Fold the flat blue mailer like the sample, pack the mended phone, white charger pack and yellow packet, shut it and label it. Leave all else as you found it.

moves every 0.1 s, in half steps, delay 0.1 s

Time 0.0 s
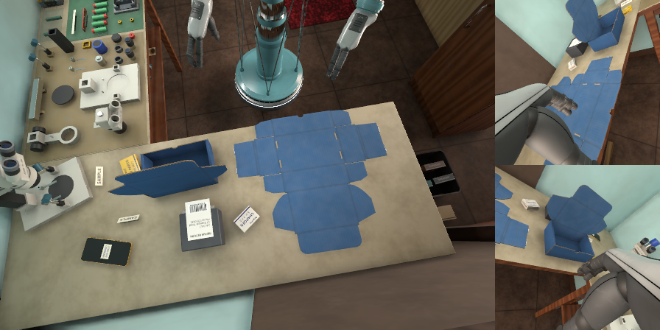C573 R463644386500600500454500411096t515488623i521606624m504606625e427586464 L562651378500600500546500589096t515512623i521394624m504394625e625615450

hold
B503501504
B511503513
B521507526
B532511539
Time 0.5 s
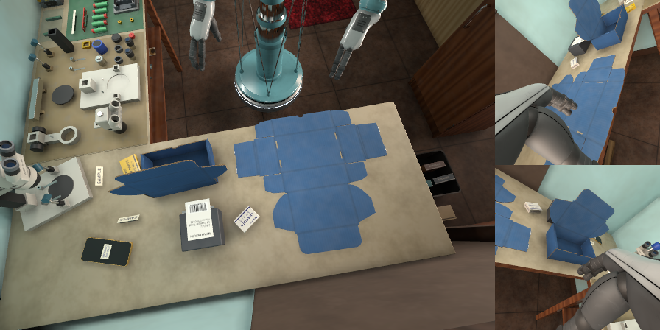C573 R466644381500600500457500410096t515488623i521606624m504606625e427586460 L565651377500600500543500590096t515512623i521394624m504394625e625615449

B541514550
B547516559
B552518566
B556520571
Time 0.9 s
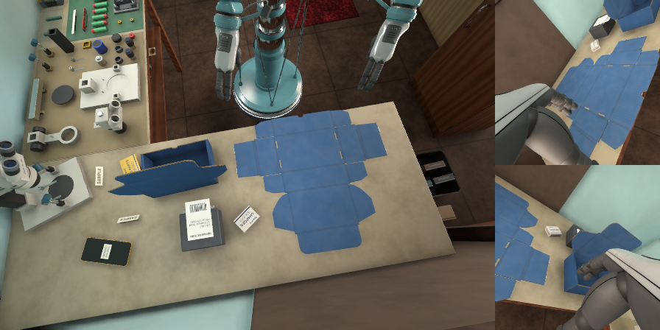C573 R486644354500600500472500404096t515488623i521606624m504606625e434586429 L585651366500600500528500596096t515512623i521394624m504394625e632615448

B558522573
B557522573
B555520570
B551518564
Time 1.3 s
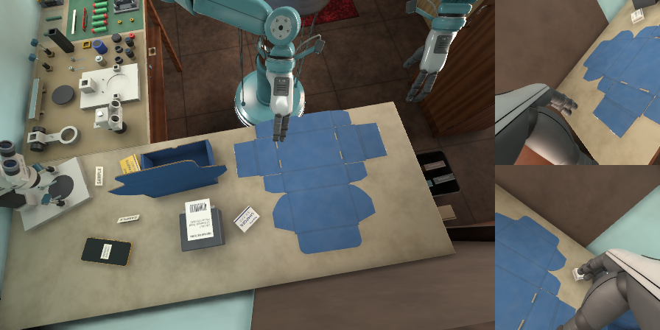C573 R521644323500600500494500400096t515488623i521606624m504606625e453586385 L615651356500600500506500600096t515512623i521394624m504394625e641615448

B545516557
B538513548
B529510537
B519506525
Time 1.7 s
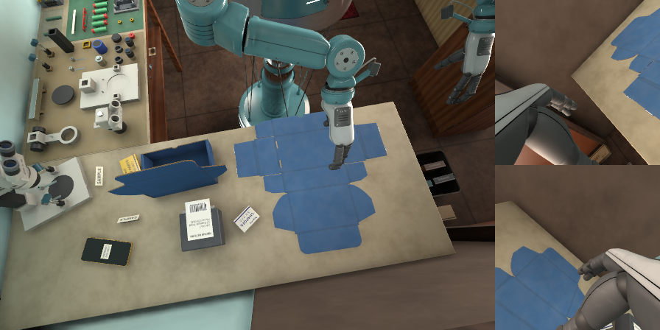C573 R551644305500600500511500401096t515488623i521606624m504606625e475586353 L638651354500600500489500599096t515512623i521394624m504394625e649615449

B509503511
hold
hold
hold
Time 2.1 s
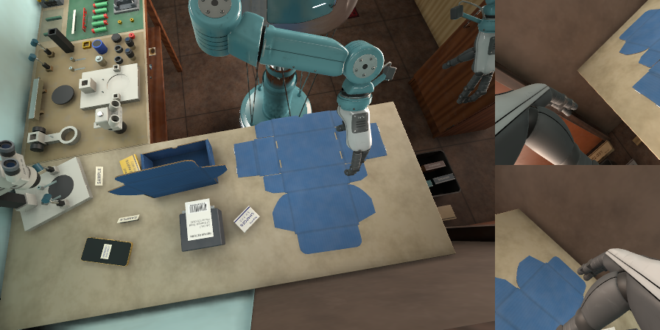C573 R556644303500600500514500401096t515488623i521606624m504606625e482586346 L642651355500600500486500599096t515512623i521394624m504394625e651615449

hold
hold
hold
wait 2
R503504504504502497500
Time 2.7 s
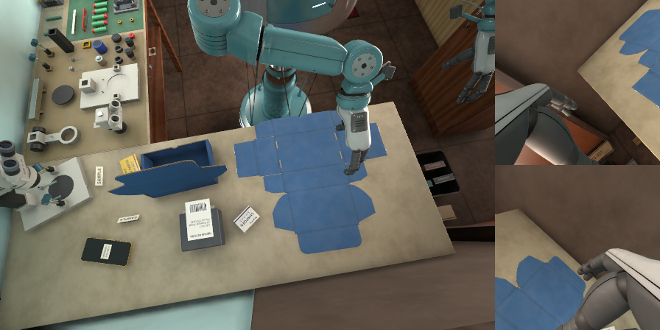C573 R556644303500600500514500401096t515488623i521606624m504606625e482586346 L642651355500600500486500599096t515512623i521394624m504394625e651615449

R504508509509504491500
R507510517515508485500e489498499
R508512523519510481500e488494498
R513514527524514477500e485498499
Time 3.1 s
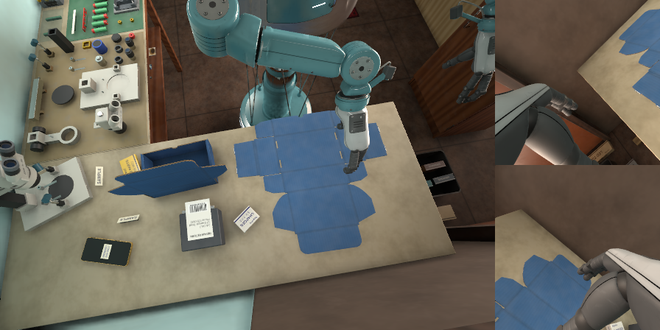C573 R557646305506600506511506401096t515488623i521606624m504606625e481586346 L642651355500600500486500599096t515512623i521394624m504394625e651615449

R514516533531518471500e483502498
R517514536537524465500e479502498
R519508540543530462500e476500498
R520502543549534460500e473500499
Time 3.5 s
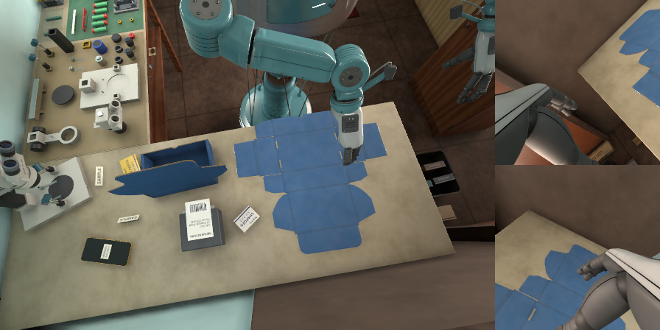C573 R561648313528593525501526403096t515488623i521606624m504606625e477586345 L642651355500600500486500599096t515512623i521394624m504394625e651615449

R523494542554540459500e473502499
R523484537561548455500e470502500
R524474531566554454500e468502501
R521464520570560454500e465502502
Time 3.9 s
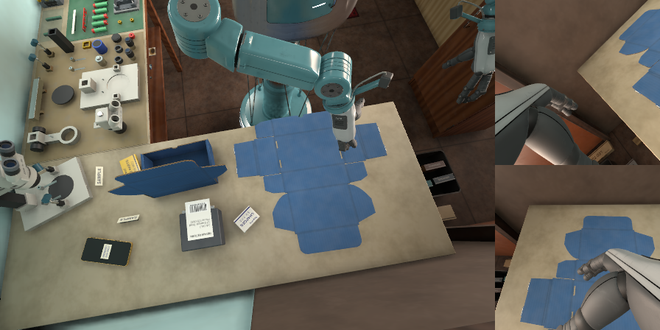C573 R567646322563564543488563423096t515488623i521606624m504606625e471586345 L642651355500600500486500599096t515512623i521394624m504394625e651615449

R514458508577564455500e462504502
R509452491583570456500e462502502
R500450475586574458500e461502504
R491452459591578458500e460502506
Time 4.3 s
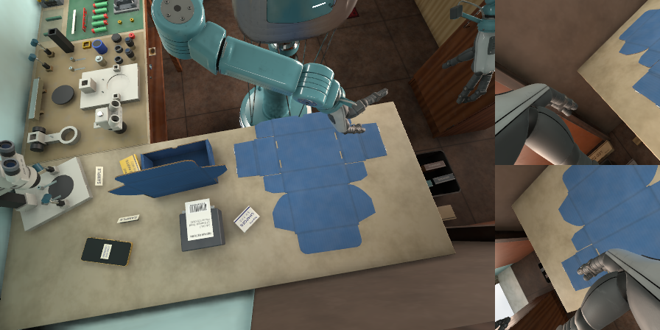C573 R572635323595516526490597476096t515488623i521606624m504606625e464587345 L642651355500600500486500599096t515512623i521394624m504394625e651615449

R476460444594580460500e459502508
R462472432597582459500e459502508
R448482424599584460500
R434498421600584463500
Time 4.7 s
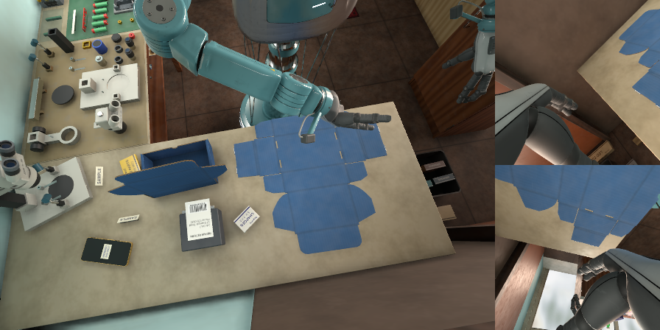C573 R567626310594488467525588540096t515488623i521606624m504606625e455587347 L642651355500600500486500599096t515512623i521394624m504394625e651615449

R423512424600584463500
R413530430598584462500
R404542441595584463500
R399554456594584465500e463498514
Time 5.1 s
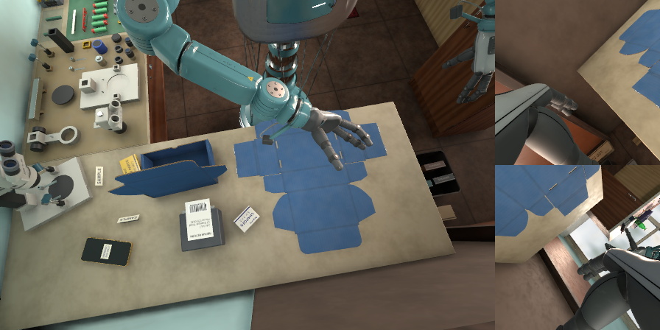C573 R550629291554513417576535555096t515488623i521606624m504606625e447587349 L642651355500600500486500599096t515512623i521394624m504394625e651615449

R397560472589582466500
R398566486584580471500
R404566500579578472500
R408562514572574476500
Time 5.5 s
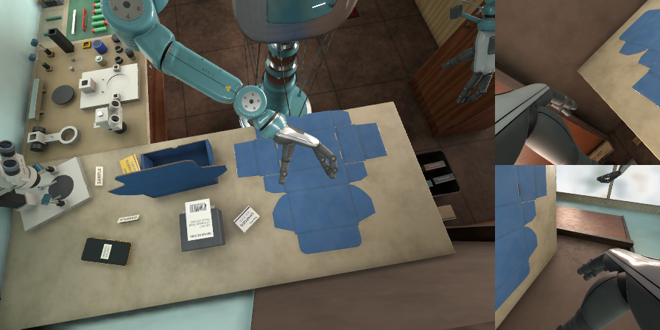C573 R526643284511562423599490506096t515488623i521606624m504606625e439587352 L642651355500600500486500599096t515512623i521394624m504394625e651615449

R417562528568570480500
R425556534561566483500e478494511
R433550539555560487500e481494510
R443540542550554488500e484498509
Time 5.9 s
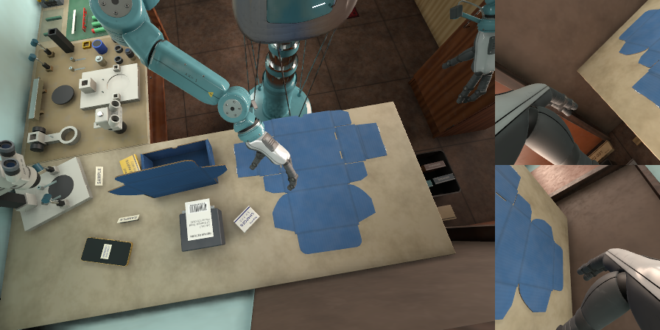C573 R507658291492593463584487448096t515488623i521606624m504606625e434587355 L642651355500600500486500599096t515512623i521394624m504394625e651615449

R452534542543548492500e486500508
R461528538535542494500e487496507
R470522534530534496500e490496506
R478516529522526496500e493498505
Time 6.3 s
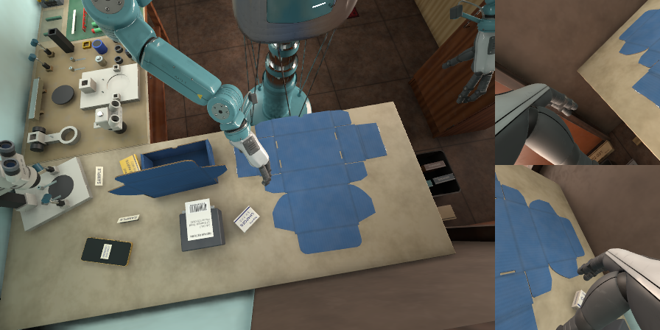C573 R496666301491600498559503420096t515488623i521606624m504606625e430586357 L642651355500600500486500599096t515512623i521394624m504394625e651615449

R484510521516518500500
R490506510509510500500
R496502503
hold
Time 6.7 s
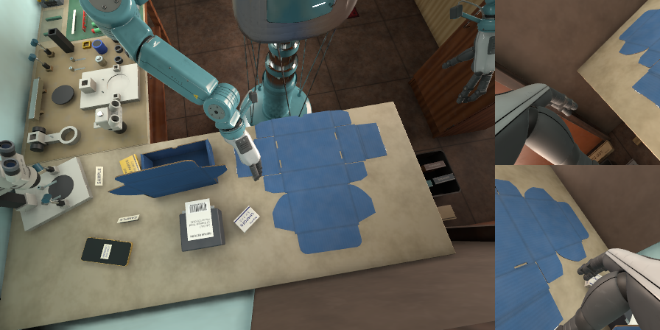C573 R493668306493599512547513413096t515488623i521606624m504606625e429586358 L642651355500600500486500599096t515512623i521394624m504394625e651615449

hold
hold
Ri499500500m500495500
Ri497500500m500471496
Ri495500500m501446477
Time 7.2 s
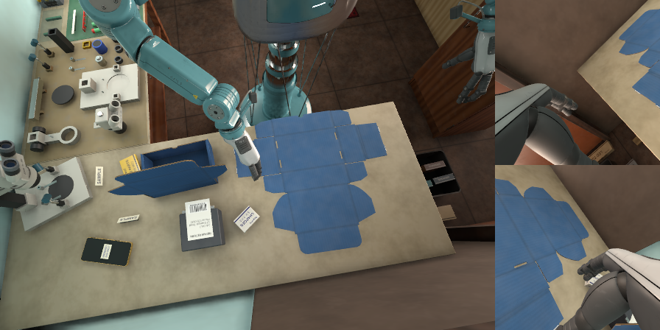C573 R493668306493599512547513413096t515488623i521606624m504604625e429586358 L642651355500600500486500599096t515512623i521394624m504394625e651615449

Ri495500500m502446460
Rm502466454
Rm501488469
hold
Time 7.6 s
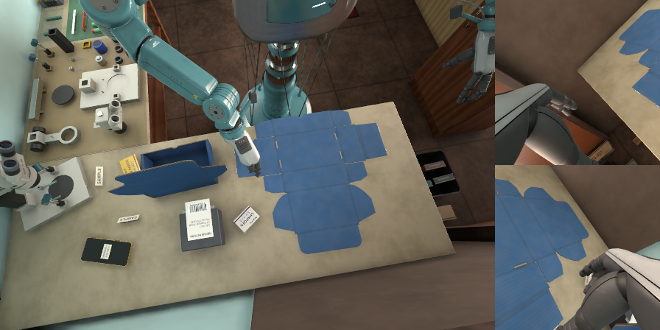C573 R493668306493599512547513413072t515488623i516605624m506545582e429586358 L642651355500600500486500599096t515512623i521394624m504394625e651615449

hold
hold
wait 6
R502516501t500503501i500491502 L469520474503522499500
R502532501t500509502i500485502 L438542446505546498500
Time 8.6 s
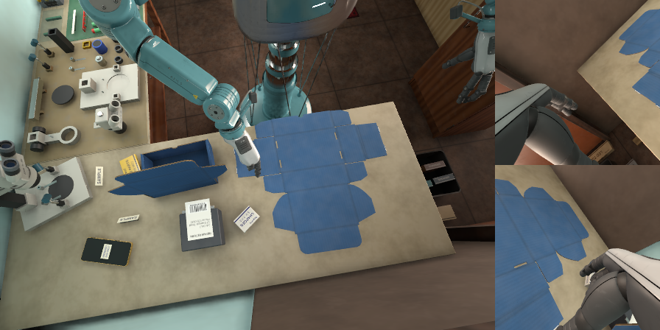C573 R493668306493599512547513413072t515488623i515605624m506544575e429586358 L642651355500600500486500599096t515512623i521394624m504394625e651615449

R500540500t500511501i500484497 L427550433508556498500
R498538499t500512500i500488493 L427550433508556498500e476532410
R499536497t500509498i500490486 L426550435505556498500e464538408
R502538496t500509493i501490485 L423550436505556498500
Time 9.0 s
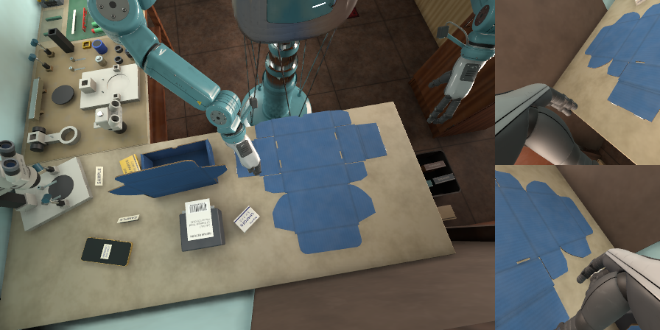C573 R493676306493599512547514413051t515499625i515587622m506544575e431590357 L628661342503600505522494597096t515512623i521394624m504394625e649618433

R501538494t500512486i500496492 L426552435507556499500
R502536492t500511484i500497495 L433558434505552498500
R500536491t500508494i500498499m500500499 L456572438504538497500
R502534492t500509501i502489495m500500497 L482580445501522498500
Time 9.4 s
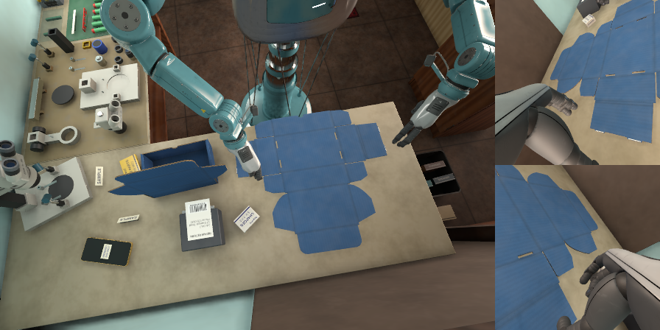C573 R493684305493599512547514413033t516513613i516579609m506544575e434595357 L613672328506599509558489580096t515512623i521394624m504394625e639624412

R500522496t500501497i500500499m500499500 L498554467
Rt500507495i501494498m500500499 L501520489500502500500
R500498500500500500500t500497495i499505502m500500501 L502502501
hold
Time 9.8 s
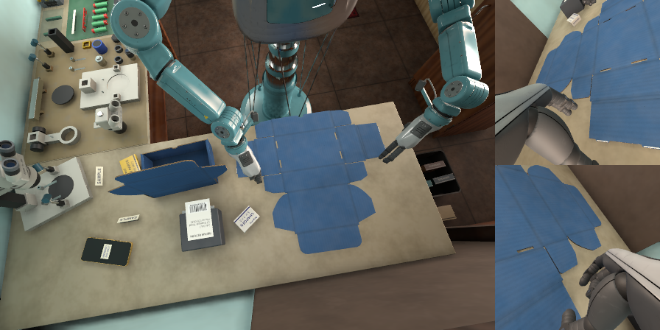C573 R493688304493599512547513413024t516519609i517574607m506543574e436598357 L611683321508599509566488574096t515512623i521394624m504394625e632625403

R500500500i499505501
Rt500498500
hold
hold
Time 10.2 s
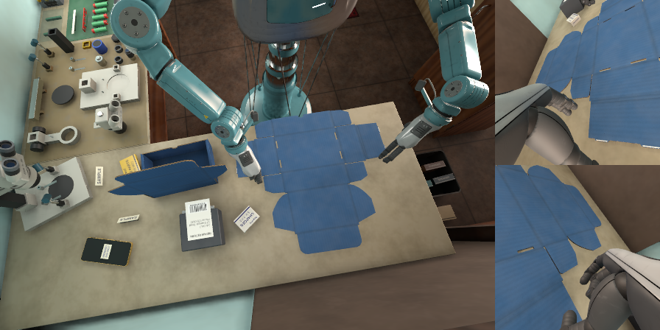C573 R493688304493599512547514413029t516516607i516577608m506544574e436597357 L611683321508599509566488574096t515512623i521394624m504394625e632625403

hold
R499500502
hold
R500500500
hold
R500516500 L499516497
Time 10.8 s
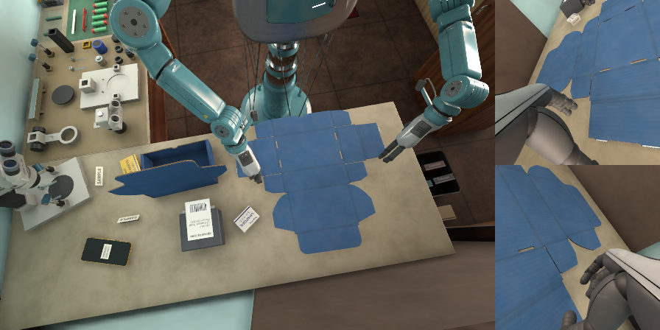C573 R493688304493599512547514413029t516516607i516577608m506544574e436597357 L611683321508599509566488574096t515512623i521394624m504394625e632625403

R496542498e519518499 L497542496
R496554500e523524499 L496552498
R496542503 L497544501
R498526512 L497526510
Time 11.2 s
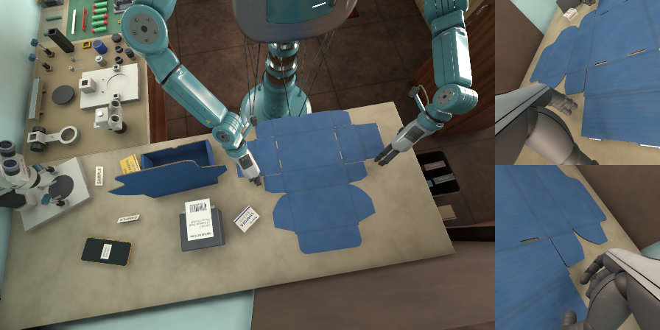C573 R492696304493599512547514413029t516516607i516577608m506544574e439601356 L610691321508599509566488574096t515512623i521394624m504394625e629627402

R498510521 L497510523
R496504532 L497508535
R494504536 L497508539
R495492527 L497496530
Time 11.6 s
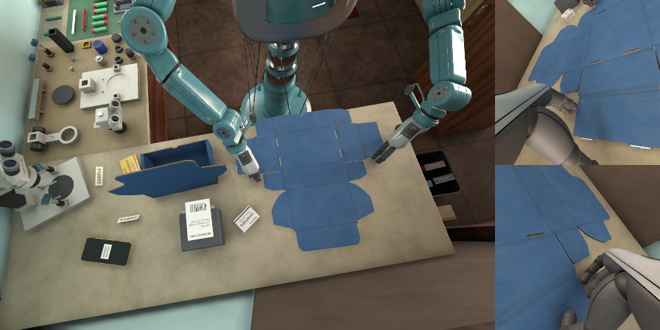C573 R492698308494599512547513413029t516516607i516578607m506544574e438603358 L610693325507599507566490574096t515512623i521394624m503391624e630628406

R496472512 L500474513m502504501
R507462492498500499500 L477466497502506501500m501503501
R517470477491500495500 L433478489498516504500m500501500
R523478467488500493500 L400492487497524505500
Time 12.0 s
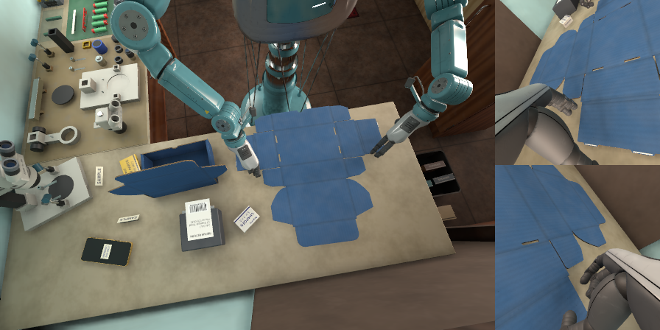C573 R492693309494599510547512412029t516516607i516578607m506544574e434601360 L606688327507599508568489572096t515512623i521394624m505395625e632628409

R524482463486500492500 L389496487496526507500m500499500
R527484462484500491500 L391498487496526507500m500499500
R526484464484500491500 L391498487494524506500
R526484464486500492500 L391498487494524506500
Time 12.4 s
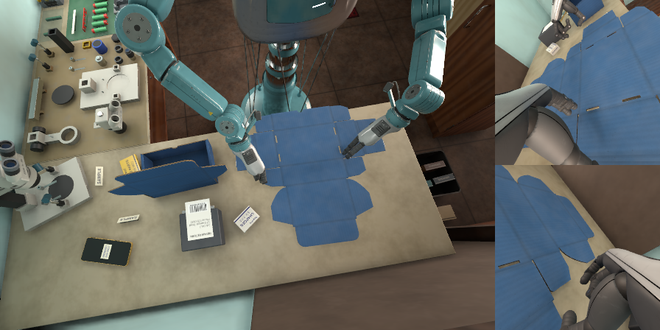C573 R498689301500600500547500412029t516516607i516578607m506544574e436603359 L583688324504600504581495558096t515512623i521394624m504394625e623631402

R526486464484500491500e516510495 L391498487496524507500
R524498468486500492500 L397508488496524507500
R517518477489500494500 L410526490496520507500
R509528487 L438536493495514504500
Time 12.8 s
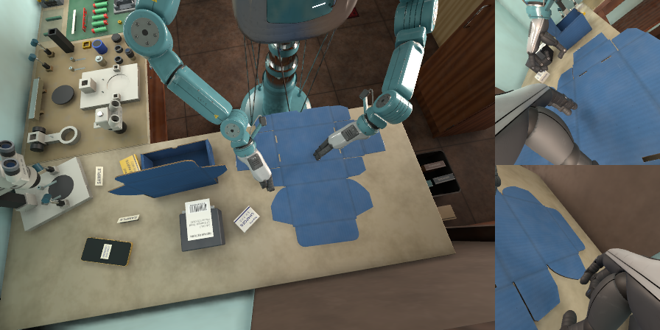C573 R504687294506599490547488413029t516516607i516578607m506544574e439605359 L560689321500600501590500543096t515512623i521394624m504394625e611631394

R503528495 L472532496
R501524498 L494524499
R500524500 L502522501500500500500
R500520500 L504524502
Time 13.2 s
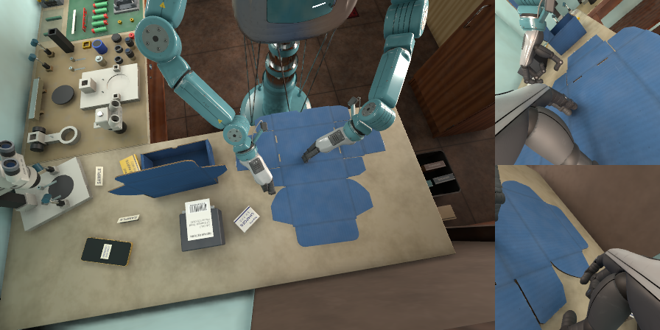C573 R505693293506599488547487413029t516516607i516578607m506544574e443610359 L554694319498600498592503539096t515513623i521394624m505395625e603631391

L504524502
Lm499498501
Lt499497501m498497501
hold
Lt499496501m497496501
Lm497495501
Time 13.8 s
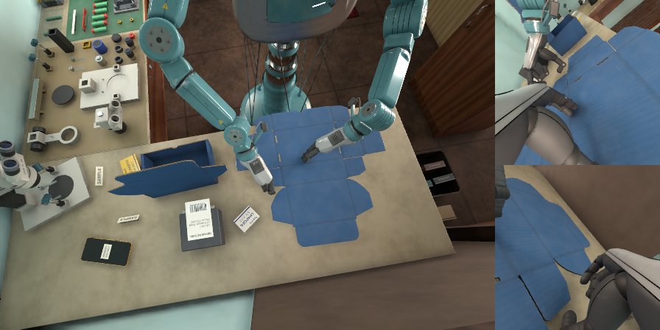C573 R504695293506599488547486413029t516516607i516578607m506544574e444611360 L553694319497600497592504539096t516515622i521394624m505396625e603631391

R499502493 Lt499495502
Lm497495501
Lt499495502m497495501
Lt498494502m496494500
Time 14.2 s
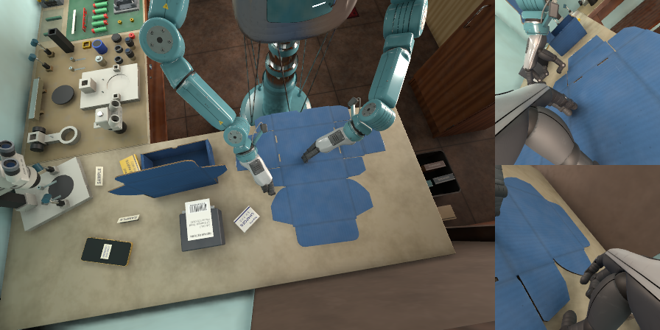C573 R504695293506599488547487413029t516516607i516578607m506544574e445611360 L554694319497600497592504539096t516514622i521394624m505396625e603631391

hold
R500504496 Lm496494500
R500508496500502500500
R502512496 Lt498494502
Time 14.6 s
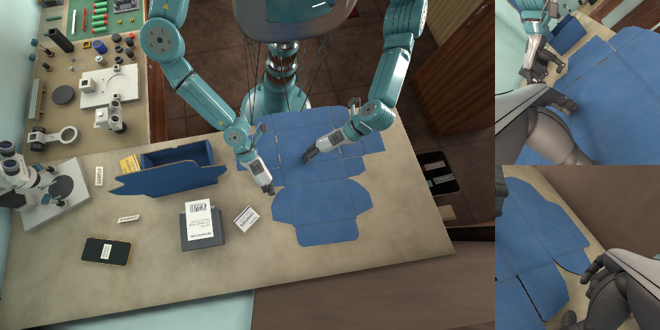C573 R504695292506599488547486413029t516516607i516578607m506544574e445611360 L554694319497600498592504539096t516514623i521394624m503391625e603631391

R502516496500502500500 Lt498493502m499499501
R502516496
R504510497 Lm499500501
R505504498 Lt498493502m500501501
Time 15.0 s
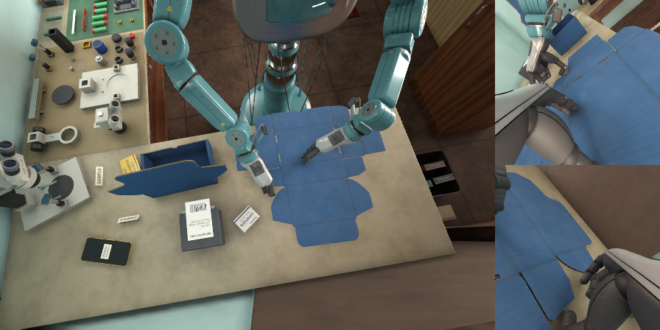C573 R505698292506599488546486412029t516516607i516578607m506544574e447613360 L554694319497600498592504539096t516513623i521394624m503390625e603631391

R510504499
R514504499 Lt498492502m500502500
R512504499 Lm500503500
R510502499 Lm500503501
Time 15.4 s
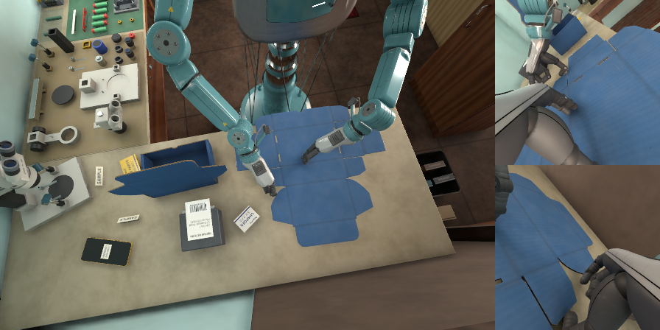C573 R506698292506599488546486412029t514516607i516578607m506544574e448614360 L554694319497600498592503539096t516514623i521394624m503391625e603631391

R508494498t503501499 Lm500504501
R508486498t504501499 Lt498490503m501504502
R510476499 Lm501505502
R514468499t505501499
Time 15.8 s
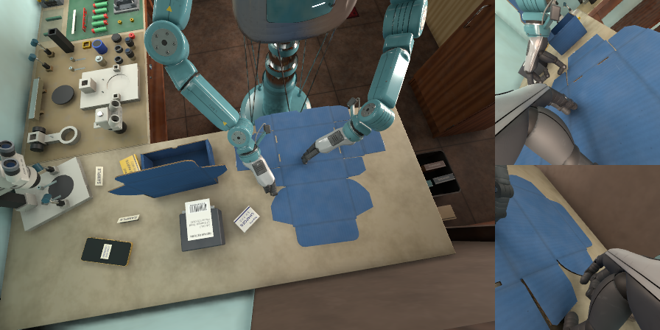C573 R506696292506599488546487412029t513516607i516577607m506544574e447613360 L553694319498600498592503539096t516514622i521394624m503391624e603631391

R521466500t505501499 Lt497489503m501506502
R525466500t506501499
R530468500
R528472499499500497500t506500500e503486490 Lt497489503m501507502
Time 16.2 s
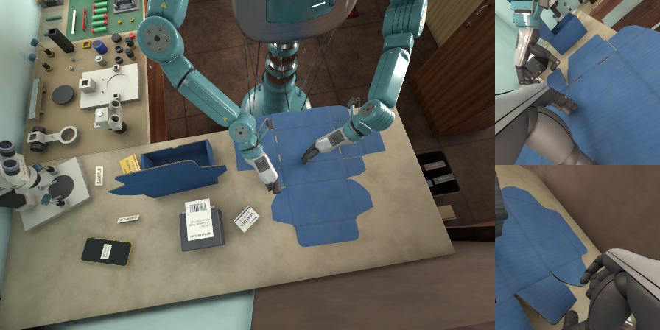C573 R509689293506599488546486412028t515517606i516578607m506544574e444610359 L554694319497600498592503540096t516514623i521394624m504391625e603631391

R503488490492496493500 Lt497488503
R474504481482494490500t505499500 Lm501508502
R462522486477492488500t501499500 Lm501509502
R473534495475492487500t497499500 Lt496488503
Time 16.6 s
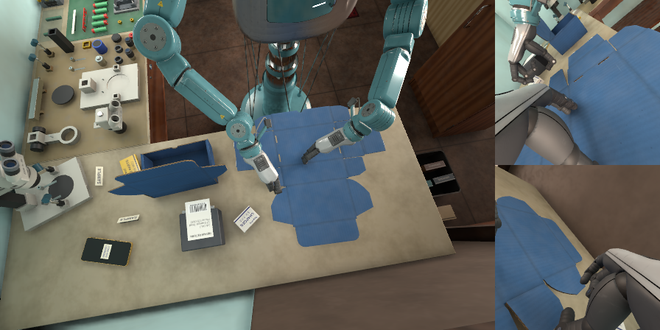C573 R508686291512597480548477415028t520517607i516577607m506544574e442610360 L554694319497600498592503540096t516513623i521394624m504391625e603631391

R491536500476490485500 Lm501510503
R503532504478490486500t497500500 Lt496487503
R509520505486488492500t498500500 Lm501511503
R517504502495486497500
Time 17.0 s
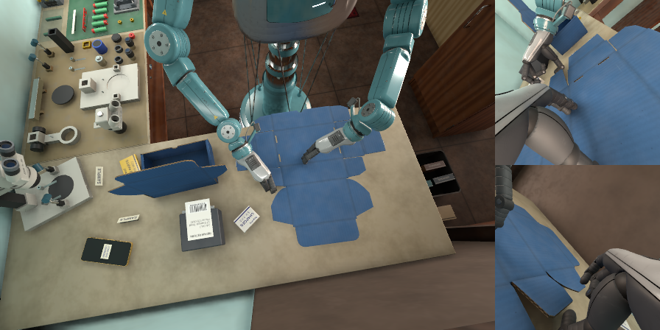C573 R507693291523591466551459424029t517517607i516577607m506544574e441624372 L554694319497600497592504540096t516513623i521394624m504391625e603631391

R526476498498490499500 Lt496487503m501512502
R527462501
R530460503 Lt496486503m501512502
R535470503
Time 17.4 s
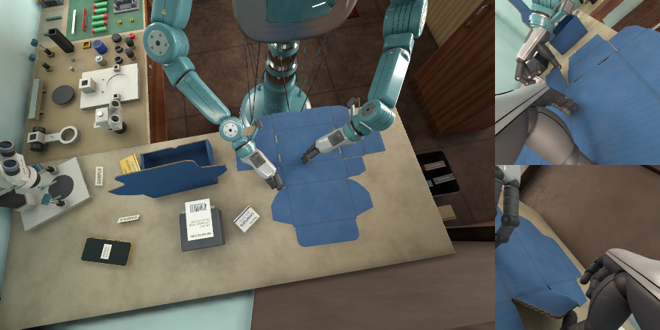C573 R512687292526591466555458428029t516517607i516577607m506544574e441623371 L553694319497600497592504540096t515513623i521394624m504392625e603631391

R546484502 Lm501513502
R554498504502498501500
R555506503506498506500t501500500 Lt497486503
R553510504513500509500e541474458 Lm501513502
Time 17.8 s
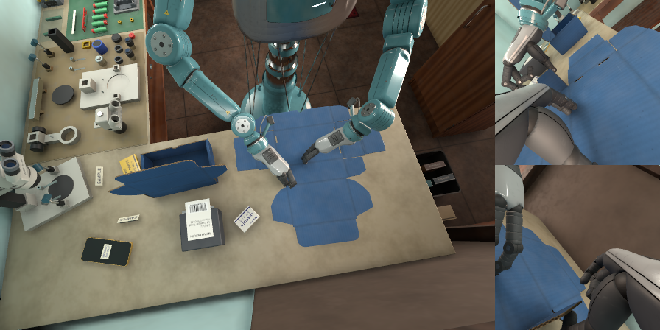C573 R521685293525591467556459428029t515517607i516577607m506544574e444621368 L553694319497600497592504540096t515513623i521394624m504392625e603631391

R549514502517502511500e549464451 Lm501514502
R547520501518500512500e556464455 Lt497485504
R543528501517500514500
R536534501516500513500t501500500
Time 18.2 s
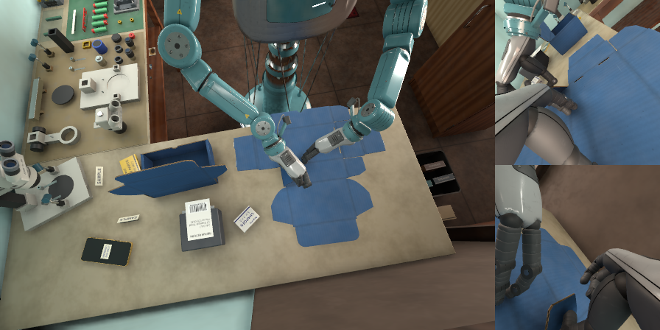C573 R532688294517596478558472424029t516516607i516577607m506544574e454615359 L553694319497600497592504540096t515513623i521394624m504392625e603631391

R530538500513500509500 Lt498486503
R522538498510500507500 Lm501514502
R512526499
R501506498502502501500
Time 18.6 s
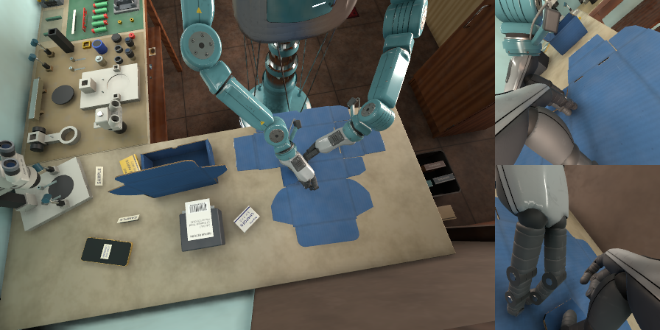C573 R537695295510598486560483422029t516517607i516577607m506544574e467613356 L553694319497600497592503540096t515512623i521394624m504394625e603631391

R488478496500508500500
R474446493500514500500
R462424491500518500500e434462487 Lt498487503
R458424498500518500500e434462492 Lm501511502
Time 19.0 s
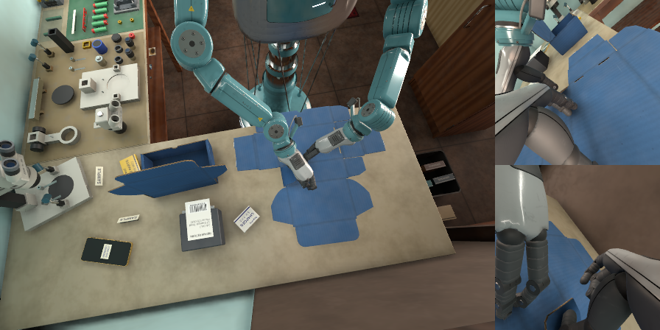C573 R533688294509599486554483418029t516517607i516577607m506544574e463611355 L553694319497600497592504539096t515512623i521394624m504395625e603631391

R465454536498516499500e433488509 Lt499487503
R474488577495512497500e436518529 Lm500510502
R479504598493510496500t499500500e442534539
R481504599493510496500e452536542 Lm500509502
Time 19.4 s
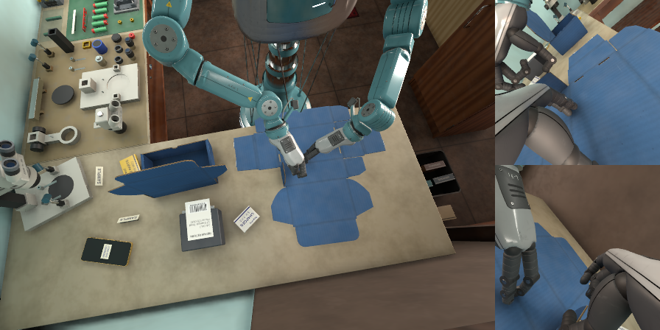C573 R526679305509598482545480413029t517517607i516577607m506544574e449608356 L553694319497600497592504539096t515512623i521394624m504395625e603631391

R482506600493510496500e458534543
R484508601493512496500e467536544
R490512599493514496500e483542543 Lt499488503m500508502
R499518599490516497500e500550546
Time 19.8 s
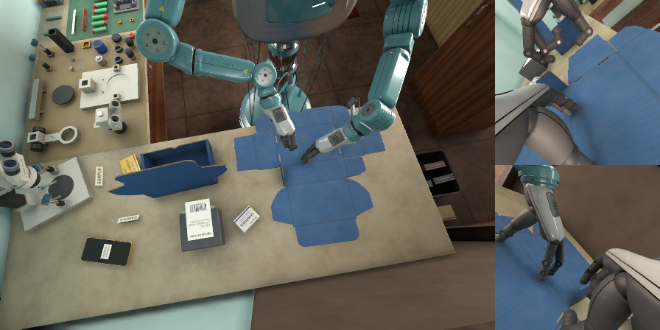C573 R522680326510596475536473411029t516517607i516577607m506544574e439615365 L553694319497600497592504539096t515512623i521394624m504395625e603631391

R511526597488520498500e523562549
R521532596486522497500e544570553 Lm500508502
R525538593486524497500e555572557 Lm500507502
R525544584486524497500e561566560 Lt499489502
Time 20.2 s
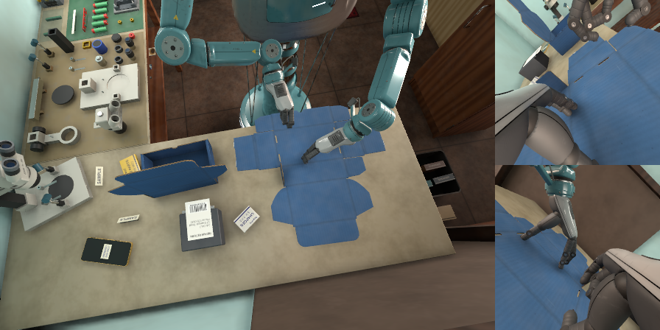C573 R524685347508593465522464409029t516517607i516577607m506544574e443628376 L553694319497600497592504539096t515511623i521394624m504395625e603631391

R518564555489516499500e554550552
R509580525494508499500e542532536 Lt499490502
R503558506 Lt500490502m500507501
R502522501 Lm500506501
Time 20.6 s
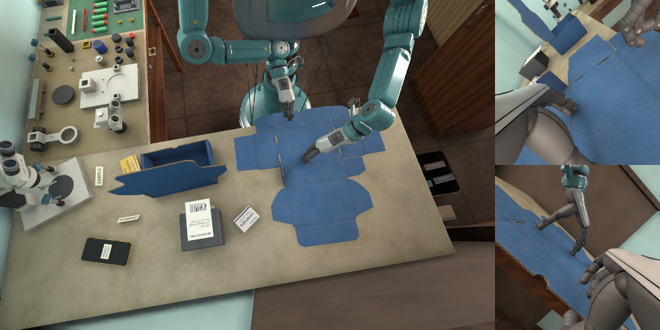C573 R527699357506590458512457410029t516517607i516577607m506544574e454639387 L554694319497600497592504539096t515511623i521394624m504395626e603631391

R499504497502500501500
hold
Lt500491502m500505502
Lt500492502
R501500498 Lt500493501
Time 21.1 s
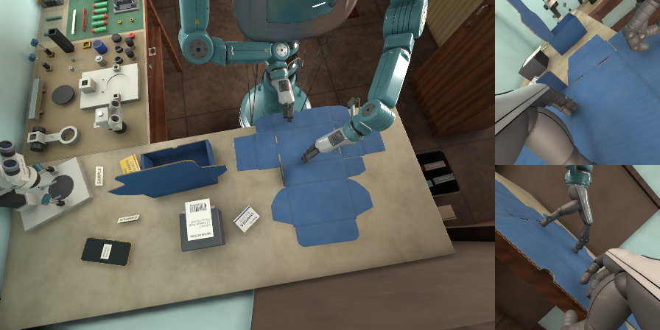C573 R527699357505591458512458410029t516517607i516577607m506544574e455639387 L554694319497600497592503539096t515512623i521394624m504395625e603631391

Lt499494501
Lt499496500m500504501
hold
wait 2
Lm500504502
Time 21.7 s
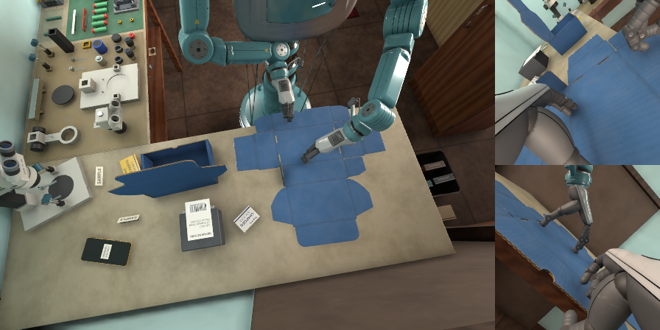C573 R528699357505591458512458410029t516517607i516577607m506544574e455639387 L554694319498600498592503539096t515512622i521394624m504395625e603631391

Lm500503502
R500502496 L505526507
R501506489 L505530507
R502508480 L505532507t500495501
R503506470 L505534507
R504502463 Lm499502501
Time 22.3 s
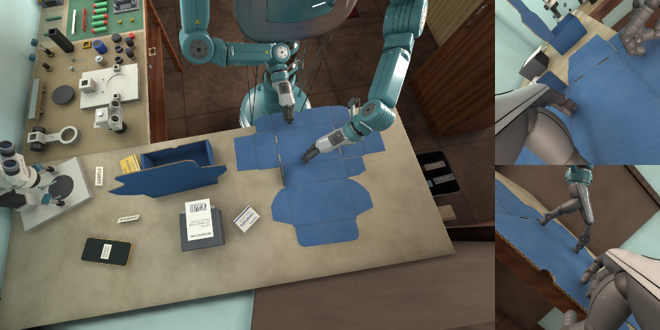C573 R528700355505591458512458410029t516517607i516577607m506544574e455639387 L554694319497600497592504539096t515512622i521394624m505395626e603631391

R504494472
R501486485
R499478488500504500500 Lm499501501
R499470486500508500500
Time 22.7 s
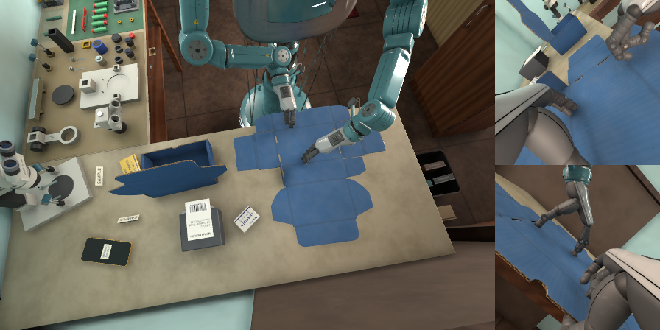C573 R528698350505591458512458410029t516516607i516577607m506544574e455638385 L553694319497600497592503539096t515513622i521394624m505395625e603631391

R501464482500514500500e508496489 Lt499495501
R503458477500518500500 Lm499500501
R506456472500520500500t501501499
R508458464501520498500t501502499
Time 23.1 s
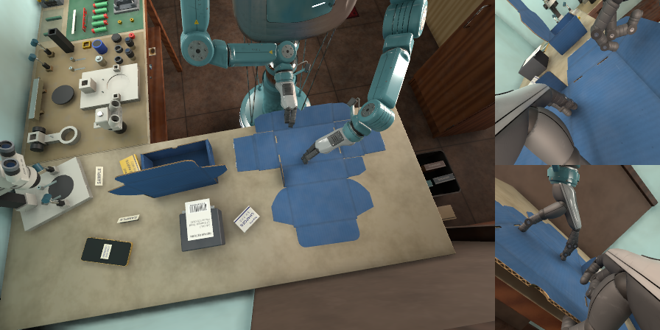C573 R528691348501591458502458409030t515515608i516577607m506544574e456638383 L553694319498600497592503539096t515513622i521394624m504395625e603631391

R509464455505520498500 Lm499499502
R508472447508518498500t502502499
R509482441513516498500t503502499e523488474
R508490439517516498500e524484472 Lt499495501
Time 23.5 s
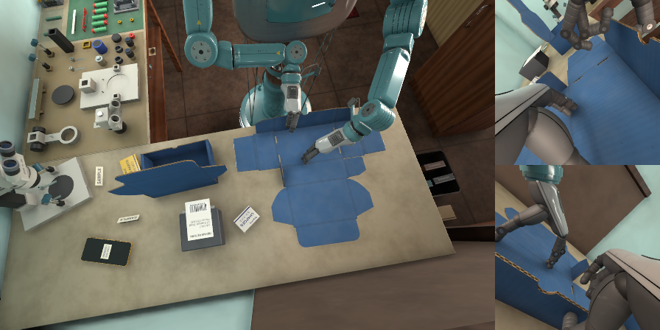C573 R529685339496592462490462408030t514515607i516577607m506544574e460637381 L553694319497600497592504539096t515512622i521394624m504395626e603631391

R509496441522512496500t503503498e521484475 Lm500498501
R508502447525508495500e515486476
R507508458
R504514468505502498500 Lm500498500
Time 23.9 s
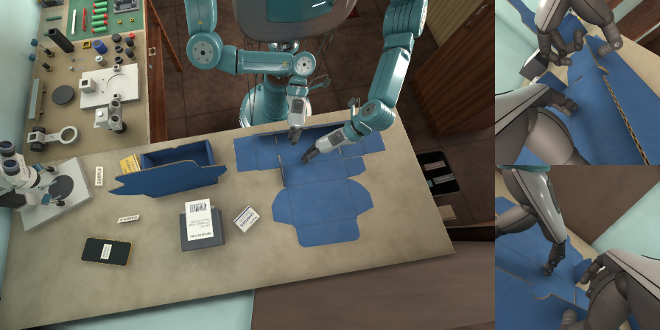C573 R530684329496597477482476404028t517518606i516577607m506544574e464634376 L554694319497600497592504539096t515512622i521394624m504395626e603631391

R503524477
R502532483t501500500 Lm500497500
R501538489t500499500
R498544492t501497501
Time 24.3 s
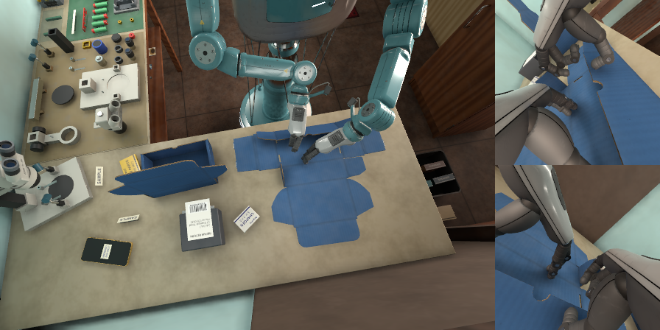C573 R531688326496597477482477404025t516520605i516577607m506544574e466634375 L554694319498600497592503539096t515512622i521394624m504394625e603631391

R497540494502500501500
R496534495t501494502
Rt502493502
Rt502492503
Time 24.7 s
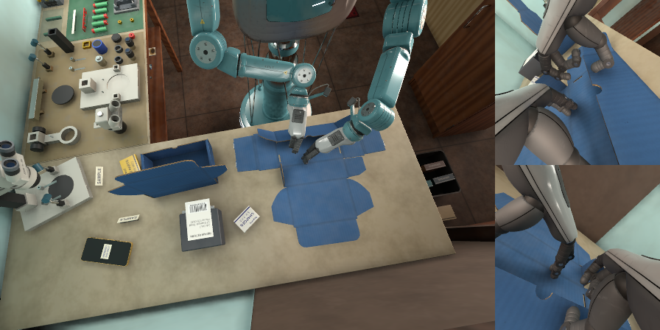C573 R532689326498598478482478404024t515521605i516577607m506544574e467634376 L554694319498600497592503539096t515512622i521394624m503394625e603631391

Rt503491503 Lt500496501m501497501
Rt503490503
Rt503489503 Lt501496501
Rt504489503 Lm502497500
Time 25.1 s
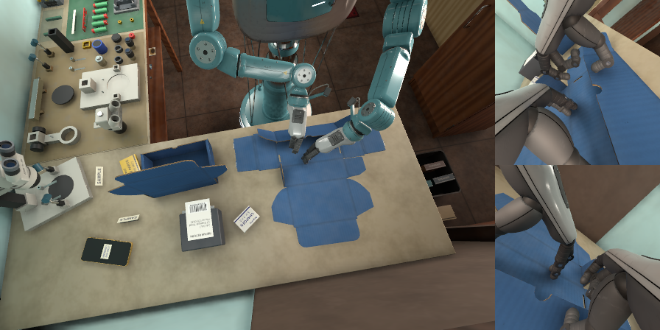C573 R532689326498598478482478404026t515519606i516577607m506544574e467634375 L554694319498600497592503540096t515512622i521394624m503394625e603631391

R495534497
R496518500t504491502
R495502502
R495488504t503497500
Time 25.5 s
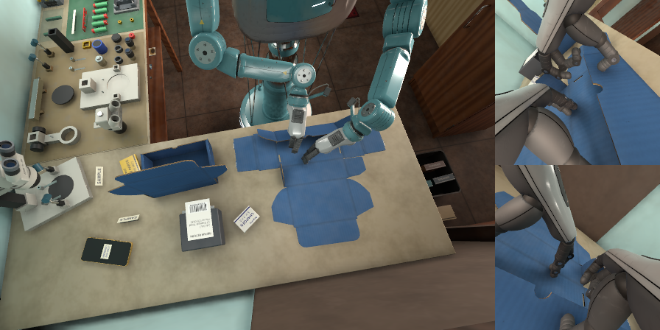C573 R531689326497598479482479404034t517511608i516577607m506544574e466634375 L554694318498600497592503540096t516512622i521394624m505394625e603631391

R496482507t502500500e496494495
R495484509494496503500t501503499 Lm500496501
R492488511492494502500t500504499
R490486522489494503500t499505498 Lm500496501
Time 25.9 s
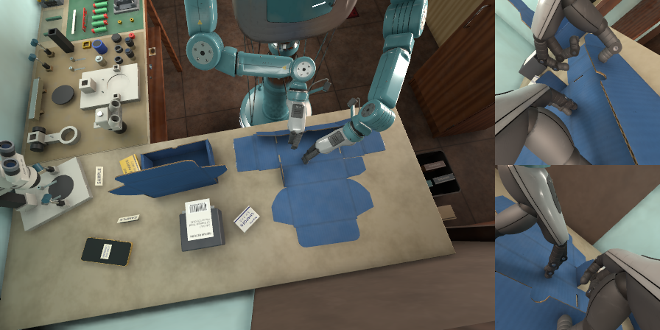C573 R530685328496597476484476404035t519510608i516577607m506544574e465633375 L554694318498600497592503539096t516512622i521394624m505394625e603631391

R491482534487494502500t499505498 Lt499496501m499496501
R491482541486494501500t498504498
R485486540487496502500t498503499
R469486536492498502500t498502499 Lt499495501
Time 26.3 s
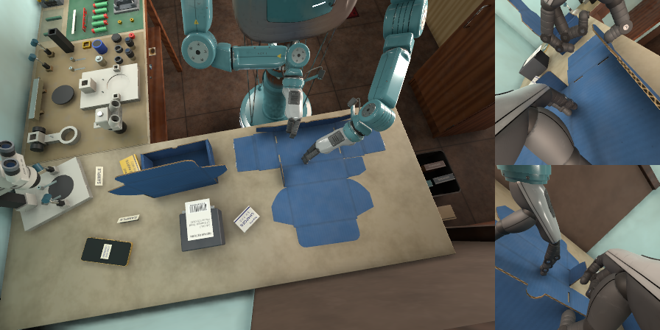C573 R528680336496594467489466406029t517516607i516577607m506544574e460635377 L554694319497600497592503539096t516512622i521394624m504394626e603631391

R454488530e455496507 L504534509
R436498513507504499500t499500500e441486504 Lm499495500
R422512497515510497500t500499500e433482507
R416518491520510497500e428478511 Lt499496501
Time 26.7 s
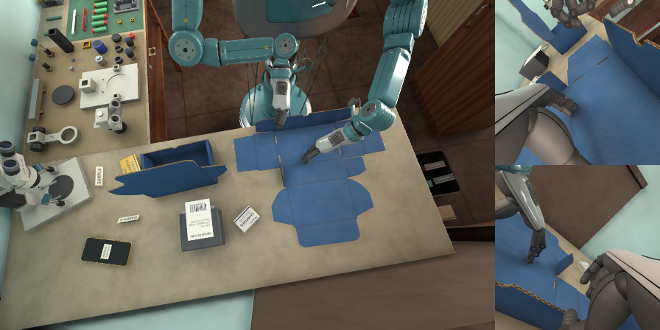C573 R517678341496594467488467406028t516518606i516577607m506544574e451634379 L554694319498600497592503539096t516511622i521394624m504394626e603631391

R416522491520510497500e430474512 Lm499495499
R419528490517510498500t500499500e436474513
R431540490515508497500e450478512 Lt498495501
R469558490
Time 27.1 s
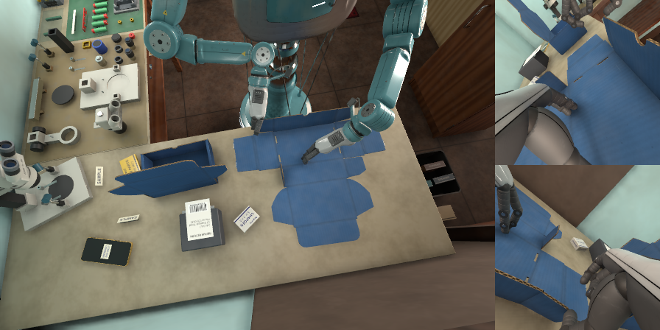C573 R499684340496598480480480404028t516517607i516577607m506544574e436629382 L553694319498600497592503539096t515512622i521394624m504393625e603631391

R502568492504502500500
R514548496 Lm500498501
R506518497 Lm501499501
Lm501500502
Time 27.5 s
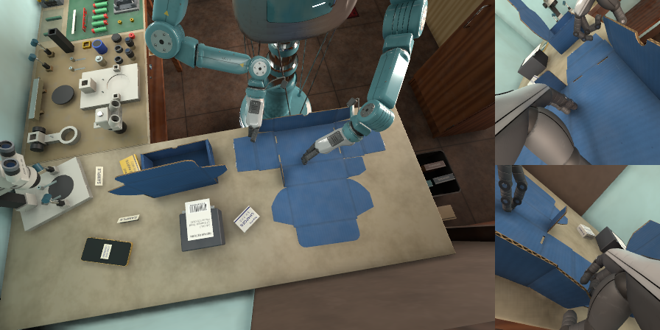C573 R498694339496599483479483404029t516517607i516577607m506544574e436630384 L553694319499600498592502539096t515512622i521394624m504390624e602631390

Lt499495501m501501502
Lm500502502
hold
Lm500503501
hold
Lm500504501
hold
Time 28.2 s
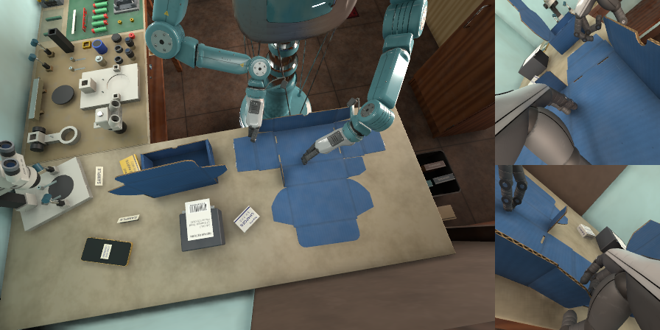C573 R498694339496599483479483404029t516517607i516577607m506544574e436630384 L553694319498600498592503539096t515513622i521394624m504391625e603631391

Lm501505502
hold
Lm501506502
hold
Lt498494501m501507502
hold
Lm501508502
hold
hold
Lm501509502
hold
Lm501510503
hold
hold
Lm501511502
Lt497494501
hold
Lm501511502
Lm501512502
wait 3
Lm501513502
hold
hold
Lt497493501
R507490499497500501500 Lm501514502
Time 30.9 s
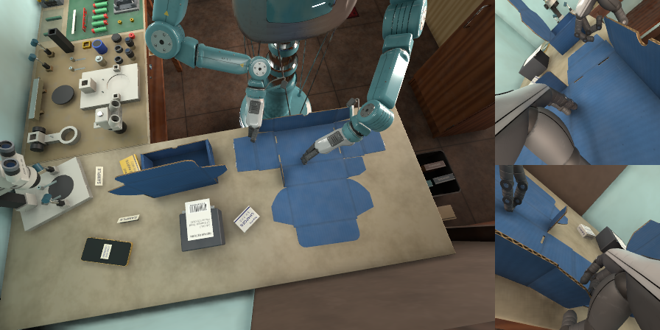C573 R498694339496599483479483404029t516517607i516577607m506544574e436630384 L553694318497600497592503540096t515514622i521394624m504392625e602631391

R525462504492496502500
R550448509485492503500e526508489
R579462509478490504500e557520488
R582480499475490505500e567524489
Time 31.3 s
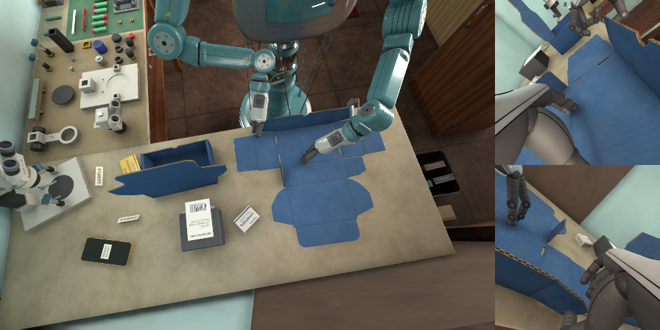C573 R503688340496597477482477404029t516517607i516577607m506544574e439631383 L553694318498600497592503540096t515514622i521394624m504392625e602631391

R552488480 Lm501515502
R519492465 Lm501515503
R506494464500498500500
R503498474
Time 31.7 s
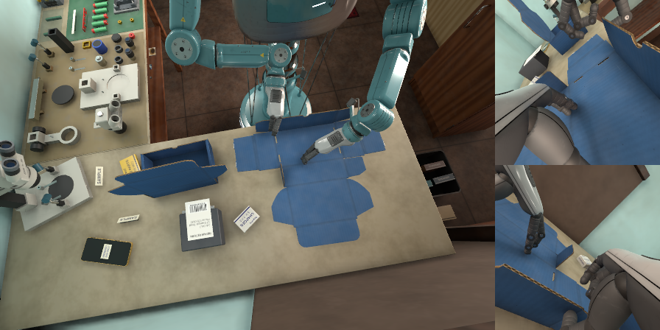C573 R515684337495594466486466407029t516516607i516577607m506544574e449634380 L553694318497600497592503540096t515514622i521394624m504394625e602631391

R501500485
R500502496 Lm501512502
R499502506
R498504517 Lm502511502
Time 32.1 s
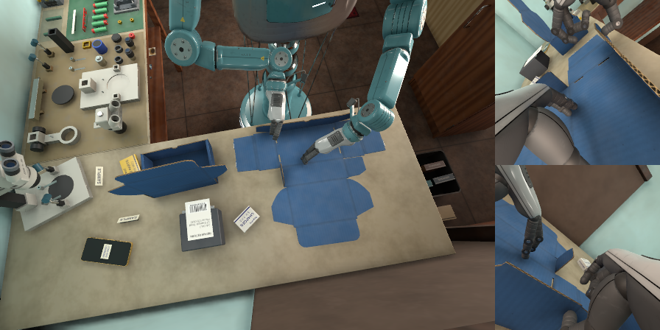C573 R515683334495594466487465407029t516516607i516577607m506544574e449633379 L553694318497600497592504540096t515514622i521394624m504395626e602631391

R496506520
R498506517
Lm502510502
R502504501
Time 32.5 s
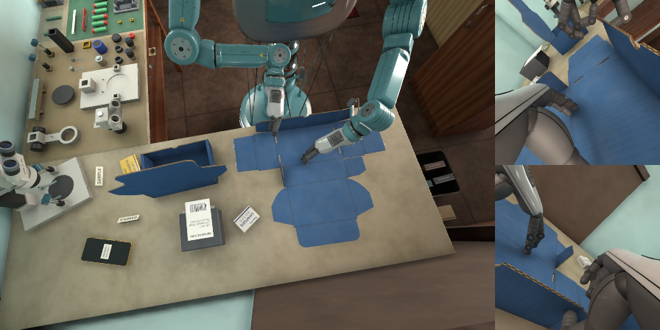C573 R514684338495594466487465407029t516516607i516577607m506544574e448634381 L553694318497600497592504540096t515514622i521394624m504395626e602631391

R501502498
hold
Lm501509502
hold
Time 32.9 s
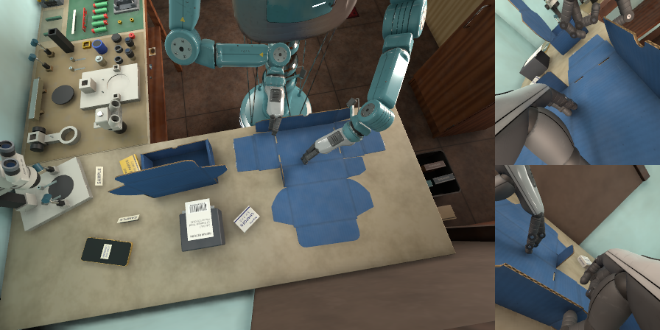C573 R515684338495594466487466407029t516516607i516577607m506544574e448634381 L553694318497600497592504540096t515514622i521394624m504395626e602631391

hold
hold
Lm502508502
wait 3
Lm501507502
hold
R505502496
R521500491498500499500
R540498481e540504485
R556498469502502501500e557502479
R560500460507504499500e564500478 Lm502506501
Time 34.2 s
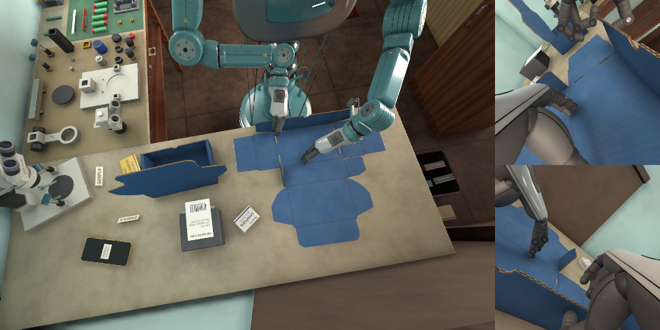C573 R519684337496594465487465407029t516516607i516577607m506544574e452635380 L553694318497600497592504540096t515513622i521394624m504395626e603631391

R551502457517506498500
R537506456522506496500t501500500
R521510461516502495500 L508534511
R510514469
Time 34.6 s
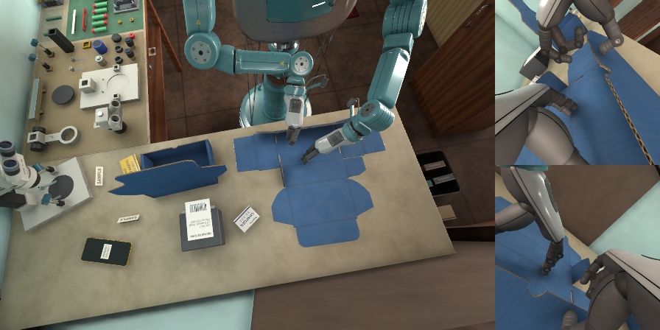C573 R529684329495597475483475405029t515516607i516577607m506544574e464634376 L553694318498600497592503540096t515513622i521394624m504394625e602631391

R503524477
R502532483500500500500t501501500 Lm501506502
R500536491
R498540495t502500500
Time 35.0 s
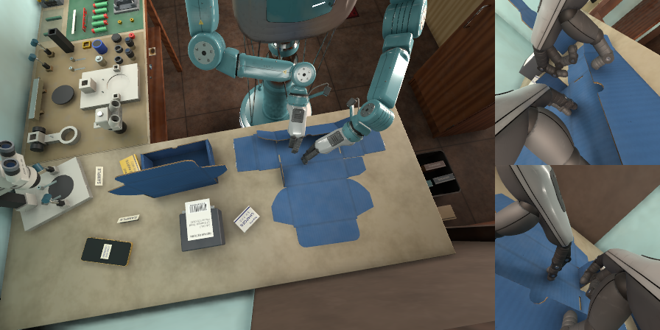C573 R531688325497597478483478404028t515517607i516577607m506544574e466634375 L553694318498600497592503540096t515513622i521394624m504394625e602631391

R497542494 L507534508m502506502
R495542493t504497501 Lt499495501
R494542490t504495502
Rt505493503 Lt500495501m503506502
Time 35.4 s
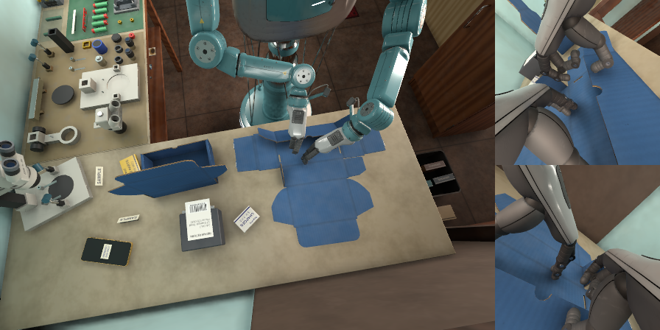C573 R532689325498598478484478404024t513521605i516577607m506544574e466634376 L553694319498600497592503540096t514512622i521394624m503393625e602631391

Rt506492503
Rt506491504
Rt507491503 Lt500495501m504506502
Rt508491503 Lt501495501
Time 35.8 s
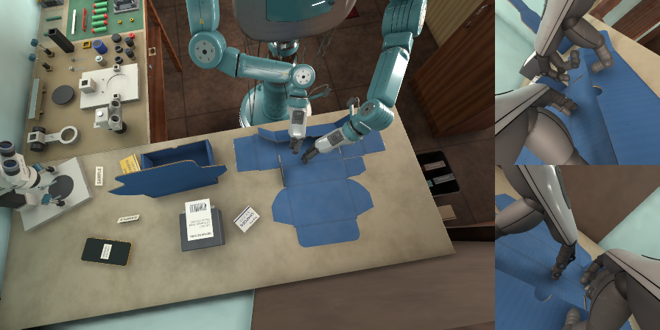C573 R532689325499598479484479404025t513520605i516577607m506544574e466634376 L553694319498600497592503540096t514512622i521394624m503394625e602631390

Rt508491503
Rt508491503
Rt509491503
Rt509491503
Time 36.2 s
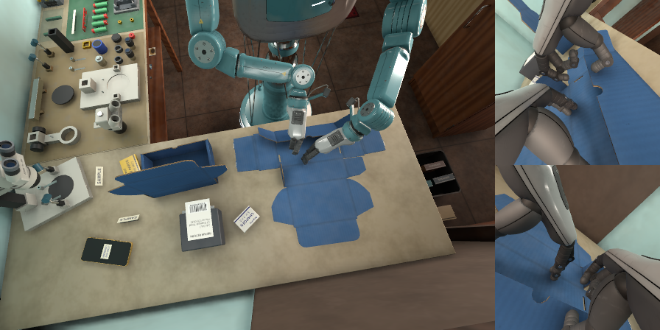C573 R532689324499598479484479404027t514518606i516577607m506544574e466634375 L553694319498600497592503540096t515513622i521394624m504394625e602631390

Rt509491503
Rt510491503
Lt501495501
R496546498
R502504492502500501500 L501506494502500501500
Rt510492502
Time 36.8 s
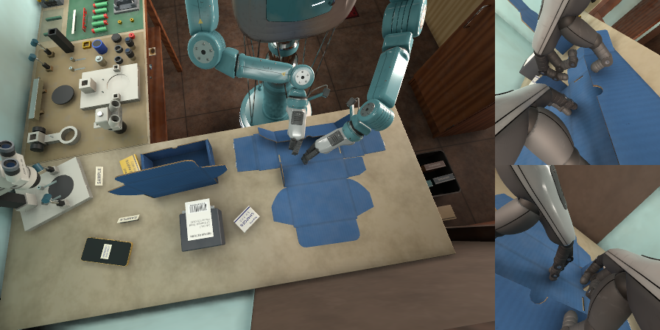C573 R531688325499598480484480403030t516515607i516577607m506544574e466634375 L553694318498600497592503540096t515512622i521394624m504393625e602631390

Rt507496501
R501510503t505500500
Rt504501500 L503508504m500502501
Rt503502500
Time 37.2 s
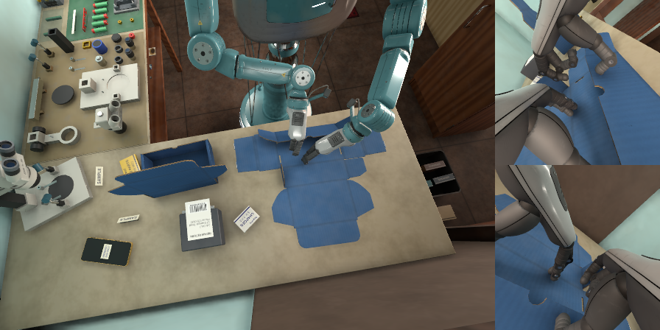C573 R532688324499598481484481403035t522510608i516577607m506544574e466634375 L553694318497600497592504540096t515510622i521394624m507397627e602631390

Rt502503500 Lm499500500
Rt501504499 Lm499499500
Rt500504499 Lt502498501m499499499
R498502499t499504499 Lm499498499
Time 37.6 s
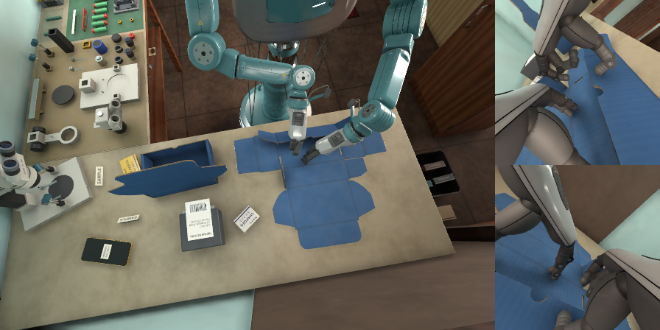C573 R532688324499598480484481403032t521513608i516577607m506544574e466634375 L553694317497600497592504540096t514509622i521394624m505397627e602631390

R496484503t498503500 Lm499498499
R495466509t498502500 Lt503499500m499498499
R496464512t497502500
R497472510498500499500t496502499 Lt503499500m500499500
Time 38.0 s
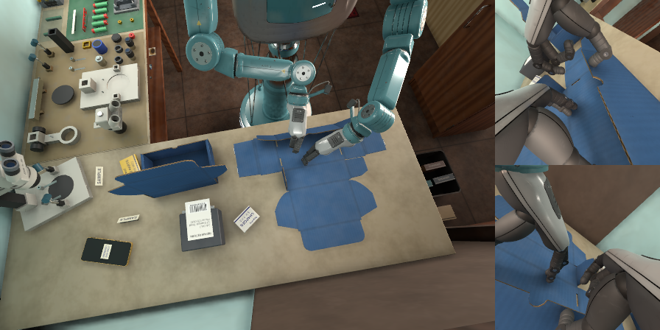C573 R531683325499598480484480403029t519516607i516577607m506544574e465633375 L553694317498600497592503540096t514509623i521394624m504395625e602631390

R493480510495496502500 Lt504499501m500499500
R490486515492494502500
R491484529490494501500t499500500e479500505
R492480539486494501500t500499500e480502507 Lt504499500
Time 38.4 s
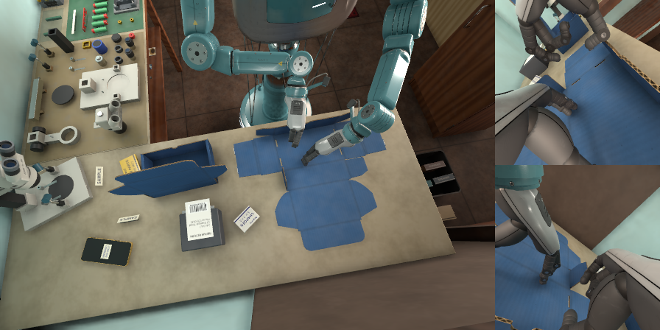C573 R530679328499597476487476404028t516518606i516577607m506544574e461633375 L553694317498600497592503540096t515509623i521394624m504394625e602631390

R489482542486494501500e480504512
R483486541488496501500e476506514
R467486536493498501500e466502513
R452486531499500502500e454496514
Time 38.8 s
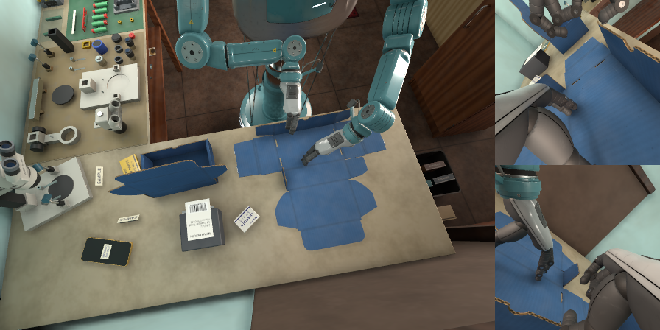C573 R526674336500594466491467406028t516517607i516577607m506544574e456634377 L553694317498600497592503540096t515509623i521394624m504394625e602631390

R433500514509504500500e441488513
R421514498514508499500e433480511
R416520491517510498500e430474512 Lt504499501
R416524491520510497500e432472513
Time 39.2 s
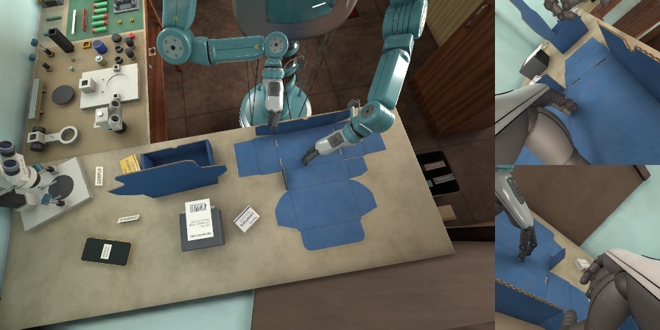C573 R512675338499596473487473405028t516517607i516577607m506544574e444631380 L553694317498600497592503540096t516509623i521394624m504394625e602631390

R422530492517510498500e440474515
R437542491514508499500 Lt504499500
R470560493
R500566496503502499500
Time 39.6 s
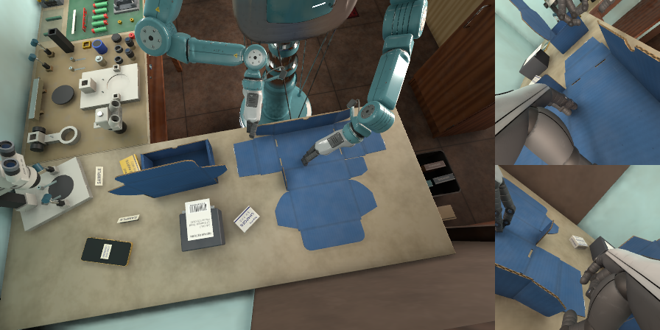C573 R497683337499599484481484403028t516517607i516577607m506544574e432626383 L553694317498600497592503539096t516509623i521394624m504394625e602631390

R511544501
hold
R500502500
hold
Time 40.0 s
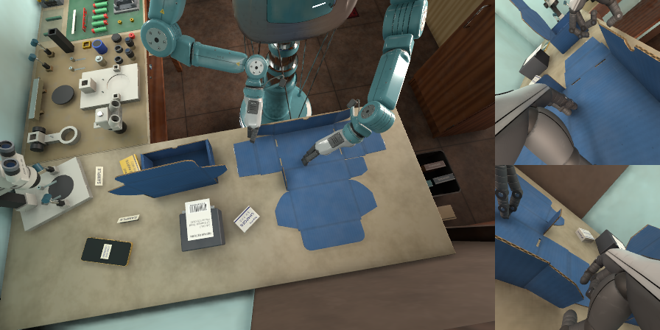C573 R498690337499599485480485403028t516517607i516577607m506544574e434629385 L553694317498600497592503539096t516509623i521394624m504394625e602631390

Lt503499501
hold
hold
Lt503499500
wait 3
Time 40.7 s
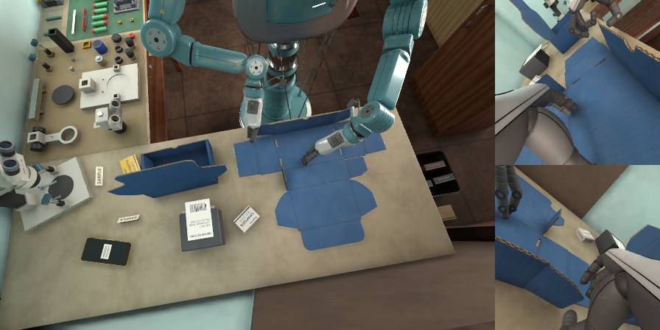C573 R498690337499599484480485403028t516517607i516577607m506544574e434629385 L553694317498600497592503540096t516509623i521394624m504394625e602631390

Lt502499500
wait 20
R499516488499496502500 L503518504
R500530475497492505500 L503528504
R506522460498482504500e504490480
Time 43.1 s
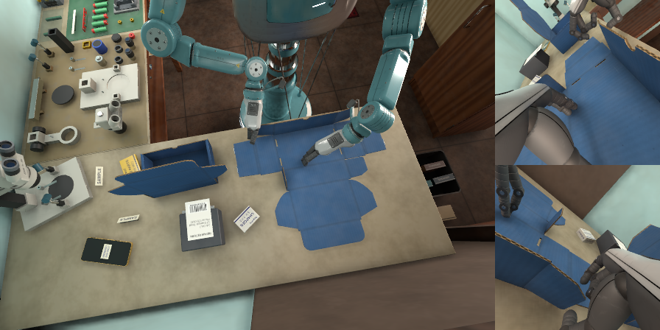C573 R498692335498599484482484403028t516517607i516577607m506544574e434629384 L553694317498600497592503540096t516510622i521394624m504394625e602630390

R514504449499472502500 L505528507
R516496450497472501500 Lt501497501m499499500
R518494462496476500500
R516494470494480499500 Lt500497501
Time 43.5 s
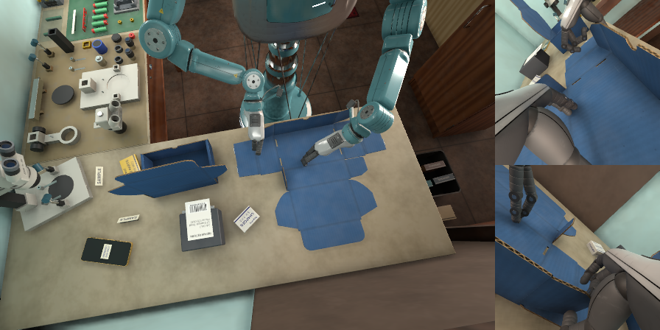C573 R500694326499598482500482402029t516517607i516577607m506544574e434626380 L553694317498600497592503540096t517511622i521394624m505395625e601630389

R518494471492480498500 Lm498498501
R523492474492476498500
R528492479492472498500 Lt500496501
R531492480492472498500 Lm498497501
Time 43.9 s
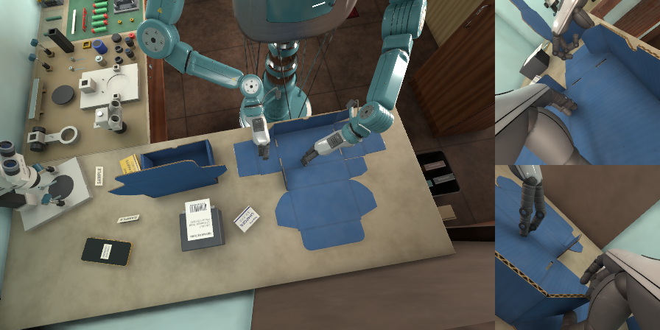C573 R505692321504597476516476404029t516516607i516577607m506544574e434624378 L553694317498600497592503540096t516511622i521394624m504395625e601630389

R533488481490474497500t501500500e501488485 Lt500496500
R543482484490480497500 Lt499496500
R552480485495488497500 Lm498496500
R561490481508494502500
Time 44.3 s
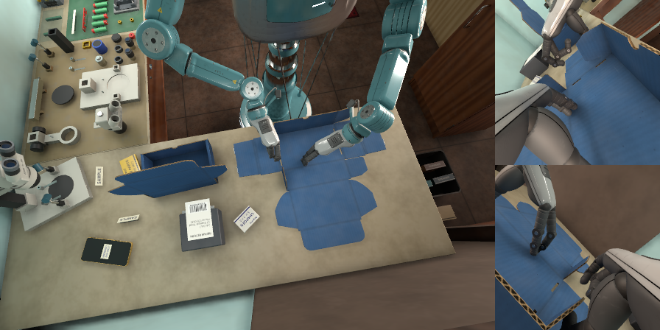C573 R513689318510595471532469410029t516516607i516577607m506544574e435623375 L553694317498600497592503540096t516511622i521394624m504394626e601630389

R563506477519500506500
R556522489523510508500
R546532504521518507500e568512480
R533528518514524503500
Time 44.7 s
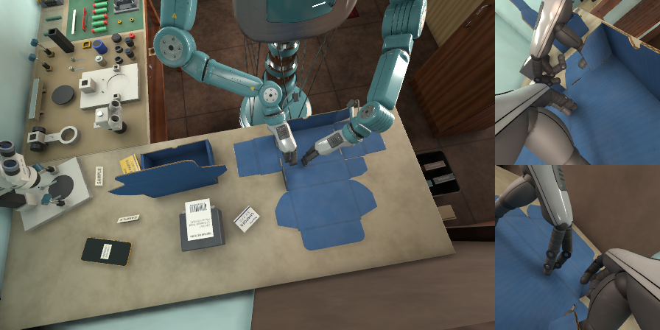C573 R525691316506598483530482406029t516516607i516577607m506544574e447624369 L553694317498600497592503540096t516511622i521394624m504393625e601630389

R524520527506526501500 Lm499498500
R513514530500524500500
R505508523496518500500 Lt498497501
R503504511
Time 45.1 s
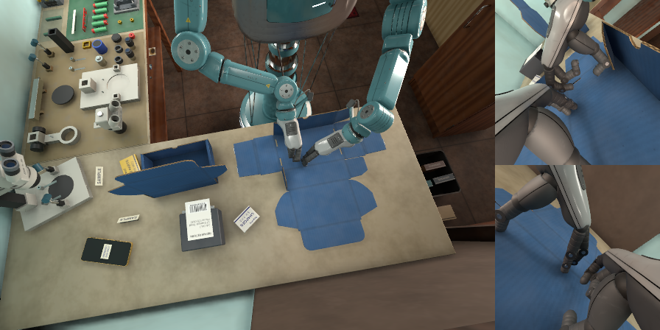C573 R529694321502599486513486402029t516517607i516577607m506544574e456628370 L553694317498600497592503540096t516511622i521394624m503392625e601630389

R498500499 Lm500499501
R490488476502490501500
R477474458502480501500
R463458459496474498500
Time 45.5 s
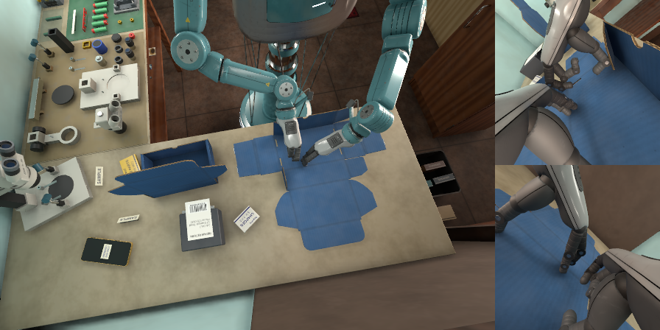C573 R528692320502599485516485402029t516517607i516577607m506544574e456628370 L553694317498600497592503540096t516511622i521394624m504393625e601630389

R453446473488472496500e422454489 Lt497496500
R450440487486476497500
R447444492490484497500 Lm500499500
R429466493500486500500
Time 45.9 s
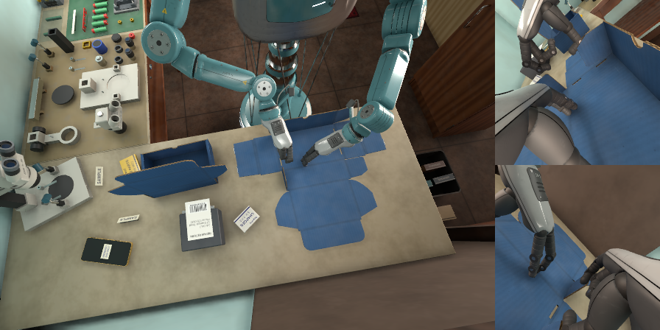C573 R519681315507597478533477408029t516517607i516577607m506544574e441619368 L553694317498600497591503540096t516511622i521394624m504393626e601630390

R406488492508484502500
R398508490510482503500e426444519
R402524488508484502500e442452519
R407542484507488504500
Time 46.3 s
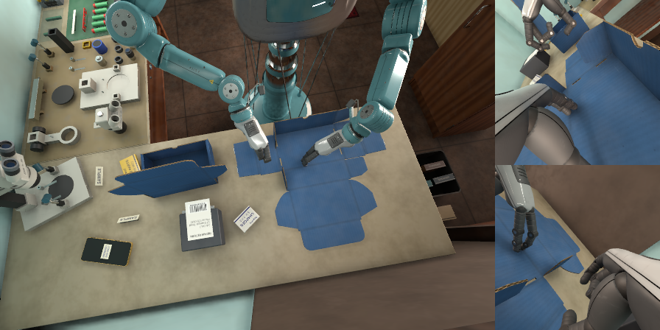C573 R499679314508598483544481412029t516517607i516577607m506544574e425609371 L553694317498600497591503540096t516511622i521394624m504393625e601630390

R411556484507492504500 Lm500501500
R431570485505494503500 Lt497496501
R454576489504496502500
R478554495 L505528507t496496501m501501501
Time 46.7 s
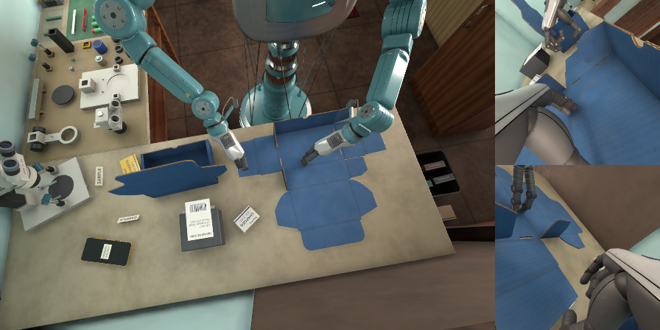C573 R482691311507599487549486414029t516517607i516577607m506544574e419606375 L553694317499600497591503540096t516511622i521394624m504393624e601630389

R493520496502498501500
hold
hold
Lm501500501
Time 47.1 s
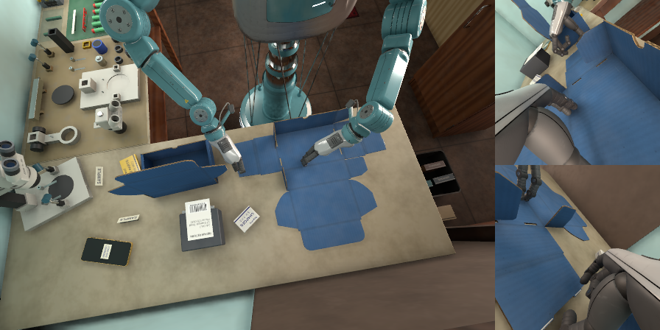C573 R481695311507599488550486415029t516517607i516577607m506544574e421608375 L553694317498600497591503541096t516512622i521394624m504394625e601630389

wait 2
R504502497
Lm500501501
hold
Lm500501502
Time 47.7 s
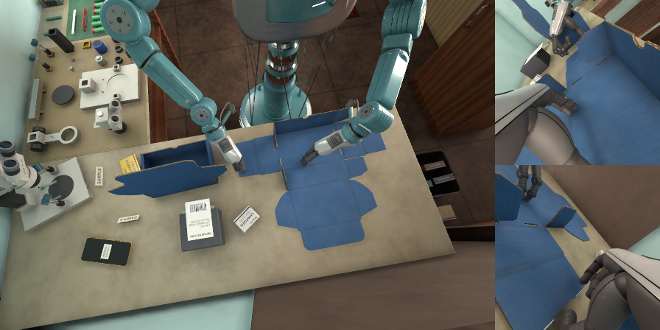C573 R481695311507599488550487415029t516517607i516577607m506544574e421608375 L553694317498600497591503541096t516512622i521394624m504394625e601630389

Lt495495500
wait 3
Lm501501500
hold
hold
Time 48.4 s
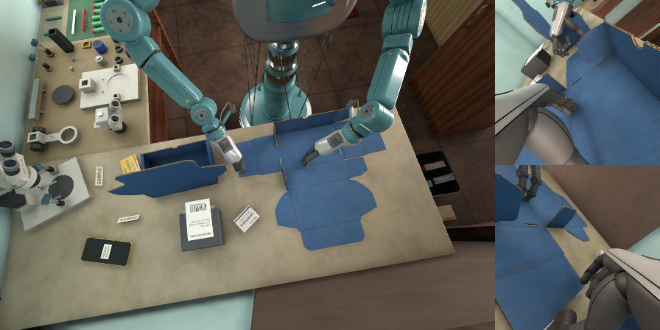C573 R481695311507599488550486415029t516517607i516577607m506544574e421608375 L553694317498600497591503541096t516511622i521394624m504393626e601630390

hold
hold
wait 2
R501512498 L505532507m500502501
R503520499 L505534507
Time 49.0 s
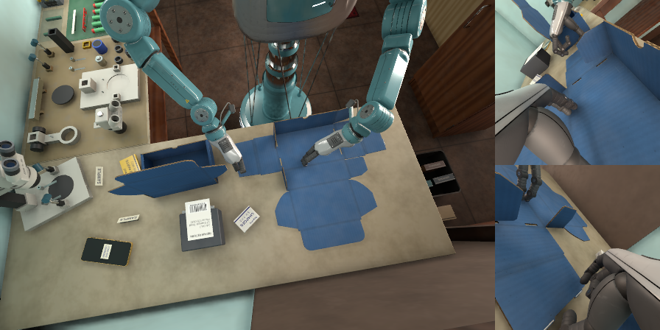C573 R481696311507599488550486415029t516517607i516577607m506544574e421608375 L553694317498600497591503541096t516511622i521394624m504393625e601630390

R504516497 L505536507
R505506496
R510502499
R516502500 Lt494495501
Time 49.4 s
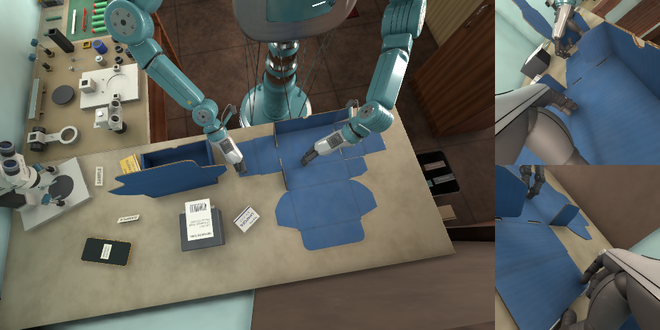C573 R482698311507599488550487415029t516516607i516577607m506544574e422610375 L553694317498600497591503541096t516512622i521394624m504394625e601630389

R514502499
hold
R510492499
R510482499
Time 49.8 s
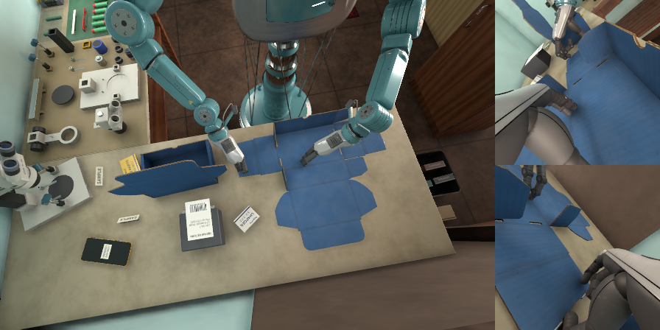C573 R483698311506599488551487415029t513516607i516577607m506544574e423611375 L552694317498600496591503541096t516513622i521394624m504395625e601630389

R513474498t504501500 Lm500499501
R517470498t505501500
R521466500
R527466501t506501499 Lm500498501
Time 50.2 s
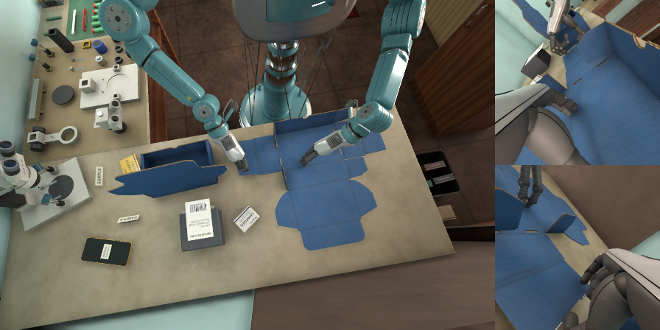C573 R484692311506599488551487415029t513516607i516577607m506544574e421608374 L552694317498600496591503541096t515513622i521394624m504395625e601630389

R531468501t507501499
R534472500e502490488 Lt494494500
R538476502t507501499e507494488
R533482502499500497500t507501499e504498493 Lm500498501
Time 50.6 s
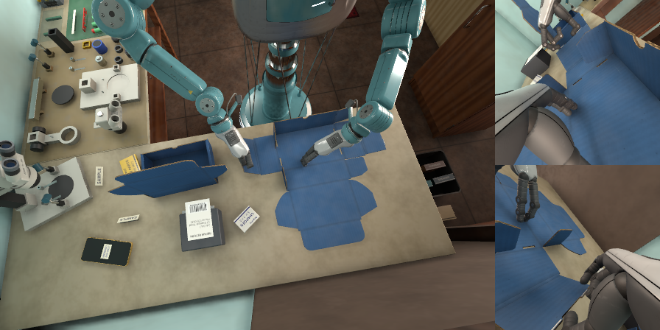C573 R488685312506599488551487415029t515517607i516577607m506544574e420604373 L552694317498600496591503541096t515513622i521394624m504395625e601630389

R496490495492494493500
R451498489483486489500t504499500 Lm500498501
R440520488478482486500t498499500
R458544493477482483500t496499500
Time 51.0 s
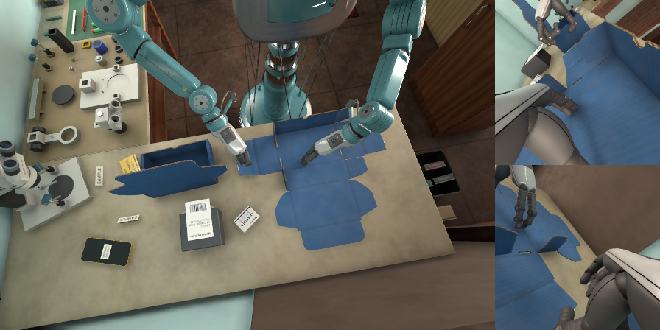C573 R484682311513597481555477420028t521518606i516577607m506544574e417603376 L553694317498600496591503541096t516512621i521394624m504394625e601631390

R490560490479484484500t495499500
R509562487481490485500
R524542493488496489500 Lt493495501
R532516499
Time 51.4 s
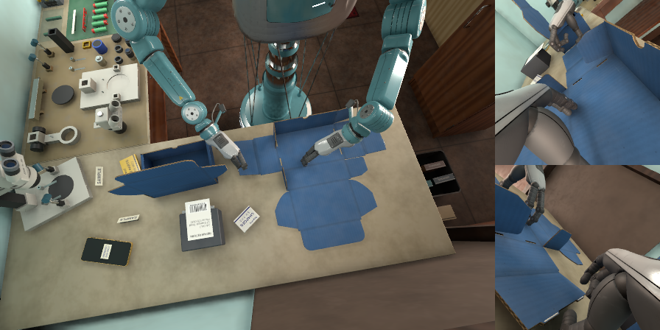C573 R484693310527591469559459430028t516517607i516577607m506544574e420619388 L553694317498600496591503541096t516512621i521394624m504394625e601631390

R528496499
R517486498
R513472498 Lm500497500
R519458499
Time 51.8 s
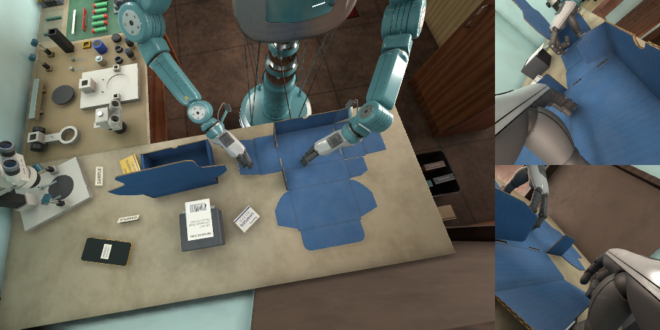C573 R488691310528591468559458431029t516517607i516577607m506544574e422623389 L552694317498600496591504541096t515513622i521394624m504395626e601631390

R528450499 Lt493494500m500496500
R534446500
R544444503t501500500
R552444505
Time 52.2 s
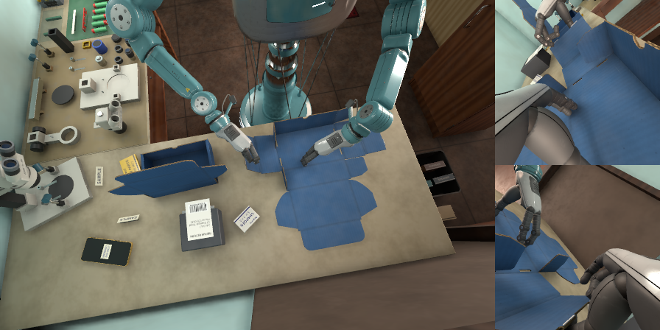C573 R494680311528591468559458431029t516516607i516577607m506544574e418616386 L553694317498600497591503541096t515512622i521394624m504394625e601631390

R560448507
R566454508
R570464509
R575474509e533506468
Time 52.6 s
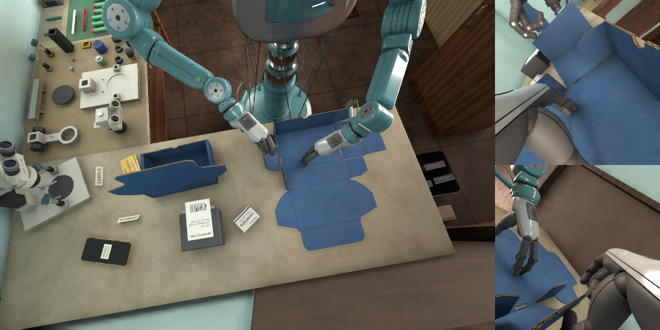C573 R507669314528591468559458431029t516516607i516577607m506544574e419612380 L553694317498600497591503541096t515512622i521394624m504394625e601631390

R578484508
R578494508
R569502508
R558506506
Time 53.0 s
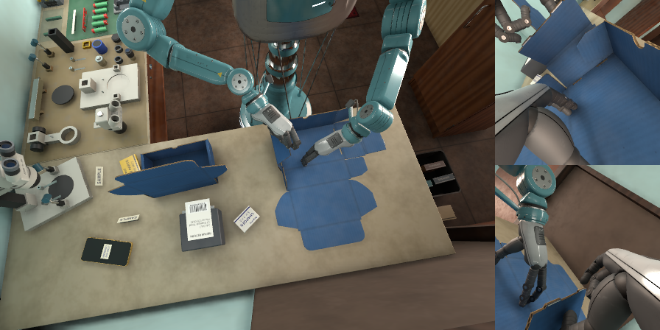C573 R523666317528591468559458431029t516516607i516577607m506544574e428615374 L553694317498600497591503541096t515512622i521394624m504394625e601630390

R548510503
R538510502 L508530507502502501500
R502490496 L516496504504498500500
R466466491 L521456502506496501500
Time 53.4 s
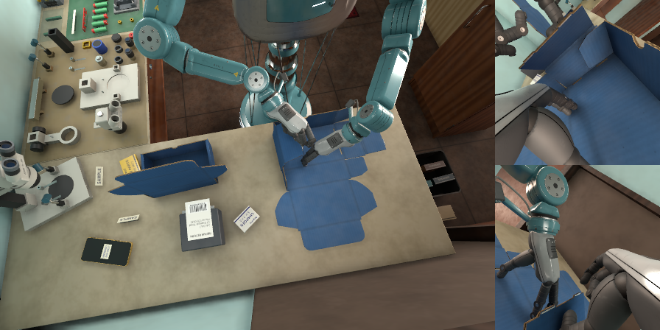C573 R532667318528591468559458431029t516517607i516577607m506544574e436620372 L553694317499600497591503541096t514510622i521394624m504392625e601631390

R441444486 L513414498t500500501
R439440490e444440499 L504402500t505504501m500502500
R460460494 L502438501500500500500t506505501m500503500
R486488497 L503478499
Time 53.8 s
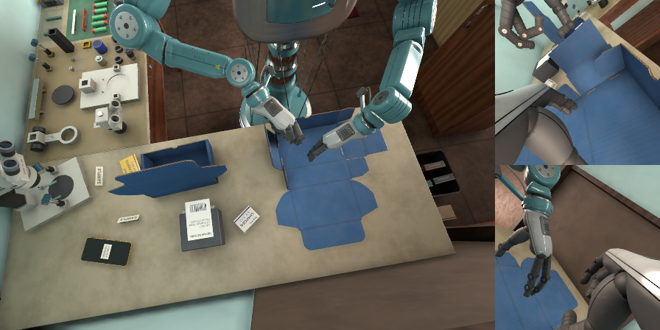C573 R521656316528591468559458431029t516517607i516577607m506544574e426611372 L556678317498600499590502543096t512510623i521394624m504391626e608629390

hold
hold
hold
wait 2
R497502501 L498504499
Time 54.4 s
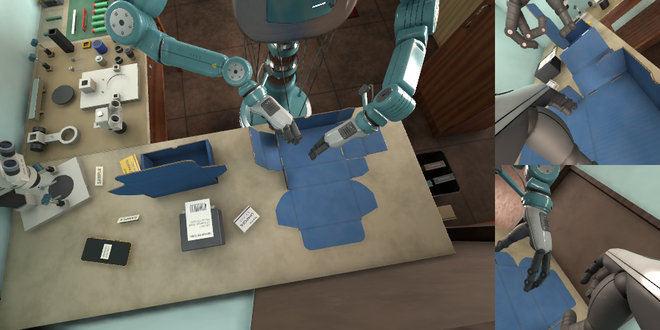C573 R520655315528591468559458431029t516516607i516577607m506544574e425609372 L556677317498600499590502543096t515512623i521394624m504393626e609629390

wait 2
L500500500
hold
Lm500501500
Li498500500m500518499
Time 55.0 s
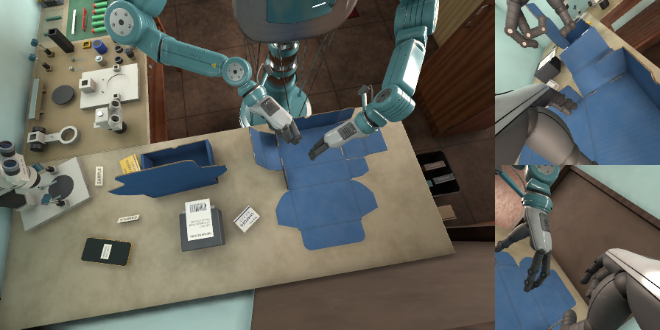C573 R520655316528591468559458431029t516516607i516577607m506544574e424609372 L556677317498600499590502543096t515512623i521394624m504393626e608629390

Li496500500m500544487
Li495500500m501558463
Li496500500m502543454
Lm502521466
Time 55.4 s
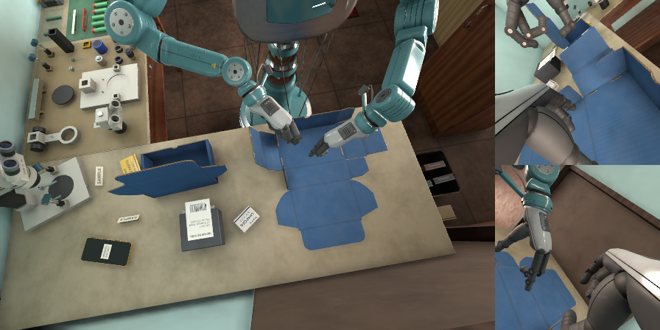C573 R520655316528591468559458431029t516516607i516577607m506544574e424609372 L556677317498600499590502543078t515512623i517394624m505446603e609629390

Lm501505485
Lm500502493
Lm500500495
Rt500500501i500501502 Lm500500496
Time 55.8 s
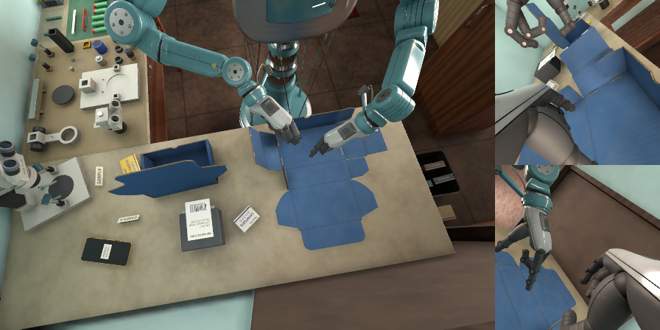C573 R520655316528591468559458431029t516516607i516577607m506544574e424609372 L556677317498600499590502543072t515512623i516394624m506457577e609629390

Rt501496508i499507510
Rt502487515i498517516
Rt499477515i500522514
Rt498477509i501517507
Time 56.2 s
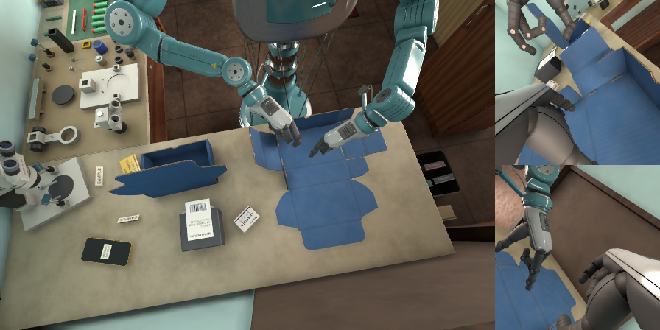C573 R520655316528591468559458431043t518509618i514590621m506544574e424609372 L556677317498600499590502543072t515512623i516394624m506456575e609629390

Rt499484503
Rt499493500i500505499
Rt499497499i500503499
hold
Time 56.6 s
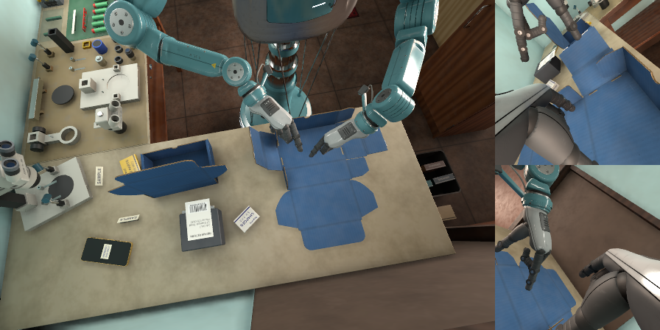C573 R520655316528591468559458431070t516489623i515604624m506544574e424609372 L556677317498600499590502543072t515512623i516394624m506456575e609629390

hold
Rt500499500
hold
hold
hold
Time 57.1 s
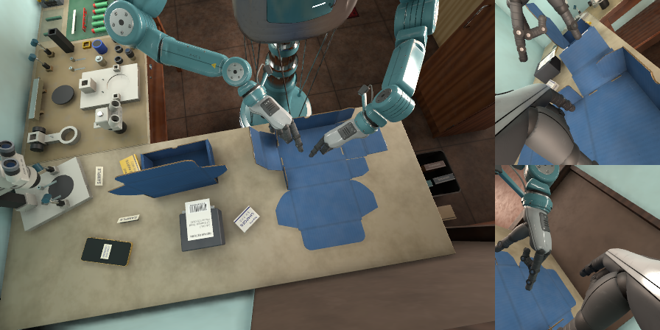C573 R520655316528591468559458431072t515487623i515606624m506544574e424609372 L556677317498600499590502543072t515512623i516394624m506456575e609629390

hold
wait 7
R514528499506486510500 L539496499499488502500t500497501i499508502
R526554498512470520500 L577492496496476503500t500491502i499514502
R535558498514464521500 L587502486496464503500t500489501i500516498
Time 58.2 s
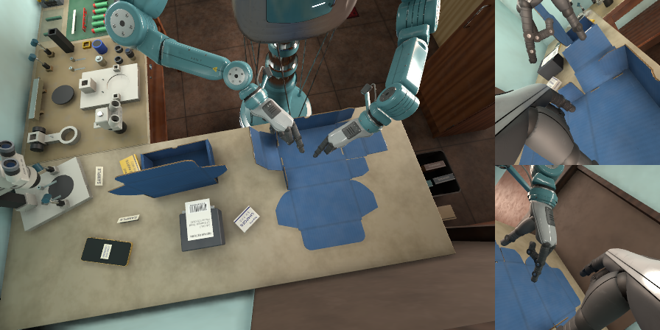C573 R522659316525593473565463434072t515488623i515606624m506544574e426609370 L561677317498600498588503548069t515511623i515398625m506456575e610629391

R535552503514466521500 L573514478495454504500t500489501i500512495
R535546507515466522500 L564520473495448504500t500491498i500510488
R540538510515464522500 L563520473494448503500t500491493i501511484
R549530515515464522500 L561520472494450503500t500489486i500504492
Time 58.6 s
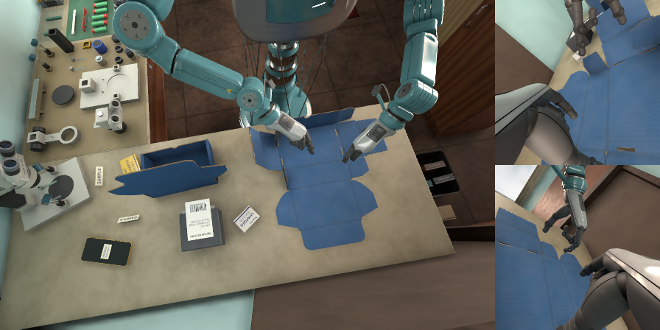C573 R529671317515598488585481451072t515488623i515606624m506544574e436600358 L576679312496600494566507575046t515497624i515417617m506456575e617632399

R550530518515466522500 L560522473495450504500t501489484i501503493
R542544516512474520500 L560524473495448504500t500492492i500501499
R534562509508482515500e587506486 L557530474494450503500t500490500i502511494m500500497
R520576509505490507500e548558508 L544554478495460502500t500498497i500501499m500500499
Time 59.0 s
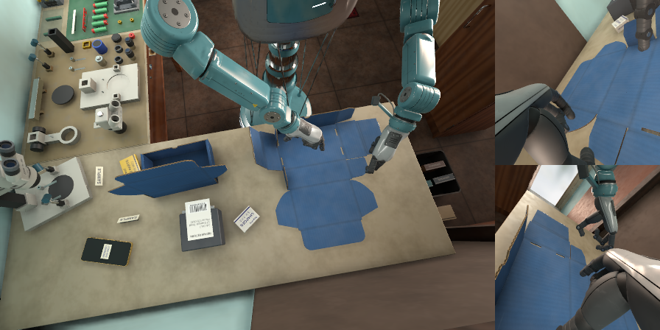C573 R538679321501600498595498470072t515488623i515606624m506544574e459586346 L590684306496599489534512593031t516485610i516422609m506456575e616635403

R508582507504496502500e524574518 L528572486497472501500t501492496i501507497m500500499
R499564502e514560517 L513552493498486499500t500502495i499495501m500500501
R499542502e508540514 Lm500500501
R500528500e507528513
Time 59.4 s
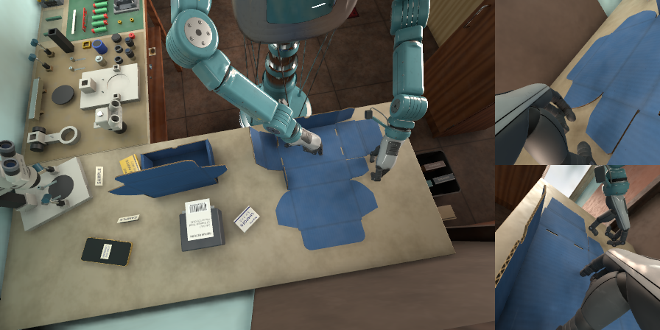C573 R540694321499600501596501473072t515488623i515606624m506544574e466599349 L595695303497599486517514598024t516480607i517426607m506456573e611637403

R499526502e508526511
R496526503e505520507 Lt500501500
hold
Rt500504501 L502504496
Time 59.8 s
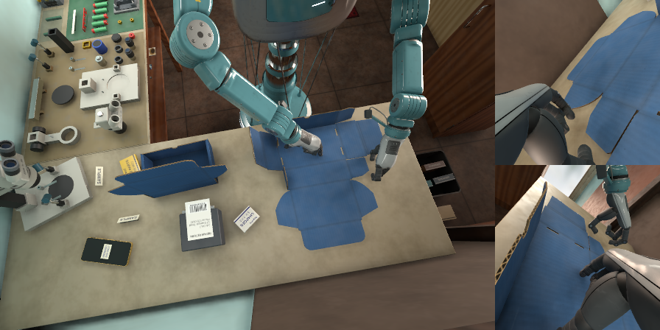C573 R541695321501600500596499473074t515485622i515604624m506544574e467602350 L595695304497599486517514597028t516483607i516423607m506456574e611637403

hold
Rt500505502i500502499
Rt500506502
Rt500507502i500502499
hold
Rt500508503i500502499
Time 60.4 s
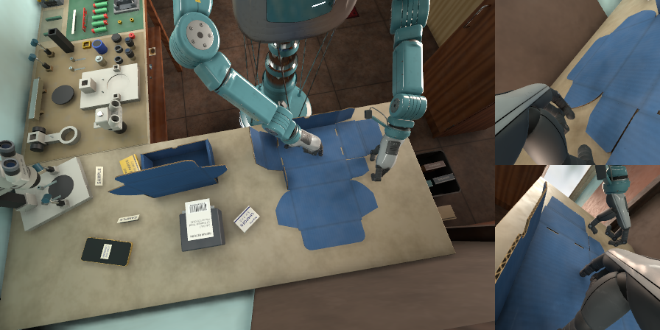C573 R540695321501600500596499473074t516485622i516605623m506544574e466602350 L595695304497599486517514597029t516483607i516423607m506456574e611637403

hold
Rt499509503i499499500
Ri499497501
Ri499495502
Rt500509503i500494502
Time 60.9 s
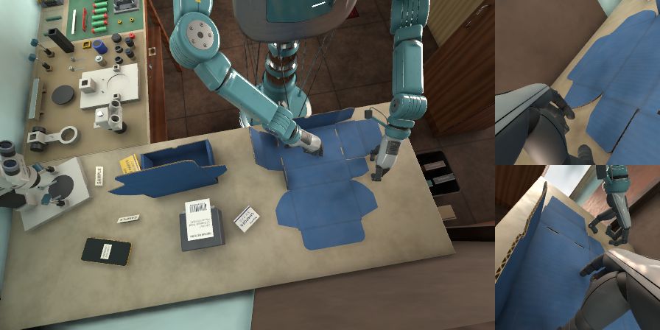C573 R540695321501600500596499473074t515486622i515605623m506544574e467602350 L595695304497599486517514597029t516483607i516423607m506456574e611637403

Rt499510503i500492502
Ri500491502 L500506496
R494524503t499511503i500490502 L500510491
Rt499512504i500489503 L500514491
Ri500488503 L498518495
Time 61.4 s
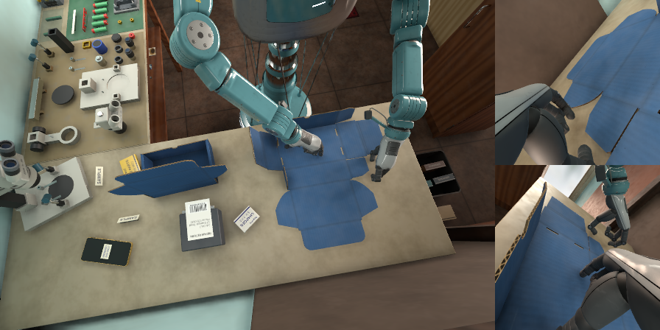C573 R541695321501600500596498473073t515485622i515604624m506544574e466602350 L595696303497599486517514597029t516483607i516423607m506456574e611636402

Rt499513504i500486504 L496514495
Rt499514504 L496508495
Rt500514504 L493504496
Rt500515504 L488504496
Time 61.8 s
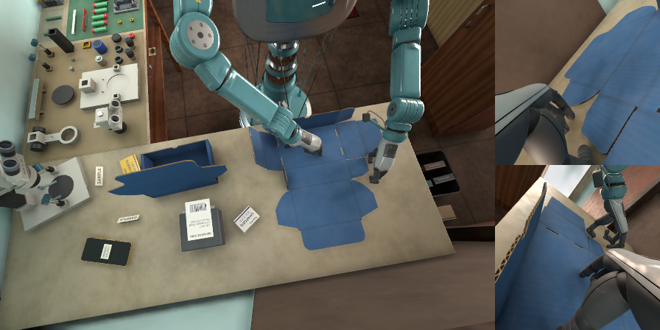C573 R541695321502600500596498473073t515485622i515603625m506544574e466602350 L595698303497599486517514597029t516483607i516423607m506456574e610636401

L488504496
Rt500516504 L493504496t501501500
Ri501488502 L495500497
Rt500517504 L497490496
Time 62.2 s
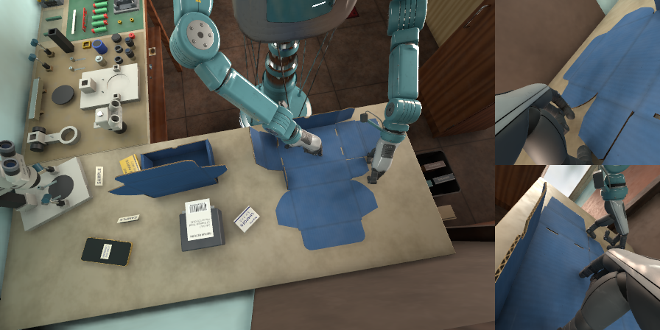C573 R541695321501600499596498473073t515485622i515603625m506544574e467602350 L593698302498599486517514597029t514483607i516423607m506456574e608636401

L495480497t503501500
R493524505t499517505 L493474496
Rt499518505i500487503 L488470496
L484468496t504500500
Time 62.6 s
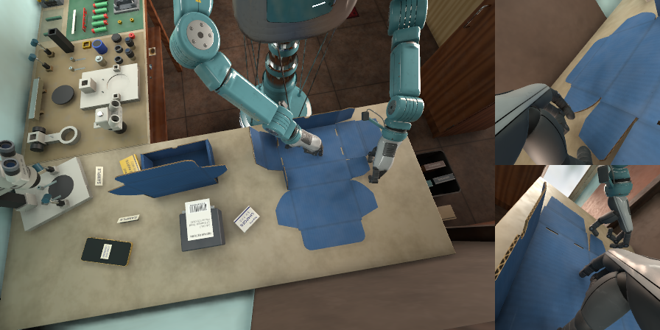C573 R541695321501600500596499473072t515486622i516603624m506544574e466602350 L592694302498599486518514597029t514484607i516423607m506456574e609637402

L478468495502500501500t504500500
Rt500518505 L474472493t504500500
L490480493495502502500t504500500
L520496493486506504500t504500500
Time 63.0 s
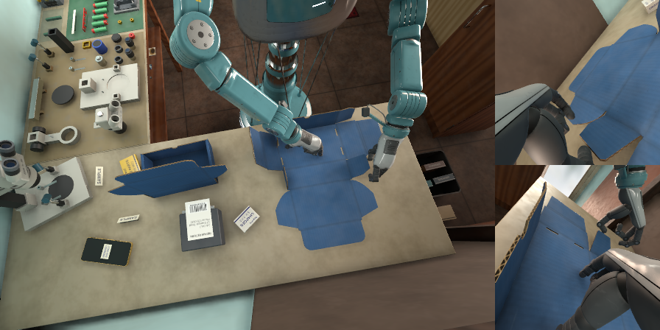C573 R541695321501600500596499473071t515487623i515603624m506544574e467602350 L589687302498599487518514597029t515484607i516423607m506456574e609637401

L539514496479508505500t501500500
L536530501474510506500t498500500
Rt500518504 L519536503473510508500
L502534501473510508500
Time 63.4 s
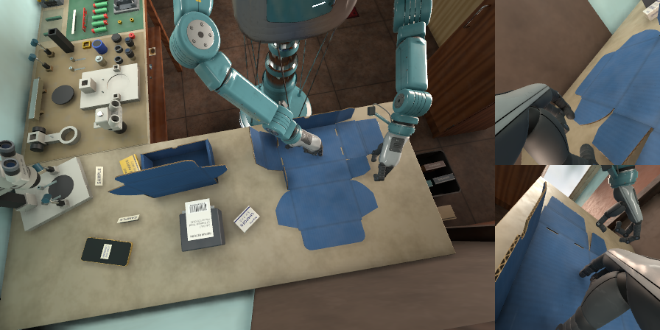C573 R541695321501600500596499473071t515488623i515604624m506544574e467602350 L594688301493596473523528593029t518484607i516423607m506456574e614637405

L489524499478512506500t499500500
L484510496489514503500
L481490497499512502500
L477470497
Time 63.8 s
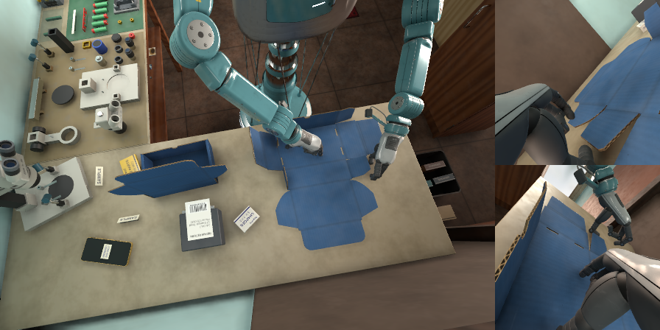C573 R541695321501600500596499473071t515487623i515604624m506544574e467602350 L592693301487591460530542586029t516484607i516423607m506456574e621634405

L472460494
L468464492
L460478490
L451492489t501500500
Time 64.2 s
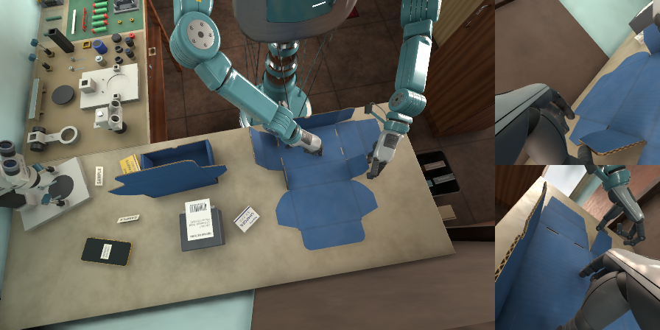C573 R541695321501600500596499473071t515488623i515604624m506544574e467602350 L587686300485591461532542585029t515484607i516423607m506456574e618635406

L447504489503500499500
L448510488509500496500
L450512487517500493500
L453516486521498491500t502500500
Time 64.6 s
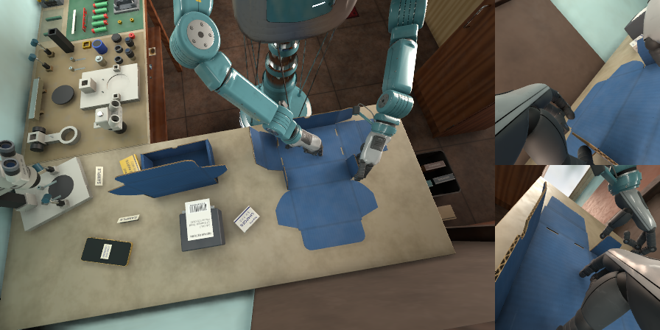C573 R541695321501600500596499473071t515488623i515604624m506544574e467602350 L576685298486592464532539586029t515484607i516423607m506456574e609638404

L457524488521500491500
L463532489520500493500
L469538490516500495500
L474540493512500495500
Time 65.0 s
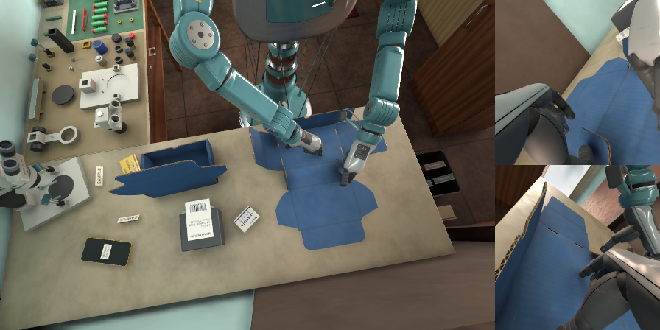C573 R541695321501600500596499473071t515488623i515604624m506544574e467602350 L567690297492597478534524591029t517484607i516423607m506456574e599636396

L484532496508500498500
L493518496
L506492497500496500500
L519464499500488500500t500499500
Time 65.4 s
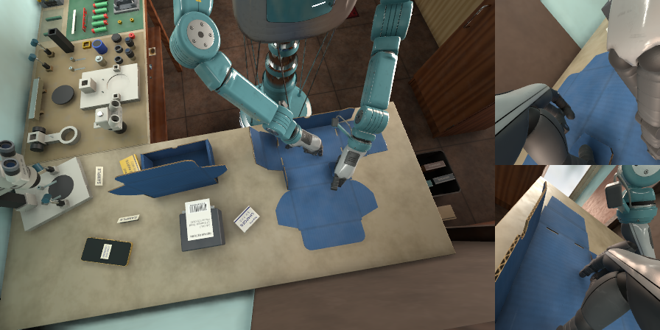C573 R541695321501600500596499473070t515488623i515604624m506544574e467602350 L563695296493598484535517592029t517484607i516423607m506456574e595633392

L534436500500482500500t499500500
L546420502500480500500e547506519
L549436511500478500500e559500516
L546472525500472500500e552506526
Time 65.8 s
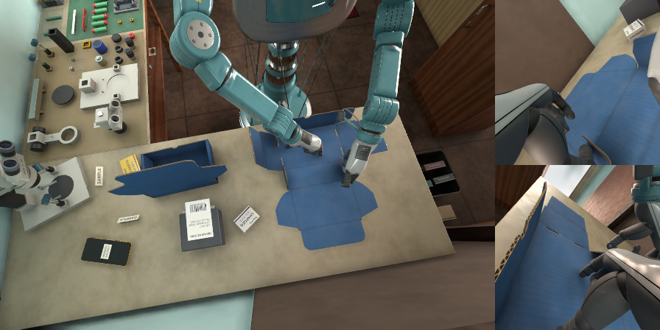C573 R541695321501600500596499473070t515488623i515604624m506544574e467602350 L569683297495598483524518595029t516483607i516423607m506456574e600635396

L544498537502466501500e531516539
L543506539502464501500e510522544
L544506537500464500500e499524545
L544506537501464498500
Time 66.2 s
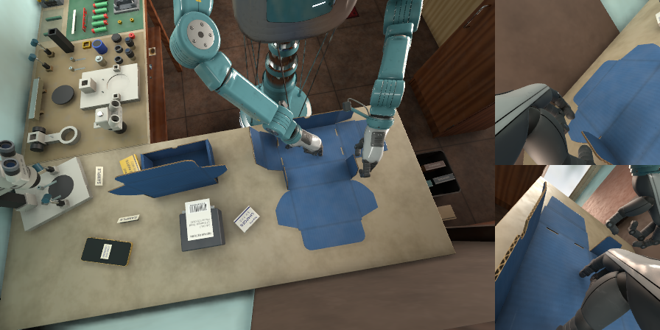C573 R541695321501600500596499473070t515488623i515603624m506544574e467602350 L579679304499598483501517598029t516484607i516423607m506456574e607638404

L544504537501464498500
L543504539500464500500
L544506537500464500500e497512535
L544506537503464499500e501508528
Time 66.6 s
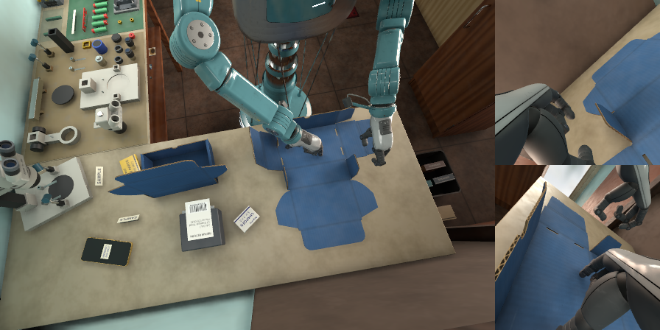C573 R541695321501600500596499473070t515488623i515603624m506544574e467602350 L588680313504598483475518595029t516484607i516423607m506456574e605643413

Ri500486503 L539512546503468499500
L529522564501476498500
L519532578501484498500
L507538588
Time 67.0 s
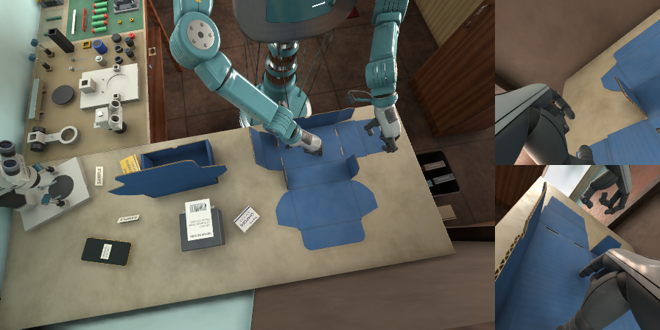C573 R541695321501600500596499473070t515488623i515603624m506544574e467602350 L596682324508598485454517587029t516484607i516423607m506456574e605645422

L496542591
L492542591e510498587
Rt500517504 L473540574e497498569
Rt500516504 L447538544e475502534
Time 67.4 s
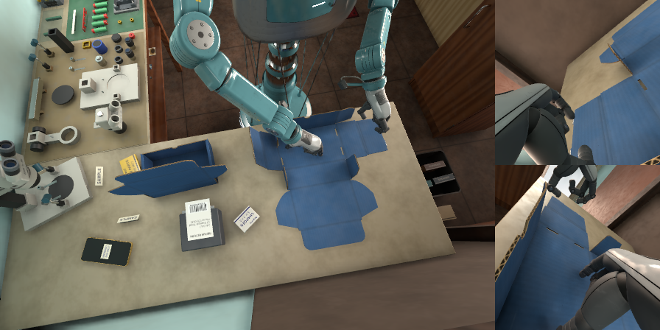C573 R541695321501600500596499473070t515488623i515603624m506544574e467602350 L596690344508598485451517586029t516484607i516423607m506456574e606646441

L445528518e474504506
L470514504e490502497
L494504499
hold
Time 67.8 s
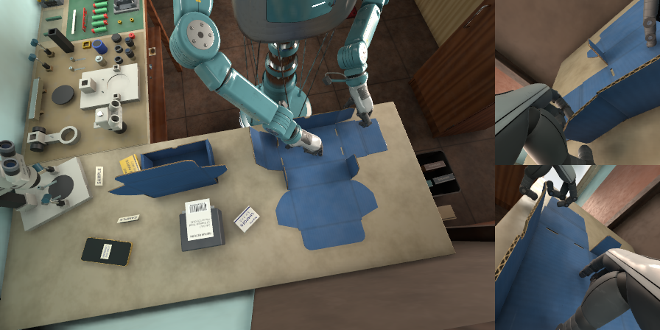C573 R541695321501600500596499473070t515488623i515603624m506544574e467602350 L587695350509598485452517586029t516484607i516423607m506456574e602647445

hold
hold
L502502496
Rt500515504 L503502495
hold
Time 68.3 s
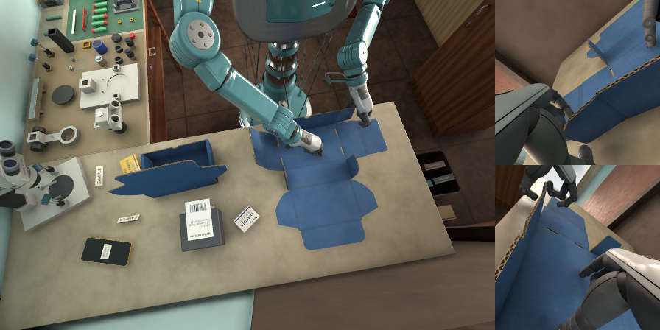C573 R541695321501600500596499473070t515488623i515603624m506544574e467602350 L587695350509599485452517586029t516484607i516423607m506456574e603647445

hold
hold
Rt500514504
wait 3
Rt499513503
hold
hold
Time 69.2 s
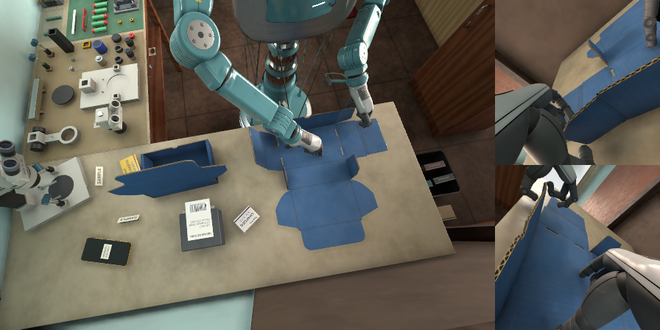C573 R541695321501600500596499473070t515488623i515603624m506544574e467602350 L587695350509599485452517586029t516484607i516423607m506456574e603647445

Rt500513503 L504496472500512500500
Rt500514503 L507492449500526500500
L504490447497528501500
L497492460496524500500
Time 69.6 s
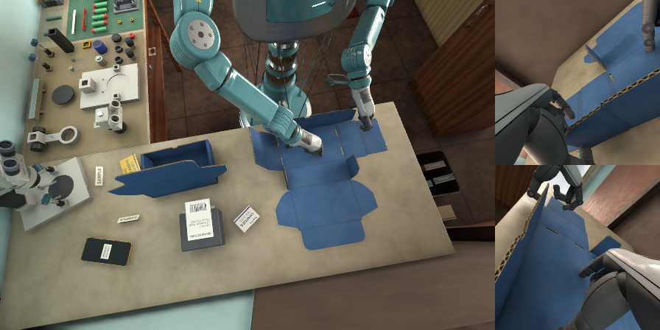C573 R541695321501600500596499473071t515487623i515603624m506544574e467602350 L588694345507598484460517590029t516484607i516423607m506456574e606646441

L494492465494522499500
L493492467492522498500
L488490468492524498500
Rt500515504 L481490472491526500500
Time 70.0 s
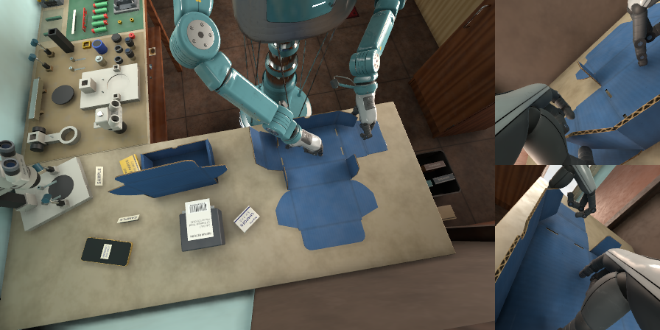C573 R541695321501600500596499473071t515487623i515603624m506544574e467602350 L587692337505598479476522594030t516484607i516423607m506456574e611645436

L477488471491528500500
L473488474491528500500
L465480472491520500500
Rt501515504 L456478472493512501500
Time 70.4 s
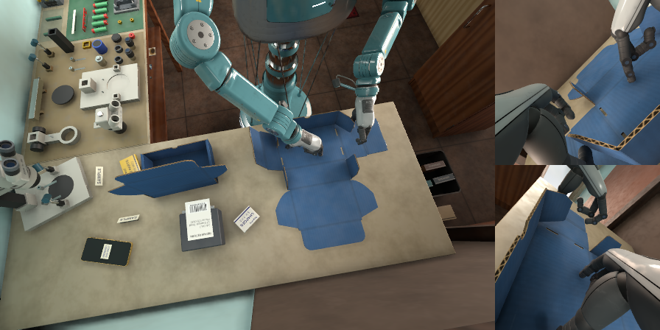C573 R541695321501600500596499473071t515487623i515603624m506544574e467602350 L582689331501596472495528596029t516484607i516423607m506456574e616643432

L448490465506506501500e477502451
Ri501487503 L447508460521500500500t500499499e466500429
L451522469527490501500
L457532488524482502500
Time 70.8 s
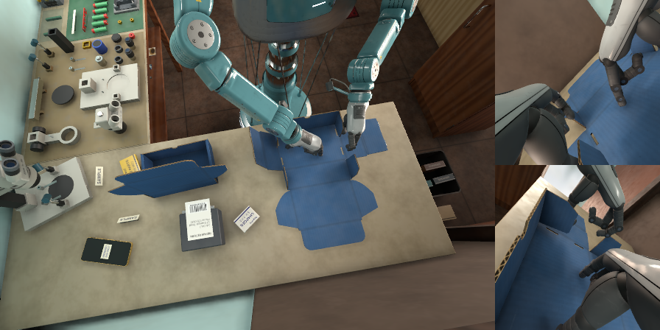C573 R541695321501600499596499473070t515488623i515603624m506544574e467602350 L572687325500597475500525597029t516484607i516423607m506456574e611643422

L463532505515476501500t501500500e446506482
L469526515504472500500e461506497
L479516518498476499500e471506507
L486510517496484498500t501501500
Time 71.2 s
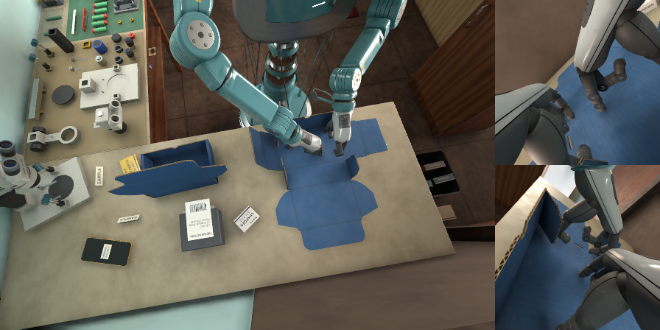C573 R541695321501600499596499473070t515488623i516602625m506544574e467602350 L564693325502599486484514598028t516483606i516423607m506456574e600644416

L494506511498492499500
L503502499
Rt500514503 L518488483502508501500t501501500
L535474469502520501500
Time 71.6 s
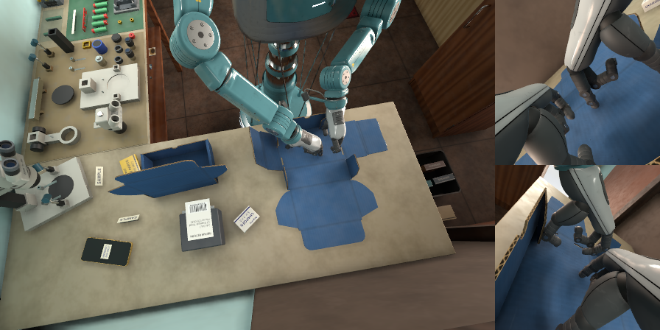C573 R541695321501600499596499473070t515488623i516603625m506544574e467602350 L562694328503599485477515596029t516483607i516423607m506456574e598645418

Ri500487503 L547458476496528500500t500501500e563488498
L552444492488530498500
L550438509487522500500t499500500
L553442515490514501500
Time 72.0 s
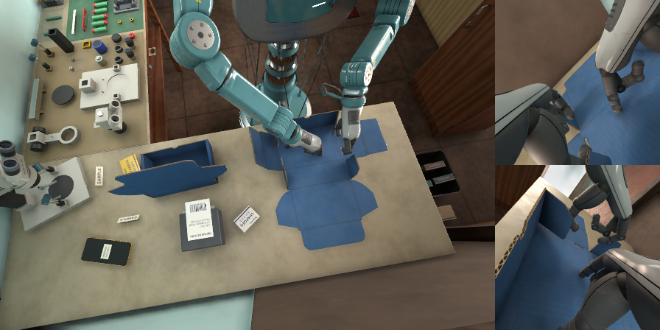C573 R541695321501600500596499473070t515487623i516603625m506544574e467602350 L571685324501598481494519598029t517484607i516423607m506456574e610643418

L570464518497516501500
L592490518505518498500
L600514518510516499500
L599528515509514500500
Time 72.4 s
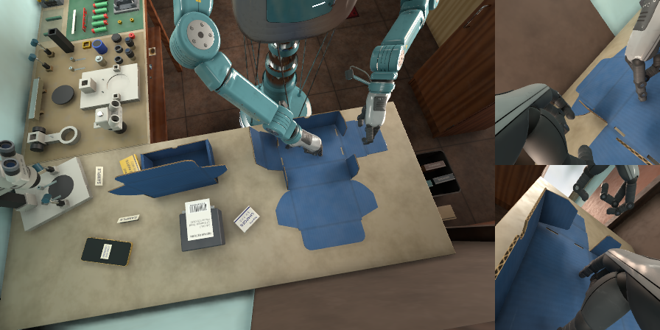C573 R541695321501600500596499473070t515487623i515603625m506544574e467602350 L586677328499598478507522597029t516484607i516423607m506456574e628636424

Rt500515504 L595542513509512500500
L587554511509510500500
Ri500487502 L569570508507506499500
L547578505503504499500
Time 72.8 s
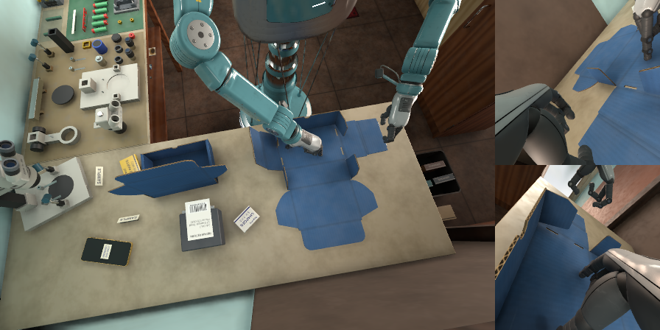C573 R541695321501600499596499473070t515488623i515602625m506544574e467602350 L605685332497599485516516597029t516484607i516423607m506456574e641627427

L524554502
L509520500
L501504498503500499500
hold
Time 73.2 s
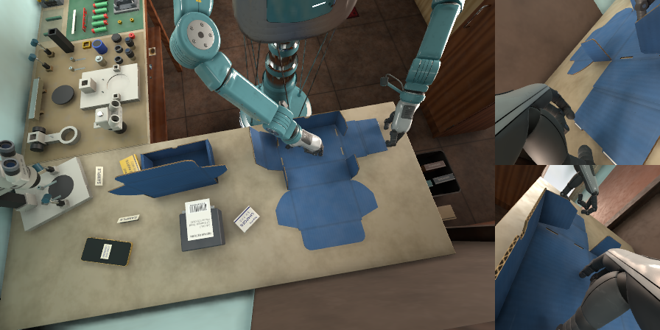C573 R541695321501600500596499473070t515488623i515602624m506544574e467602350 L612696333497599486518515597029t516484607i516423607m506456574e642626427

hold
hold
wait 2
L497502496
hold
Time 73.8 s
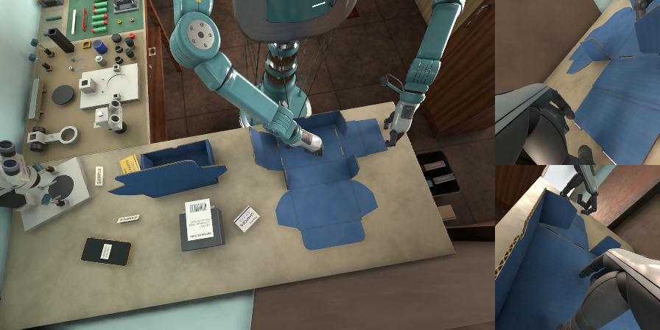C573 R541695321501600500596499473070t515488623i515602624m506544574e467602350 L612696333497599487518514597029t516484607i516423607m506456574e642626426

Rt500514503
hold
hold
hold
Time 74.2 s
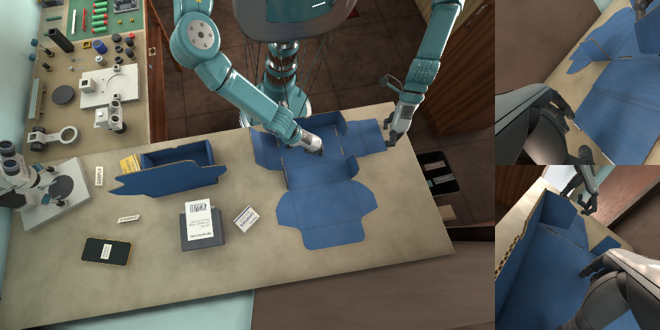C573 R541695321501600500596499473070t515487623i515603624m506544574e467602350 L612696333497599487518514597029t516484607i516423607m506456574e641626426

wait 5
Rt501515504
hold
R491528504 L501510498
R491532504 L498518499
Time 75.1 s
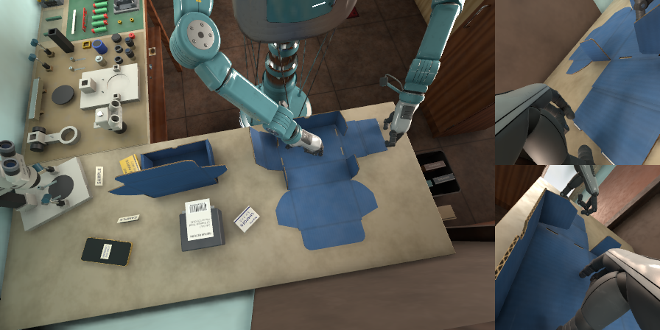C573 R541695321501600499596499473070t515487623i515602624m506544574e467602350 L612696333497599487518514597029t516484607i516423607m506456574e641626426

L496516498
L496508495
L491504495
Rt501516504 L487504495
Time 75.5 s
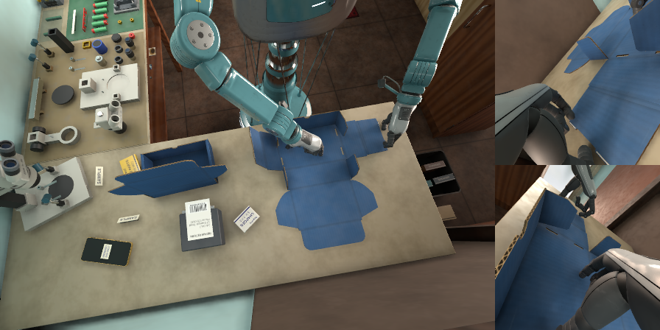C573 R541695321502600499596498473070t515487623i515602624m506544574e467602350 L611698333497599487518514597029t516483607i516423607m506456574e640627426

L489504494
hold
L496494495t502500500
Ri501488503 L496484495t503500500
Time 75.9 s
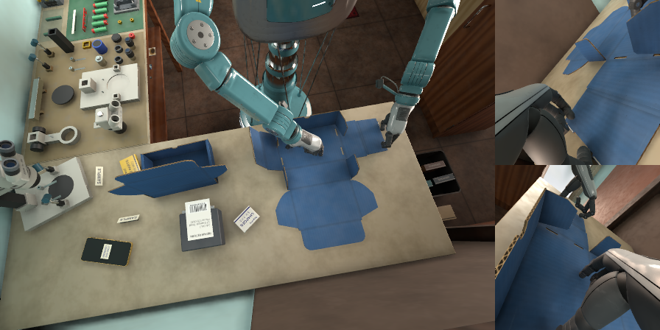C573 R541695321502600499596498473070t515487623i515602624m506544574e467603350 L609698333498599487518513597029t514484607i516423607m506456574e639628426

L494474494
L489470494t504500500
L485466494
Rt500517504 L479466493t505500500
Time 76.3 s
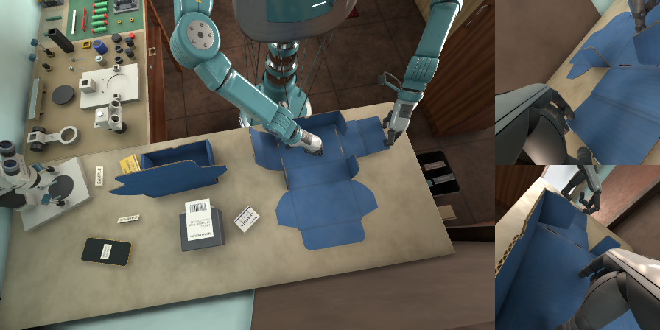C573 R541695321502600499596498473070t516487623i516602625m506544574e466602350 L609692333498599487518513597029t514484607i516423607m506456574e641627426

L474468493e503496495
L471472491
Ri500488502 L466476491t506499499
L468480492499500502500
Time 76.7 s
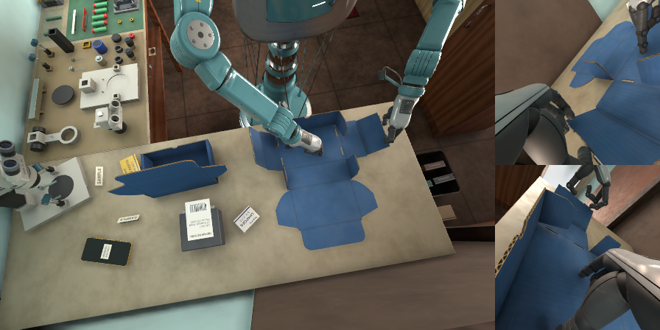C573 R541695321501600499596498473070t516488623i516602625m506544574e467602350 L604685332498599487518513597030t514484607i516423607m506456574e642626425

Rt499516503 L504486500491506504500
Ri499487503 L546496507483514507500t505500500
L561518510477518505500t499501500
Ri499487503 L545542509474518506500t497501500
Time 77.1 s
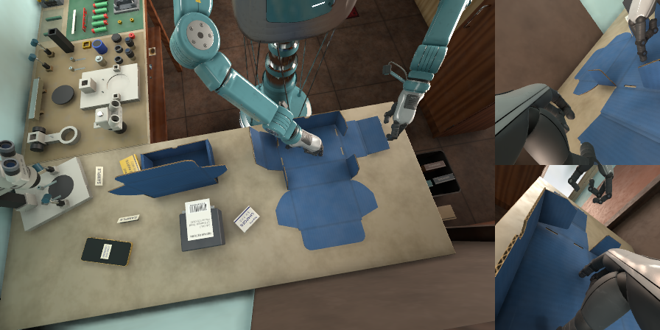C573 R541695321501600500596499473070t515487623i516603624m506544574e467602350 L608682333494597478524522594028t520483606i516423607m506456574e645623428

L518560496473514508500t496501500
L497560480474510511500
L476540480483506507500
L466514486
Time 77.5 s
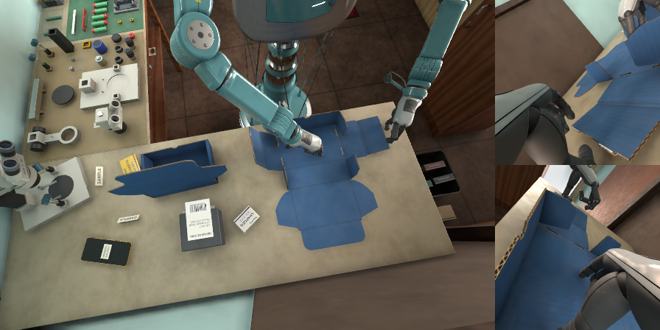C573 R541695321501600500596499473070t515487623i515602625m506544574e467602350 L610693331485591462531541586029t516484607i516423607m506456574e646622428

L473496492
Rt500514503 L485488494
Rt499513503 L488474493
L483460493
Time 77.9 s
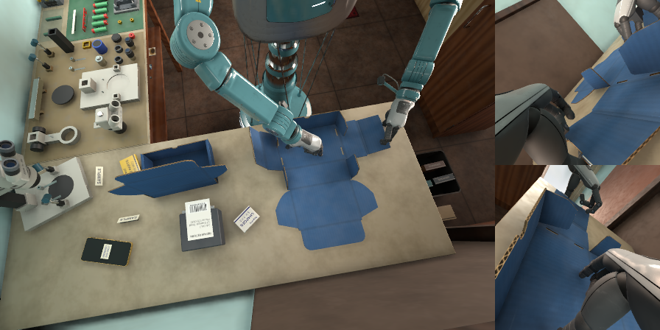C573 R541695321501600500596498473070t515487623i515602625m506544574e467602350 L605692330486591460531542585029t516484607i516423607m506456574e642626429

L476452494
Rt499513503 L468446492
L458442489
Rt500513503 L450442487
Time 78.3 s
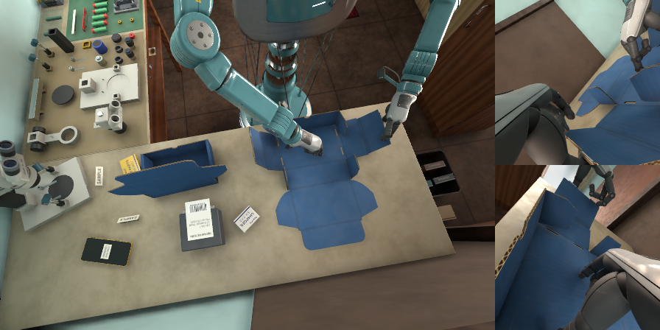C573 R541695321502600499596498473071t515487622i515601625m506544574e467603350 L599681329486591460531542585029t516484607i516423607m506456574e642627431

L441446486
Rt500512503 L435454485
L431464485
L426472485
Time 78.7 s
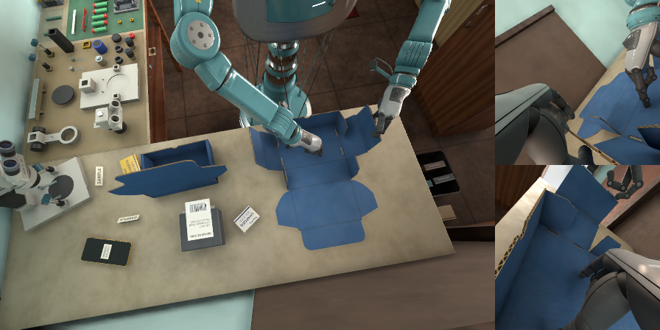C573 R541695321502600499596498473071t515486622i515601625m506544574e467603350 L587669327485591460531542585029t516484607i516423607m506456574e637631430

Ri501488502 L424482484
Rt500511502 L424492484
L431502485
L441506486
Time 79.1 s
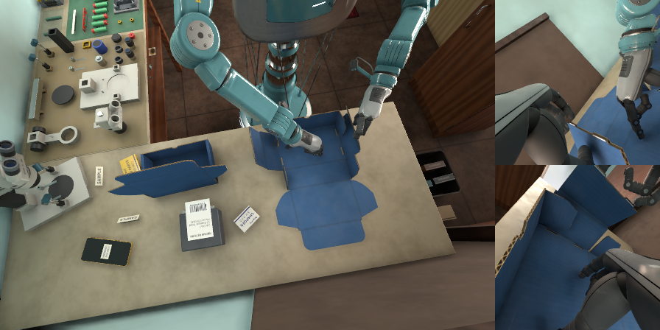C573 R541695321502600499596498473071t515486622i516601625m506544574e467603350 L571666324486591461531542585029t516484607i516423607m506456574e626638425

L449510488t501500500
Rt499510502 L460510490
Rt499509502i500487503 L496492495
L533470502
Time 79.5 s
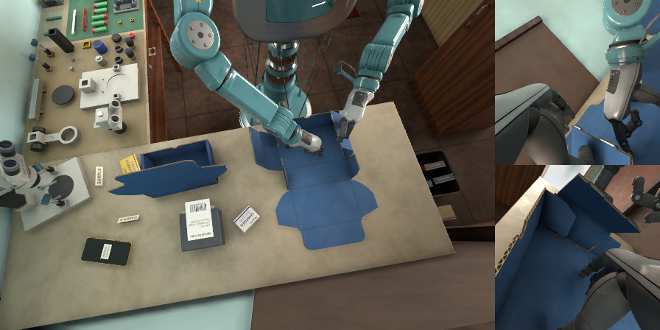C573 R541695321501600500596499473070t516487623i516603624m506544574e467602350 L561667323485591460531542585029t516484607i516423607m506456574e616642422

L558450506
L562442507
L544460503
Rt498509502 L517486498
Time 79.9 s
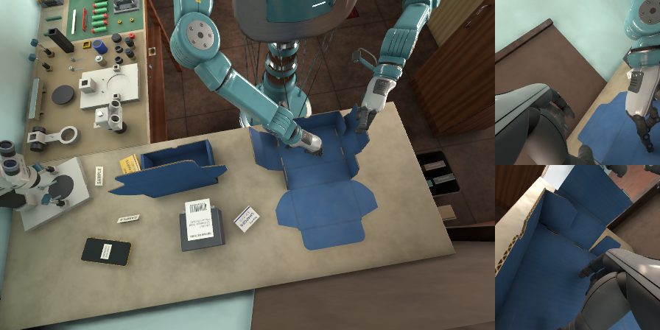C573 R541695321502600499596498473071t515487622i516602625m506544574e467602350 L572656325486591460531542585029t516484607i516423607m506456574e626637423

Ri499488503
Ri499488502 Lt499500500
L502502496
Rt499508502
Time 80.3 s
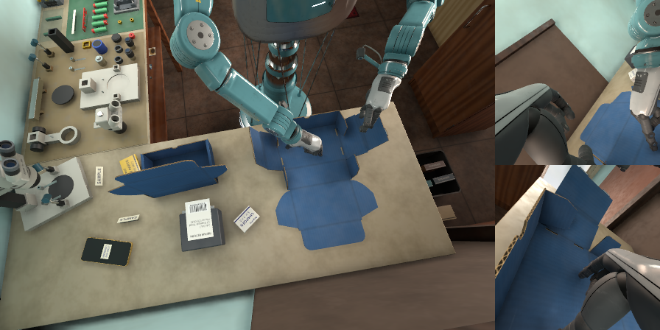C573 R541695321502600500596498473071t515487622i515601625m506544574e467602350 L573655325485591460531542585029t516484607i516423607m506456574e628636423

hold
Rt499508501
hold
Ri500489502
Rt499507501
Rt499506501i501488503
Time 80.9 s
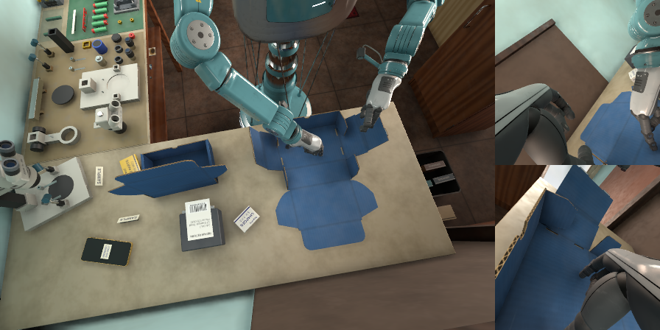C573 R541695321501600500596499473071t515486622i515602624m506544574e467602350 L573655325485591460531542585029t516484607i516423607m506456574e628636423

hold
Rt499507501
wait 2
L491528525504488500500
L483554552507476499500
L479564568507470499500e429542584
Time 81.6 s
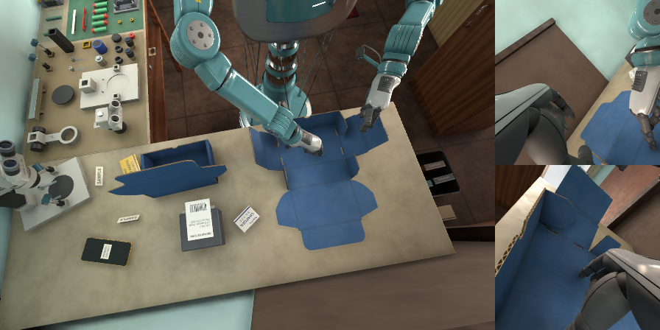C573 R541695321501600500596498473071t516486622i516602625m506544574e466602350 L573657327487591461529541586029t516484607i516423607m506456574e626638425

L479564568508468498500e424534586
Rt498507502 L479566564508468498500
L477568556508472498500
Ri500488502 L475576530505482498500
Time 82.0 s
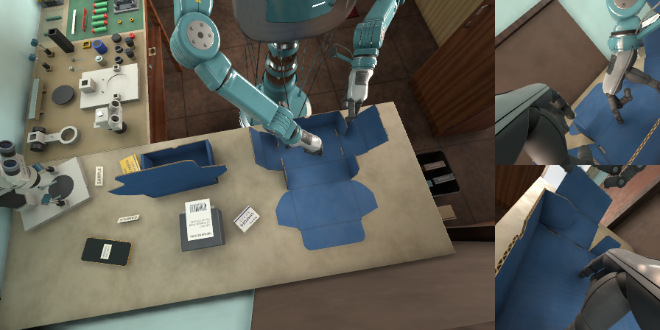C573 R541695321502600500596498473071t515486622i516602625m506544574e467602350 L568670342496593464508536593029t516484607i516423607m506456574e610645443

L472578501503492499500e459506508
Rt498508501i500489502 L484548475e495504472
L499512463e510504460
Rt498507501 L507496463e510502465
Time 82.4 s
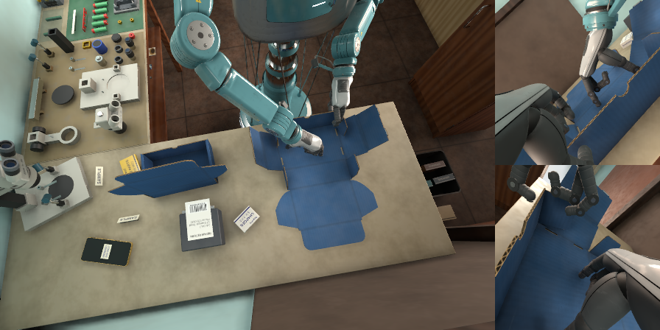C573 R541695321502600499596498473072t515486622i515601625m506544574e467603350 L563684344499594466501534594029t516484607i516423607m506456574e600647447

L505496469e505502473
Lt500499500
L502494492
L501468503t500498499
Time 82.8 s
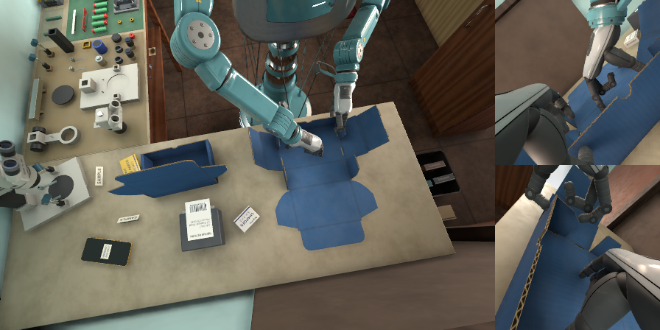C573 R541695321502600500596498473071t515486621i515602625m506544574e467602350 L564683339499594466501534594031t516485607i516423607m506456574e602647441

L501438507e500498509
L518430480e506500481
L534438450e519498449
L527462453
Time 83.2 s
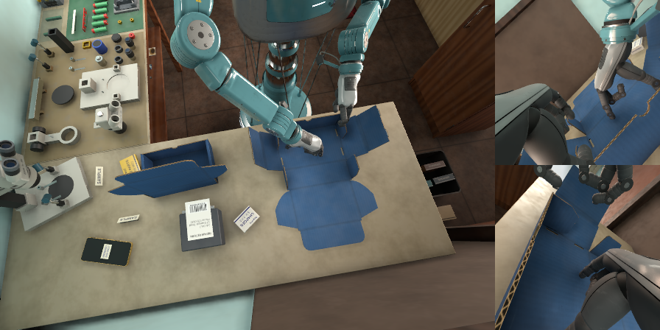C573 R541695321501600499596498473071t515486622i515602625m506544574e467602350 L566672339499594466501534594029t516483607i516423607m506456574e602647440

hold
Rt498507501 Lt500501500
hold
L502502496
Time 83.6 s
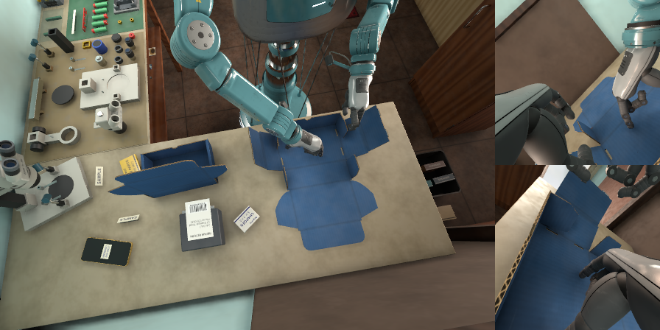C573 R541695321502600500596498473071t515486622i515602625m506544574e467602350 L569667333499594466501534594029t516483607i516423607m506456574e605647434

hold
Ri501488502
Ri501488503
hold
Ri501488503
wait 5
Lt500501502i499498503
Lt502506510i499491512
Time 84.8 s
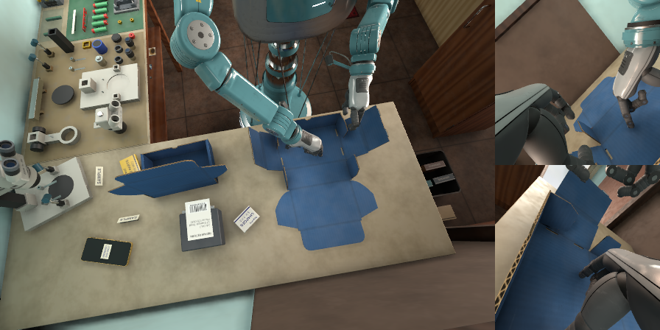C573 R541695321501600500596499473071t515486621i515602625m506544574e467602350 L569667334499594466501534594029t516484607i516423607m506456574e605647435

Lt502515516i499481517
Lt498523514i500476512
Lt498521507i501485505
Lt501514501i501492500
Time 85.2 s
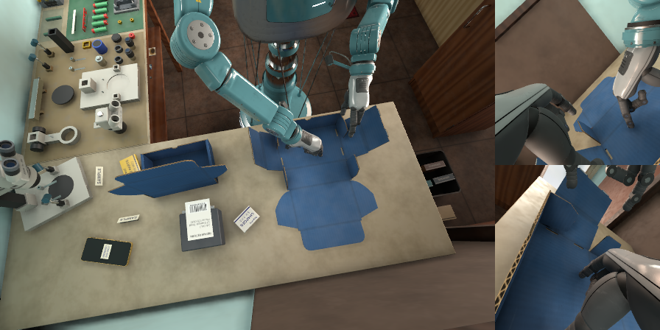C573 R541695321501600500596499473071t515486621i515602625m506544574e467602350 L569667334499594466501534594059t516502623i515399624m506456574e605647435

Lt500506500i501497500
Lt499503500i500498500
Lt498502500
hold
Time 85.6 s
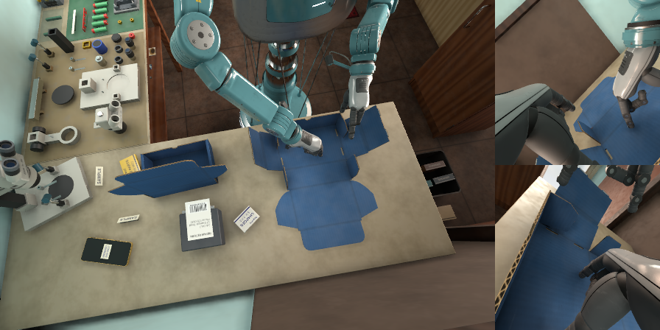C573 R541695321501600500596499473071t515486621i515602625m506544574e467602350 L569667334499594466501534594072t515512623i515394624m506456574e605647435

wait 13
Rt497507501
hold
hold
hold
hold
hold
hold
hold
hold
hold
hold
L505504478502518496500t500494501i500503501
L512506461504536493500t500489502i500509502
L516506454507544492500t500487501i500511501
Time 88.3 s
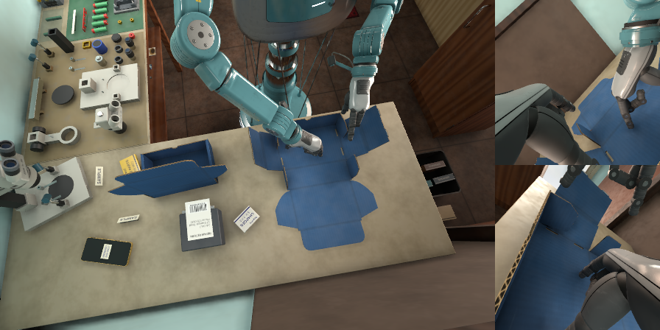C573 R541695321501600500596499473071t515486621i515602625m506544574e467602350 L570667331498594467510533594069t515510623i515396624m506456574e607646433

L515506456507544492500t500488501i500512501
L515504456507544492500i500511500
L515504456507544492500i500512500
L516504454507544492500t500499498i500511500
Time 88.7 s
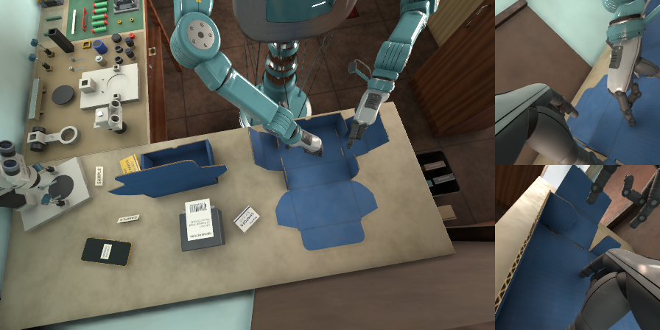C573 R541695321501600500596499473071t515486621i515602625m506544574e467602350 L572668323495596472541528587047t515496626i515411626m506456574e623638418

L516504454507544492500t500494499i500511500
L513504455507544492500t500491500i500511500
L513506455507544492500t500490500i500512500
L514506453507544492500t500490500i500506500
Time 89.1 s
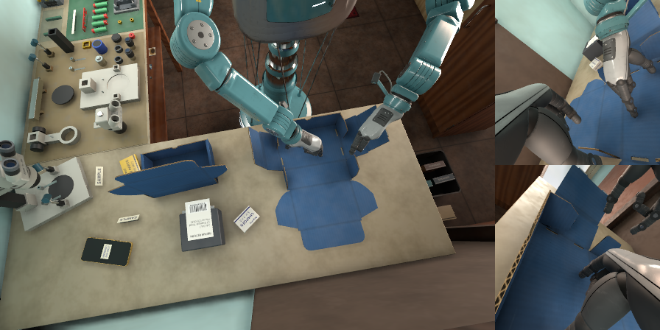C573 R541695321501600500596499473071t515486621i515602625m506544574e467602350 L576669314493597478568520570034t515490625i515425626m506456574e632625403

Ri501488502 L513510455507542492500t500491500i500506500
L511526454507542492500t500490500i500504500
L510544456506538494500t500490500
L506566464504524497500t501491498i501512497m500500499
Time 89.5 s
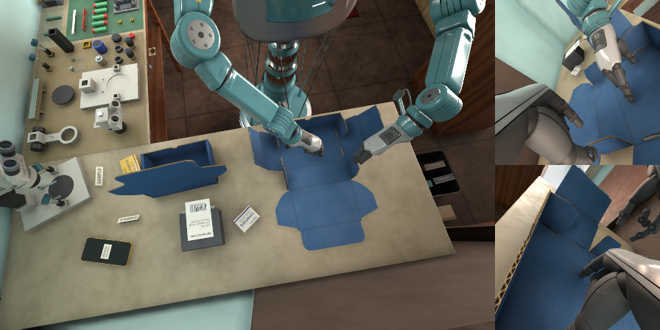C573 R541695321501600500596499473071t515486621i515602624m506544574e467602350 L579673305493599485588513546020t515479625i516432626m506456574e627618389

L506578476501510498500t500498500i500501500m500500501
L504558488t499498500i499499500
Lt499500501m500500501
hold
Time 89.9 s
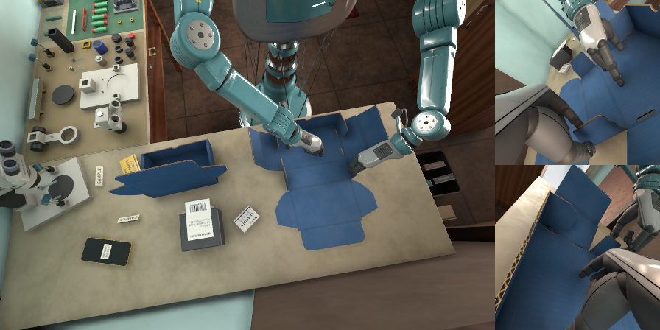C573 R541695321501600500596499473071t515486621i516602624m506544574e467602350 L579684301493599486591512540013t515474624i516435625m506456575e613617380

hold
hold
hold
L504506497
hold
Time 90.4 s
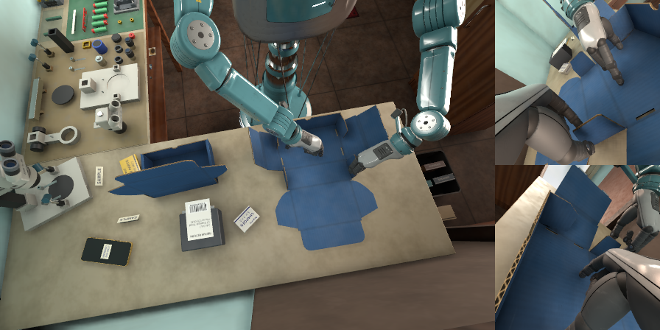C573 R541695321501600500596499473071t515486621i516602624m506544574e467602350 L579684301493599486591512540013t515473625i515434625m506456575e613617380

hold
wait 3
Lt500493500i500505500
hold
Lt500493500i500505500
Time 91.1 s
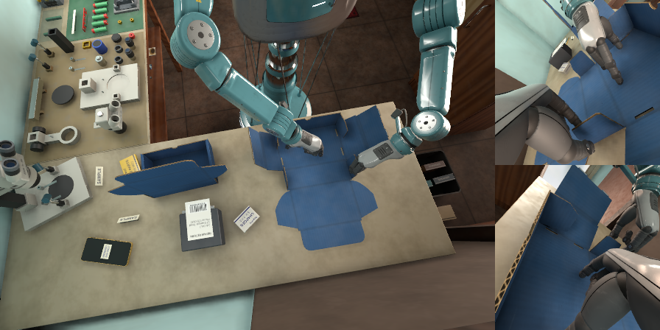C573 R541695321501600500596499473071t515486621i516602624m506544574e467602350 L579685301493599486591512540009t515470625i515436626m506456575e613617380

Lt500494500i501506500
Lt500494500i501505500
Lt500494500i501506500
Lt500494500i500506500
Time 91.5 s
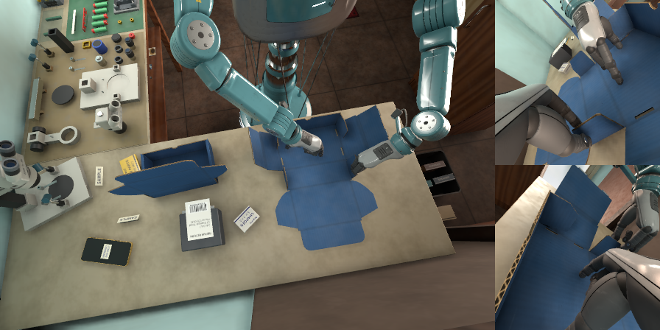C573 R541695321501600500596499473071t515486621i516602624m506544574e467602350 L579685301493599486591512540000t515463625i516442626m506456575e613617380

Lt500495500i500506500
Lt501494498i501505498m500500499
Lt502484494i503514494m500500497
Lt503475488i504522488
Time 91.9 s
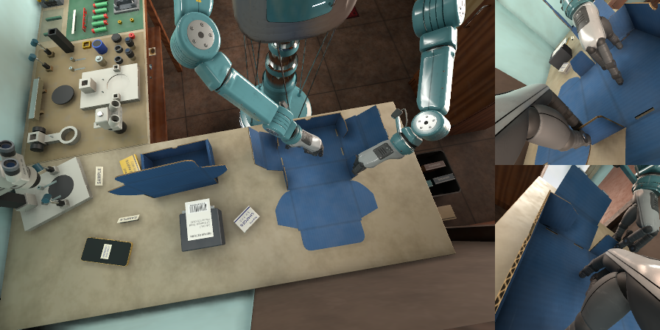C573 R541695321501600500596499473071t515486621i516602624m506544574e467602350 L580685301493599486591512540000t515460625i516447626m506456574e613617380

Rt497507501 Lt503471486i504523487m500500497
Rt496507501 Lt504470487i504525487m500500497
Lm500500497
L501498503496500498500i504527487m500500497
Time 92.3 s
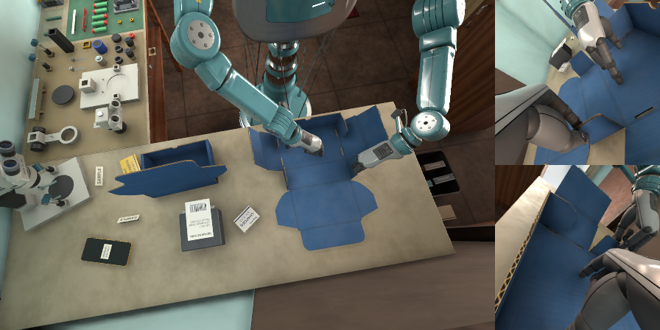C573 R541695321501600500596499473071t515486621i516602624m506544574e467602350 L579685301493599486591512540000t515457624i517446626m506456570e613617380

L500490513490500497500t504473488m500500497
L497484523486500497500
L493484530484500496500i505528486m500500497
L491486534484500496500
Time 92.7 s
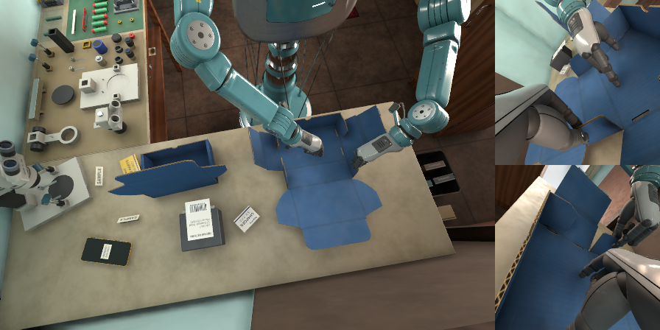C573 R541695321502600500596498473071t515486621i516602624m506544574e467602350 L579682304496597478591513539000t514457624i517445626m506456567e620620386

L492490536484500496500i505529486m500500497
L492494539484500496500
L491500541486500497500
Ri500488503 L490504540486500497500t507474489m500499498
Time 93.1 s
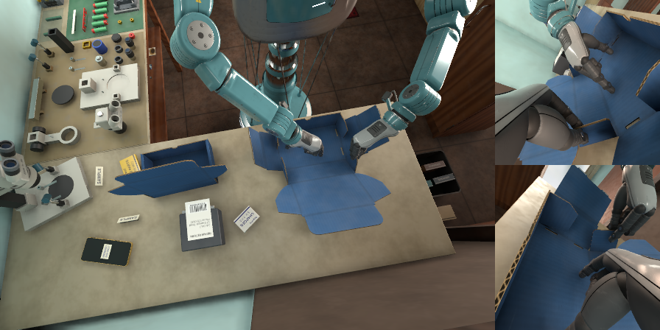C573 R541695321502600500596498473071t515486621i516602624m506544574e467602350 L578680311500594465592514538000t513456624i516445626m506456564e629623397

L490510540484500496500
L492514539484500496500
L492520539486500497500
L493526537486500497500
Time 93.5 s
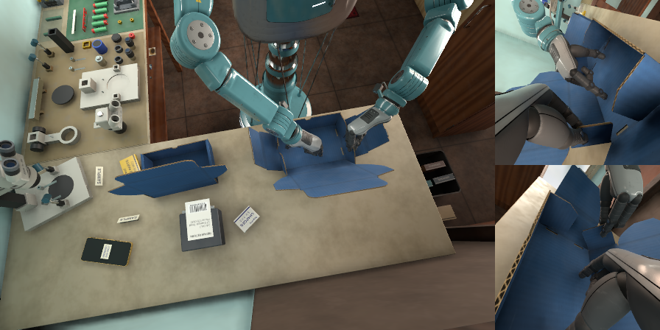C573 R541695321502600500596498473071t515486621i515602625m506544574e467602350 L576680318502588453592517536000t512456625i516445626m506455562e633626406

L494530536486500497500
L495530527489502499500t509474488
hold
L500516504501500498500
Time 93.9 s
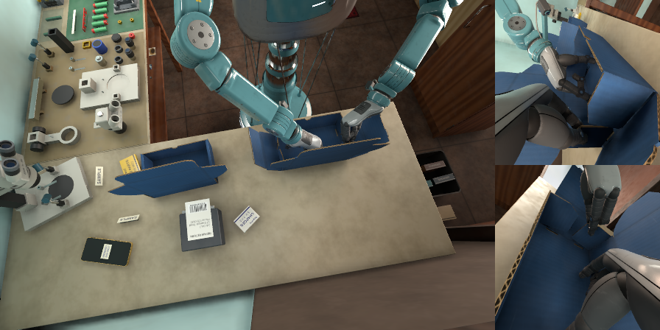C573 R541695321501600500596499473071t515486621i515602625m506544574e467602350 L575684324503582444592520534000t512456624i517445626m506455562e634630415

Rt497507501
hold
L501512498
hold
Lt510474488i505528486
hold
Ri501488502
hold
Rt498507501
hold
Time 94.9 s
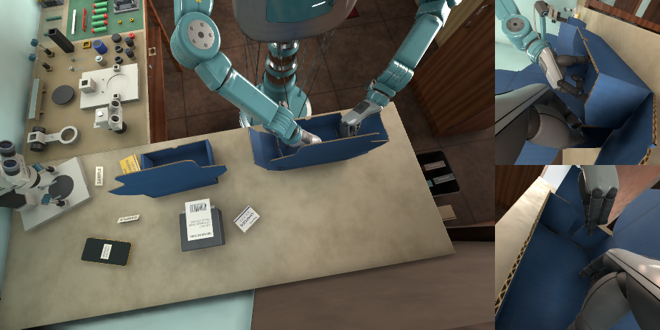C573 R541695321501600500596499473071t515486621i515602624m506544574e467602350 L575684324504582443592519534000t512456624i516445626m506455562e633630416

Lt511474488
hold
R492526507t499515505i501485504
R492490507t500519504i500485502
R493446505t500521503i500484501e477452483
R497410501t501511500i500491499
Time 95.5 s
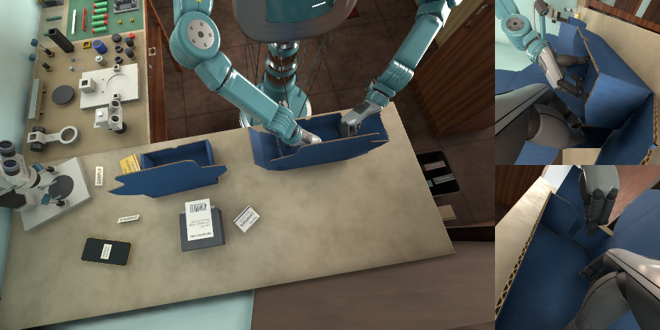C573 R540694321500600500596500473061t514494624i515596626m506544574e466600349 L574684324503582443592519534000t513456624i516445626m506455562e633630416

R494398499500502500500t501506499i500495499
R469412503497510494500t500507499 Lt512474488
R439428508493518487500t500509500i500495500
R417444514490524481500t500503500i500495500
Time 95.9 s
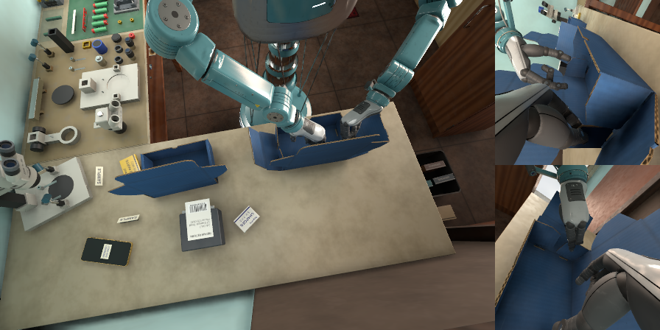C573 R537674321501600499595498470041t515508625i515584626m506544574e456587347 L575684324503582443592520534000t513456624i516445626m506455562e633630416

R407454513488528480500t500503500i500495500
R401462510488530480500t500501500i500498500
R400468507489530483500t500506499i500495499m500500499
R399484502492528489500t500502500i500499500m500500501
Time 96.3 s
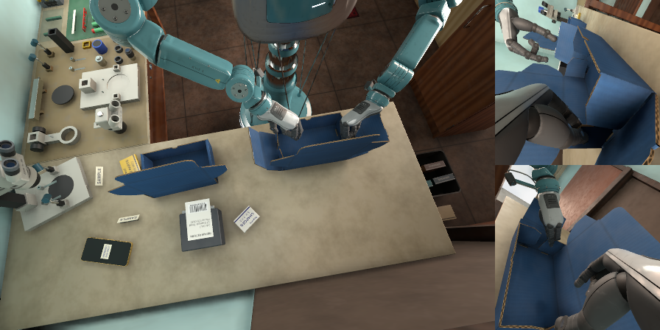C573 R519663324514598489586482453033t515513625i515579626m506544574e428592360 L574684324503582443592519534000t513456625i516445626m506455562e633630416

R398500495497528494500t500503500i500496500m501500500
R398508490499528497500t500499500i500502500m500500501
R399514489501530498500t500499500i500501500
R408526489497530496500
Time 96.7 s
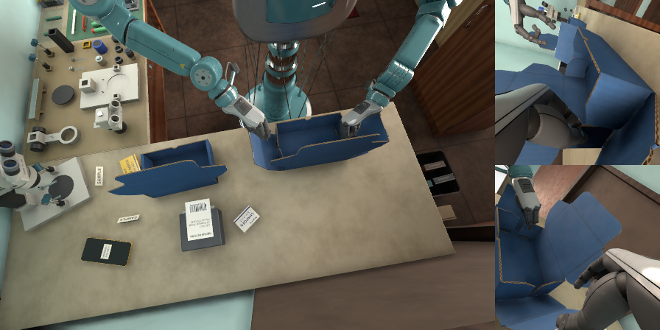C573 R497661323517597481573475437028t515516624i515576625m506544574e411593377 L574684324503582443592519534000t513456625i516445626m506455562e633630416

R427542492494530494500 Lt513474488
R475562500490524493500
R518572505487518491500e523580524
R525550504490510493500
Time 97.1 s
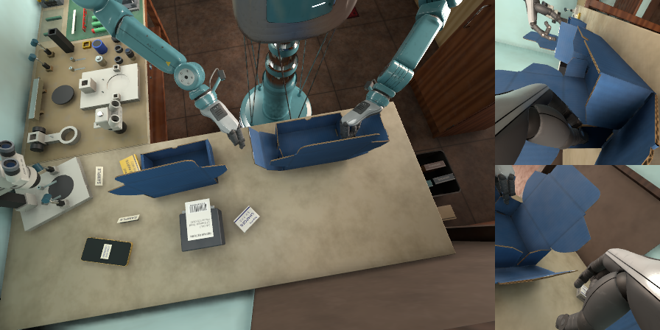C573 R483669321516595475558470424030t515516624i515578625m506544574e407599387 L574684324504582443592519534000t513456625i516445626m506455562e633630416

R513518500
hold
R501502498
R504498500
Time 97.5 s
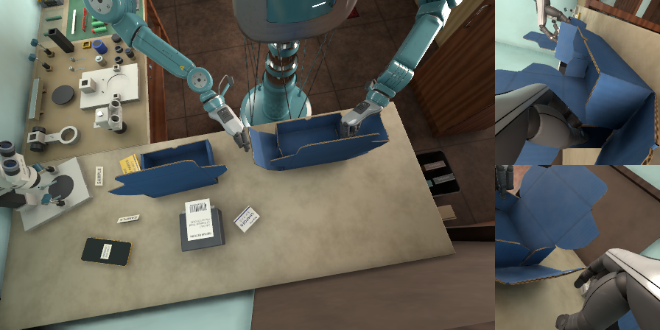C573 R486675321518594470553465423030t515515624i515578625m506544574e410606389 L574684324504582443592519534000t514456625i516445626m506455562e633630416

R532482504498490499500
R561464506498480499500
R566460504496474498500
R562466504496472498500
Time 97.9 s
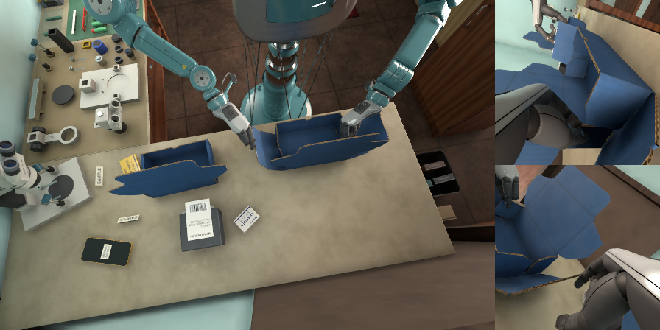C573 R493672322521593470558464427030t515515624i515578625m506544574e411605386 L574684324504582443592519534000t514456625i516445626m506455562e633630416

R568476505496468498500 Lt514474488
R580488504496464498500
R587506504496462498500
R580520503498464499500
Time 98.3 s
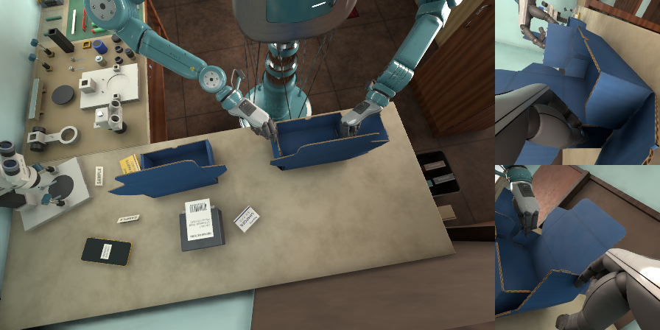C573 R508666324529592473573461444030t515515624i515578625m506544574e416604378 L574684324504582443592519534000t514456625i516445626m506455562e633630416

R555524500498470499500 L502516501
R529522497498476499500i500501500 L502518501
R516522495501478498500 L504520502
R515524494501478498500 L504522500
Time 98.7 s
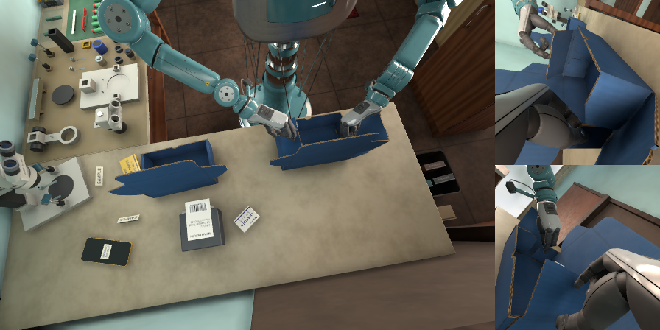C573 R520670324535591479583459463030t515515624i515578625m506544574e424604368 L574684324503582443592519534000t514456625i516445626m506455562e633630416

R510524494500478500500
R506524494500478500500
R504526493500480500500
R506528494501480503500
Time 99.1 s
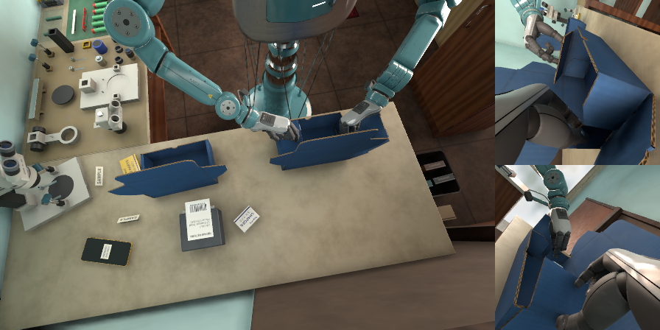C573 R522674324539591485588458477032t515515624i515579625m506544574e430601363 L574684324503582443592520534000t514456625i517445626m506455562e633630416

R509526496504486514500 L504516497
R514522496505494528500t501502500
R514520496507498538500 L505514498
R511520497508498536500i500499500
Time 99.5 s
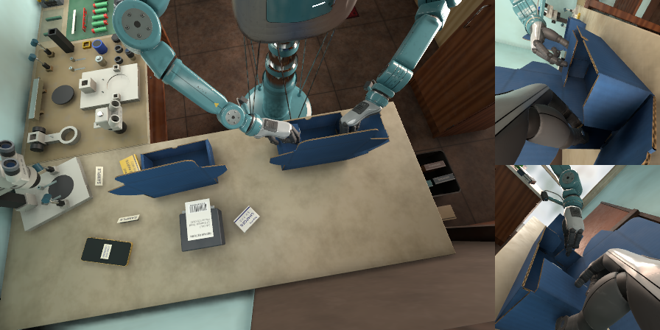C573 R523679323532594490593467486033t514513624i515580625m506544574e438597356 L574684324503582443592519534000t514456625i517445626m506455562e633630416

R506514497505498523500t502504500
R504508497501500510500
hold
Rt501505500i500499501
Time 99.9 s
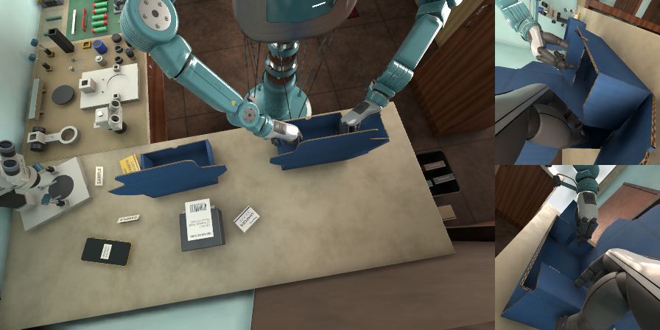C573 R524682323515599493598484486033t515513624i515579625m506544574e448587349 L574684324503582443592519534000t514456625i517445626m506455562e633630416

hold
Rt501508500i501493500
R501504498m500500498
R497504496501502503500t500509499i500493498
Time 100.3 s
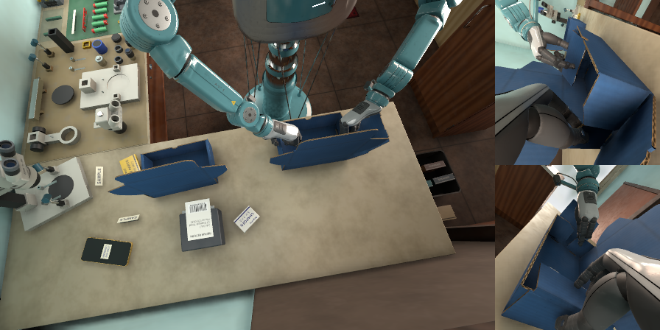C573 R524682323515599493598485486031t515514624i515578626m506544574e448587349 L574684324503582443592519534000t514456625i517445626m506455562e633630416

R495504497502502505500i500494499m500500497
R495504497t500508499i500494499
R495504497500500504500
R493504496500500504500i500495499
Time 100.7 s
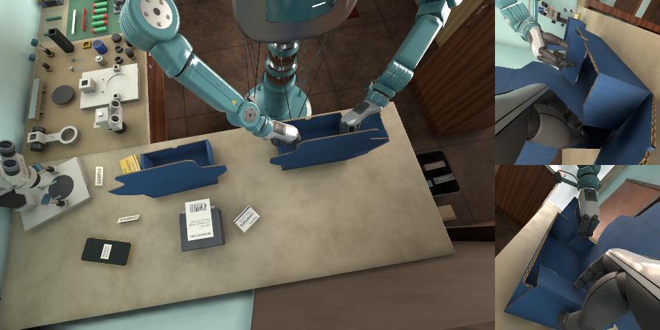C573 R523682322512599494598487486025t515518624i515573625m506544572e449586348 L574684324503582443592519534000t514456625i517445626m506455562e633630416

R496504495500500504500t500506499i500494499
R494504494
R493504496503500504500t500506499
R493504496502502505500 L503512499
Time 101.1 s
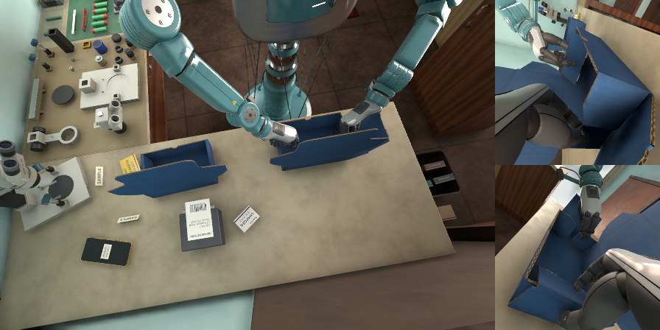C573 R521683322510599493598490486021t516521624i515572625m506544571e450585348 L574684324503582443592519534000t514456625i517445626m506455562e633630416

R493504496t500503500i501494499
R490504497500500504500i501493499
R488504496t499501500
R488506496t500501500i501493499
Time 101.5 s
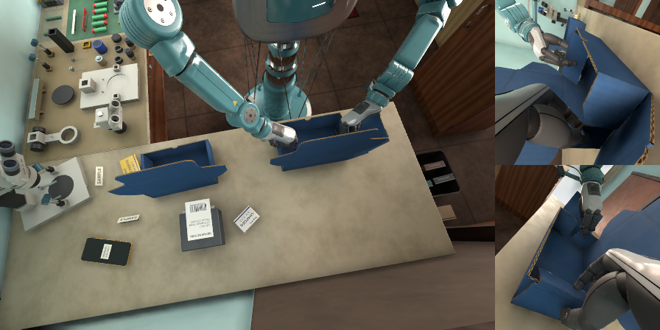C573 R520683322507600494599492485018t516525623i515573625m506544571e451583347 L574684324503582443592519534000t514456625i517445626m506455562e633630416

R488506498i500493499
R489506499t500501500
Ri500493499
hold
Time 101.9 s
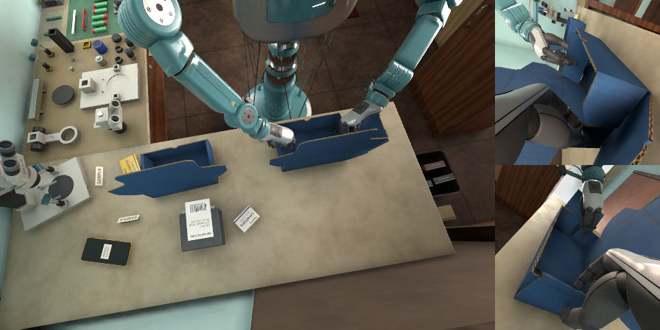C573 R519684321506600494599493486017t516526623i515573625m506544571e451583347 L574684324503582443592519534000t514456625i517445626m506455562e633630416

R500500500 L500500500500500500500
hold
Rt500502500i501493499
Ri501493499
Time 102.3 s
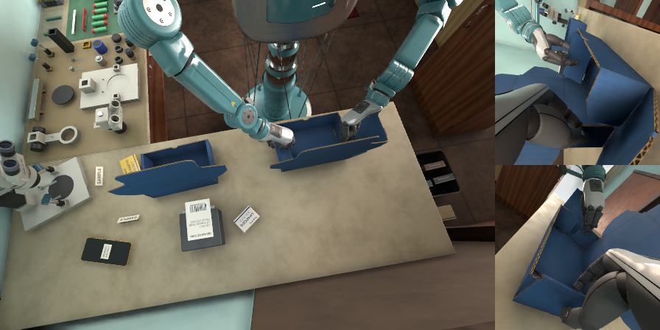C573 R518684321506600494599493485015t516526623i515571625m506544571e451583347 L574683324503582442592520533000t514456625i517445626m506455562e634630416

L503508499
R498502499t500501500
Rt500501500i500493499
R496504500 L503516504504498497500
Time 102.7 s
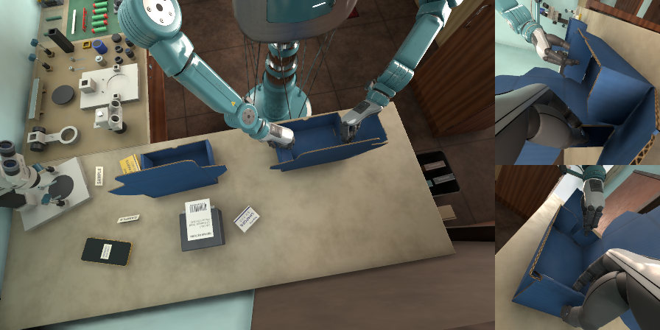C573 R519684321506600494599493485013t516528623i516570625m506544571e451583347 L574683324503582442592520533000t514456625i517445626m506455562e634630416

R494504499t500502500 L503522506506498497500
L503524506
R498504499501500498500i501493499
hold
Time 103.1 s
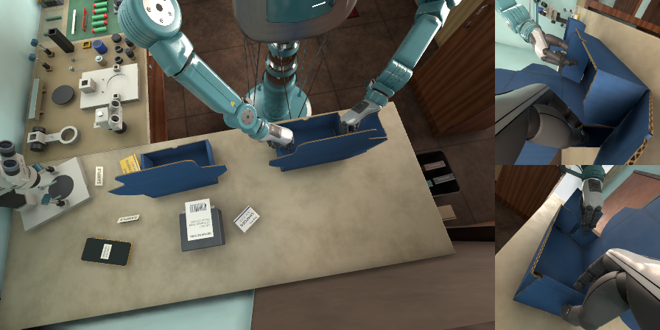C573 R518684321506600494599493485012t516530623i515570625m506544571e451583347 L574684325504583444592519534000t514456625i517445626m506455562e633631416

R500502500499500497500
R500502500499500490500
R499502502497500480500t500502500i500492499
R497502501496498473500t500504499
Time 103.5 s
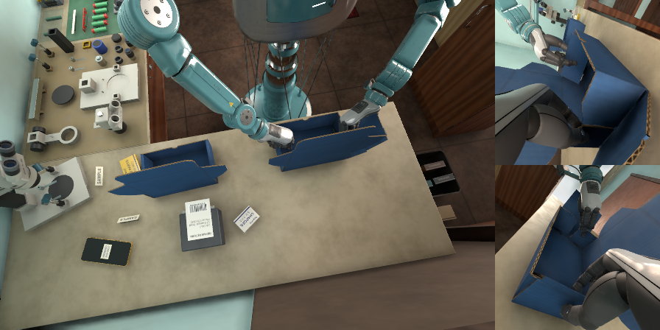C573 R519684321510599493598489486011t516529624i516568625m506544571e448586348 L574684325503583444592519534000t514456625i517445626m506455562e633631416

R496504500496498470500t500506499i500492499
R496504500496498470500t501508498i501491498m500500499
R494504499495498472500t502509498i501490498
R496504498497500480500t502510497i501489497
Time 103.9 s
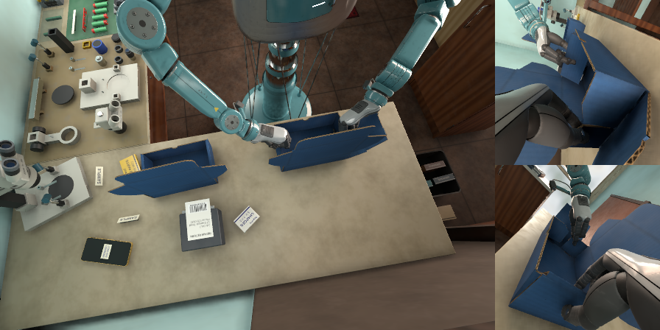C573 R518684321529595491594470487009t515530624i515565625m506544571e438597356 L574684325504583444592519534000t514456625i517445626m506455562e633631416

Rt502511498i501489497m500500499
Rt502511497i502487496
Rt502512497i502486496
Rt502513496i502485495m500500499
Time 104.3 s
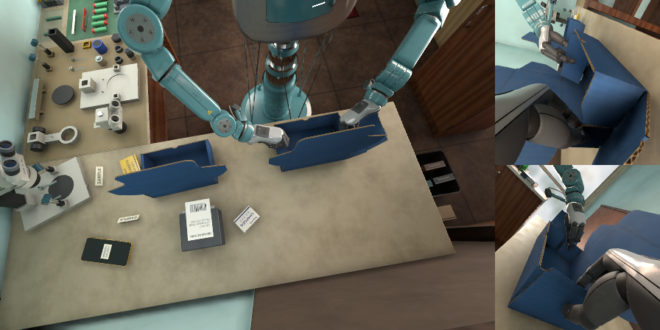C573 R518684321537592490592462488007t515532623i515565625m506544569e436602359 L574685325504583444592519534000t514456625i517445626m506455562e633631416

hold
Rt503514496i502483495
Rt503515495i503483494m500500499
Rt503516495i503482494
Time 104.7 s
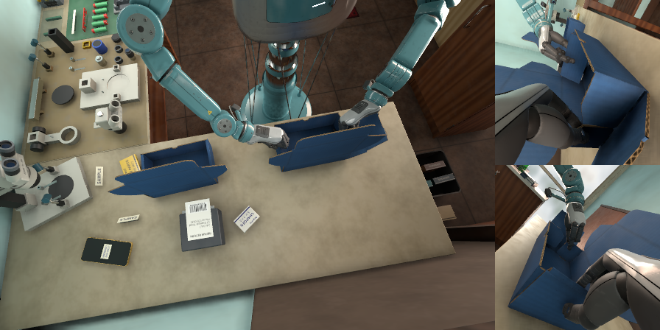C573 R518684321537592490592462488006t515532623i515564625m506544569e436602359 L574685325504583444592519534000t514456625i517445626m506455562e633631416

R500504496500498504500t503517494i503481493
R500504491502496513500 L505514498
R499506490503496515500t503518494i503479492m500500499
R499506490501498514500t503519494i503478492
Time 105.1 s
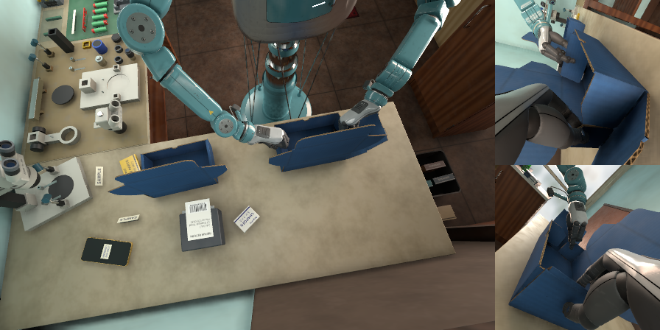C573 R518684321534594491593465489005t515533623i516563625m506544568e438600357 L574685325504583444592519534000t514456625i517445626m506455562e633631416

R498506495501500510500t503520493i503477491
Rt502521492i503476490m500501499
hold
Rt503522491i505474489
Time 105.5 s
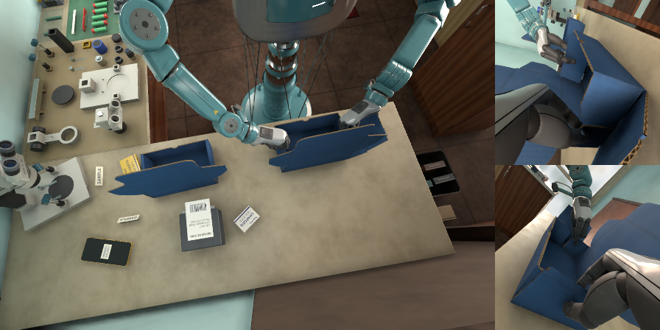C573 R518684320527596492595472490004t516534623i515563625m506544567e440596354 L574685325504582444592519534000t514456625i517445626m506455562e633631416

Rt504523491m500500499
Rt504524490i505473488
Rt504525490i505472488
Rt504526489i505471487m500500499
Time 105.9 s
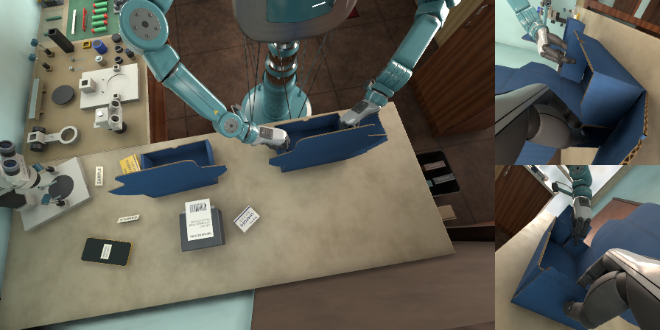C573 R518684320527596492595472490004t516535623i516563625m506544566e440596354 L574685325504583444592519534000t514456625i517445626m506455562e633631416

R497506496i504470486
Rt503527488i504469485
R499508497500502504500
R503512495502502517500t504528487i505468484m500500499
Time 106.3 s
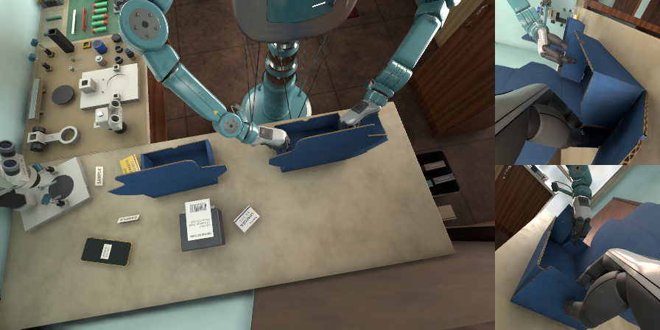C573 R518684320527596492596472490003t516535623i517562625m506544565e440596354 L574685325504583444592519534000t514456625i517445626m506455562e633631416

R506512494504500530500t503529486i505467483
R508516493504500534500t503528487i505468484m500501498
R508518493503502531500t503526488i505472486
R505520496503502524500t502525489
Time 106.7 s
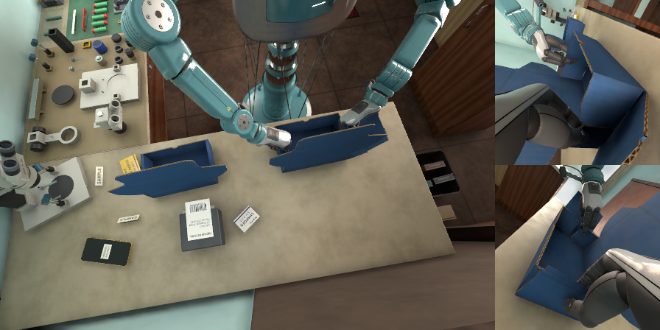C573 R518685319508600494599492489000t517538622i517556623m506545562e449587348 L574685325504582444592519534000t514456625i517445626m506455562e633631416

R504522497503502515500
R501522498502502508500
hold
Rt502526488i504476487
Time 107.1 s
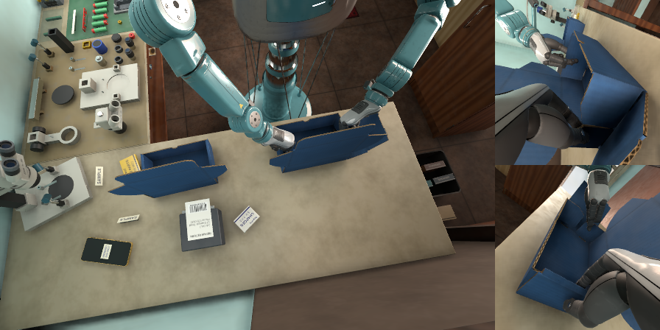C573 R518686319499600495599501488000t517537622i517555623m506545562e458581345 L574685325504582443592519534000t514456625i517445626m506455562e633631416

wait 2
R501528498t501520491i503481491
R501536498t501517494i502485494
R501542498t501515495i502488495
R498544499t501514496i501492497
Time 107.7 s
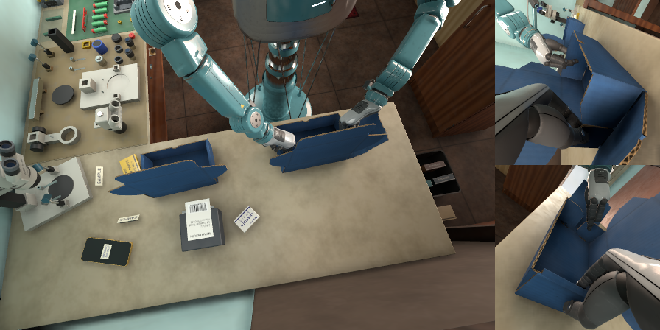C573 R519686319499600494599501488000t515534623i517553622m506546560e459582345 L574685325504582443592519534000t514456625i517445626m506455562e633631416

R496542500504498502500t502514496i501494498
Rt502514496i500496499
R493540501t502513496i500497499
Ri500498499
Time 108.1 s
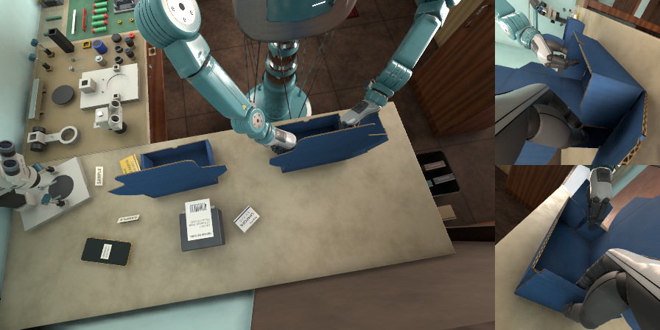C573 R520687319498600494599501489001t514532624i517551622m507545558e460583345 L574685325504582443592519534000t514456625i517445626m506455562e633631416

Rt502513496
R493538501t502513497
R493538501504502500500t502515496i500496499
Rt503523492i502489495
R491538500t503524491i502488495
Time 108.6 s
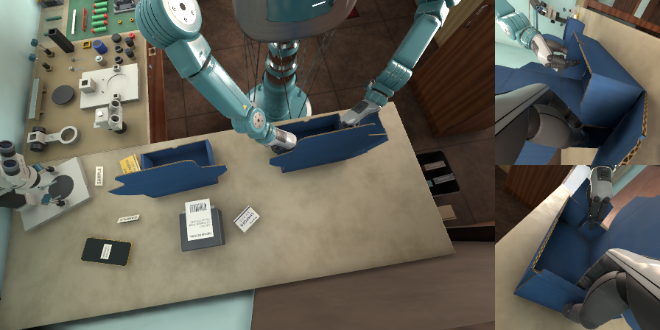C573 R520687319498600493599502489001t514531624i517551622m507545557e460583345 L574685325504582443592519534000t514456625i517445626m506455562e633631416

Rt504526490i503487494
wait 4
R490530501
R490522501
R491514500
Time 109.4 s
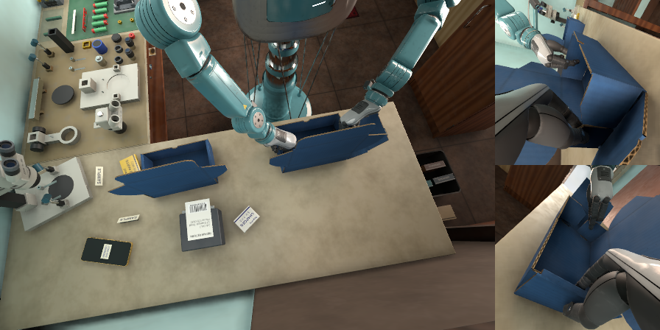C573 R519687319497600494599502489000t514532624i517551622m507545558e460582345 L574685325504582444592519534000t514456625i517445626m506455562e633631416

R493508501
R494506499
hold
hold
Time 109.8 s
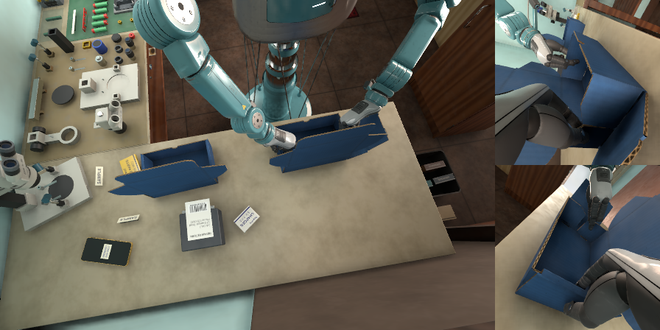C573 R519687319498600495599502489000t514534623i517552623m506546559e460582345 L574685325504583444592519534000t515456625i517445626m506455562e633631416

Lt507487495i502515494
L503510499t501500500i500501500
Rt504523491i503484492 L504508497t500501500i500499500
L504504500504498500500t501501500i501499500
L501504514511498501500t501502500i500499500
L496504528517498502500t501502500i500498500
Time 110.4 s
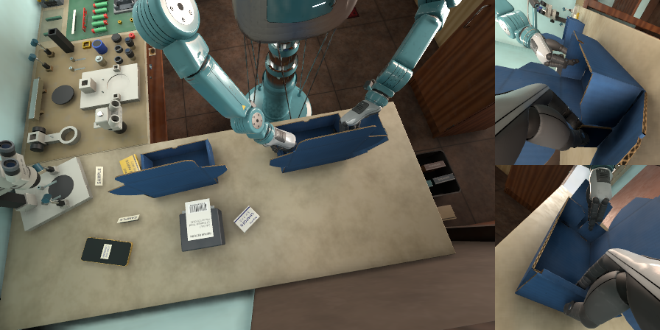C573 R519687319498600495599502489000t513534623i517552623m506546559e459582345 L575685325504583445592518535000t514458625i516443627m506455562e633631416

L494498533521496502500t501510499i499493498m500501504
L493496535521496502500t501512499i499491498
L490496535520496504500t501509500i499494499m500501508
L490498531519496503500t500505500i499498500
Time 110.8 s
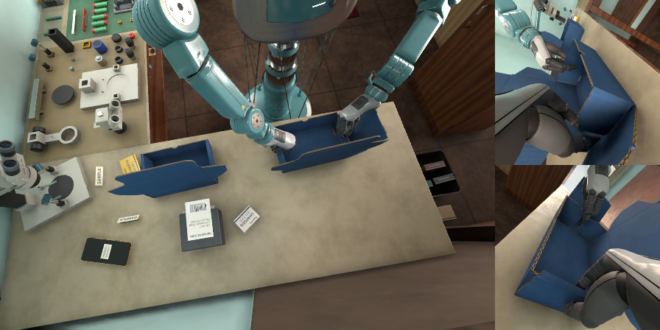C573 R519687319498600495599502489000t513534624i517552623m506546559e459582345 L573685333504590457591515539003t515465624i516438625m506456565e634630418

L494498519512498502500
Lm500499503
Lm500500502
Lm500500502
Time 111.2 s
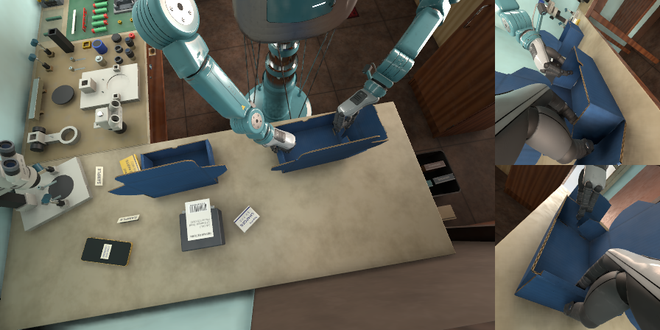C573 R519687319498600495599502489000t513534624i517552623m506546559e459582345 L572684337502594465590513542009t515470624i515436625m506456571e635630419

L498502499m500500502
Lm500500502
Lt500495500i500505500
hold
Lt500495500
Lt500495500i501505500
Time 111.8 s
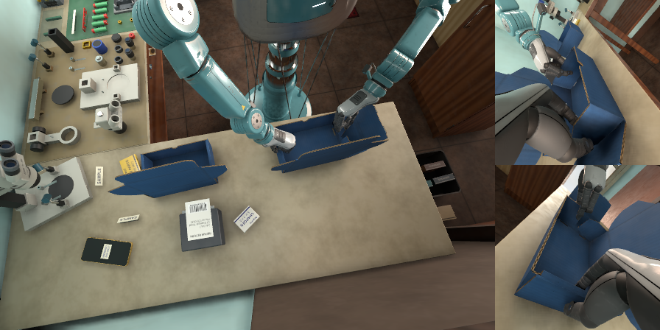C573 R519687319498600495599502489000t513534624i517552623m506546559e459582345 L572684337502594465590513542005t515467624i515439625m506457574e635630419

Lt500496500i501505500
Lt500496500i501505500
Lt500495500i500505500
Lt500495500i500505500
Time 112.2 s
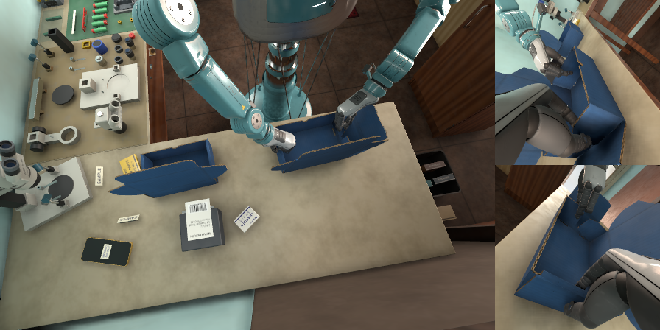C573 R519687319498600495599502489000t513534624i517552623m506546559e459582345 L572684337502594465590513542000t515462624i516444626m506457574e635630419

Lt500499500i500503500
Lt501491496i502510496m500500499
Lt502481492i504519491m500500497
L501502498t503474488i505524487
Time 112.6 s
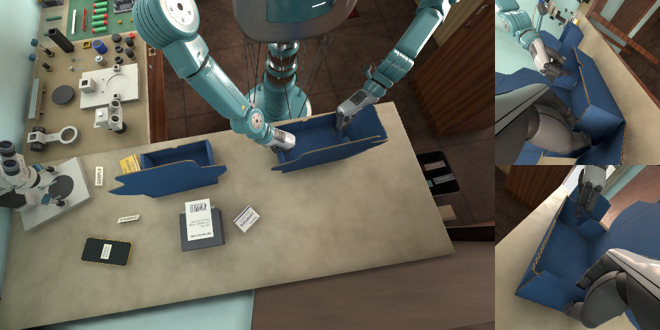C573 R519687319498600495599502489000t513534624i517552623m506546559e459582345 L572684337502594465590513542000t515461625i516447626m506457574e635630419

Lt503473488m500500497
Lt503472488i505524488m500500497
L499502497t503473488m500500497
L498506495m500500497
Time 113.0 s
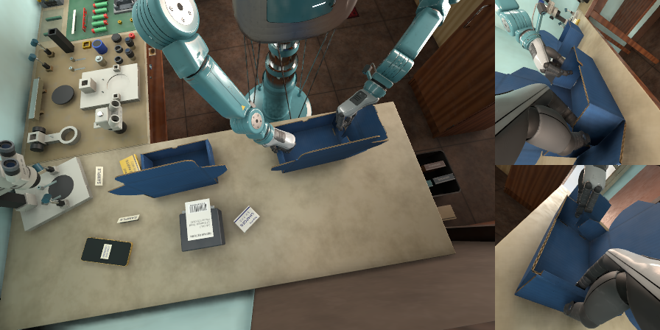C573 R519687319498600495599502489000t513534624i517552623m506546559e459582345 L572685337502594465590513542000t515459624i517448625m506456570e635630419

L498508492t503475489i505527487m500500497
L498510492498500499500
L497508494t504475489m500500497
hold
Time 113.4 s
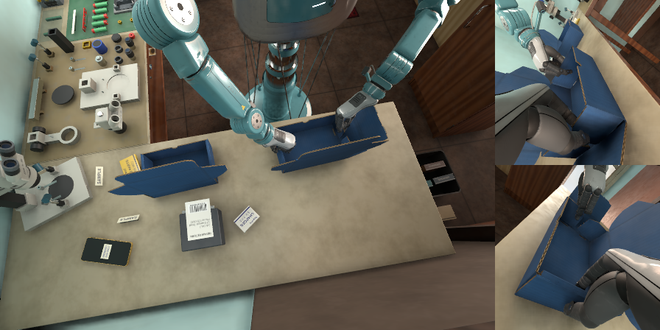C573 R519687319498600495599502489000t513534624i517552623m506546559e459582345 L571686336502593465590513542000t514459624i517448626m506456567e634631418

L501504498500500500500
Li505526487m500499498
hold
R497508501t506528488i504479489 Lt502486495i502513495m500500499
R497510501t506529487i504478488 Lt500499500i501500500m500501501
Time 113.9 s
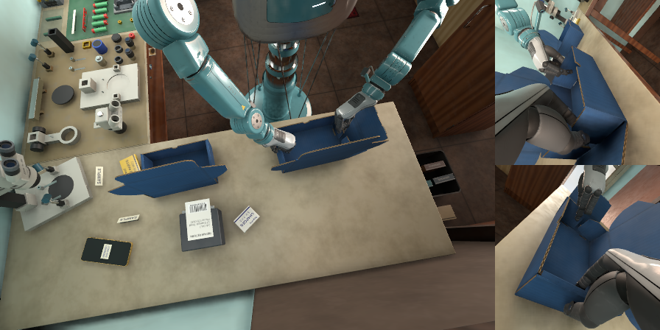C573 R519687319498600495599502489000t513534624i517552623m506546559e459582345 L571686336502593464590514541000t514459624i516448626m506456564e633631418

R496512500502498501500t507531486i505476487 L503502499t500501500i500499500
Lt500501500i500499500
R496514500503498499500t506532486 L503502499t500502500i500499500
R496516500503498499500 Lt500503500i500498500
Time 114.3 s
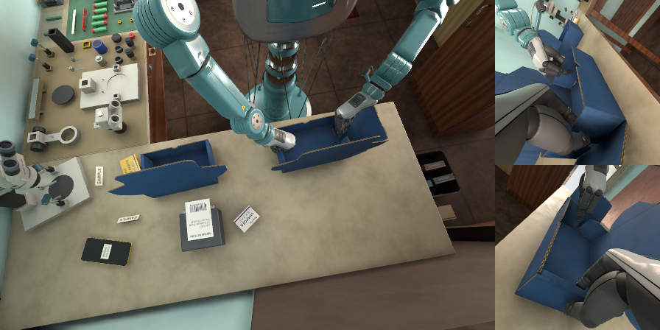C573 R519687319498600495599502490000t513534624i517552623m506546559e460582345 L571686336502593464590514541000t514461625i517445626m507457564e633631418

R494516499 L501500498t501508500i499492499m500500502
Li499490498
Li499492499m500500507
Li499497500
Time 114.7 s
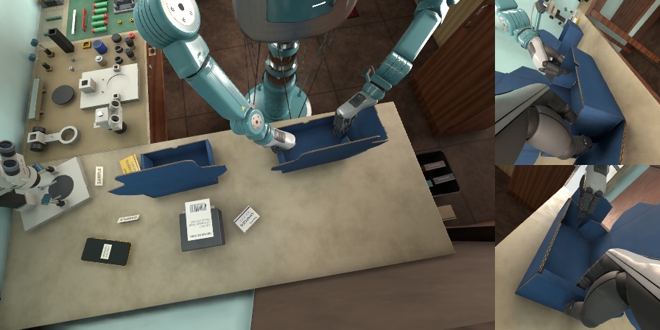C573 R519687319498600495600501491000t513534624i517551623m506546559e460582345 L572686336502593464590514541004t515467625i516440625m507457566e634631418

Li499501501m500500503
Lm500500502
Lm500500502
L498498499
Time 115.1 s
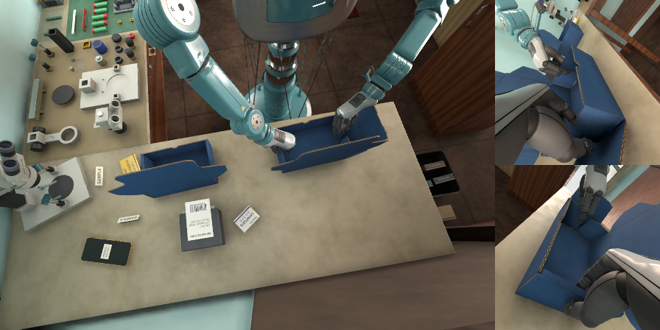C573 R519687319498600495600501491000t513534624i517551623m506546559e459582345 L572686336502593464590514541007t515469625i515436626m507457571e634631418

Lm500500502
hold
hold
L502498483492500498500t500501500i500499500
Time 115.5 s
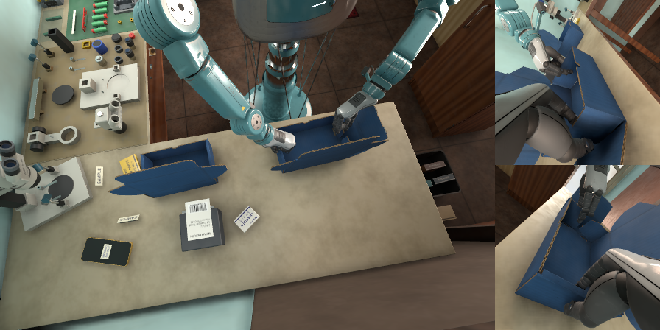C573 R519687319498600495600501491000t513534624i517551623m506546559e459582345 L571685336502593464590514542007t515469625i515437626m507457573e634631418

L505496471484498496500
L506494464481498497500
L505496466480498496500
L506496464480498496500
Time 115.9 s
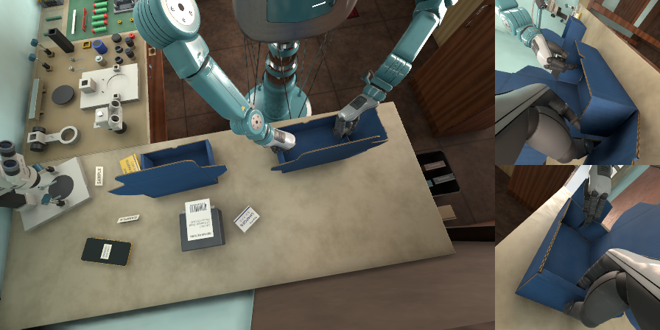C573 R519687319498600495600501491000t513534624i517551623m506546559e459582345 L573684330505589454590516541008t515470625i515436626m507457574e633632418

L505498469481498497500
L504500480488498498500
hold
hold
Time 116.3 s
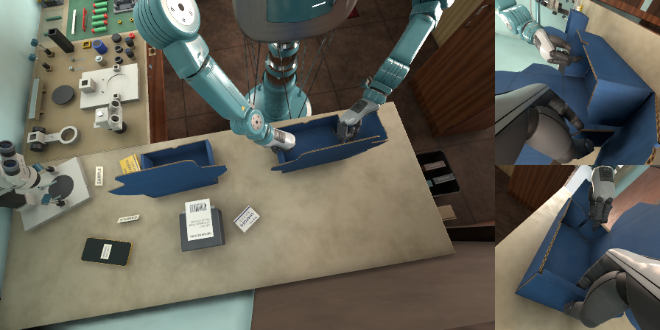C573 R519687319498600495600501491000t513534624i517551623m506546559e459582345 L574683325508583445590519540008t515470625i515436626m507457574e631633418

hold
Lt500494500i500506500
hold
Lt500494500i501507500
Lt500494500i501507500
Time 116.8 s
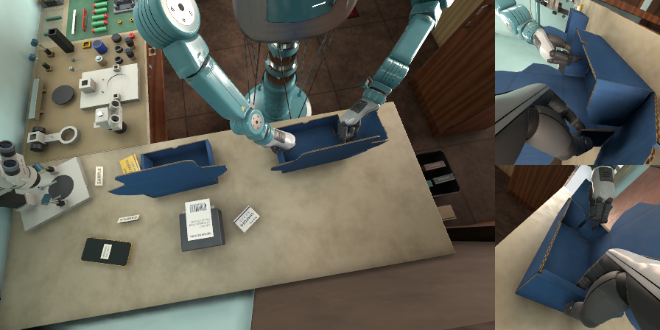C573 R519687319498600495600501491000t513534624i517551623m506546559e459582345 L574683325508583444590519540002t515465625i516441626m507457574e630633418

Lt500495500i501507500
Lt500495500i501506499
Lt500498499
Lt501489496i502512496m500500499
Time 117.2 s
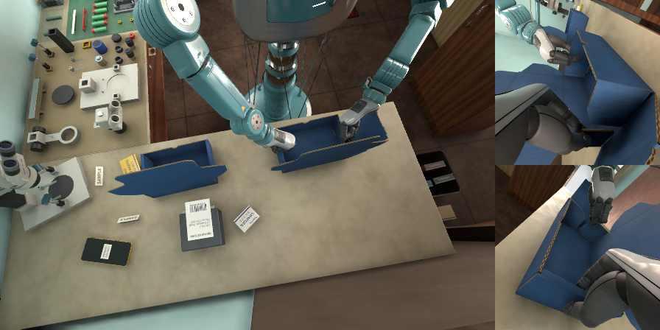C573 R519687319498600495600501491000t513534624i517551623m506546559e460582345 L574683325508583445590519540000t515462625i517447626m507457574e630633418

Lt503478491i503519492m500500497
Lt504471487i504523488
Lm500500497
Lt504472487i504525487m500500497
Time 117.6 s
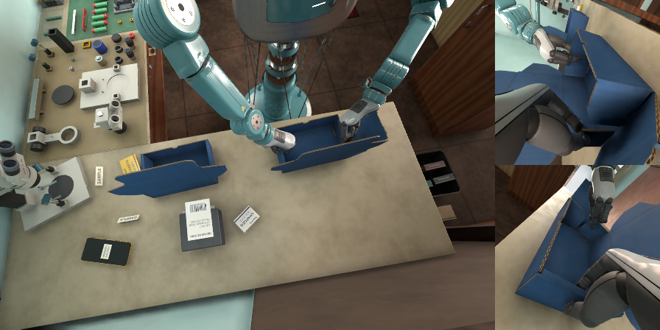C573 R519687319498600495600502491000t513534624i517551623m506546559e460582345 L574683325508583444590519540000t514460624i518449626m507457571e630633418

L500504500t505473488i504526487m500500497
L497508501m500500497
L496512503
L495514504m500500497
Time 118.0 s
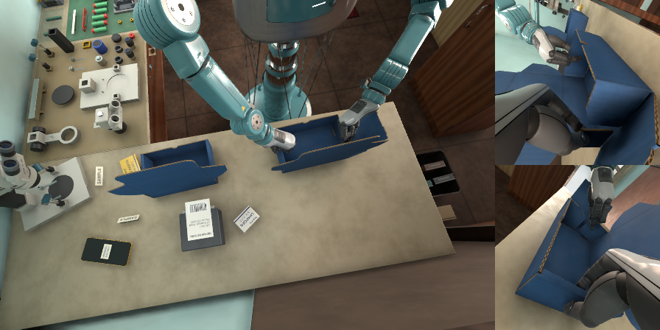C573 R519687319498600495600502491000t513534624i517551623m506546559e459582345 L573684325507583444590519540000t514459624i517448626m507457568e630633419

L495516504
hold
Lm500499498
hold
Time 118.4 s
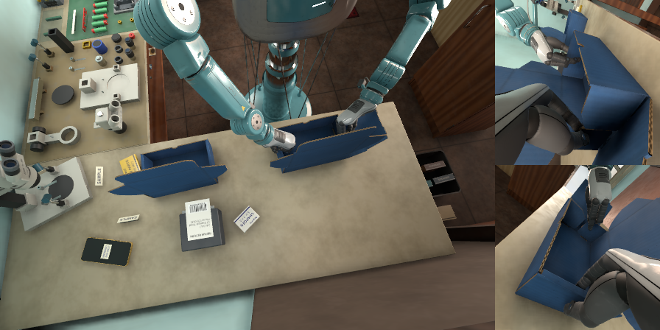C573 R519687319498600495600502491000t513534624i517551623m506546559e460582345 L572685326507583444590519540000t514459624i517448626m507457565e629634419

hold
L499502497500500500500t506474488m500499499
hold
hold
hold
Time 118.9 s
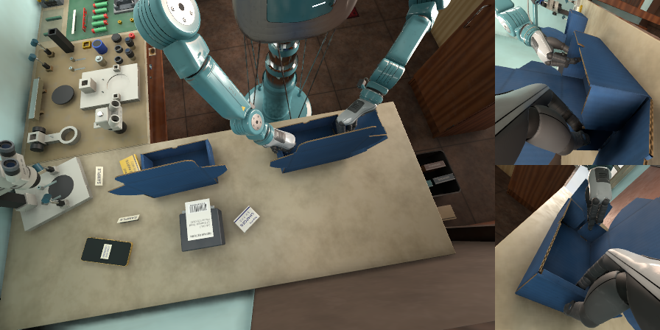C573 R519687319498600495600502491000t513534624i517551623m506546559e460582345 L572685326507582444590519540000t514459624i517448626m507455563e629634419

L499502497
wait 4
Lt503486495i502514495
Lt499500500i500501500
Lt500501500i500499500
L501502498t500501500i500498500
Lt501501500i500498500
Lt501501499i500496500
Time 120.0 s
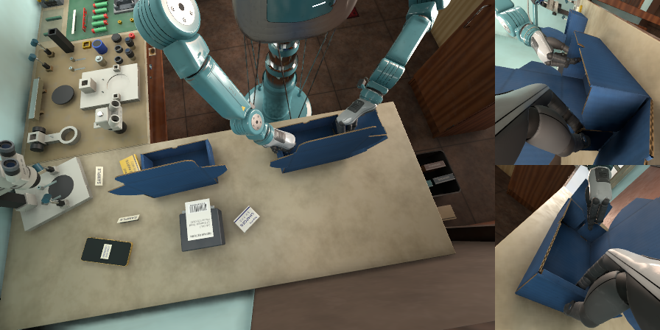C573 R519687319498600495600502491000t513534624i517551623m506546559e460582345 L572685326507582444590519540000t514463625i517448626m507455563e629634419

Lt501508499i498487499m500501504
Lt501515499i498480497m500502507
Lt501520500i498474498m500502508
Lt501518500i500481499m500500505
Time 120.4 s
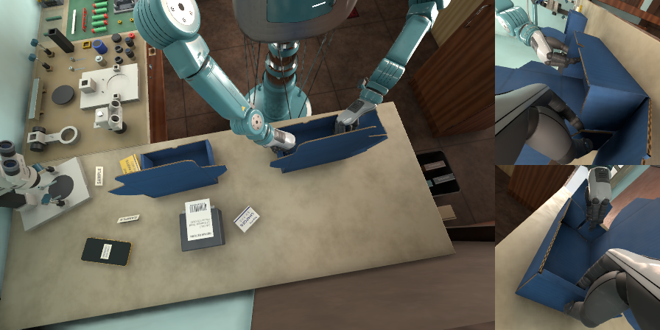C573 R519687319498600495600502491000t513534624i517551623m506546559e460582345 L572685326507582444590519540011t515472624i515435624m507457568e629634419

Lt500510500i500490501m499499504
Lt500504500m499499503
Li500500501
hold
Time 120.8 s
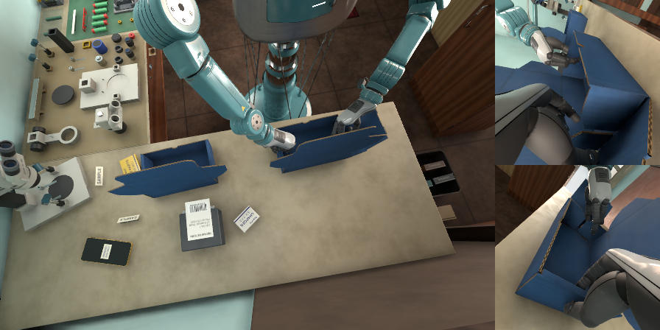C573 R519687319498600495600502491000t513534624i517551623m506546559e460582345 L572685326507582444590519540032t515485624i515421625m506456574e629634419

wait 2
L500478500503500499500
L500438504
L503418511508492507500
L508426518519480519500
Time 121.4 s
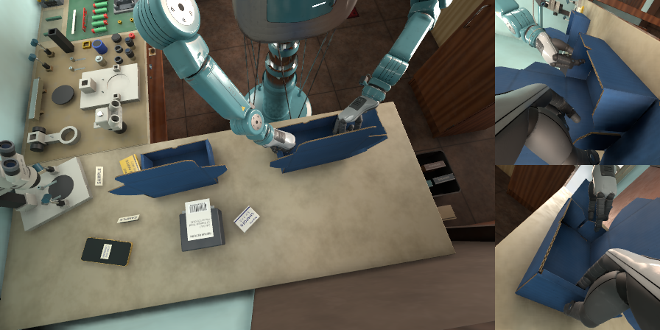C573 R519687319498600495600501491000t513534624i517551623m506546559e460582345 L572679327508583445590518540032t515485624i515421625m506456574e631633420

L512444520527472526500
L512458520529468530500
L512468520531466531500
L517470518531464531500
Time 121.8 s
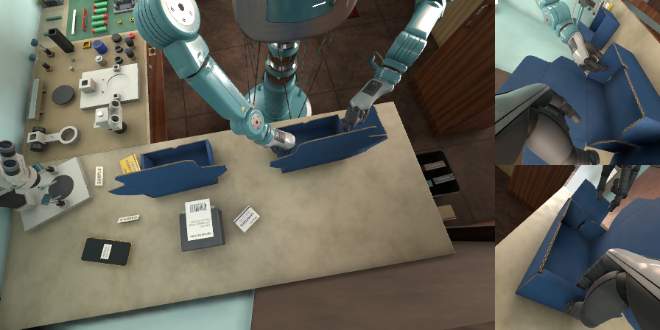C573 R519687319498600495600501491000t513534624i517551623m506546559e460582345 L574666332501592460577525559032t515485624i515421625m506456574e632633423

L536478522525464525500
L567490527516466518500
L591500529508466511500
L601506527503468506500
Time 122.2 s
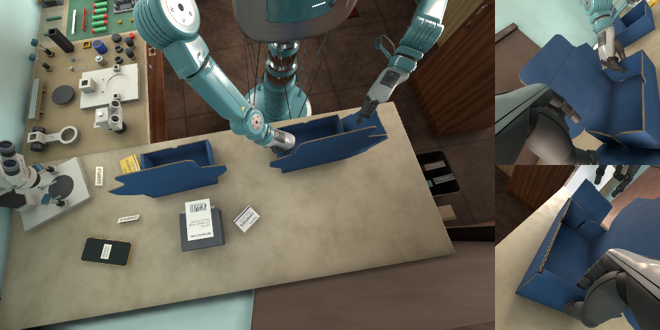C573 R519687319498600495600501491000t513534624i517552623m506546559e459582345 L582661338491597476554525581032t515485624i515421625m506456574e634633430

L600516525499470502500e522480573
L594530524495468502500
L558550515491470504500
L504572500486478504500
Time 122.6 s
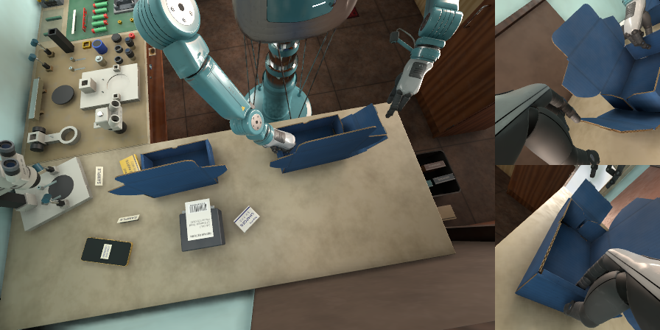C573 R519687319498600495600501491000t513534624i517551623m506546559e459582345 L603664344493596474532527591032t515485624i515421625m506456574e639629446

L474566493485486503500
L478536495
L493512496498498499500
hold
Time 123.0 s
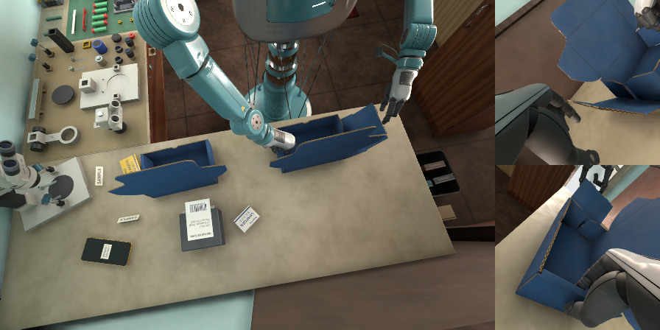C573 R519687319498600495600501491000t513534624i517552623m506546559e460582345 L602676344494593465521536591032t515485624i515421625m506456574e628635452

L499500497
L481488494500506500500
L450470484497514501500
L433460477497522501500
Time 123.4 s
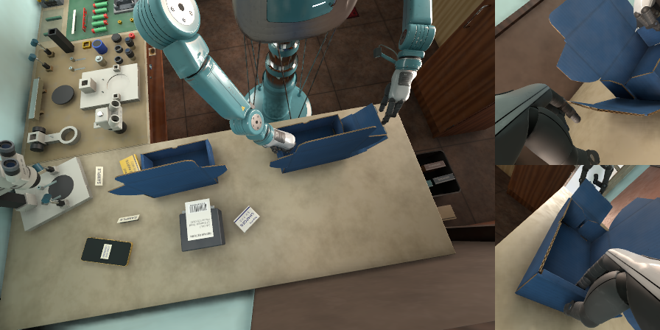C573 R519687319498600495600502491000t513534624i517552623m506546559e460582345 L601675343494593465522536591032t515485624i515421625m506456574e628636452

L434460478496528500500
L436470479496532500500
L427482476497534501500
L419498472497536501500
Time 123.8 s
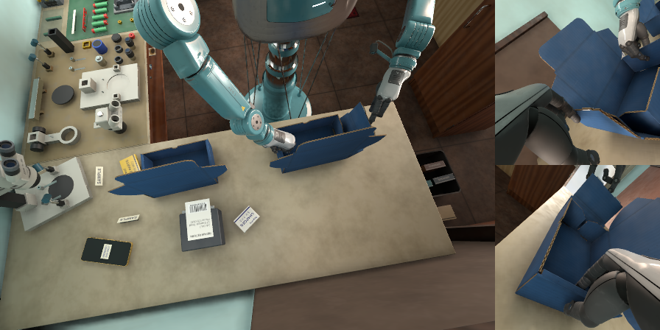C573 R519687319498600495600502491000t513534624i517552623m506546559e460582345 L587667339487592463539539584032t515485624i515421625m506456574e631635442

L418514471497538501500
L434522475497536501500
L461524484499528502500
L481522490499522502500e514482462
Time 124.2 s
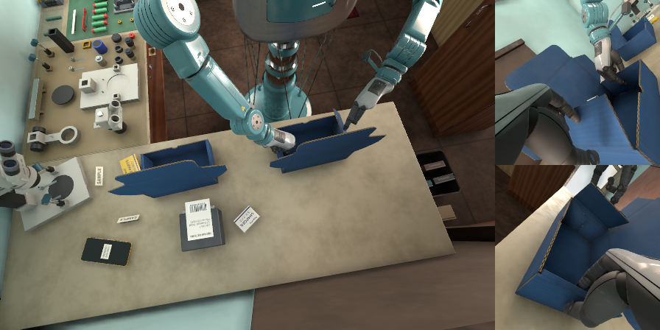C573 R519687319498600495600502491000t513534624i517552623m506546559e460582345 L570668334478591466559540570032t515485624i515422625m506456574e633634427

L487522491499522502500e512482465
L490524490499522502500
L496526491499522502500
L500526491500522500500
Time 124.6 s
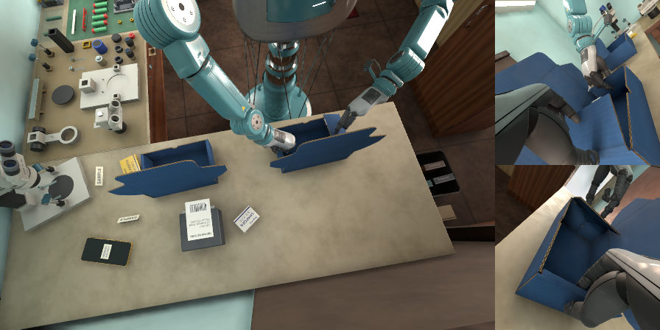C573 R519687319498600495600502491000t513534624i517551623m506546559e460582345 L567673332472591469569542559031t515485624i515422625m506456574e636630419

L500526491500522500500
L495526493506518494500
L492522493512510482500t500496500i500504500
L489520494518504471500t501491499i501509499m501500498
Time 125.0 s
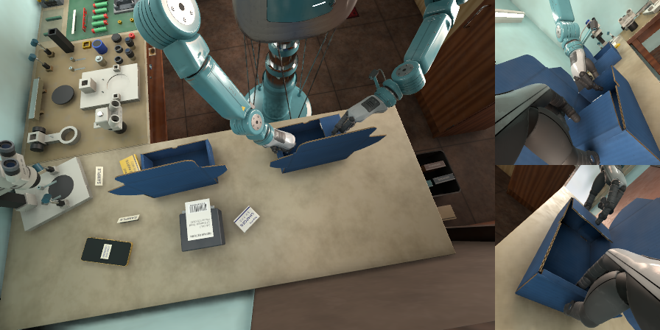C573 R519687319498600495600502491000t513534624i517552623m506546559e460582345 L567678331469591474578540548034t515486624i515420626m506456574e635628413

L488520493520502468500t501487499i501513499m501500497
L490518493517502473500i501511499
Lt502492500i501505500m500500497
Lt501495500i500499500m500500497
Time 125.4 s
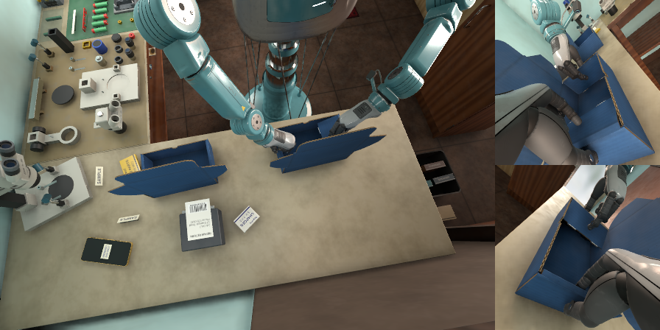C573 R519687319498600495600502491000t513534624i517552623m506546559e460582345 L566681330488598487585517549027t514484624i515428625m507456571e633625405

Lt501497500i500497500m500500497
Lt501498500i499496500m500500497
Lt501498500i499496500m500500499
Lt502498500i500497500m500500501
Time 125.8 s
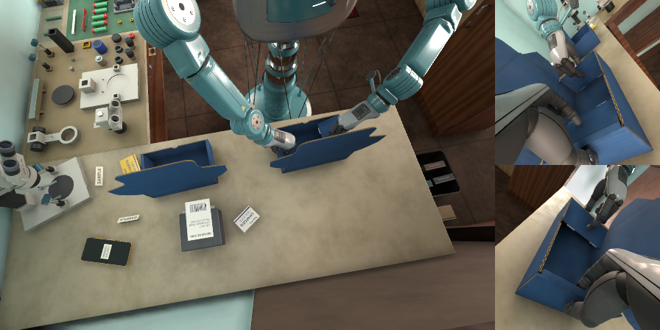C573 R519687319498600495600502491000t513534624i517552623m506546559e460582345 L566681330490599488586515549029t514485624i515426625m507456568e632625404

L498504499t502488499i501508499
L501504498501498498500t503473495i503523495m500500501
L504504497502498496500t502478496i502519496m500500499
L504504497504500497500t503475495i502517496
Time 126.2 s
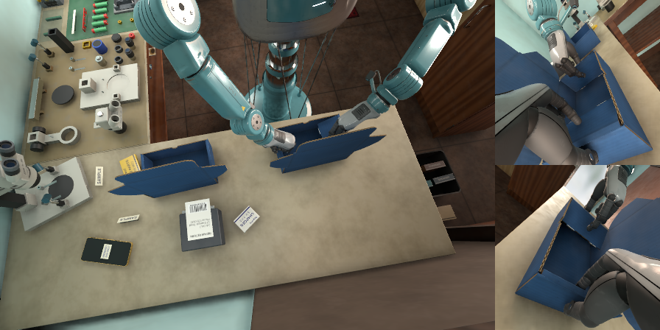C573 R519687319498600495600502491000t513534624i517551623m506546559e460582345 L567682330490599488586514550024t514482624i516430624m507456569e632625404

L501502498503500499500t503475493i501511497
L501502498501500498500t503476493i501511497m500500499
L502502496501500498500t503476493i501513496
L502500496502500496500t503477493i502515495m500500499
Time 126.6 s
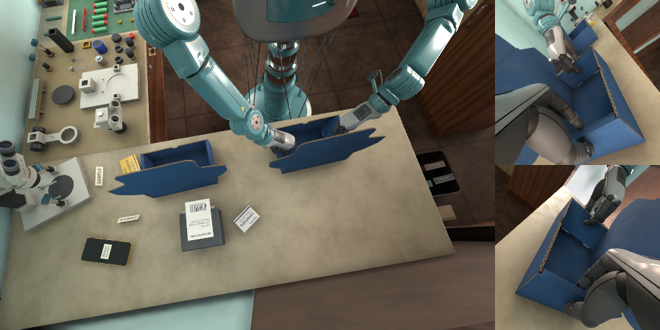C573 R518687318498600495600502491000t513534624i517551623m506546559e460582345 L569683331493599490586511550009t515472623i517440623m507456567e633624404

L502500496t503477493i502517494
L502500496501498498500t503476492i503519493
L504502497501498498500t503476491i503520492m500500499
L504502497502498496500t503475490i504522490
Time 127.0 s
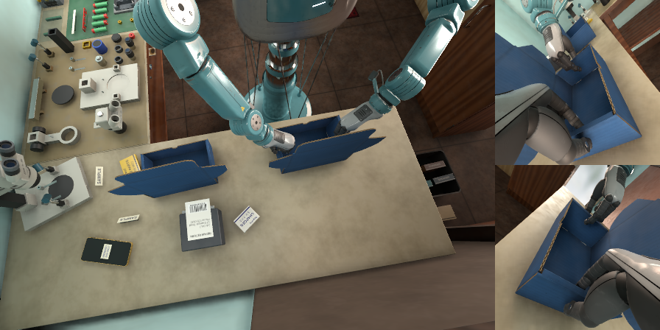C573 R518687318498600495600502491000t513534624i517551623m506546559e459582345 L570683331495599491586509550003t515467623i516441623m507456566e633624403

L508504498t504474489i504524489m500499499
L510504499t504473489i505526488m500499499
L513506498t504472488
L514508499501500498500i506528487
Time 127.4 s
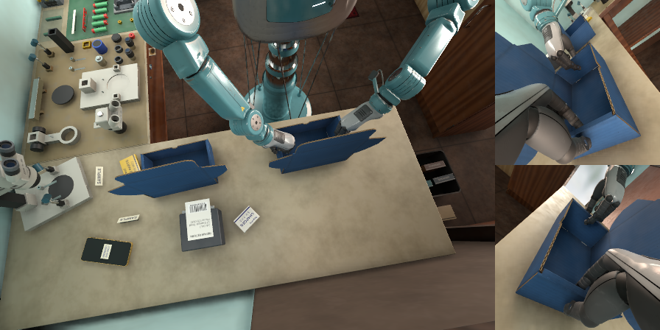C573 R518687318498600495600502491000t513534624i517551623m506546559e460582345 L570683331496600492586508550002t514465623i516440624m507455565e633624403

Lt505472487i506529485m500500499
L512508499500498500500t505472487i506531485
L510508499t505471486i506532483
L508508498
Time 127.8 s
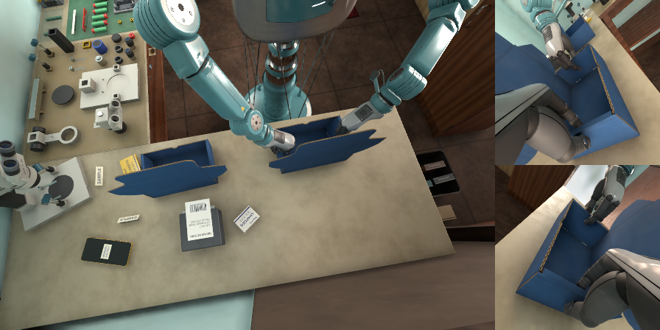C573 R518687318498600495600501491000t513534624i517551623m506546559e460582345 L571683331495600491586509550002t514464623i516440624m507455564e634624403

L505508498497500505500t505470485i506533482m500500499
L506508501491502516500t505469484i506534481
L508508502489502521500
L508508502488500523500
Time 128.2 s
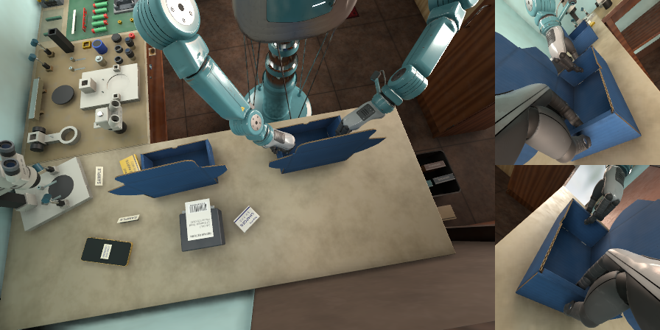C573 R518687318498600495600502491000t513534624i517551623m506546559e460582345 L571683331489599488586515549001t515464623i517440624m507455563e634624405

L509508500487500525500
L507508499487500525500
L505506498488500518500
L504506497i507536480
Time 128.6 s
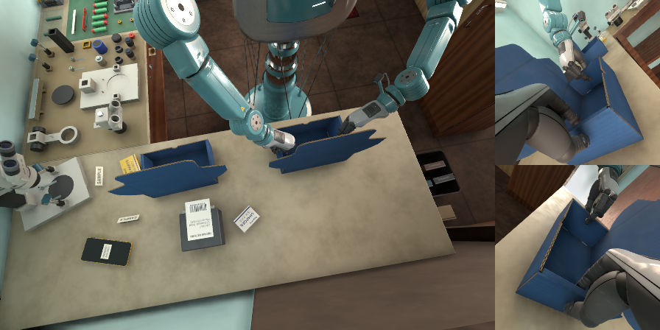C573 R518687318498600495600501491000t513534624i517551623m506546559e460582345 L571683331473594479582534546000t514462622i516439625m507455563e635627412

hold
Lt506472486i507537479
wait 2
L500508491506500489500t506473487i507534481
L499510486514502478500t505475488i506533482
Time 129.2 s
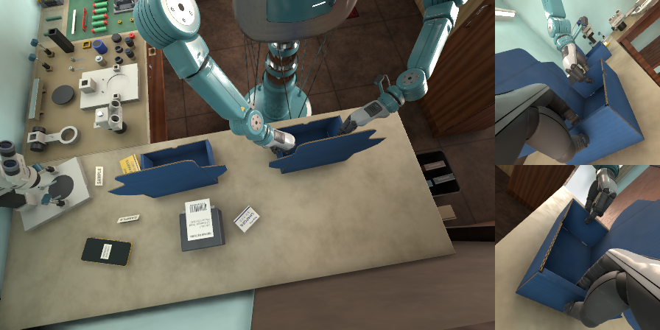C573 R518687318498600495600502491000t513534624i517551623m506546559e460582345 L572683331469592477581538545000t514461622i516438625m507455563e634628413

L497516485518500471500t505476489i506532484
L497520489518498467500
L497526494518496467500t505473487i506530485
L499530493516496470500t505473488i506529486e481490460
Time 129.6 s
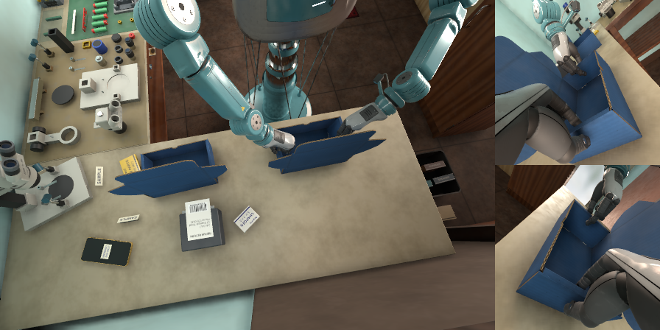C573 R518687318498600494600502491000t513534624i517551623m506546560e460582345 L571683330487598487586518547001t514463622i516440624m507455563e634624404

L503534495512498477500
L506536497510498482500i505526487
L508538498i505525488
hold
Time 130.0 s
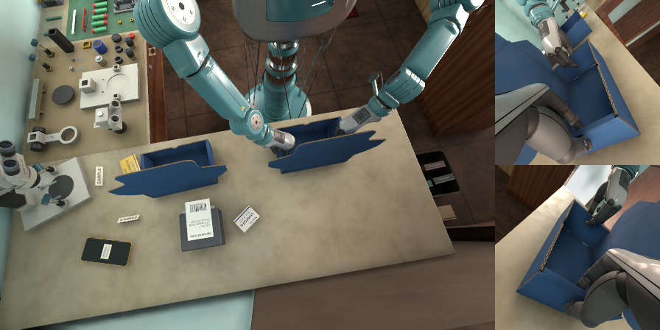C573 R518687318498600494600502491000t513534624i517552623m506546560e460583345 L570683329502600494587501549004t514467623i516442623m507455563e632621398

hold
L511542501t504471488i504523490
L511548501t503474489i503520491
L511552501t503475491i503518493
L508554502t503477491i501517493
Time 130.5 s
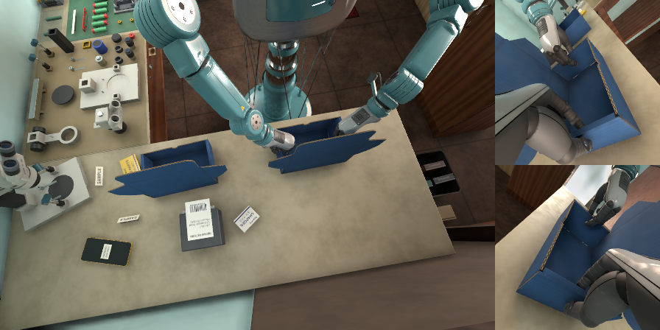C573 R518687318498600495600502491000t513534624i517551623m506546560e460583345 L570684329503600494587501549004t514467623i520443623m507455563e632621398

Lt504478492i498516494
Lt505478493i500515495
Lt507478493
Li502515495
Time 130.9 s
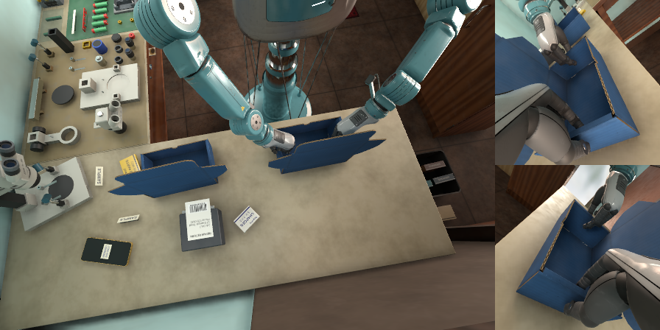C573 R518687318498600495600502491000t513534624i517552623m506546560e460583345 L570685329503600494587501549005t510469623i517442623m507455563e631622397

hold
Lt507479494
L513536500504500497500t507475491i503519492
L517522498500502504500t509464484i506529485
L518506496495502513500t509462482i506531483
L516502495490502522500
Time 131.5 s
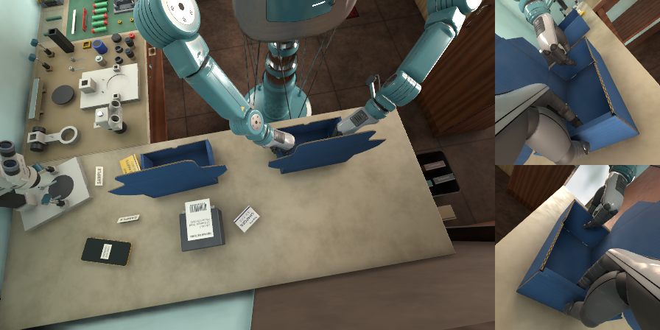C573 R518687318498600495600502491000t513534624i517552623m506546560e460582345 L570686329500600494588503548005t510468623i516441624m507455563e631622398

L515500497487502529500
L512500499484500530500i506533481
L512498499484500530500
L509498500486500526500t509468485i506535480
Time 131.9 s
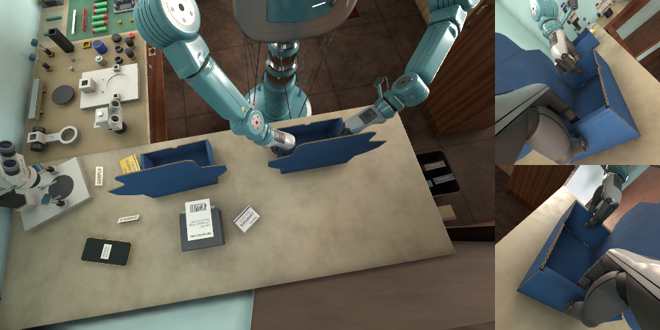C573 R519687318498600495600502491000t513534624i517552623m506546560e460582345 L571685329481597485586523545002t510464622i517440625m507455563e634624405

L507500499486500522500
L504500497491500513500t508474488i506533482
Lt505482492i503523488m500499499
Lt504489496i502517492m500499498
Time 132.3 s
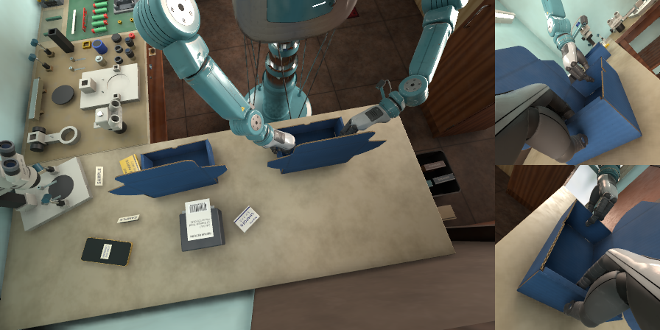C573 R518687318498600495600502491000t513534624i517552623m506546560e459582345 L572685329467592477582540542000t512460621i517443624m507455563e633628410

Lt504493498i502513494
Lt503493498
Lm500500501
L498500499501500498500i501512495
L496502498508500489500
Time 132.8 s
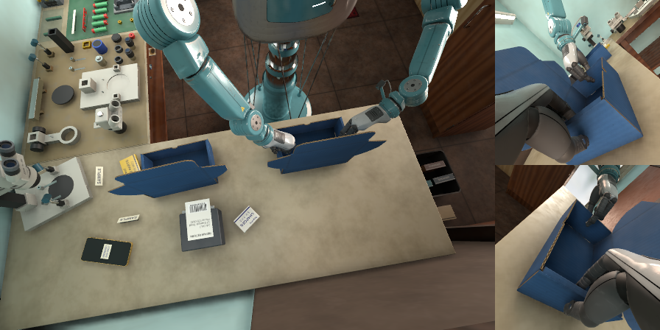C573 R518687318498600495600501491000t513534624i517552623m506546560e459582345 L572684328467591476581540542000t513462622i518443624m507454561e632628410

L495504497515500476500t503493498i501511496
L493506496517498468500i502510496
L493508496518498467500t503493498
L493510496517498468500
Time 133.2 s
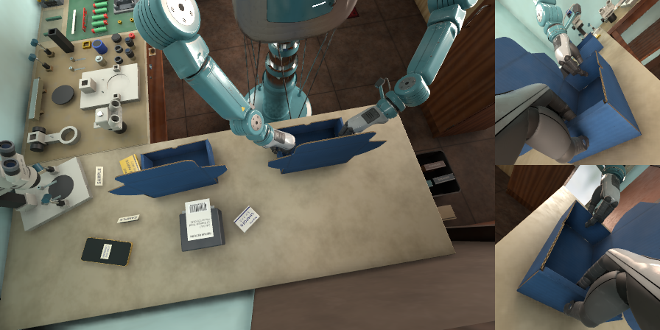C573 R519687318498600495600502491000t513534624i517552623m506546560e460582345 L572685328482597484586523545000t512463622i517444624m507454562e634624404

L493512496515498472500t503489497i502512496
L496514498511498479500t503485495i502514494
L498516499507498488500t503482494i502516493
L500516500506498494500t504478491i503518491
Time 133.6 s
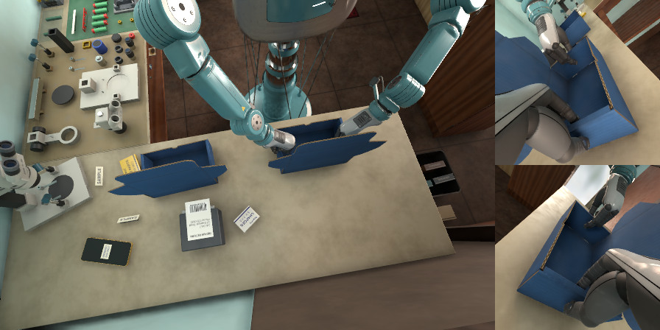C573 R519687318498600495600502491000t513534624i517552623m506546560e460582345 L571686328502600494588501548000t512464623i518446623m507454562e632621397

L502516501504500497500t504475490i503521490
Lt506472488i505523488
hold
Rt504525490i503482491m500500502 L502514501t504479492i503517492
R496514503t501509498i501494498m500500501 L502512501t501493498i501506498
R496510503t500499500i500501500 L500508500t500501500i500499500
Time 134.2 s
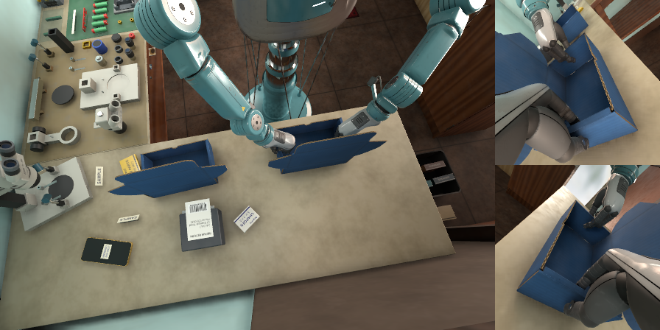C573 R519687318498600495600502491000t513534624i518552623m506546560e460582345 L571686328504600496588498548000t511464623i517446623m507454562e631620396

R496506503t500499500i499501500 L500506500t500501500i500499500e504496497
R497504501500500500500t500498500i499502500 L500502500t500502500i500498500
R497500501t500498500i499502500 L500496500t501502500i500498500
R497498501t501495500i499507501m500500502 L498494499t501507500i499493501m500501502
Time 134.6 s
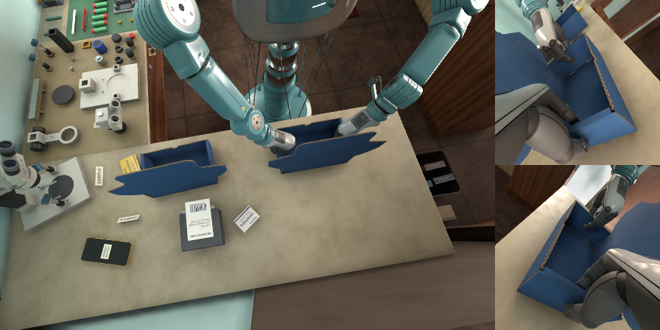C573 R519687318498600495600502491004t513531624i517554623m506546560e460582345 L571686328505600496588498548002t511467623i517444623m507454562e631620395

R500496500t502492500i499515501m500498507 L498492499t503508501i499488502m500502506
R501488498t502494500i499514501m500498508 L497486501t503507501i499488502m500501504
R500456500i499509501m500499507 L499460502i499493501m499501507
R496426503m500498505 L503430504m499500506
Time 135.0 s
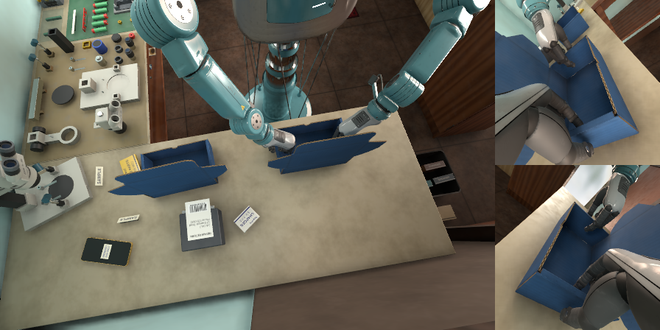C573 R518685318498600495600502491016t515525624i515568625m506544567e459581345 L571683328504600497588498548015t514474624i516432625m507456567e632619395

R489410508m500499504e472420505 L509416512498500499500t501501500
R482418513m500499504e459432512 L513422518m500500503
R487448511 L508452514m500500502
L504484505m500500502
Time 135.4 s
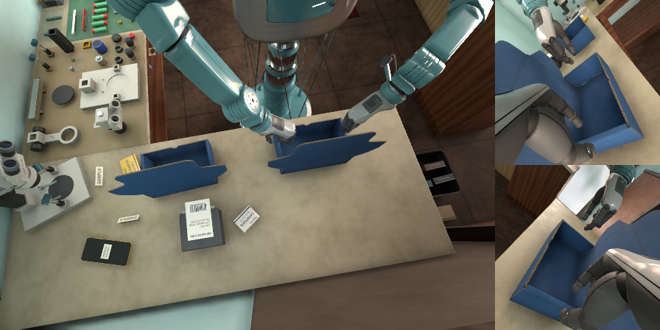C573 R516667320498600494600502491017t515524624i515570625m507543572e454566346 L573666330505600495588498548016t515475624i515431625m506457573e638613396

Rm500501502 L500500500502500501500
hold
hold
hold
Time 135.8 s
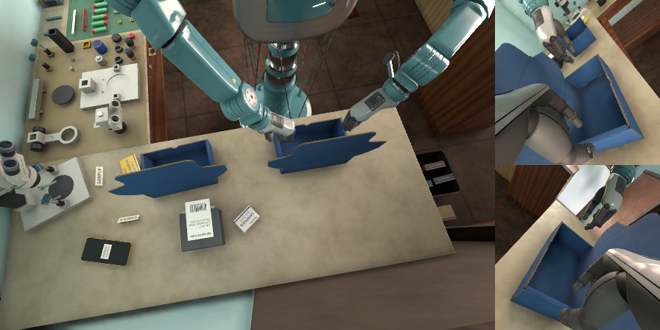C573 R516666320498600495600502491017t515524624i515570625m507543574e453564346 L573666331505600496588498548016t515475624i515431625m506457574e639612396

hold
L501502503
hold
R500500500
hold
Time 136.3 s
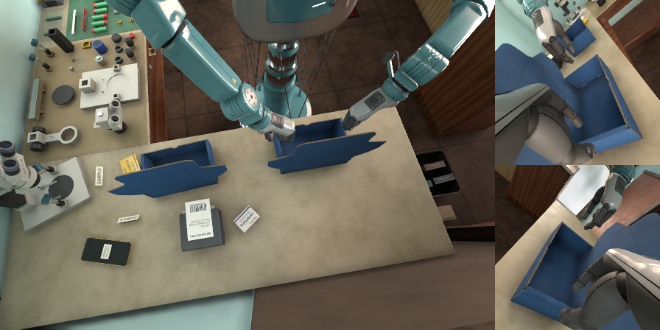C573 R516666320498600495600502491017t515524624i515570625m507544575e453564346 L573666331505600496588498548016t515475624i515431625m506457574e639612397

hold
Rt500499501i500501501
Rt500492502i501510502m499500509
Rt500479502i502522502m498514535
Rt500470499i504530499m497537547
Rt501471497i502523497m498558540
Ri504515497m500545519
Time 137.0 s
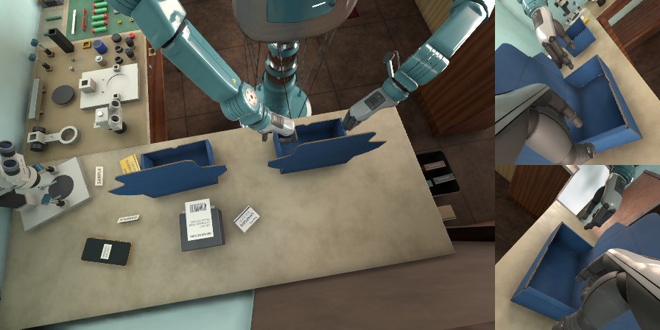C573 R516666320498600495600502491063t515501626i518595627m504563616e453564346 L573666331505600496588498548016t515475624i515431625m506457574e639612397

Ri503507498m500527503
Rt500497499m500513499
hold
hold
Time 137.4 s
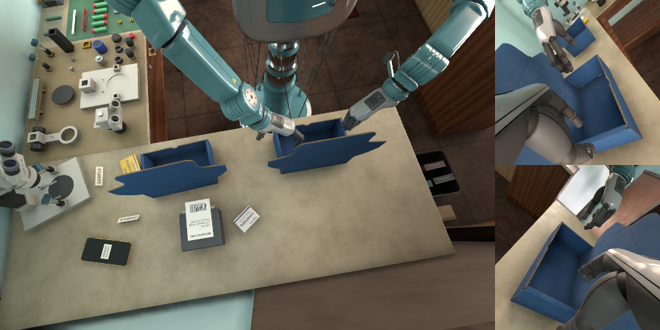C573 R516666320498600495600502491096t515488623i521605624m504603625e453564346 L573666331505600496588498548016t515475624i515431625m506457574e639612397

Rm500502500e490508501
hold
Re485512503
hold
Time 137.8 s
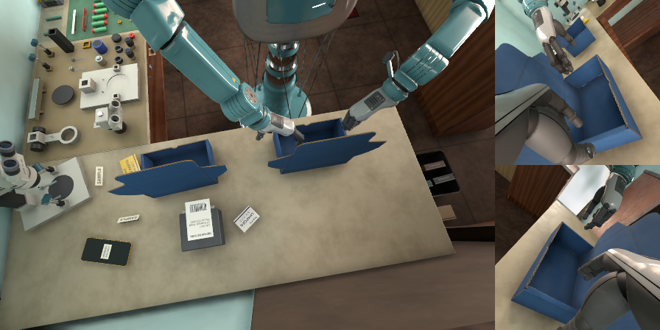C573 R516666320498600495600502491096t515488623i521606624m504606625e451565347 L573666331505600496588498548016t515475624i515431625m506457574e639613396

Re482518504
hold
Re478518506
Re476524507
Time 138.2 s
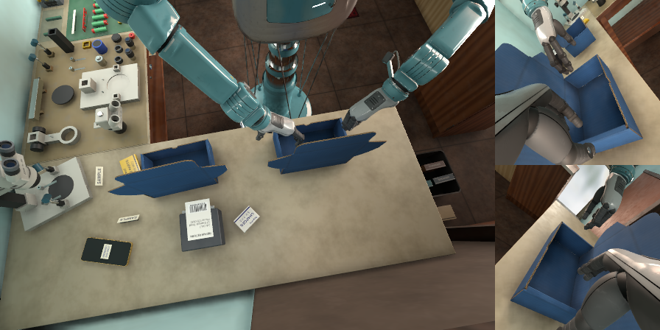C573 R516666320498600495600502491096t515488623i521606624m504606625e448567347 L573666331505600496588498548016t515475624i515431625m506457574e639613397

Re476528507
Re477530508
Re474534511
Re475538512
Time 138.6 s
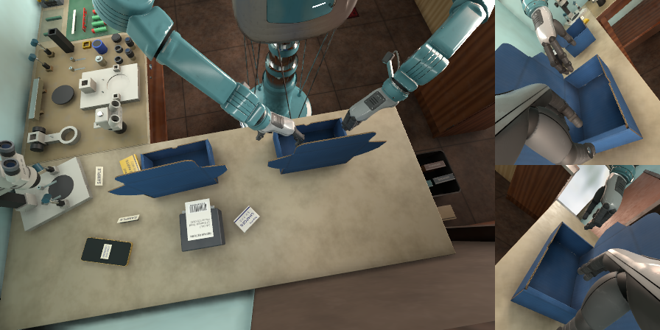C573 R516666320498600495600502491096t515488623i521606624m504606625e443573349 L573666331505600496588498548016t515475624i515431625m506457574e639613396

Re474544515
Re474548518
Re479552518
Re480552521
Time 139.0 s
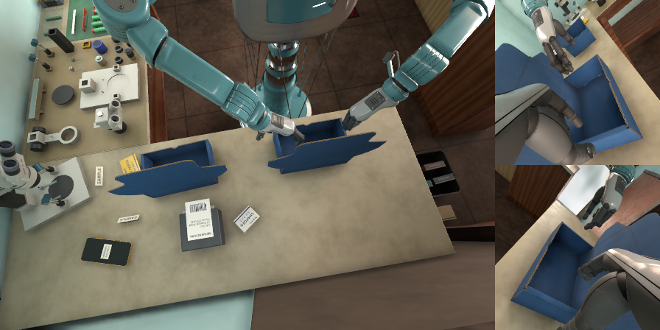C573 R516666320498600495600502491096t515488623i521606624m504606625e438582352 L573666331505600496588498548016t515475624i515431625m506457574e639612397

Re484552521
Re489552521
Re492554523
R502500501e496556525
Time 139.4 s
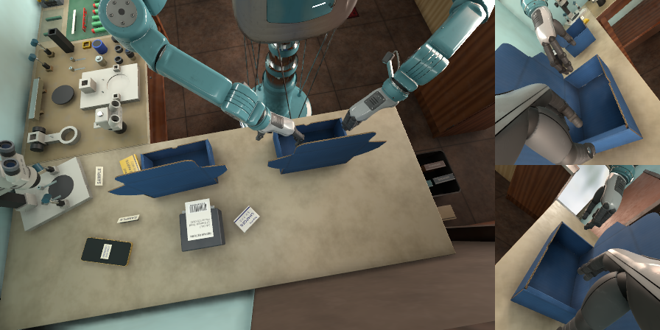C573 R516666320498600495600502491096t515488623i521606624m504606625e434593356 L573666331505600496588498548016t515475624i515431625m506457574e639613396

Re500554525
Re505554525
Re508554527
R495500502499506497500t500506501i500496501m500496500e500548530 L503500504499498502500
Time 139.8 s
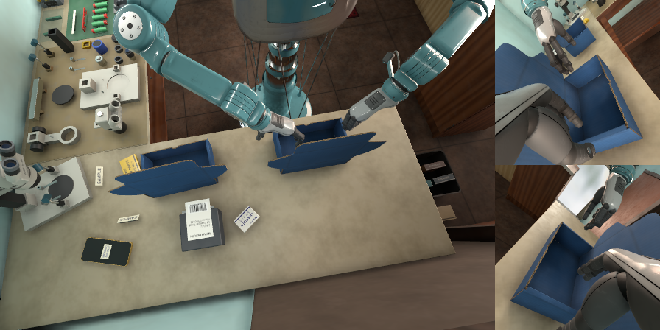C573 R516666320498600495600502491096t515488623i521606624m504606625e434605361 L573666331505600496588498548016t515475624i515431625m506457574e639612397

R476494507498526495500i500495501m500495500e470526538 L511500513499494502500
R460490515499542493500m500495500 L518498521499490502500
R462488516499542493500i500498500 L517496518498490504500
R472492514498534495500e466512541 L514500517498490504500
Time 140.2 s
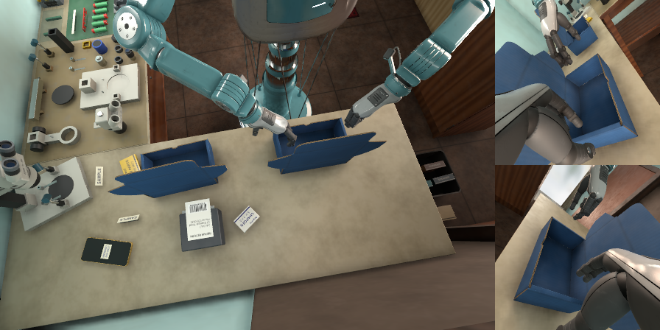C573 R510665322500600495595498470092t515493624i521601625m504601625e429611369 L575666334503600495585500553016t515475624i515431625m506457574e642612400

R477494513498530495500e488552560 L515500515499492502500
R473492513499532493500e512592586 L515500515499492502500
R464492512499536493500e535604603 L516498518499492502500
R457492513498542495500e551596607 L516498520499490502500
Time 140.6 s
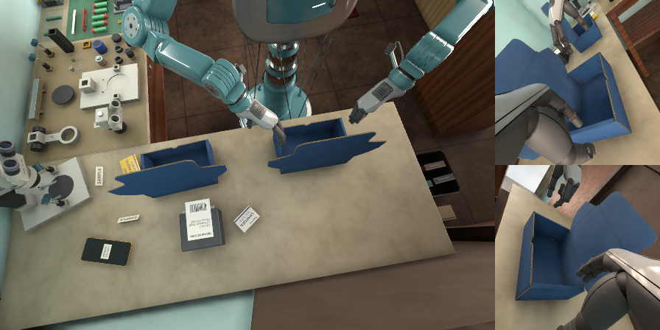C573 R505663325504600493585493449092t515493624i521600625m504601625e426621382 L578666337502600495582502558016t515475624i515431625m506457574e645612405

R448492513498546495500e564584609 L520500522498488504500
R436492513498552495500e572572607 L523500524498488504500
R419494511498552495500e567552595 L523498524498488504500
R409494505498550495500e558536577 L522498526498486504500
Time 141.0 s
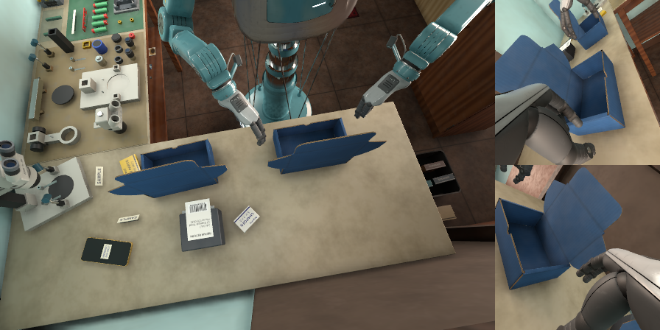C573 R492661327506599491562489422092t515493624i521600625m504601625e438639405 L583665342500600493576504564016t515475624i515431625m506457574e650611411

R399496498498544499500e556526553 L522500526498486504500
R395498493499536502500e558520531 L522500526498488504500
R394500490499532502500e540512515 L523500524498488504500
R395500488500532500500 L523498524499486502500
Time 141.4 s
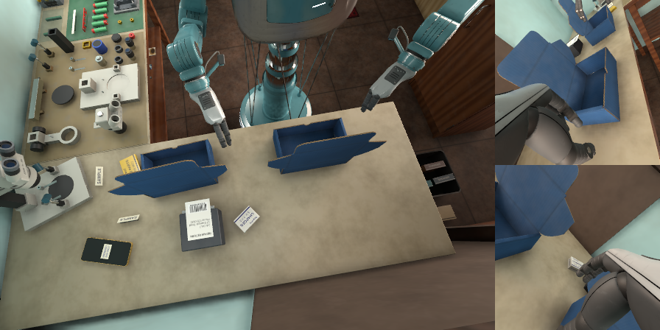C573 R470661327505599488535487407092t515493624i521600625m504601625e449645418 L587665348498600492570507571016t515475624i515431625m506457574e654608419

R396498487500532500500 L522498526499486502500
R394496486497532501500e505500491 L522498526498488504500
R394498486497532501500e510502482 L522500526498488504500
R394500486500530500500 L522500526498488504500
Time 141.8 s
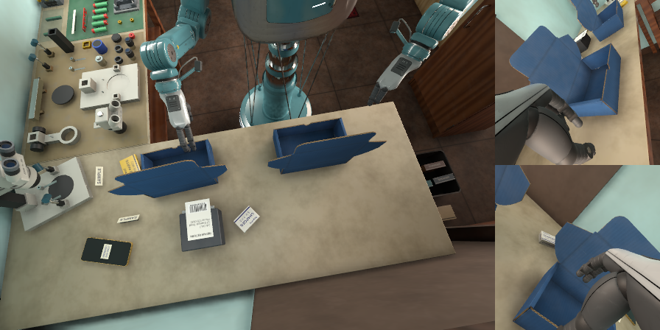C573 R447660324502599487512486402092t515493624i521600625m504601625e450645418 L592665353497599490562510578016t515475624i515431625m506457574e657604427

R394502481502528501500e495496463 L522498526496486503500
R394502477504528502500e495492450 L522498526498486504500
R397502472506524501500e480486444 L523500524498488504500
R397504467509522500500e461478442 L523500524498488504500
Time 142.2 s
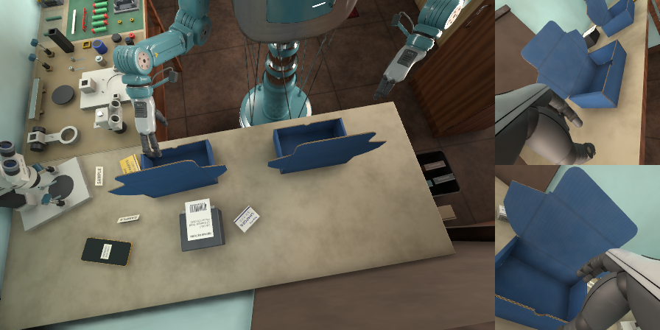C573 R424661320500599489491489401092t515493624i521600625m504601625e450645411 L597664359495599488554513583016t515475624i515431625m506457574e660600434

R396504464510520499500 L522500526498486504500
R396504464507520499500 L522500526498486504500
R396504464507520499500 L522500526499488502500
R396504464509520500500 L522498526498488504500
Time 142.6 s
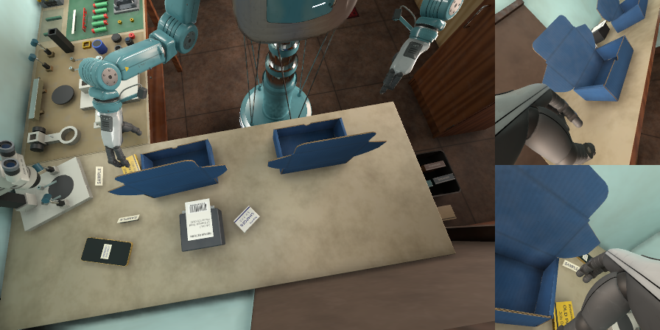C573 R402662313500600495476495403092t515493624i521600625m504601625e441639398 L602664364494599486545515588016t515475624i515431625m506457574e662593440

R396504464509522500500e443440446 L523498524498486504500
R406504467507520499500e447438451 L520500522498488504500
R442502480 L512500516
L504500505500498500500
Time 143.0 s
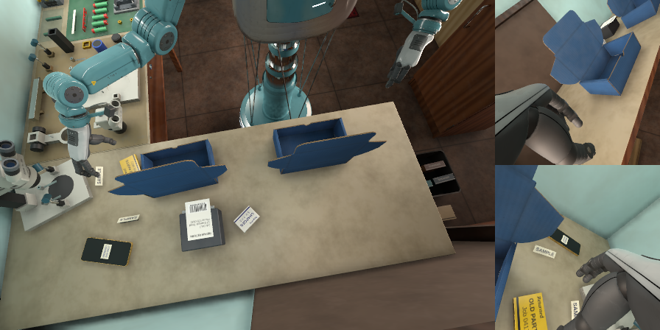C573 R381663306502600502463502407092t515493624i521600625m504601625e429627386 L606664369493598484537517591016t515475624i515431625m506457574e663586443

hold
L500500500
hold
hold
hold
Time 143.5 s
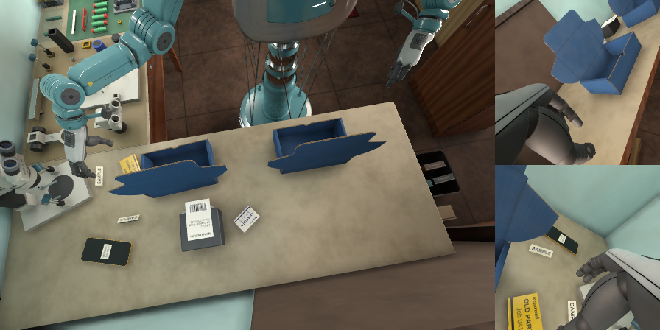C573 R381663305501600501463501407092t515493624i521600625m504601625e428625385 L606664369494598484537517591016t515475624i515431625m506457574e664585443

R500500500
hold
R500498500 L501500498
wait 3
B501496503
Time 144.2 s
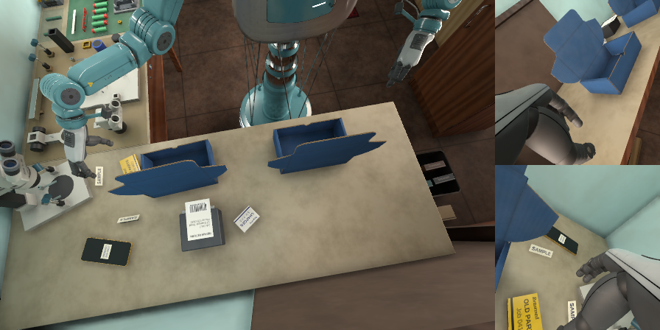C573 R381663305501600501463502407092t515493624i521600625m504601625e428625385 L606664369494598484537517591016t515475624i515431625m506457574e664585443

B504487510
B508474519
L496498498 B513462527
B516453534
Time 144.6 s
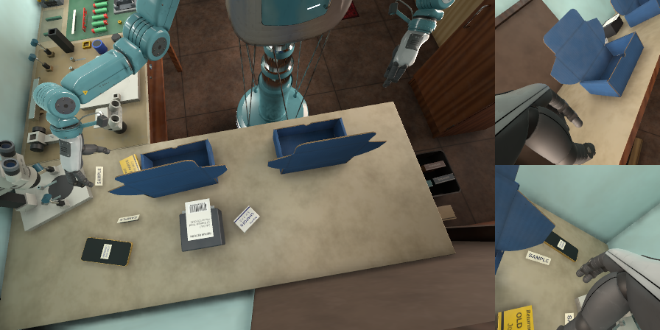C573 R379662296501600501466501406092t515493624i521600625m504601625e425625380 L602664369494598483533518593016t515475624i515431625m506457574e658585445

B518447540
B520444542
B520444542
B519447540
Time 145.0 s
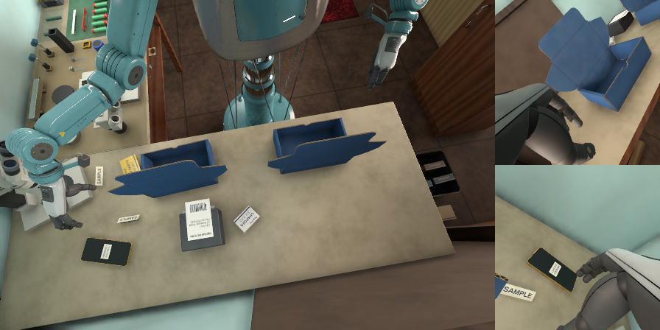C573 R376662266501600501478501402092t515493624i521600625m504601625e411625356 L588664366496598483521517596016t515475624i515431625m506457574e635585449

B517452536
B514460530
B510471522
B505483513
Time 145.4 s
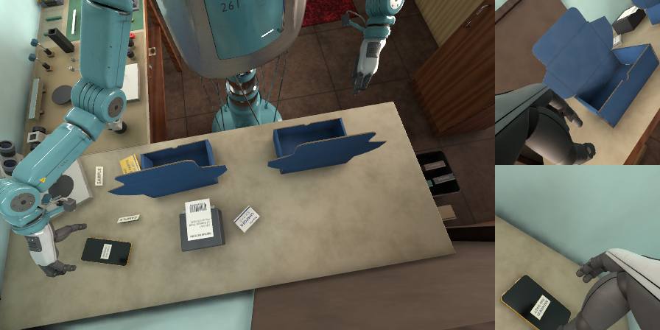C573 R376663240501600502489502401092t515493624i521600625m504601625e401625332 L576664362498599483511517598016t515475624i515431625m506457574e613585449

hold
hold
hold
hold
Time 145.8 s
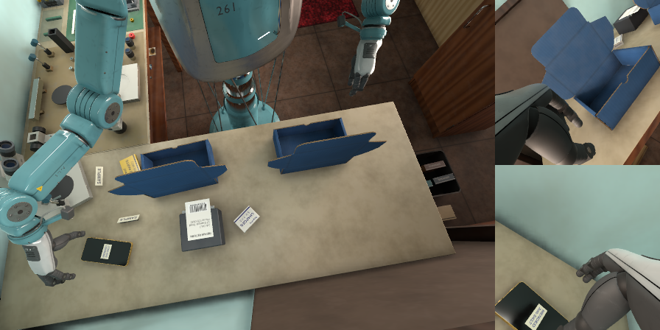C573 R376662238500600501490501400092t515493624i521600625m504601625e399625327 L575664362498598483509517598016t515475624i515431625m506457574e609585450

hold
hold
hold
hold
R502498496498498499500
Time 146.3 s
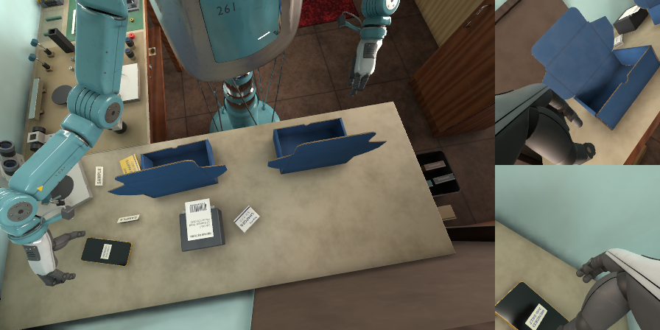C573 R376662238500600501490501400092t515493624i521600625m504601625e400625328 L575664362498598483510517598016t515475624i515431625m506457574e609585450

R507494492494494499500
R512488486487488500500
R519482481482484499500
R524474477475480500500e496506512
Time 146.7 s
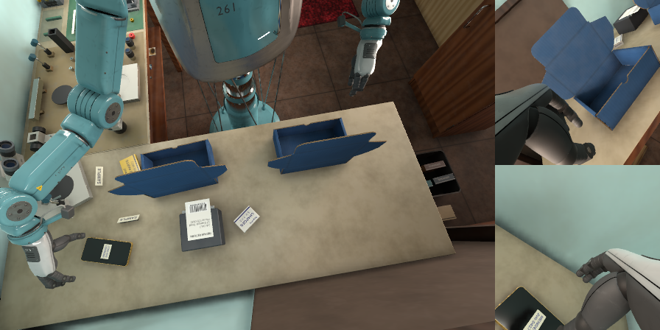C573 R378661236501600497495497400092t515493624i521600625m504601625e400626328 L575664362498598483510517598016t515475624i515431625m506457574e609585450

R529466472468476501500e494508515
R531456469462474500500e494510515
R533446468456474501500e496510516
R534436471451476503500e495510518
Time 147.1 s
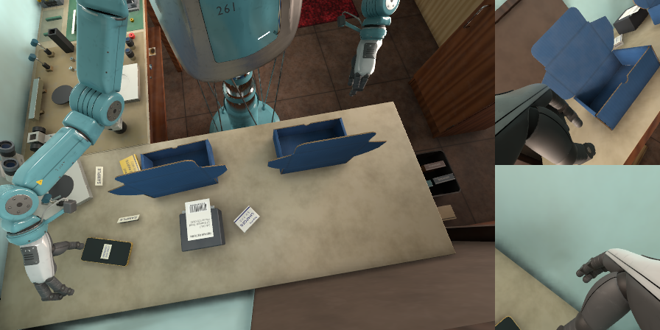C573 R384654229503597475511474404092t515493624i521600625m504601625e399627330 L575664362498598483509517598016t515475624i515431625m506457574e609585450

R531424476444478502500e496512520
R524414481442484503500e495512522
R517404486440490502500e494512524
R509398496438496501500e494512524
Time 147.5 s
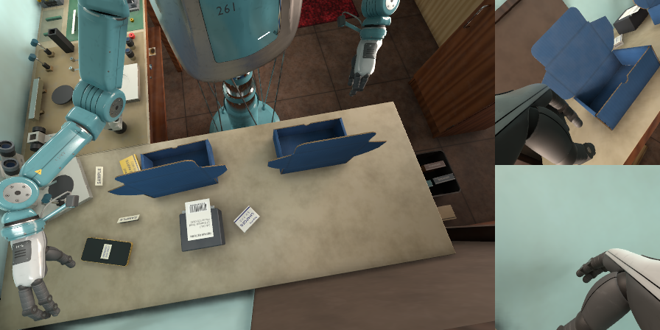C573 R390637222508580440526441424092t515494624i521600625m504601625e398630335 L575664362498598483509517598016t515475624i515431625m506457574e609585450

R497398505439504499500e495514527
R484400516442512498500e494512528
R471408523450520496500e494512528
R461420529456526492500e495510529
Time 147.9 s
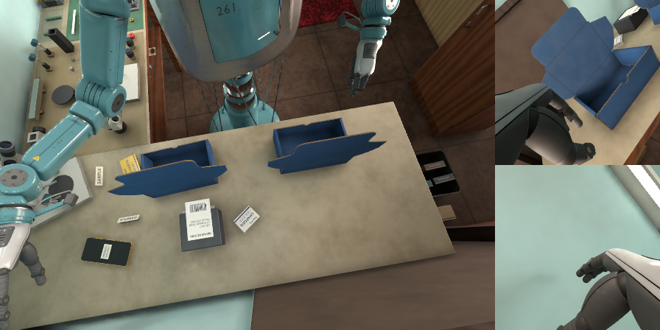C573 R390614222506547412525414456092t515494624i521600625m504601625e396632340 L575664362498598483509517598016t515475624i515431625m506457574e609585450

R452436533465530488500e495510529
R444452536475532487500e496510528
R444470536485532485500e496510528
R447490535495532484500e496508528
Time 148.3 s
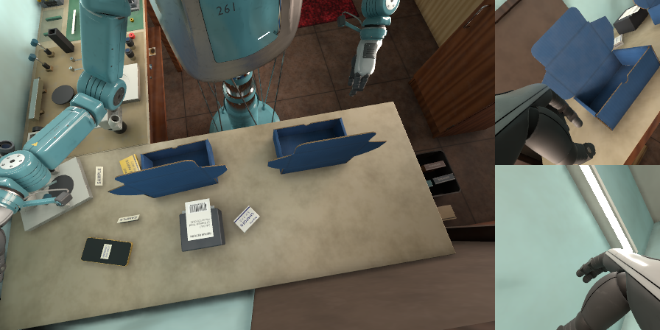C573 R379599229489523403511404476092t515494624i521600625m504601625e394634347 L575664362498598483509517598016t515475624i515431625m506457574e609585450

R452508531502528483500e497508526
R460520528511524483500e498508524
R469530524518520484500e497506523
R479538523521514486500e497504523
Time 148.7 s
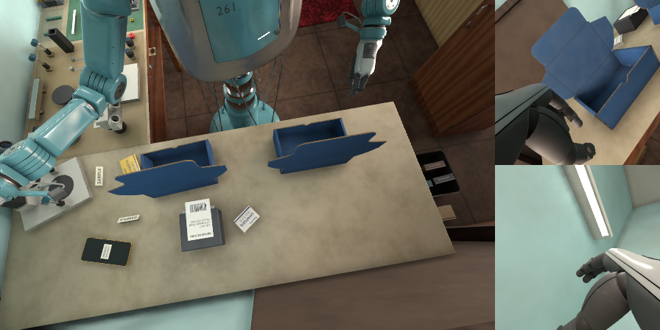C573 R368600235472527408494404474092t515494624i521600625m504601625e393635353 L575664362498598483509517598016t515475624i515431625m506457574e609585450

R487540520523510487500e495502522
R497540519524504490500e496502520
R503540515523502492500e496502516
R507536513520500493500e497500514
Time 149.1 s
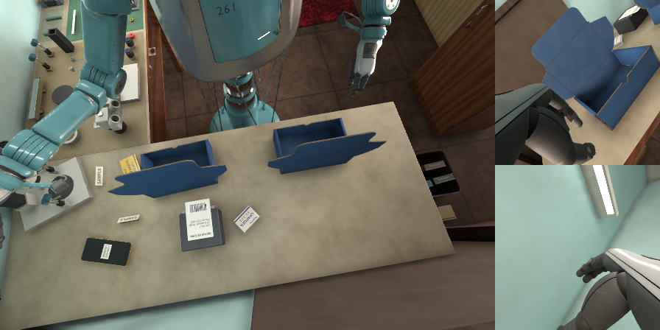C573 R365609240468544416483410459092t515494624i521600625m504601625e392636357 L575664362498598483510517598016t515475624i515431625m506457574e609585450

R508528511516498495500e496500512
R507522508513498498500e497500510
R506514506510498499500e497500505
R504508502e499500502
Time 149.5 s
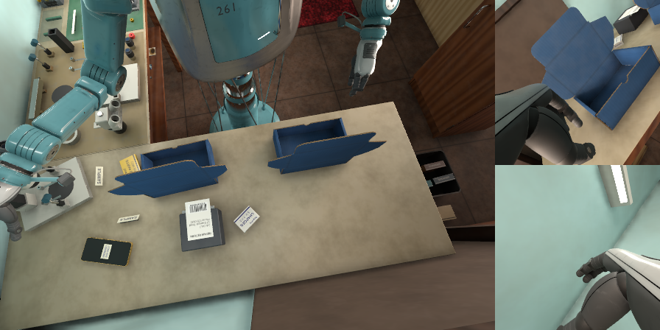C573 R366616243470555422480417448092t515494624i521600625m504601625e391636360 L575664362498598483509517598016t515475624i515431625m506457574e609585450

Re499500502
hold
hold
R507536495522494494500
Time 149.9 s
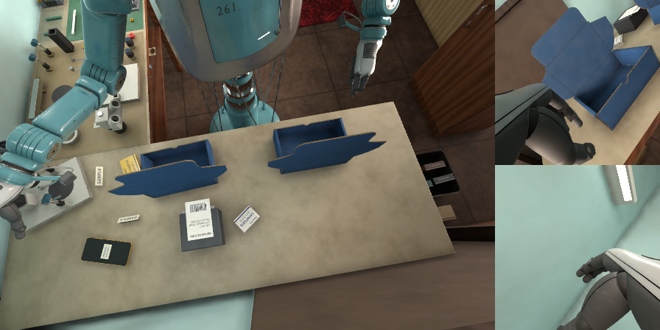C573 R367617243471557423480418446092t515494624i521600625m504601625e391636360 L575664362498598483510517598016t515475624i515431625m506457574e609585450

R513574489541488488500
R514590487549488485500
R514590487551488486500
R517590486551486486500
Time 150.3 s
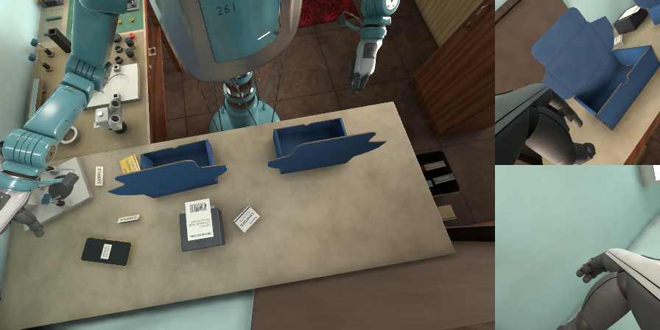C573 R369630242480575438479434428092t515494624i521600625m504601625e383630359 L575664362498598483510517598016t515475624i515431625m506457574e609585450

R518592484549486485500
R515598485548488487500
R513600484545488488500
R512602486540490490500
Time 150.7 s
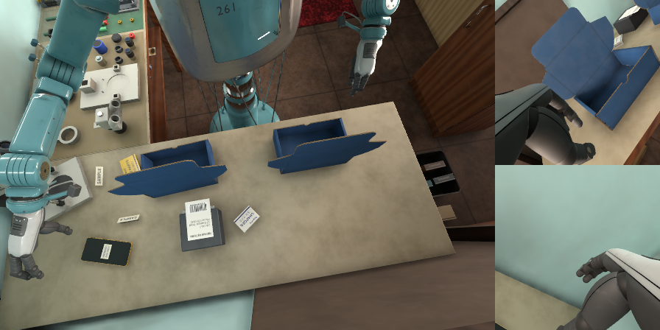C573 R373651240492594468482467407092t515494624i521600625m504601625e375619350 L575664362498598483509517598016t515475624i515431625m506457574e609585450

R511602488535490494500
R510604490532492495500
R508598489528492495500
R507562492517496498500
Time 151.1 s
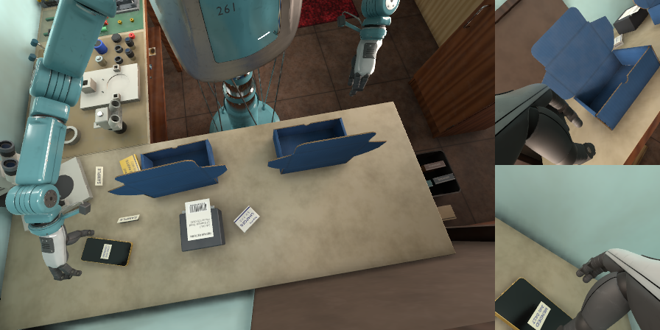C573 R376673238499600495488495401092t515494624i521600625m504601625e380616336 L575664362498598483509517598016t515475624i515431625m506457574e609585450

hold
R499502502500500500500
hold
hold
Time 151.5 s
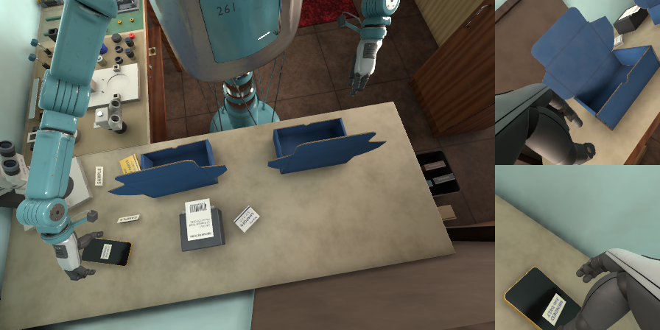C573 R377681238500600502490502401092t515494624i521600625m504601625e385617331 L575664362498598483510517598016t515475624i515431625m506457574e609585450

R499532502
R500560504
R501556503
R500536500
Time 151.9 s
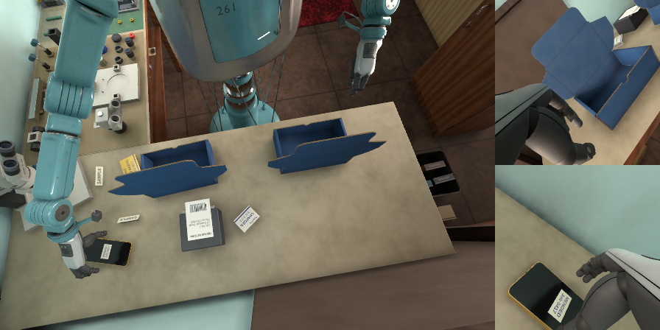C573 R377688238501600502490502401092t515494624i521600625m504601625e388618329 L575664362498598483509517598016t515475624i515431625m506457574e609585450

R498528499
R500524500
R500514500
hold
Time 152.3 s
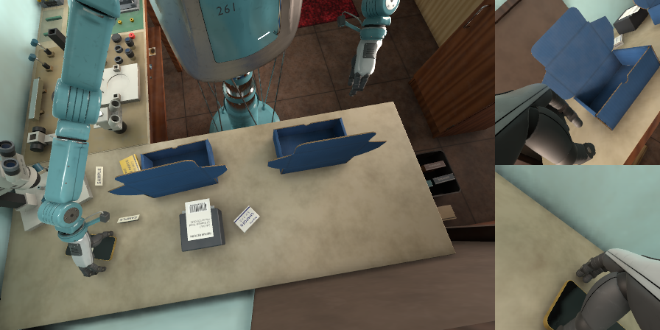C573 R376694238501600502490502401091t515494624i521600625m504600625e392619326 L575664362498598483509517598016t515475624i515431625m506457574e609585450

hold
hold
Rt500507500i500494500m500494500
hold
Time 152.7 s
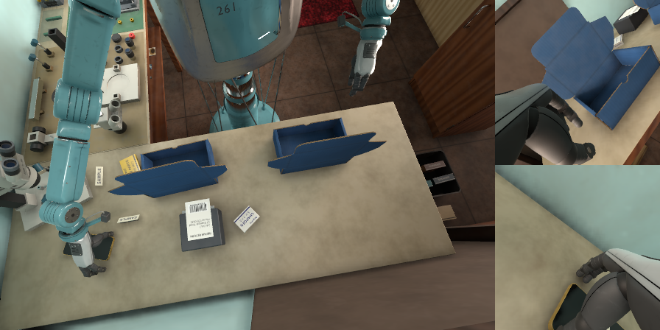C573 R376694238500600501490501401091t515494624i521600625m504600625e393619326 L575664362498598483509517598016t515475624i515431625m506457574e609585450

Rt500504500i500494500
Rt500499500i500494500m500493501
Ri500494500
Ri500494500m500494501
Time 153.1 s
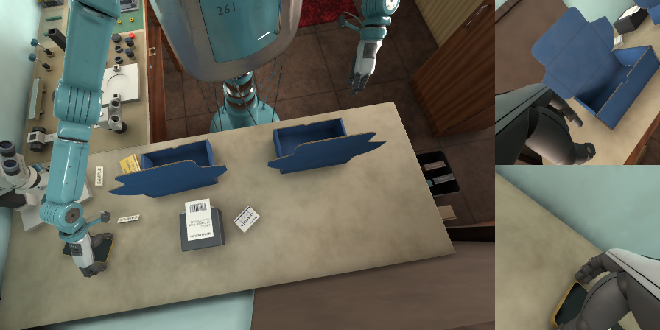C573 R376694238500600501490501401081t516498624i521592625m504596625e393619326 L575664362498598483509517598016t515475624i515431625m506457574e609585450

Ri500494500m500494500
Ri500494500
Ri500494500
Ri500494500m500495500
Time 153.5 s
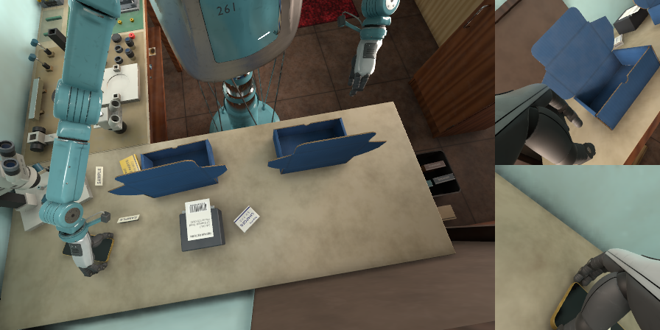C573 R376694238500600501490501401077t516497624i521586625m504592625e393619326 L575664362498598483509517598016t515475624i515431625m506457574e609585450

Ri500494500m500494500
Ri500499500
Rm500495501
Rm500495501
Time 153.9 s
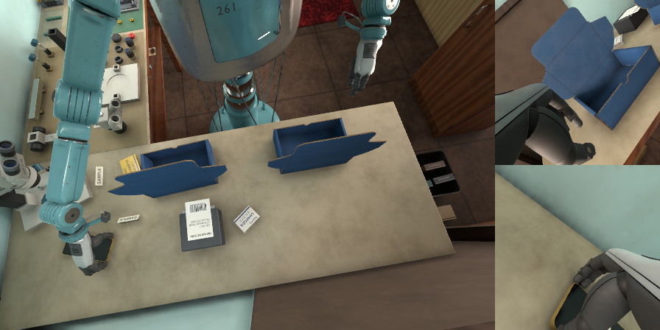C573 R376694238500600501490501401074t516497624i521585625m504587625e393619326 L575664362498598483510517598016t515475624i515431625m506457574e609585450

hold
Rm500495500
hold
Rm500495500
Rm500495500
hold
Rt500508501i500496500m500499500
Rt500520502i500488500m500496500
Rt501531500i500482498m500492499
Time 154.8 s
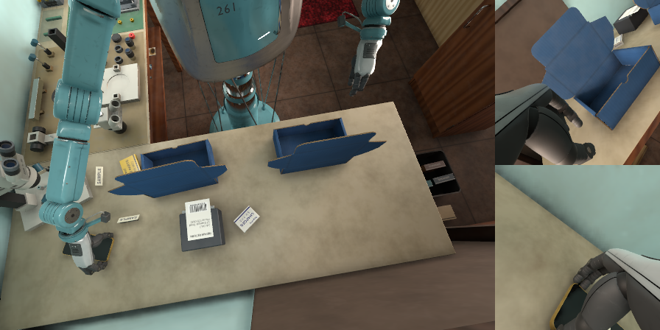C573 R376694238500600501490501401071t516498624i521584625m504583625e393619326 L575664362498598483510517598016t515475624i515431625m506457574e609585450

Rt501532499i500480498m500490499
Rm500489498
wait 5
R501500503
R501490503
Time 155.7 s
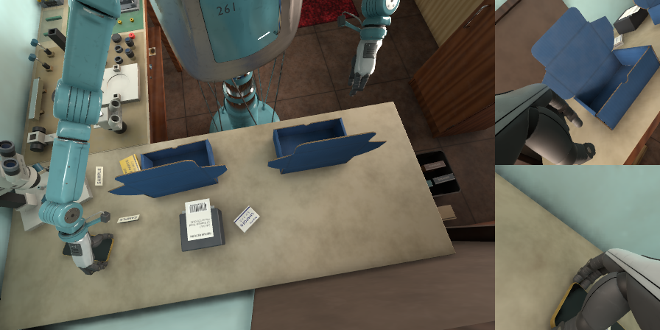C573 R376694238500600501490501401068t516500625i521584625m504583625e393619326 L575664362498598483509517598016t515475624i515431625m506457574e609585450

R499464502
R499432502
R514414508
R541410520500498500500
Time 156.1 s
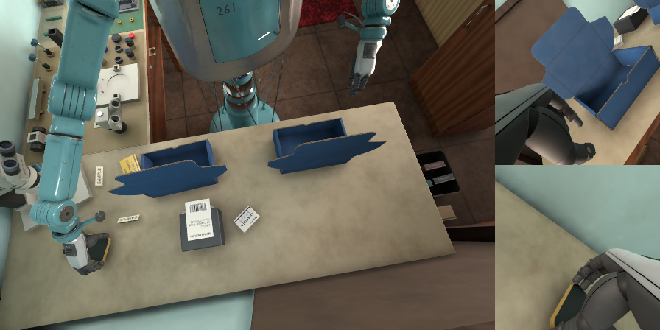C573 R376687238500600502490502401067t515501625i521583625m504583625e388618330 L575664362498598483510517598016t515475624i515431625m506457574e609585450

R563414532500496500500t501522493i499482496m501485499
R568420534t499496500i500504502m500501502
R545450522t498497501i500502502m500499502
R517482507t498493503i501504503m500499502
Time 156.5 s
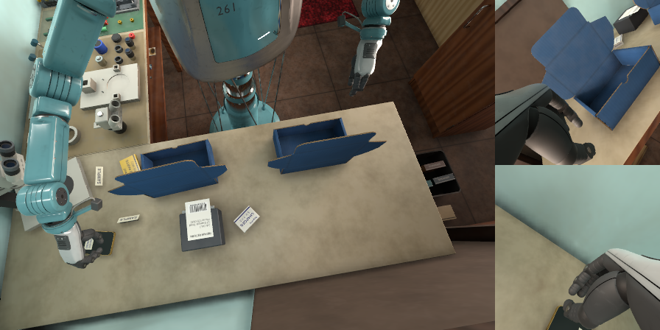C573 R387669244500600501492501400010t517537621i520558622m504566623e378616339 L575664362498598483510517598016t515475624i515431625m506457574e609585450

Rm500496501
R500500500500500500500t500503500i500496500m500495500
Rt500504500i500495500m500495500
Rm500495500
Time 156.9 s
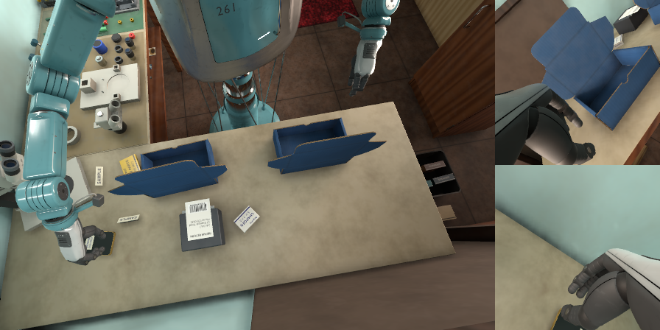C573 R390666245500600502491502400019t515530624i521562625m504566625e377615340 L575664362498598483509517598016t515475624i515431625m506457574e609585450

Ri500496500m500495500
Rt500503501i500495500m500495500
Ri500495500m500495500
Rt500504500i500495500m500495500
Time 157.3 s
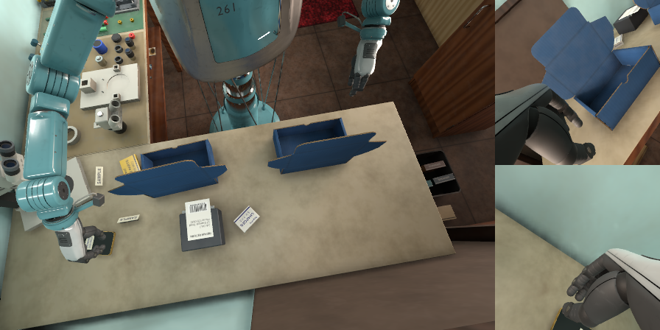C573 R390666245500600502491502400010t515533624i521557625m504560625e377615340 L575664362498598483510517598016t515475624i515431625m506457574e609585450

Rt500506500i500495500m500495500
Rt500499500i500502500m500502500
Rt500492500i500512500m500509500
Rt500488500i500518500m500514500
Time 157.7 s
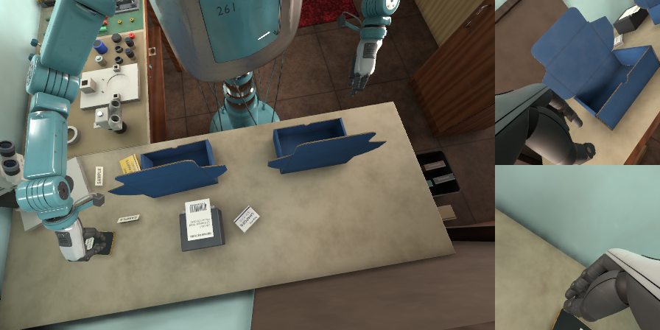C573 R390666245500600502491502400001t515538625i521552626m504555626e377615340 L575664362498598483510517598016t515475624i515431625m506457574e609585450

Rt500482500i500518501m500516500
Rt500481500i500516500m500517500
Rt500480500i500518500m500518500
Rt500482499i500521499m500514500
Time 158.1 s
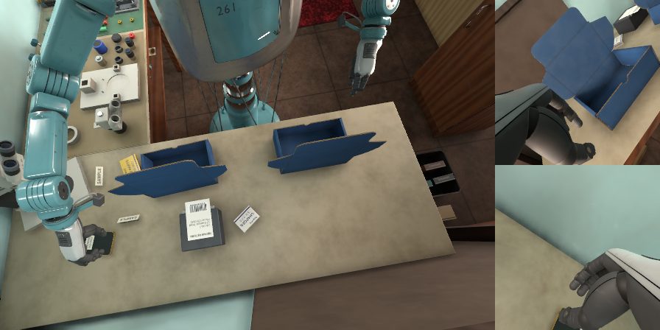C573 R390666245500600502491502400037t515520625i521572626m504573626e377615340 L575664362498598483510517598016t515475624i515431625m506457574e609585450

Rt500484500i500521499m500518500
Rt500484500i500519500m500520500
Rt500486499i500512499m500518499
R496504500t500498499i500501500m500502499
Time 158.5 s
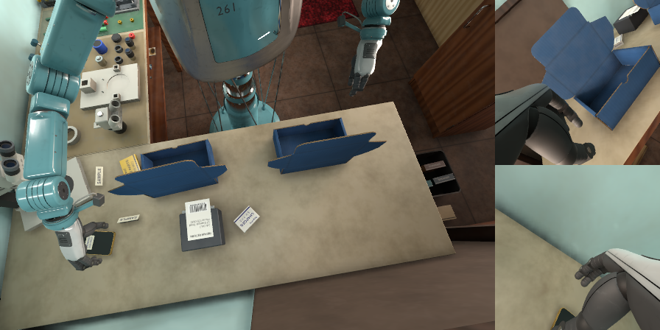C573 R390666245500600502491502400081t515499625i521597625m504595626e377615340 L575664362498598483510517598016t515475624i515431625m506457574e609585450

R471526503497498505500t500499500i500499501m500499500
R445550504497496510500i500499500
R431562506496494512500m500501500
R430564503497494510500
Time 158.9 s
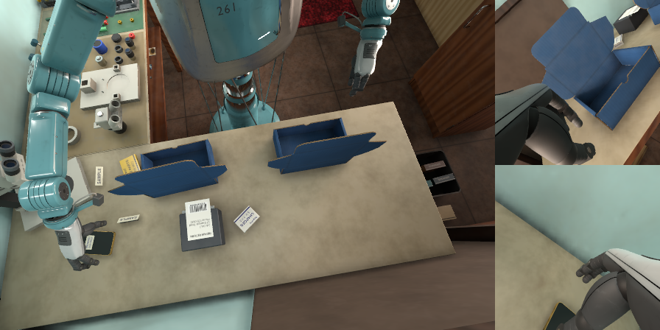C573 R384672245496600500493500400092t515493625i521601626m504600626e377616341 L575664362498598483510517598016t515475624i515431625m506457574e609585450

R430564499498498508500
R435556494498500504500
R459536496
R486512497
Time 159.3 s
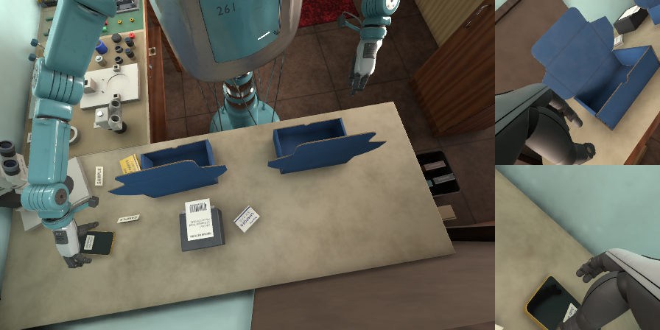C573 R369685245491600499495498400092t515493625i521600625m504601625e379617339 L575664362498598483509517598016t515475624i515431625m506457574e609585450

R498500499
hold
R498504499
R489520499
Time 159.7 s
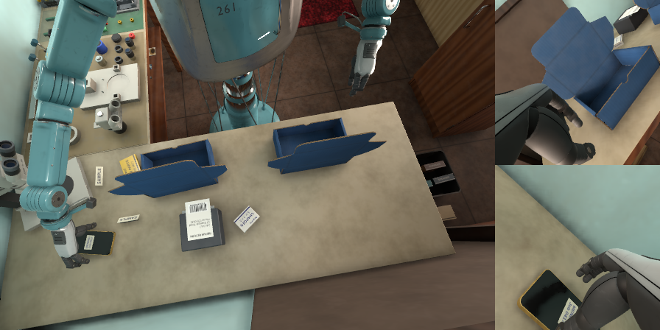C573 R367686245491600498495498400092t515493625i521600625m504601625e380617337 L575664362498598483510517598016t515475624i515431625m506457574e609585450

R483534498
R488532498
R494524499
R497520501
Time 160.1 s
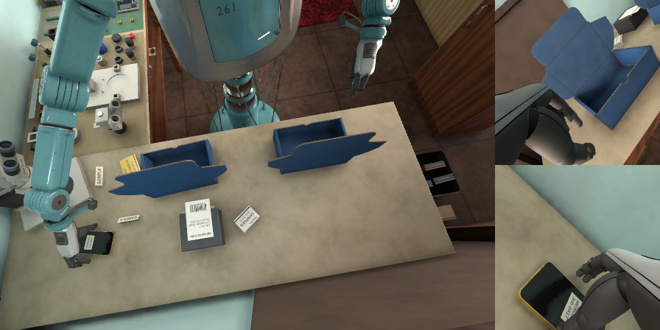C573 R364692244492600498495498400092t515493625i521600625m504601625e383618334 L575664362498598483509517598016t515475624i515431625m506457574e609585450

R497518501
R498510499
hold
Rt500501500
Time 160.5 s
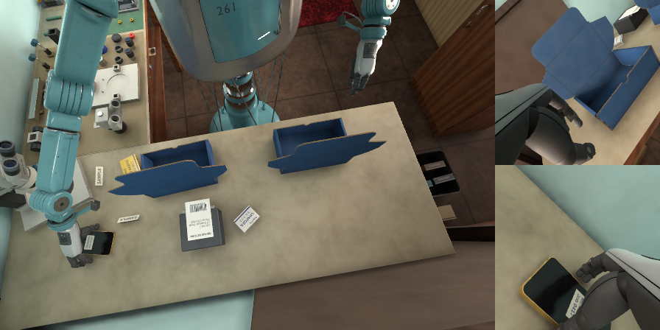C573 R364695244491600498495498400093t515492624i521600625m504601625e386619332 L575664362498598483509517598016t515475624i515431625m506457574e609585450

hold
Rt500503500i500496500m500497500
Rt500506500i500493500m500495500
Rm500495500
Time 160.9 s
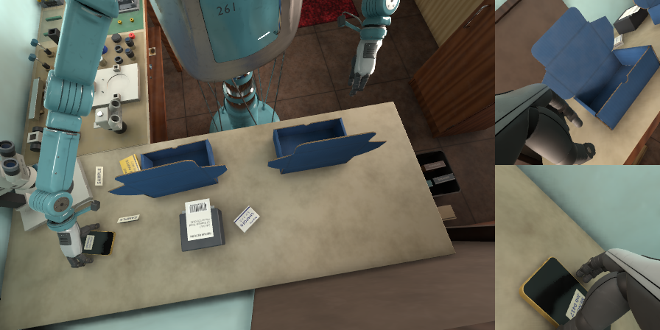C573 R364695244491600499495498400092t515492624i521598625m504600625e386619332 L575664362498598483509517598016t515475624i515431625m506457574e609585450

Rt500507500i500494500m500495500
Rt500508501i500493500m500495500
Rt500509501i500493500m500495500
Ri500493500m500495500
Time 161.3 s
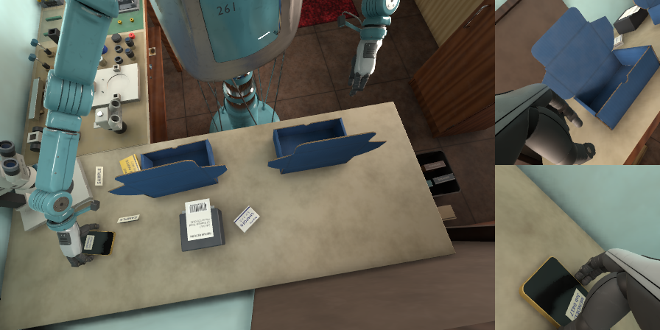C573 R364695244491600499495498400081t515495624i521591625m504593625e386619332 L575664362498598483509517598016t515475624i515431625m506457574e609585450

Rt501508501i500493501m500495500
Rt501508501i500493501m500495500
Ri500498500m500495500
Rt501507500m500495500
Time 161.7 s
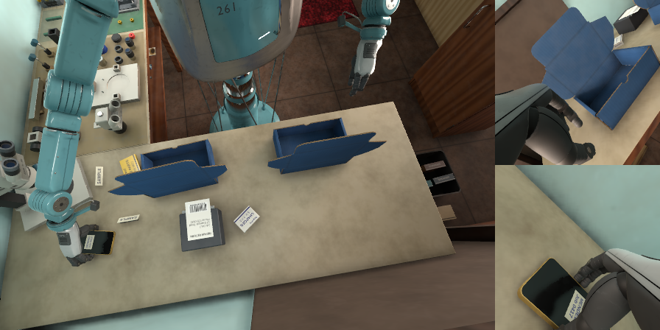C573 R364694244491600498495498400073t514499624i521586625m504587625e386619332 L575664362498598483509517598016t515475624i515431625m506457574e609585450

Rt501502500m500495500
Rt501507501i500496500m500499500
Rt501519501i500488500m500496499
Rt502530499i500482499m500492499
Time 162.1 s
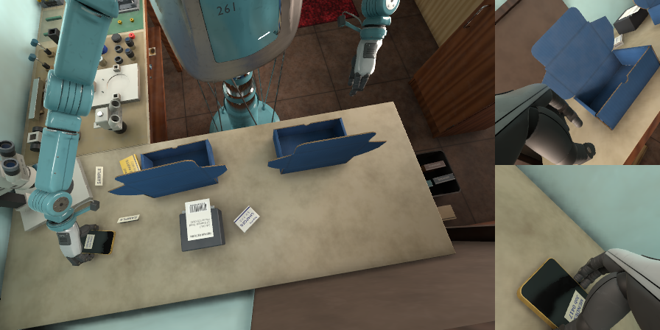C573 R364694244491600499495498400071t514499624i521586625m504585625e386619332 L575664362498598483509517598016t515475624i515431625m506457574e609585450

Rt502534498i500481498m500491498
Rt502534498i499481498m500490499
Rm500489499
hold
Rt503534497
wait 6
R500506500
R500500500
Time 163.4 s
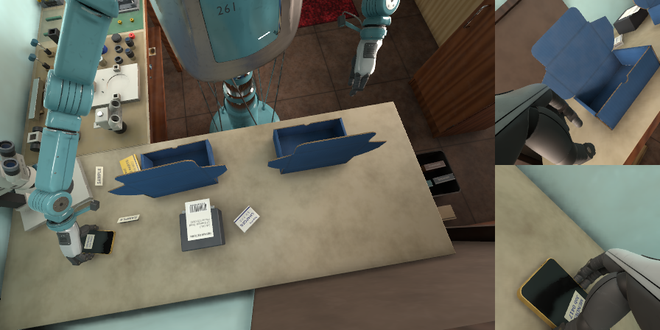C573 R364694244491600498495498400068t514501624i521584625m504584625e386619332 L575664362498598483509517598016t515475624i515431625m506457574e609585450

R502490501
R508478502
R512470502
R511478501
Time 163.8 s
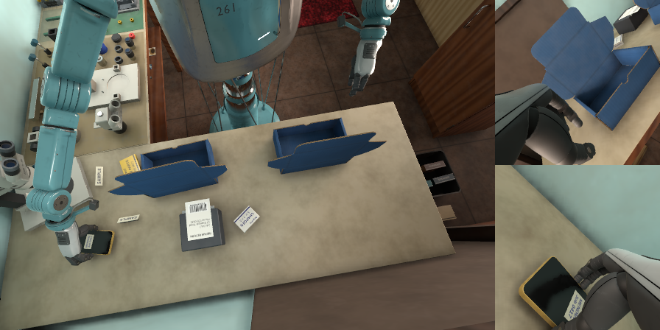C573 R365692244491600498495498400068t515502624i521584625m504585626e384618334 L575664362498598483510517598016t515475624i515431625m506457574e609585450

Rt501532497i500479497
hold
hold
R528460499
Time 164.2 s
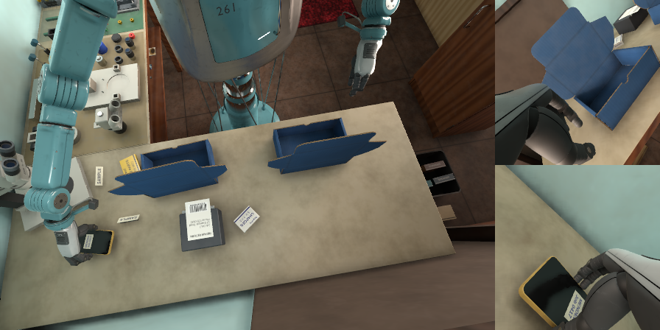C573 R366690244491600498495498400068t515501624i521584625m504585626e382618336 L575664362498598483510517598016t515475624i515431625m506457574e609585450

R557422499
R568406500
R569408503
R567406507
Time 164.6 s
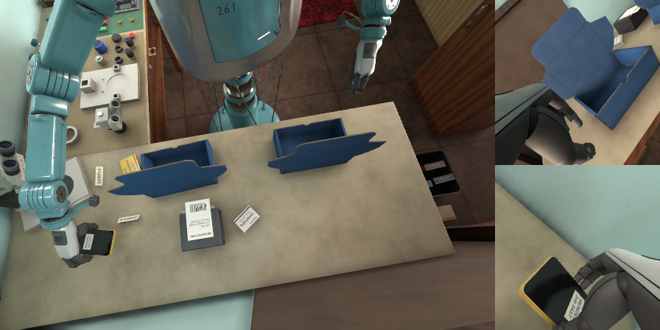C573 R377675245491600498495498400067t515501624i521584625m504585626e377615340 L575664362498598483510517598016t515475624i515431625m506457574e609585450

R564404512
R563404518500498500500
R560406523500496500500
R559404525
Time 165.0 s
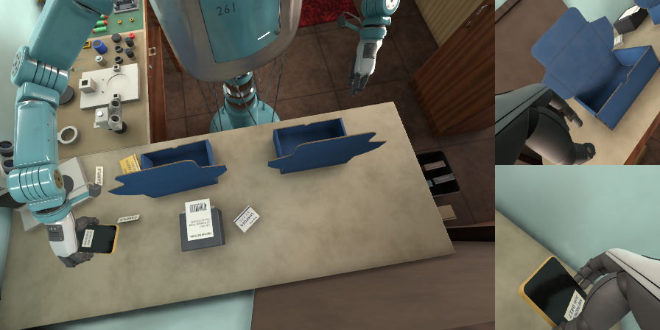C573 R391655248491600497496497400067t515501624i521584625m504585626e372611342 L575664362498598483509517598016t515475624i515431625m506457574e609585450

R559404525503496499500
R559404525
R559406525501496498500
R563410530
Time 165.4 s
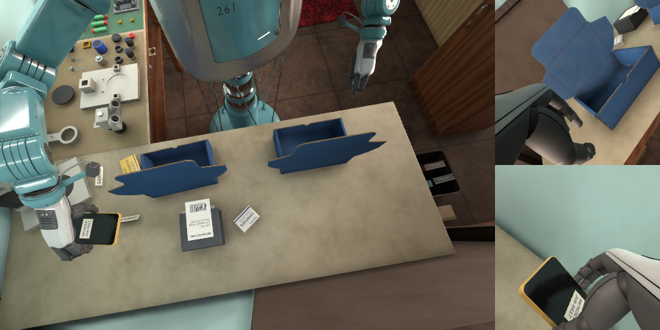C573 R403635253491600498498497400067t515501624i521584625m504585626e370605340 L575664362498598483509517598016t515475624i515431625m506457574e609585450

R570418534500496500500
R582436542502496501500
R590456549t500532497
R593476555501496498500
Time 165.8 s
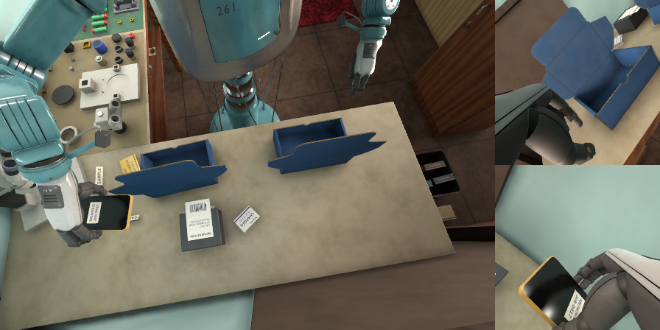C573 R419619262491600497501498400067t515502624i521584625m504585626e371599333 L575664362499599483509517598016t515475624i515431625m506457574e609585450

R597492557
R598498558501496498500e545512454
R600498559500496500500e549496447 L503500499
R598498558502496501500e559494441 L516500504
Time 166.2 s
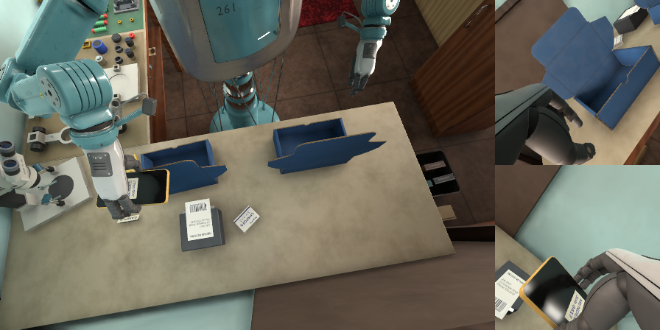C573 R439617274491600497503497400067t513502624i521584625m504585626e379601324 L575664362499599483509517598016t515475624i515431625m506457574e609585450

R598500558503496499500e566492440 L532500508
R597500557501496498500e563466439 L538500509
R593500555501496498500e562434436 L538500509
R592500557503496499500e571418436 L538500509
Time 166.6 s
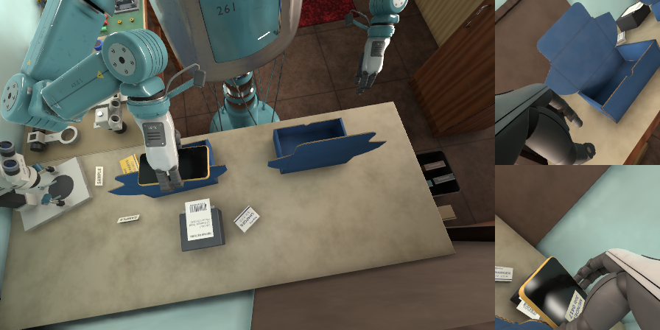C573 R460618286491600497506497400067t513502624i521584625m504585626e393597312 L581664363498598483510517598016t515475624i515431625m506457574e610580449

R594498558503496499500e590416442 L541500509
R596498559500496500500t503533497m500489497e606422451 L540500510
R596498559e618432464 L538502509
R596498559500498500500e626444477 L527500505
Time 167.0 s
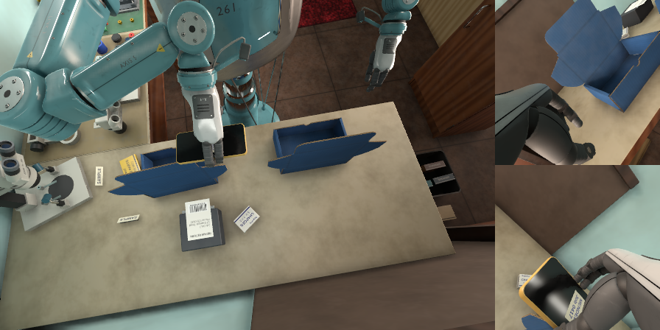C573 R480618299491600497508497400067t514502624i521584625m504585625e412581299 L590664365498598483510517598016t515475624i515431625m506457574e610574449

R598498558501496498500e626450491 L510500503
R598500558503496499500e622444505 L502500501
R598502558503496499500e618440516
R598512555501496498500e615440531
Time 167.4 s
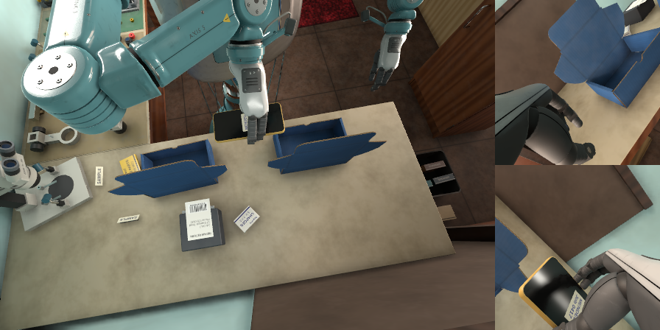C573 R501618311491600497510498401066t514502624i521584625m504583625e439569297 L592664366499598483510517598016t515475624i515431625m506457574e610572449

R597526548500496500500e610470537
R595542535m501493499e598506537
R590562526501496498500e584540534
R587570515e566570529
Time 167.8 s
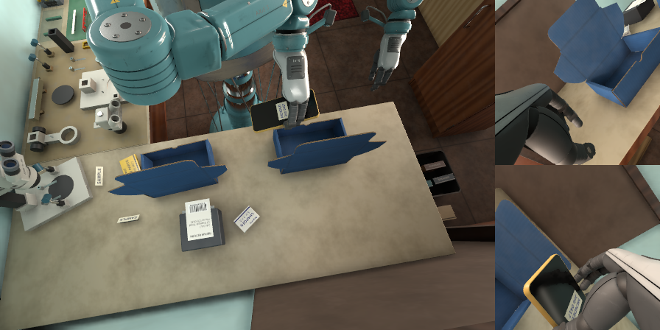C573 R521625321491600497512498401066t514502624i522585625m504582624e462563304 L592664366498599483509517598016t515475624i515431625m506457574e610572449

R583576511501496498500e555598532
R579580509e547610539
R573584508499496497500e541608547
R561594506e530608550
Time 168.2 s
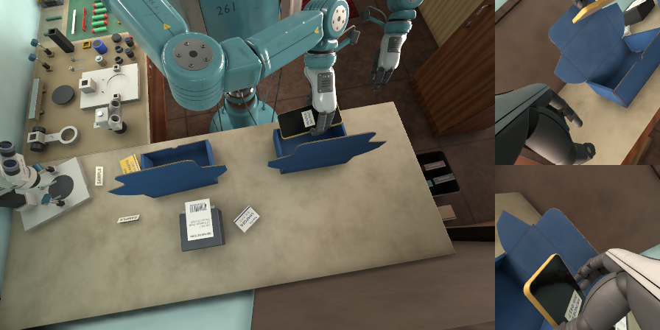C573 R539641324491600497515498401066t514502624i522585625m505582624e476580312 L592664366499598483510517598016t515475624i515431625m506457574e610572449

R546602502e519604553
R529608497500498500500e502602551
R510610494e489596549
R498578495e486564534
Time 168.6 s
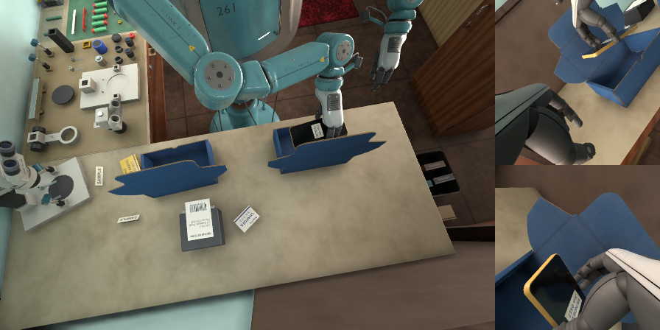C573 R548663324491600497516498401066t514502624i522585625m505582624e480602324 L592664366498598483509517598016t515475624i515431625m506457574e610572449

R496534498
Rt503532497i498478497
hold
hold
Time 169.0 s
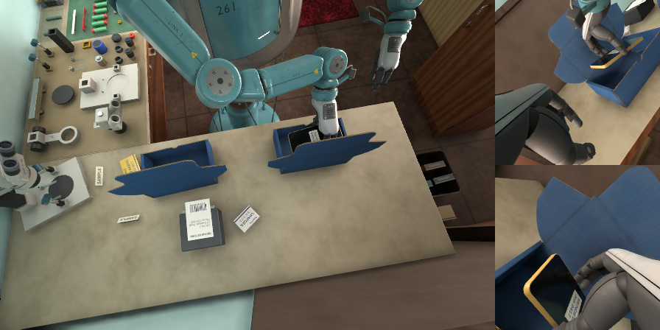C573 R548670324492600496516498401066t514502624i522585625m505582624e479610328 L592664366498598483510517598016t515475624i515431625m506457574e610572449

hold
hold
Re504488493
Re508476489
R498504499500498504500
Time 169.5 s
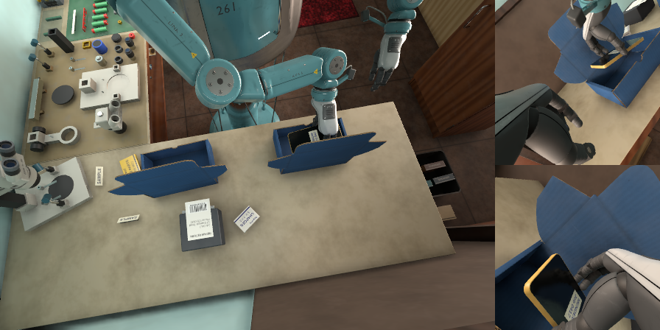C573 R547670324492600496516498401066t515502624i521585625m505582624e479609327 L592664366498598483509517598016t515475624i515431625m506457574e610572449

R492514498498492512500
R488532498497488519500e504520518
R488552498497486519500e506524526
R491568500497490514500e510524533
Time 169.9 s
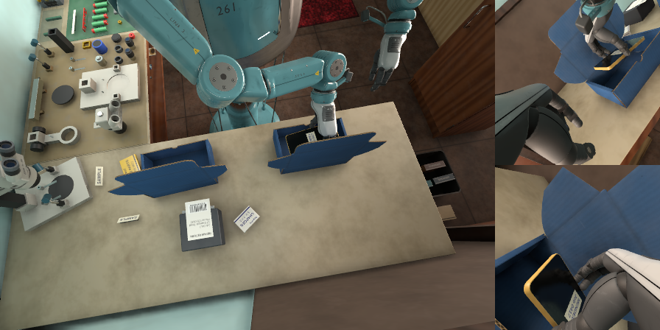C573 R546674323484599494521498402066t515502624i521585625m505582624e480608328 L592664366498598483509517598016t515475624i515431625m506457574e610572449

R496576498e511526538
R498568499499498502500
R500540500
R500520500500500500500
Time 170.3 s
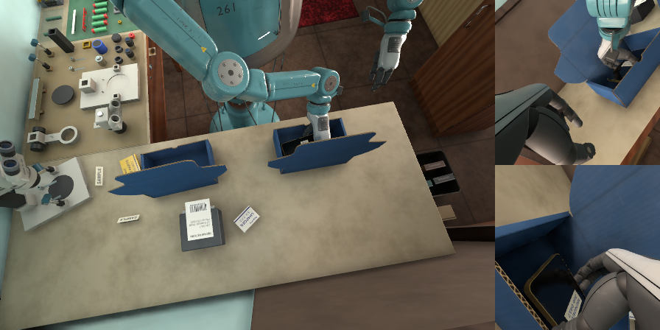C573 R544689323478597492526498403066t515502624i521585625m505582624e482614336 L592664366498598483509517598016t515475624i515431625m506457574e610572449

R500514500
R500512500
R500512500
R500510500
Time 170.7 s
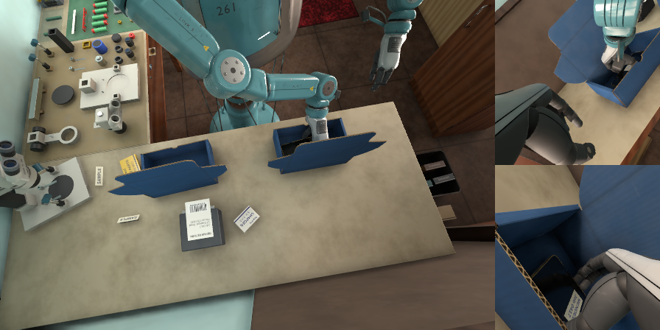C573 R544693323478597492526498403065t515503624i521584625m505582625e483615339 L592664366498598483509517598016t515475624i515431625m506457574e610572449

hold
hold
R501500498500500500500
hold
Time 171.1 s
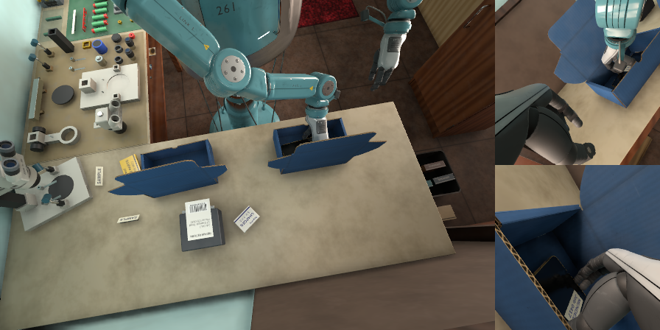C573 R545693323478597491526497404065t515502624i520584625m505582625e483616339 L592664366499598483510517598016t515475624i515431625m506457574e610572449

hold
Rt501527498m499496500
R500500500500500500500
hold
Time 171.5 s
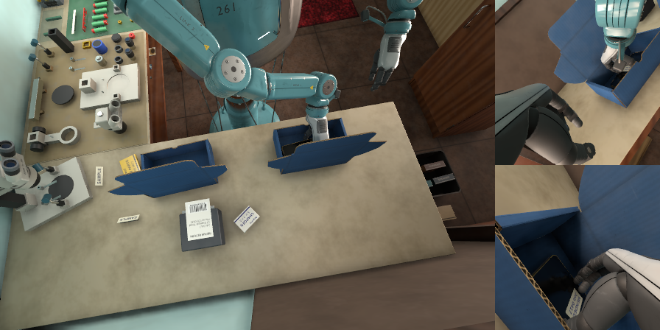C573 R545692322479597490526496404057t515507625i520583625m505575623e483615339 L592664366498598483509517598016t515475624i515431625m506457574e610572449

hold
R500500500t501523497i500478497
hold
R500500500500500500500
hold
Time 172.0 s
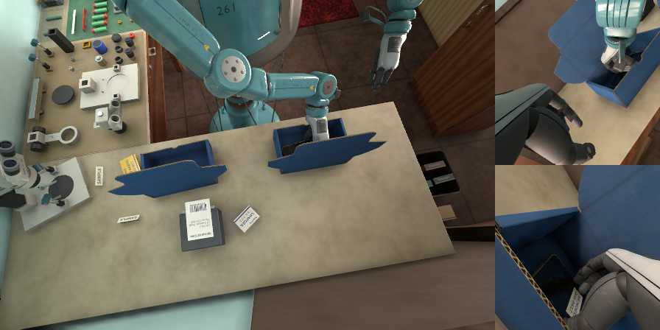C573 R545692322479597489526495404055t514509625i521585625m504574624e483615339 L592664366498598483510517598016t515475624i515431625m506457574e610572449

Rt502528495i500472495m500495499
hold
Rt501517498i500483498m500498499
Rt500503500i499497500m500503501
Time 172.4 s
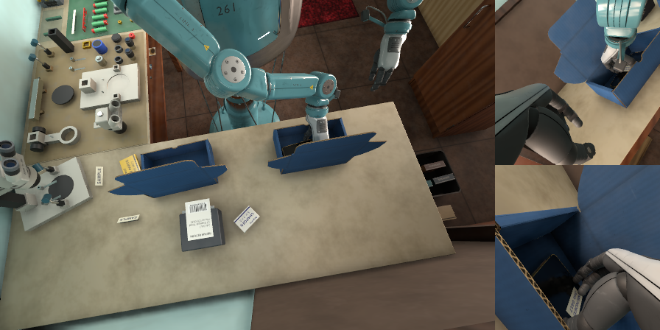C573 R545692322479597489526495404053t514509624i522585626m504570623e483616339 L592664366498598483510517598016t515475624i515431625m506457574e610572449

Rt500499500i499501500m500505501
Rt500498500i499502500m500505501
Rt500498500i500502500m500504500
Rt500497500i500503500m500504500
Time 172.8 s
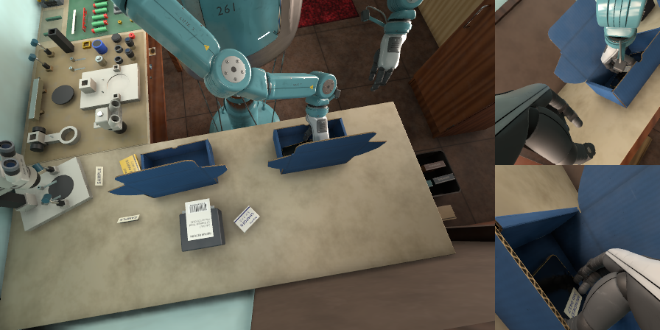C573 R545692323479597489526495404057t514508624i521586626m504575624e483616339 L592664366498598483509517598016t515475624i515431625m506457574e610572449

Rt500493500i500509500m500511501
Rt501491500i501515499m500517501
Rt501494500i501515499m500515501
Ri501506499
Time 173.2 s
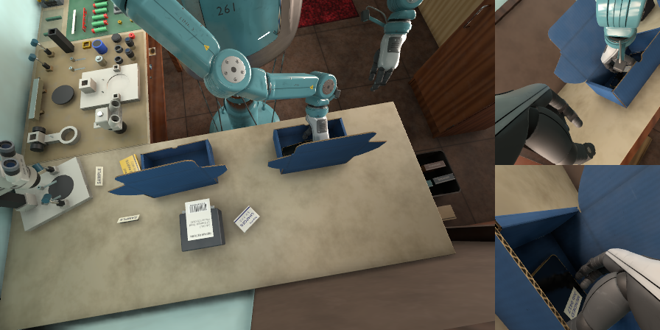C573 R545692322479597489526495404077t515500625i521597625m504589625e483616339 L592664366498598483509517598016t515475624i515431625m506457574e610572449

Ri500497500m500504500
Ri500493501
hold
hold
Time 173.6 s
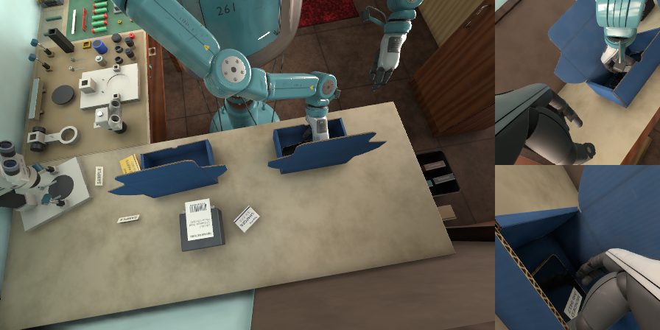C573 R545692322479597489526495404081t515499624i521596625m504595625e483616339 L592664366498598483509517598016t515475624i515431625m506457574e610572449

hold
hold
R499486502504502500500
R494450503506504497500e475502466
R489416503506508489500e455512453
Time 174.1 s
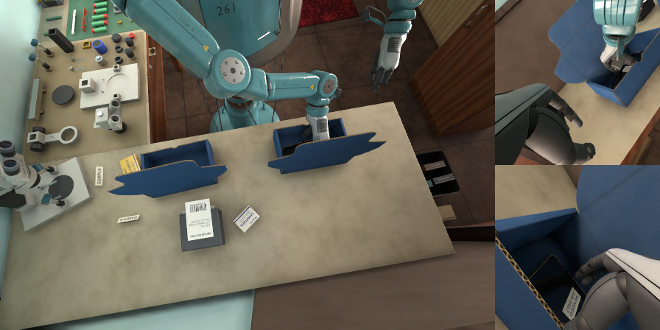C573 R545690323479597491525497403081t515499624i521595626m504595625e483615338 L592664366498598483509517598016t515475624i515431625m506457574e610572449

R481398501505514482500e448508449
R468396501503518481500
R448402499503522486500
R430414499502526492500e459478446
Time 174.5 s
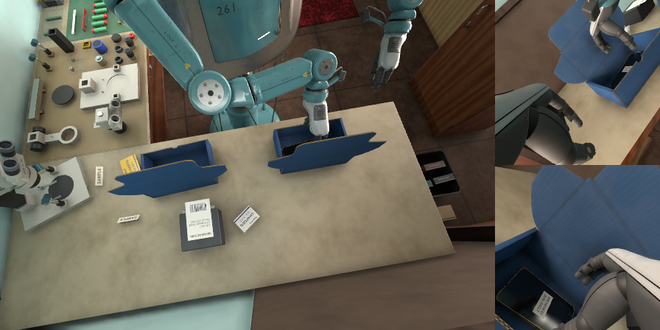C573 R540669324490599496515498401081t515499624i521595626m504595625e473616328 L592664366498598483510517598016t515475624i515431625m506457574e610572449

R420424497503526499500e472430426
R412430495503526504500e484384416
R407434495502528505500e484368425
R404436489502530505500e474380443
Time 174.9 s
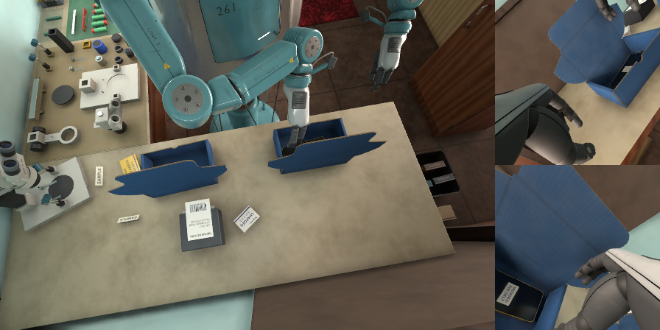C573 R523653323492600499497499400081t515499624i521595626m504595625e466603313 L592664366498598483509517598016t515475624i515431625m506457574e610572449

R407440475502532505500e460406456
R417452453503532506500e448420462
R434470425503530506500e445418468
R452486404503528506500e451416478
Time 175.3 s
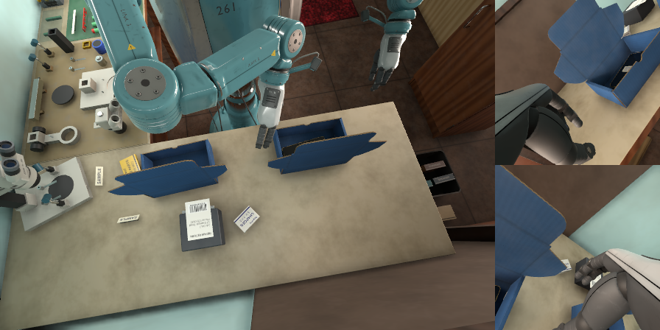C573 R505642316490599503475500403081t515499624i521595626m504595625e458582302 L592664366498598483509517598016t515475624i515431625m506457574e610572449

R464496394504526505500e461426488
R469498390504526505500e465452493
R471502389503526504500e472484494
R470506391501524503500e478500495
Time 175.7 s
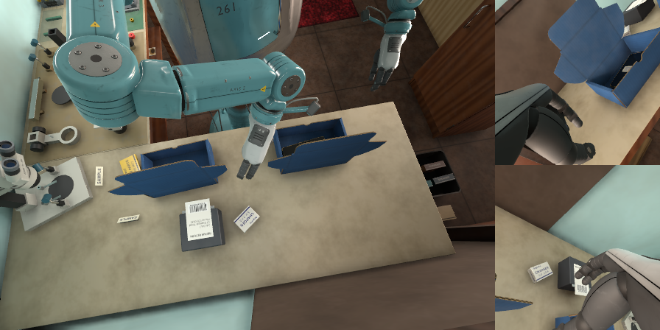C573 R497641293488599508456502410081t515499624i521595626m504595625e448568299 L592664366498598483509517598016t515475624i515431625m506457574e610572449

R471518393501522503500
R476536405501522503500
R483566427501518503500
R490592447499514502500
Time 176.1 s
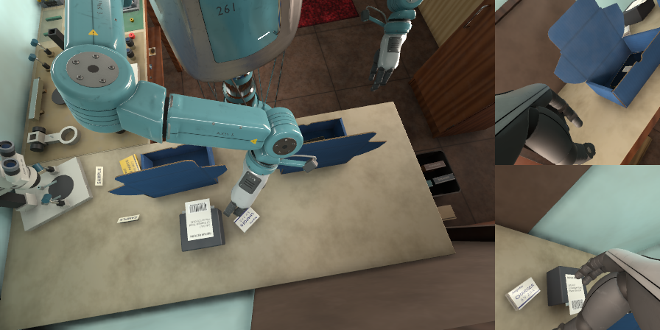C573 R492646272487598512442502419081t515499624i521595626m504595625e445570298 L592664366498598483509517598016t515475624i515431625m506457574e610572449

R494606465497510501500
R497610476498508499500
R498612478498508499500
R498596483498508499500
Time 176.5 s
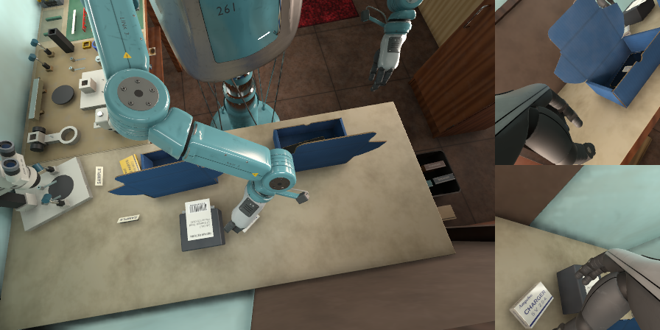C573 R490668264488598513435502424081t515499624i521595626m504595625e451585300 L592664366498598483509517598016t515475624i515431625m506457574e610572449

R499554493
hold
hold
R501502503
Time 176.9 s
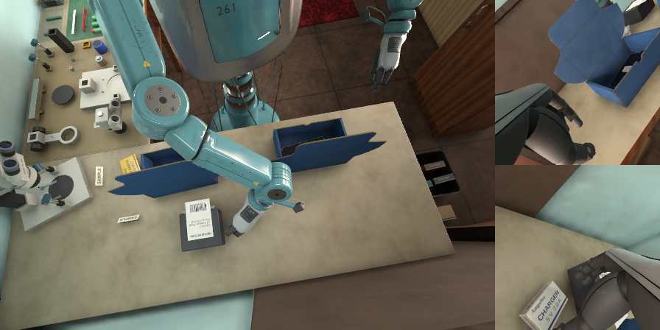C573 R490678262488598513433502426081t515499624i521595626m504595625e456594304 L592664366498598483510517598016t515475624i515431625m506457574e610572449

hold
hold
R502502501
hold
hold
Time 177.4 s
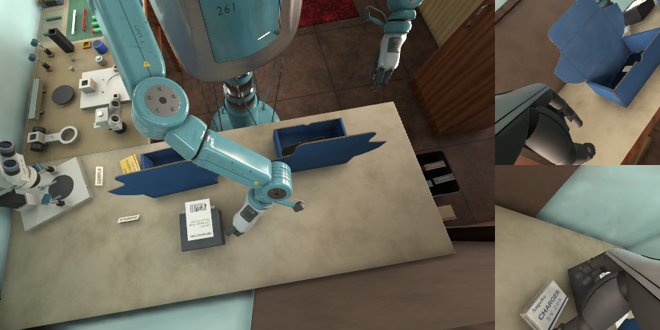C573 R490678263488599513433502426081t515499624i521595626m504595625e456594304 L592664366498598483509517598016t515475624i515431625m506457574e610572449

hold
R499534502500502500500t500495500i500505500m500505500
R500566500t500494500
R500562500500502500500m500505500
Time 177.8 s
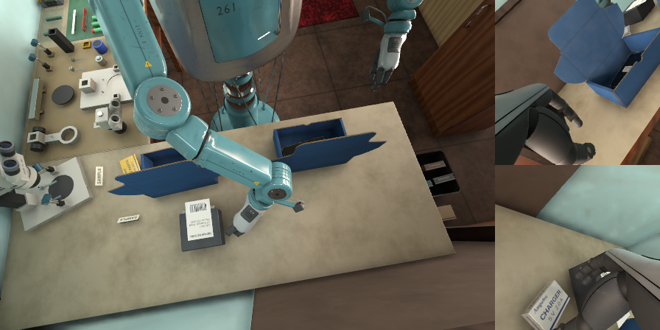C573 R490681263488599513433502426082t515498624i521596626m504596625e457596306 L592664366498598483510517598016t515475624i515431625m506457574e610572449

R500540500i500501500
R500530500
R500526500
R500516500
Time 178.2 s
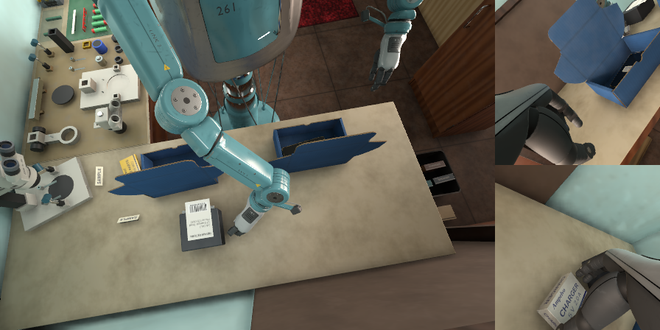C573 R490691263489598513432502427092t515493624i521600626m504600625e462605312 L592664366498598483509517598016t515475624i515431625m506457574e610572449

hold
hold
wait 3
R499498497
hold
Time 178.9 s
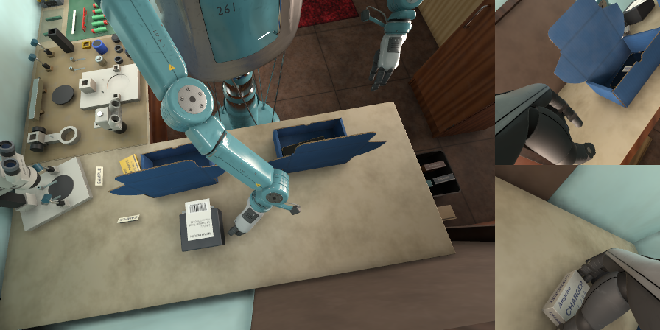C573 R490693263489599513432502427092t515493624i521600626m504600625e464606314 L592664366498598483509517598016t515475624i515431625m506457574e610572449

R500498500
hold
hold
Rt500503500i500498500m500497500
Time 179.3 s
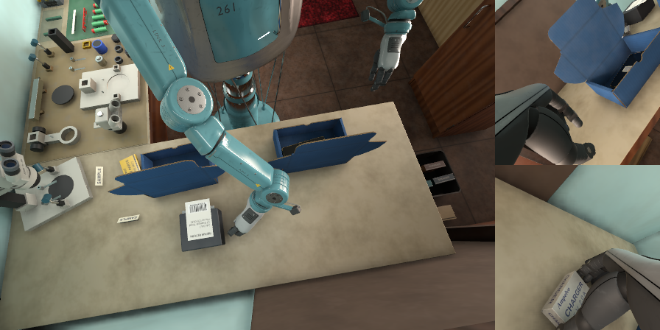C573 R490693263489599513432502427092t515493624i521600626m504600625e463606313 L592664366498598483509517598016t515475624i515431625m506457574e610572449

Rt500505500i500496500m500495500
hold
Rt500504500i500497500m500495500
Rt500504500i500497500m500495500
Rt500504500i500497500m500495500
Rt500504500i500497500m500495500
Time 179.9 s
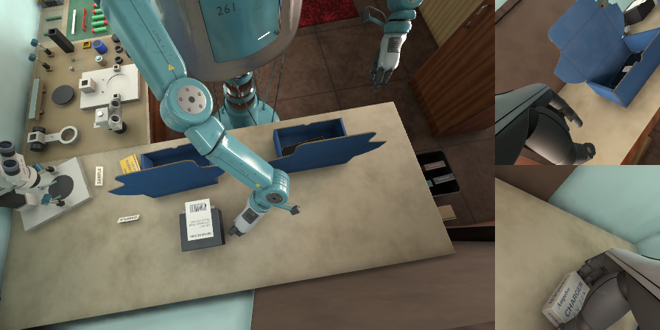C573 R490693263489599513432502427080t515499625i521595626m504594625e463606313 L592664366498598483509517598016t515475624i515431625m506457574e610572449

Rt500504500i500497500m500495500
Rt500504500i500497500m500495500
Rt500504500i500497500m500495500
Rt500504500i500497500m500495500
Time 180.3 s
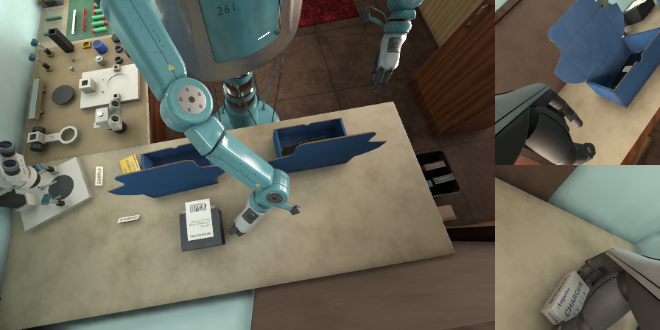C573 R490693263489599513432502427070t515504625i521591626m504588625e463606313 L592664366498598483509517598016t515475624i515431625m506457574e610572449

Rt500499500i500497500m500501500
Ri500497500m500501500
Ri500497500
Ri500496500
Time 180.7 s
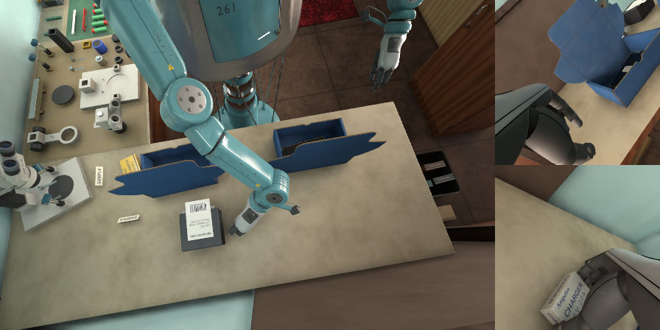C573 R490693263489599513432502427069t516504625i521588626m504587625e463606313 L592664366498598483509517598016t515475624i515431625m506457574e610572449

Rt500502500i500501500m500499500
Rt500506500i500499500m500498500
Rt500511500i500496500m500497500
Rt500511500i500494500m500496500
Rt500510500i500492500m500495500
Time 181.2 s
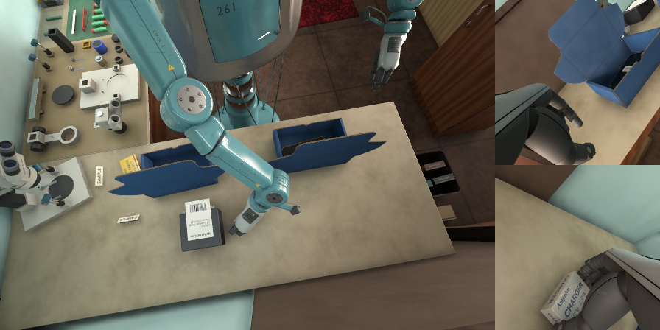C573 R490693263489599513432502427066t515506624i521587626m504587625e463606313 L592664366498598483509517598016t515475624i515431625m506457574e610572449

Rt500510500m500494499
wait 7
R500498500
R500488500
R500472500
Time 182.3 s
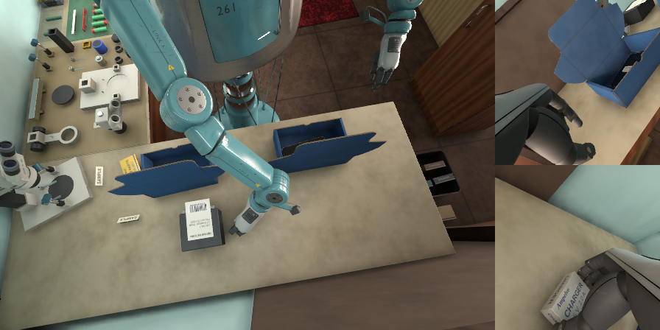C573 R490693263489599513432502427065t515506625i521586626m504585625e463606313 L592664366498598483509517598016t515475624i515431625m506457574e610572449

R500440500e469448461
R501408503e459426450
R500392509502496501500e454418455
R501390514502492501500e456422465
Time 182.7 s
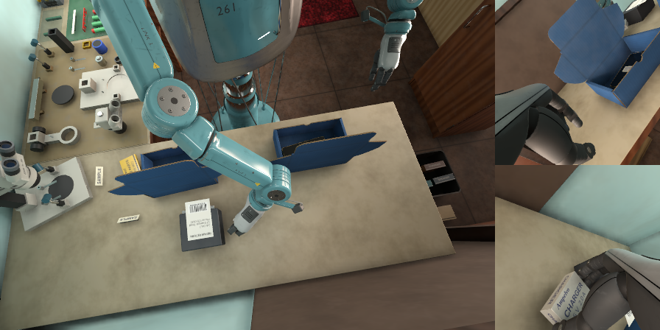C573 R490681263489599512432501426065t515506625i521586626m504585625e457596306 L592664366498598483509517598016t515475624i515431625m506457574e610572449

R503390520502492501500e462426473
R504392522502492501500e466430479
R505394525502490501500e469432486
R507398533500488500500e475436491
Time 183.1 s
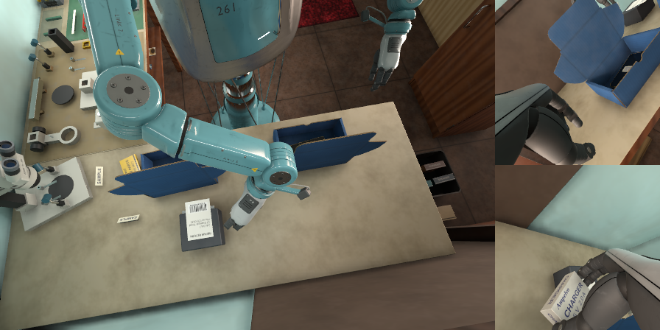C573 R491658267488599512437502422065t515506625i521586626m504585625e448580299 L592664366498598483509517598016t515475624i515431625m506457574e610572449

R512416557500484500500
R516440579502480501500
R519466595502478501500e504472502
R524486602502476501500e526468507
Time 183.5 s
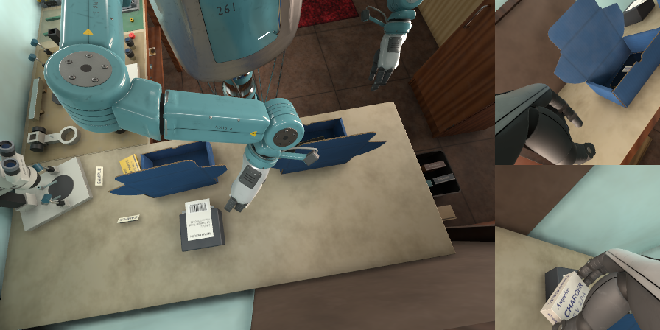C573 R493640278487599510447501415065t515506625i521586626m504585625e444569298 L592664366498598483509517598016t515475624i515431625m506457574e610572449

R524496606502476501500t501511500i499493500m500496500e537468511
R524498606502476501500e546464516
R526500607502476501500e558476520
R530504605502476501500e561492522
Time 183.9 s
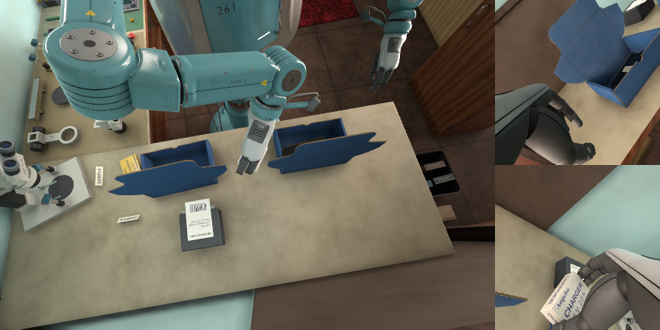C573 R498638300485599508463501407065t516506625i521586626m504585625e451562300 L592664366499598483510517598016t515475624i515431625m506457574e610572449

R545516588502472501500
R564530571500466500500
R578548545500464500500e566548529
R585558519501466498500e546574520
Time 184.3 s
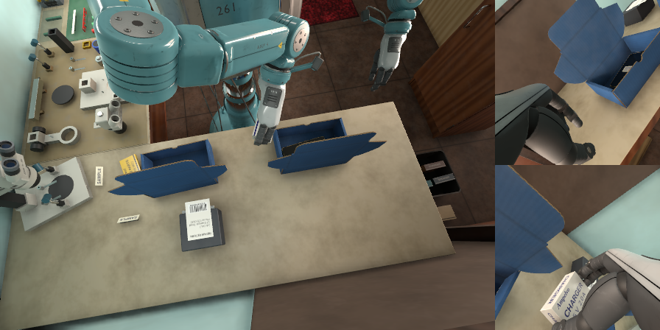C573 R507641319483598504483501401064t516506625i521586626m504585625e465563306 L592664366498598483509517598016t515475624i515431625m506457574e610572449

R587566504503468499500e532594520
R582570499500470500500e524598522
R571578495498474499500e516602529
R556584494499480497500e507598529
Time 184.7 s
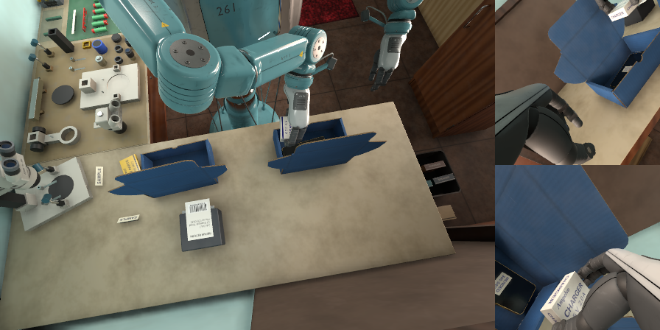C573 R525655322482598501507502400065t516506625i521586626m504585625e474581311 L592664366499599483509517598016t515475624i515431625m506457574e610572449

R530556491e501562519
R508522493
hold
hold
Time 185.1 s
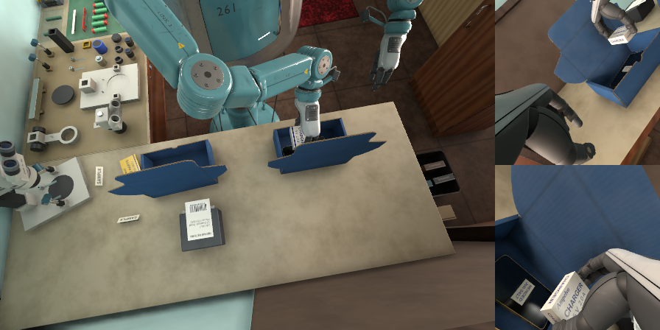C573 R532666321482598499516502401065t516506625i521586626m504585625e475594315 L592664366498599483510517598016t515475624i515431625m506457574e610572449

hold
hold
R501540498e491544513
R501580498t499511500e484584530
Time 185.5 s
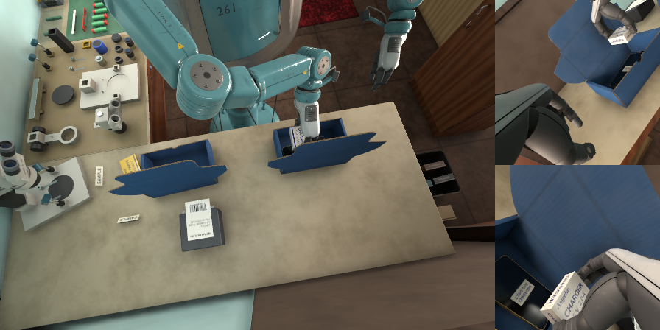C573 R533667321483599499516501401065t516506625i521586626m504585625e475594315 L592664366498598483510517598016t515475624i515431625m506457574e610572449

R498598499e480596541
R498590499e481586544
R497564501e486558534
R499534502e491532520
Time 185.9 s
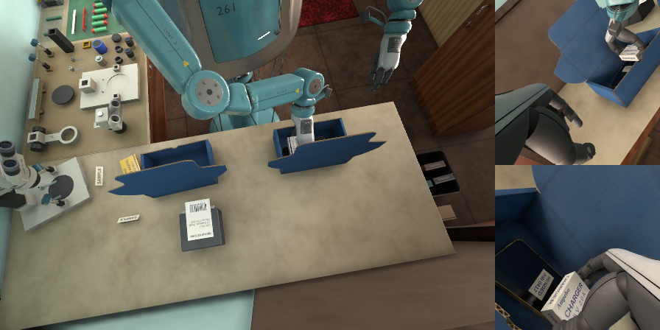C573 R532686321482598499515502401065t515506625i521586626m504585626e471612323 L592664366498598483509517598016t515475624i515431625m506457574e610572449

R500518500e495520513
R500516500e496516512
R500510500e498510508
hold
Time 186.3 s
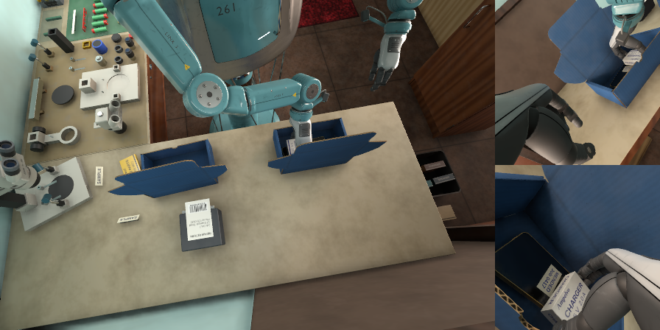C573 R532690321483598499516501401065t515506625i521586626m504585625e470617326 L592664366498598483510517598016t515475624i515431625m506457574e610572449

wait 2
Rt501505500i500497500m500498500
Rt501500500i500500501m500499500
Rt500499500i500501500m500501500
Rt500498500i500502500m500502500
Rt500498500i500502500m500503500
Rt500497500i500503500m500503500
Rt500496500i500505500m500506500
Rt500497500
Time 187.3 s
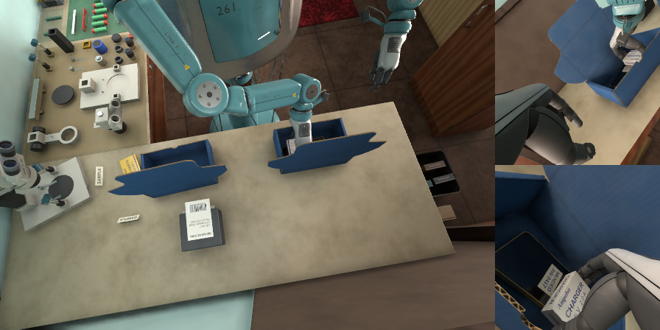C573 R532690321483599499516501401071t515503624i521589626m503589626e470618327 L592664366498598483509517598016t515475624i515431625m506457574e610572449

hold
hold
Rm501501500
hold
R499476502e494500494
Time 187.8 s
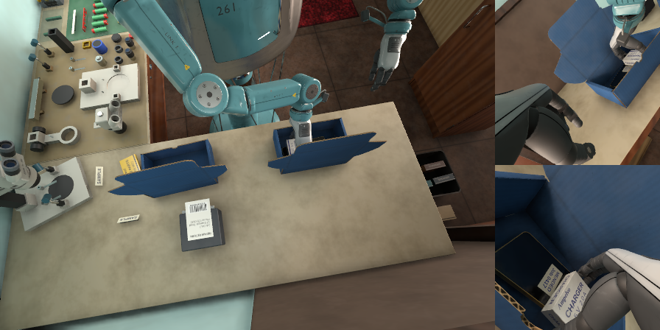C573 R532690321483599499516501401078t515500624i521593626m504594626e470618327 L592664366498598483509517598016t515475624i515431625m506457574e610572449

R498432504e483502489
R489404503497504501500e477500483
R471402503496510500500
R445424500496520500500
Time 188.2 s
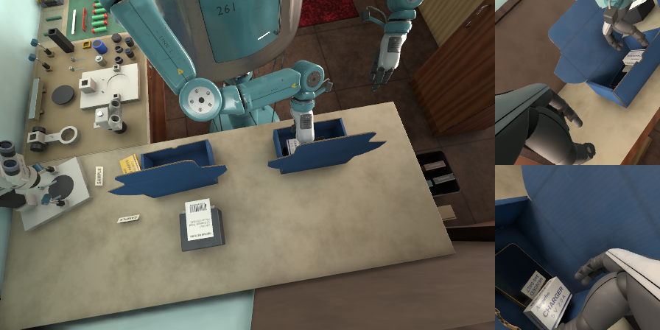C573 R531676322483599498514500401079t515500624i521593626m504594626e467618325 L592664366498598483509517598016t515475624i515431625m506457574e610572449

R417456494497532501500e467470452
R397484489499542502500e468436433
R387496486501546503500e464426433
R386498488504548502500e454440446
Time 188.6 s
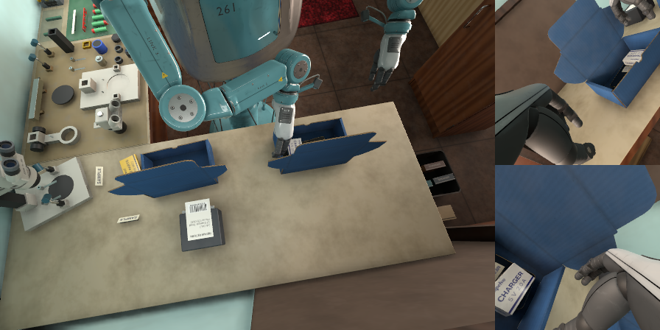C573 R513667320484599500490498401079t515500624i521593626m504594626e460611315 L592664366498598483510517598016t515475624i515431625m506457574e610572449

R386500488502548501500e445458459
R386500488501546503500e434470467
R386500488501544503500e424480472
R387500486502538501500e412486477
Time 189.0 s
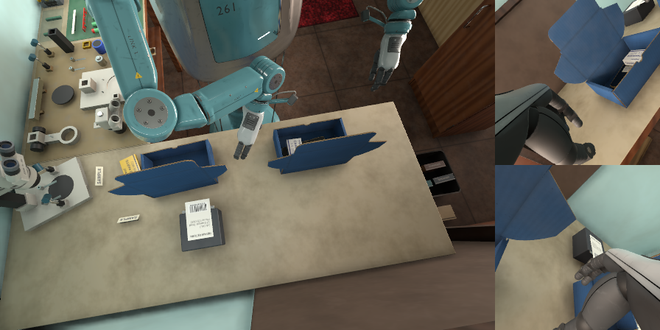C573 R489667318485599506458499409079t515500624i521593626m504594626e448602305 L592664366498598483509517598016t515475624i515431625m506457574e610572449

R387502486502532501500e401490485
R389502487500528500500e396490494
R389502487500526500500e393488501
R390502486500526500500e391482507
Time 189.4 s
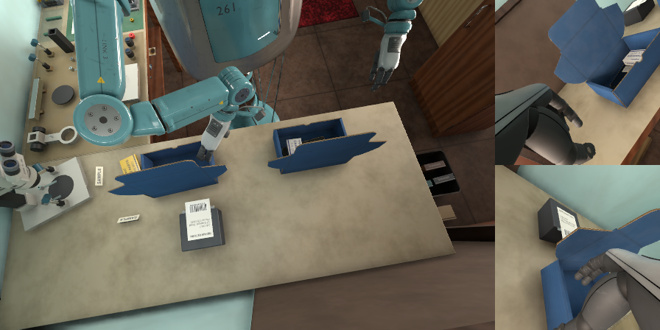C573 R465667315488599510438500421079t515500624i521593626m504594626e428599301 L592664366498598483509517598016t515475624i515431625m506457574e610572449

R390500486500524500500e388478517
R390500486498524499500e388472526
R389502487498524499500e391470534
R390502488500524500500e395468543
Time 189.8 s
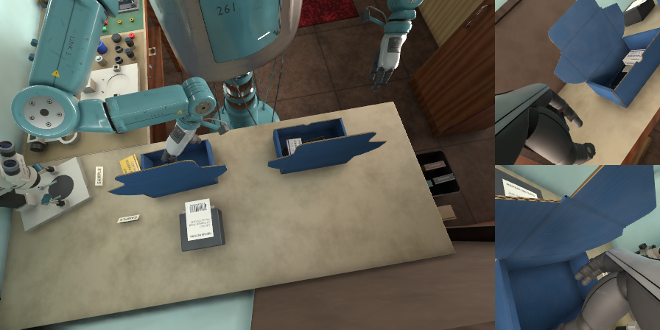C573 R442667312491599512425501434079t515500624i521593626m504594626e404594305 L592664366498598483509517598016t515475624i515431625m506457574e610572449

R391502487500522500500e396464553
R390506488498518499500e405464562
R391510491500512500500e414466567
R392514494500508500500e422468572
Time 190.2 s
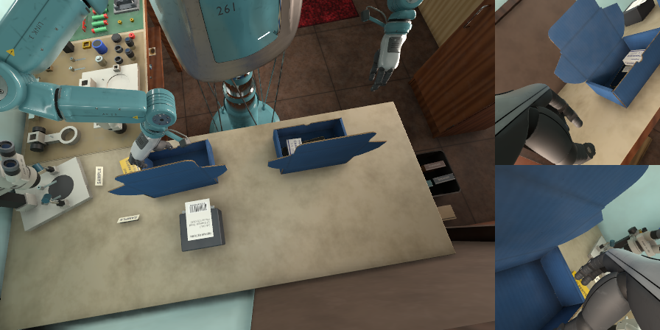C573 R418668309494599513416502446079t515500624i521593626m504594626e382587316 L592664366498598483509517598016t515475624i515431625m506457574e610572449

R392518494500506500500e433468573
R391520496500504500500
R391520496
R415516497499502502500
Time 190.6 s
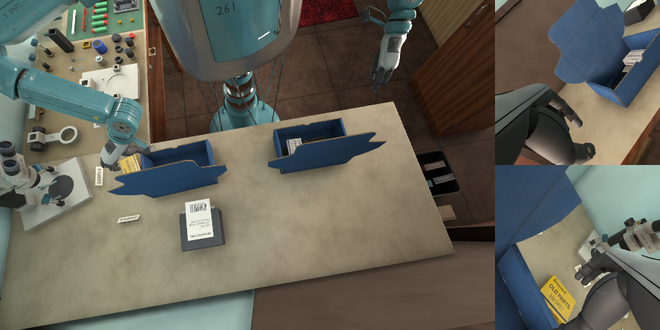C573 R395672308495599513414502449079t515500624i521593626m504594626e367580331 L592664366498598483509517598016t515475624i515431625m506457574e610572449

R458506498
hold
hold
hold
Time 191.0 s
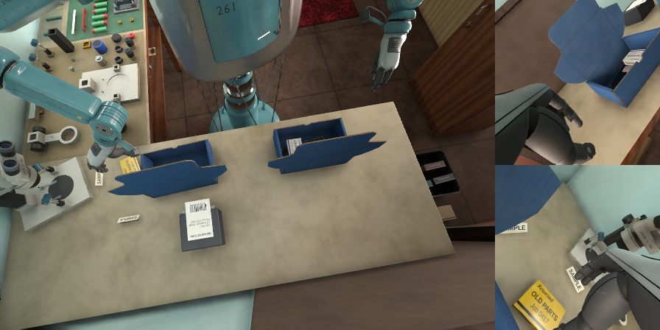C573 R387674307494599513414502450079t515500624i521593626m504594626e363577338 L592664366498598483509517598016t515475624i515431625m506457574e610572449

hold
R500530500500502500500t500502500m500498500
R500560500499502502500t500503501m500499500
R498572499499502502500t501508501i500498500m500498500
R498566499497502501500t501500500i500502500m500500499
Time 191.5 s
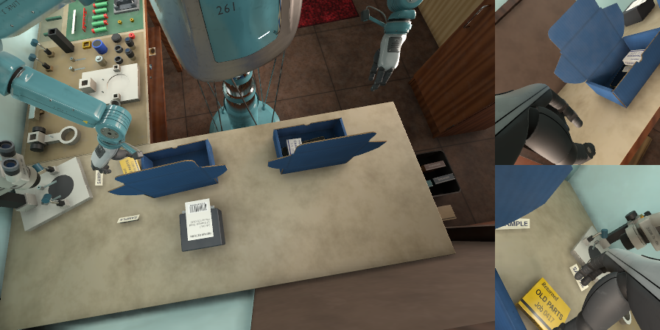C573 R387680307494599513413501450077t515501625i521593626m504593626e365580334 L592664366498598483509517598016t515475624i515431625m506457574e610572449

R499550502t500503500i500499500m500499500
R502534501t500505500i500497500m500497500
R500526500t500498499i500502499m500499500
R500524500i500500499m500501500
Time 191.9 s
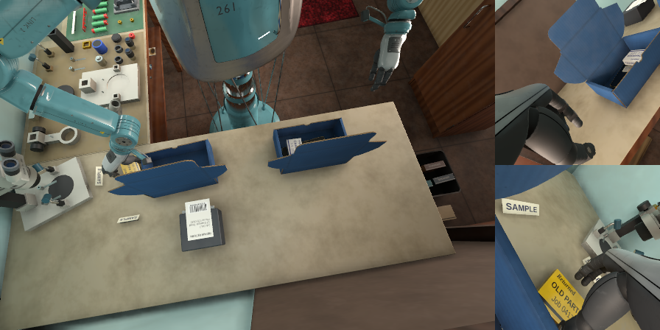C573 R386691307493599512413500451072t515505625i521592626m504592625e370586328 L592664366498598483509517598016t515475624i515431625m506457574e610572449

R500514500
Ri500499500
Rt500499500
hold
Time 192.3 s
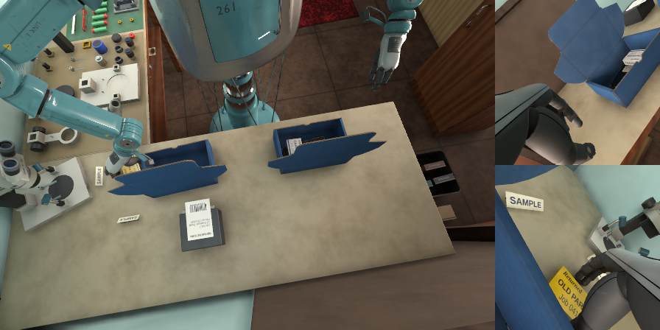C573 R387694307493599512413500451076t515501624i521593625m504593625e372588327 L592664366498598483509517598016t515475624i515431625m506457574e610572449

Rt500505500i500496500m500497500
Rt500507500i500494500m500495500
hold
Rt500506500i500494500m500495500
Rt500505500i500494500m500495500
Rt500505500i501494500m500495500
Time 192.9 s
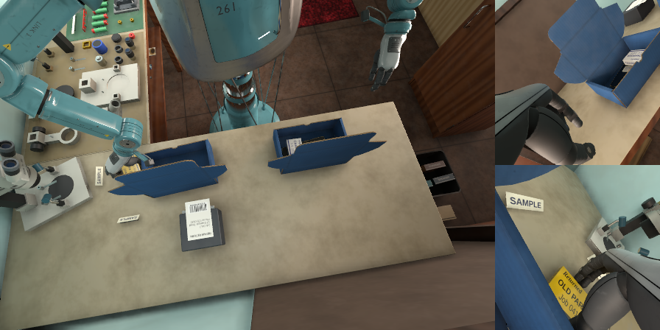C573 R387694307493599512413500451064t515508624i521588625m504588625e372588327 L592664366498598483509517598016t515475624i515431625m506457574e610572449

Rt500505500i501494500m500495500
Rt500499500i500499500m500495500
Rt500502500i500499500m499500500
R500502500t500506500i500496500m500499500
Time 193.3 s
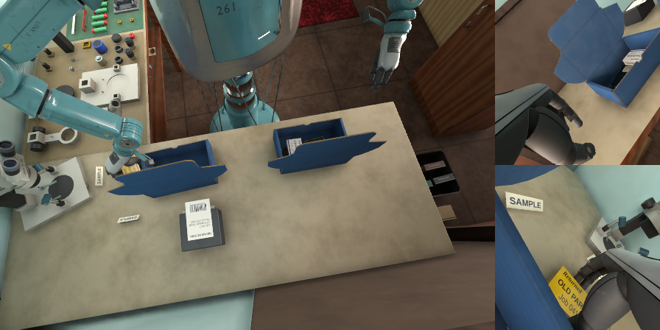C573 R387694307493599512413500451058t515510624i521584625m504582626e372588327 L592664366498598483509517598016t515475624i515431625m506457574e610572449

Rt500512499i500494500
Ri500493500m500497499
Rt500511499i500492500m500495499
Ri500491500
hold
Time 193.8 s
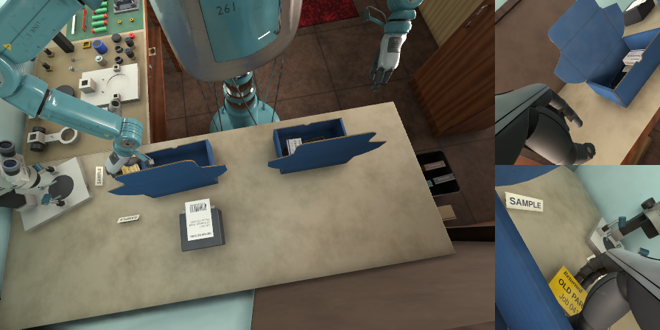C573 R386694307493599511413499451055t515513624i521583625m504583625e372588327 L592664366498598483509517598016t515475624i515431625m506457574e610572449

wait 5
R502500501
R502490501
R500474500
R505438498
R514406499
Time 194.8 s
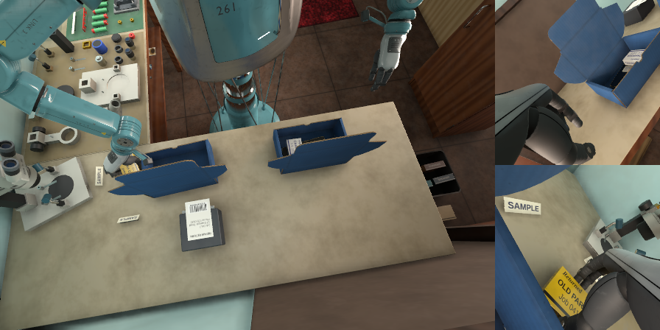C573 R387690307493599512413500451055t515513624i521582625m504583625e371587328 L592664366498598483509517598016t515475624i515431625m506457574e610572449

R535398498502496501500
R556408498502492501500
R580434503500490500500
R599460506500486500500
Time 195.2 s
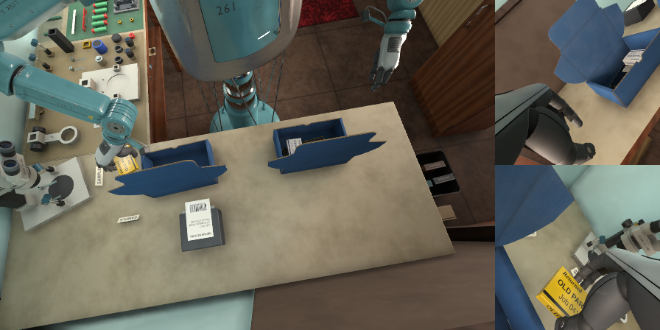C573 R396670307493599512415500448055t515513624i521582626m504583625e365579334 L592664366498598483509517598016t515475624i515431625m506457574e610572449

R611482510502484501500
R612496511502484501500e575542420
R614502512500484500500e589544421
R614502512500484500500e595544429
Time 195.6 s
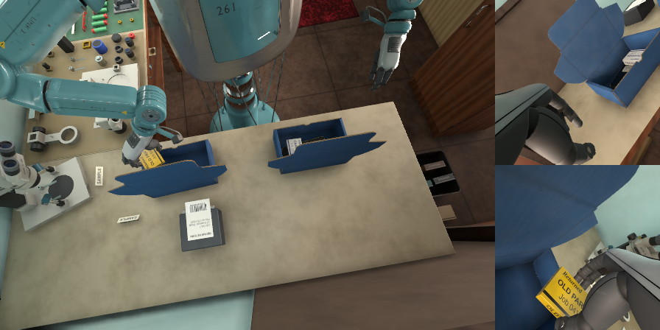C573 R419666309491599511421500438055t515513624i521582626m504583625e376586321 L592664366498599483509517598016t515475624i515431625m506457574e610572449

R613504514500480500500t502511499e601542439
R611504513500476500500
R611502513501472498500
R613502514501466498500
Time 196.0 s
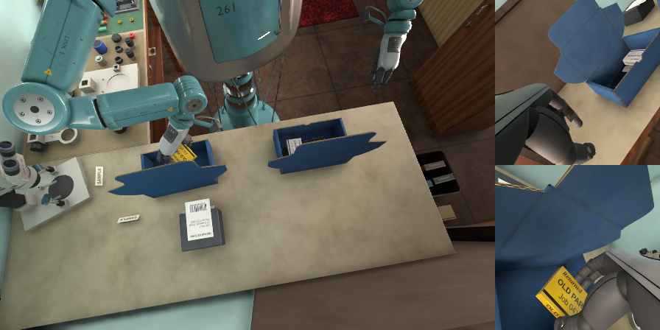C573 R443667312489599509432499427054t516513624i521582626m504582625e398595308 L592664366499599483509517598016t515475624i515431625m506457574e610572449

R613500514500462500500e609520475
R613500514500460500500e615500476
R614502512501460498500e614488482
R614502512501460498500e602498496
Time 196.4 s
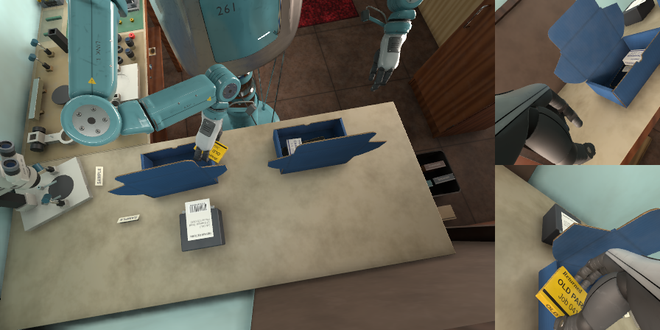C573 R467667315487599506455499411054t516513624i521582626m504582625e422599302 L592664366499599483509517598016t515475624i515431625m506457574e610572449

R611500513500458500500
R610500514501456498500
R612500511501454498500t499511499i499492499
R612500511501452498500e579486513
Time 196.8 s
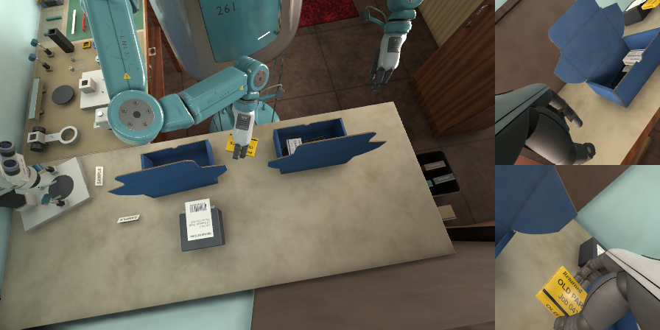C573 R491668318486599502485500401054t516513624i521582626m504582625e442599303 L592664366499599483509517598016t515475624i515431625m506457574e610572449

R612500511499452497500e578480515
R611500513499454497500e571484520
R612498511500454500500e565484524
R605498512501456498500e557484522
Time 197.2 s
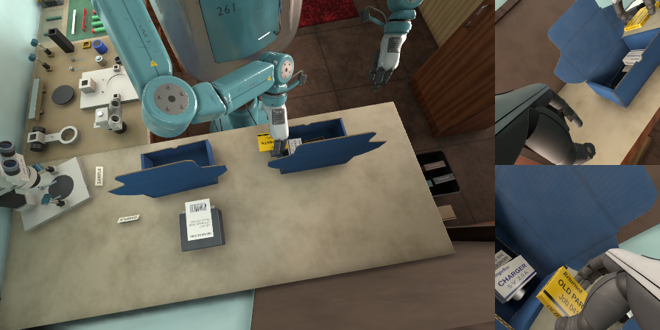C573 R515668320486599497520500402054t515513624i521582625m504582625e459596306 L592664366499598483510517598016t515475624i515431625m506457574e610572449

R565500506501472498500
R522500501
R501500498499498497500
hold
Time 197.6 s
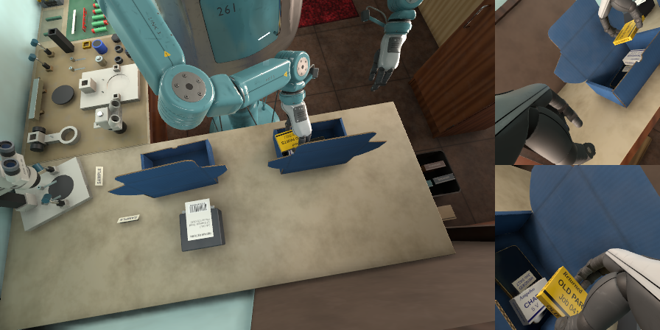C573 R527667321487599495536500407054t515513624i521582625m504582625e467594310 L592664366498599483510517598016t515475624i515431625m506457574e610572449

hold
B500501499
B499507495
B496519486
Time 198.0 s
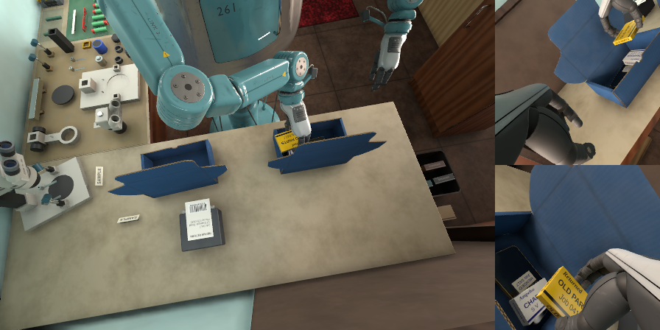C573 R527668321487599495536500407054t515513624i521582625m504582625e467594309 L592664366498599483510517598016t515475624i515431625m506457574e611572449

B493533476
B491545467
B491553461
B490557458
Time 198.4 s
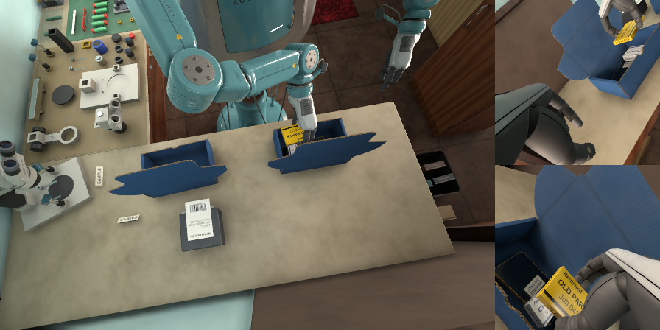C573 R533668327487599496528500404054t515513624i521582625m504582625e471594318 L602664366497598483518517597016t515475624i515431625m506457574e624572447

B490558457
B490555459
B491549463
B493541470
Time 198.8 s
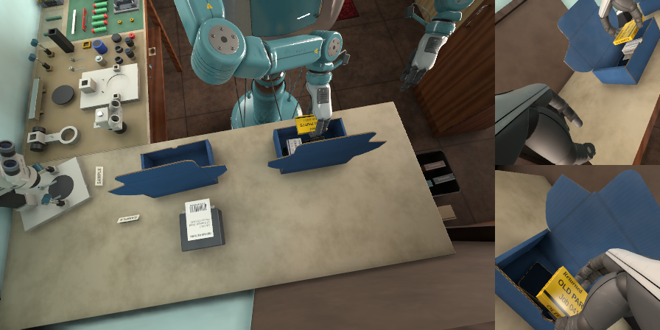C573 R544668335486599497515500401054t515513624i521582625m504582625e481594335 L617664365495598484530517594016t515475624i515431625m506457574e650572442

B495529478
B497516488
hold
hold
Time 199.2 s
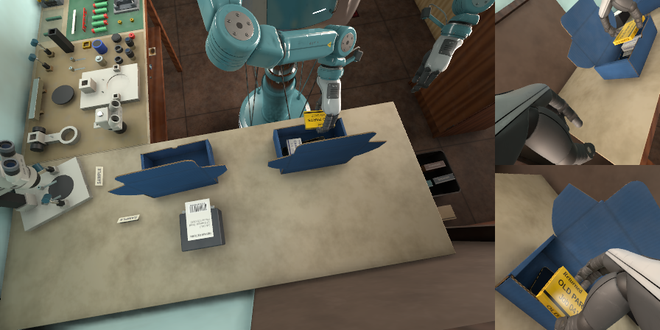C573 R549668338486599498510500400054t515513624i521582625m504582625e488594343 L624664363494598484536517592016t515475624i515431625m506457574e664572438

hold
hold
R502498501
hold
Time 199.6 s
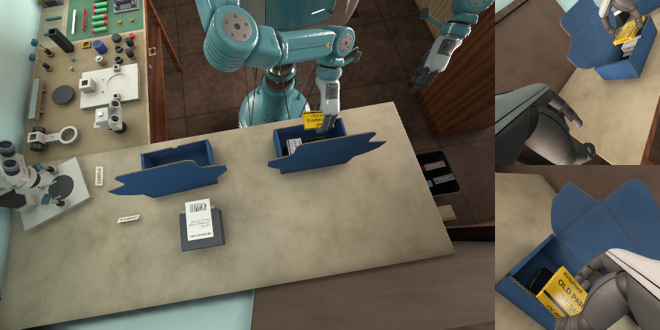C573 R549668338486599498510500400054t515513624i521582625m504582625e487594342 L623664363494598484536517592016t515475624i515431625m506457574e663572438

Rt502511500i500493500
hold
hold
R511504463500494500500
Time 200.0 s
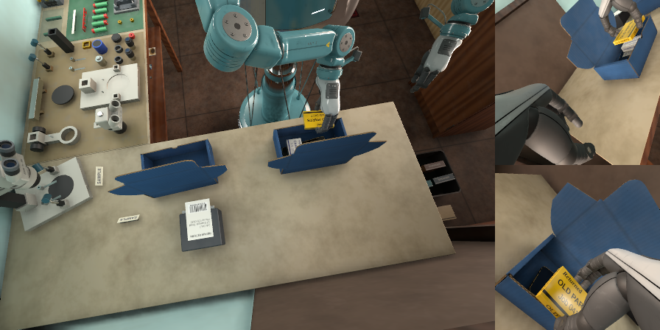C573 R549667338486599498510500400055t516512625i521583625m504582625e487594342 L623664363494598484536517592016t515475624i515431625m506457574e663572438

R523514428500488500500
R522540430500488500500
R515568456500492500500t500511499
R507588479500496500500e503572529
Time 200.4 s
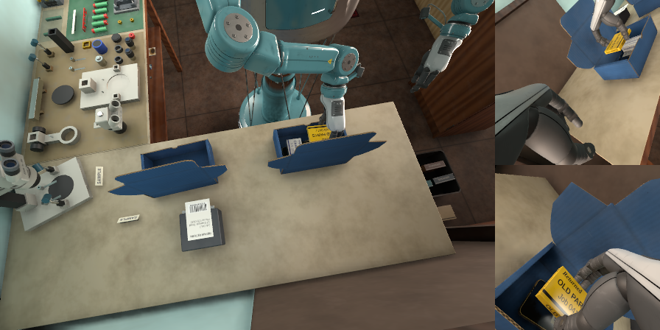C573 R553673326486599498516500401055t516513625i521583625m504582625e488595343 L623664363494599484536517592016t515475624i515431625m506457574e663572438

R502590492e497590539
R498566499e495570534
R499536502e496538520
R499520502e497522514
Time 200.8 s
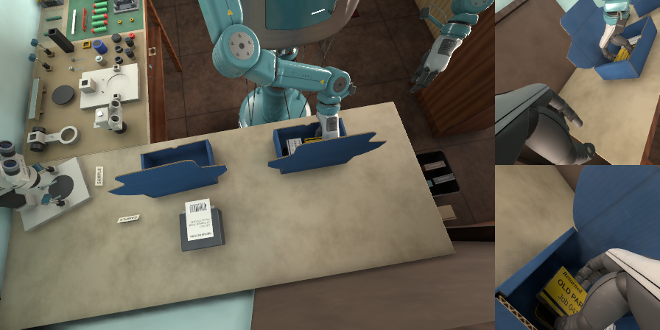C573 R553689324486599498517500402055t516513625i521583625m504582625e488610349 L623664363494599484536517592016t515475624i515431625m506457574e663572438

R500516500e498518512
R500510500
hold
hold
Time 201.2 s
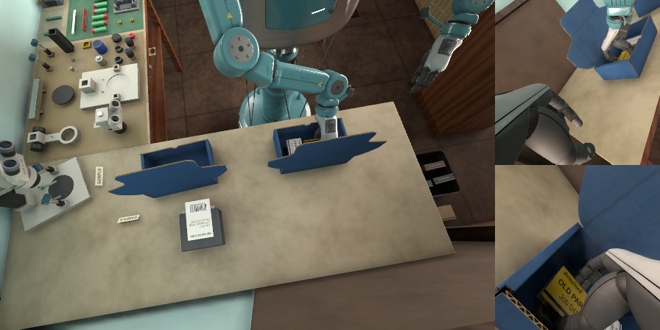C573 R553691324486599497517500402054t515513625i521583625m504582625e488613352 L623664363494598484536517592016t515475624i515431625m506457574e663572438

R499502502t500506500i500496500m500498500
Rt501500500i500499500m500499500
Rt500499500i500501500m500501500
Rt500498500i500502500m500502500
Rt500498500i500502500m500503500
Rt500497500i500503500m500503500
Rt500494500i500506500m500505500
Ri500505500
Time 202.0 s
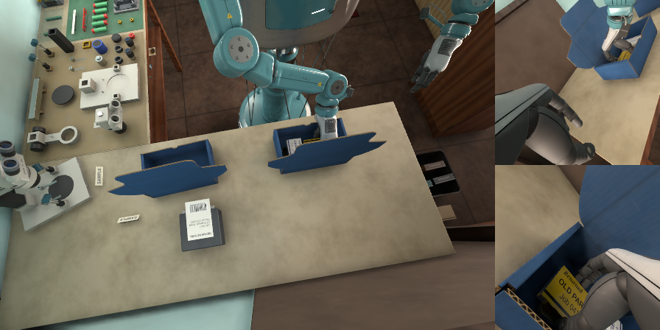C573 R553691324486599497517500402061t515510625i521585626m504586625e488613352 L623664363494598484536517592016t515475624i515431625m506457574e663572438

hold
Ri500499500
Ri500499500
hold
R500482500
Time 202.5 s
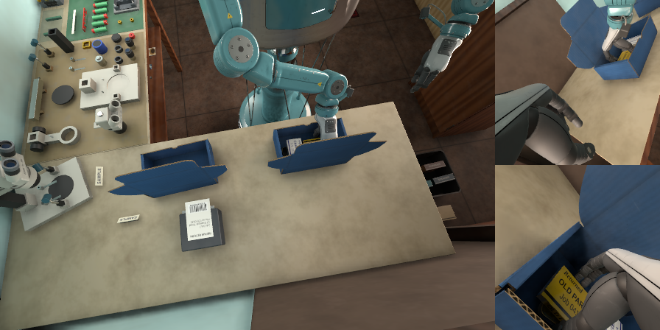C573 R553691324486599497517500402070t515504625i521589626m504589625e488613352 L623664363494598484536517592016t515475624i515431625m506457574e663572438

R497452501501500498500
R495428502500500496500
R490420501498500492500
R486422504498502492500e461464475
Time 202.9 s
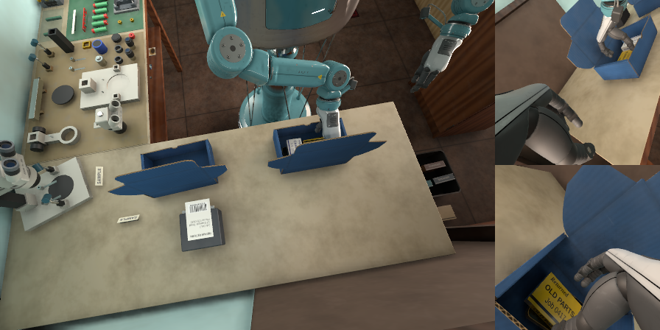C573 R552680324489599497518499402070t515504625i521589626m504589625e484610349 L623664363494598484536517592016t515475624i515431625m506457574e663572438

R484422505499502490500e463464476
R487440502498502492500e470474484
R493470501
hold
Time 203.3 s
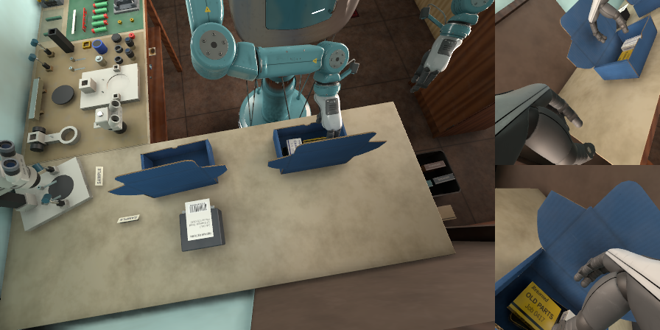C573 R550666325495600495516496401070t515504625i521589626m504589625e477603344 L623664363494598484536517592016t515475624i515431625m506457574e663572438

hold
hold
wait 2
R502502501
hold
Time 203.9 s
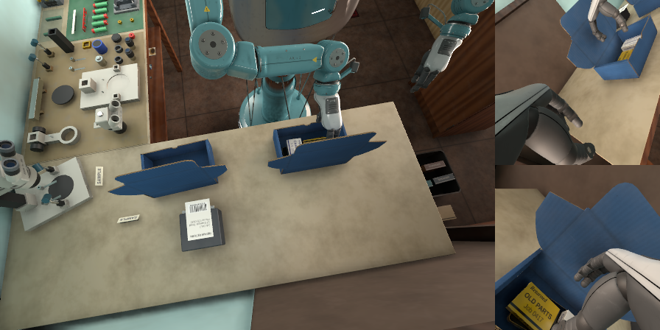C573 R550666325495600495516496401070t515504625i521589626m504589625e476603344 L623664363494598484536517592016t515475624i515431625m506457574e663572438

R500502500
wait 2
Li500499500
Lt500504501i500494501m500500504
Lt500515502i500485502m499496521
Lt500528501i501475501m498475542
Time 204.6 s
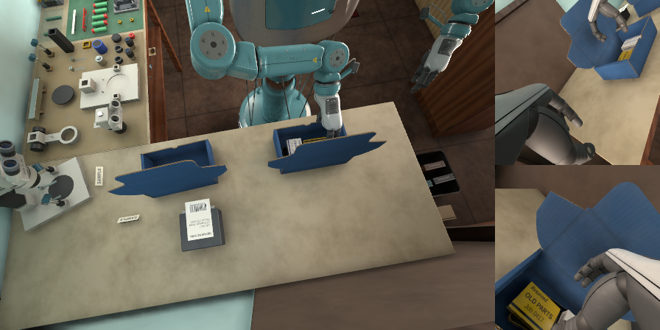C573 R550666325495600495516496401070t515504625i521589626m504589625e476603344 L623664363494598484536517592018t515476624i515429625m506457575e663572438

Lt500532498i503471498m498452545
Lt501524497i505479497m499442530
Li505488497m500463512
Li503495499m500479501
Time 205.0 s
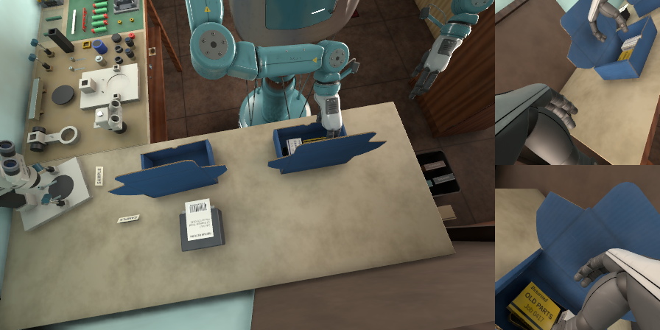C573 R550666325495600495516496401070t515504625i521589626m504589625e476603344 L623664363494598484536517592085t515507624i518399625m504416624e663572438

Lm500492500
Lm500494499
hold
R500496500501500498500i500498500m500497500 L497500496500498500500t500492501i500503501m500502499
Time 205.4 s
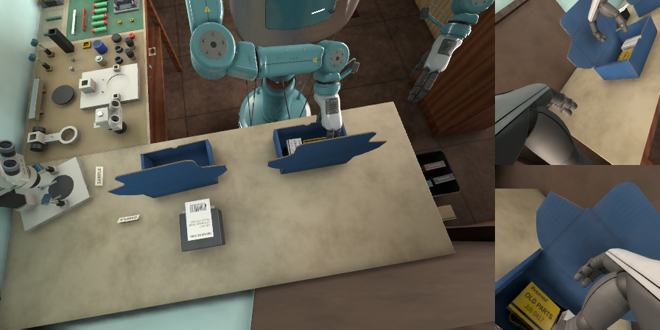C573 R550666325495600495516496401070t515504625i521589626m504589625e476603344 L623664363494598484536517592096t516512623i521394624m504395626e663572438

R496476500499500497500t500506500i500492500m500492500 L482500483503492504500t500487501i500508501m500508500
R491454500497500496500t500510500i500489500m500488500 L463500471505484507500t499484501i500512501m500512500
R488440498498500495500i500489500m500488500 L455502466507478508500t499486500i500513500m500513500
R487436500497500494500t500509500i500488500m500488500e474468486 L449502463510476507500t500494500i500512500m500512500
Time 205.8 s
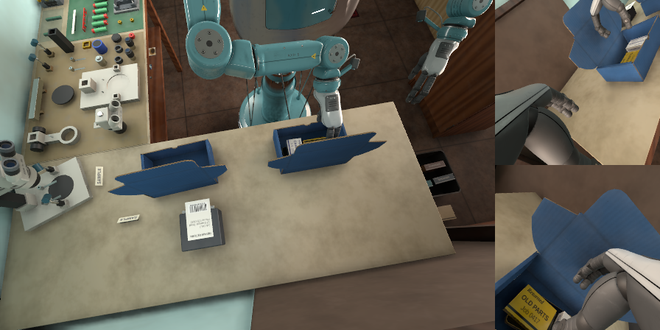C573 R549661325497600495516495401059t515509625i521583626m504583626e474601343 L620664360492599485529517594084t516500624i521402625m504401625e663578438

R487432500497500494500t500509500i500488500m500488500e475464487 L445500459509476509500t500496500i500501500m500501500
R486432497497500494500t500509500i500494500m500495500e476466489 L443500458509476509500t501486500i500509501m500505500
R486432497497500494500t500510500i500494500m500495500e475468491 L445502459509474509500t500498500i500503500m500503500
R487432500497498494500t500505499i500495499m500497499e477468492 L445502459509474509500t500493500i500505500m500503500
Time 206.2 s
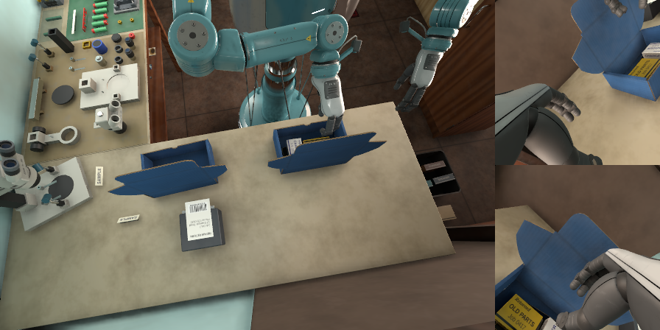C573 R546647324502600492516492402034t515519625i521569626m504569626e469594340 L608664352488599490511511599066t515491624i521410626m504409625e658600438

R488432498497498494500t501517495i500485496m500491497 L445500459507476508500t500506500i500500499m500503500
R488432493497500494500t500502500i500499500m500499500 L445500459507476508500
R490438481496500491500t501513497i500494498m500497499 L447502460507476508500t500505500
R494448465494498490500t499495502i500507502m500503502 L447502460507476508500
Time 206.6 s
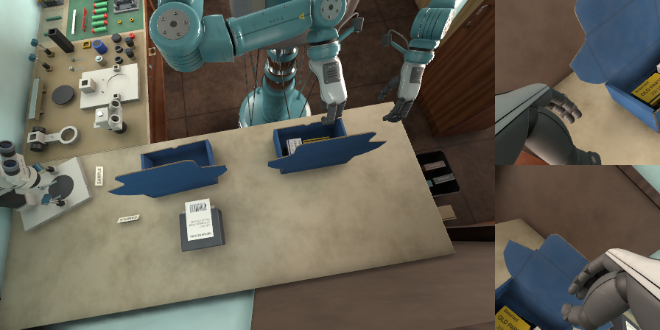C573 R544632324507599489516488402014t516532623i521559623m504563624e464588339 L596664343483598493492505600060t515490624i521415625m504414625e647620429

R499464447493498487500m500502501 L444504461508480507500
R502476437493498487500e477488501 L444506461504486505500
R505494437492498489500e483496502 L445512463501492503500
R506512442494500490500e489508503 L445518468
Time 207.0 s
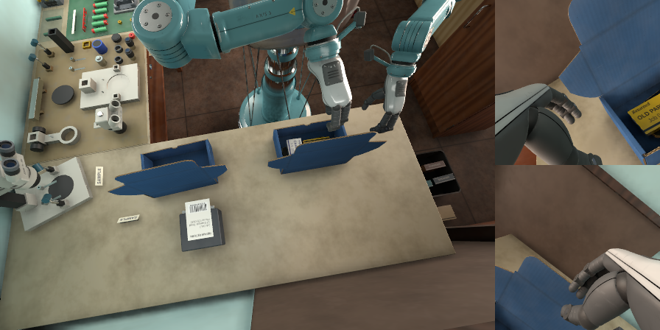C573 R543624314516598485516483403022t515528624i521565625m504566625e458585339 L584665334478598495478500597062t515492624i521415625m504415625e634631418

R504538459497500494500 L453530474
R502556479 L464546483500500500500
R501550494 L480542491
R502524501 L492522498
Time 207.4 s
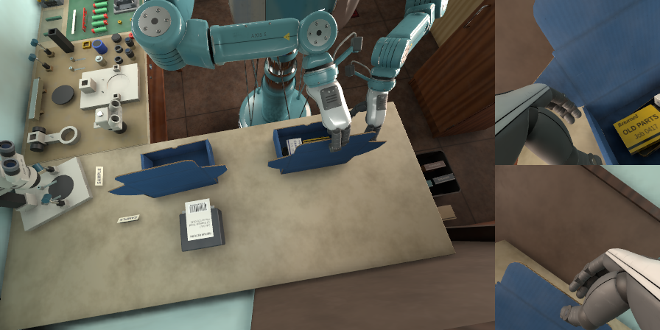C573 R545630304520596483516480403023t515528624i521566625m504566625e457588340 L574672329478597495476499597062t515492624i521415625m504415625e624636412

hold
hold
Rt500502500i500499500m500499500
R500506500498500499500t500506500i500495500m500495500 L502508501
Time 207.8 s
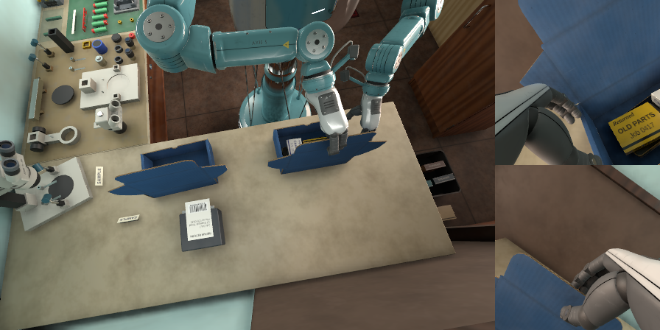C573 R545633304520596483516479403023t515528624i521566625m504566625e457590340 L573674328478597495476500597062t515492624i521415625m504415625e623637412

R500512500496500500500 L501518503
R501514498496500500500t500505500i500495500m500495500 L499524502
R501512498496498500500t500505500i500495500m500494500 L499522502
R499510497t500504500i500495500m500495500 L500524504
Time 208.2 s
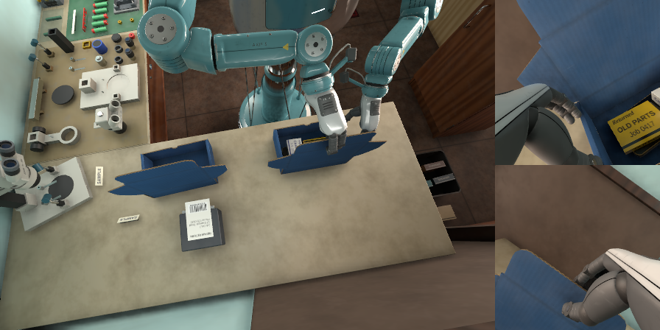C573 R545636304521596480516477404012t515533624i521561626m504561626e457592341 L573676328478597495476500597063t515493624i521415625m504415625e623637413

Rt500505500i500494500m500494500 L500524504t499498500
Rt500505500i500494500m500494500
R501500498498500499500t500505500i500494500m500494500
R500502500486500497500
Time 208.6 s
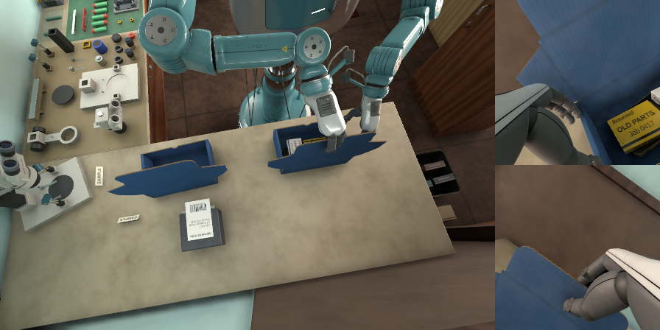C573 R545636304521596479516476404001t515538625i521555626m504554626e457593341 L573676328477597496477499597063t516493624i521415625m504415625e623637413

R500504504471500495500t501515494i499490496m500495497e497516505 Lt499497501i501500501
R498506508464500494500t504530485i498481490m501492494
R499506511463500493500t506540476i498475485m501488492 Lt498497501
R498506512463502493500 Lt498497501
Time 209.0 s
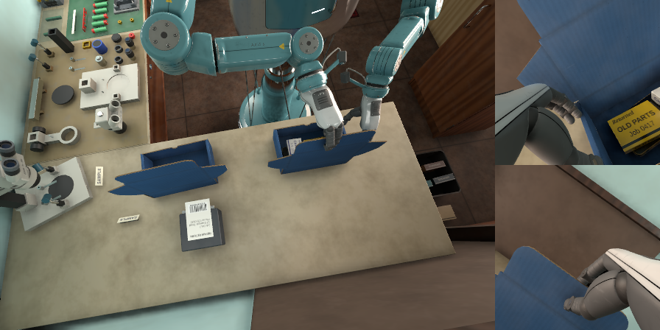C573 R545637305524589460515456411000t516540624i522553625m504552625e456596342 L574676328477597495476499597063t516493624i521415626m504415625e623637413

R499506515462500495500t505538478i496474486m501487493e505530512
R500508513460500494500e506528510 Lt498496500i500499500
R498510512461500492500e509530512 Lt498498500
R498512517463500493500 Lt499493500i500504500m500503500
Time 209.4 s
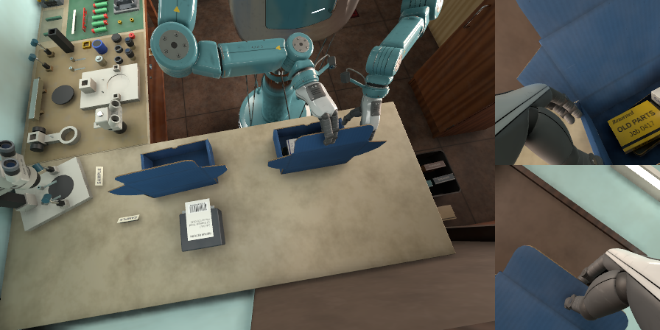C573 R544637308528573438512433427000t516541624i521553625m506552625e457602344 L574676328477597496476499597063t516492625i521415626m504415625e623637413

R498512520462500495500 Lt500487499i500509499m500505499
R499516515462500495500 Lt500486499
R501518503464500494500 Lt500488500i500506500m500502500
R503522490471500495500 Lt500492500i500501500m500499500
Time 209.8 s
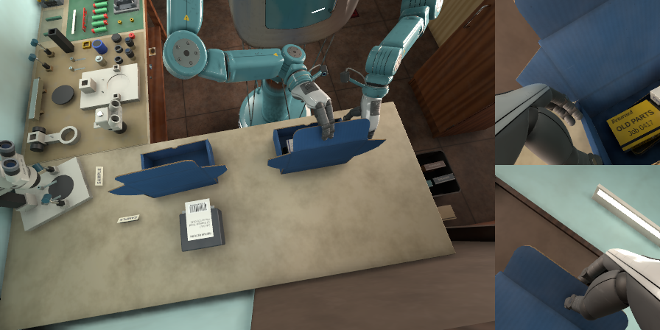C573 R544639311531553421509416447000t516541624i521553625m506552625e459610348 L573676329477597496477499597056t516491624i521421625m504419624e623637413

R505526478475500496500e524516506 Lt500495500i500498500
R506534467480500498500 Lt500496500i500497500m500498500
R508542456485500499500t505535480i497472485m499485492 Lt500497500i500496500m500498500
R507550454491500500500 Lt500498501m500498501
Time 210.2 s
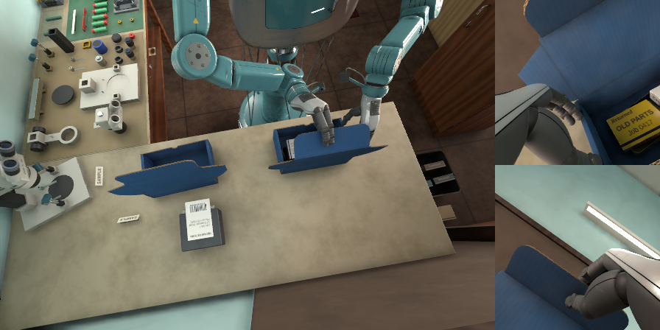C573 R544642307532536412506407464000t516543623i521554626m506554626e463613349 L573676329477597496477499597057t516491624i521421625m504417625e623637413

R508554452
R507556454 Lt499499500i500497500
R506556455504500502500
R505560462
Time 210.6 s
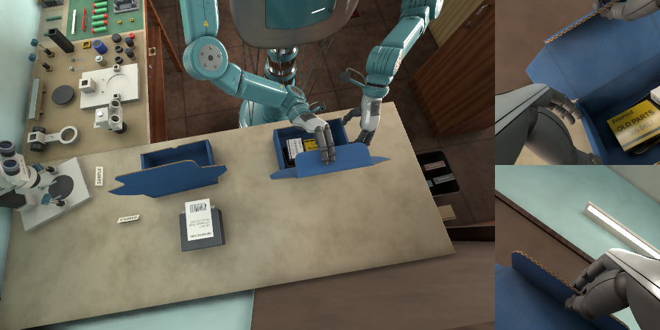C573 R546649297533531411505405469000t514541624i521553626m502554626e469617352 L573676328477597496477498597061t516492624i521418625m504416625e623637413

R503558470 Li500498501
R501542485t506537478i497474485 Lm500499500
R498524504
R495492531511500501500e473486487
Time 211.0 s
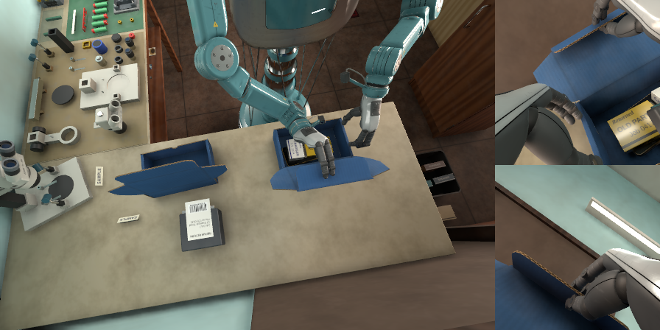C573 R547655291533530410505405470000t514541624i521553626m501555626e475620354 L574676328477597495476499597061t516493624i521418625m504415625e623637413

R491466554512500502500e452474479
R488462573512500502500e448478483
R487468579511500501500e456490492
R486480576508500502500e468500501 Lt499498501
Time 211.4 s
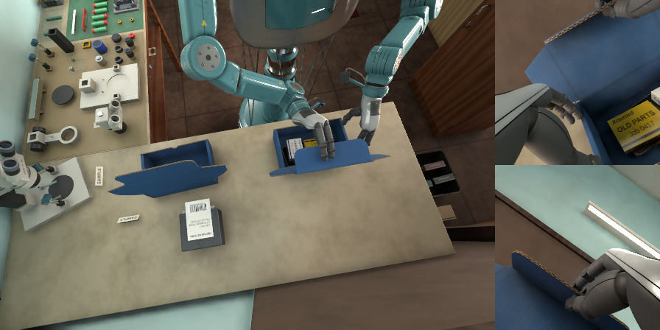C573 R545647303532534412505406466000t514541624i521552625m502554626e468616351 L573676328477597495476500597061t516492624i521418626m504415625e623637413

R488490573i497475486m503486493e477508508
R488502564e482520517
R489508553e482526524
R493508530e488520518
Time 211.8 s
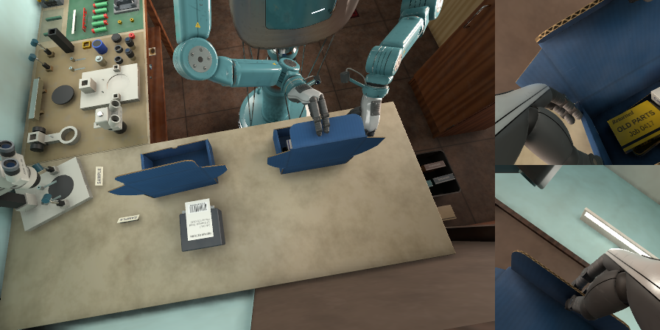C573 R543644318533536412506407464000t514540624i521552625m501553625e462618352 L573676328477597495476499597061t516492624i521418626m504415625e623637413

hold
hold
hold
Rt503521491i499487494m503493497
Rt499500500i500499500m500499500
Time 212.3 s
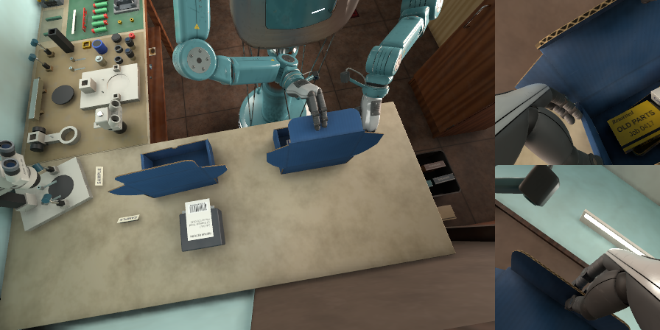C573 R542644321533536412506407464000t514540624i521552625m501553625e461620355 L573676328477597495476499597061t516492624i521418626m504415625e623637413

Rt500499500i499501500m499501500
Rt499499500i499502500m499502500
Rt500499499i500502499m499503499
Rt500499499i500503499m500503499
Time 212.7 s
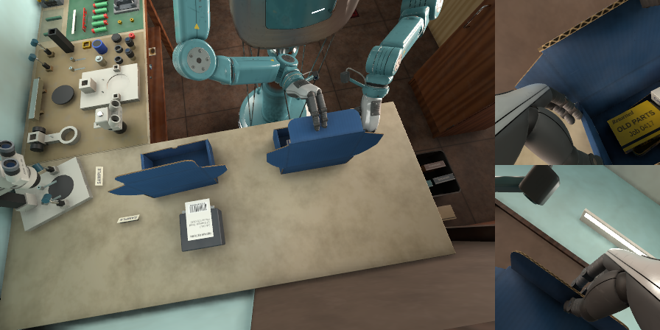C573 R542644321532536413506407464001t514537625i522554625m501555625e461620355 L573676328477597495476499597061t516492624i521418626m504415625e623637413

Rt500493499i500509500m499509500
Rt500488500i500517500m501512500
Rt501484500i499519500m501515500
Rt501483500i499518500m503516500
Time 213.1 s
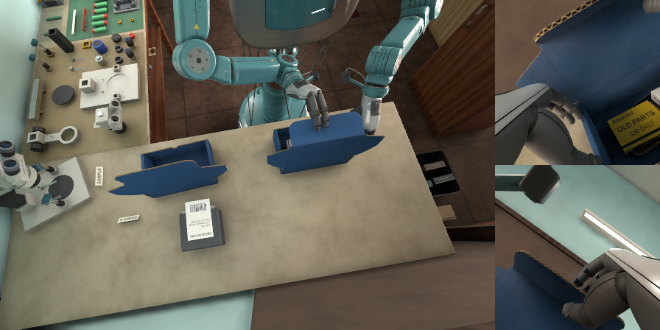C573 R542645321532536413506407463020t514530624i522565625m501565625e461620355 L573676328477597495476499597061t516492624i521418626m504415625e623637413

Rt501482500i499517500m502518500
Rt500486500m502514500
hold
Rm501503500
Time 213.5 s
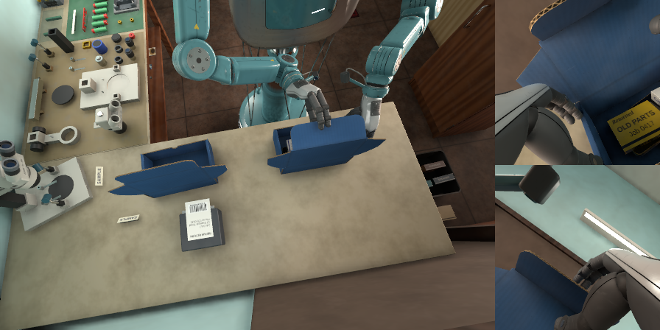C573 R542645321532536413506407463058t515511624i521585625m503584625e461620355 L573676328477597495476499597061t516492624i521418626m504415625e623637413

hold
hold
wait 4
R498498508 L500516504
R490490527e481514515 L501502503
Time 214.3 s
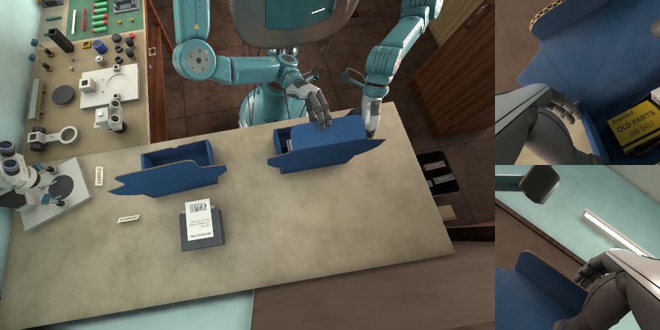C573 R542644321532536413506407464062t515508624i521586625m504585625e461620355 L573676328477597495476499597061t516492624i521418626m504415625e623637413

R485484540e471522525 L504488502
R482482545e470524529 L504472502498498499500
R469480524505498503500e455504516 L519460503490502497500t500501500i500499500
R448480483516496509500e427468497 L544452503477508492500
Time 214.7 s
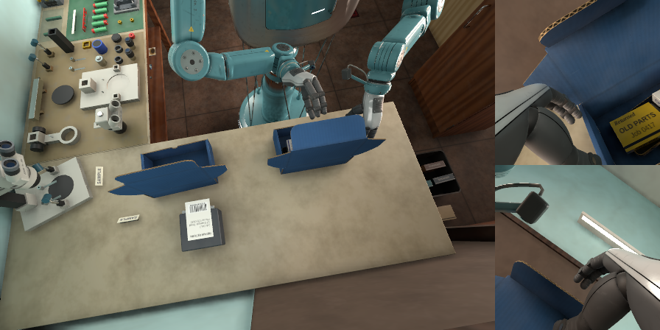C573 R539641329532538413507408463062t515508624i521586625m504585625e456624359 L574672329478597495476500597060t515491625i521416626m504415625e624637413

R434490450523492512500e410442485 L563448502468512487500
R434504437525492513500e413434489 L566446499465516488500
R436520433525492513500e423436495 L559450491464516487500
R440528434523492512500e434440501 L552452480462516486500
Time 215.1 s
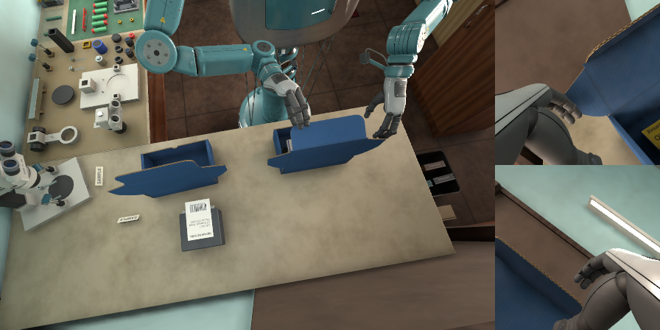C573 R525641319532554422517416449062t515508624i521586625m504585625e439614357 L587661328485595474486524596061t515491625i521415626m504415625e635631420

R439532437523492512500e441444504 L539460469462516486500
R433528439523494512500e445444509 L526470460462516486500
R431524438520494513500 L509480450464514487500
R435520435519494510500 L497486439464514487500
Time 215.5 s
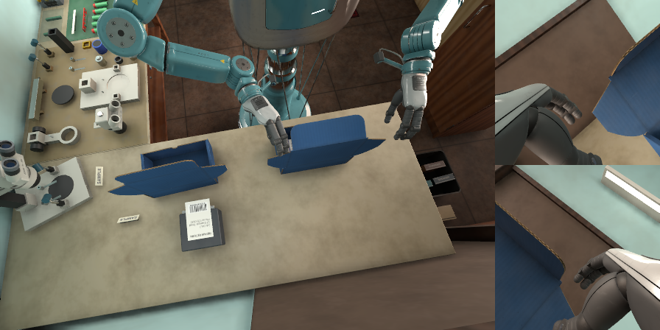C573 R512647306530569434528427437062t515508624i521586625m504585625e426602358 L595652320490586450501550586061t515491625i521415626m504415625e642626426

R458516430516494509500 L487492427472512489500
R496508423511496506500e518480476 L482496420483506493500
R518504437e532490470 L483498434494502499500
R514502469e520498484 L492500468
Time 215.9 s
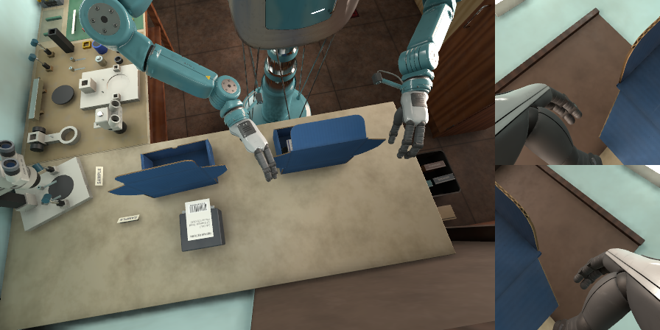C573 R506650291529576442534435431062t515508624i521586625m504585625e423595357 L592650304491577437511564576061t515491625i521415626m504415625e635630418

hold
hold
R500500500 L500500500
R504502500 L496502500
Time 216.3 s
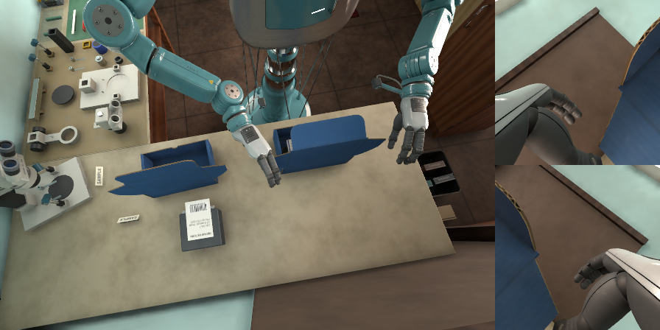C573 R507650289529576442534436431062t515508624i521586625m504585625e425594355 L592650302491577437511564576061t515491625i521415626m504415625e634630415

R513502505 L485502503
R517504507 L482504504
R513508505 L486508501
R510510507 L489510503
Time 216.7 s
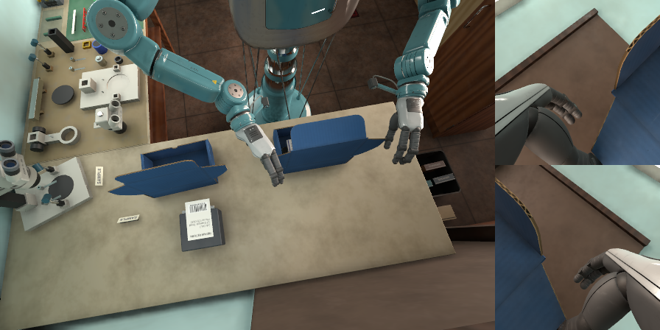C573 R510651289529576442534436431062t515508624i521586625m504585625e427595355 L589651303491577437510564576061t515491625i521415626m504415625e632632415

R506510515 L492510511
R505510523i500500501 L491510520
R504510530t503500501 L488508526e498508521
R508508536t504500501 L484506530e497508523
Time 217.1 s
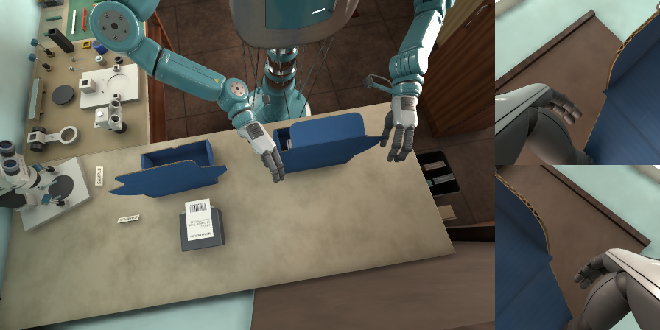C573 R510653293528576442534436431062t511509624i521586625m504585625e427597355 L587653305491577437511564576061t513491625i521415626m504415625e631633417

R511504538t506500501 L480504532t504501500e493510526
R518500539t508500501 L474500531e488512526
R525498538t510501501 L469496529t507500500e484514521
R531494535 L463494523t508499500e483514511
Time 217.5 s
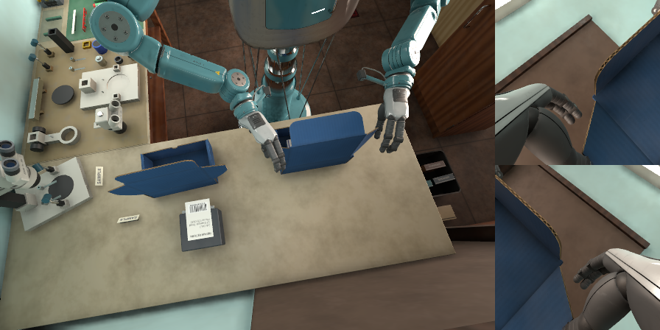C573 R512653300528577442534436431063t512507624i521586626m504585625e426598356 L583653312491577437511564576063t512493624i521415626m504415625e630635422

R535492528500498500500t508502500 L460492515499502502500
R537490520500496500500 L461490509499504502500t505499500
R532492517501496498500e518502487 L466492509500504500500
R524498518499496497500t502502500 L470498509497504501500
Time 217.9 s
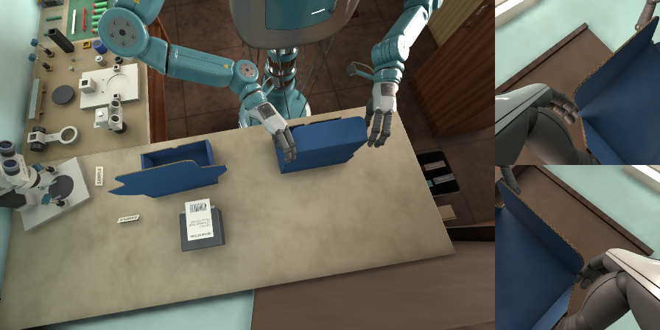C573 R519651306529577443536436432062t518508625i521586626m504585625e429600355 L575651315489577437512564576063t517493624i521415626m504415625e627637423

R521504516495496497500t500502500 L475502509495504502500
R515510519493494496500t498508500i500497500m500498500 L482510513492504502500t502498501
R504518522491494495500t498513499i500493500m500496500 L489518521490506501500
R496524528491494495500t499515499i500491500m500495500 L494524528490506501500t501497501
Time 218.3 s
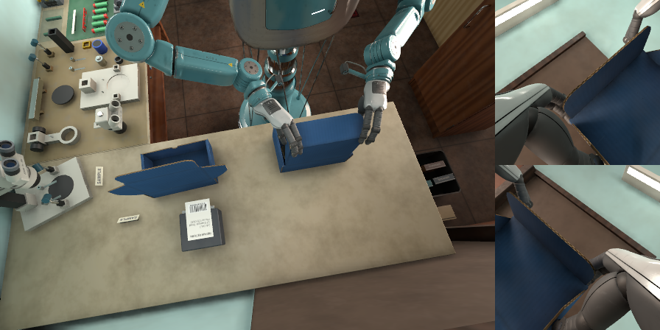C573 R522652310533574441537433436060t516509625i521586626m504585625e431602354 L571652317487574434514568572063t517493624i521415626m504415625e624639425

R495528531491494495500t500509500i500494500m500498500 L496528532492506502500t500498500i500500499
R494530533492492493500t501506500i500493500m500496500 L497530530489508503500
R492532532490490493500t501503500i500495499m500496500e496520516 L497530530486510504500
R491536529488490493500t501501500e501520514 L497532530486510504500t500501500
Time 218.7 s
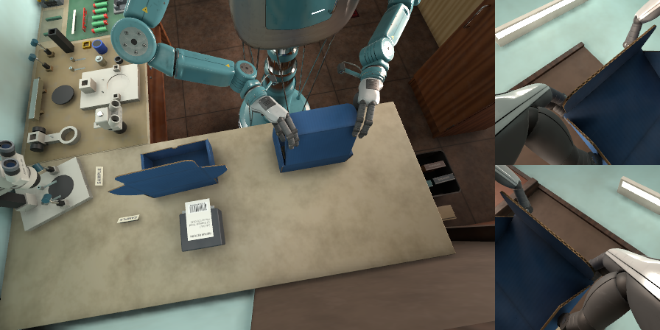C573 R521658316540568439537427443046t514519624i521580626m504580625e429607358 L569658324482568429517573566060t516490625i521415625m504415625e620641435

R494536528489492492500t501501500m500497500 L497534530486508504500i500500501
R493538530490492493500m500497500 L497538530489508503500
R492540527492494493500t502500500 L498540529489506503500
R492534523500494500500t502499500m500499500 L501532523499506502500t501502499
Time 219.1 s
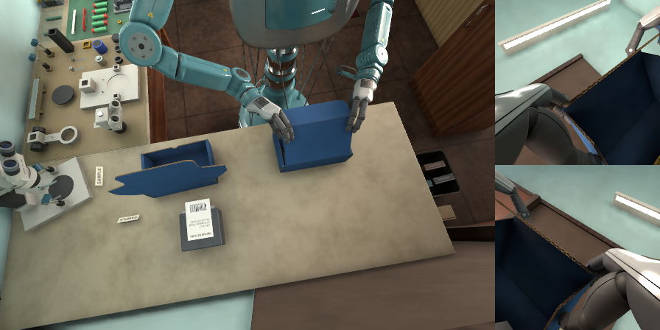C573 R520665322547561436536420451042t514520624i521579625m504576625e430612361 L569665330475561425519579558061t515491625i521415626m504415625e606644447

R493518517513494509500 L499514518514506496500
R493504512521496516500 L502500513525504491500
R492500511524496520500t501499500 L503496511528504490500
R493500510519496515500 L506500510523504492500
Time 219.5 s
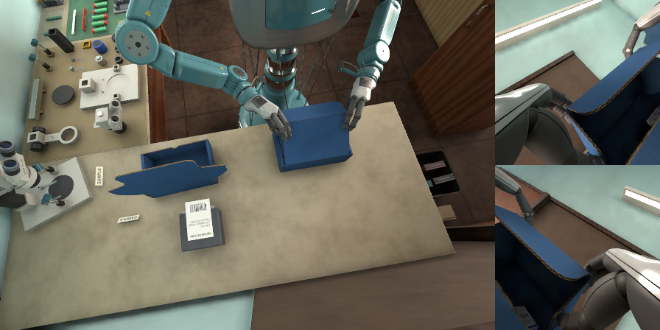C573 R518668326545570444543428446044t514518624i521580625m504576625e428611363 L569668334475570433524572565063t516492624i521415626m504415625e614642447

R495502504510498507500 L505504507512502495500t499500501e556474469
Le520490488
hold
Rt500493500i501502500m500507500 Lt500499500
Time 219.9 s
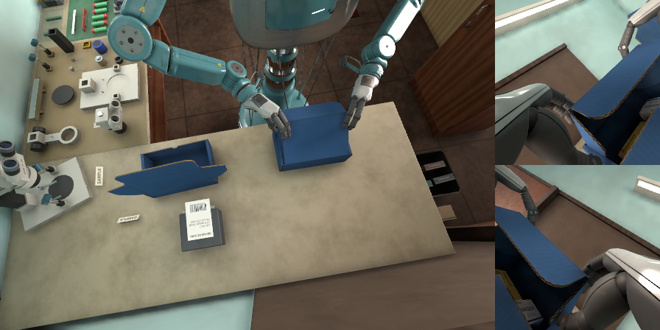C573 R517669327542575449548434442045t515518624i521581625m504576625e425608362 L570669336476575438527566570063t515493625i521415626m504415625e629636440

Rt500490500i501505500m500512500
Ri501506500
Ri500505501m500505500
Rm500499500
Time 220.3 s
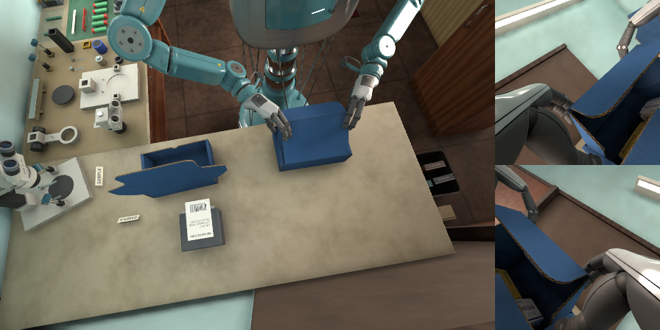C573 R517669327542575449548434442062t515509624i522586625m504587625e425608362 L570668335476575438527566570062t515492624i521414626m504415625e629636440

Ri499500500m500499500 Lt500502500i500499500m500498500
Rt500497500i500501500m500502500 L501500498501486507500t500503500i500497499m500497500
L506500497499468518500
Ri500501500 L510500494496456525500
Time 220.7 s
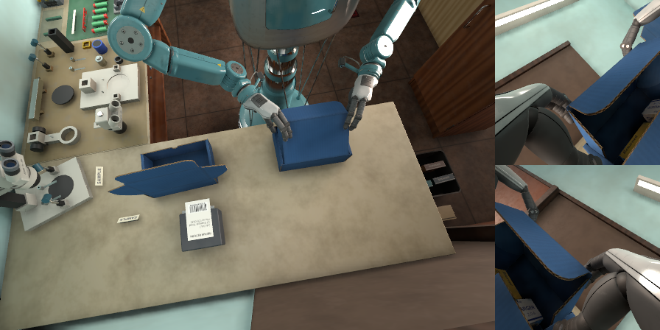C573 R517669327542575449548434442065t515507624i521589626m504587625e425608362 L570668335478574437519567572066t515493624i521412625m504413625e626637442

L512500495497452526500
Ri500499500 L511504492511460522500
L509508487530472516500
Ri500498500 L507510483542484511500
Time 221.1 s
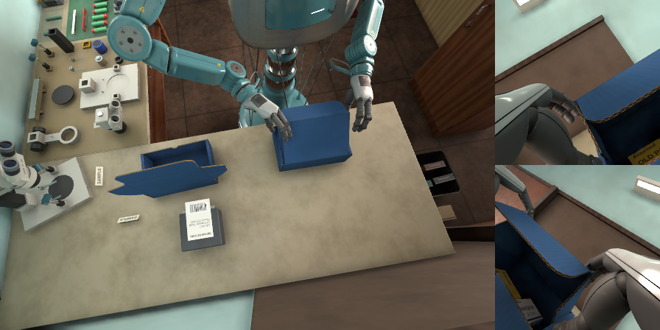C573 R517669327542575449548434442068t515506624i521590625m504588625e425608362 L572669333485574434485564575068t515494624i521411625m504412625e603644452

R502500501502500501500 L503514486551494507500i500501501
R496492507513500509500i500498500e495476488 L498516487555500507500
R493480517527500521500e491454479 L499516486555502507500
R495476518537500529500i501497500e495440472 L501516485555502507500
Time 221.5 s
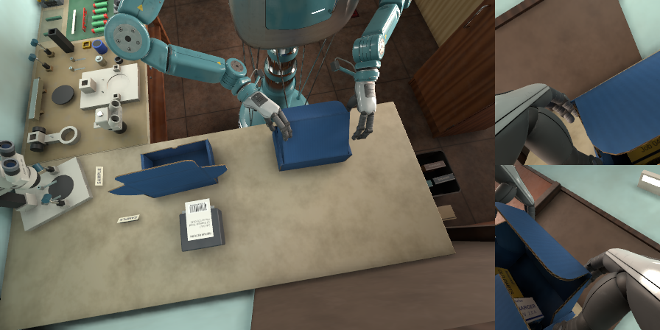C573 R517668328538580454550440438068t515505624i521589625m504588625e425606361 L573672331482592465478531592067t515494624i521412626m504412625e614644436

R499476511539500533500 L500518487553500506500
R500478504541500534500 L500522491538500505500
R504480502542502532500 L500526496517500502500
R506480501542504532500e549418447 L502526501
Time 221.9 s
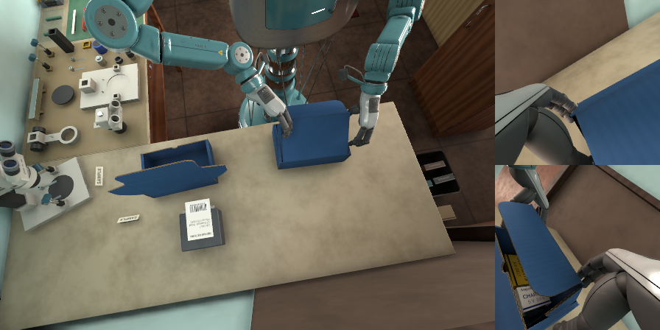C573 R516663331517596479561473425068t515505624i522588625m504588625e426592354 L573676330478597495478500598069t515495624i521412626m504412625e616642419

R511480501542506532500i500498500e563414447 L500524504
R529484505534512525500
R552488512525520516500i500498500
R570496518511524506500i500499500 Lt498497501
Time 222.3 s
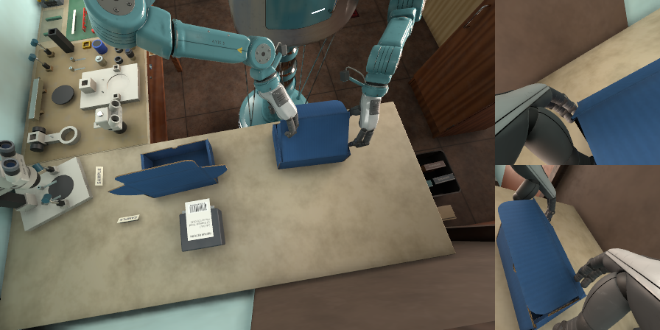C573 R519659332497600504557505418067t515505624i521588625m504588625e439577344 L573676329477597496478499598069t516496624i521412626m504412625e615642418

R578504520495524497500e590528476
R581510519484520491500e590542485 Li500499500
R581512519479518489500e590552494 Lt498497500i500499499
R560510515482514490500e566542499 Lt499497500m500501500
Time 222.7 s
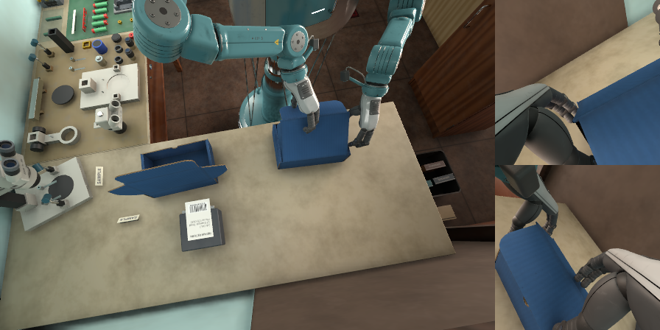C573 R536660336499600499544500410067t515505624i521588625m504588625e458581338 L573676329477597497478498598069t516496625i521412626m504412625e615642417

Rt501500500 Lt499491500i500505500m500503500
R506504501 Lt499499500i500500501m500499500
Lm500499500
Li500499500
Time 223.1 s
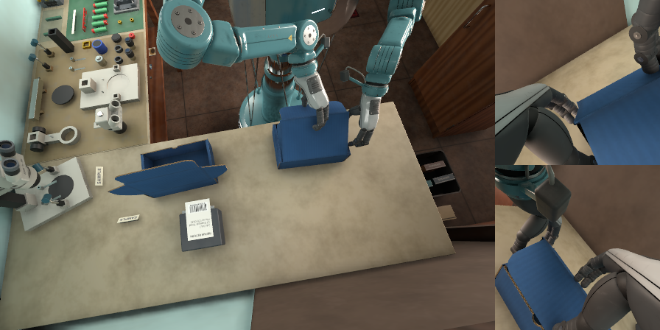C573 R541660338502600493539493408068t515505624i521588625m504588625e466587338 L573676330477597497478498598068t516495624i521413626m504413625e615642417

Ri501499500
R498502499496496498500 Lt498498500i501498499
R496504498491490495500i501500501
R495506497489486494500
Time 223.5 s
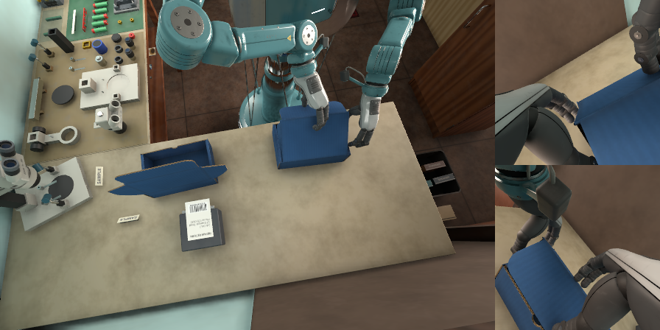C573 R541661337504600491541491409068t515505624i521588625m504588625e466587339 L573676330477597497478498598069t516496624i521412625m504412625e615642418

R491508495489484494500t500501501
R492510493489482494500 Lt498497501
R492512493488480493500 Lt497497501
R491514491489478492500t499503500i500501500m500499500
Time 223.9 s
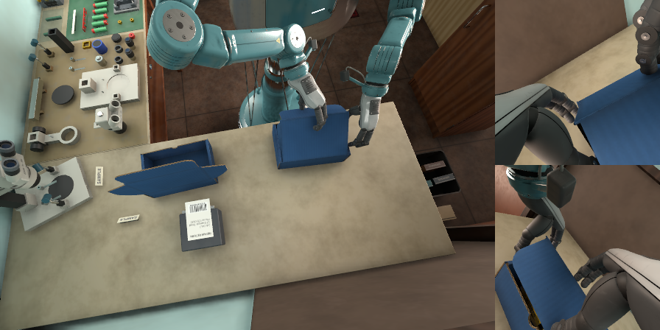C573 R540662337510598484551481416068t517505625i522589626m504588625e461588339 L573676330477597497478498598069t516496624i521411625m504412625e615642417

R491514491489478492500t499507500i499498500m500498500e470502504
R491514491490476493500
R492512489492474493500 Li500500501
R492512486492472493500i500496500m500498500e450514516
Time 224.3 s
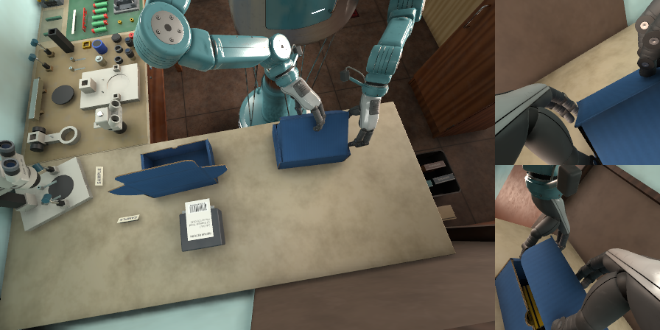C573 R539664335519596479563471428064t517509625i521589626m504587625e455589340 L573676330477597497478498598069t516495624i522411625m504412625e615642417

R490514485492472493500t498504499m500498500e448518520 Lt497497500
R489518487494472494500i500496500m500498500
R490524490497470496500t497503499i500495500m500498500 Li499501500
R491528495500476500500 Li499501499
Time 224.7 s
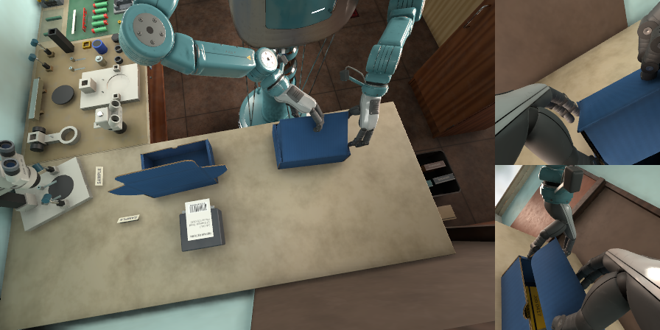C573 R538666334529593479575465444060t519512624i521589625m504585625e446591343 L573676330477597497478498598069t515495624i522411626m504412625e615642418

R493528501501486503500t496500500i500497500
R496526503502496505500t495499500
R497524501502504508500t495498500i500498500m500501500 Lt497496501
R498518499502504508500
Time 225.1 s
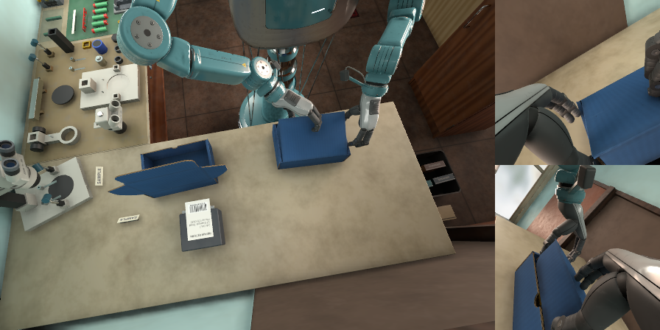C573 R537670335530594482580465451061t518510624i521589625m504584625e443593345 L573676330477597497478498598068t515495624i521412625m504412625e615642417

hold
Ri500498500
Rt497501500 Lt497497500
Rt497500500 L501502498500500500500
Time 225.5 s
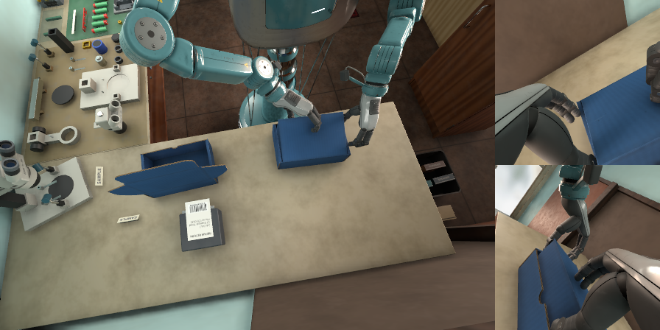C573 R537671336528595483580467450064t518508624i521589625m504585625e445593344 L573676330477597497478498598068t515495625i521412625m504412625e615642417

hold
Lt500500499i501500501
Lt502502500
hold
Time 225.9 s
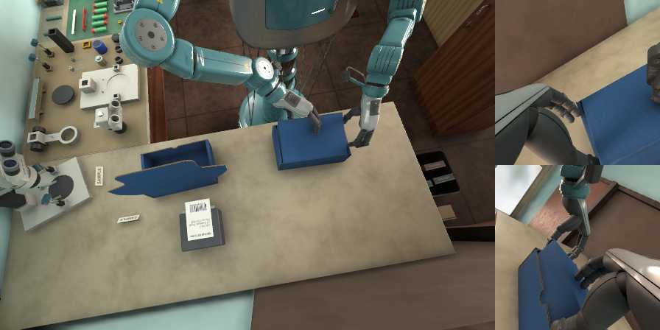C573 R537672336527595483580468449065t517507625i521589625m504585625e445593344 L573676329477597498478497598066t513492625i521412625m504412625e615642417

Lt502502500
hold
L500500500
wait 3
R502506501504508505500t498501500i500499500 Lt500503500i500497500m500497500
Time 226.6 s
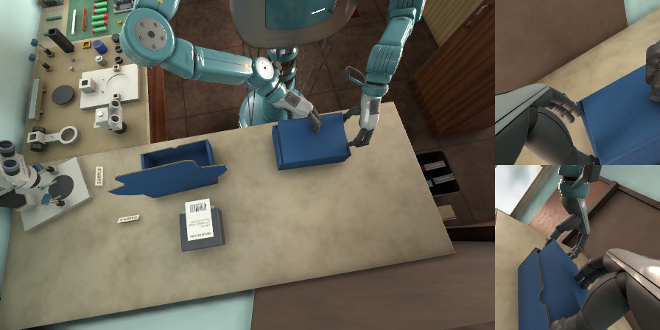C573 R537672336527595483580468449065t517507625i521589625m504585625e445593344 L573676330477597497478498598068t515495625i521412626m504412625e615642418

R502506505508514511500t499500500
R502508508510518515500t501499500i500501500m500501500e529496488 Lm500497500
R503508511510518515500t501498500i500502500m500501500e523506495
R503510511511516513500t501497500i500503500m500502500
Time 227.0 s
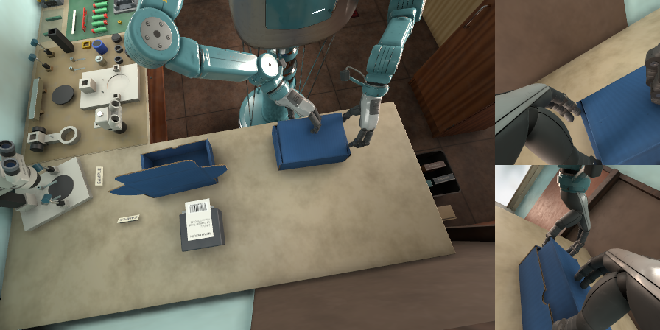C573 R537672336520597485577475442065t516507625i521589625m504586625e449592343 L573676330477597497478498598073t515497625i521409626m504409625e615642417

R504510509511514513500t501497500i500503500m500502500
R506510510513514514500t501497500i500503500m500501500
R506510510513514514500
R506514510518514517500t500498500i500501500
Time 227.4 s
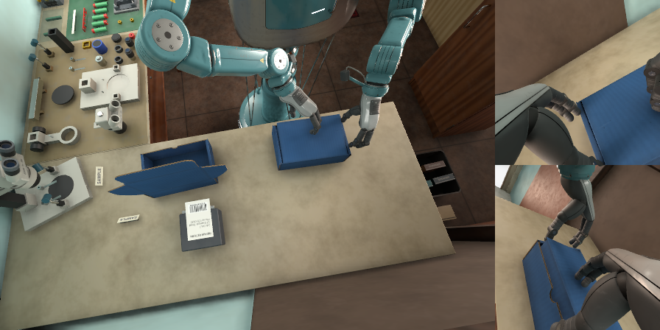C573 R537674339510599491572487432072t517504625i521593625m503590625e454593341 L573676330477597497478498598074t515497625i521409626m504409625e615642417

R507518508522512519500
R504516505516508516500i500499500
hold
R497488505505500503500m501498501 L501490503496500498500
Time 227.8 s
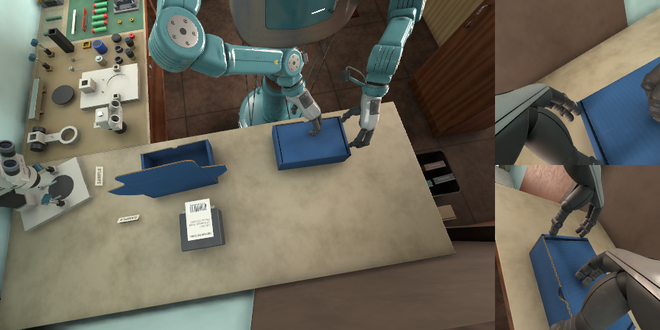C573 R538676340498600502566503425074t518503625i521593625m503591624e462590340 L573676330477597497478498598074t515497625i521409626m504409625e615642417

R497468505e501470494 L504478505
R501450503t499500500m501500501 L507462504
R500450504i500499500 L508456502
R499468502t498500500m500502500 L504470500
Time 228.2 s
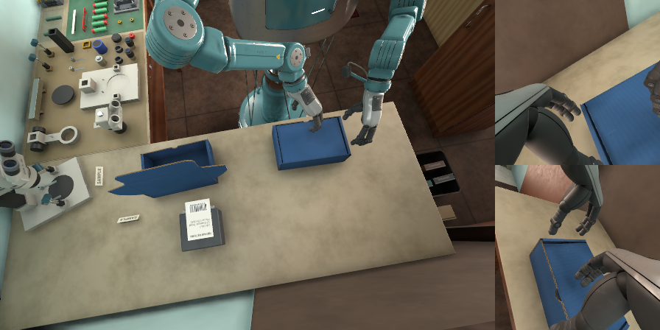C573 R538671342497600504566505425073t517502625i521593625m504590625e462585338 L574672330478597495478500598074t515497625i521409626m504409625e617641418

L500490500
hold
hold
hold
R471496503498500499500t499502500i500495501m500497500 L493492487486512501500t500498500i500501500m500503500
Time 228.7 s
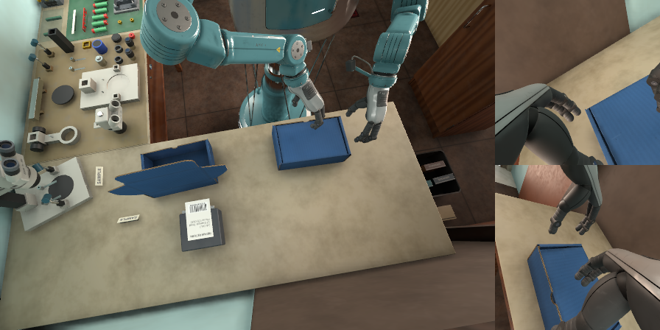C573 R538667342497600504566505425074t516502625i521592625m504592625e461583338 L574668330478597496478499598074t515497625i521409626m504409625e617641417

R443494505t499508500i500490501m500492500e448490508 L487482473470526500500t500492500i500507500m500508500
R430494508498500499500t500511500i500487500m500488500e433486511 L485478469463530501500t500489500i500510500m500512500
R430494508t500511500i500489500m500488500e430488516 L487480470465530502500t500489500i500510500m500512500
R430494508498498499500t500510500i500489500m500488500e423496524 L487484470465532502500t500490500i500510500m500512500
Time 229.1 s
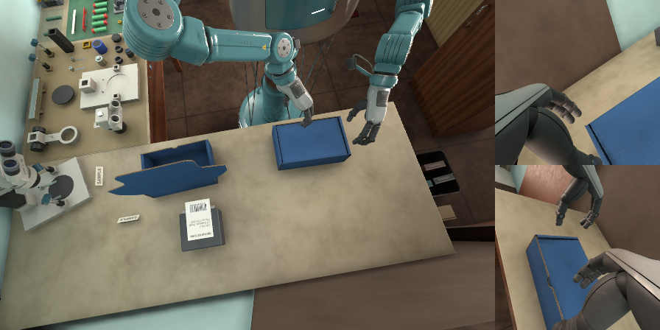C573 R528665343497600503566504425060t515508625i521583626m504585625e452581340 L572664325476595482493516598061t515491625i521415626m504416625e621640418

R432494508t500510500i500495500m500495500e416506534 L486484467464532503500t500491500i500510500m500505500
R430496508t500502500i500495500m500495500e413514544 L483490468464532503500t500498500i500506500m500505500
R430496508498500499500t500503500e411512552 L481494467462532502500t500497500i500504500
R430498508t500502499i500496499e415508556 L479502468462532502500t500498499i500504499
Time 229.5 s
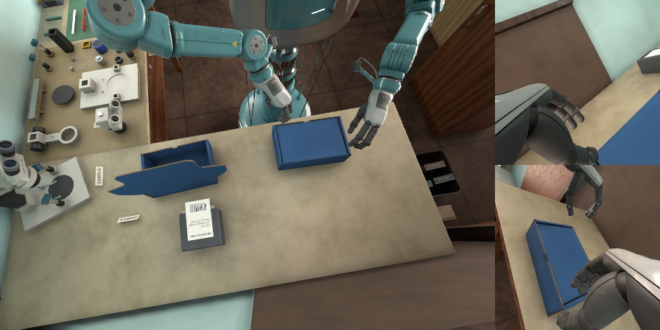C573 R513664344498600502567503425040t515519625i521574626m504575625e434582346 L569661318469588465515541590040t515481625i521426626m504426626e627636417

R430500508t501513497i500491498m500495498e417508564 L478506465464530503500t501488498i499509498m500505499
R431500506499500497500t500502500i500499500m500499500e423504570 L478512465465530502500t500499500i500501500m500501500
R431500506i500503501e427500576 L478514465465532502500t500501500i500498500m500499500
R430500508498498499500m500502501 L478514465464532503500t499504501
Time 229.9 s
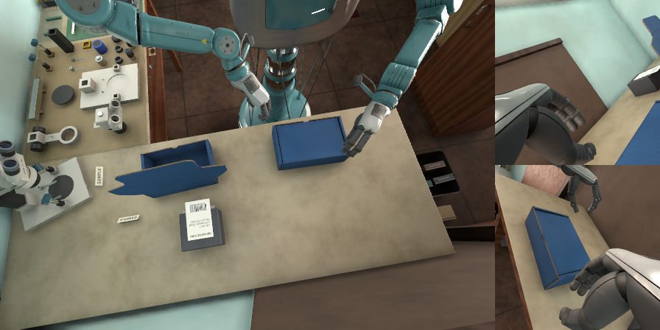C573 R498664345499600501567501426027t516526623i521567624m504570624e416583360 L564662310458577451533563570029t516475624i521432625m504430625e632630409

R434500508 L481512467467528502500
R459500505 L487508482478518502500
L494502494493508501500
hold
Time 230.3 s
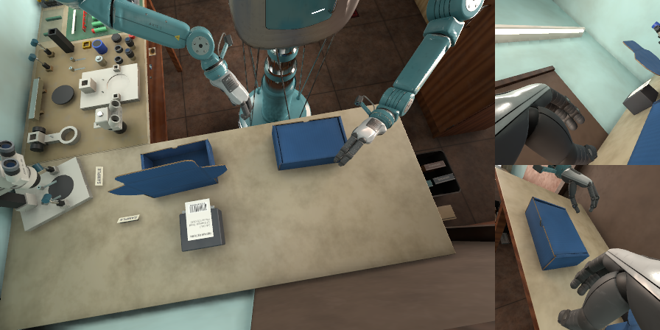C573 R486664347500600500568500426035t515522625i521572626m504572625e405581374 L560664303448564444544576547036t515479624i521428625m504427625e631623395

hold
B500499499
B503495491
B509486476
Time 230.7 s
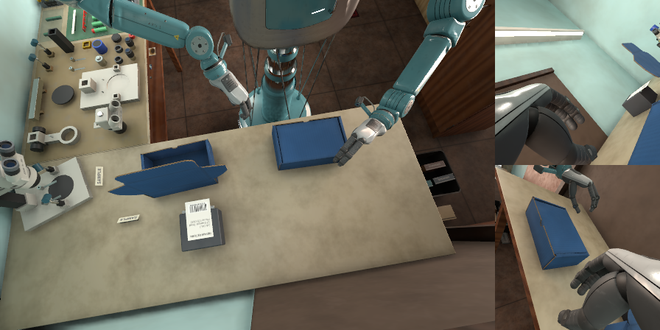C573 R486664347500600500567500426035t515522625i521572626m504572625e405581374 L559664303447564445544577547036t515479625i521428625m504427625e631623395

B514476460
B518467447
B521462439
B522460435
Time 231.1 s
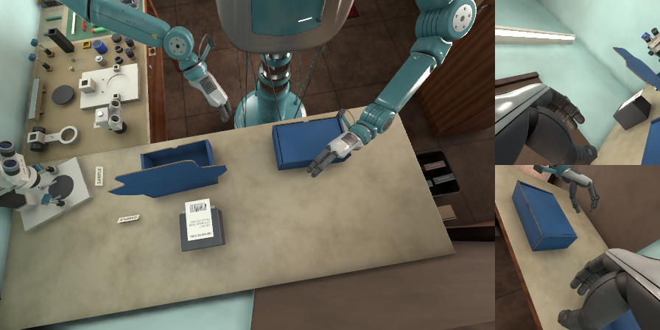C573 R467664345500600500559500419035t515522625i521572626m504572625e390581381 L535664294441564451549577541036t515479625i521428625m504427625e617623376

B521461436
B519465442
B515472453
B511481467
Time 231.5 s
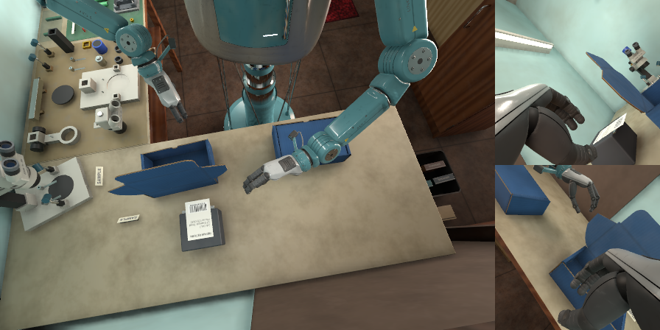C573 R434664347500600500542500409035t515522625i521572626m504572625e366581397 L491664283433564464556576531036t515479625i521428625m504427625e588623348

B505490483
hold
hold
hold
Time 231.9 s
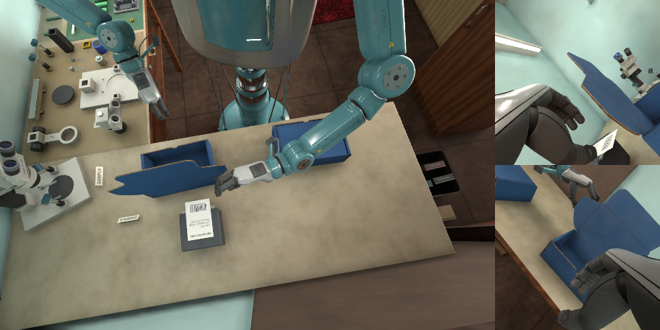C573 R424664349500600500536500407035t515522625i521572626m504572625e359581404 L477664282431565468558576527036t515479625i521428625m504427625e577623341

hold
hold
hold
hold
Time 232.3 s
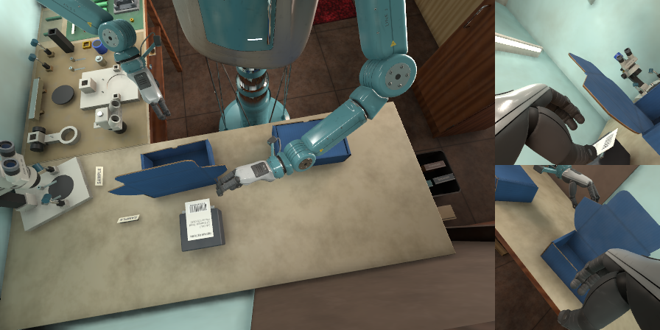C573 R425664349500600500536500407035t515522625i521572626m504572625e359581404 L478664282431564468558577528036t515479625i521428625m504427625e578623341

L485518494
L471536487
L465542485
L466542484
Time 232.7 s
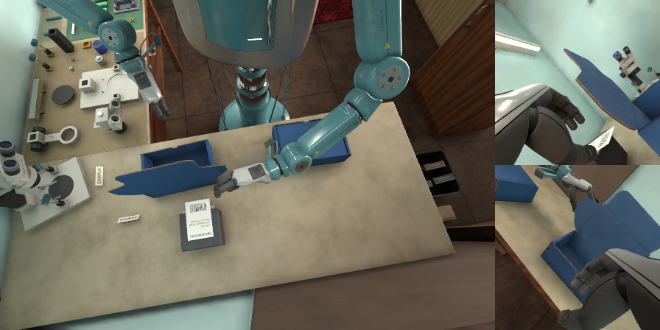C573 R425664349500600500536500407035t515522625i521572626m504572625e359581404 L474668281430564468558577527036t515479625i521428625m504427625e573624340

L462540482
L459532480
L452522479
L454512480
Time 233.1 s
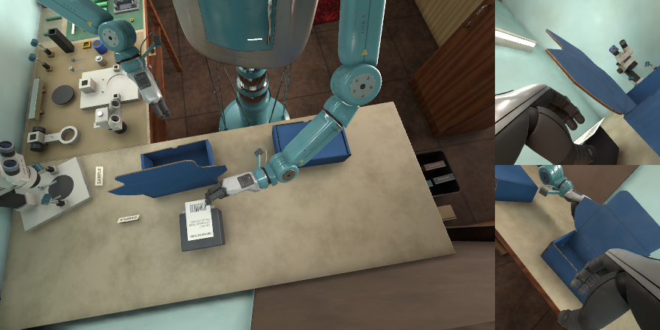C573 R425664349500600500536500407035t515522625i521572626m504572625e359581404 L466676277430564468558577527036t515479625i521428625m504427625e558626338

L471504487
hold
hold
L500500500
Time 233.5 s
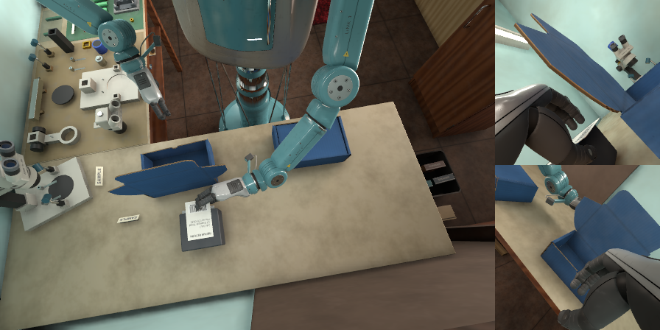C573 R425664349500600500536500407035t515522625i521572626m504572625e359581404 L460678274430564468558577527036t515479625i521428625m504427625e547626337

Lt500496500i500502500m500503500
Lt500494500i500504500m500505500
Lt500494500m500505500
Lt500495500i500504500m500505500
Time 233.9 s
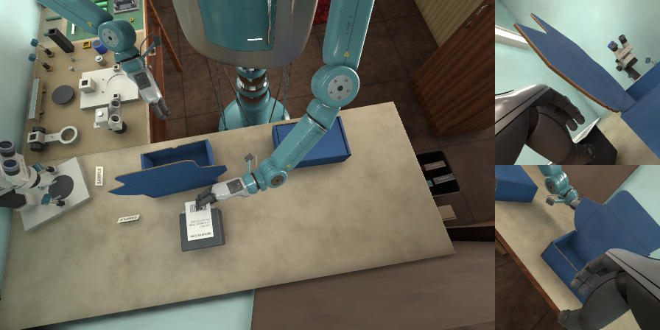C573 R425664349500600500536500407035t515522625i521572626m504572625e359581404 L460678274431564468558577527031t515476625i521430625m504430625e547626337

Lt500495500i500504500m500505500
Lt500495500i500504500m500505500
Lt500496500i500504500m500505500
Lt500495500i500504500m500505500
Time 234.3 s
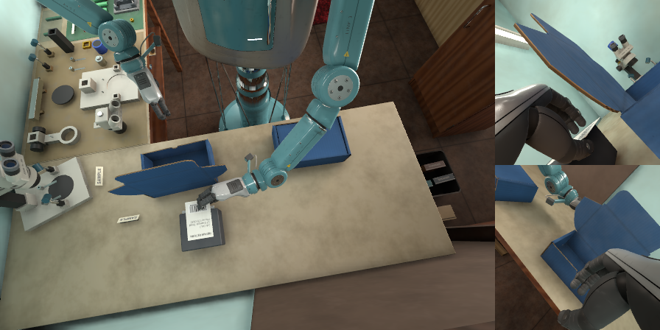C573 R425664349500600500536500407035t515522625i521572626m504572625e359581404 L460678274431564468558577527020t515470625i521435625m504436625e547626337

Lt500495500i500504500m500505500
Lt500495500i500504500m500505500
Lt500495500i500504500m500506500
Lt500495500i500504500m500506500
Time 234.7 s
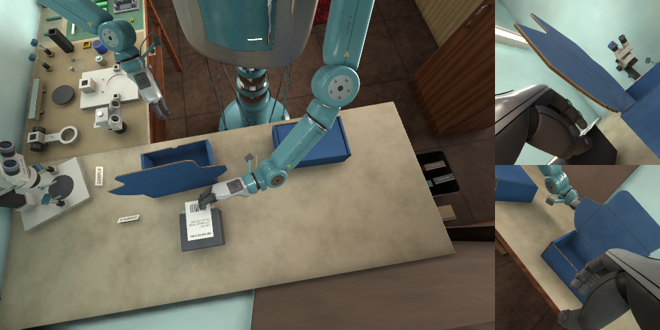C573 R425664349500600500536500407035t515522625i521572626m504572625e359581404 L460678274431564468558577527009t515464625i521439625m504442626e547626337

Lt500495500i500504501m500503500
Lt500494499i500504500m500501499
Lt500498500i500505500
Lt500496499i500503499m500504498
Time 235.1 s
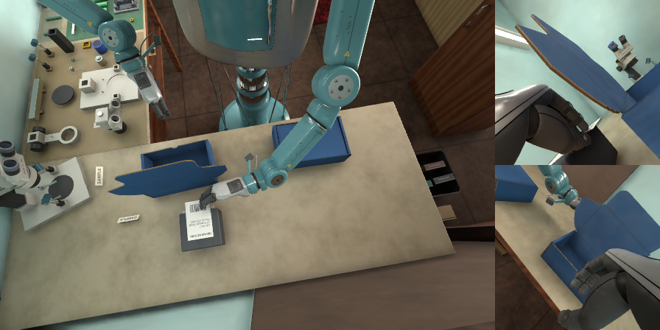C573 R425664349500600500536500407035t515522625i521572626m504572625e359581404 L460677274430564468558577527002t515460625i521444626m504444627e547626337

Lt500492497i500505498m500506498
Lt501487495i499507497m500508497
Lt501486495i499508497
Lm501508497
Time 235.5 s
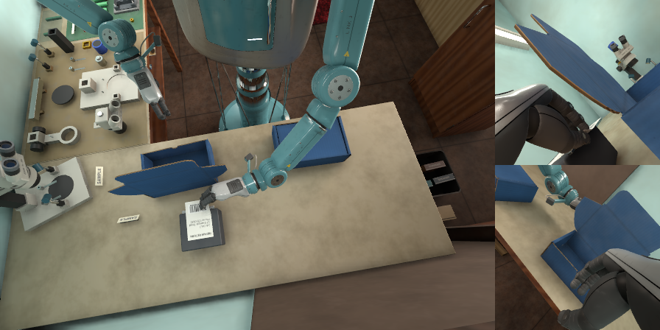C573 R425664349500600500536500407035t515522625i521572626m504572625e359581404 L460677274430564468558577527000t515458624i521446625m504444626e547626337

Lt502488496
hold
hold
hold
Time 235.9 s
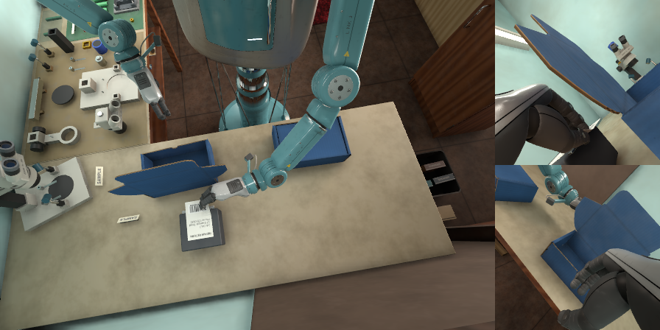C573 R425664349500600500536500407035t515522625i521572626m504572625e359581404 L460677274430564468558577527000t515457624i521447625m504444626e547626337

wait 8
L502500501
L503482499499500502500
L506460501498500504500
L519442508495500509500
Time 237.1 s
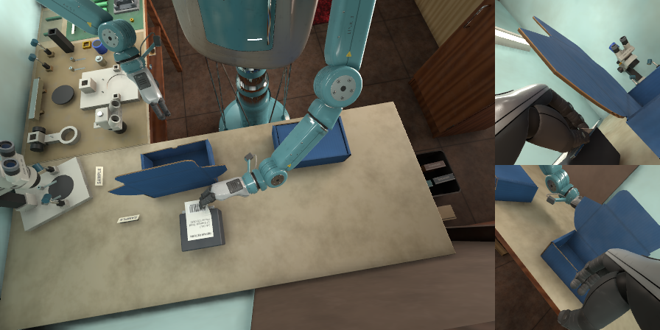C573 R425664349500600500536500407035t515522625i521572626m504572625e359581404 L460675274430563467557577527000t515457624i521446625m504445626e549625337

L527432513494500515500
L529430513493500517500
L527430513492500519500
L528432515492500519500
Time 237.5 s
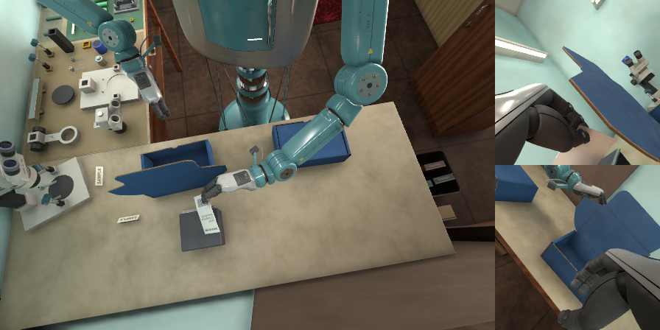C573 R425664349500600500536500407035t515522625i521572626m504572625e359581404 L465660276424555464550584523000t515457624i521446625m504446626e562626338

L526434514493500517500
L516460509494500511500
L504486502
hold
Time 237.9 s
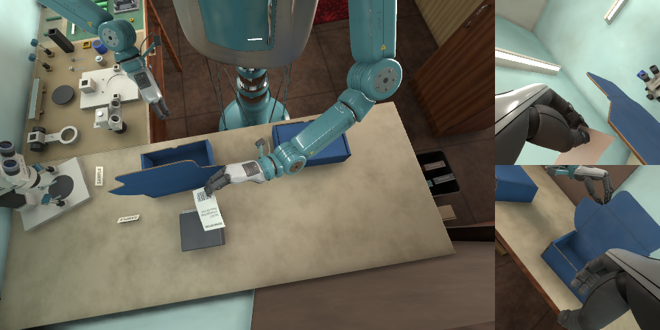C573 R425664349500600500536500407035t515522625i521572626m504572625e359581404 L469649279420546462541589519000t515457624i521446625m504446626e571626341

hold
B500501501
B498505509
L503500499 B494512524
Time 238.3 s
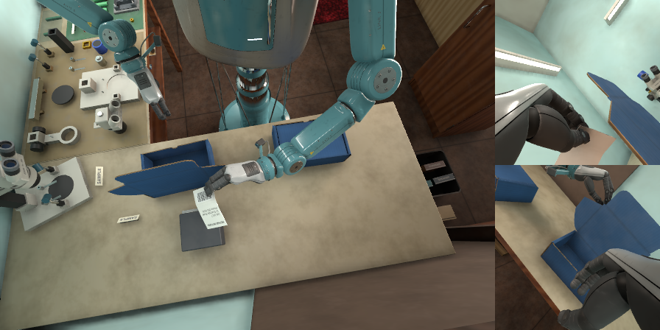C573 R425664349500600500536500407035t515521625i521572626m504572625e360581404 L470649278420545462541589519000t515457624i521446625m504446626e571626341

B490520540
B486526553
B484531562
L499500502 B483533566
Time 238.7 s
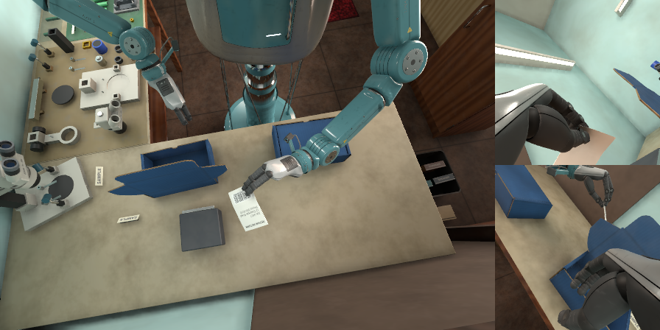C573 R445664343500600500548500413035t515521625i521572626m504572625e370581391 L499649279426545451538589525000t515457624i521446625m504446626e588626353

B483532564
B484529559
B487524549
B491517536
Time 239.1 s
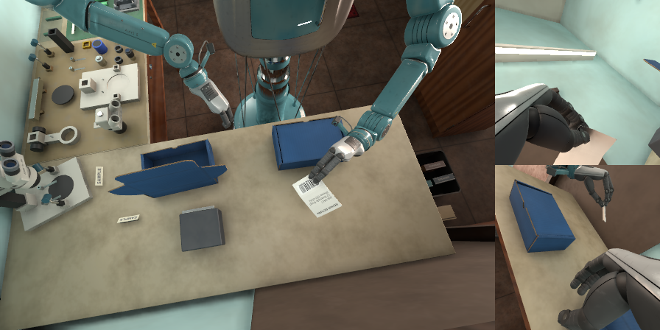C573 R475664340500600500564500423035t515522625i521572626m504572625e393581372 L541649288436545438532589532000t515457624i521446625m504446626e614626377

B495509520
hold
hold
Lt502489496i499508496
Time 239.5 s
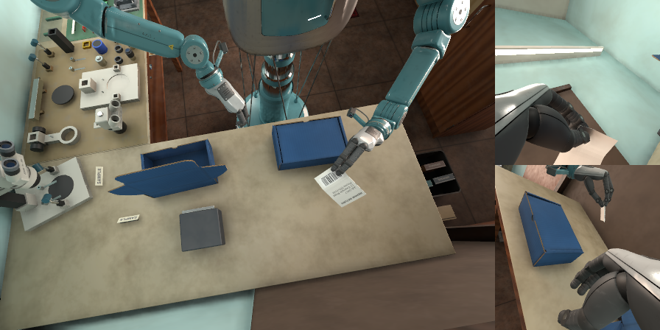C573 R483664340500600500568500427035t515521625i521572626m504572625e402581366 L551649291440545434531589533000t515457624i521446625m504446626e622626388

hold
hold
hold
hold
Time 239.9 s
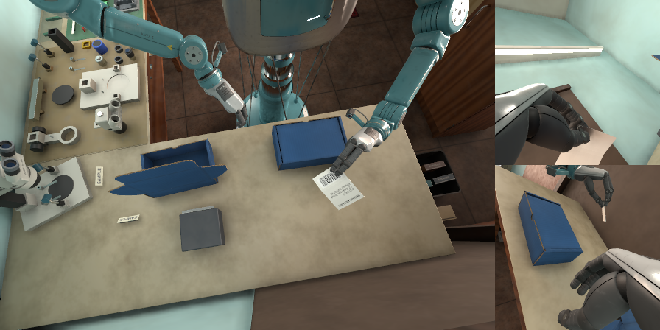C573 R483664340500600500568500427035t515521625i521572626m504572625e401581366 L551649291440545434531589533000t515457624i520446625m504446626e621626387

R529496475500480500500e517500473 L499508543498514504500
R560492448500458500500 L497516585496528507500
R574488435499450497500 L498522604495532509500
R572488434499450497500e568466421 L497522603493532510500
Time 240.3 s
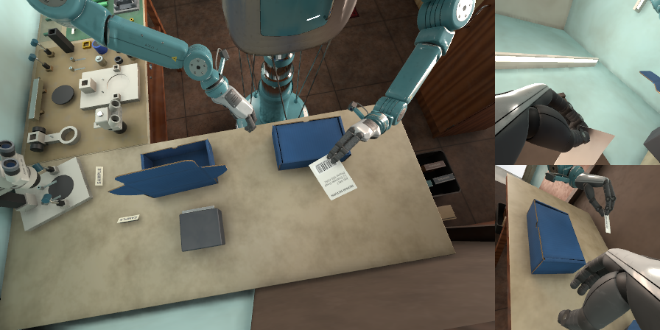C573 R491663333500600500581500441035t515521625i521572626m504572625e406581360 L550651303431542442532591528000t515457624i520446625m504446626e625625390

R565488442499454497500e573464428 L495522597494532511500
R564488448499456497500e586452430 L494524590495530509500
R553490456501464498500e596436436 L497524573496526507500
R539492462498474499500e576450457 L497520555497520505500
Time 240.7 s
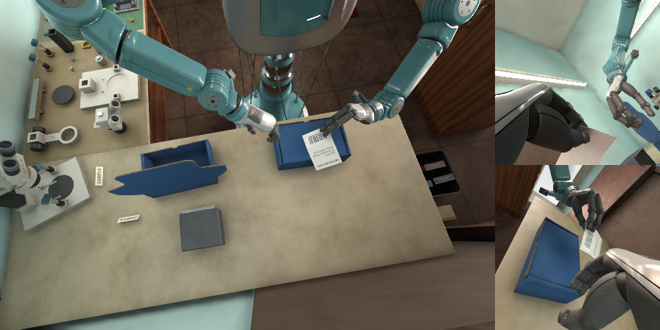C573 R505660321502600500596498472035t515521625i521572626m504572625e422572344 L548656323417535456531594517000t515457624i520446625m504446626e629625395

R530494466498480499500 L499516545498516504500
R528496474500480500500 L496514541496514503500
R529496477500478500500 L497516539498512504500
R518498483499486497500 L499510527499508502500
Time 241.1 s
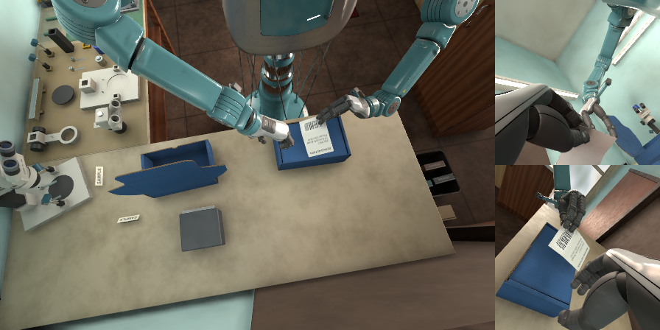C573 R512659315502600500599498487035t515521625i521572626m504572625e433569338 L547659333412532465530595511000t515457624i520446625m504446626e629625396

R507500495501494498500
L499500502500502500500
hold
R502500501
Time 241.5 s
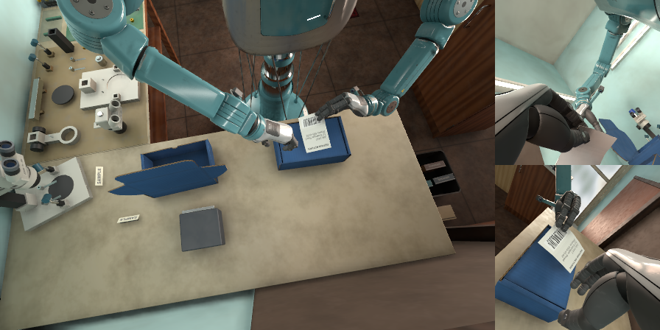C573 R514659313503600500600497492035t515521625i521572626m504572625e433574338 L547660336411531468529595511000t515457624i520446625m504446626e629626397

R520500502 L493510492500496500500
R543502501 L484524482500492500500
R556504501e553488478 L490532490500492500500
R558504502 L503534504
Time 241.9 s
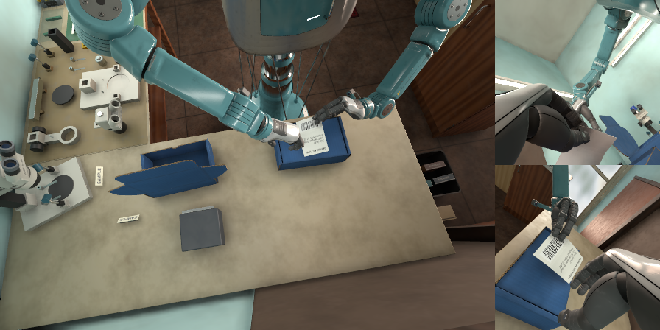C573 R519659313503600500600497492035t515521625i521572626m504572625e437573336 L545663334412531465529595511000t515457624i520446625m504446626e626628396

R558502502 L511532513501498498500
R557504504 L509528512501500494500
R558504502 L508526507504500488500
R558506502 L510522503507500483500
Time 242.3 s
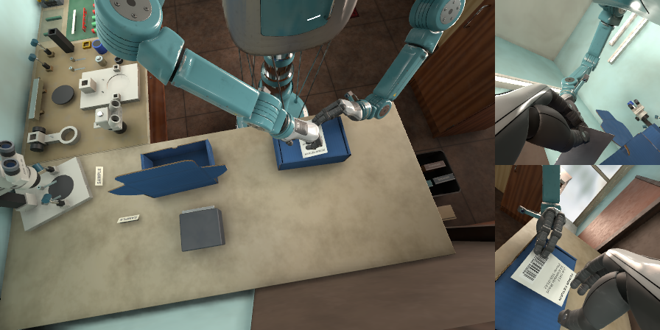C573 R532660314502600501600498492035t515521625i521572626m504572625e449572332 L547670336413534464531594513000t515457624i520446625m504446626e624630397

R556510505498500499500e559498491 L508518502508500481500
R553518506e560500494 L508516502507500483500
R537532507 L504510502504500488500
R518546510 L503504499
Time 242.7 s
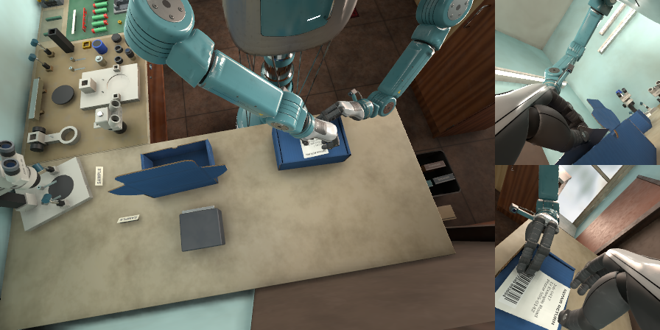C573 R544663315503600500600497492035t515521625i521572626m504572625e461573330 L549674336418546466542589517000t515457624i520446625m504446626e627628398

R504546509 Lt501490496m500505498
R500538504
R499532502
R500530500
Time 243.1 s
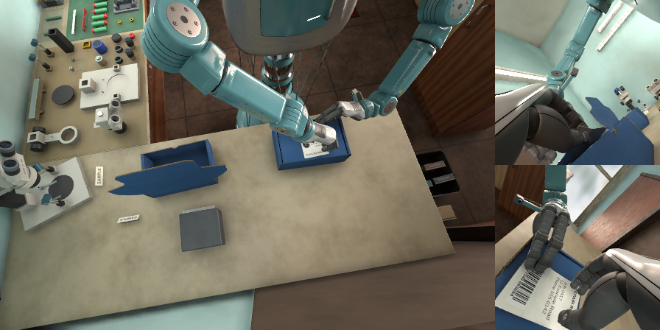C573 R545672317503600500600497492035t515521625i521572626m504572625e466579330 L549674336418547466544588518000t515457624i520446625m504447626e628627398

R500526500
R498522499
R500514500
R497514501
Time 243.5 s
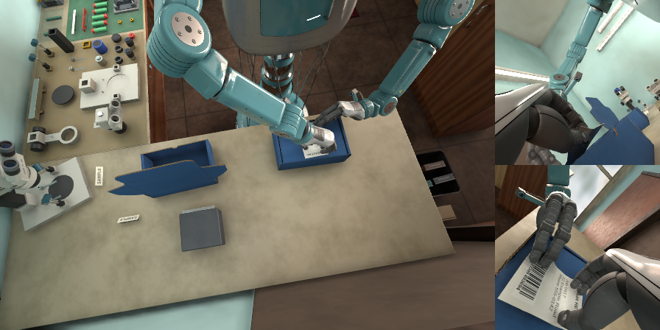C573 R545676316503600500600497492036t515521624i521572626m504572625e466583331 L549674336419547466544588518000t515457624i520446625m504447626e628627398

hold
hold
Lt501494498i500505499m500503499
Rt499502500 L500498500501500498500t500499500i500501500m500501500
L500496500502500496500t500501500i500499500m500499500
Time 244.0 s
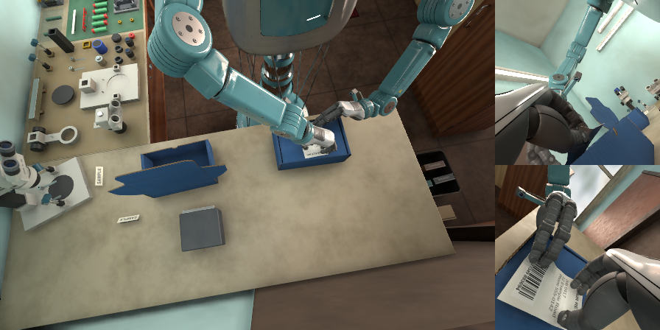C573 R545676316502600500600498492036t516520624i521572626m504572625e466583331 L549674336418547466543588517000t515457624i520446625m504447626e628627398

Rm499501500 L498494499503502495500t500501500i500498500m500498500
L499494497t500502500i500497500m500497500
L501496498502500496500t501502500i500497500m500497500
Rt499502500 L501496498503498495500t501509500i500492500m500492500
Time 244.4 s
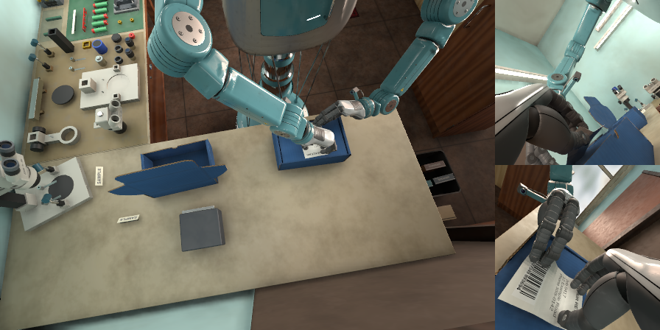C573 R545676316502600500600498492036t515521624i521572626m504572625e466583331 L549673336420550467546587518000t514459624i520444625m504445626e630626398

L501494498t501511499i500494500m500494499
L500496500501500498500t502511499
hold
L504502500t502505500i501500500
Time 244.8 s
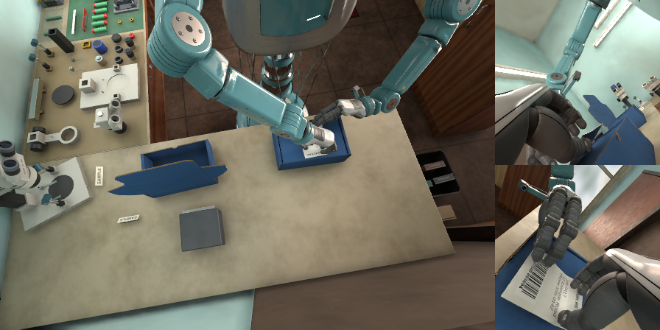C573 R545676316502600500600498492036t516521624i521572626m504573625e466583331 L548672336421552467548586520016t514469624i520438625m504438625e631625398

Rm501500501 Lt502502500
Rt498502500
Lt501500501
Lt501499501
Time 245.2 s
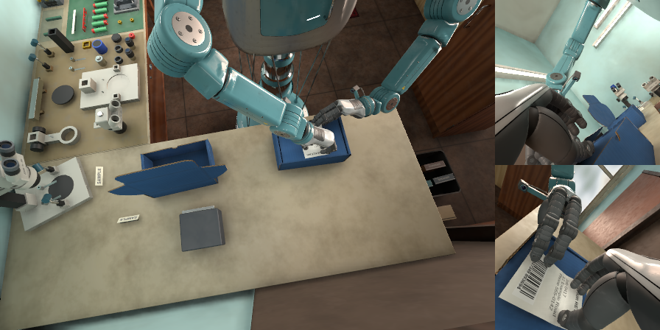C573 R545676316502600500600498492036t516521624i521572626m504572625e466583331 L548672336421552467548585520020t515473624i521438625m504438625e631625398

Lt500497501
L501500498t499496500
L504500500501500498500
L507498499
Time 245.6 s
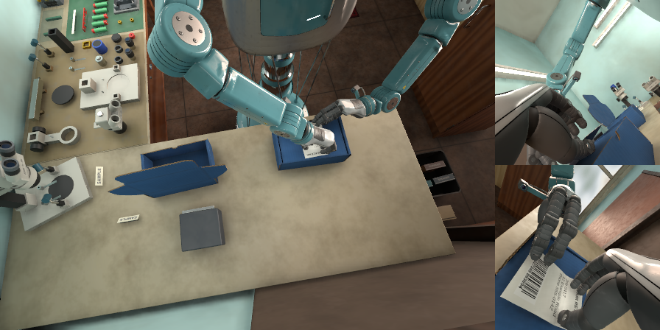C573 R545676316502600500600498492036t516521624i521572626m504572626e466583331 L549672336421552467548585520018t516471625i521438625m504438625e631625398

L509498500501500498500
Rt497503500 L510498503501500498500
L513496505502500496500
L516496504502500496500
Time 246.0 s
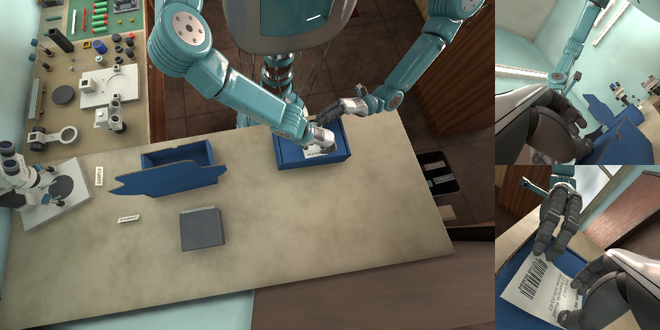C573 R545676316502600500600498492036t516521624i521572626m504572626e466583331 L551672337422553468549584520017t515469624i521438625m504438625e633623399

L516492504502500496500
Rm499500500 L519486506503500495500
L536478508
L552476510
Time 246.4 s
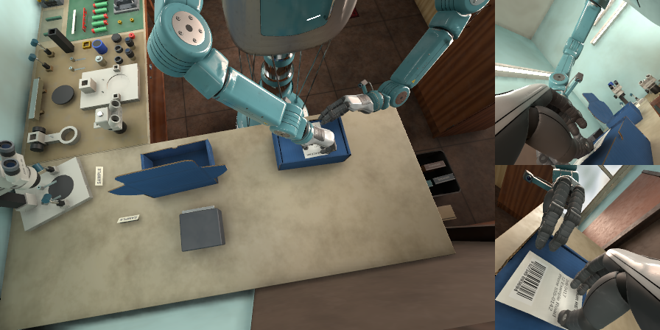C573 R545676316502600500600498491036t515521624i521572626m504572626e466583331 L554670338424557469552582522016t515469624i521438625m504438625e637620401

L538484505
L516494500
hold
Rm501500500
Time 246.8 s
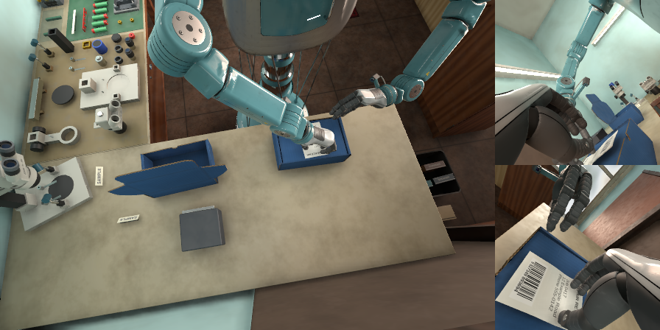C573 R545676316502600500600498492036t515521624i521572626m503572625e466583331 L562666340424557469553582522016t515469624i521438625m504438625e642616403

Rm501500499
hold
L499502497
hold
Rm500500501 L499502497
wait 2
Rt498502500
R498514504 L518498501t500505500i500494500m500494500
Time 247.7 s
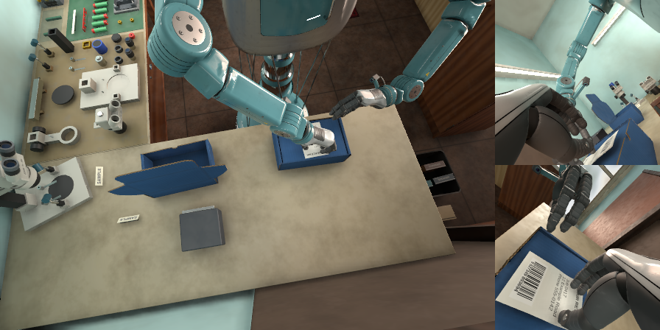C573 R545676316502600500600498492035t515521624i521572626m504572625e466583331 L561667340424557469553582522016t515469624i521438625m504438625e642616403

R498514512 L556492505t500511500i500489500m500489500
R498514521 L587486508t500516500i500484500m500484500
R497512526 L599482510e532458517
R497512530t504501501 L596482511
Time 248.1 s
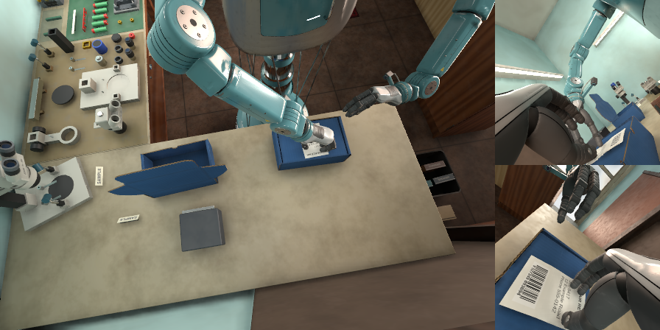C573 R545676318502600499600498492034t509523624i521572626m504572625e468580331 L574665341424557469553582522040t515481624i521425625m504425625e645612406

R496512532t507500501m499500500 L596482511
R494512528t510499501e530478503 L596484511
R493510526t511498501e500498500 L596484511
R493510521t510497501e494506499 L576486507
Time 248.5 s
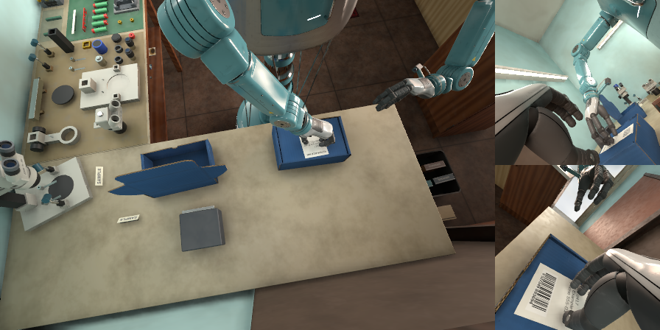C573 R544676323503600499600497492032t511525624i521572626m504572625e477571331 L595661344424557469553582522050t515485624i521421625m504421625e650605410

R495510513t509496501m501500500 L539492503
hold
Rt506495501 L500502500
hold
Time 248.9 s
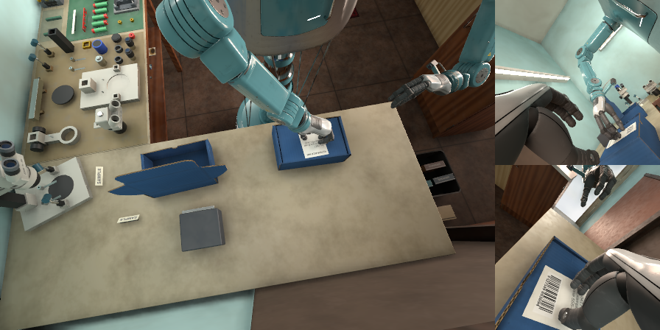C573 R544676325502600499600497492033t516524624i521572626m504572625e477571331 L603659345424557469553582522050t515485624i521421625m504421625e652603411

R497510510503502499500t504495501e494510499
R497508519501504498500e489508499
R495510527500506500500t503495500e489508499
R494510528502508501500t502496500
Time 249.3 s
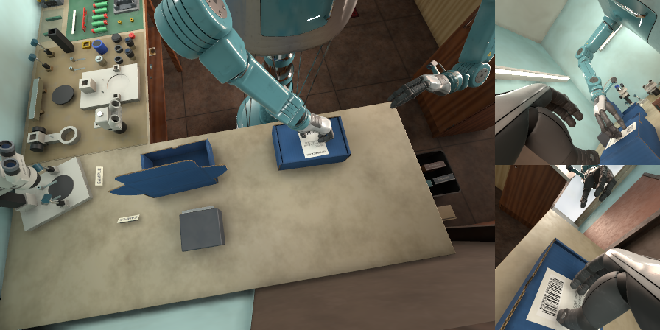C573 R544676327503600499599497490035t517522625i521572626m504572625e476571331 L603659345424557469553582522050t515485624i521421625m504421625e652603411

R493510530502508501500
R494510528501506498500
R495510527502506496500t501497501
R495510527505506496500
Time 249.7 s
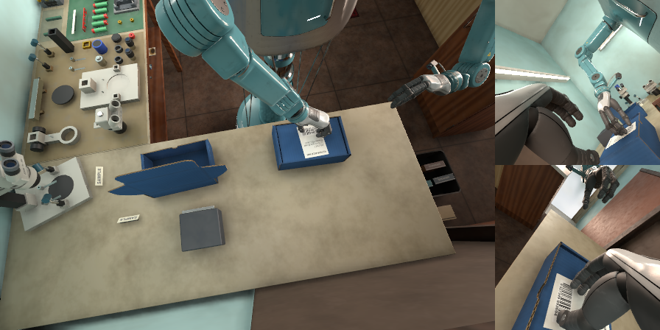C573 R543676332503600499599497485037t516520624i521572626m504572625e477570331 L603659345424557469553582522050t515485624i521421625m504421625e652603411

R494512524t502498501
hold
R497512510501502498500
hold
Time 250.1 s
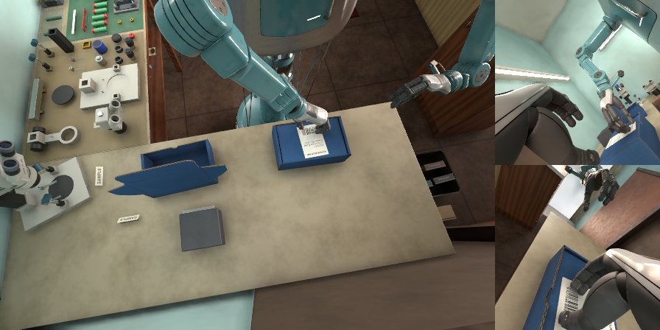C573 R543676334504600500598496483036t514521624i521572626m504572625e477570331 L603659345424557469553582522050t515485624i521421625m504421625e652603411

hold
R495474502506496494500t504493500i500505500m500505500
R489438494510492485500t503486500i500511500m500511500
R475424484510492482500t500486500i500514500m500515500
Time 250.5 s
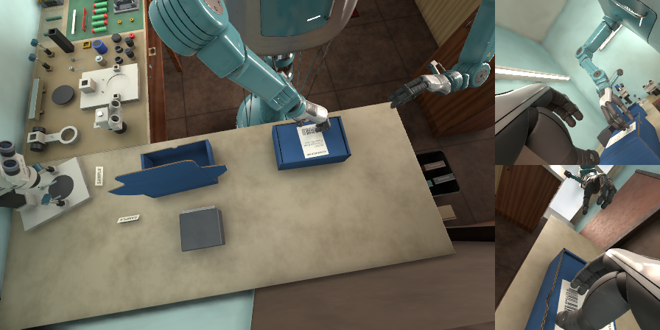C573 R542673335506600503599494484042t518517625i521575626m504574625e475569331 L603659345424557469552582522050t515485624i521421625m504421625e652603411

R451434485507492488500t498491500m500511500
R433452489506494494500t497497500
R423464490
R416470491504498502500
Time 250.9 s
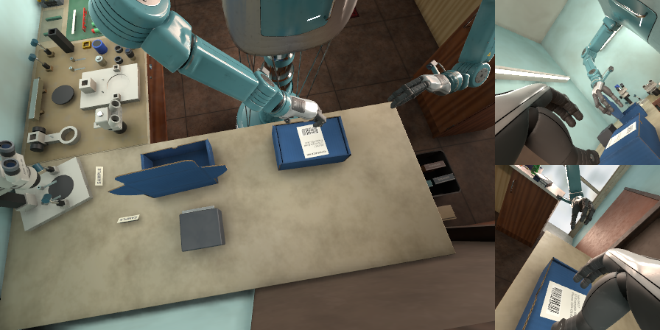C573 R531660332514599508599487488066t516506625i521587626m504587625e453565332 L603659345424557469552582522050t515485624i521421625m504421625e652603411

R415472493e413482530
R416474500501500503500e414486537
R416474504500500504500e414486542
R416474504499502506500e411492552
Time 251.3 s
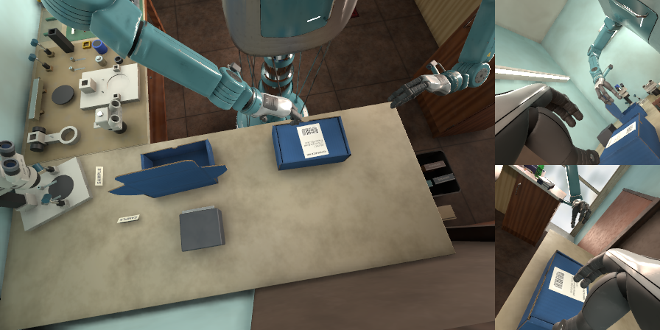C573 R513654331512599509599489489066t515506625i521587626m504587625e434561338 L603660345424557469553582522050t515485624i521421625m504421625e652603411

R422476505e418502555
R450488505498500504500e448506538
Re484504512
hold
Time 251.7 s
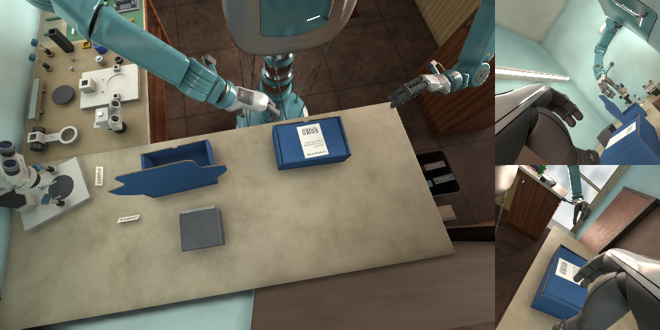C573 R500650332510599507599491488066t515506625i521587626m504587625e418561348 L602659345424557469553582522050t515485624i521421625m504421625e652603411

hold
hold
hold
hold
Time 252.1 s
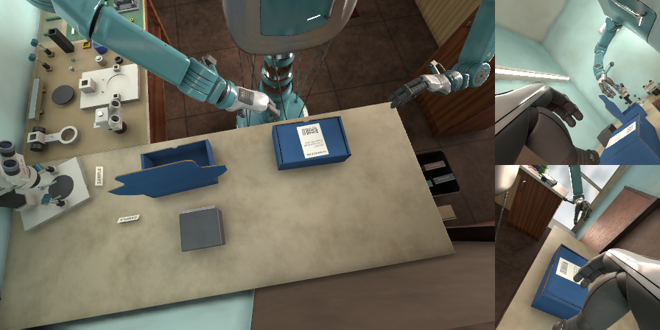C573 R500650332509599507599492488066t515506625i521587626m504587625e418561348 L603659345424557469553582522050t515485624i521421625m504421625e652603411

hold
hold
hold
hold
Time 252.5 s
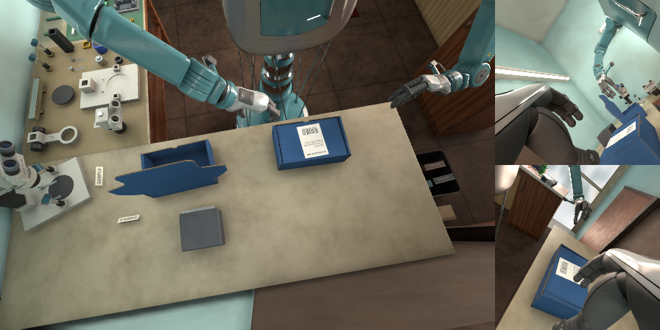C573 R500650332509599507599492488066t515506625i521587626m504587625e418561348 L603659345424557469553582522050t515485624i521421625m504421625e652603411

hold
hold
hold
hold
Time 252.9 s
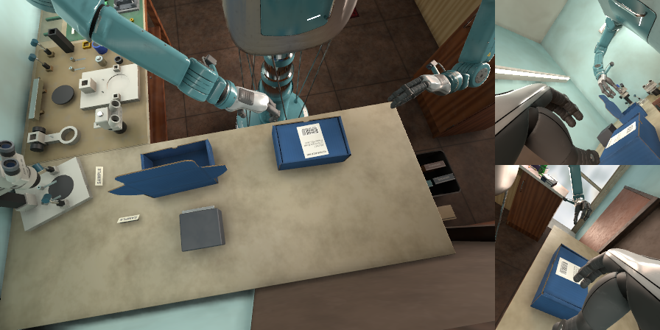C573 R500650332509599507599492488066t515506625i521587626m504587625e418561348 L603659345424557469553582522050t515485624i521421625m504421625e652603411

done
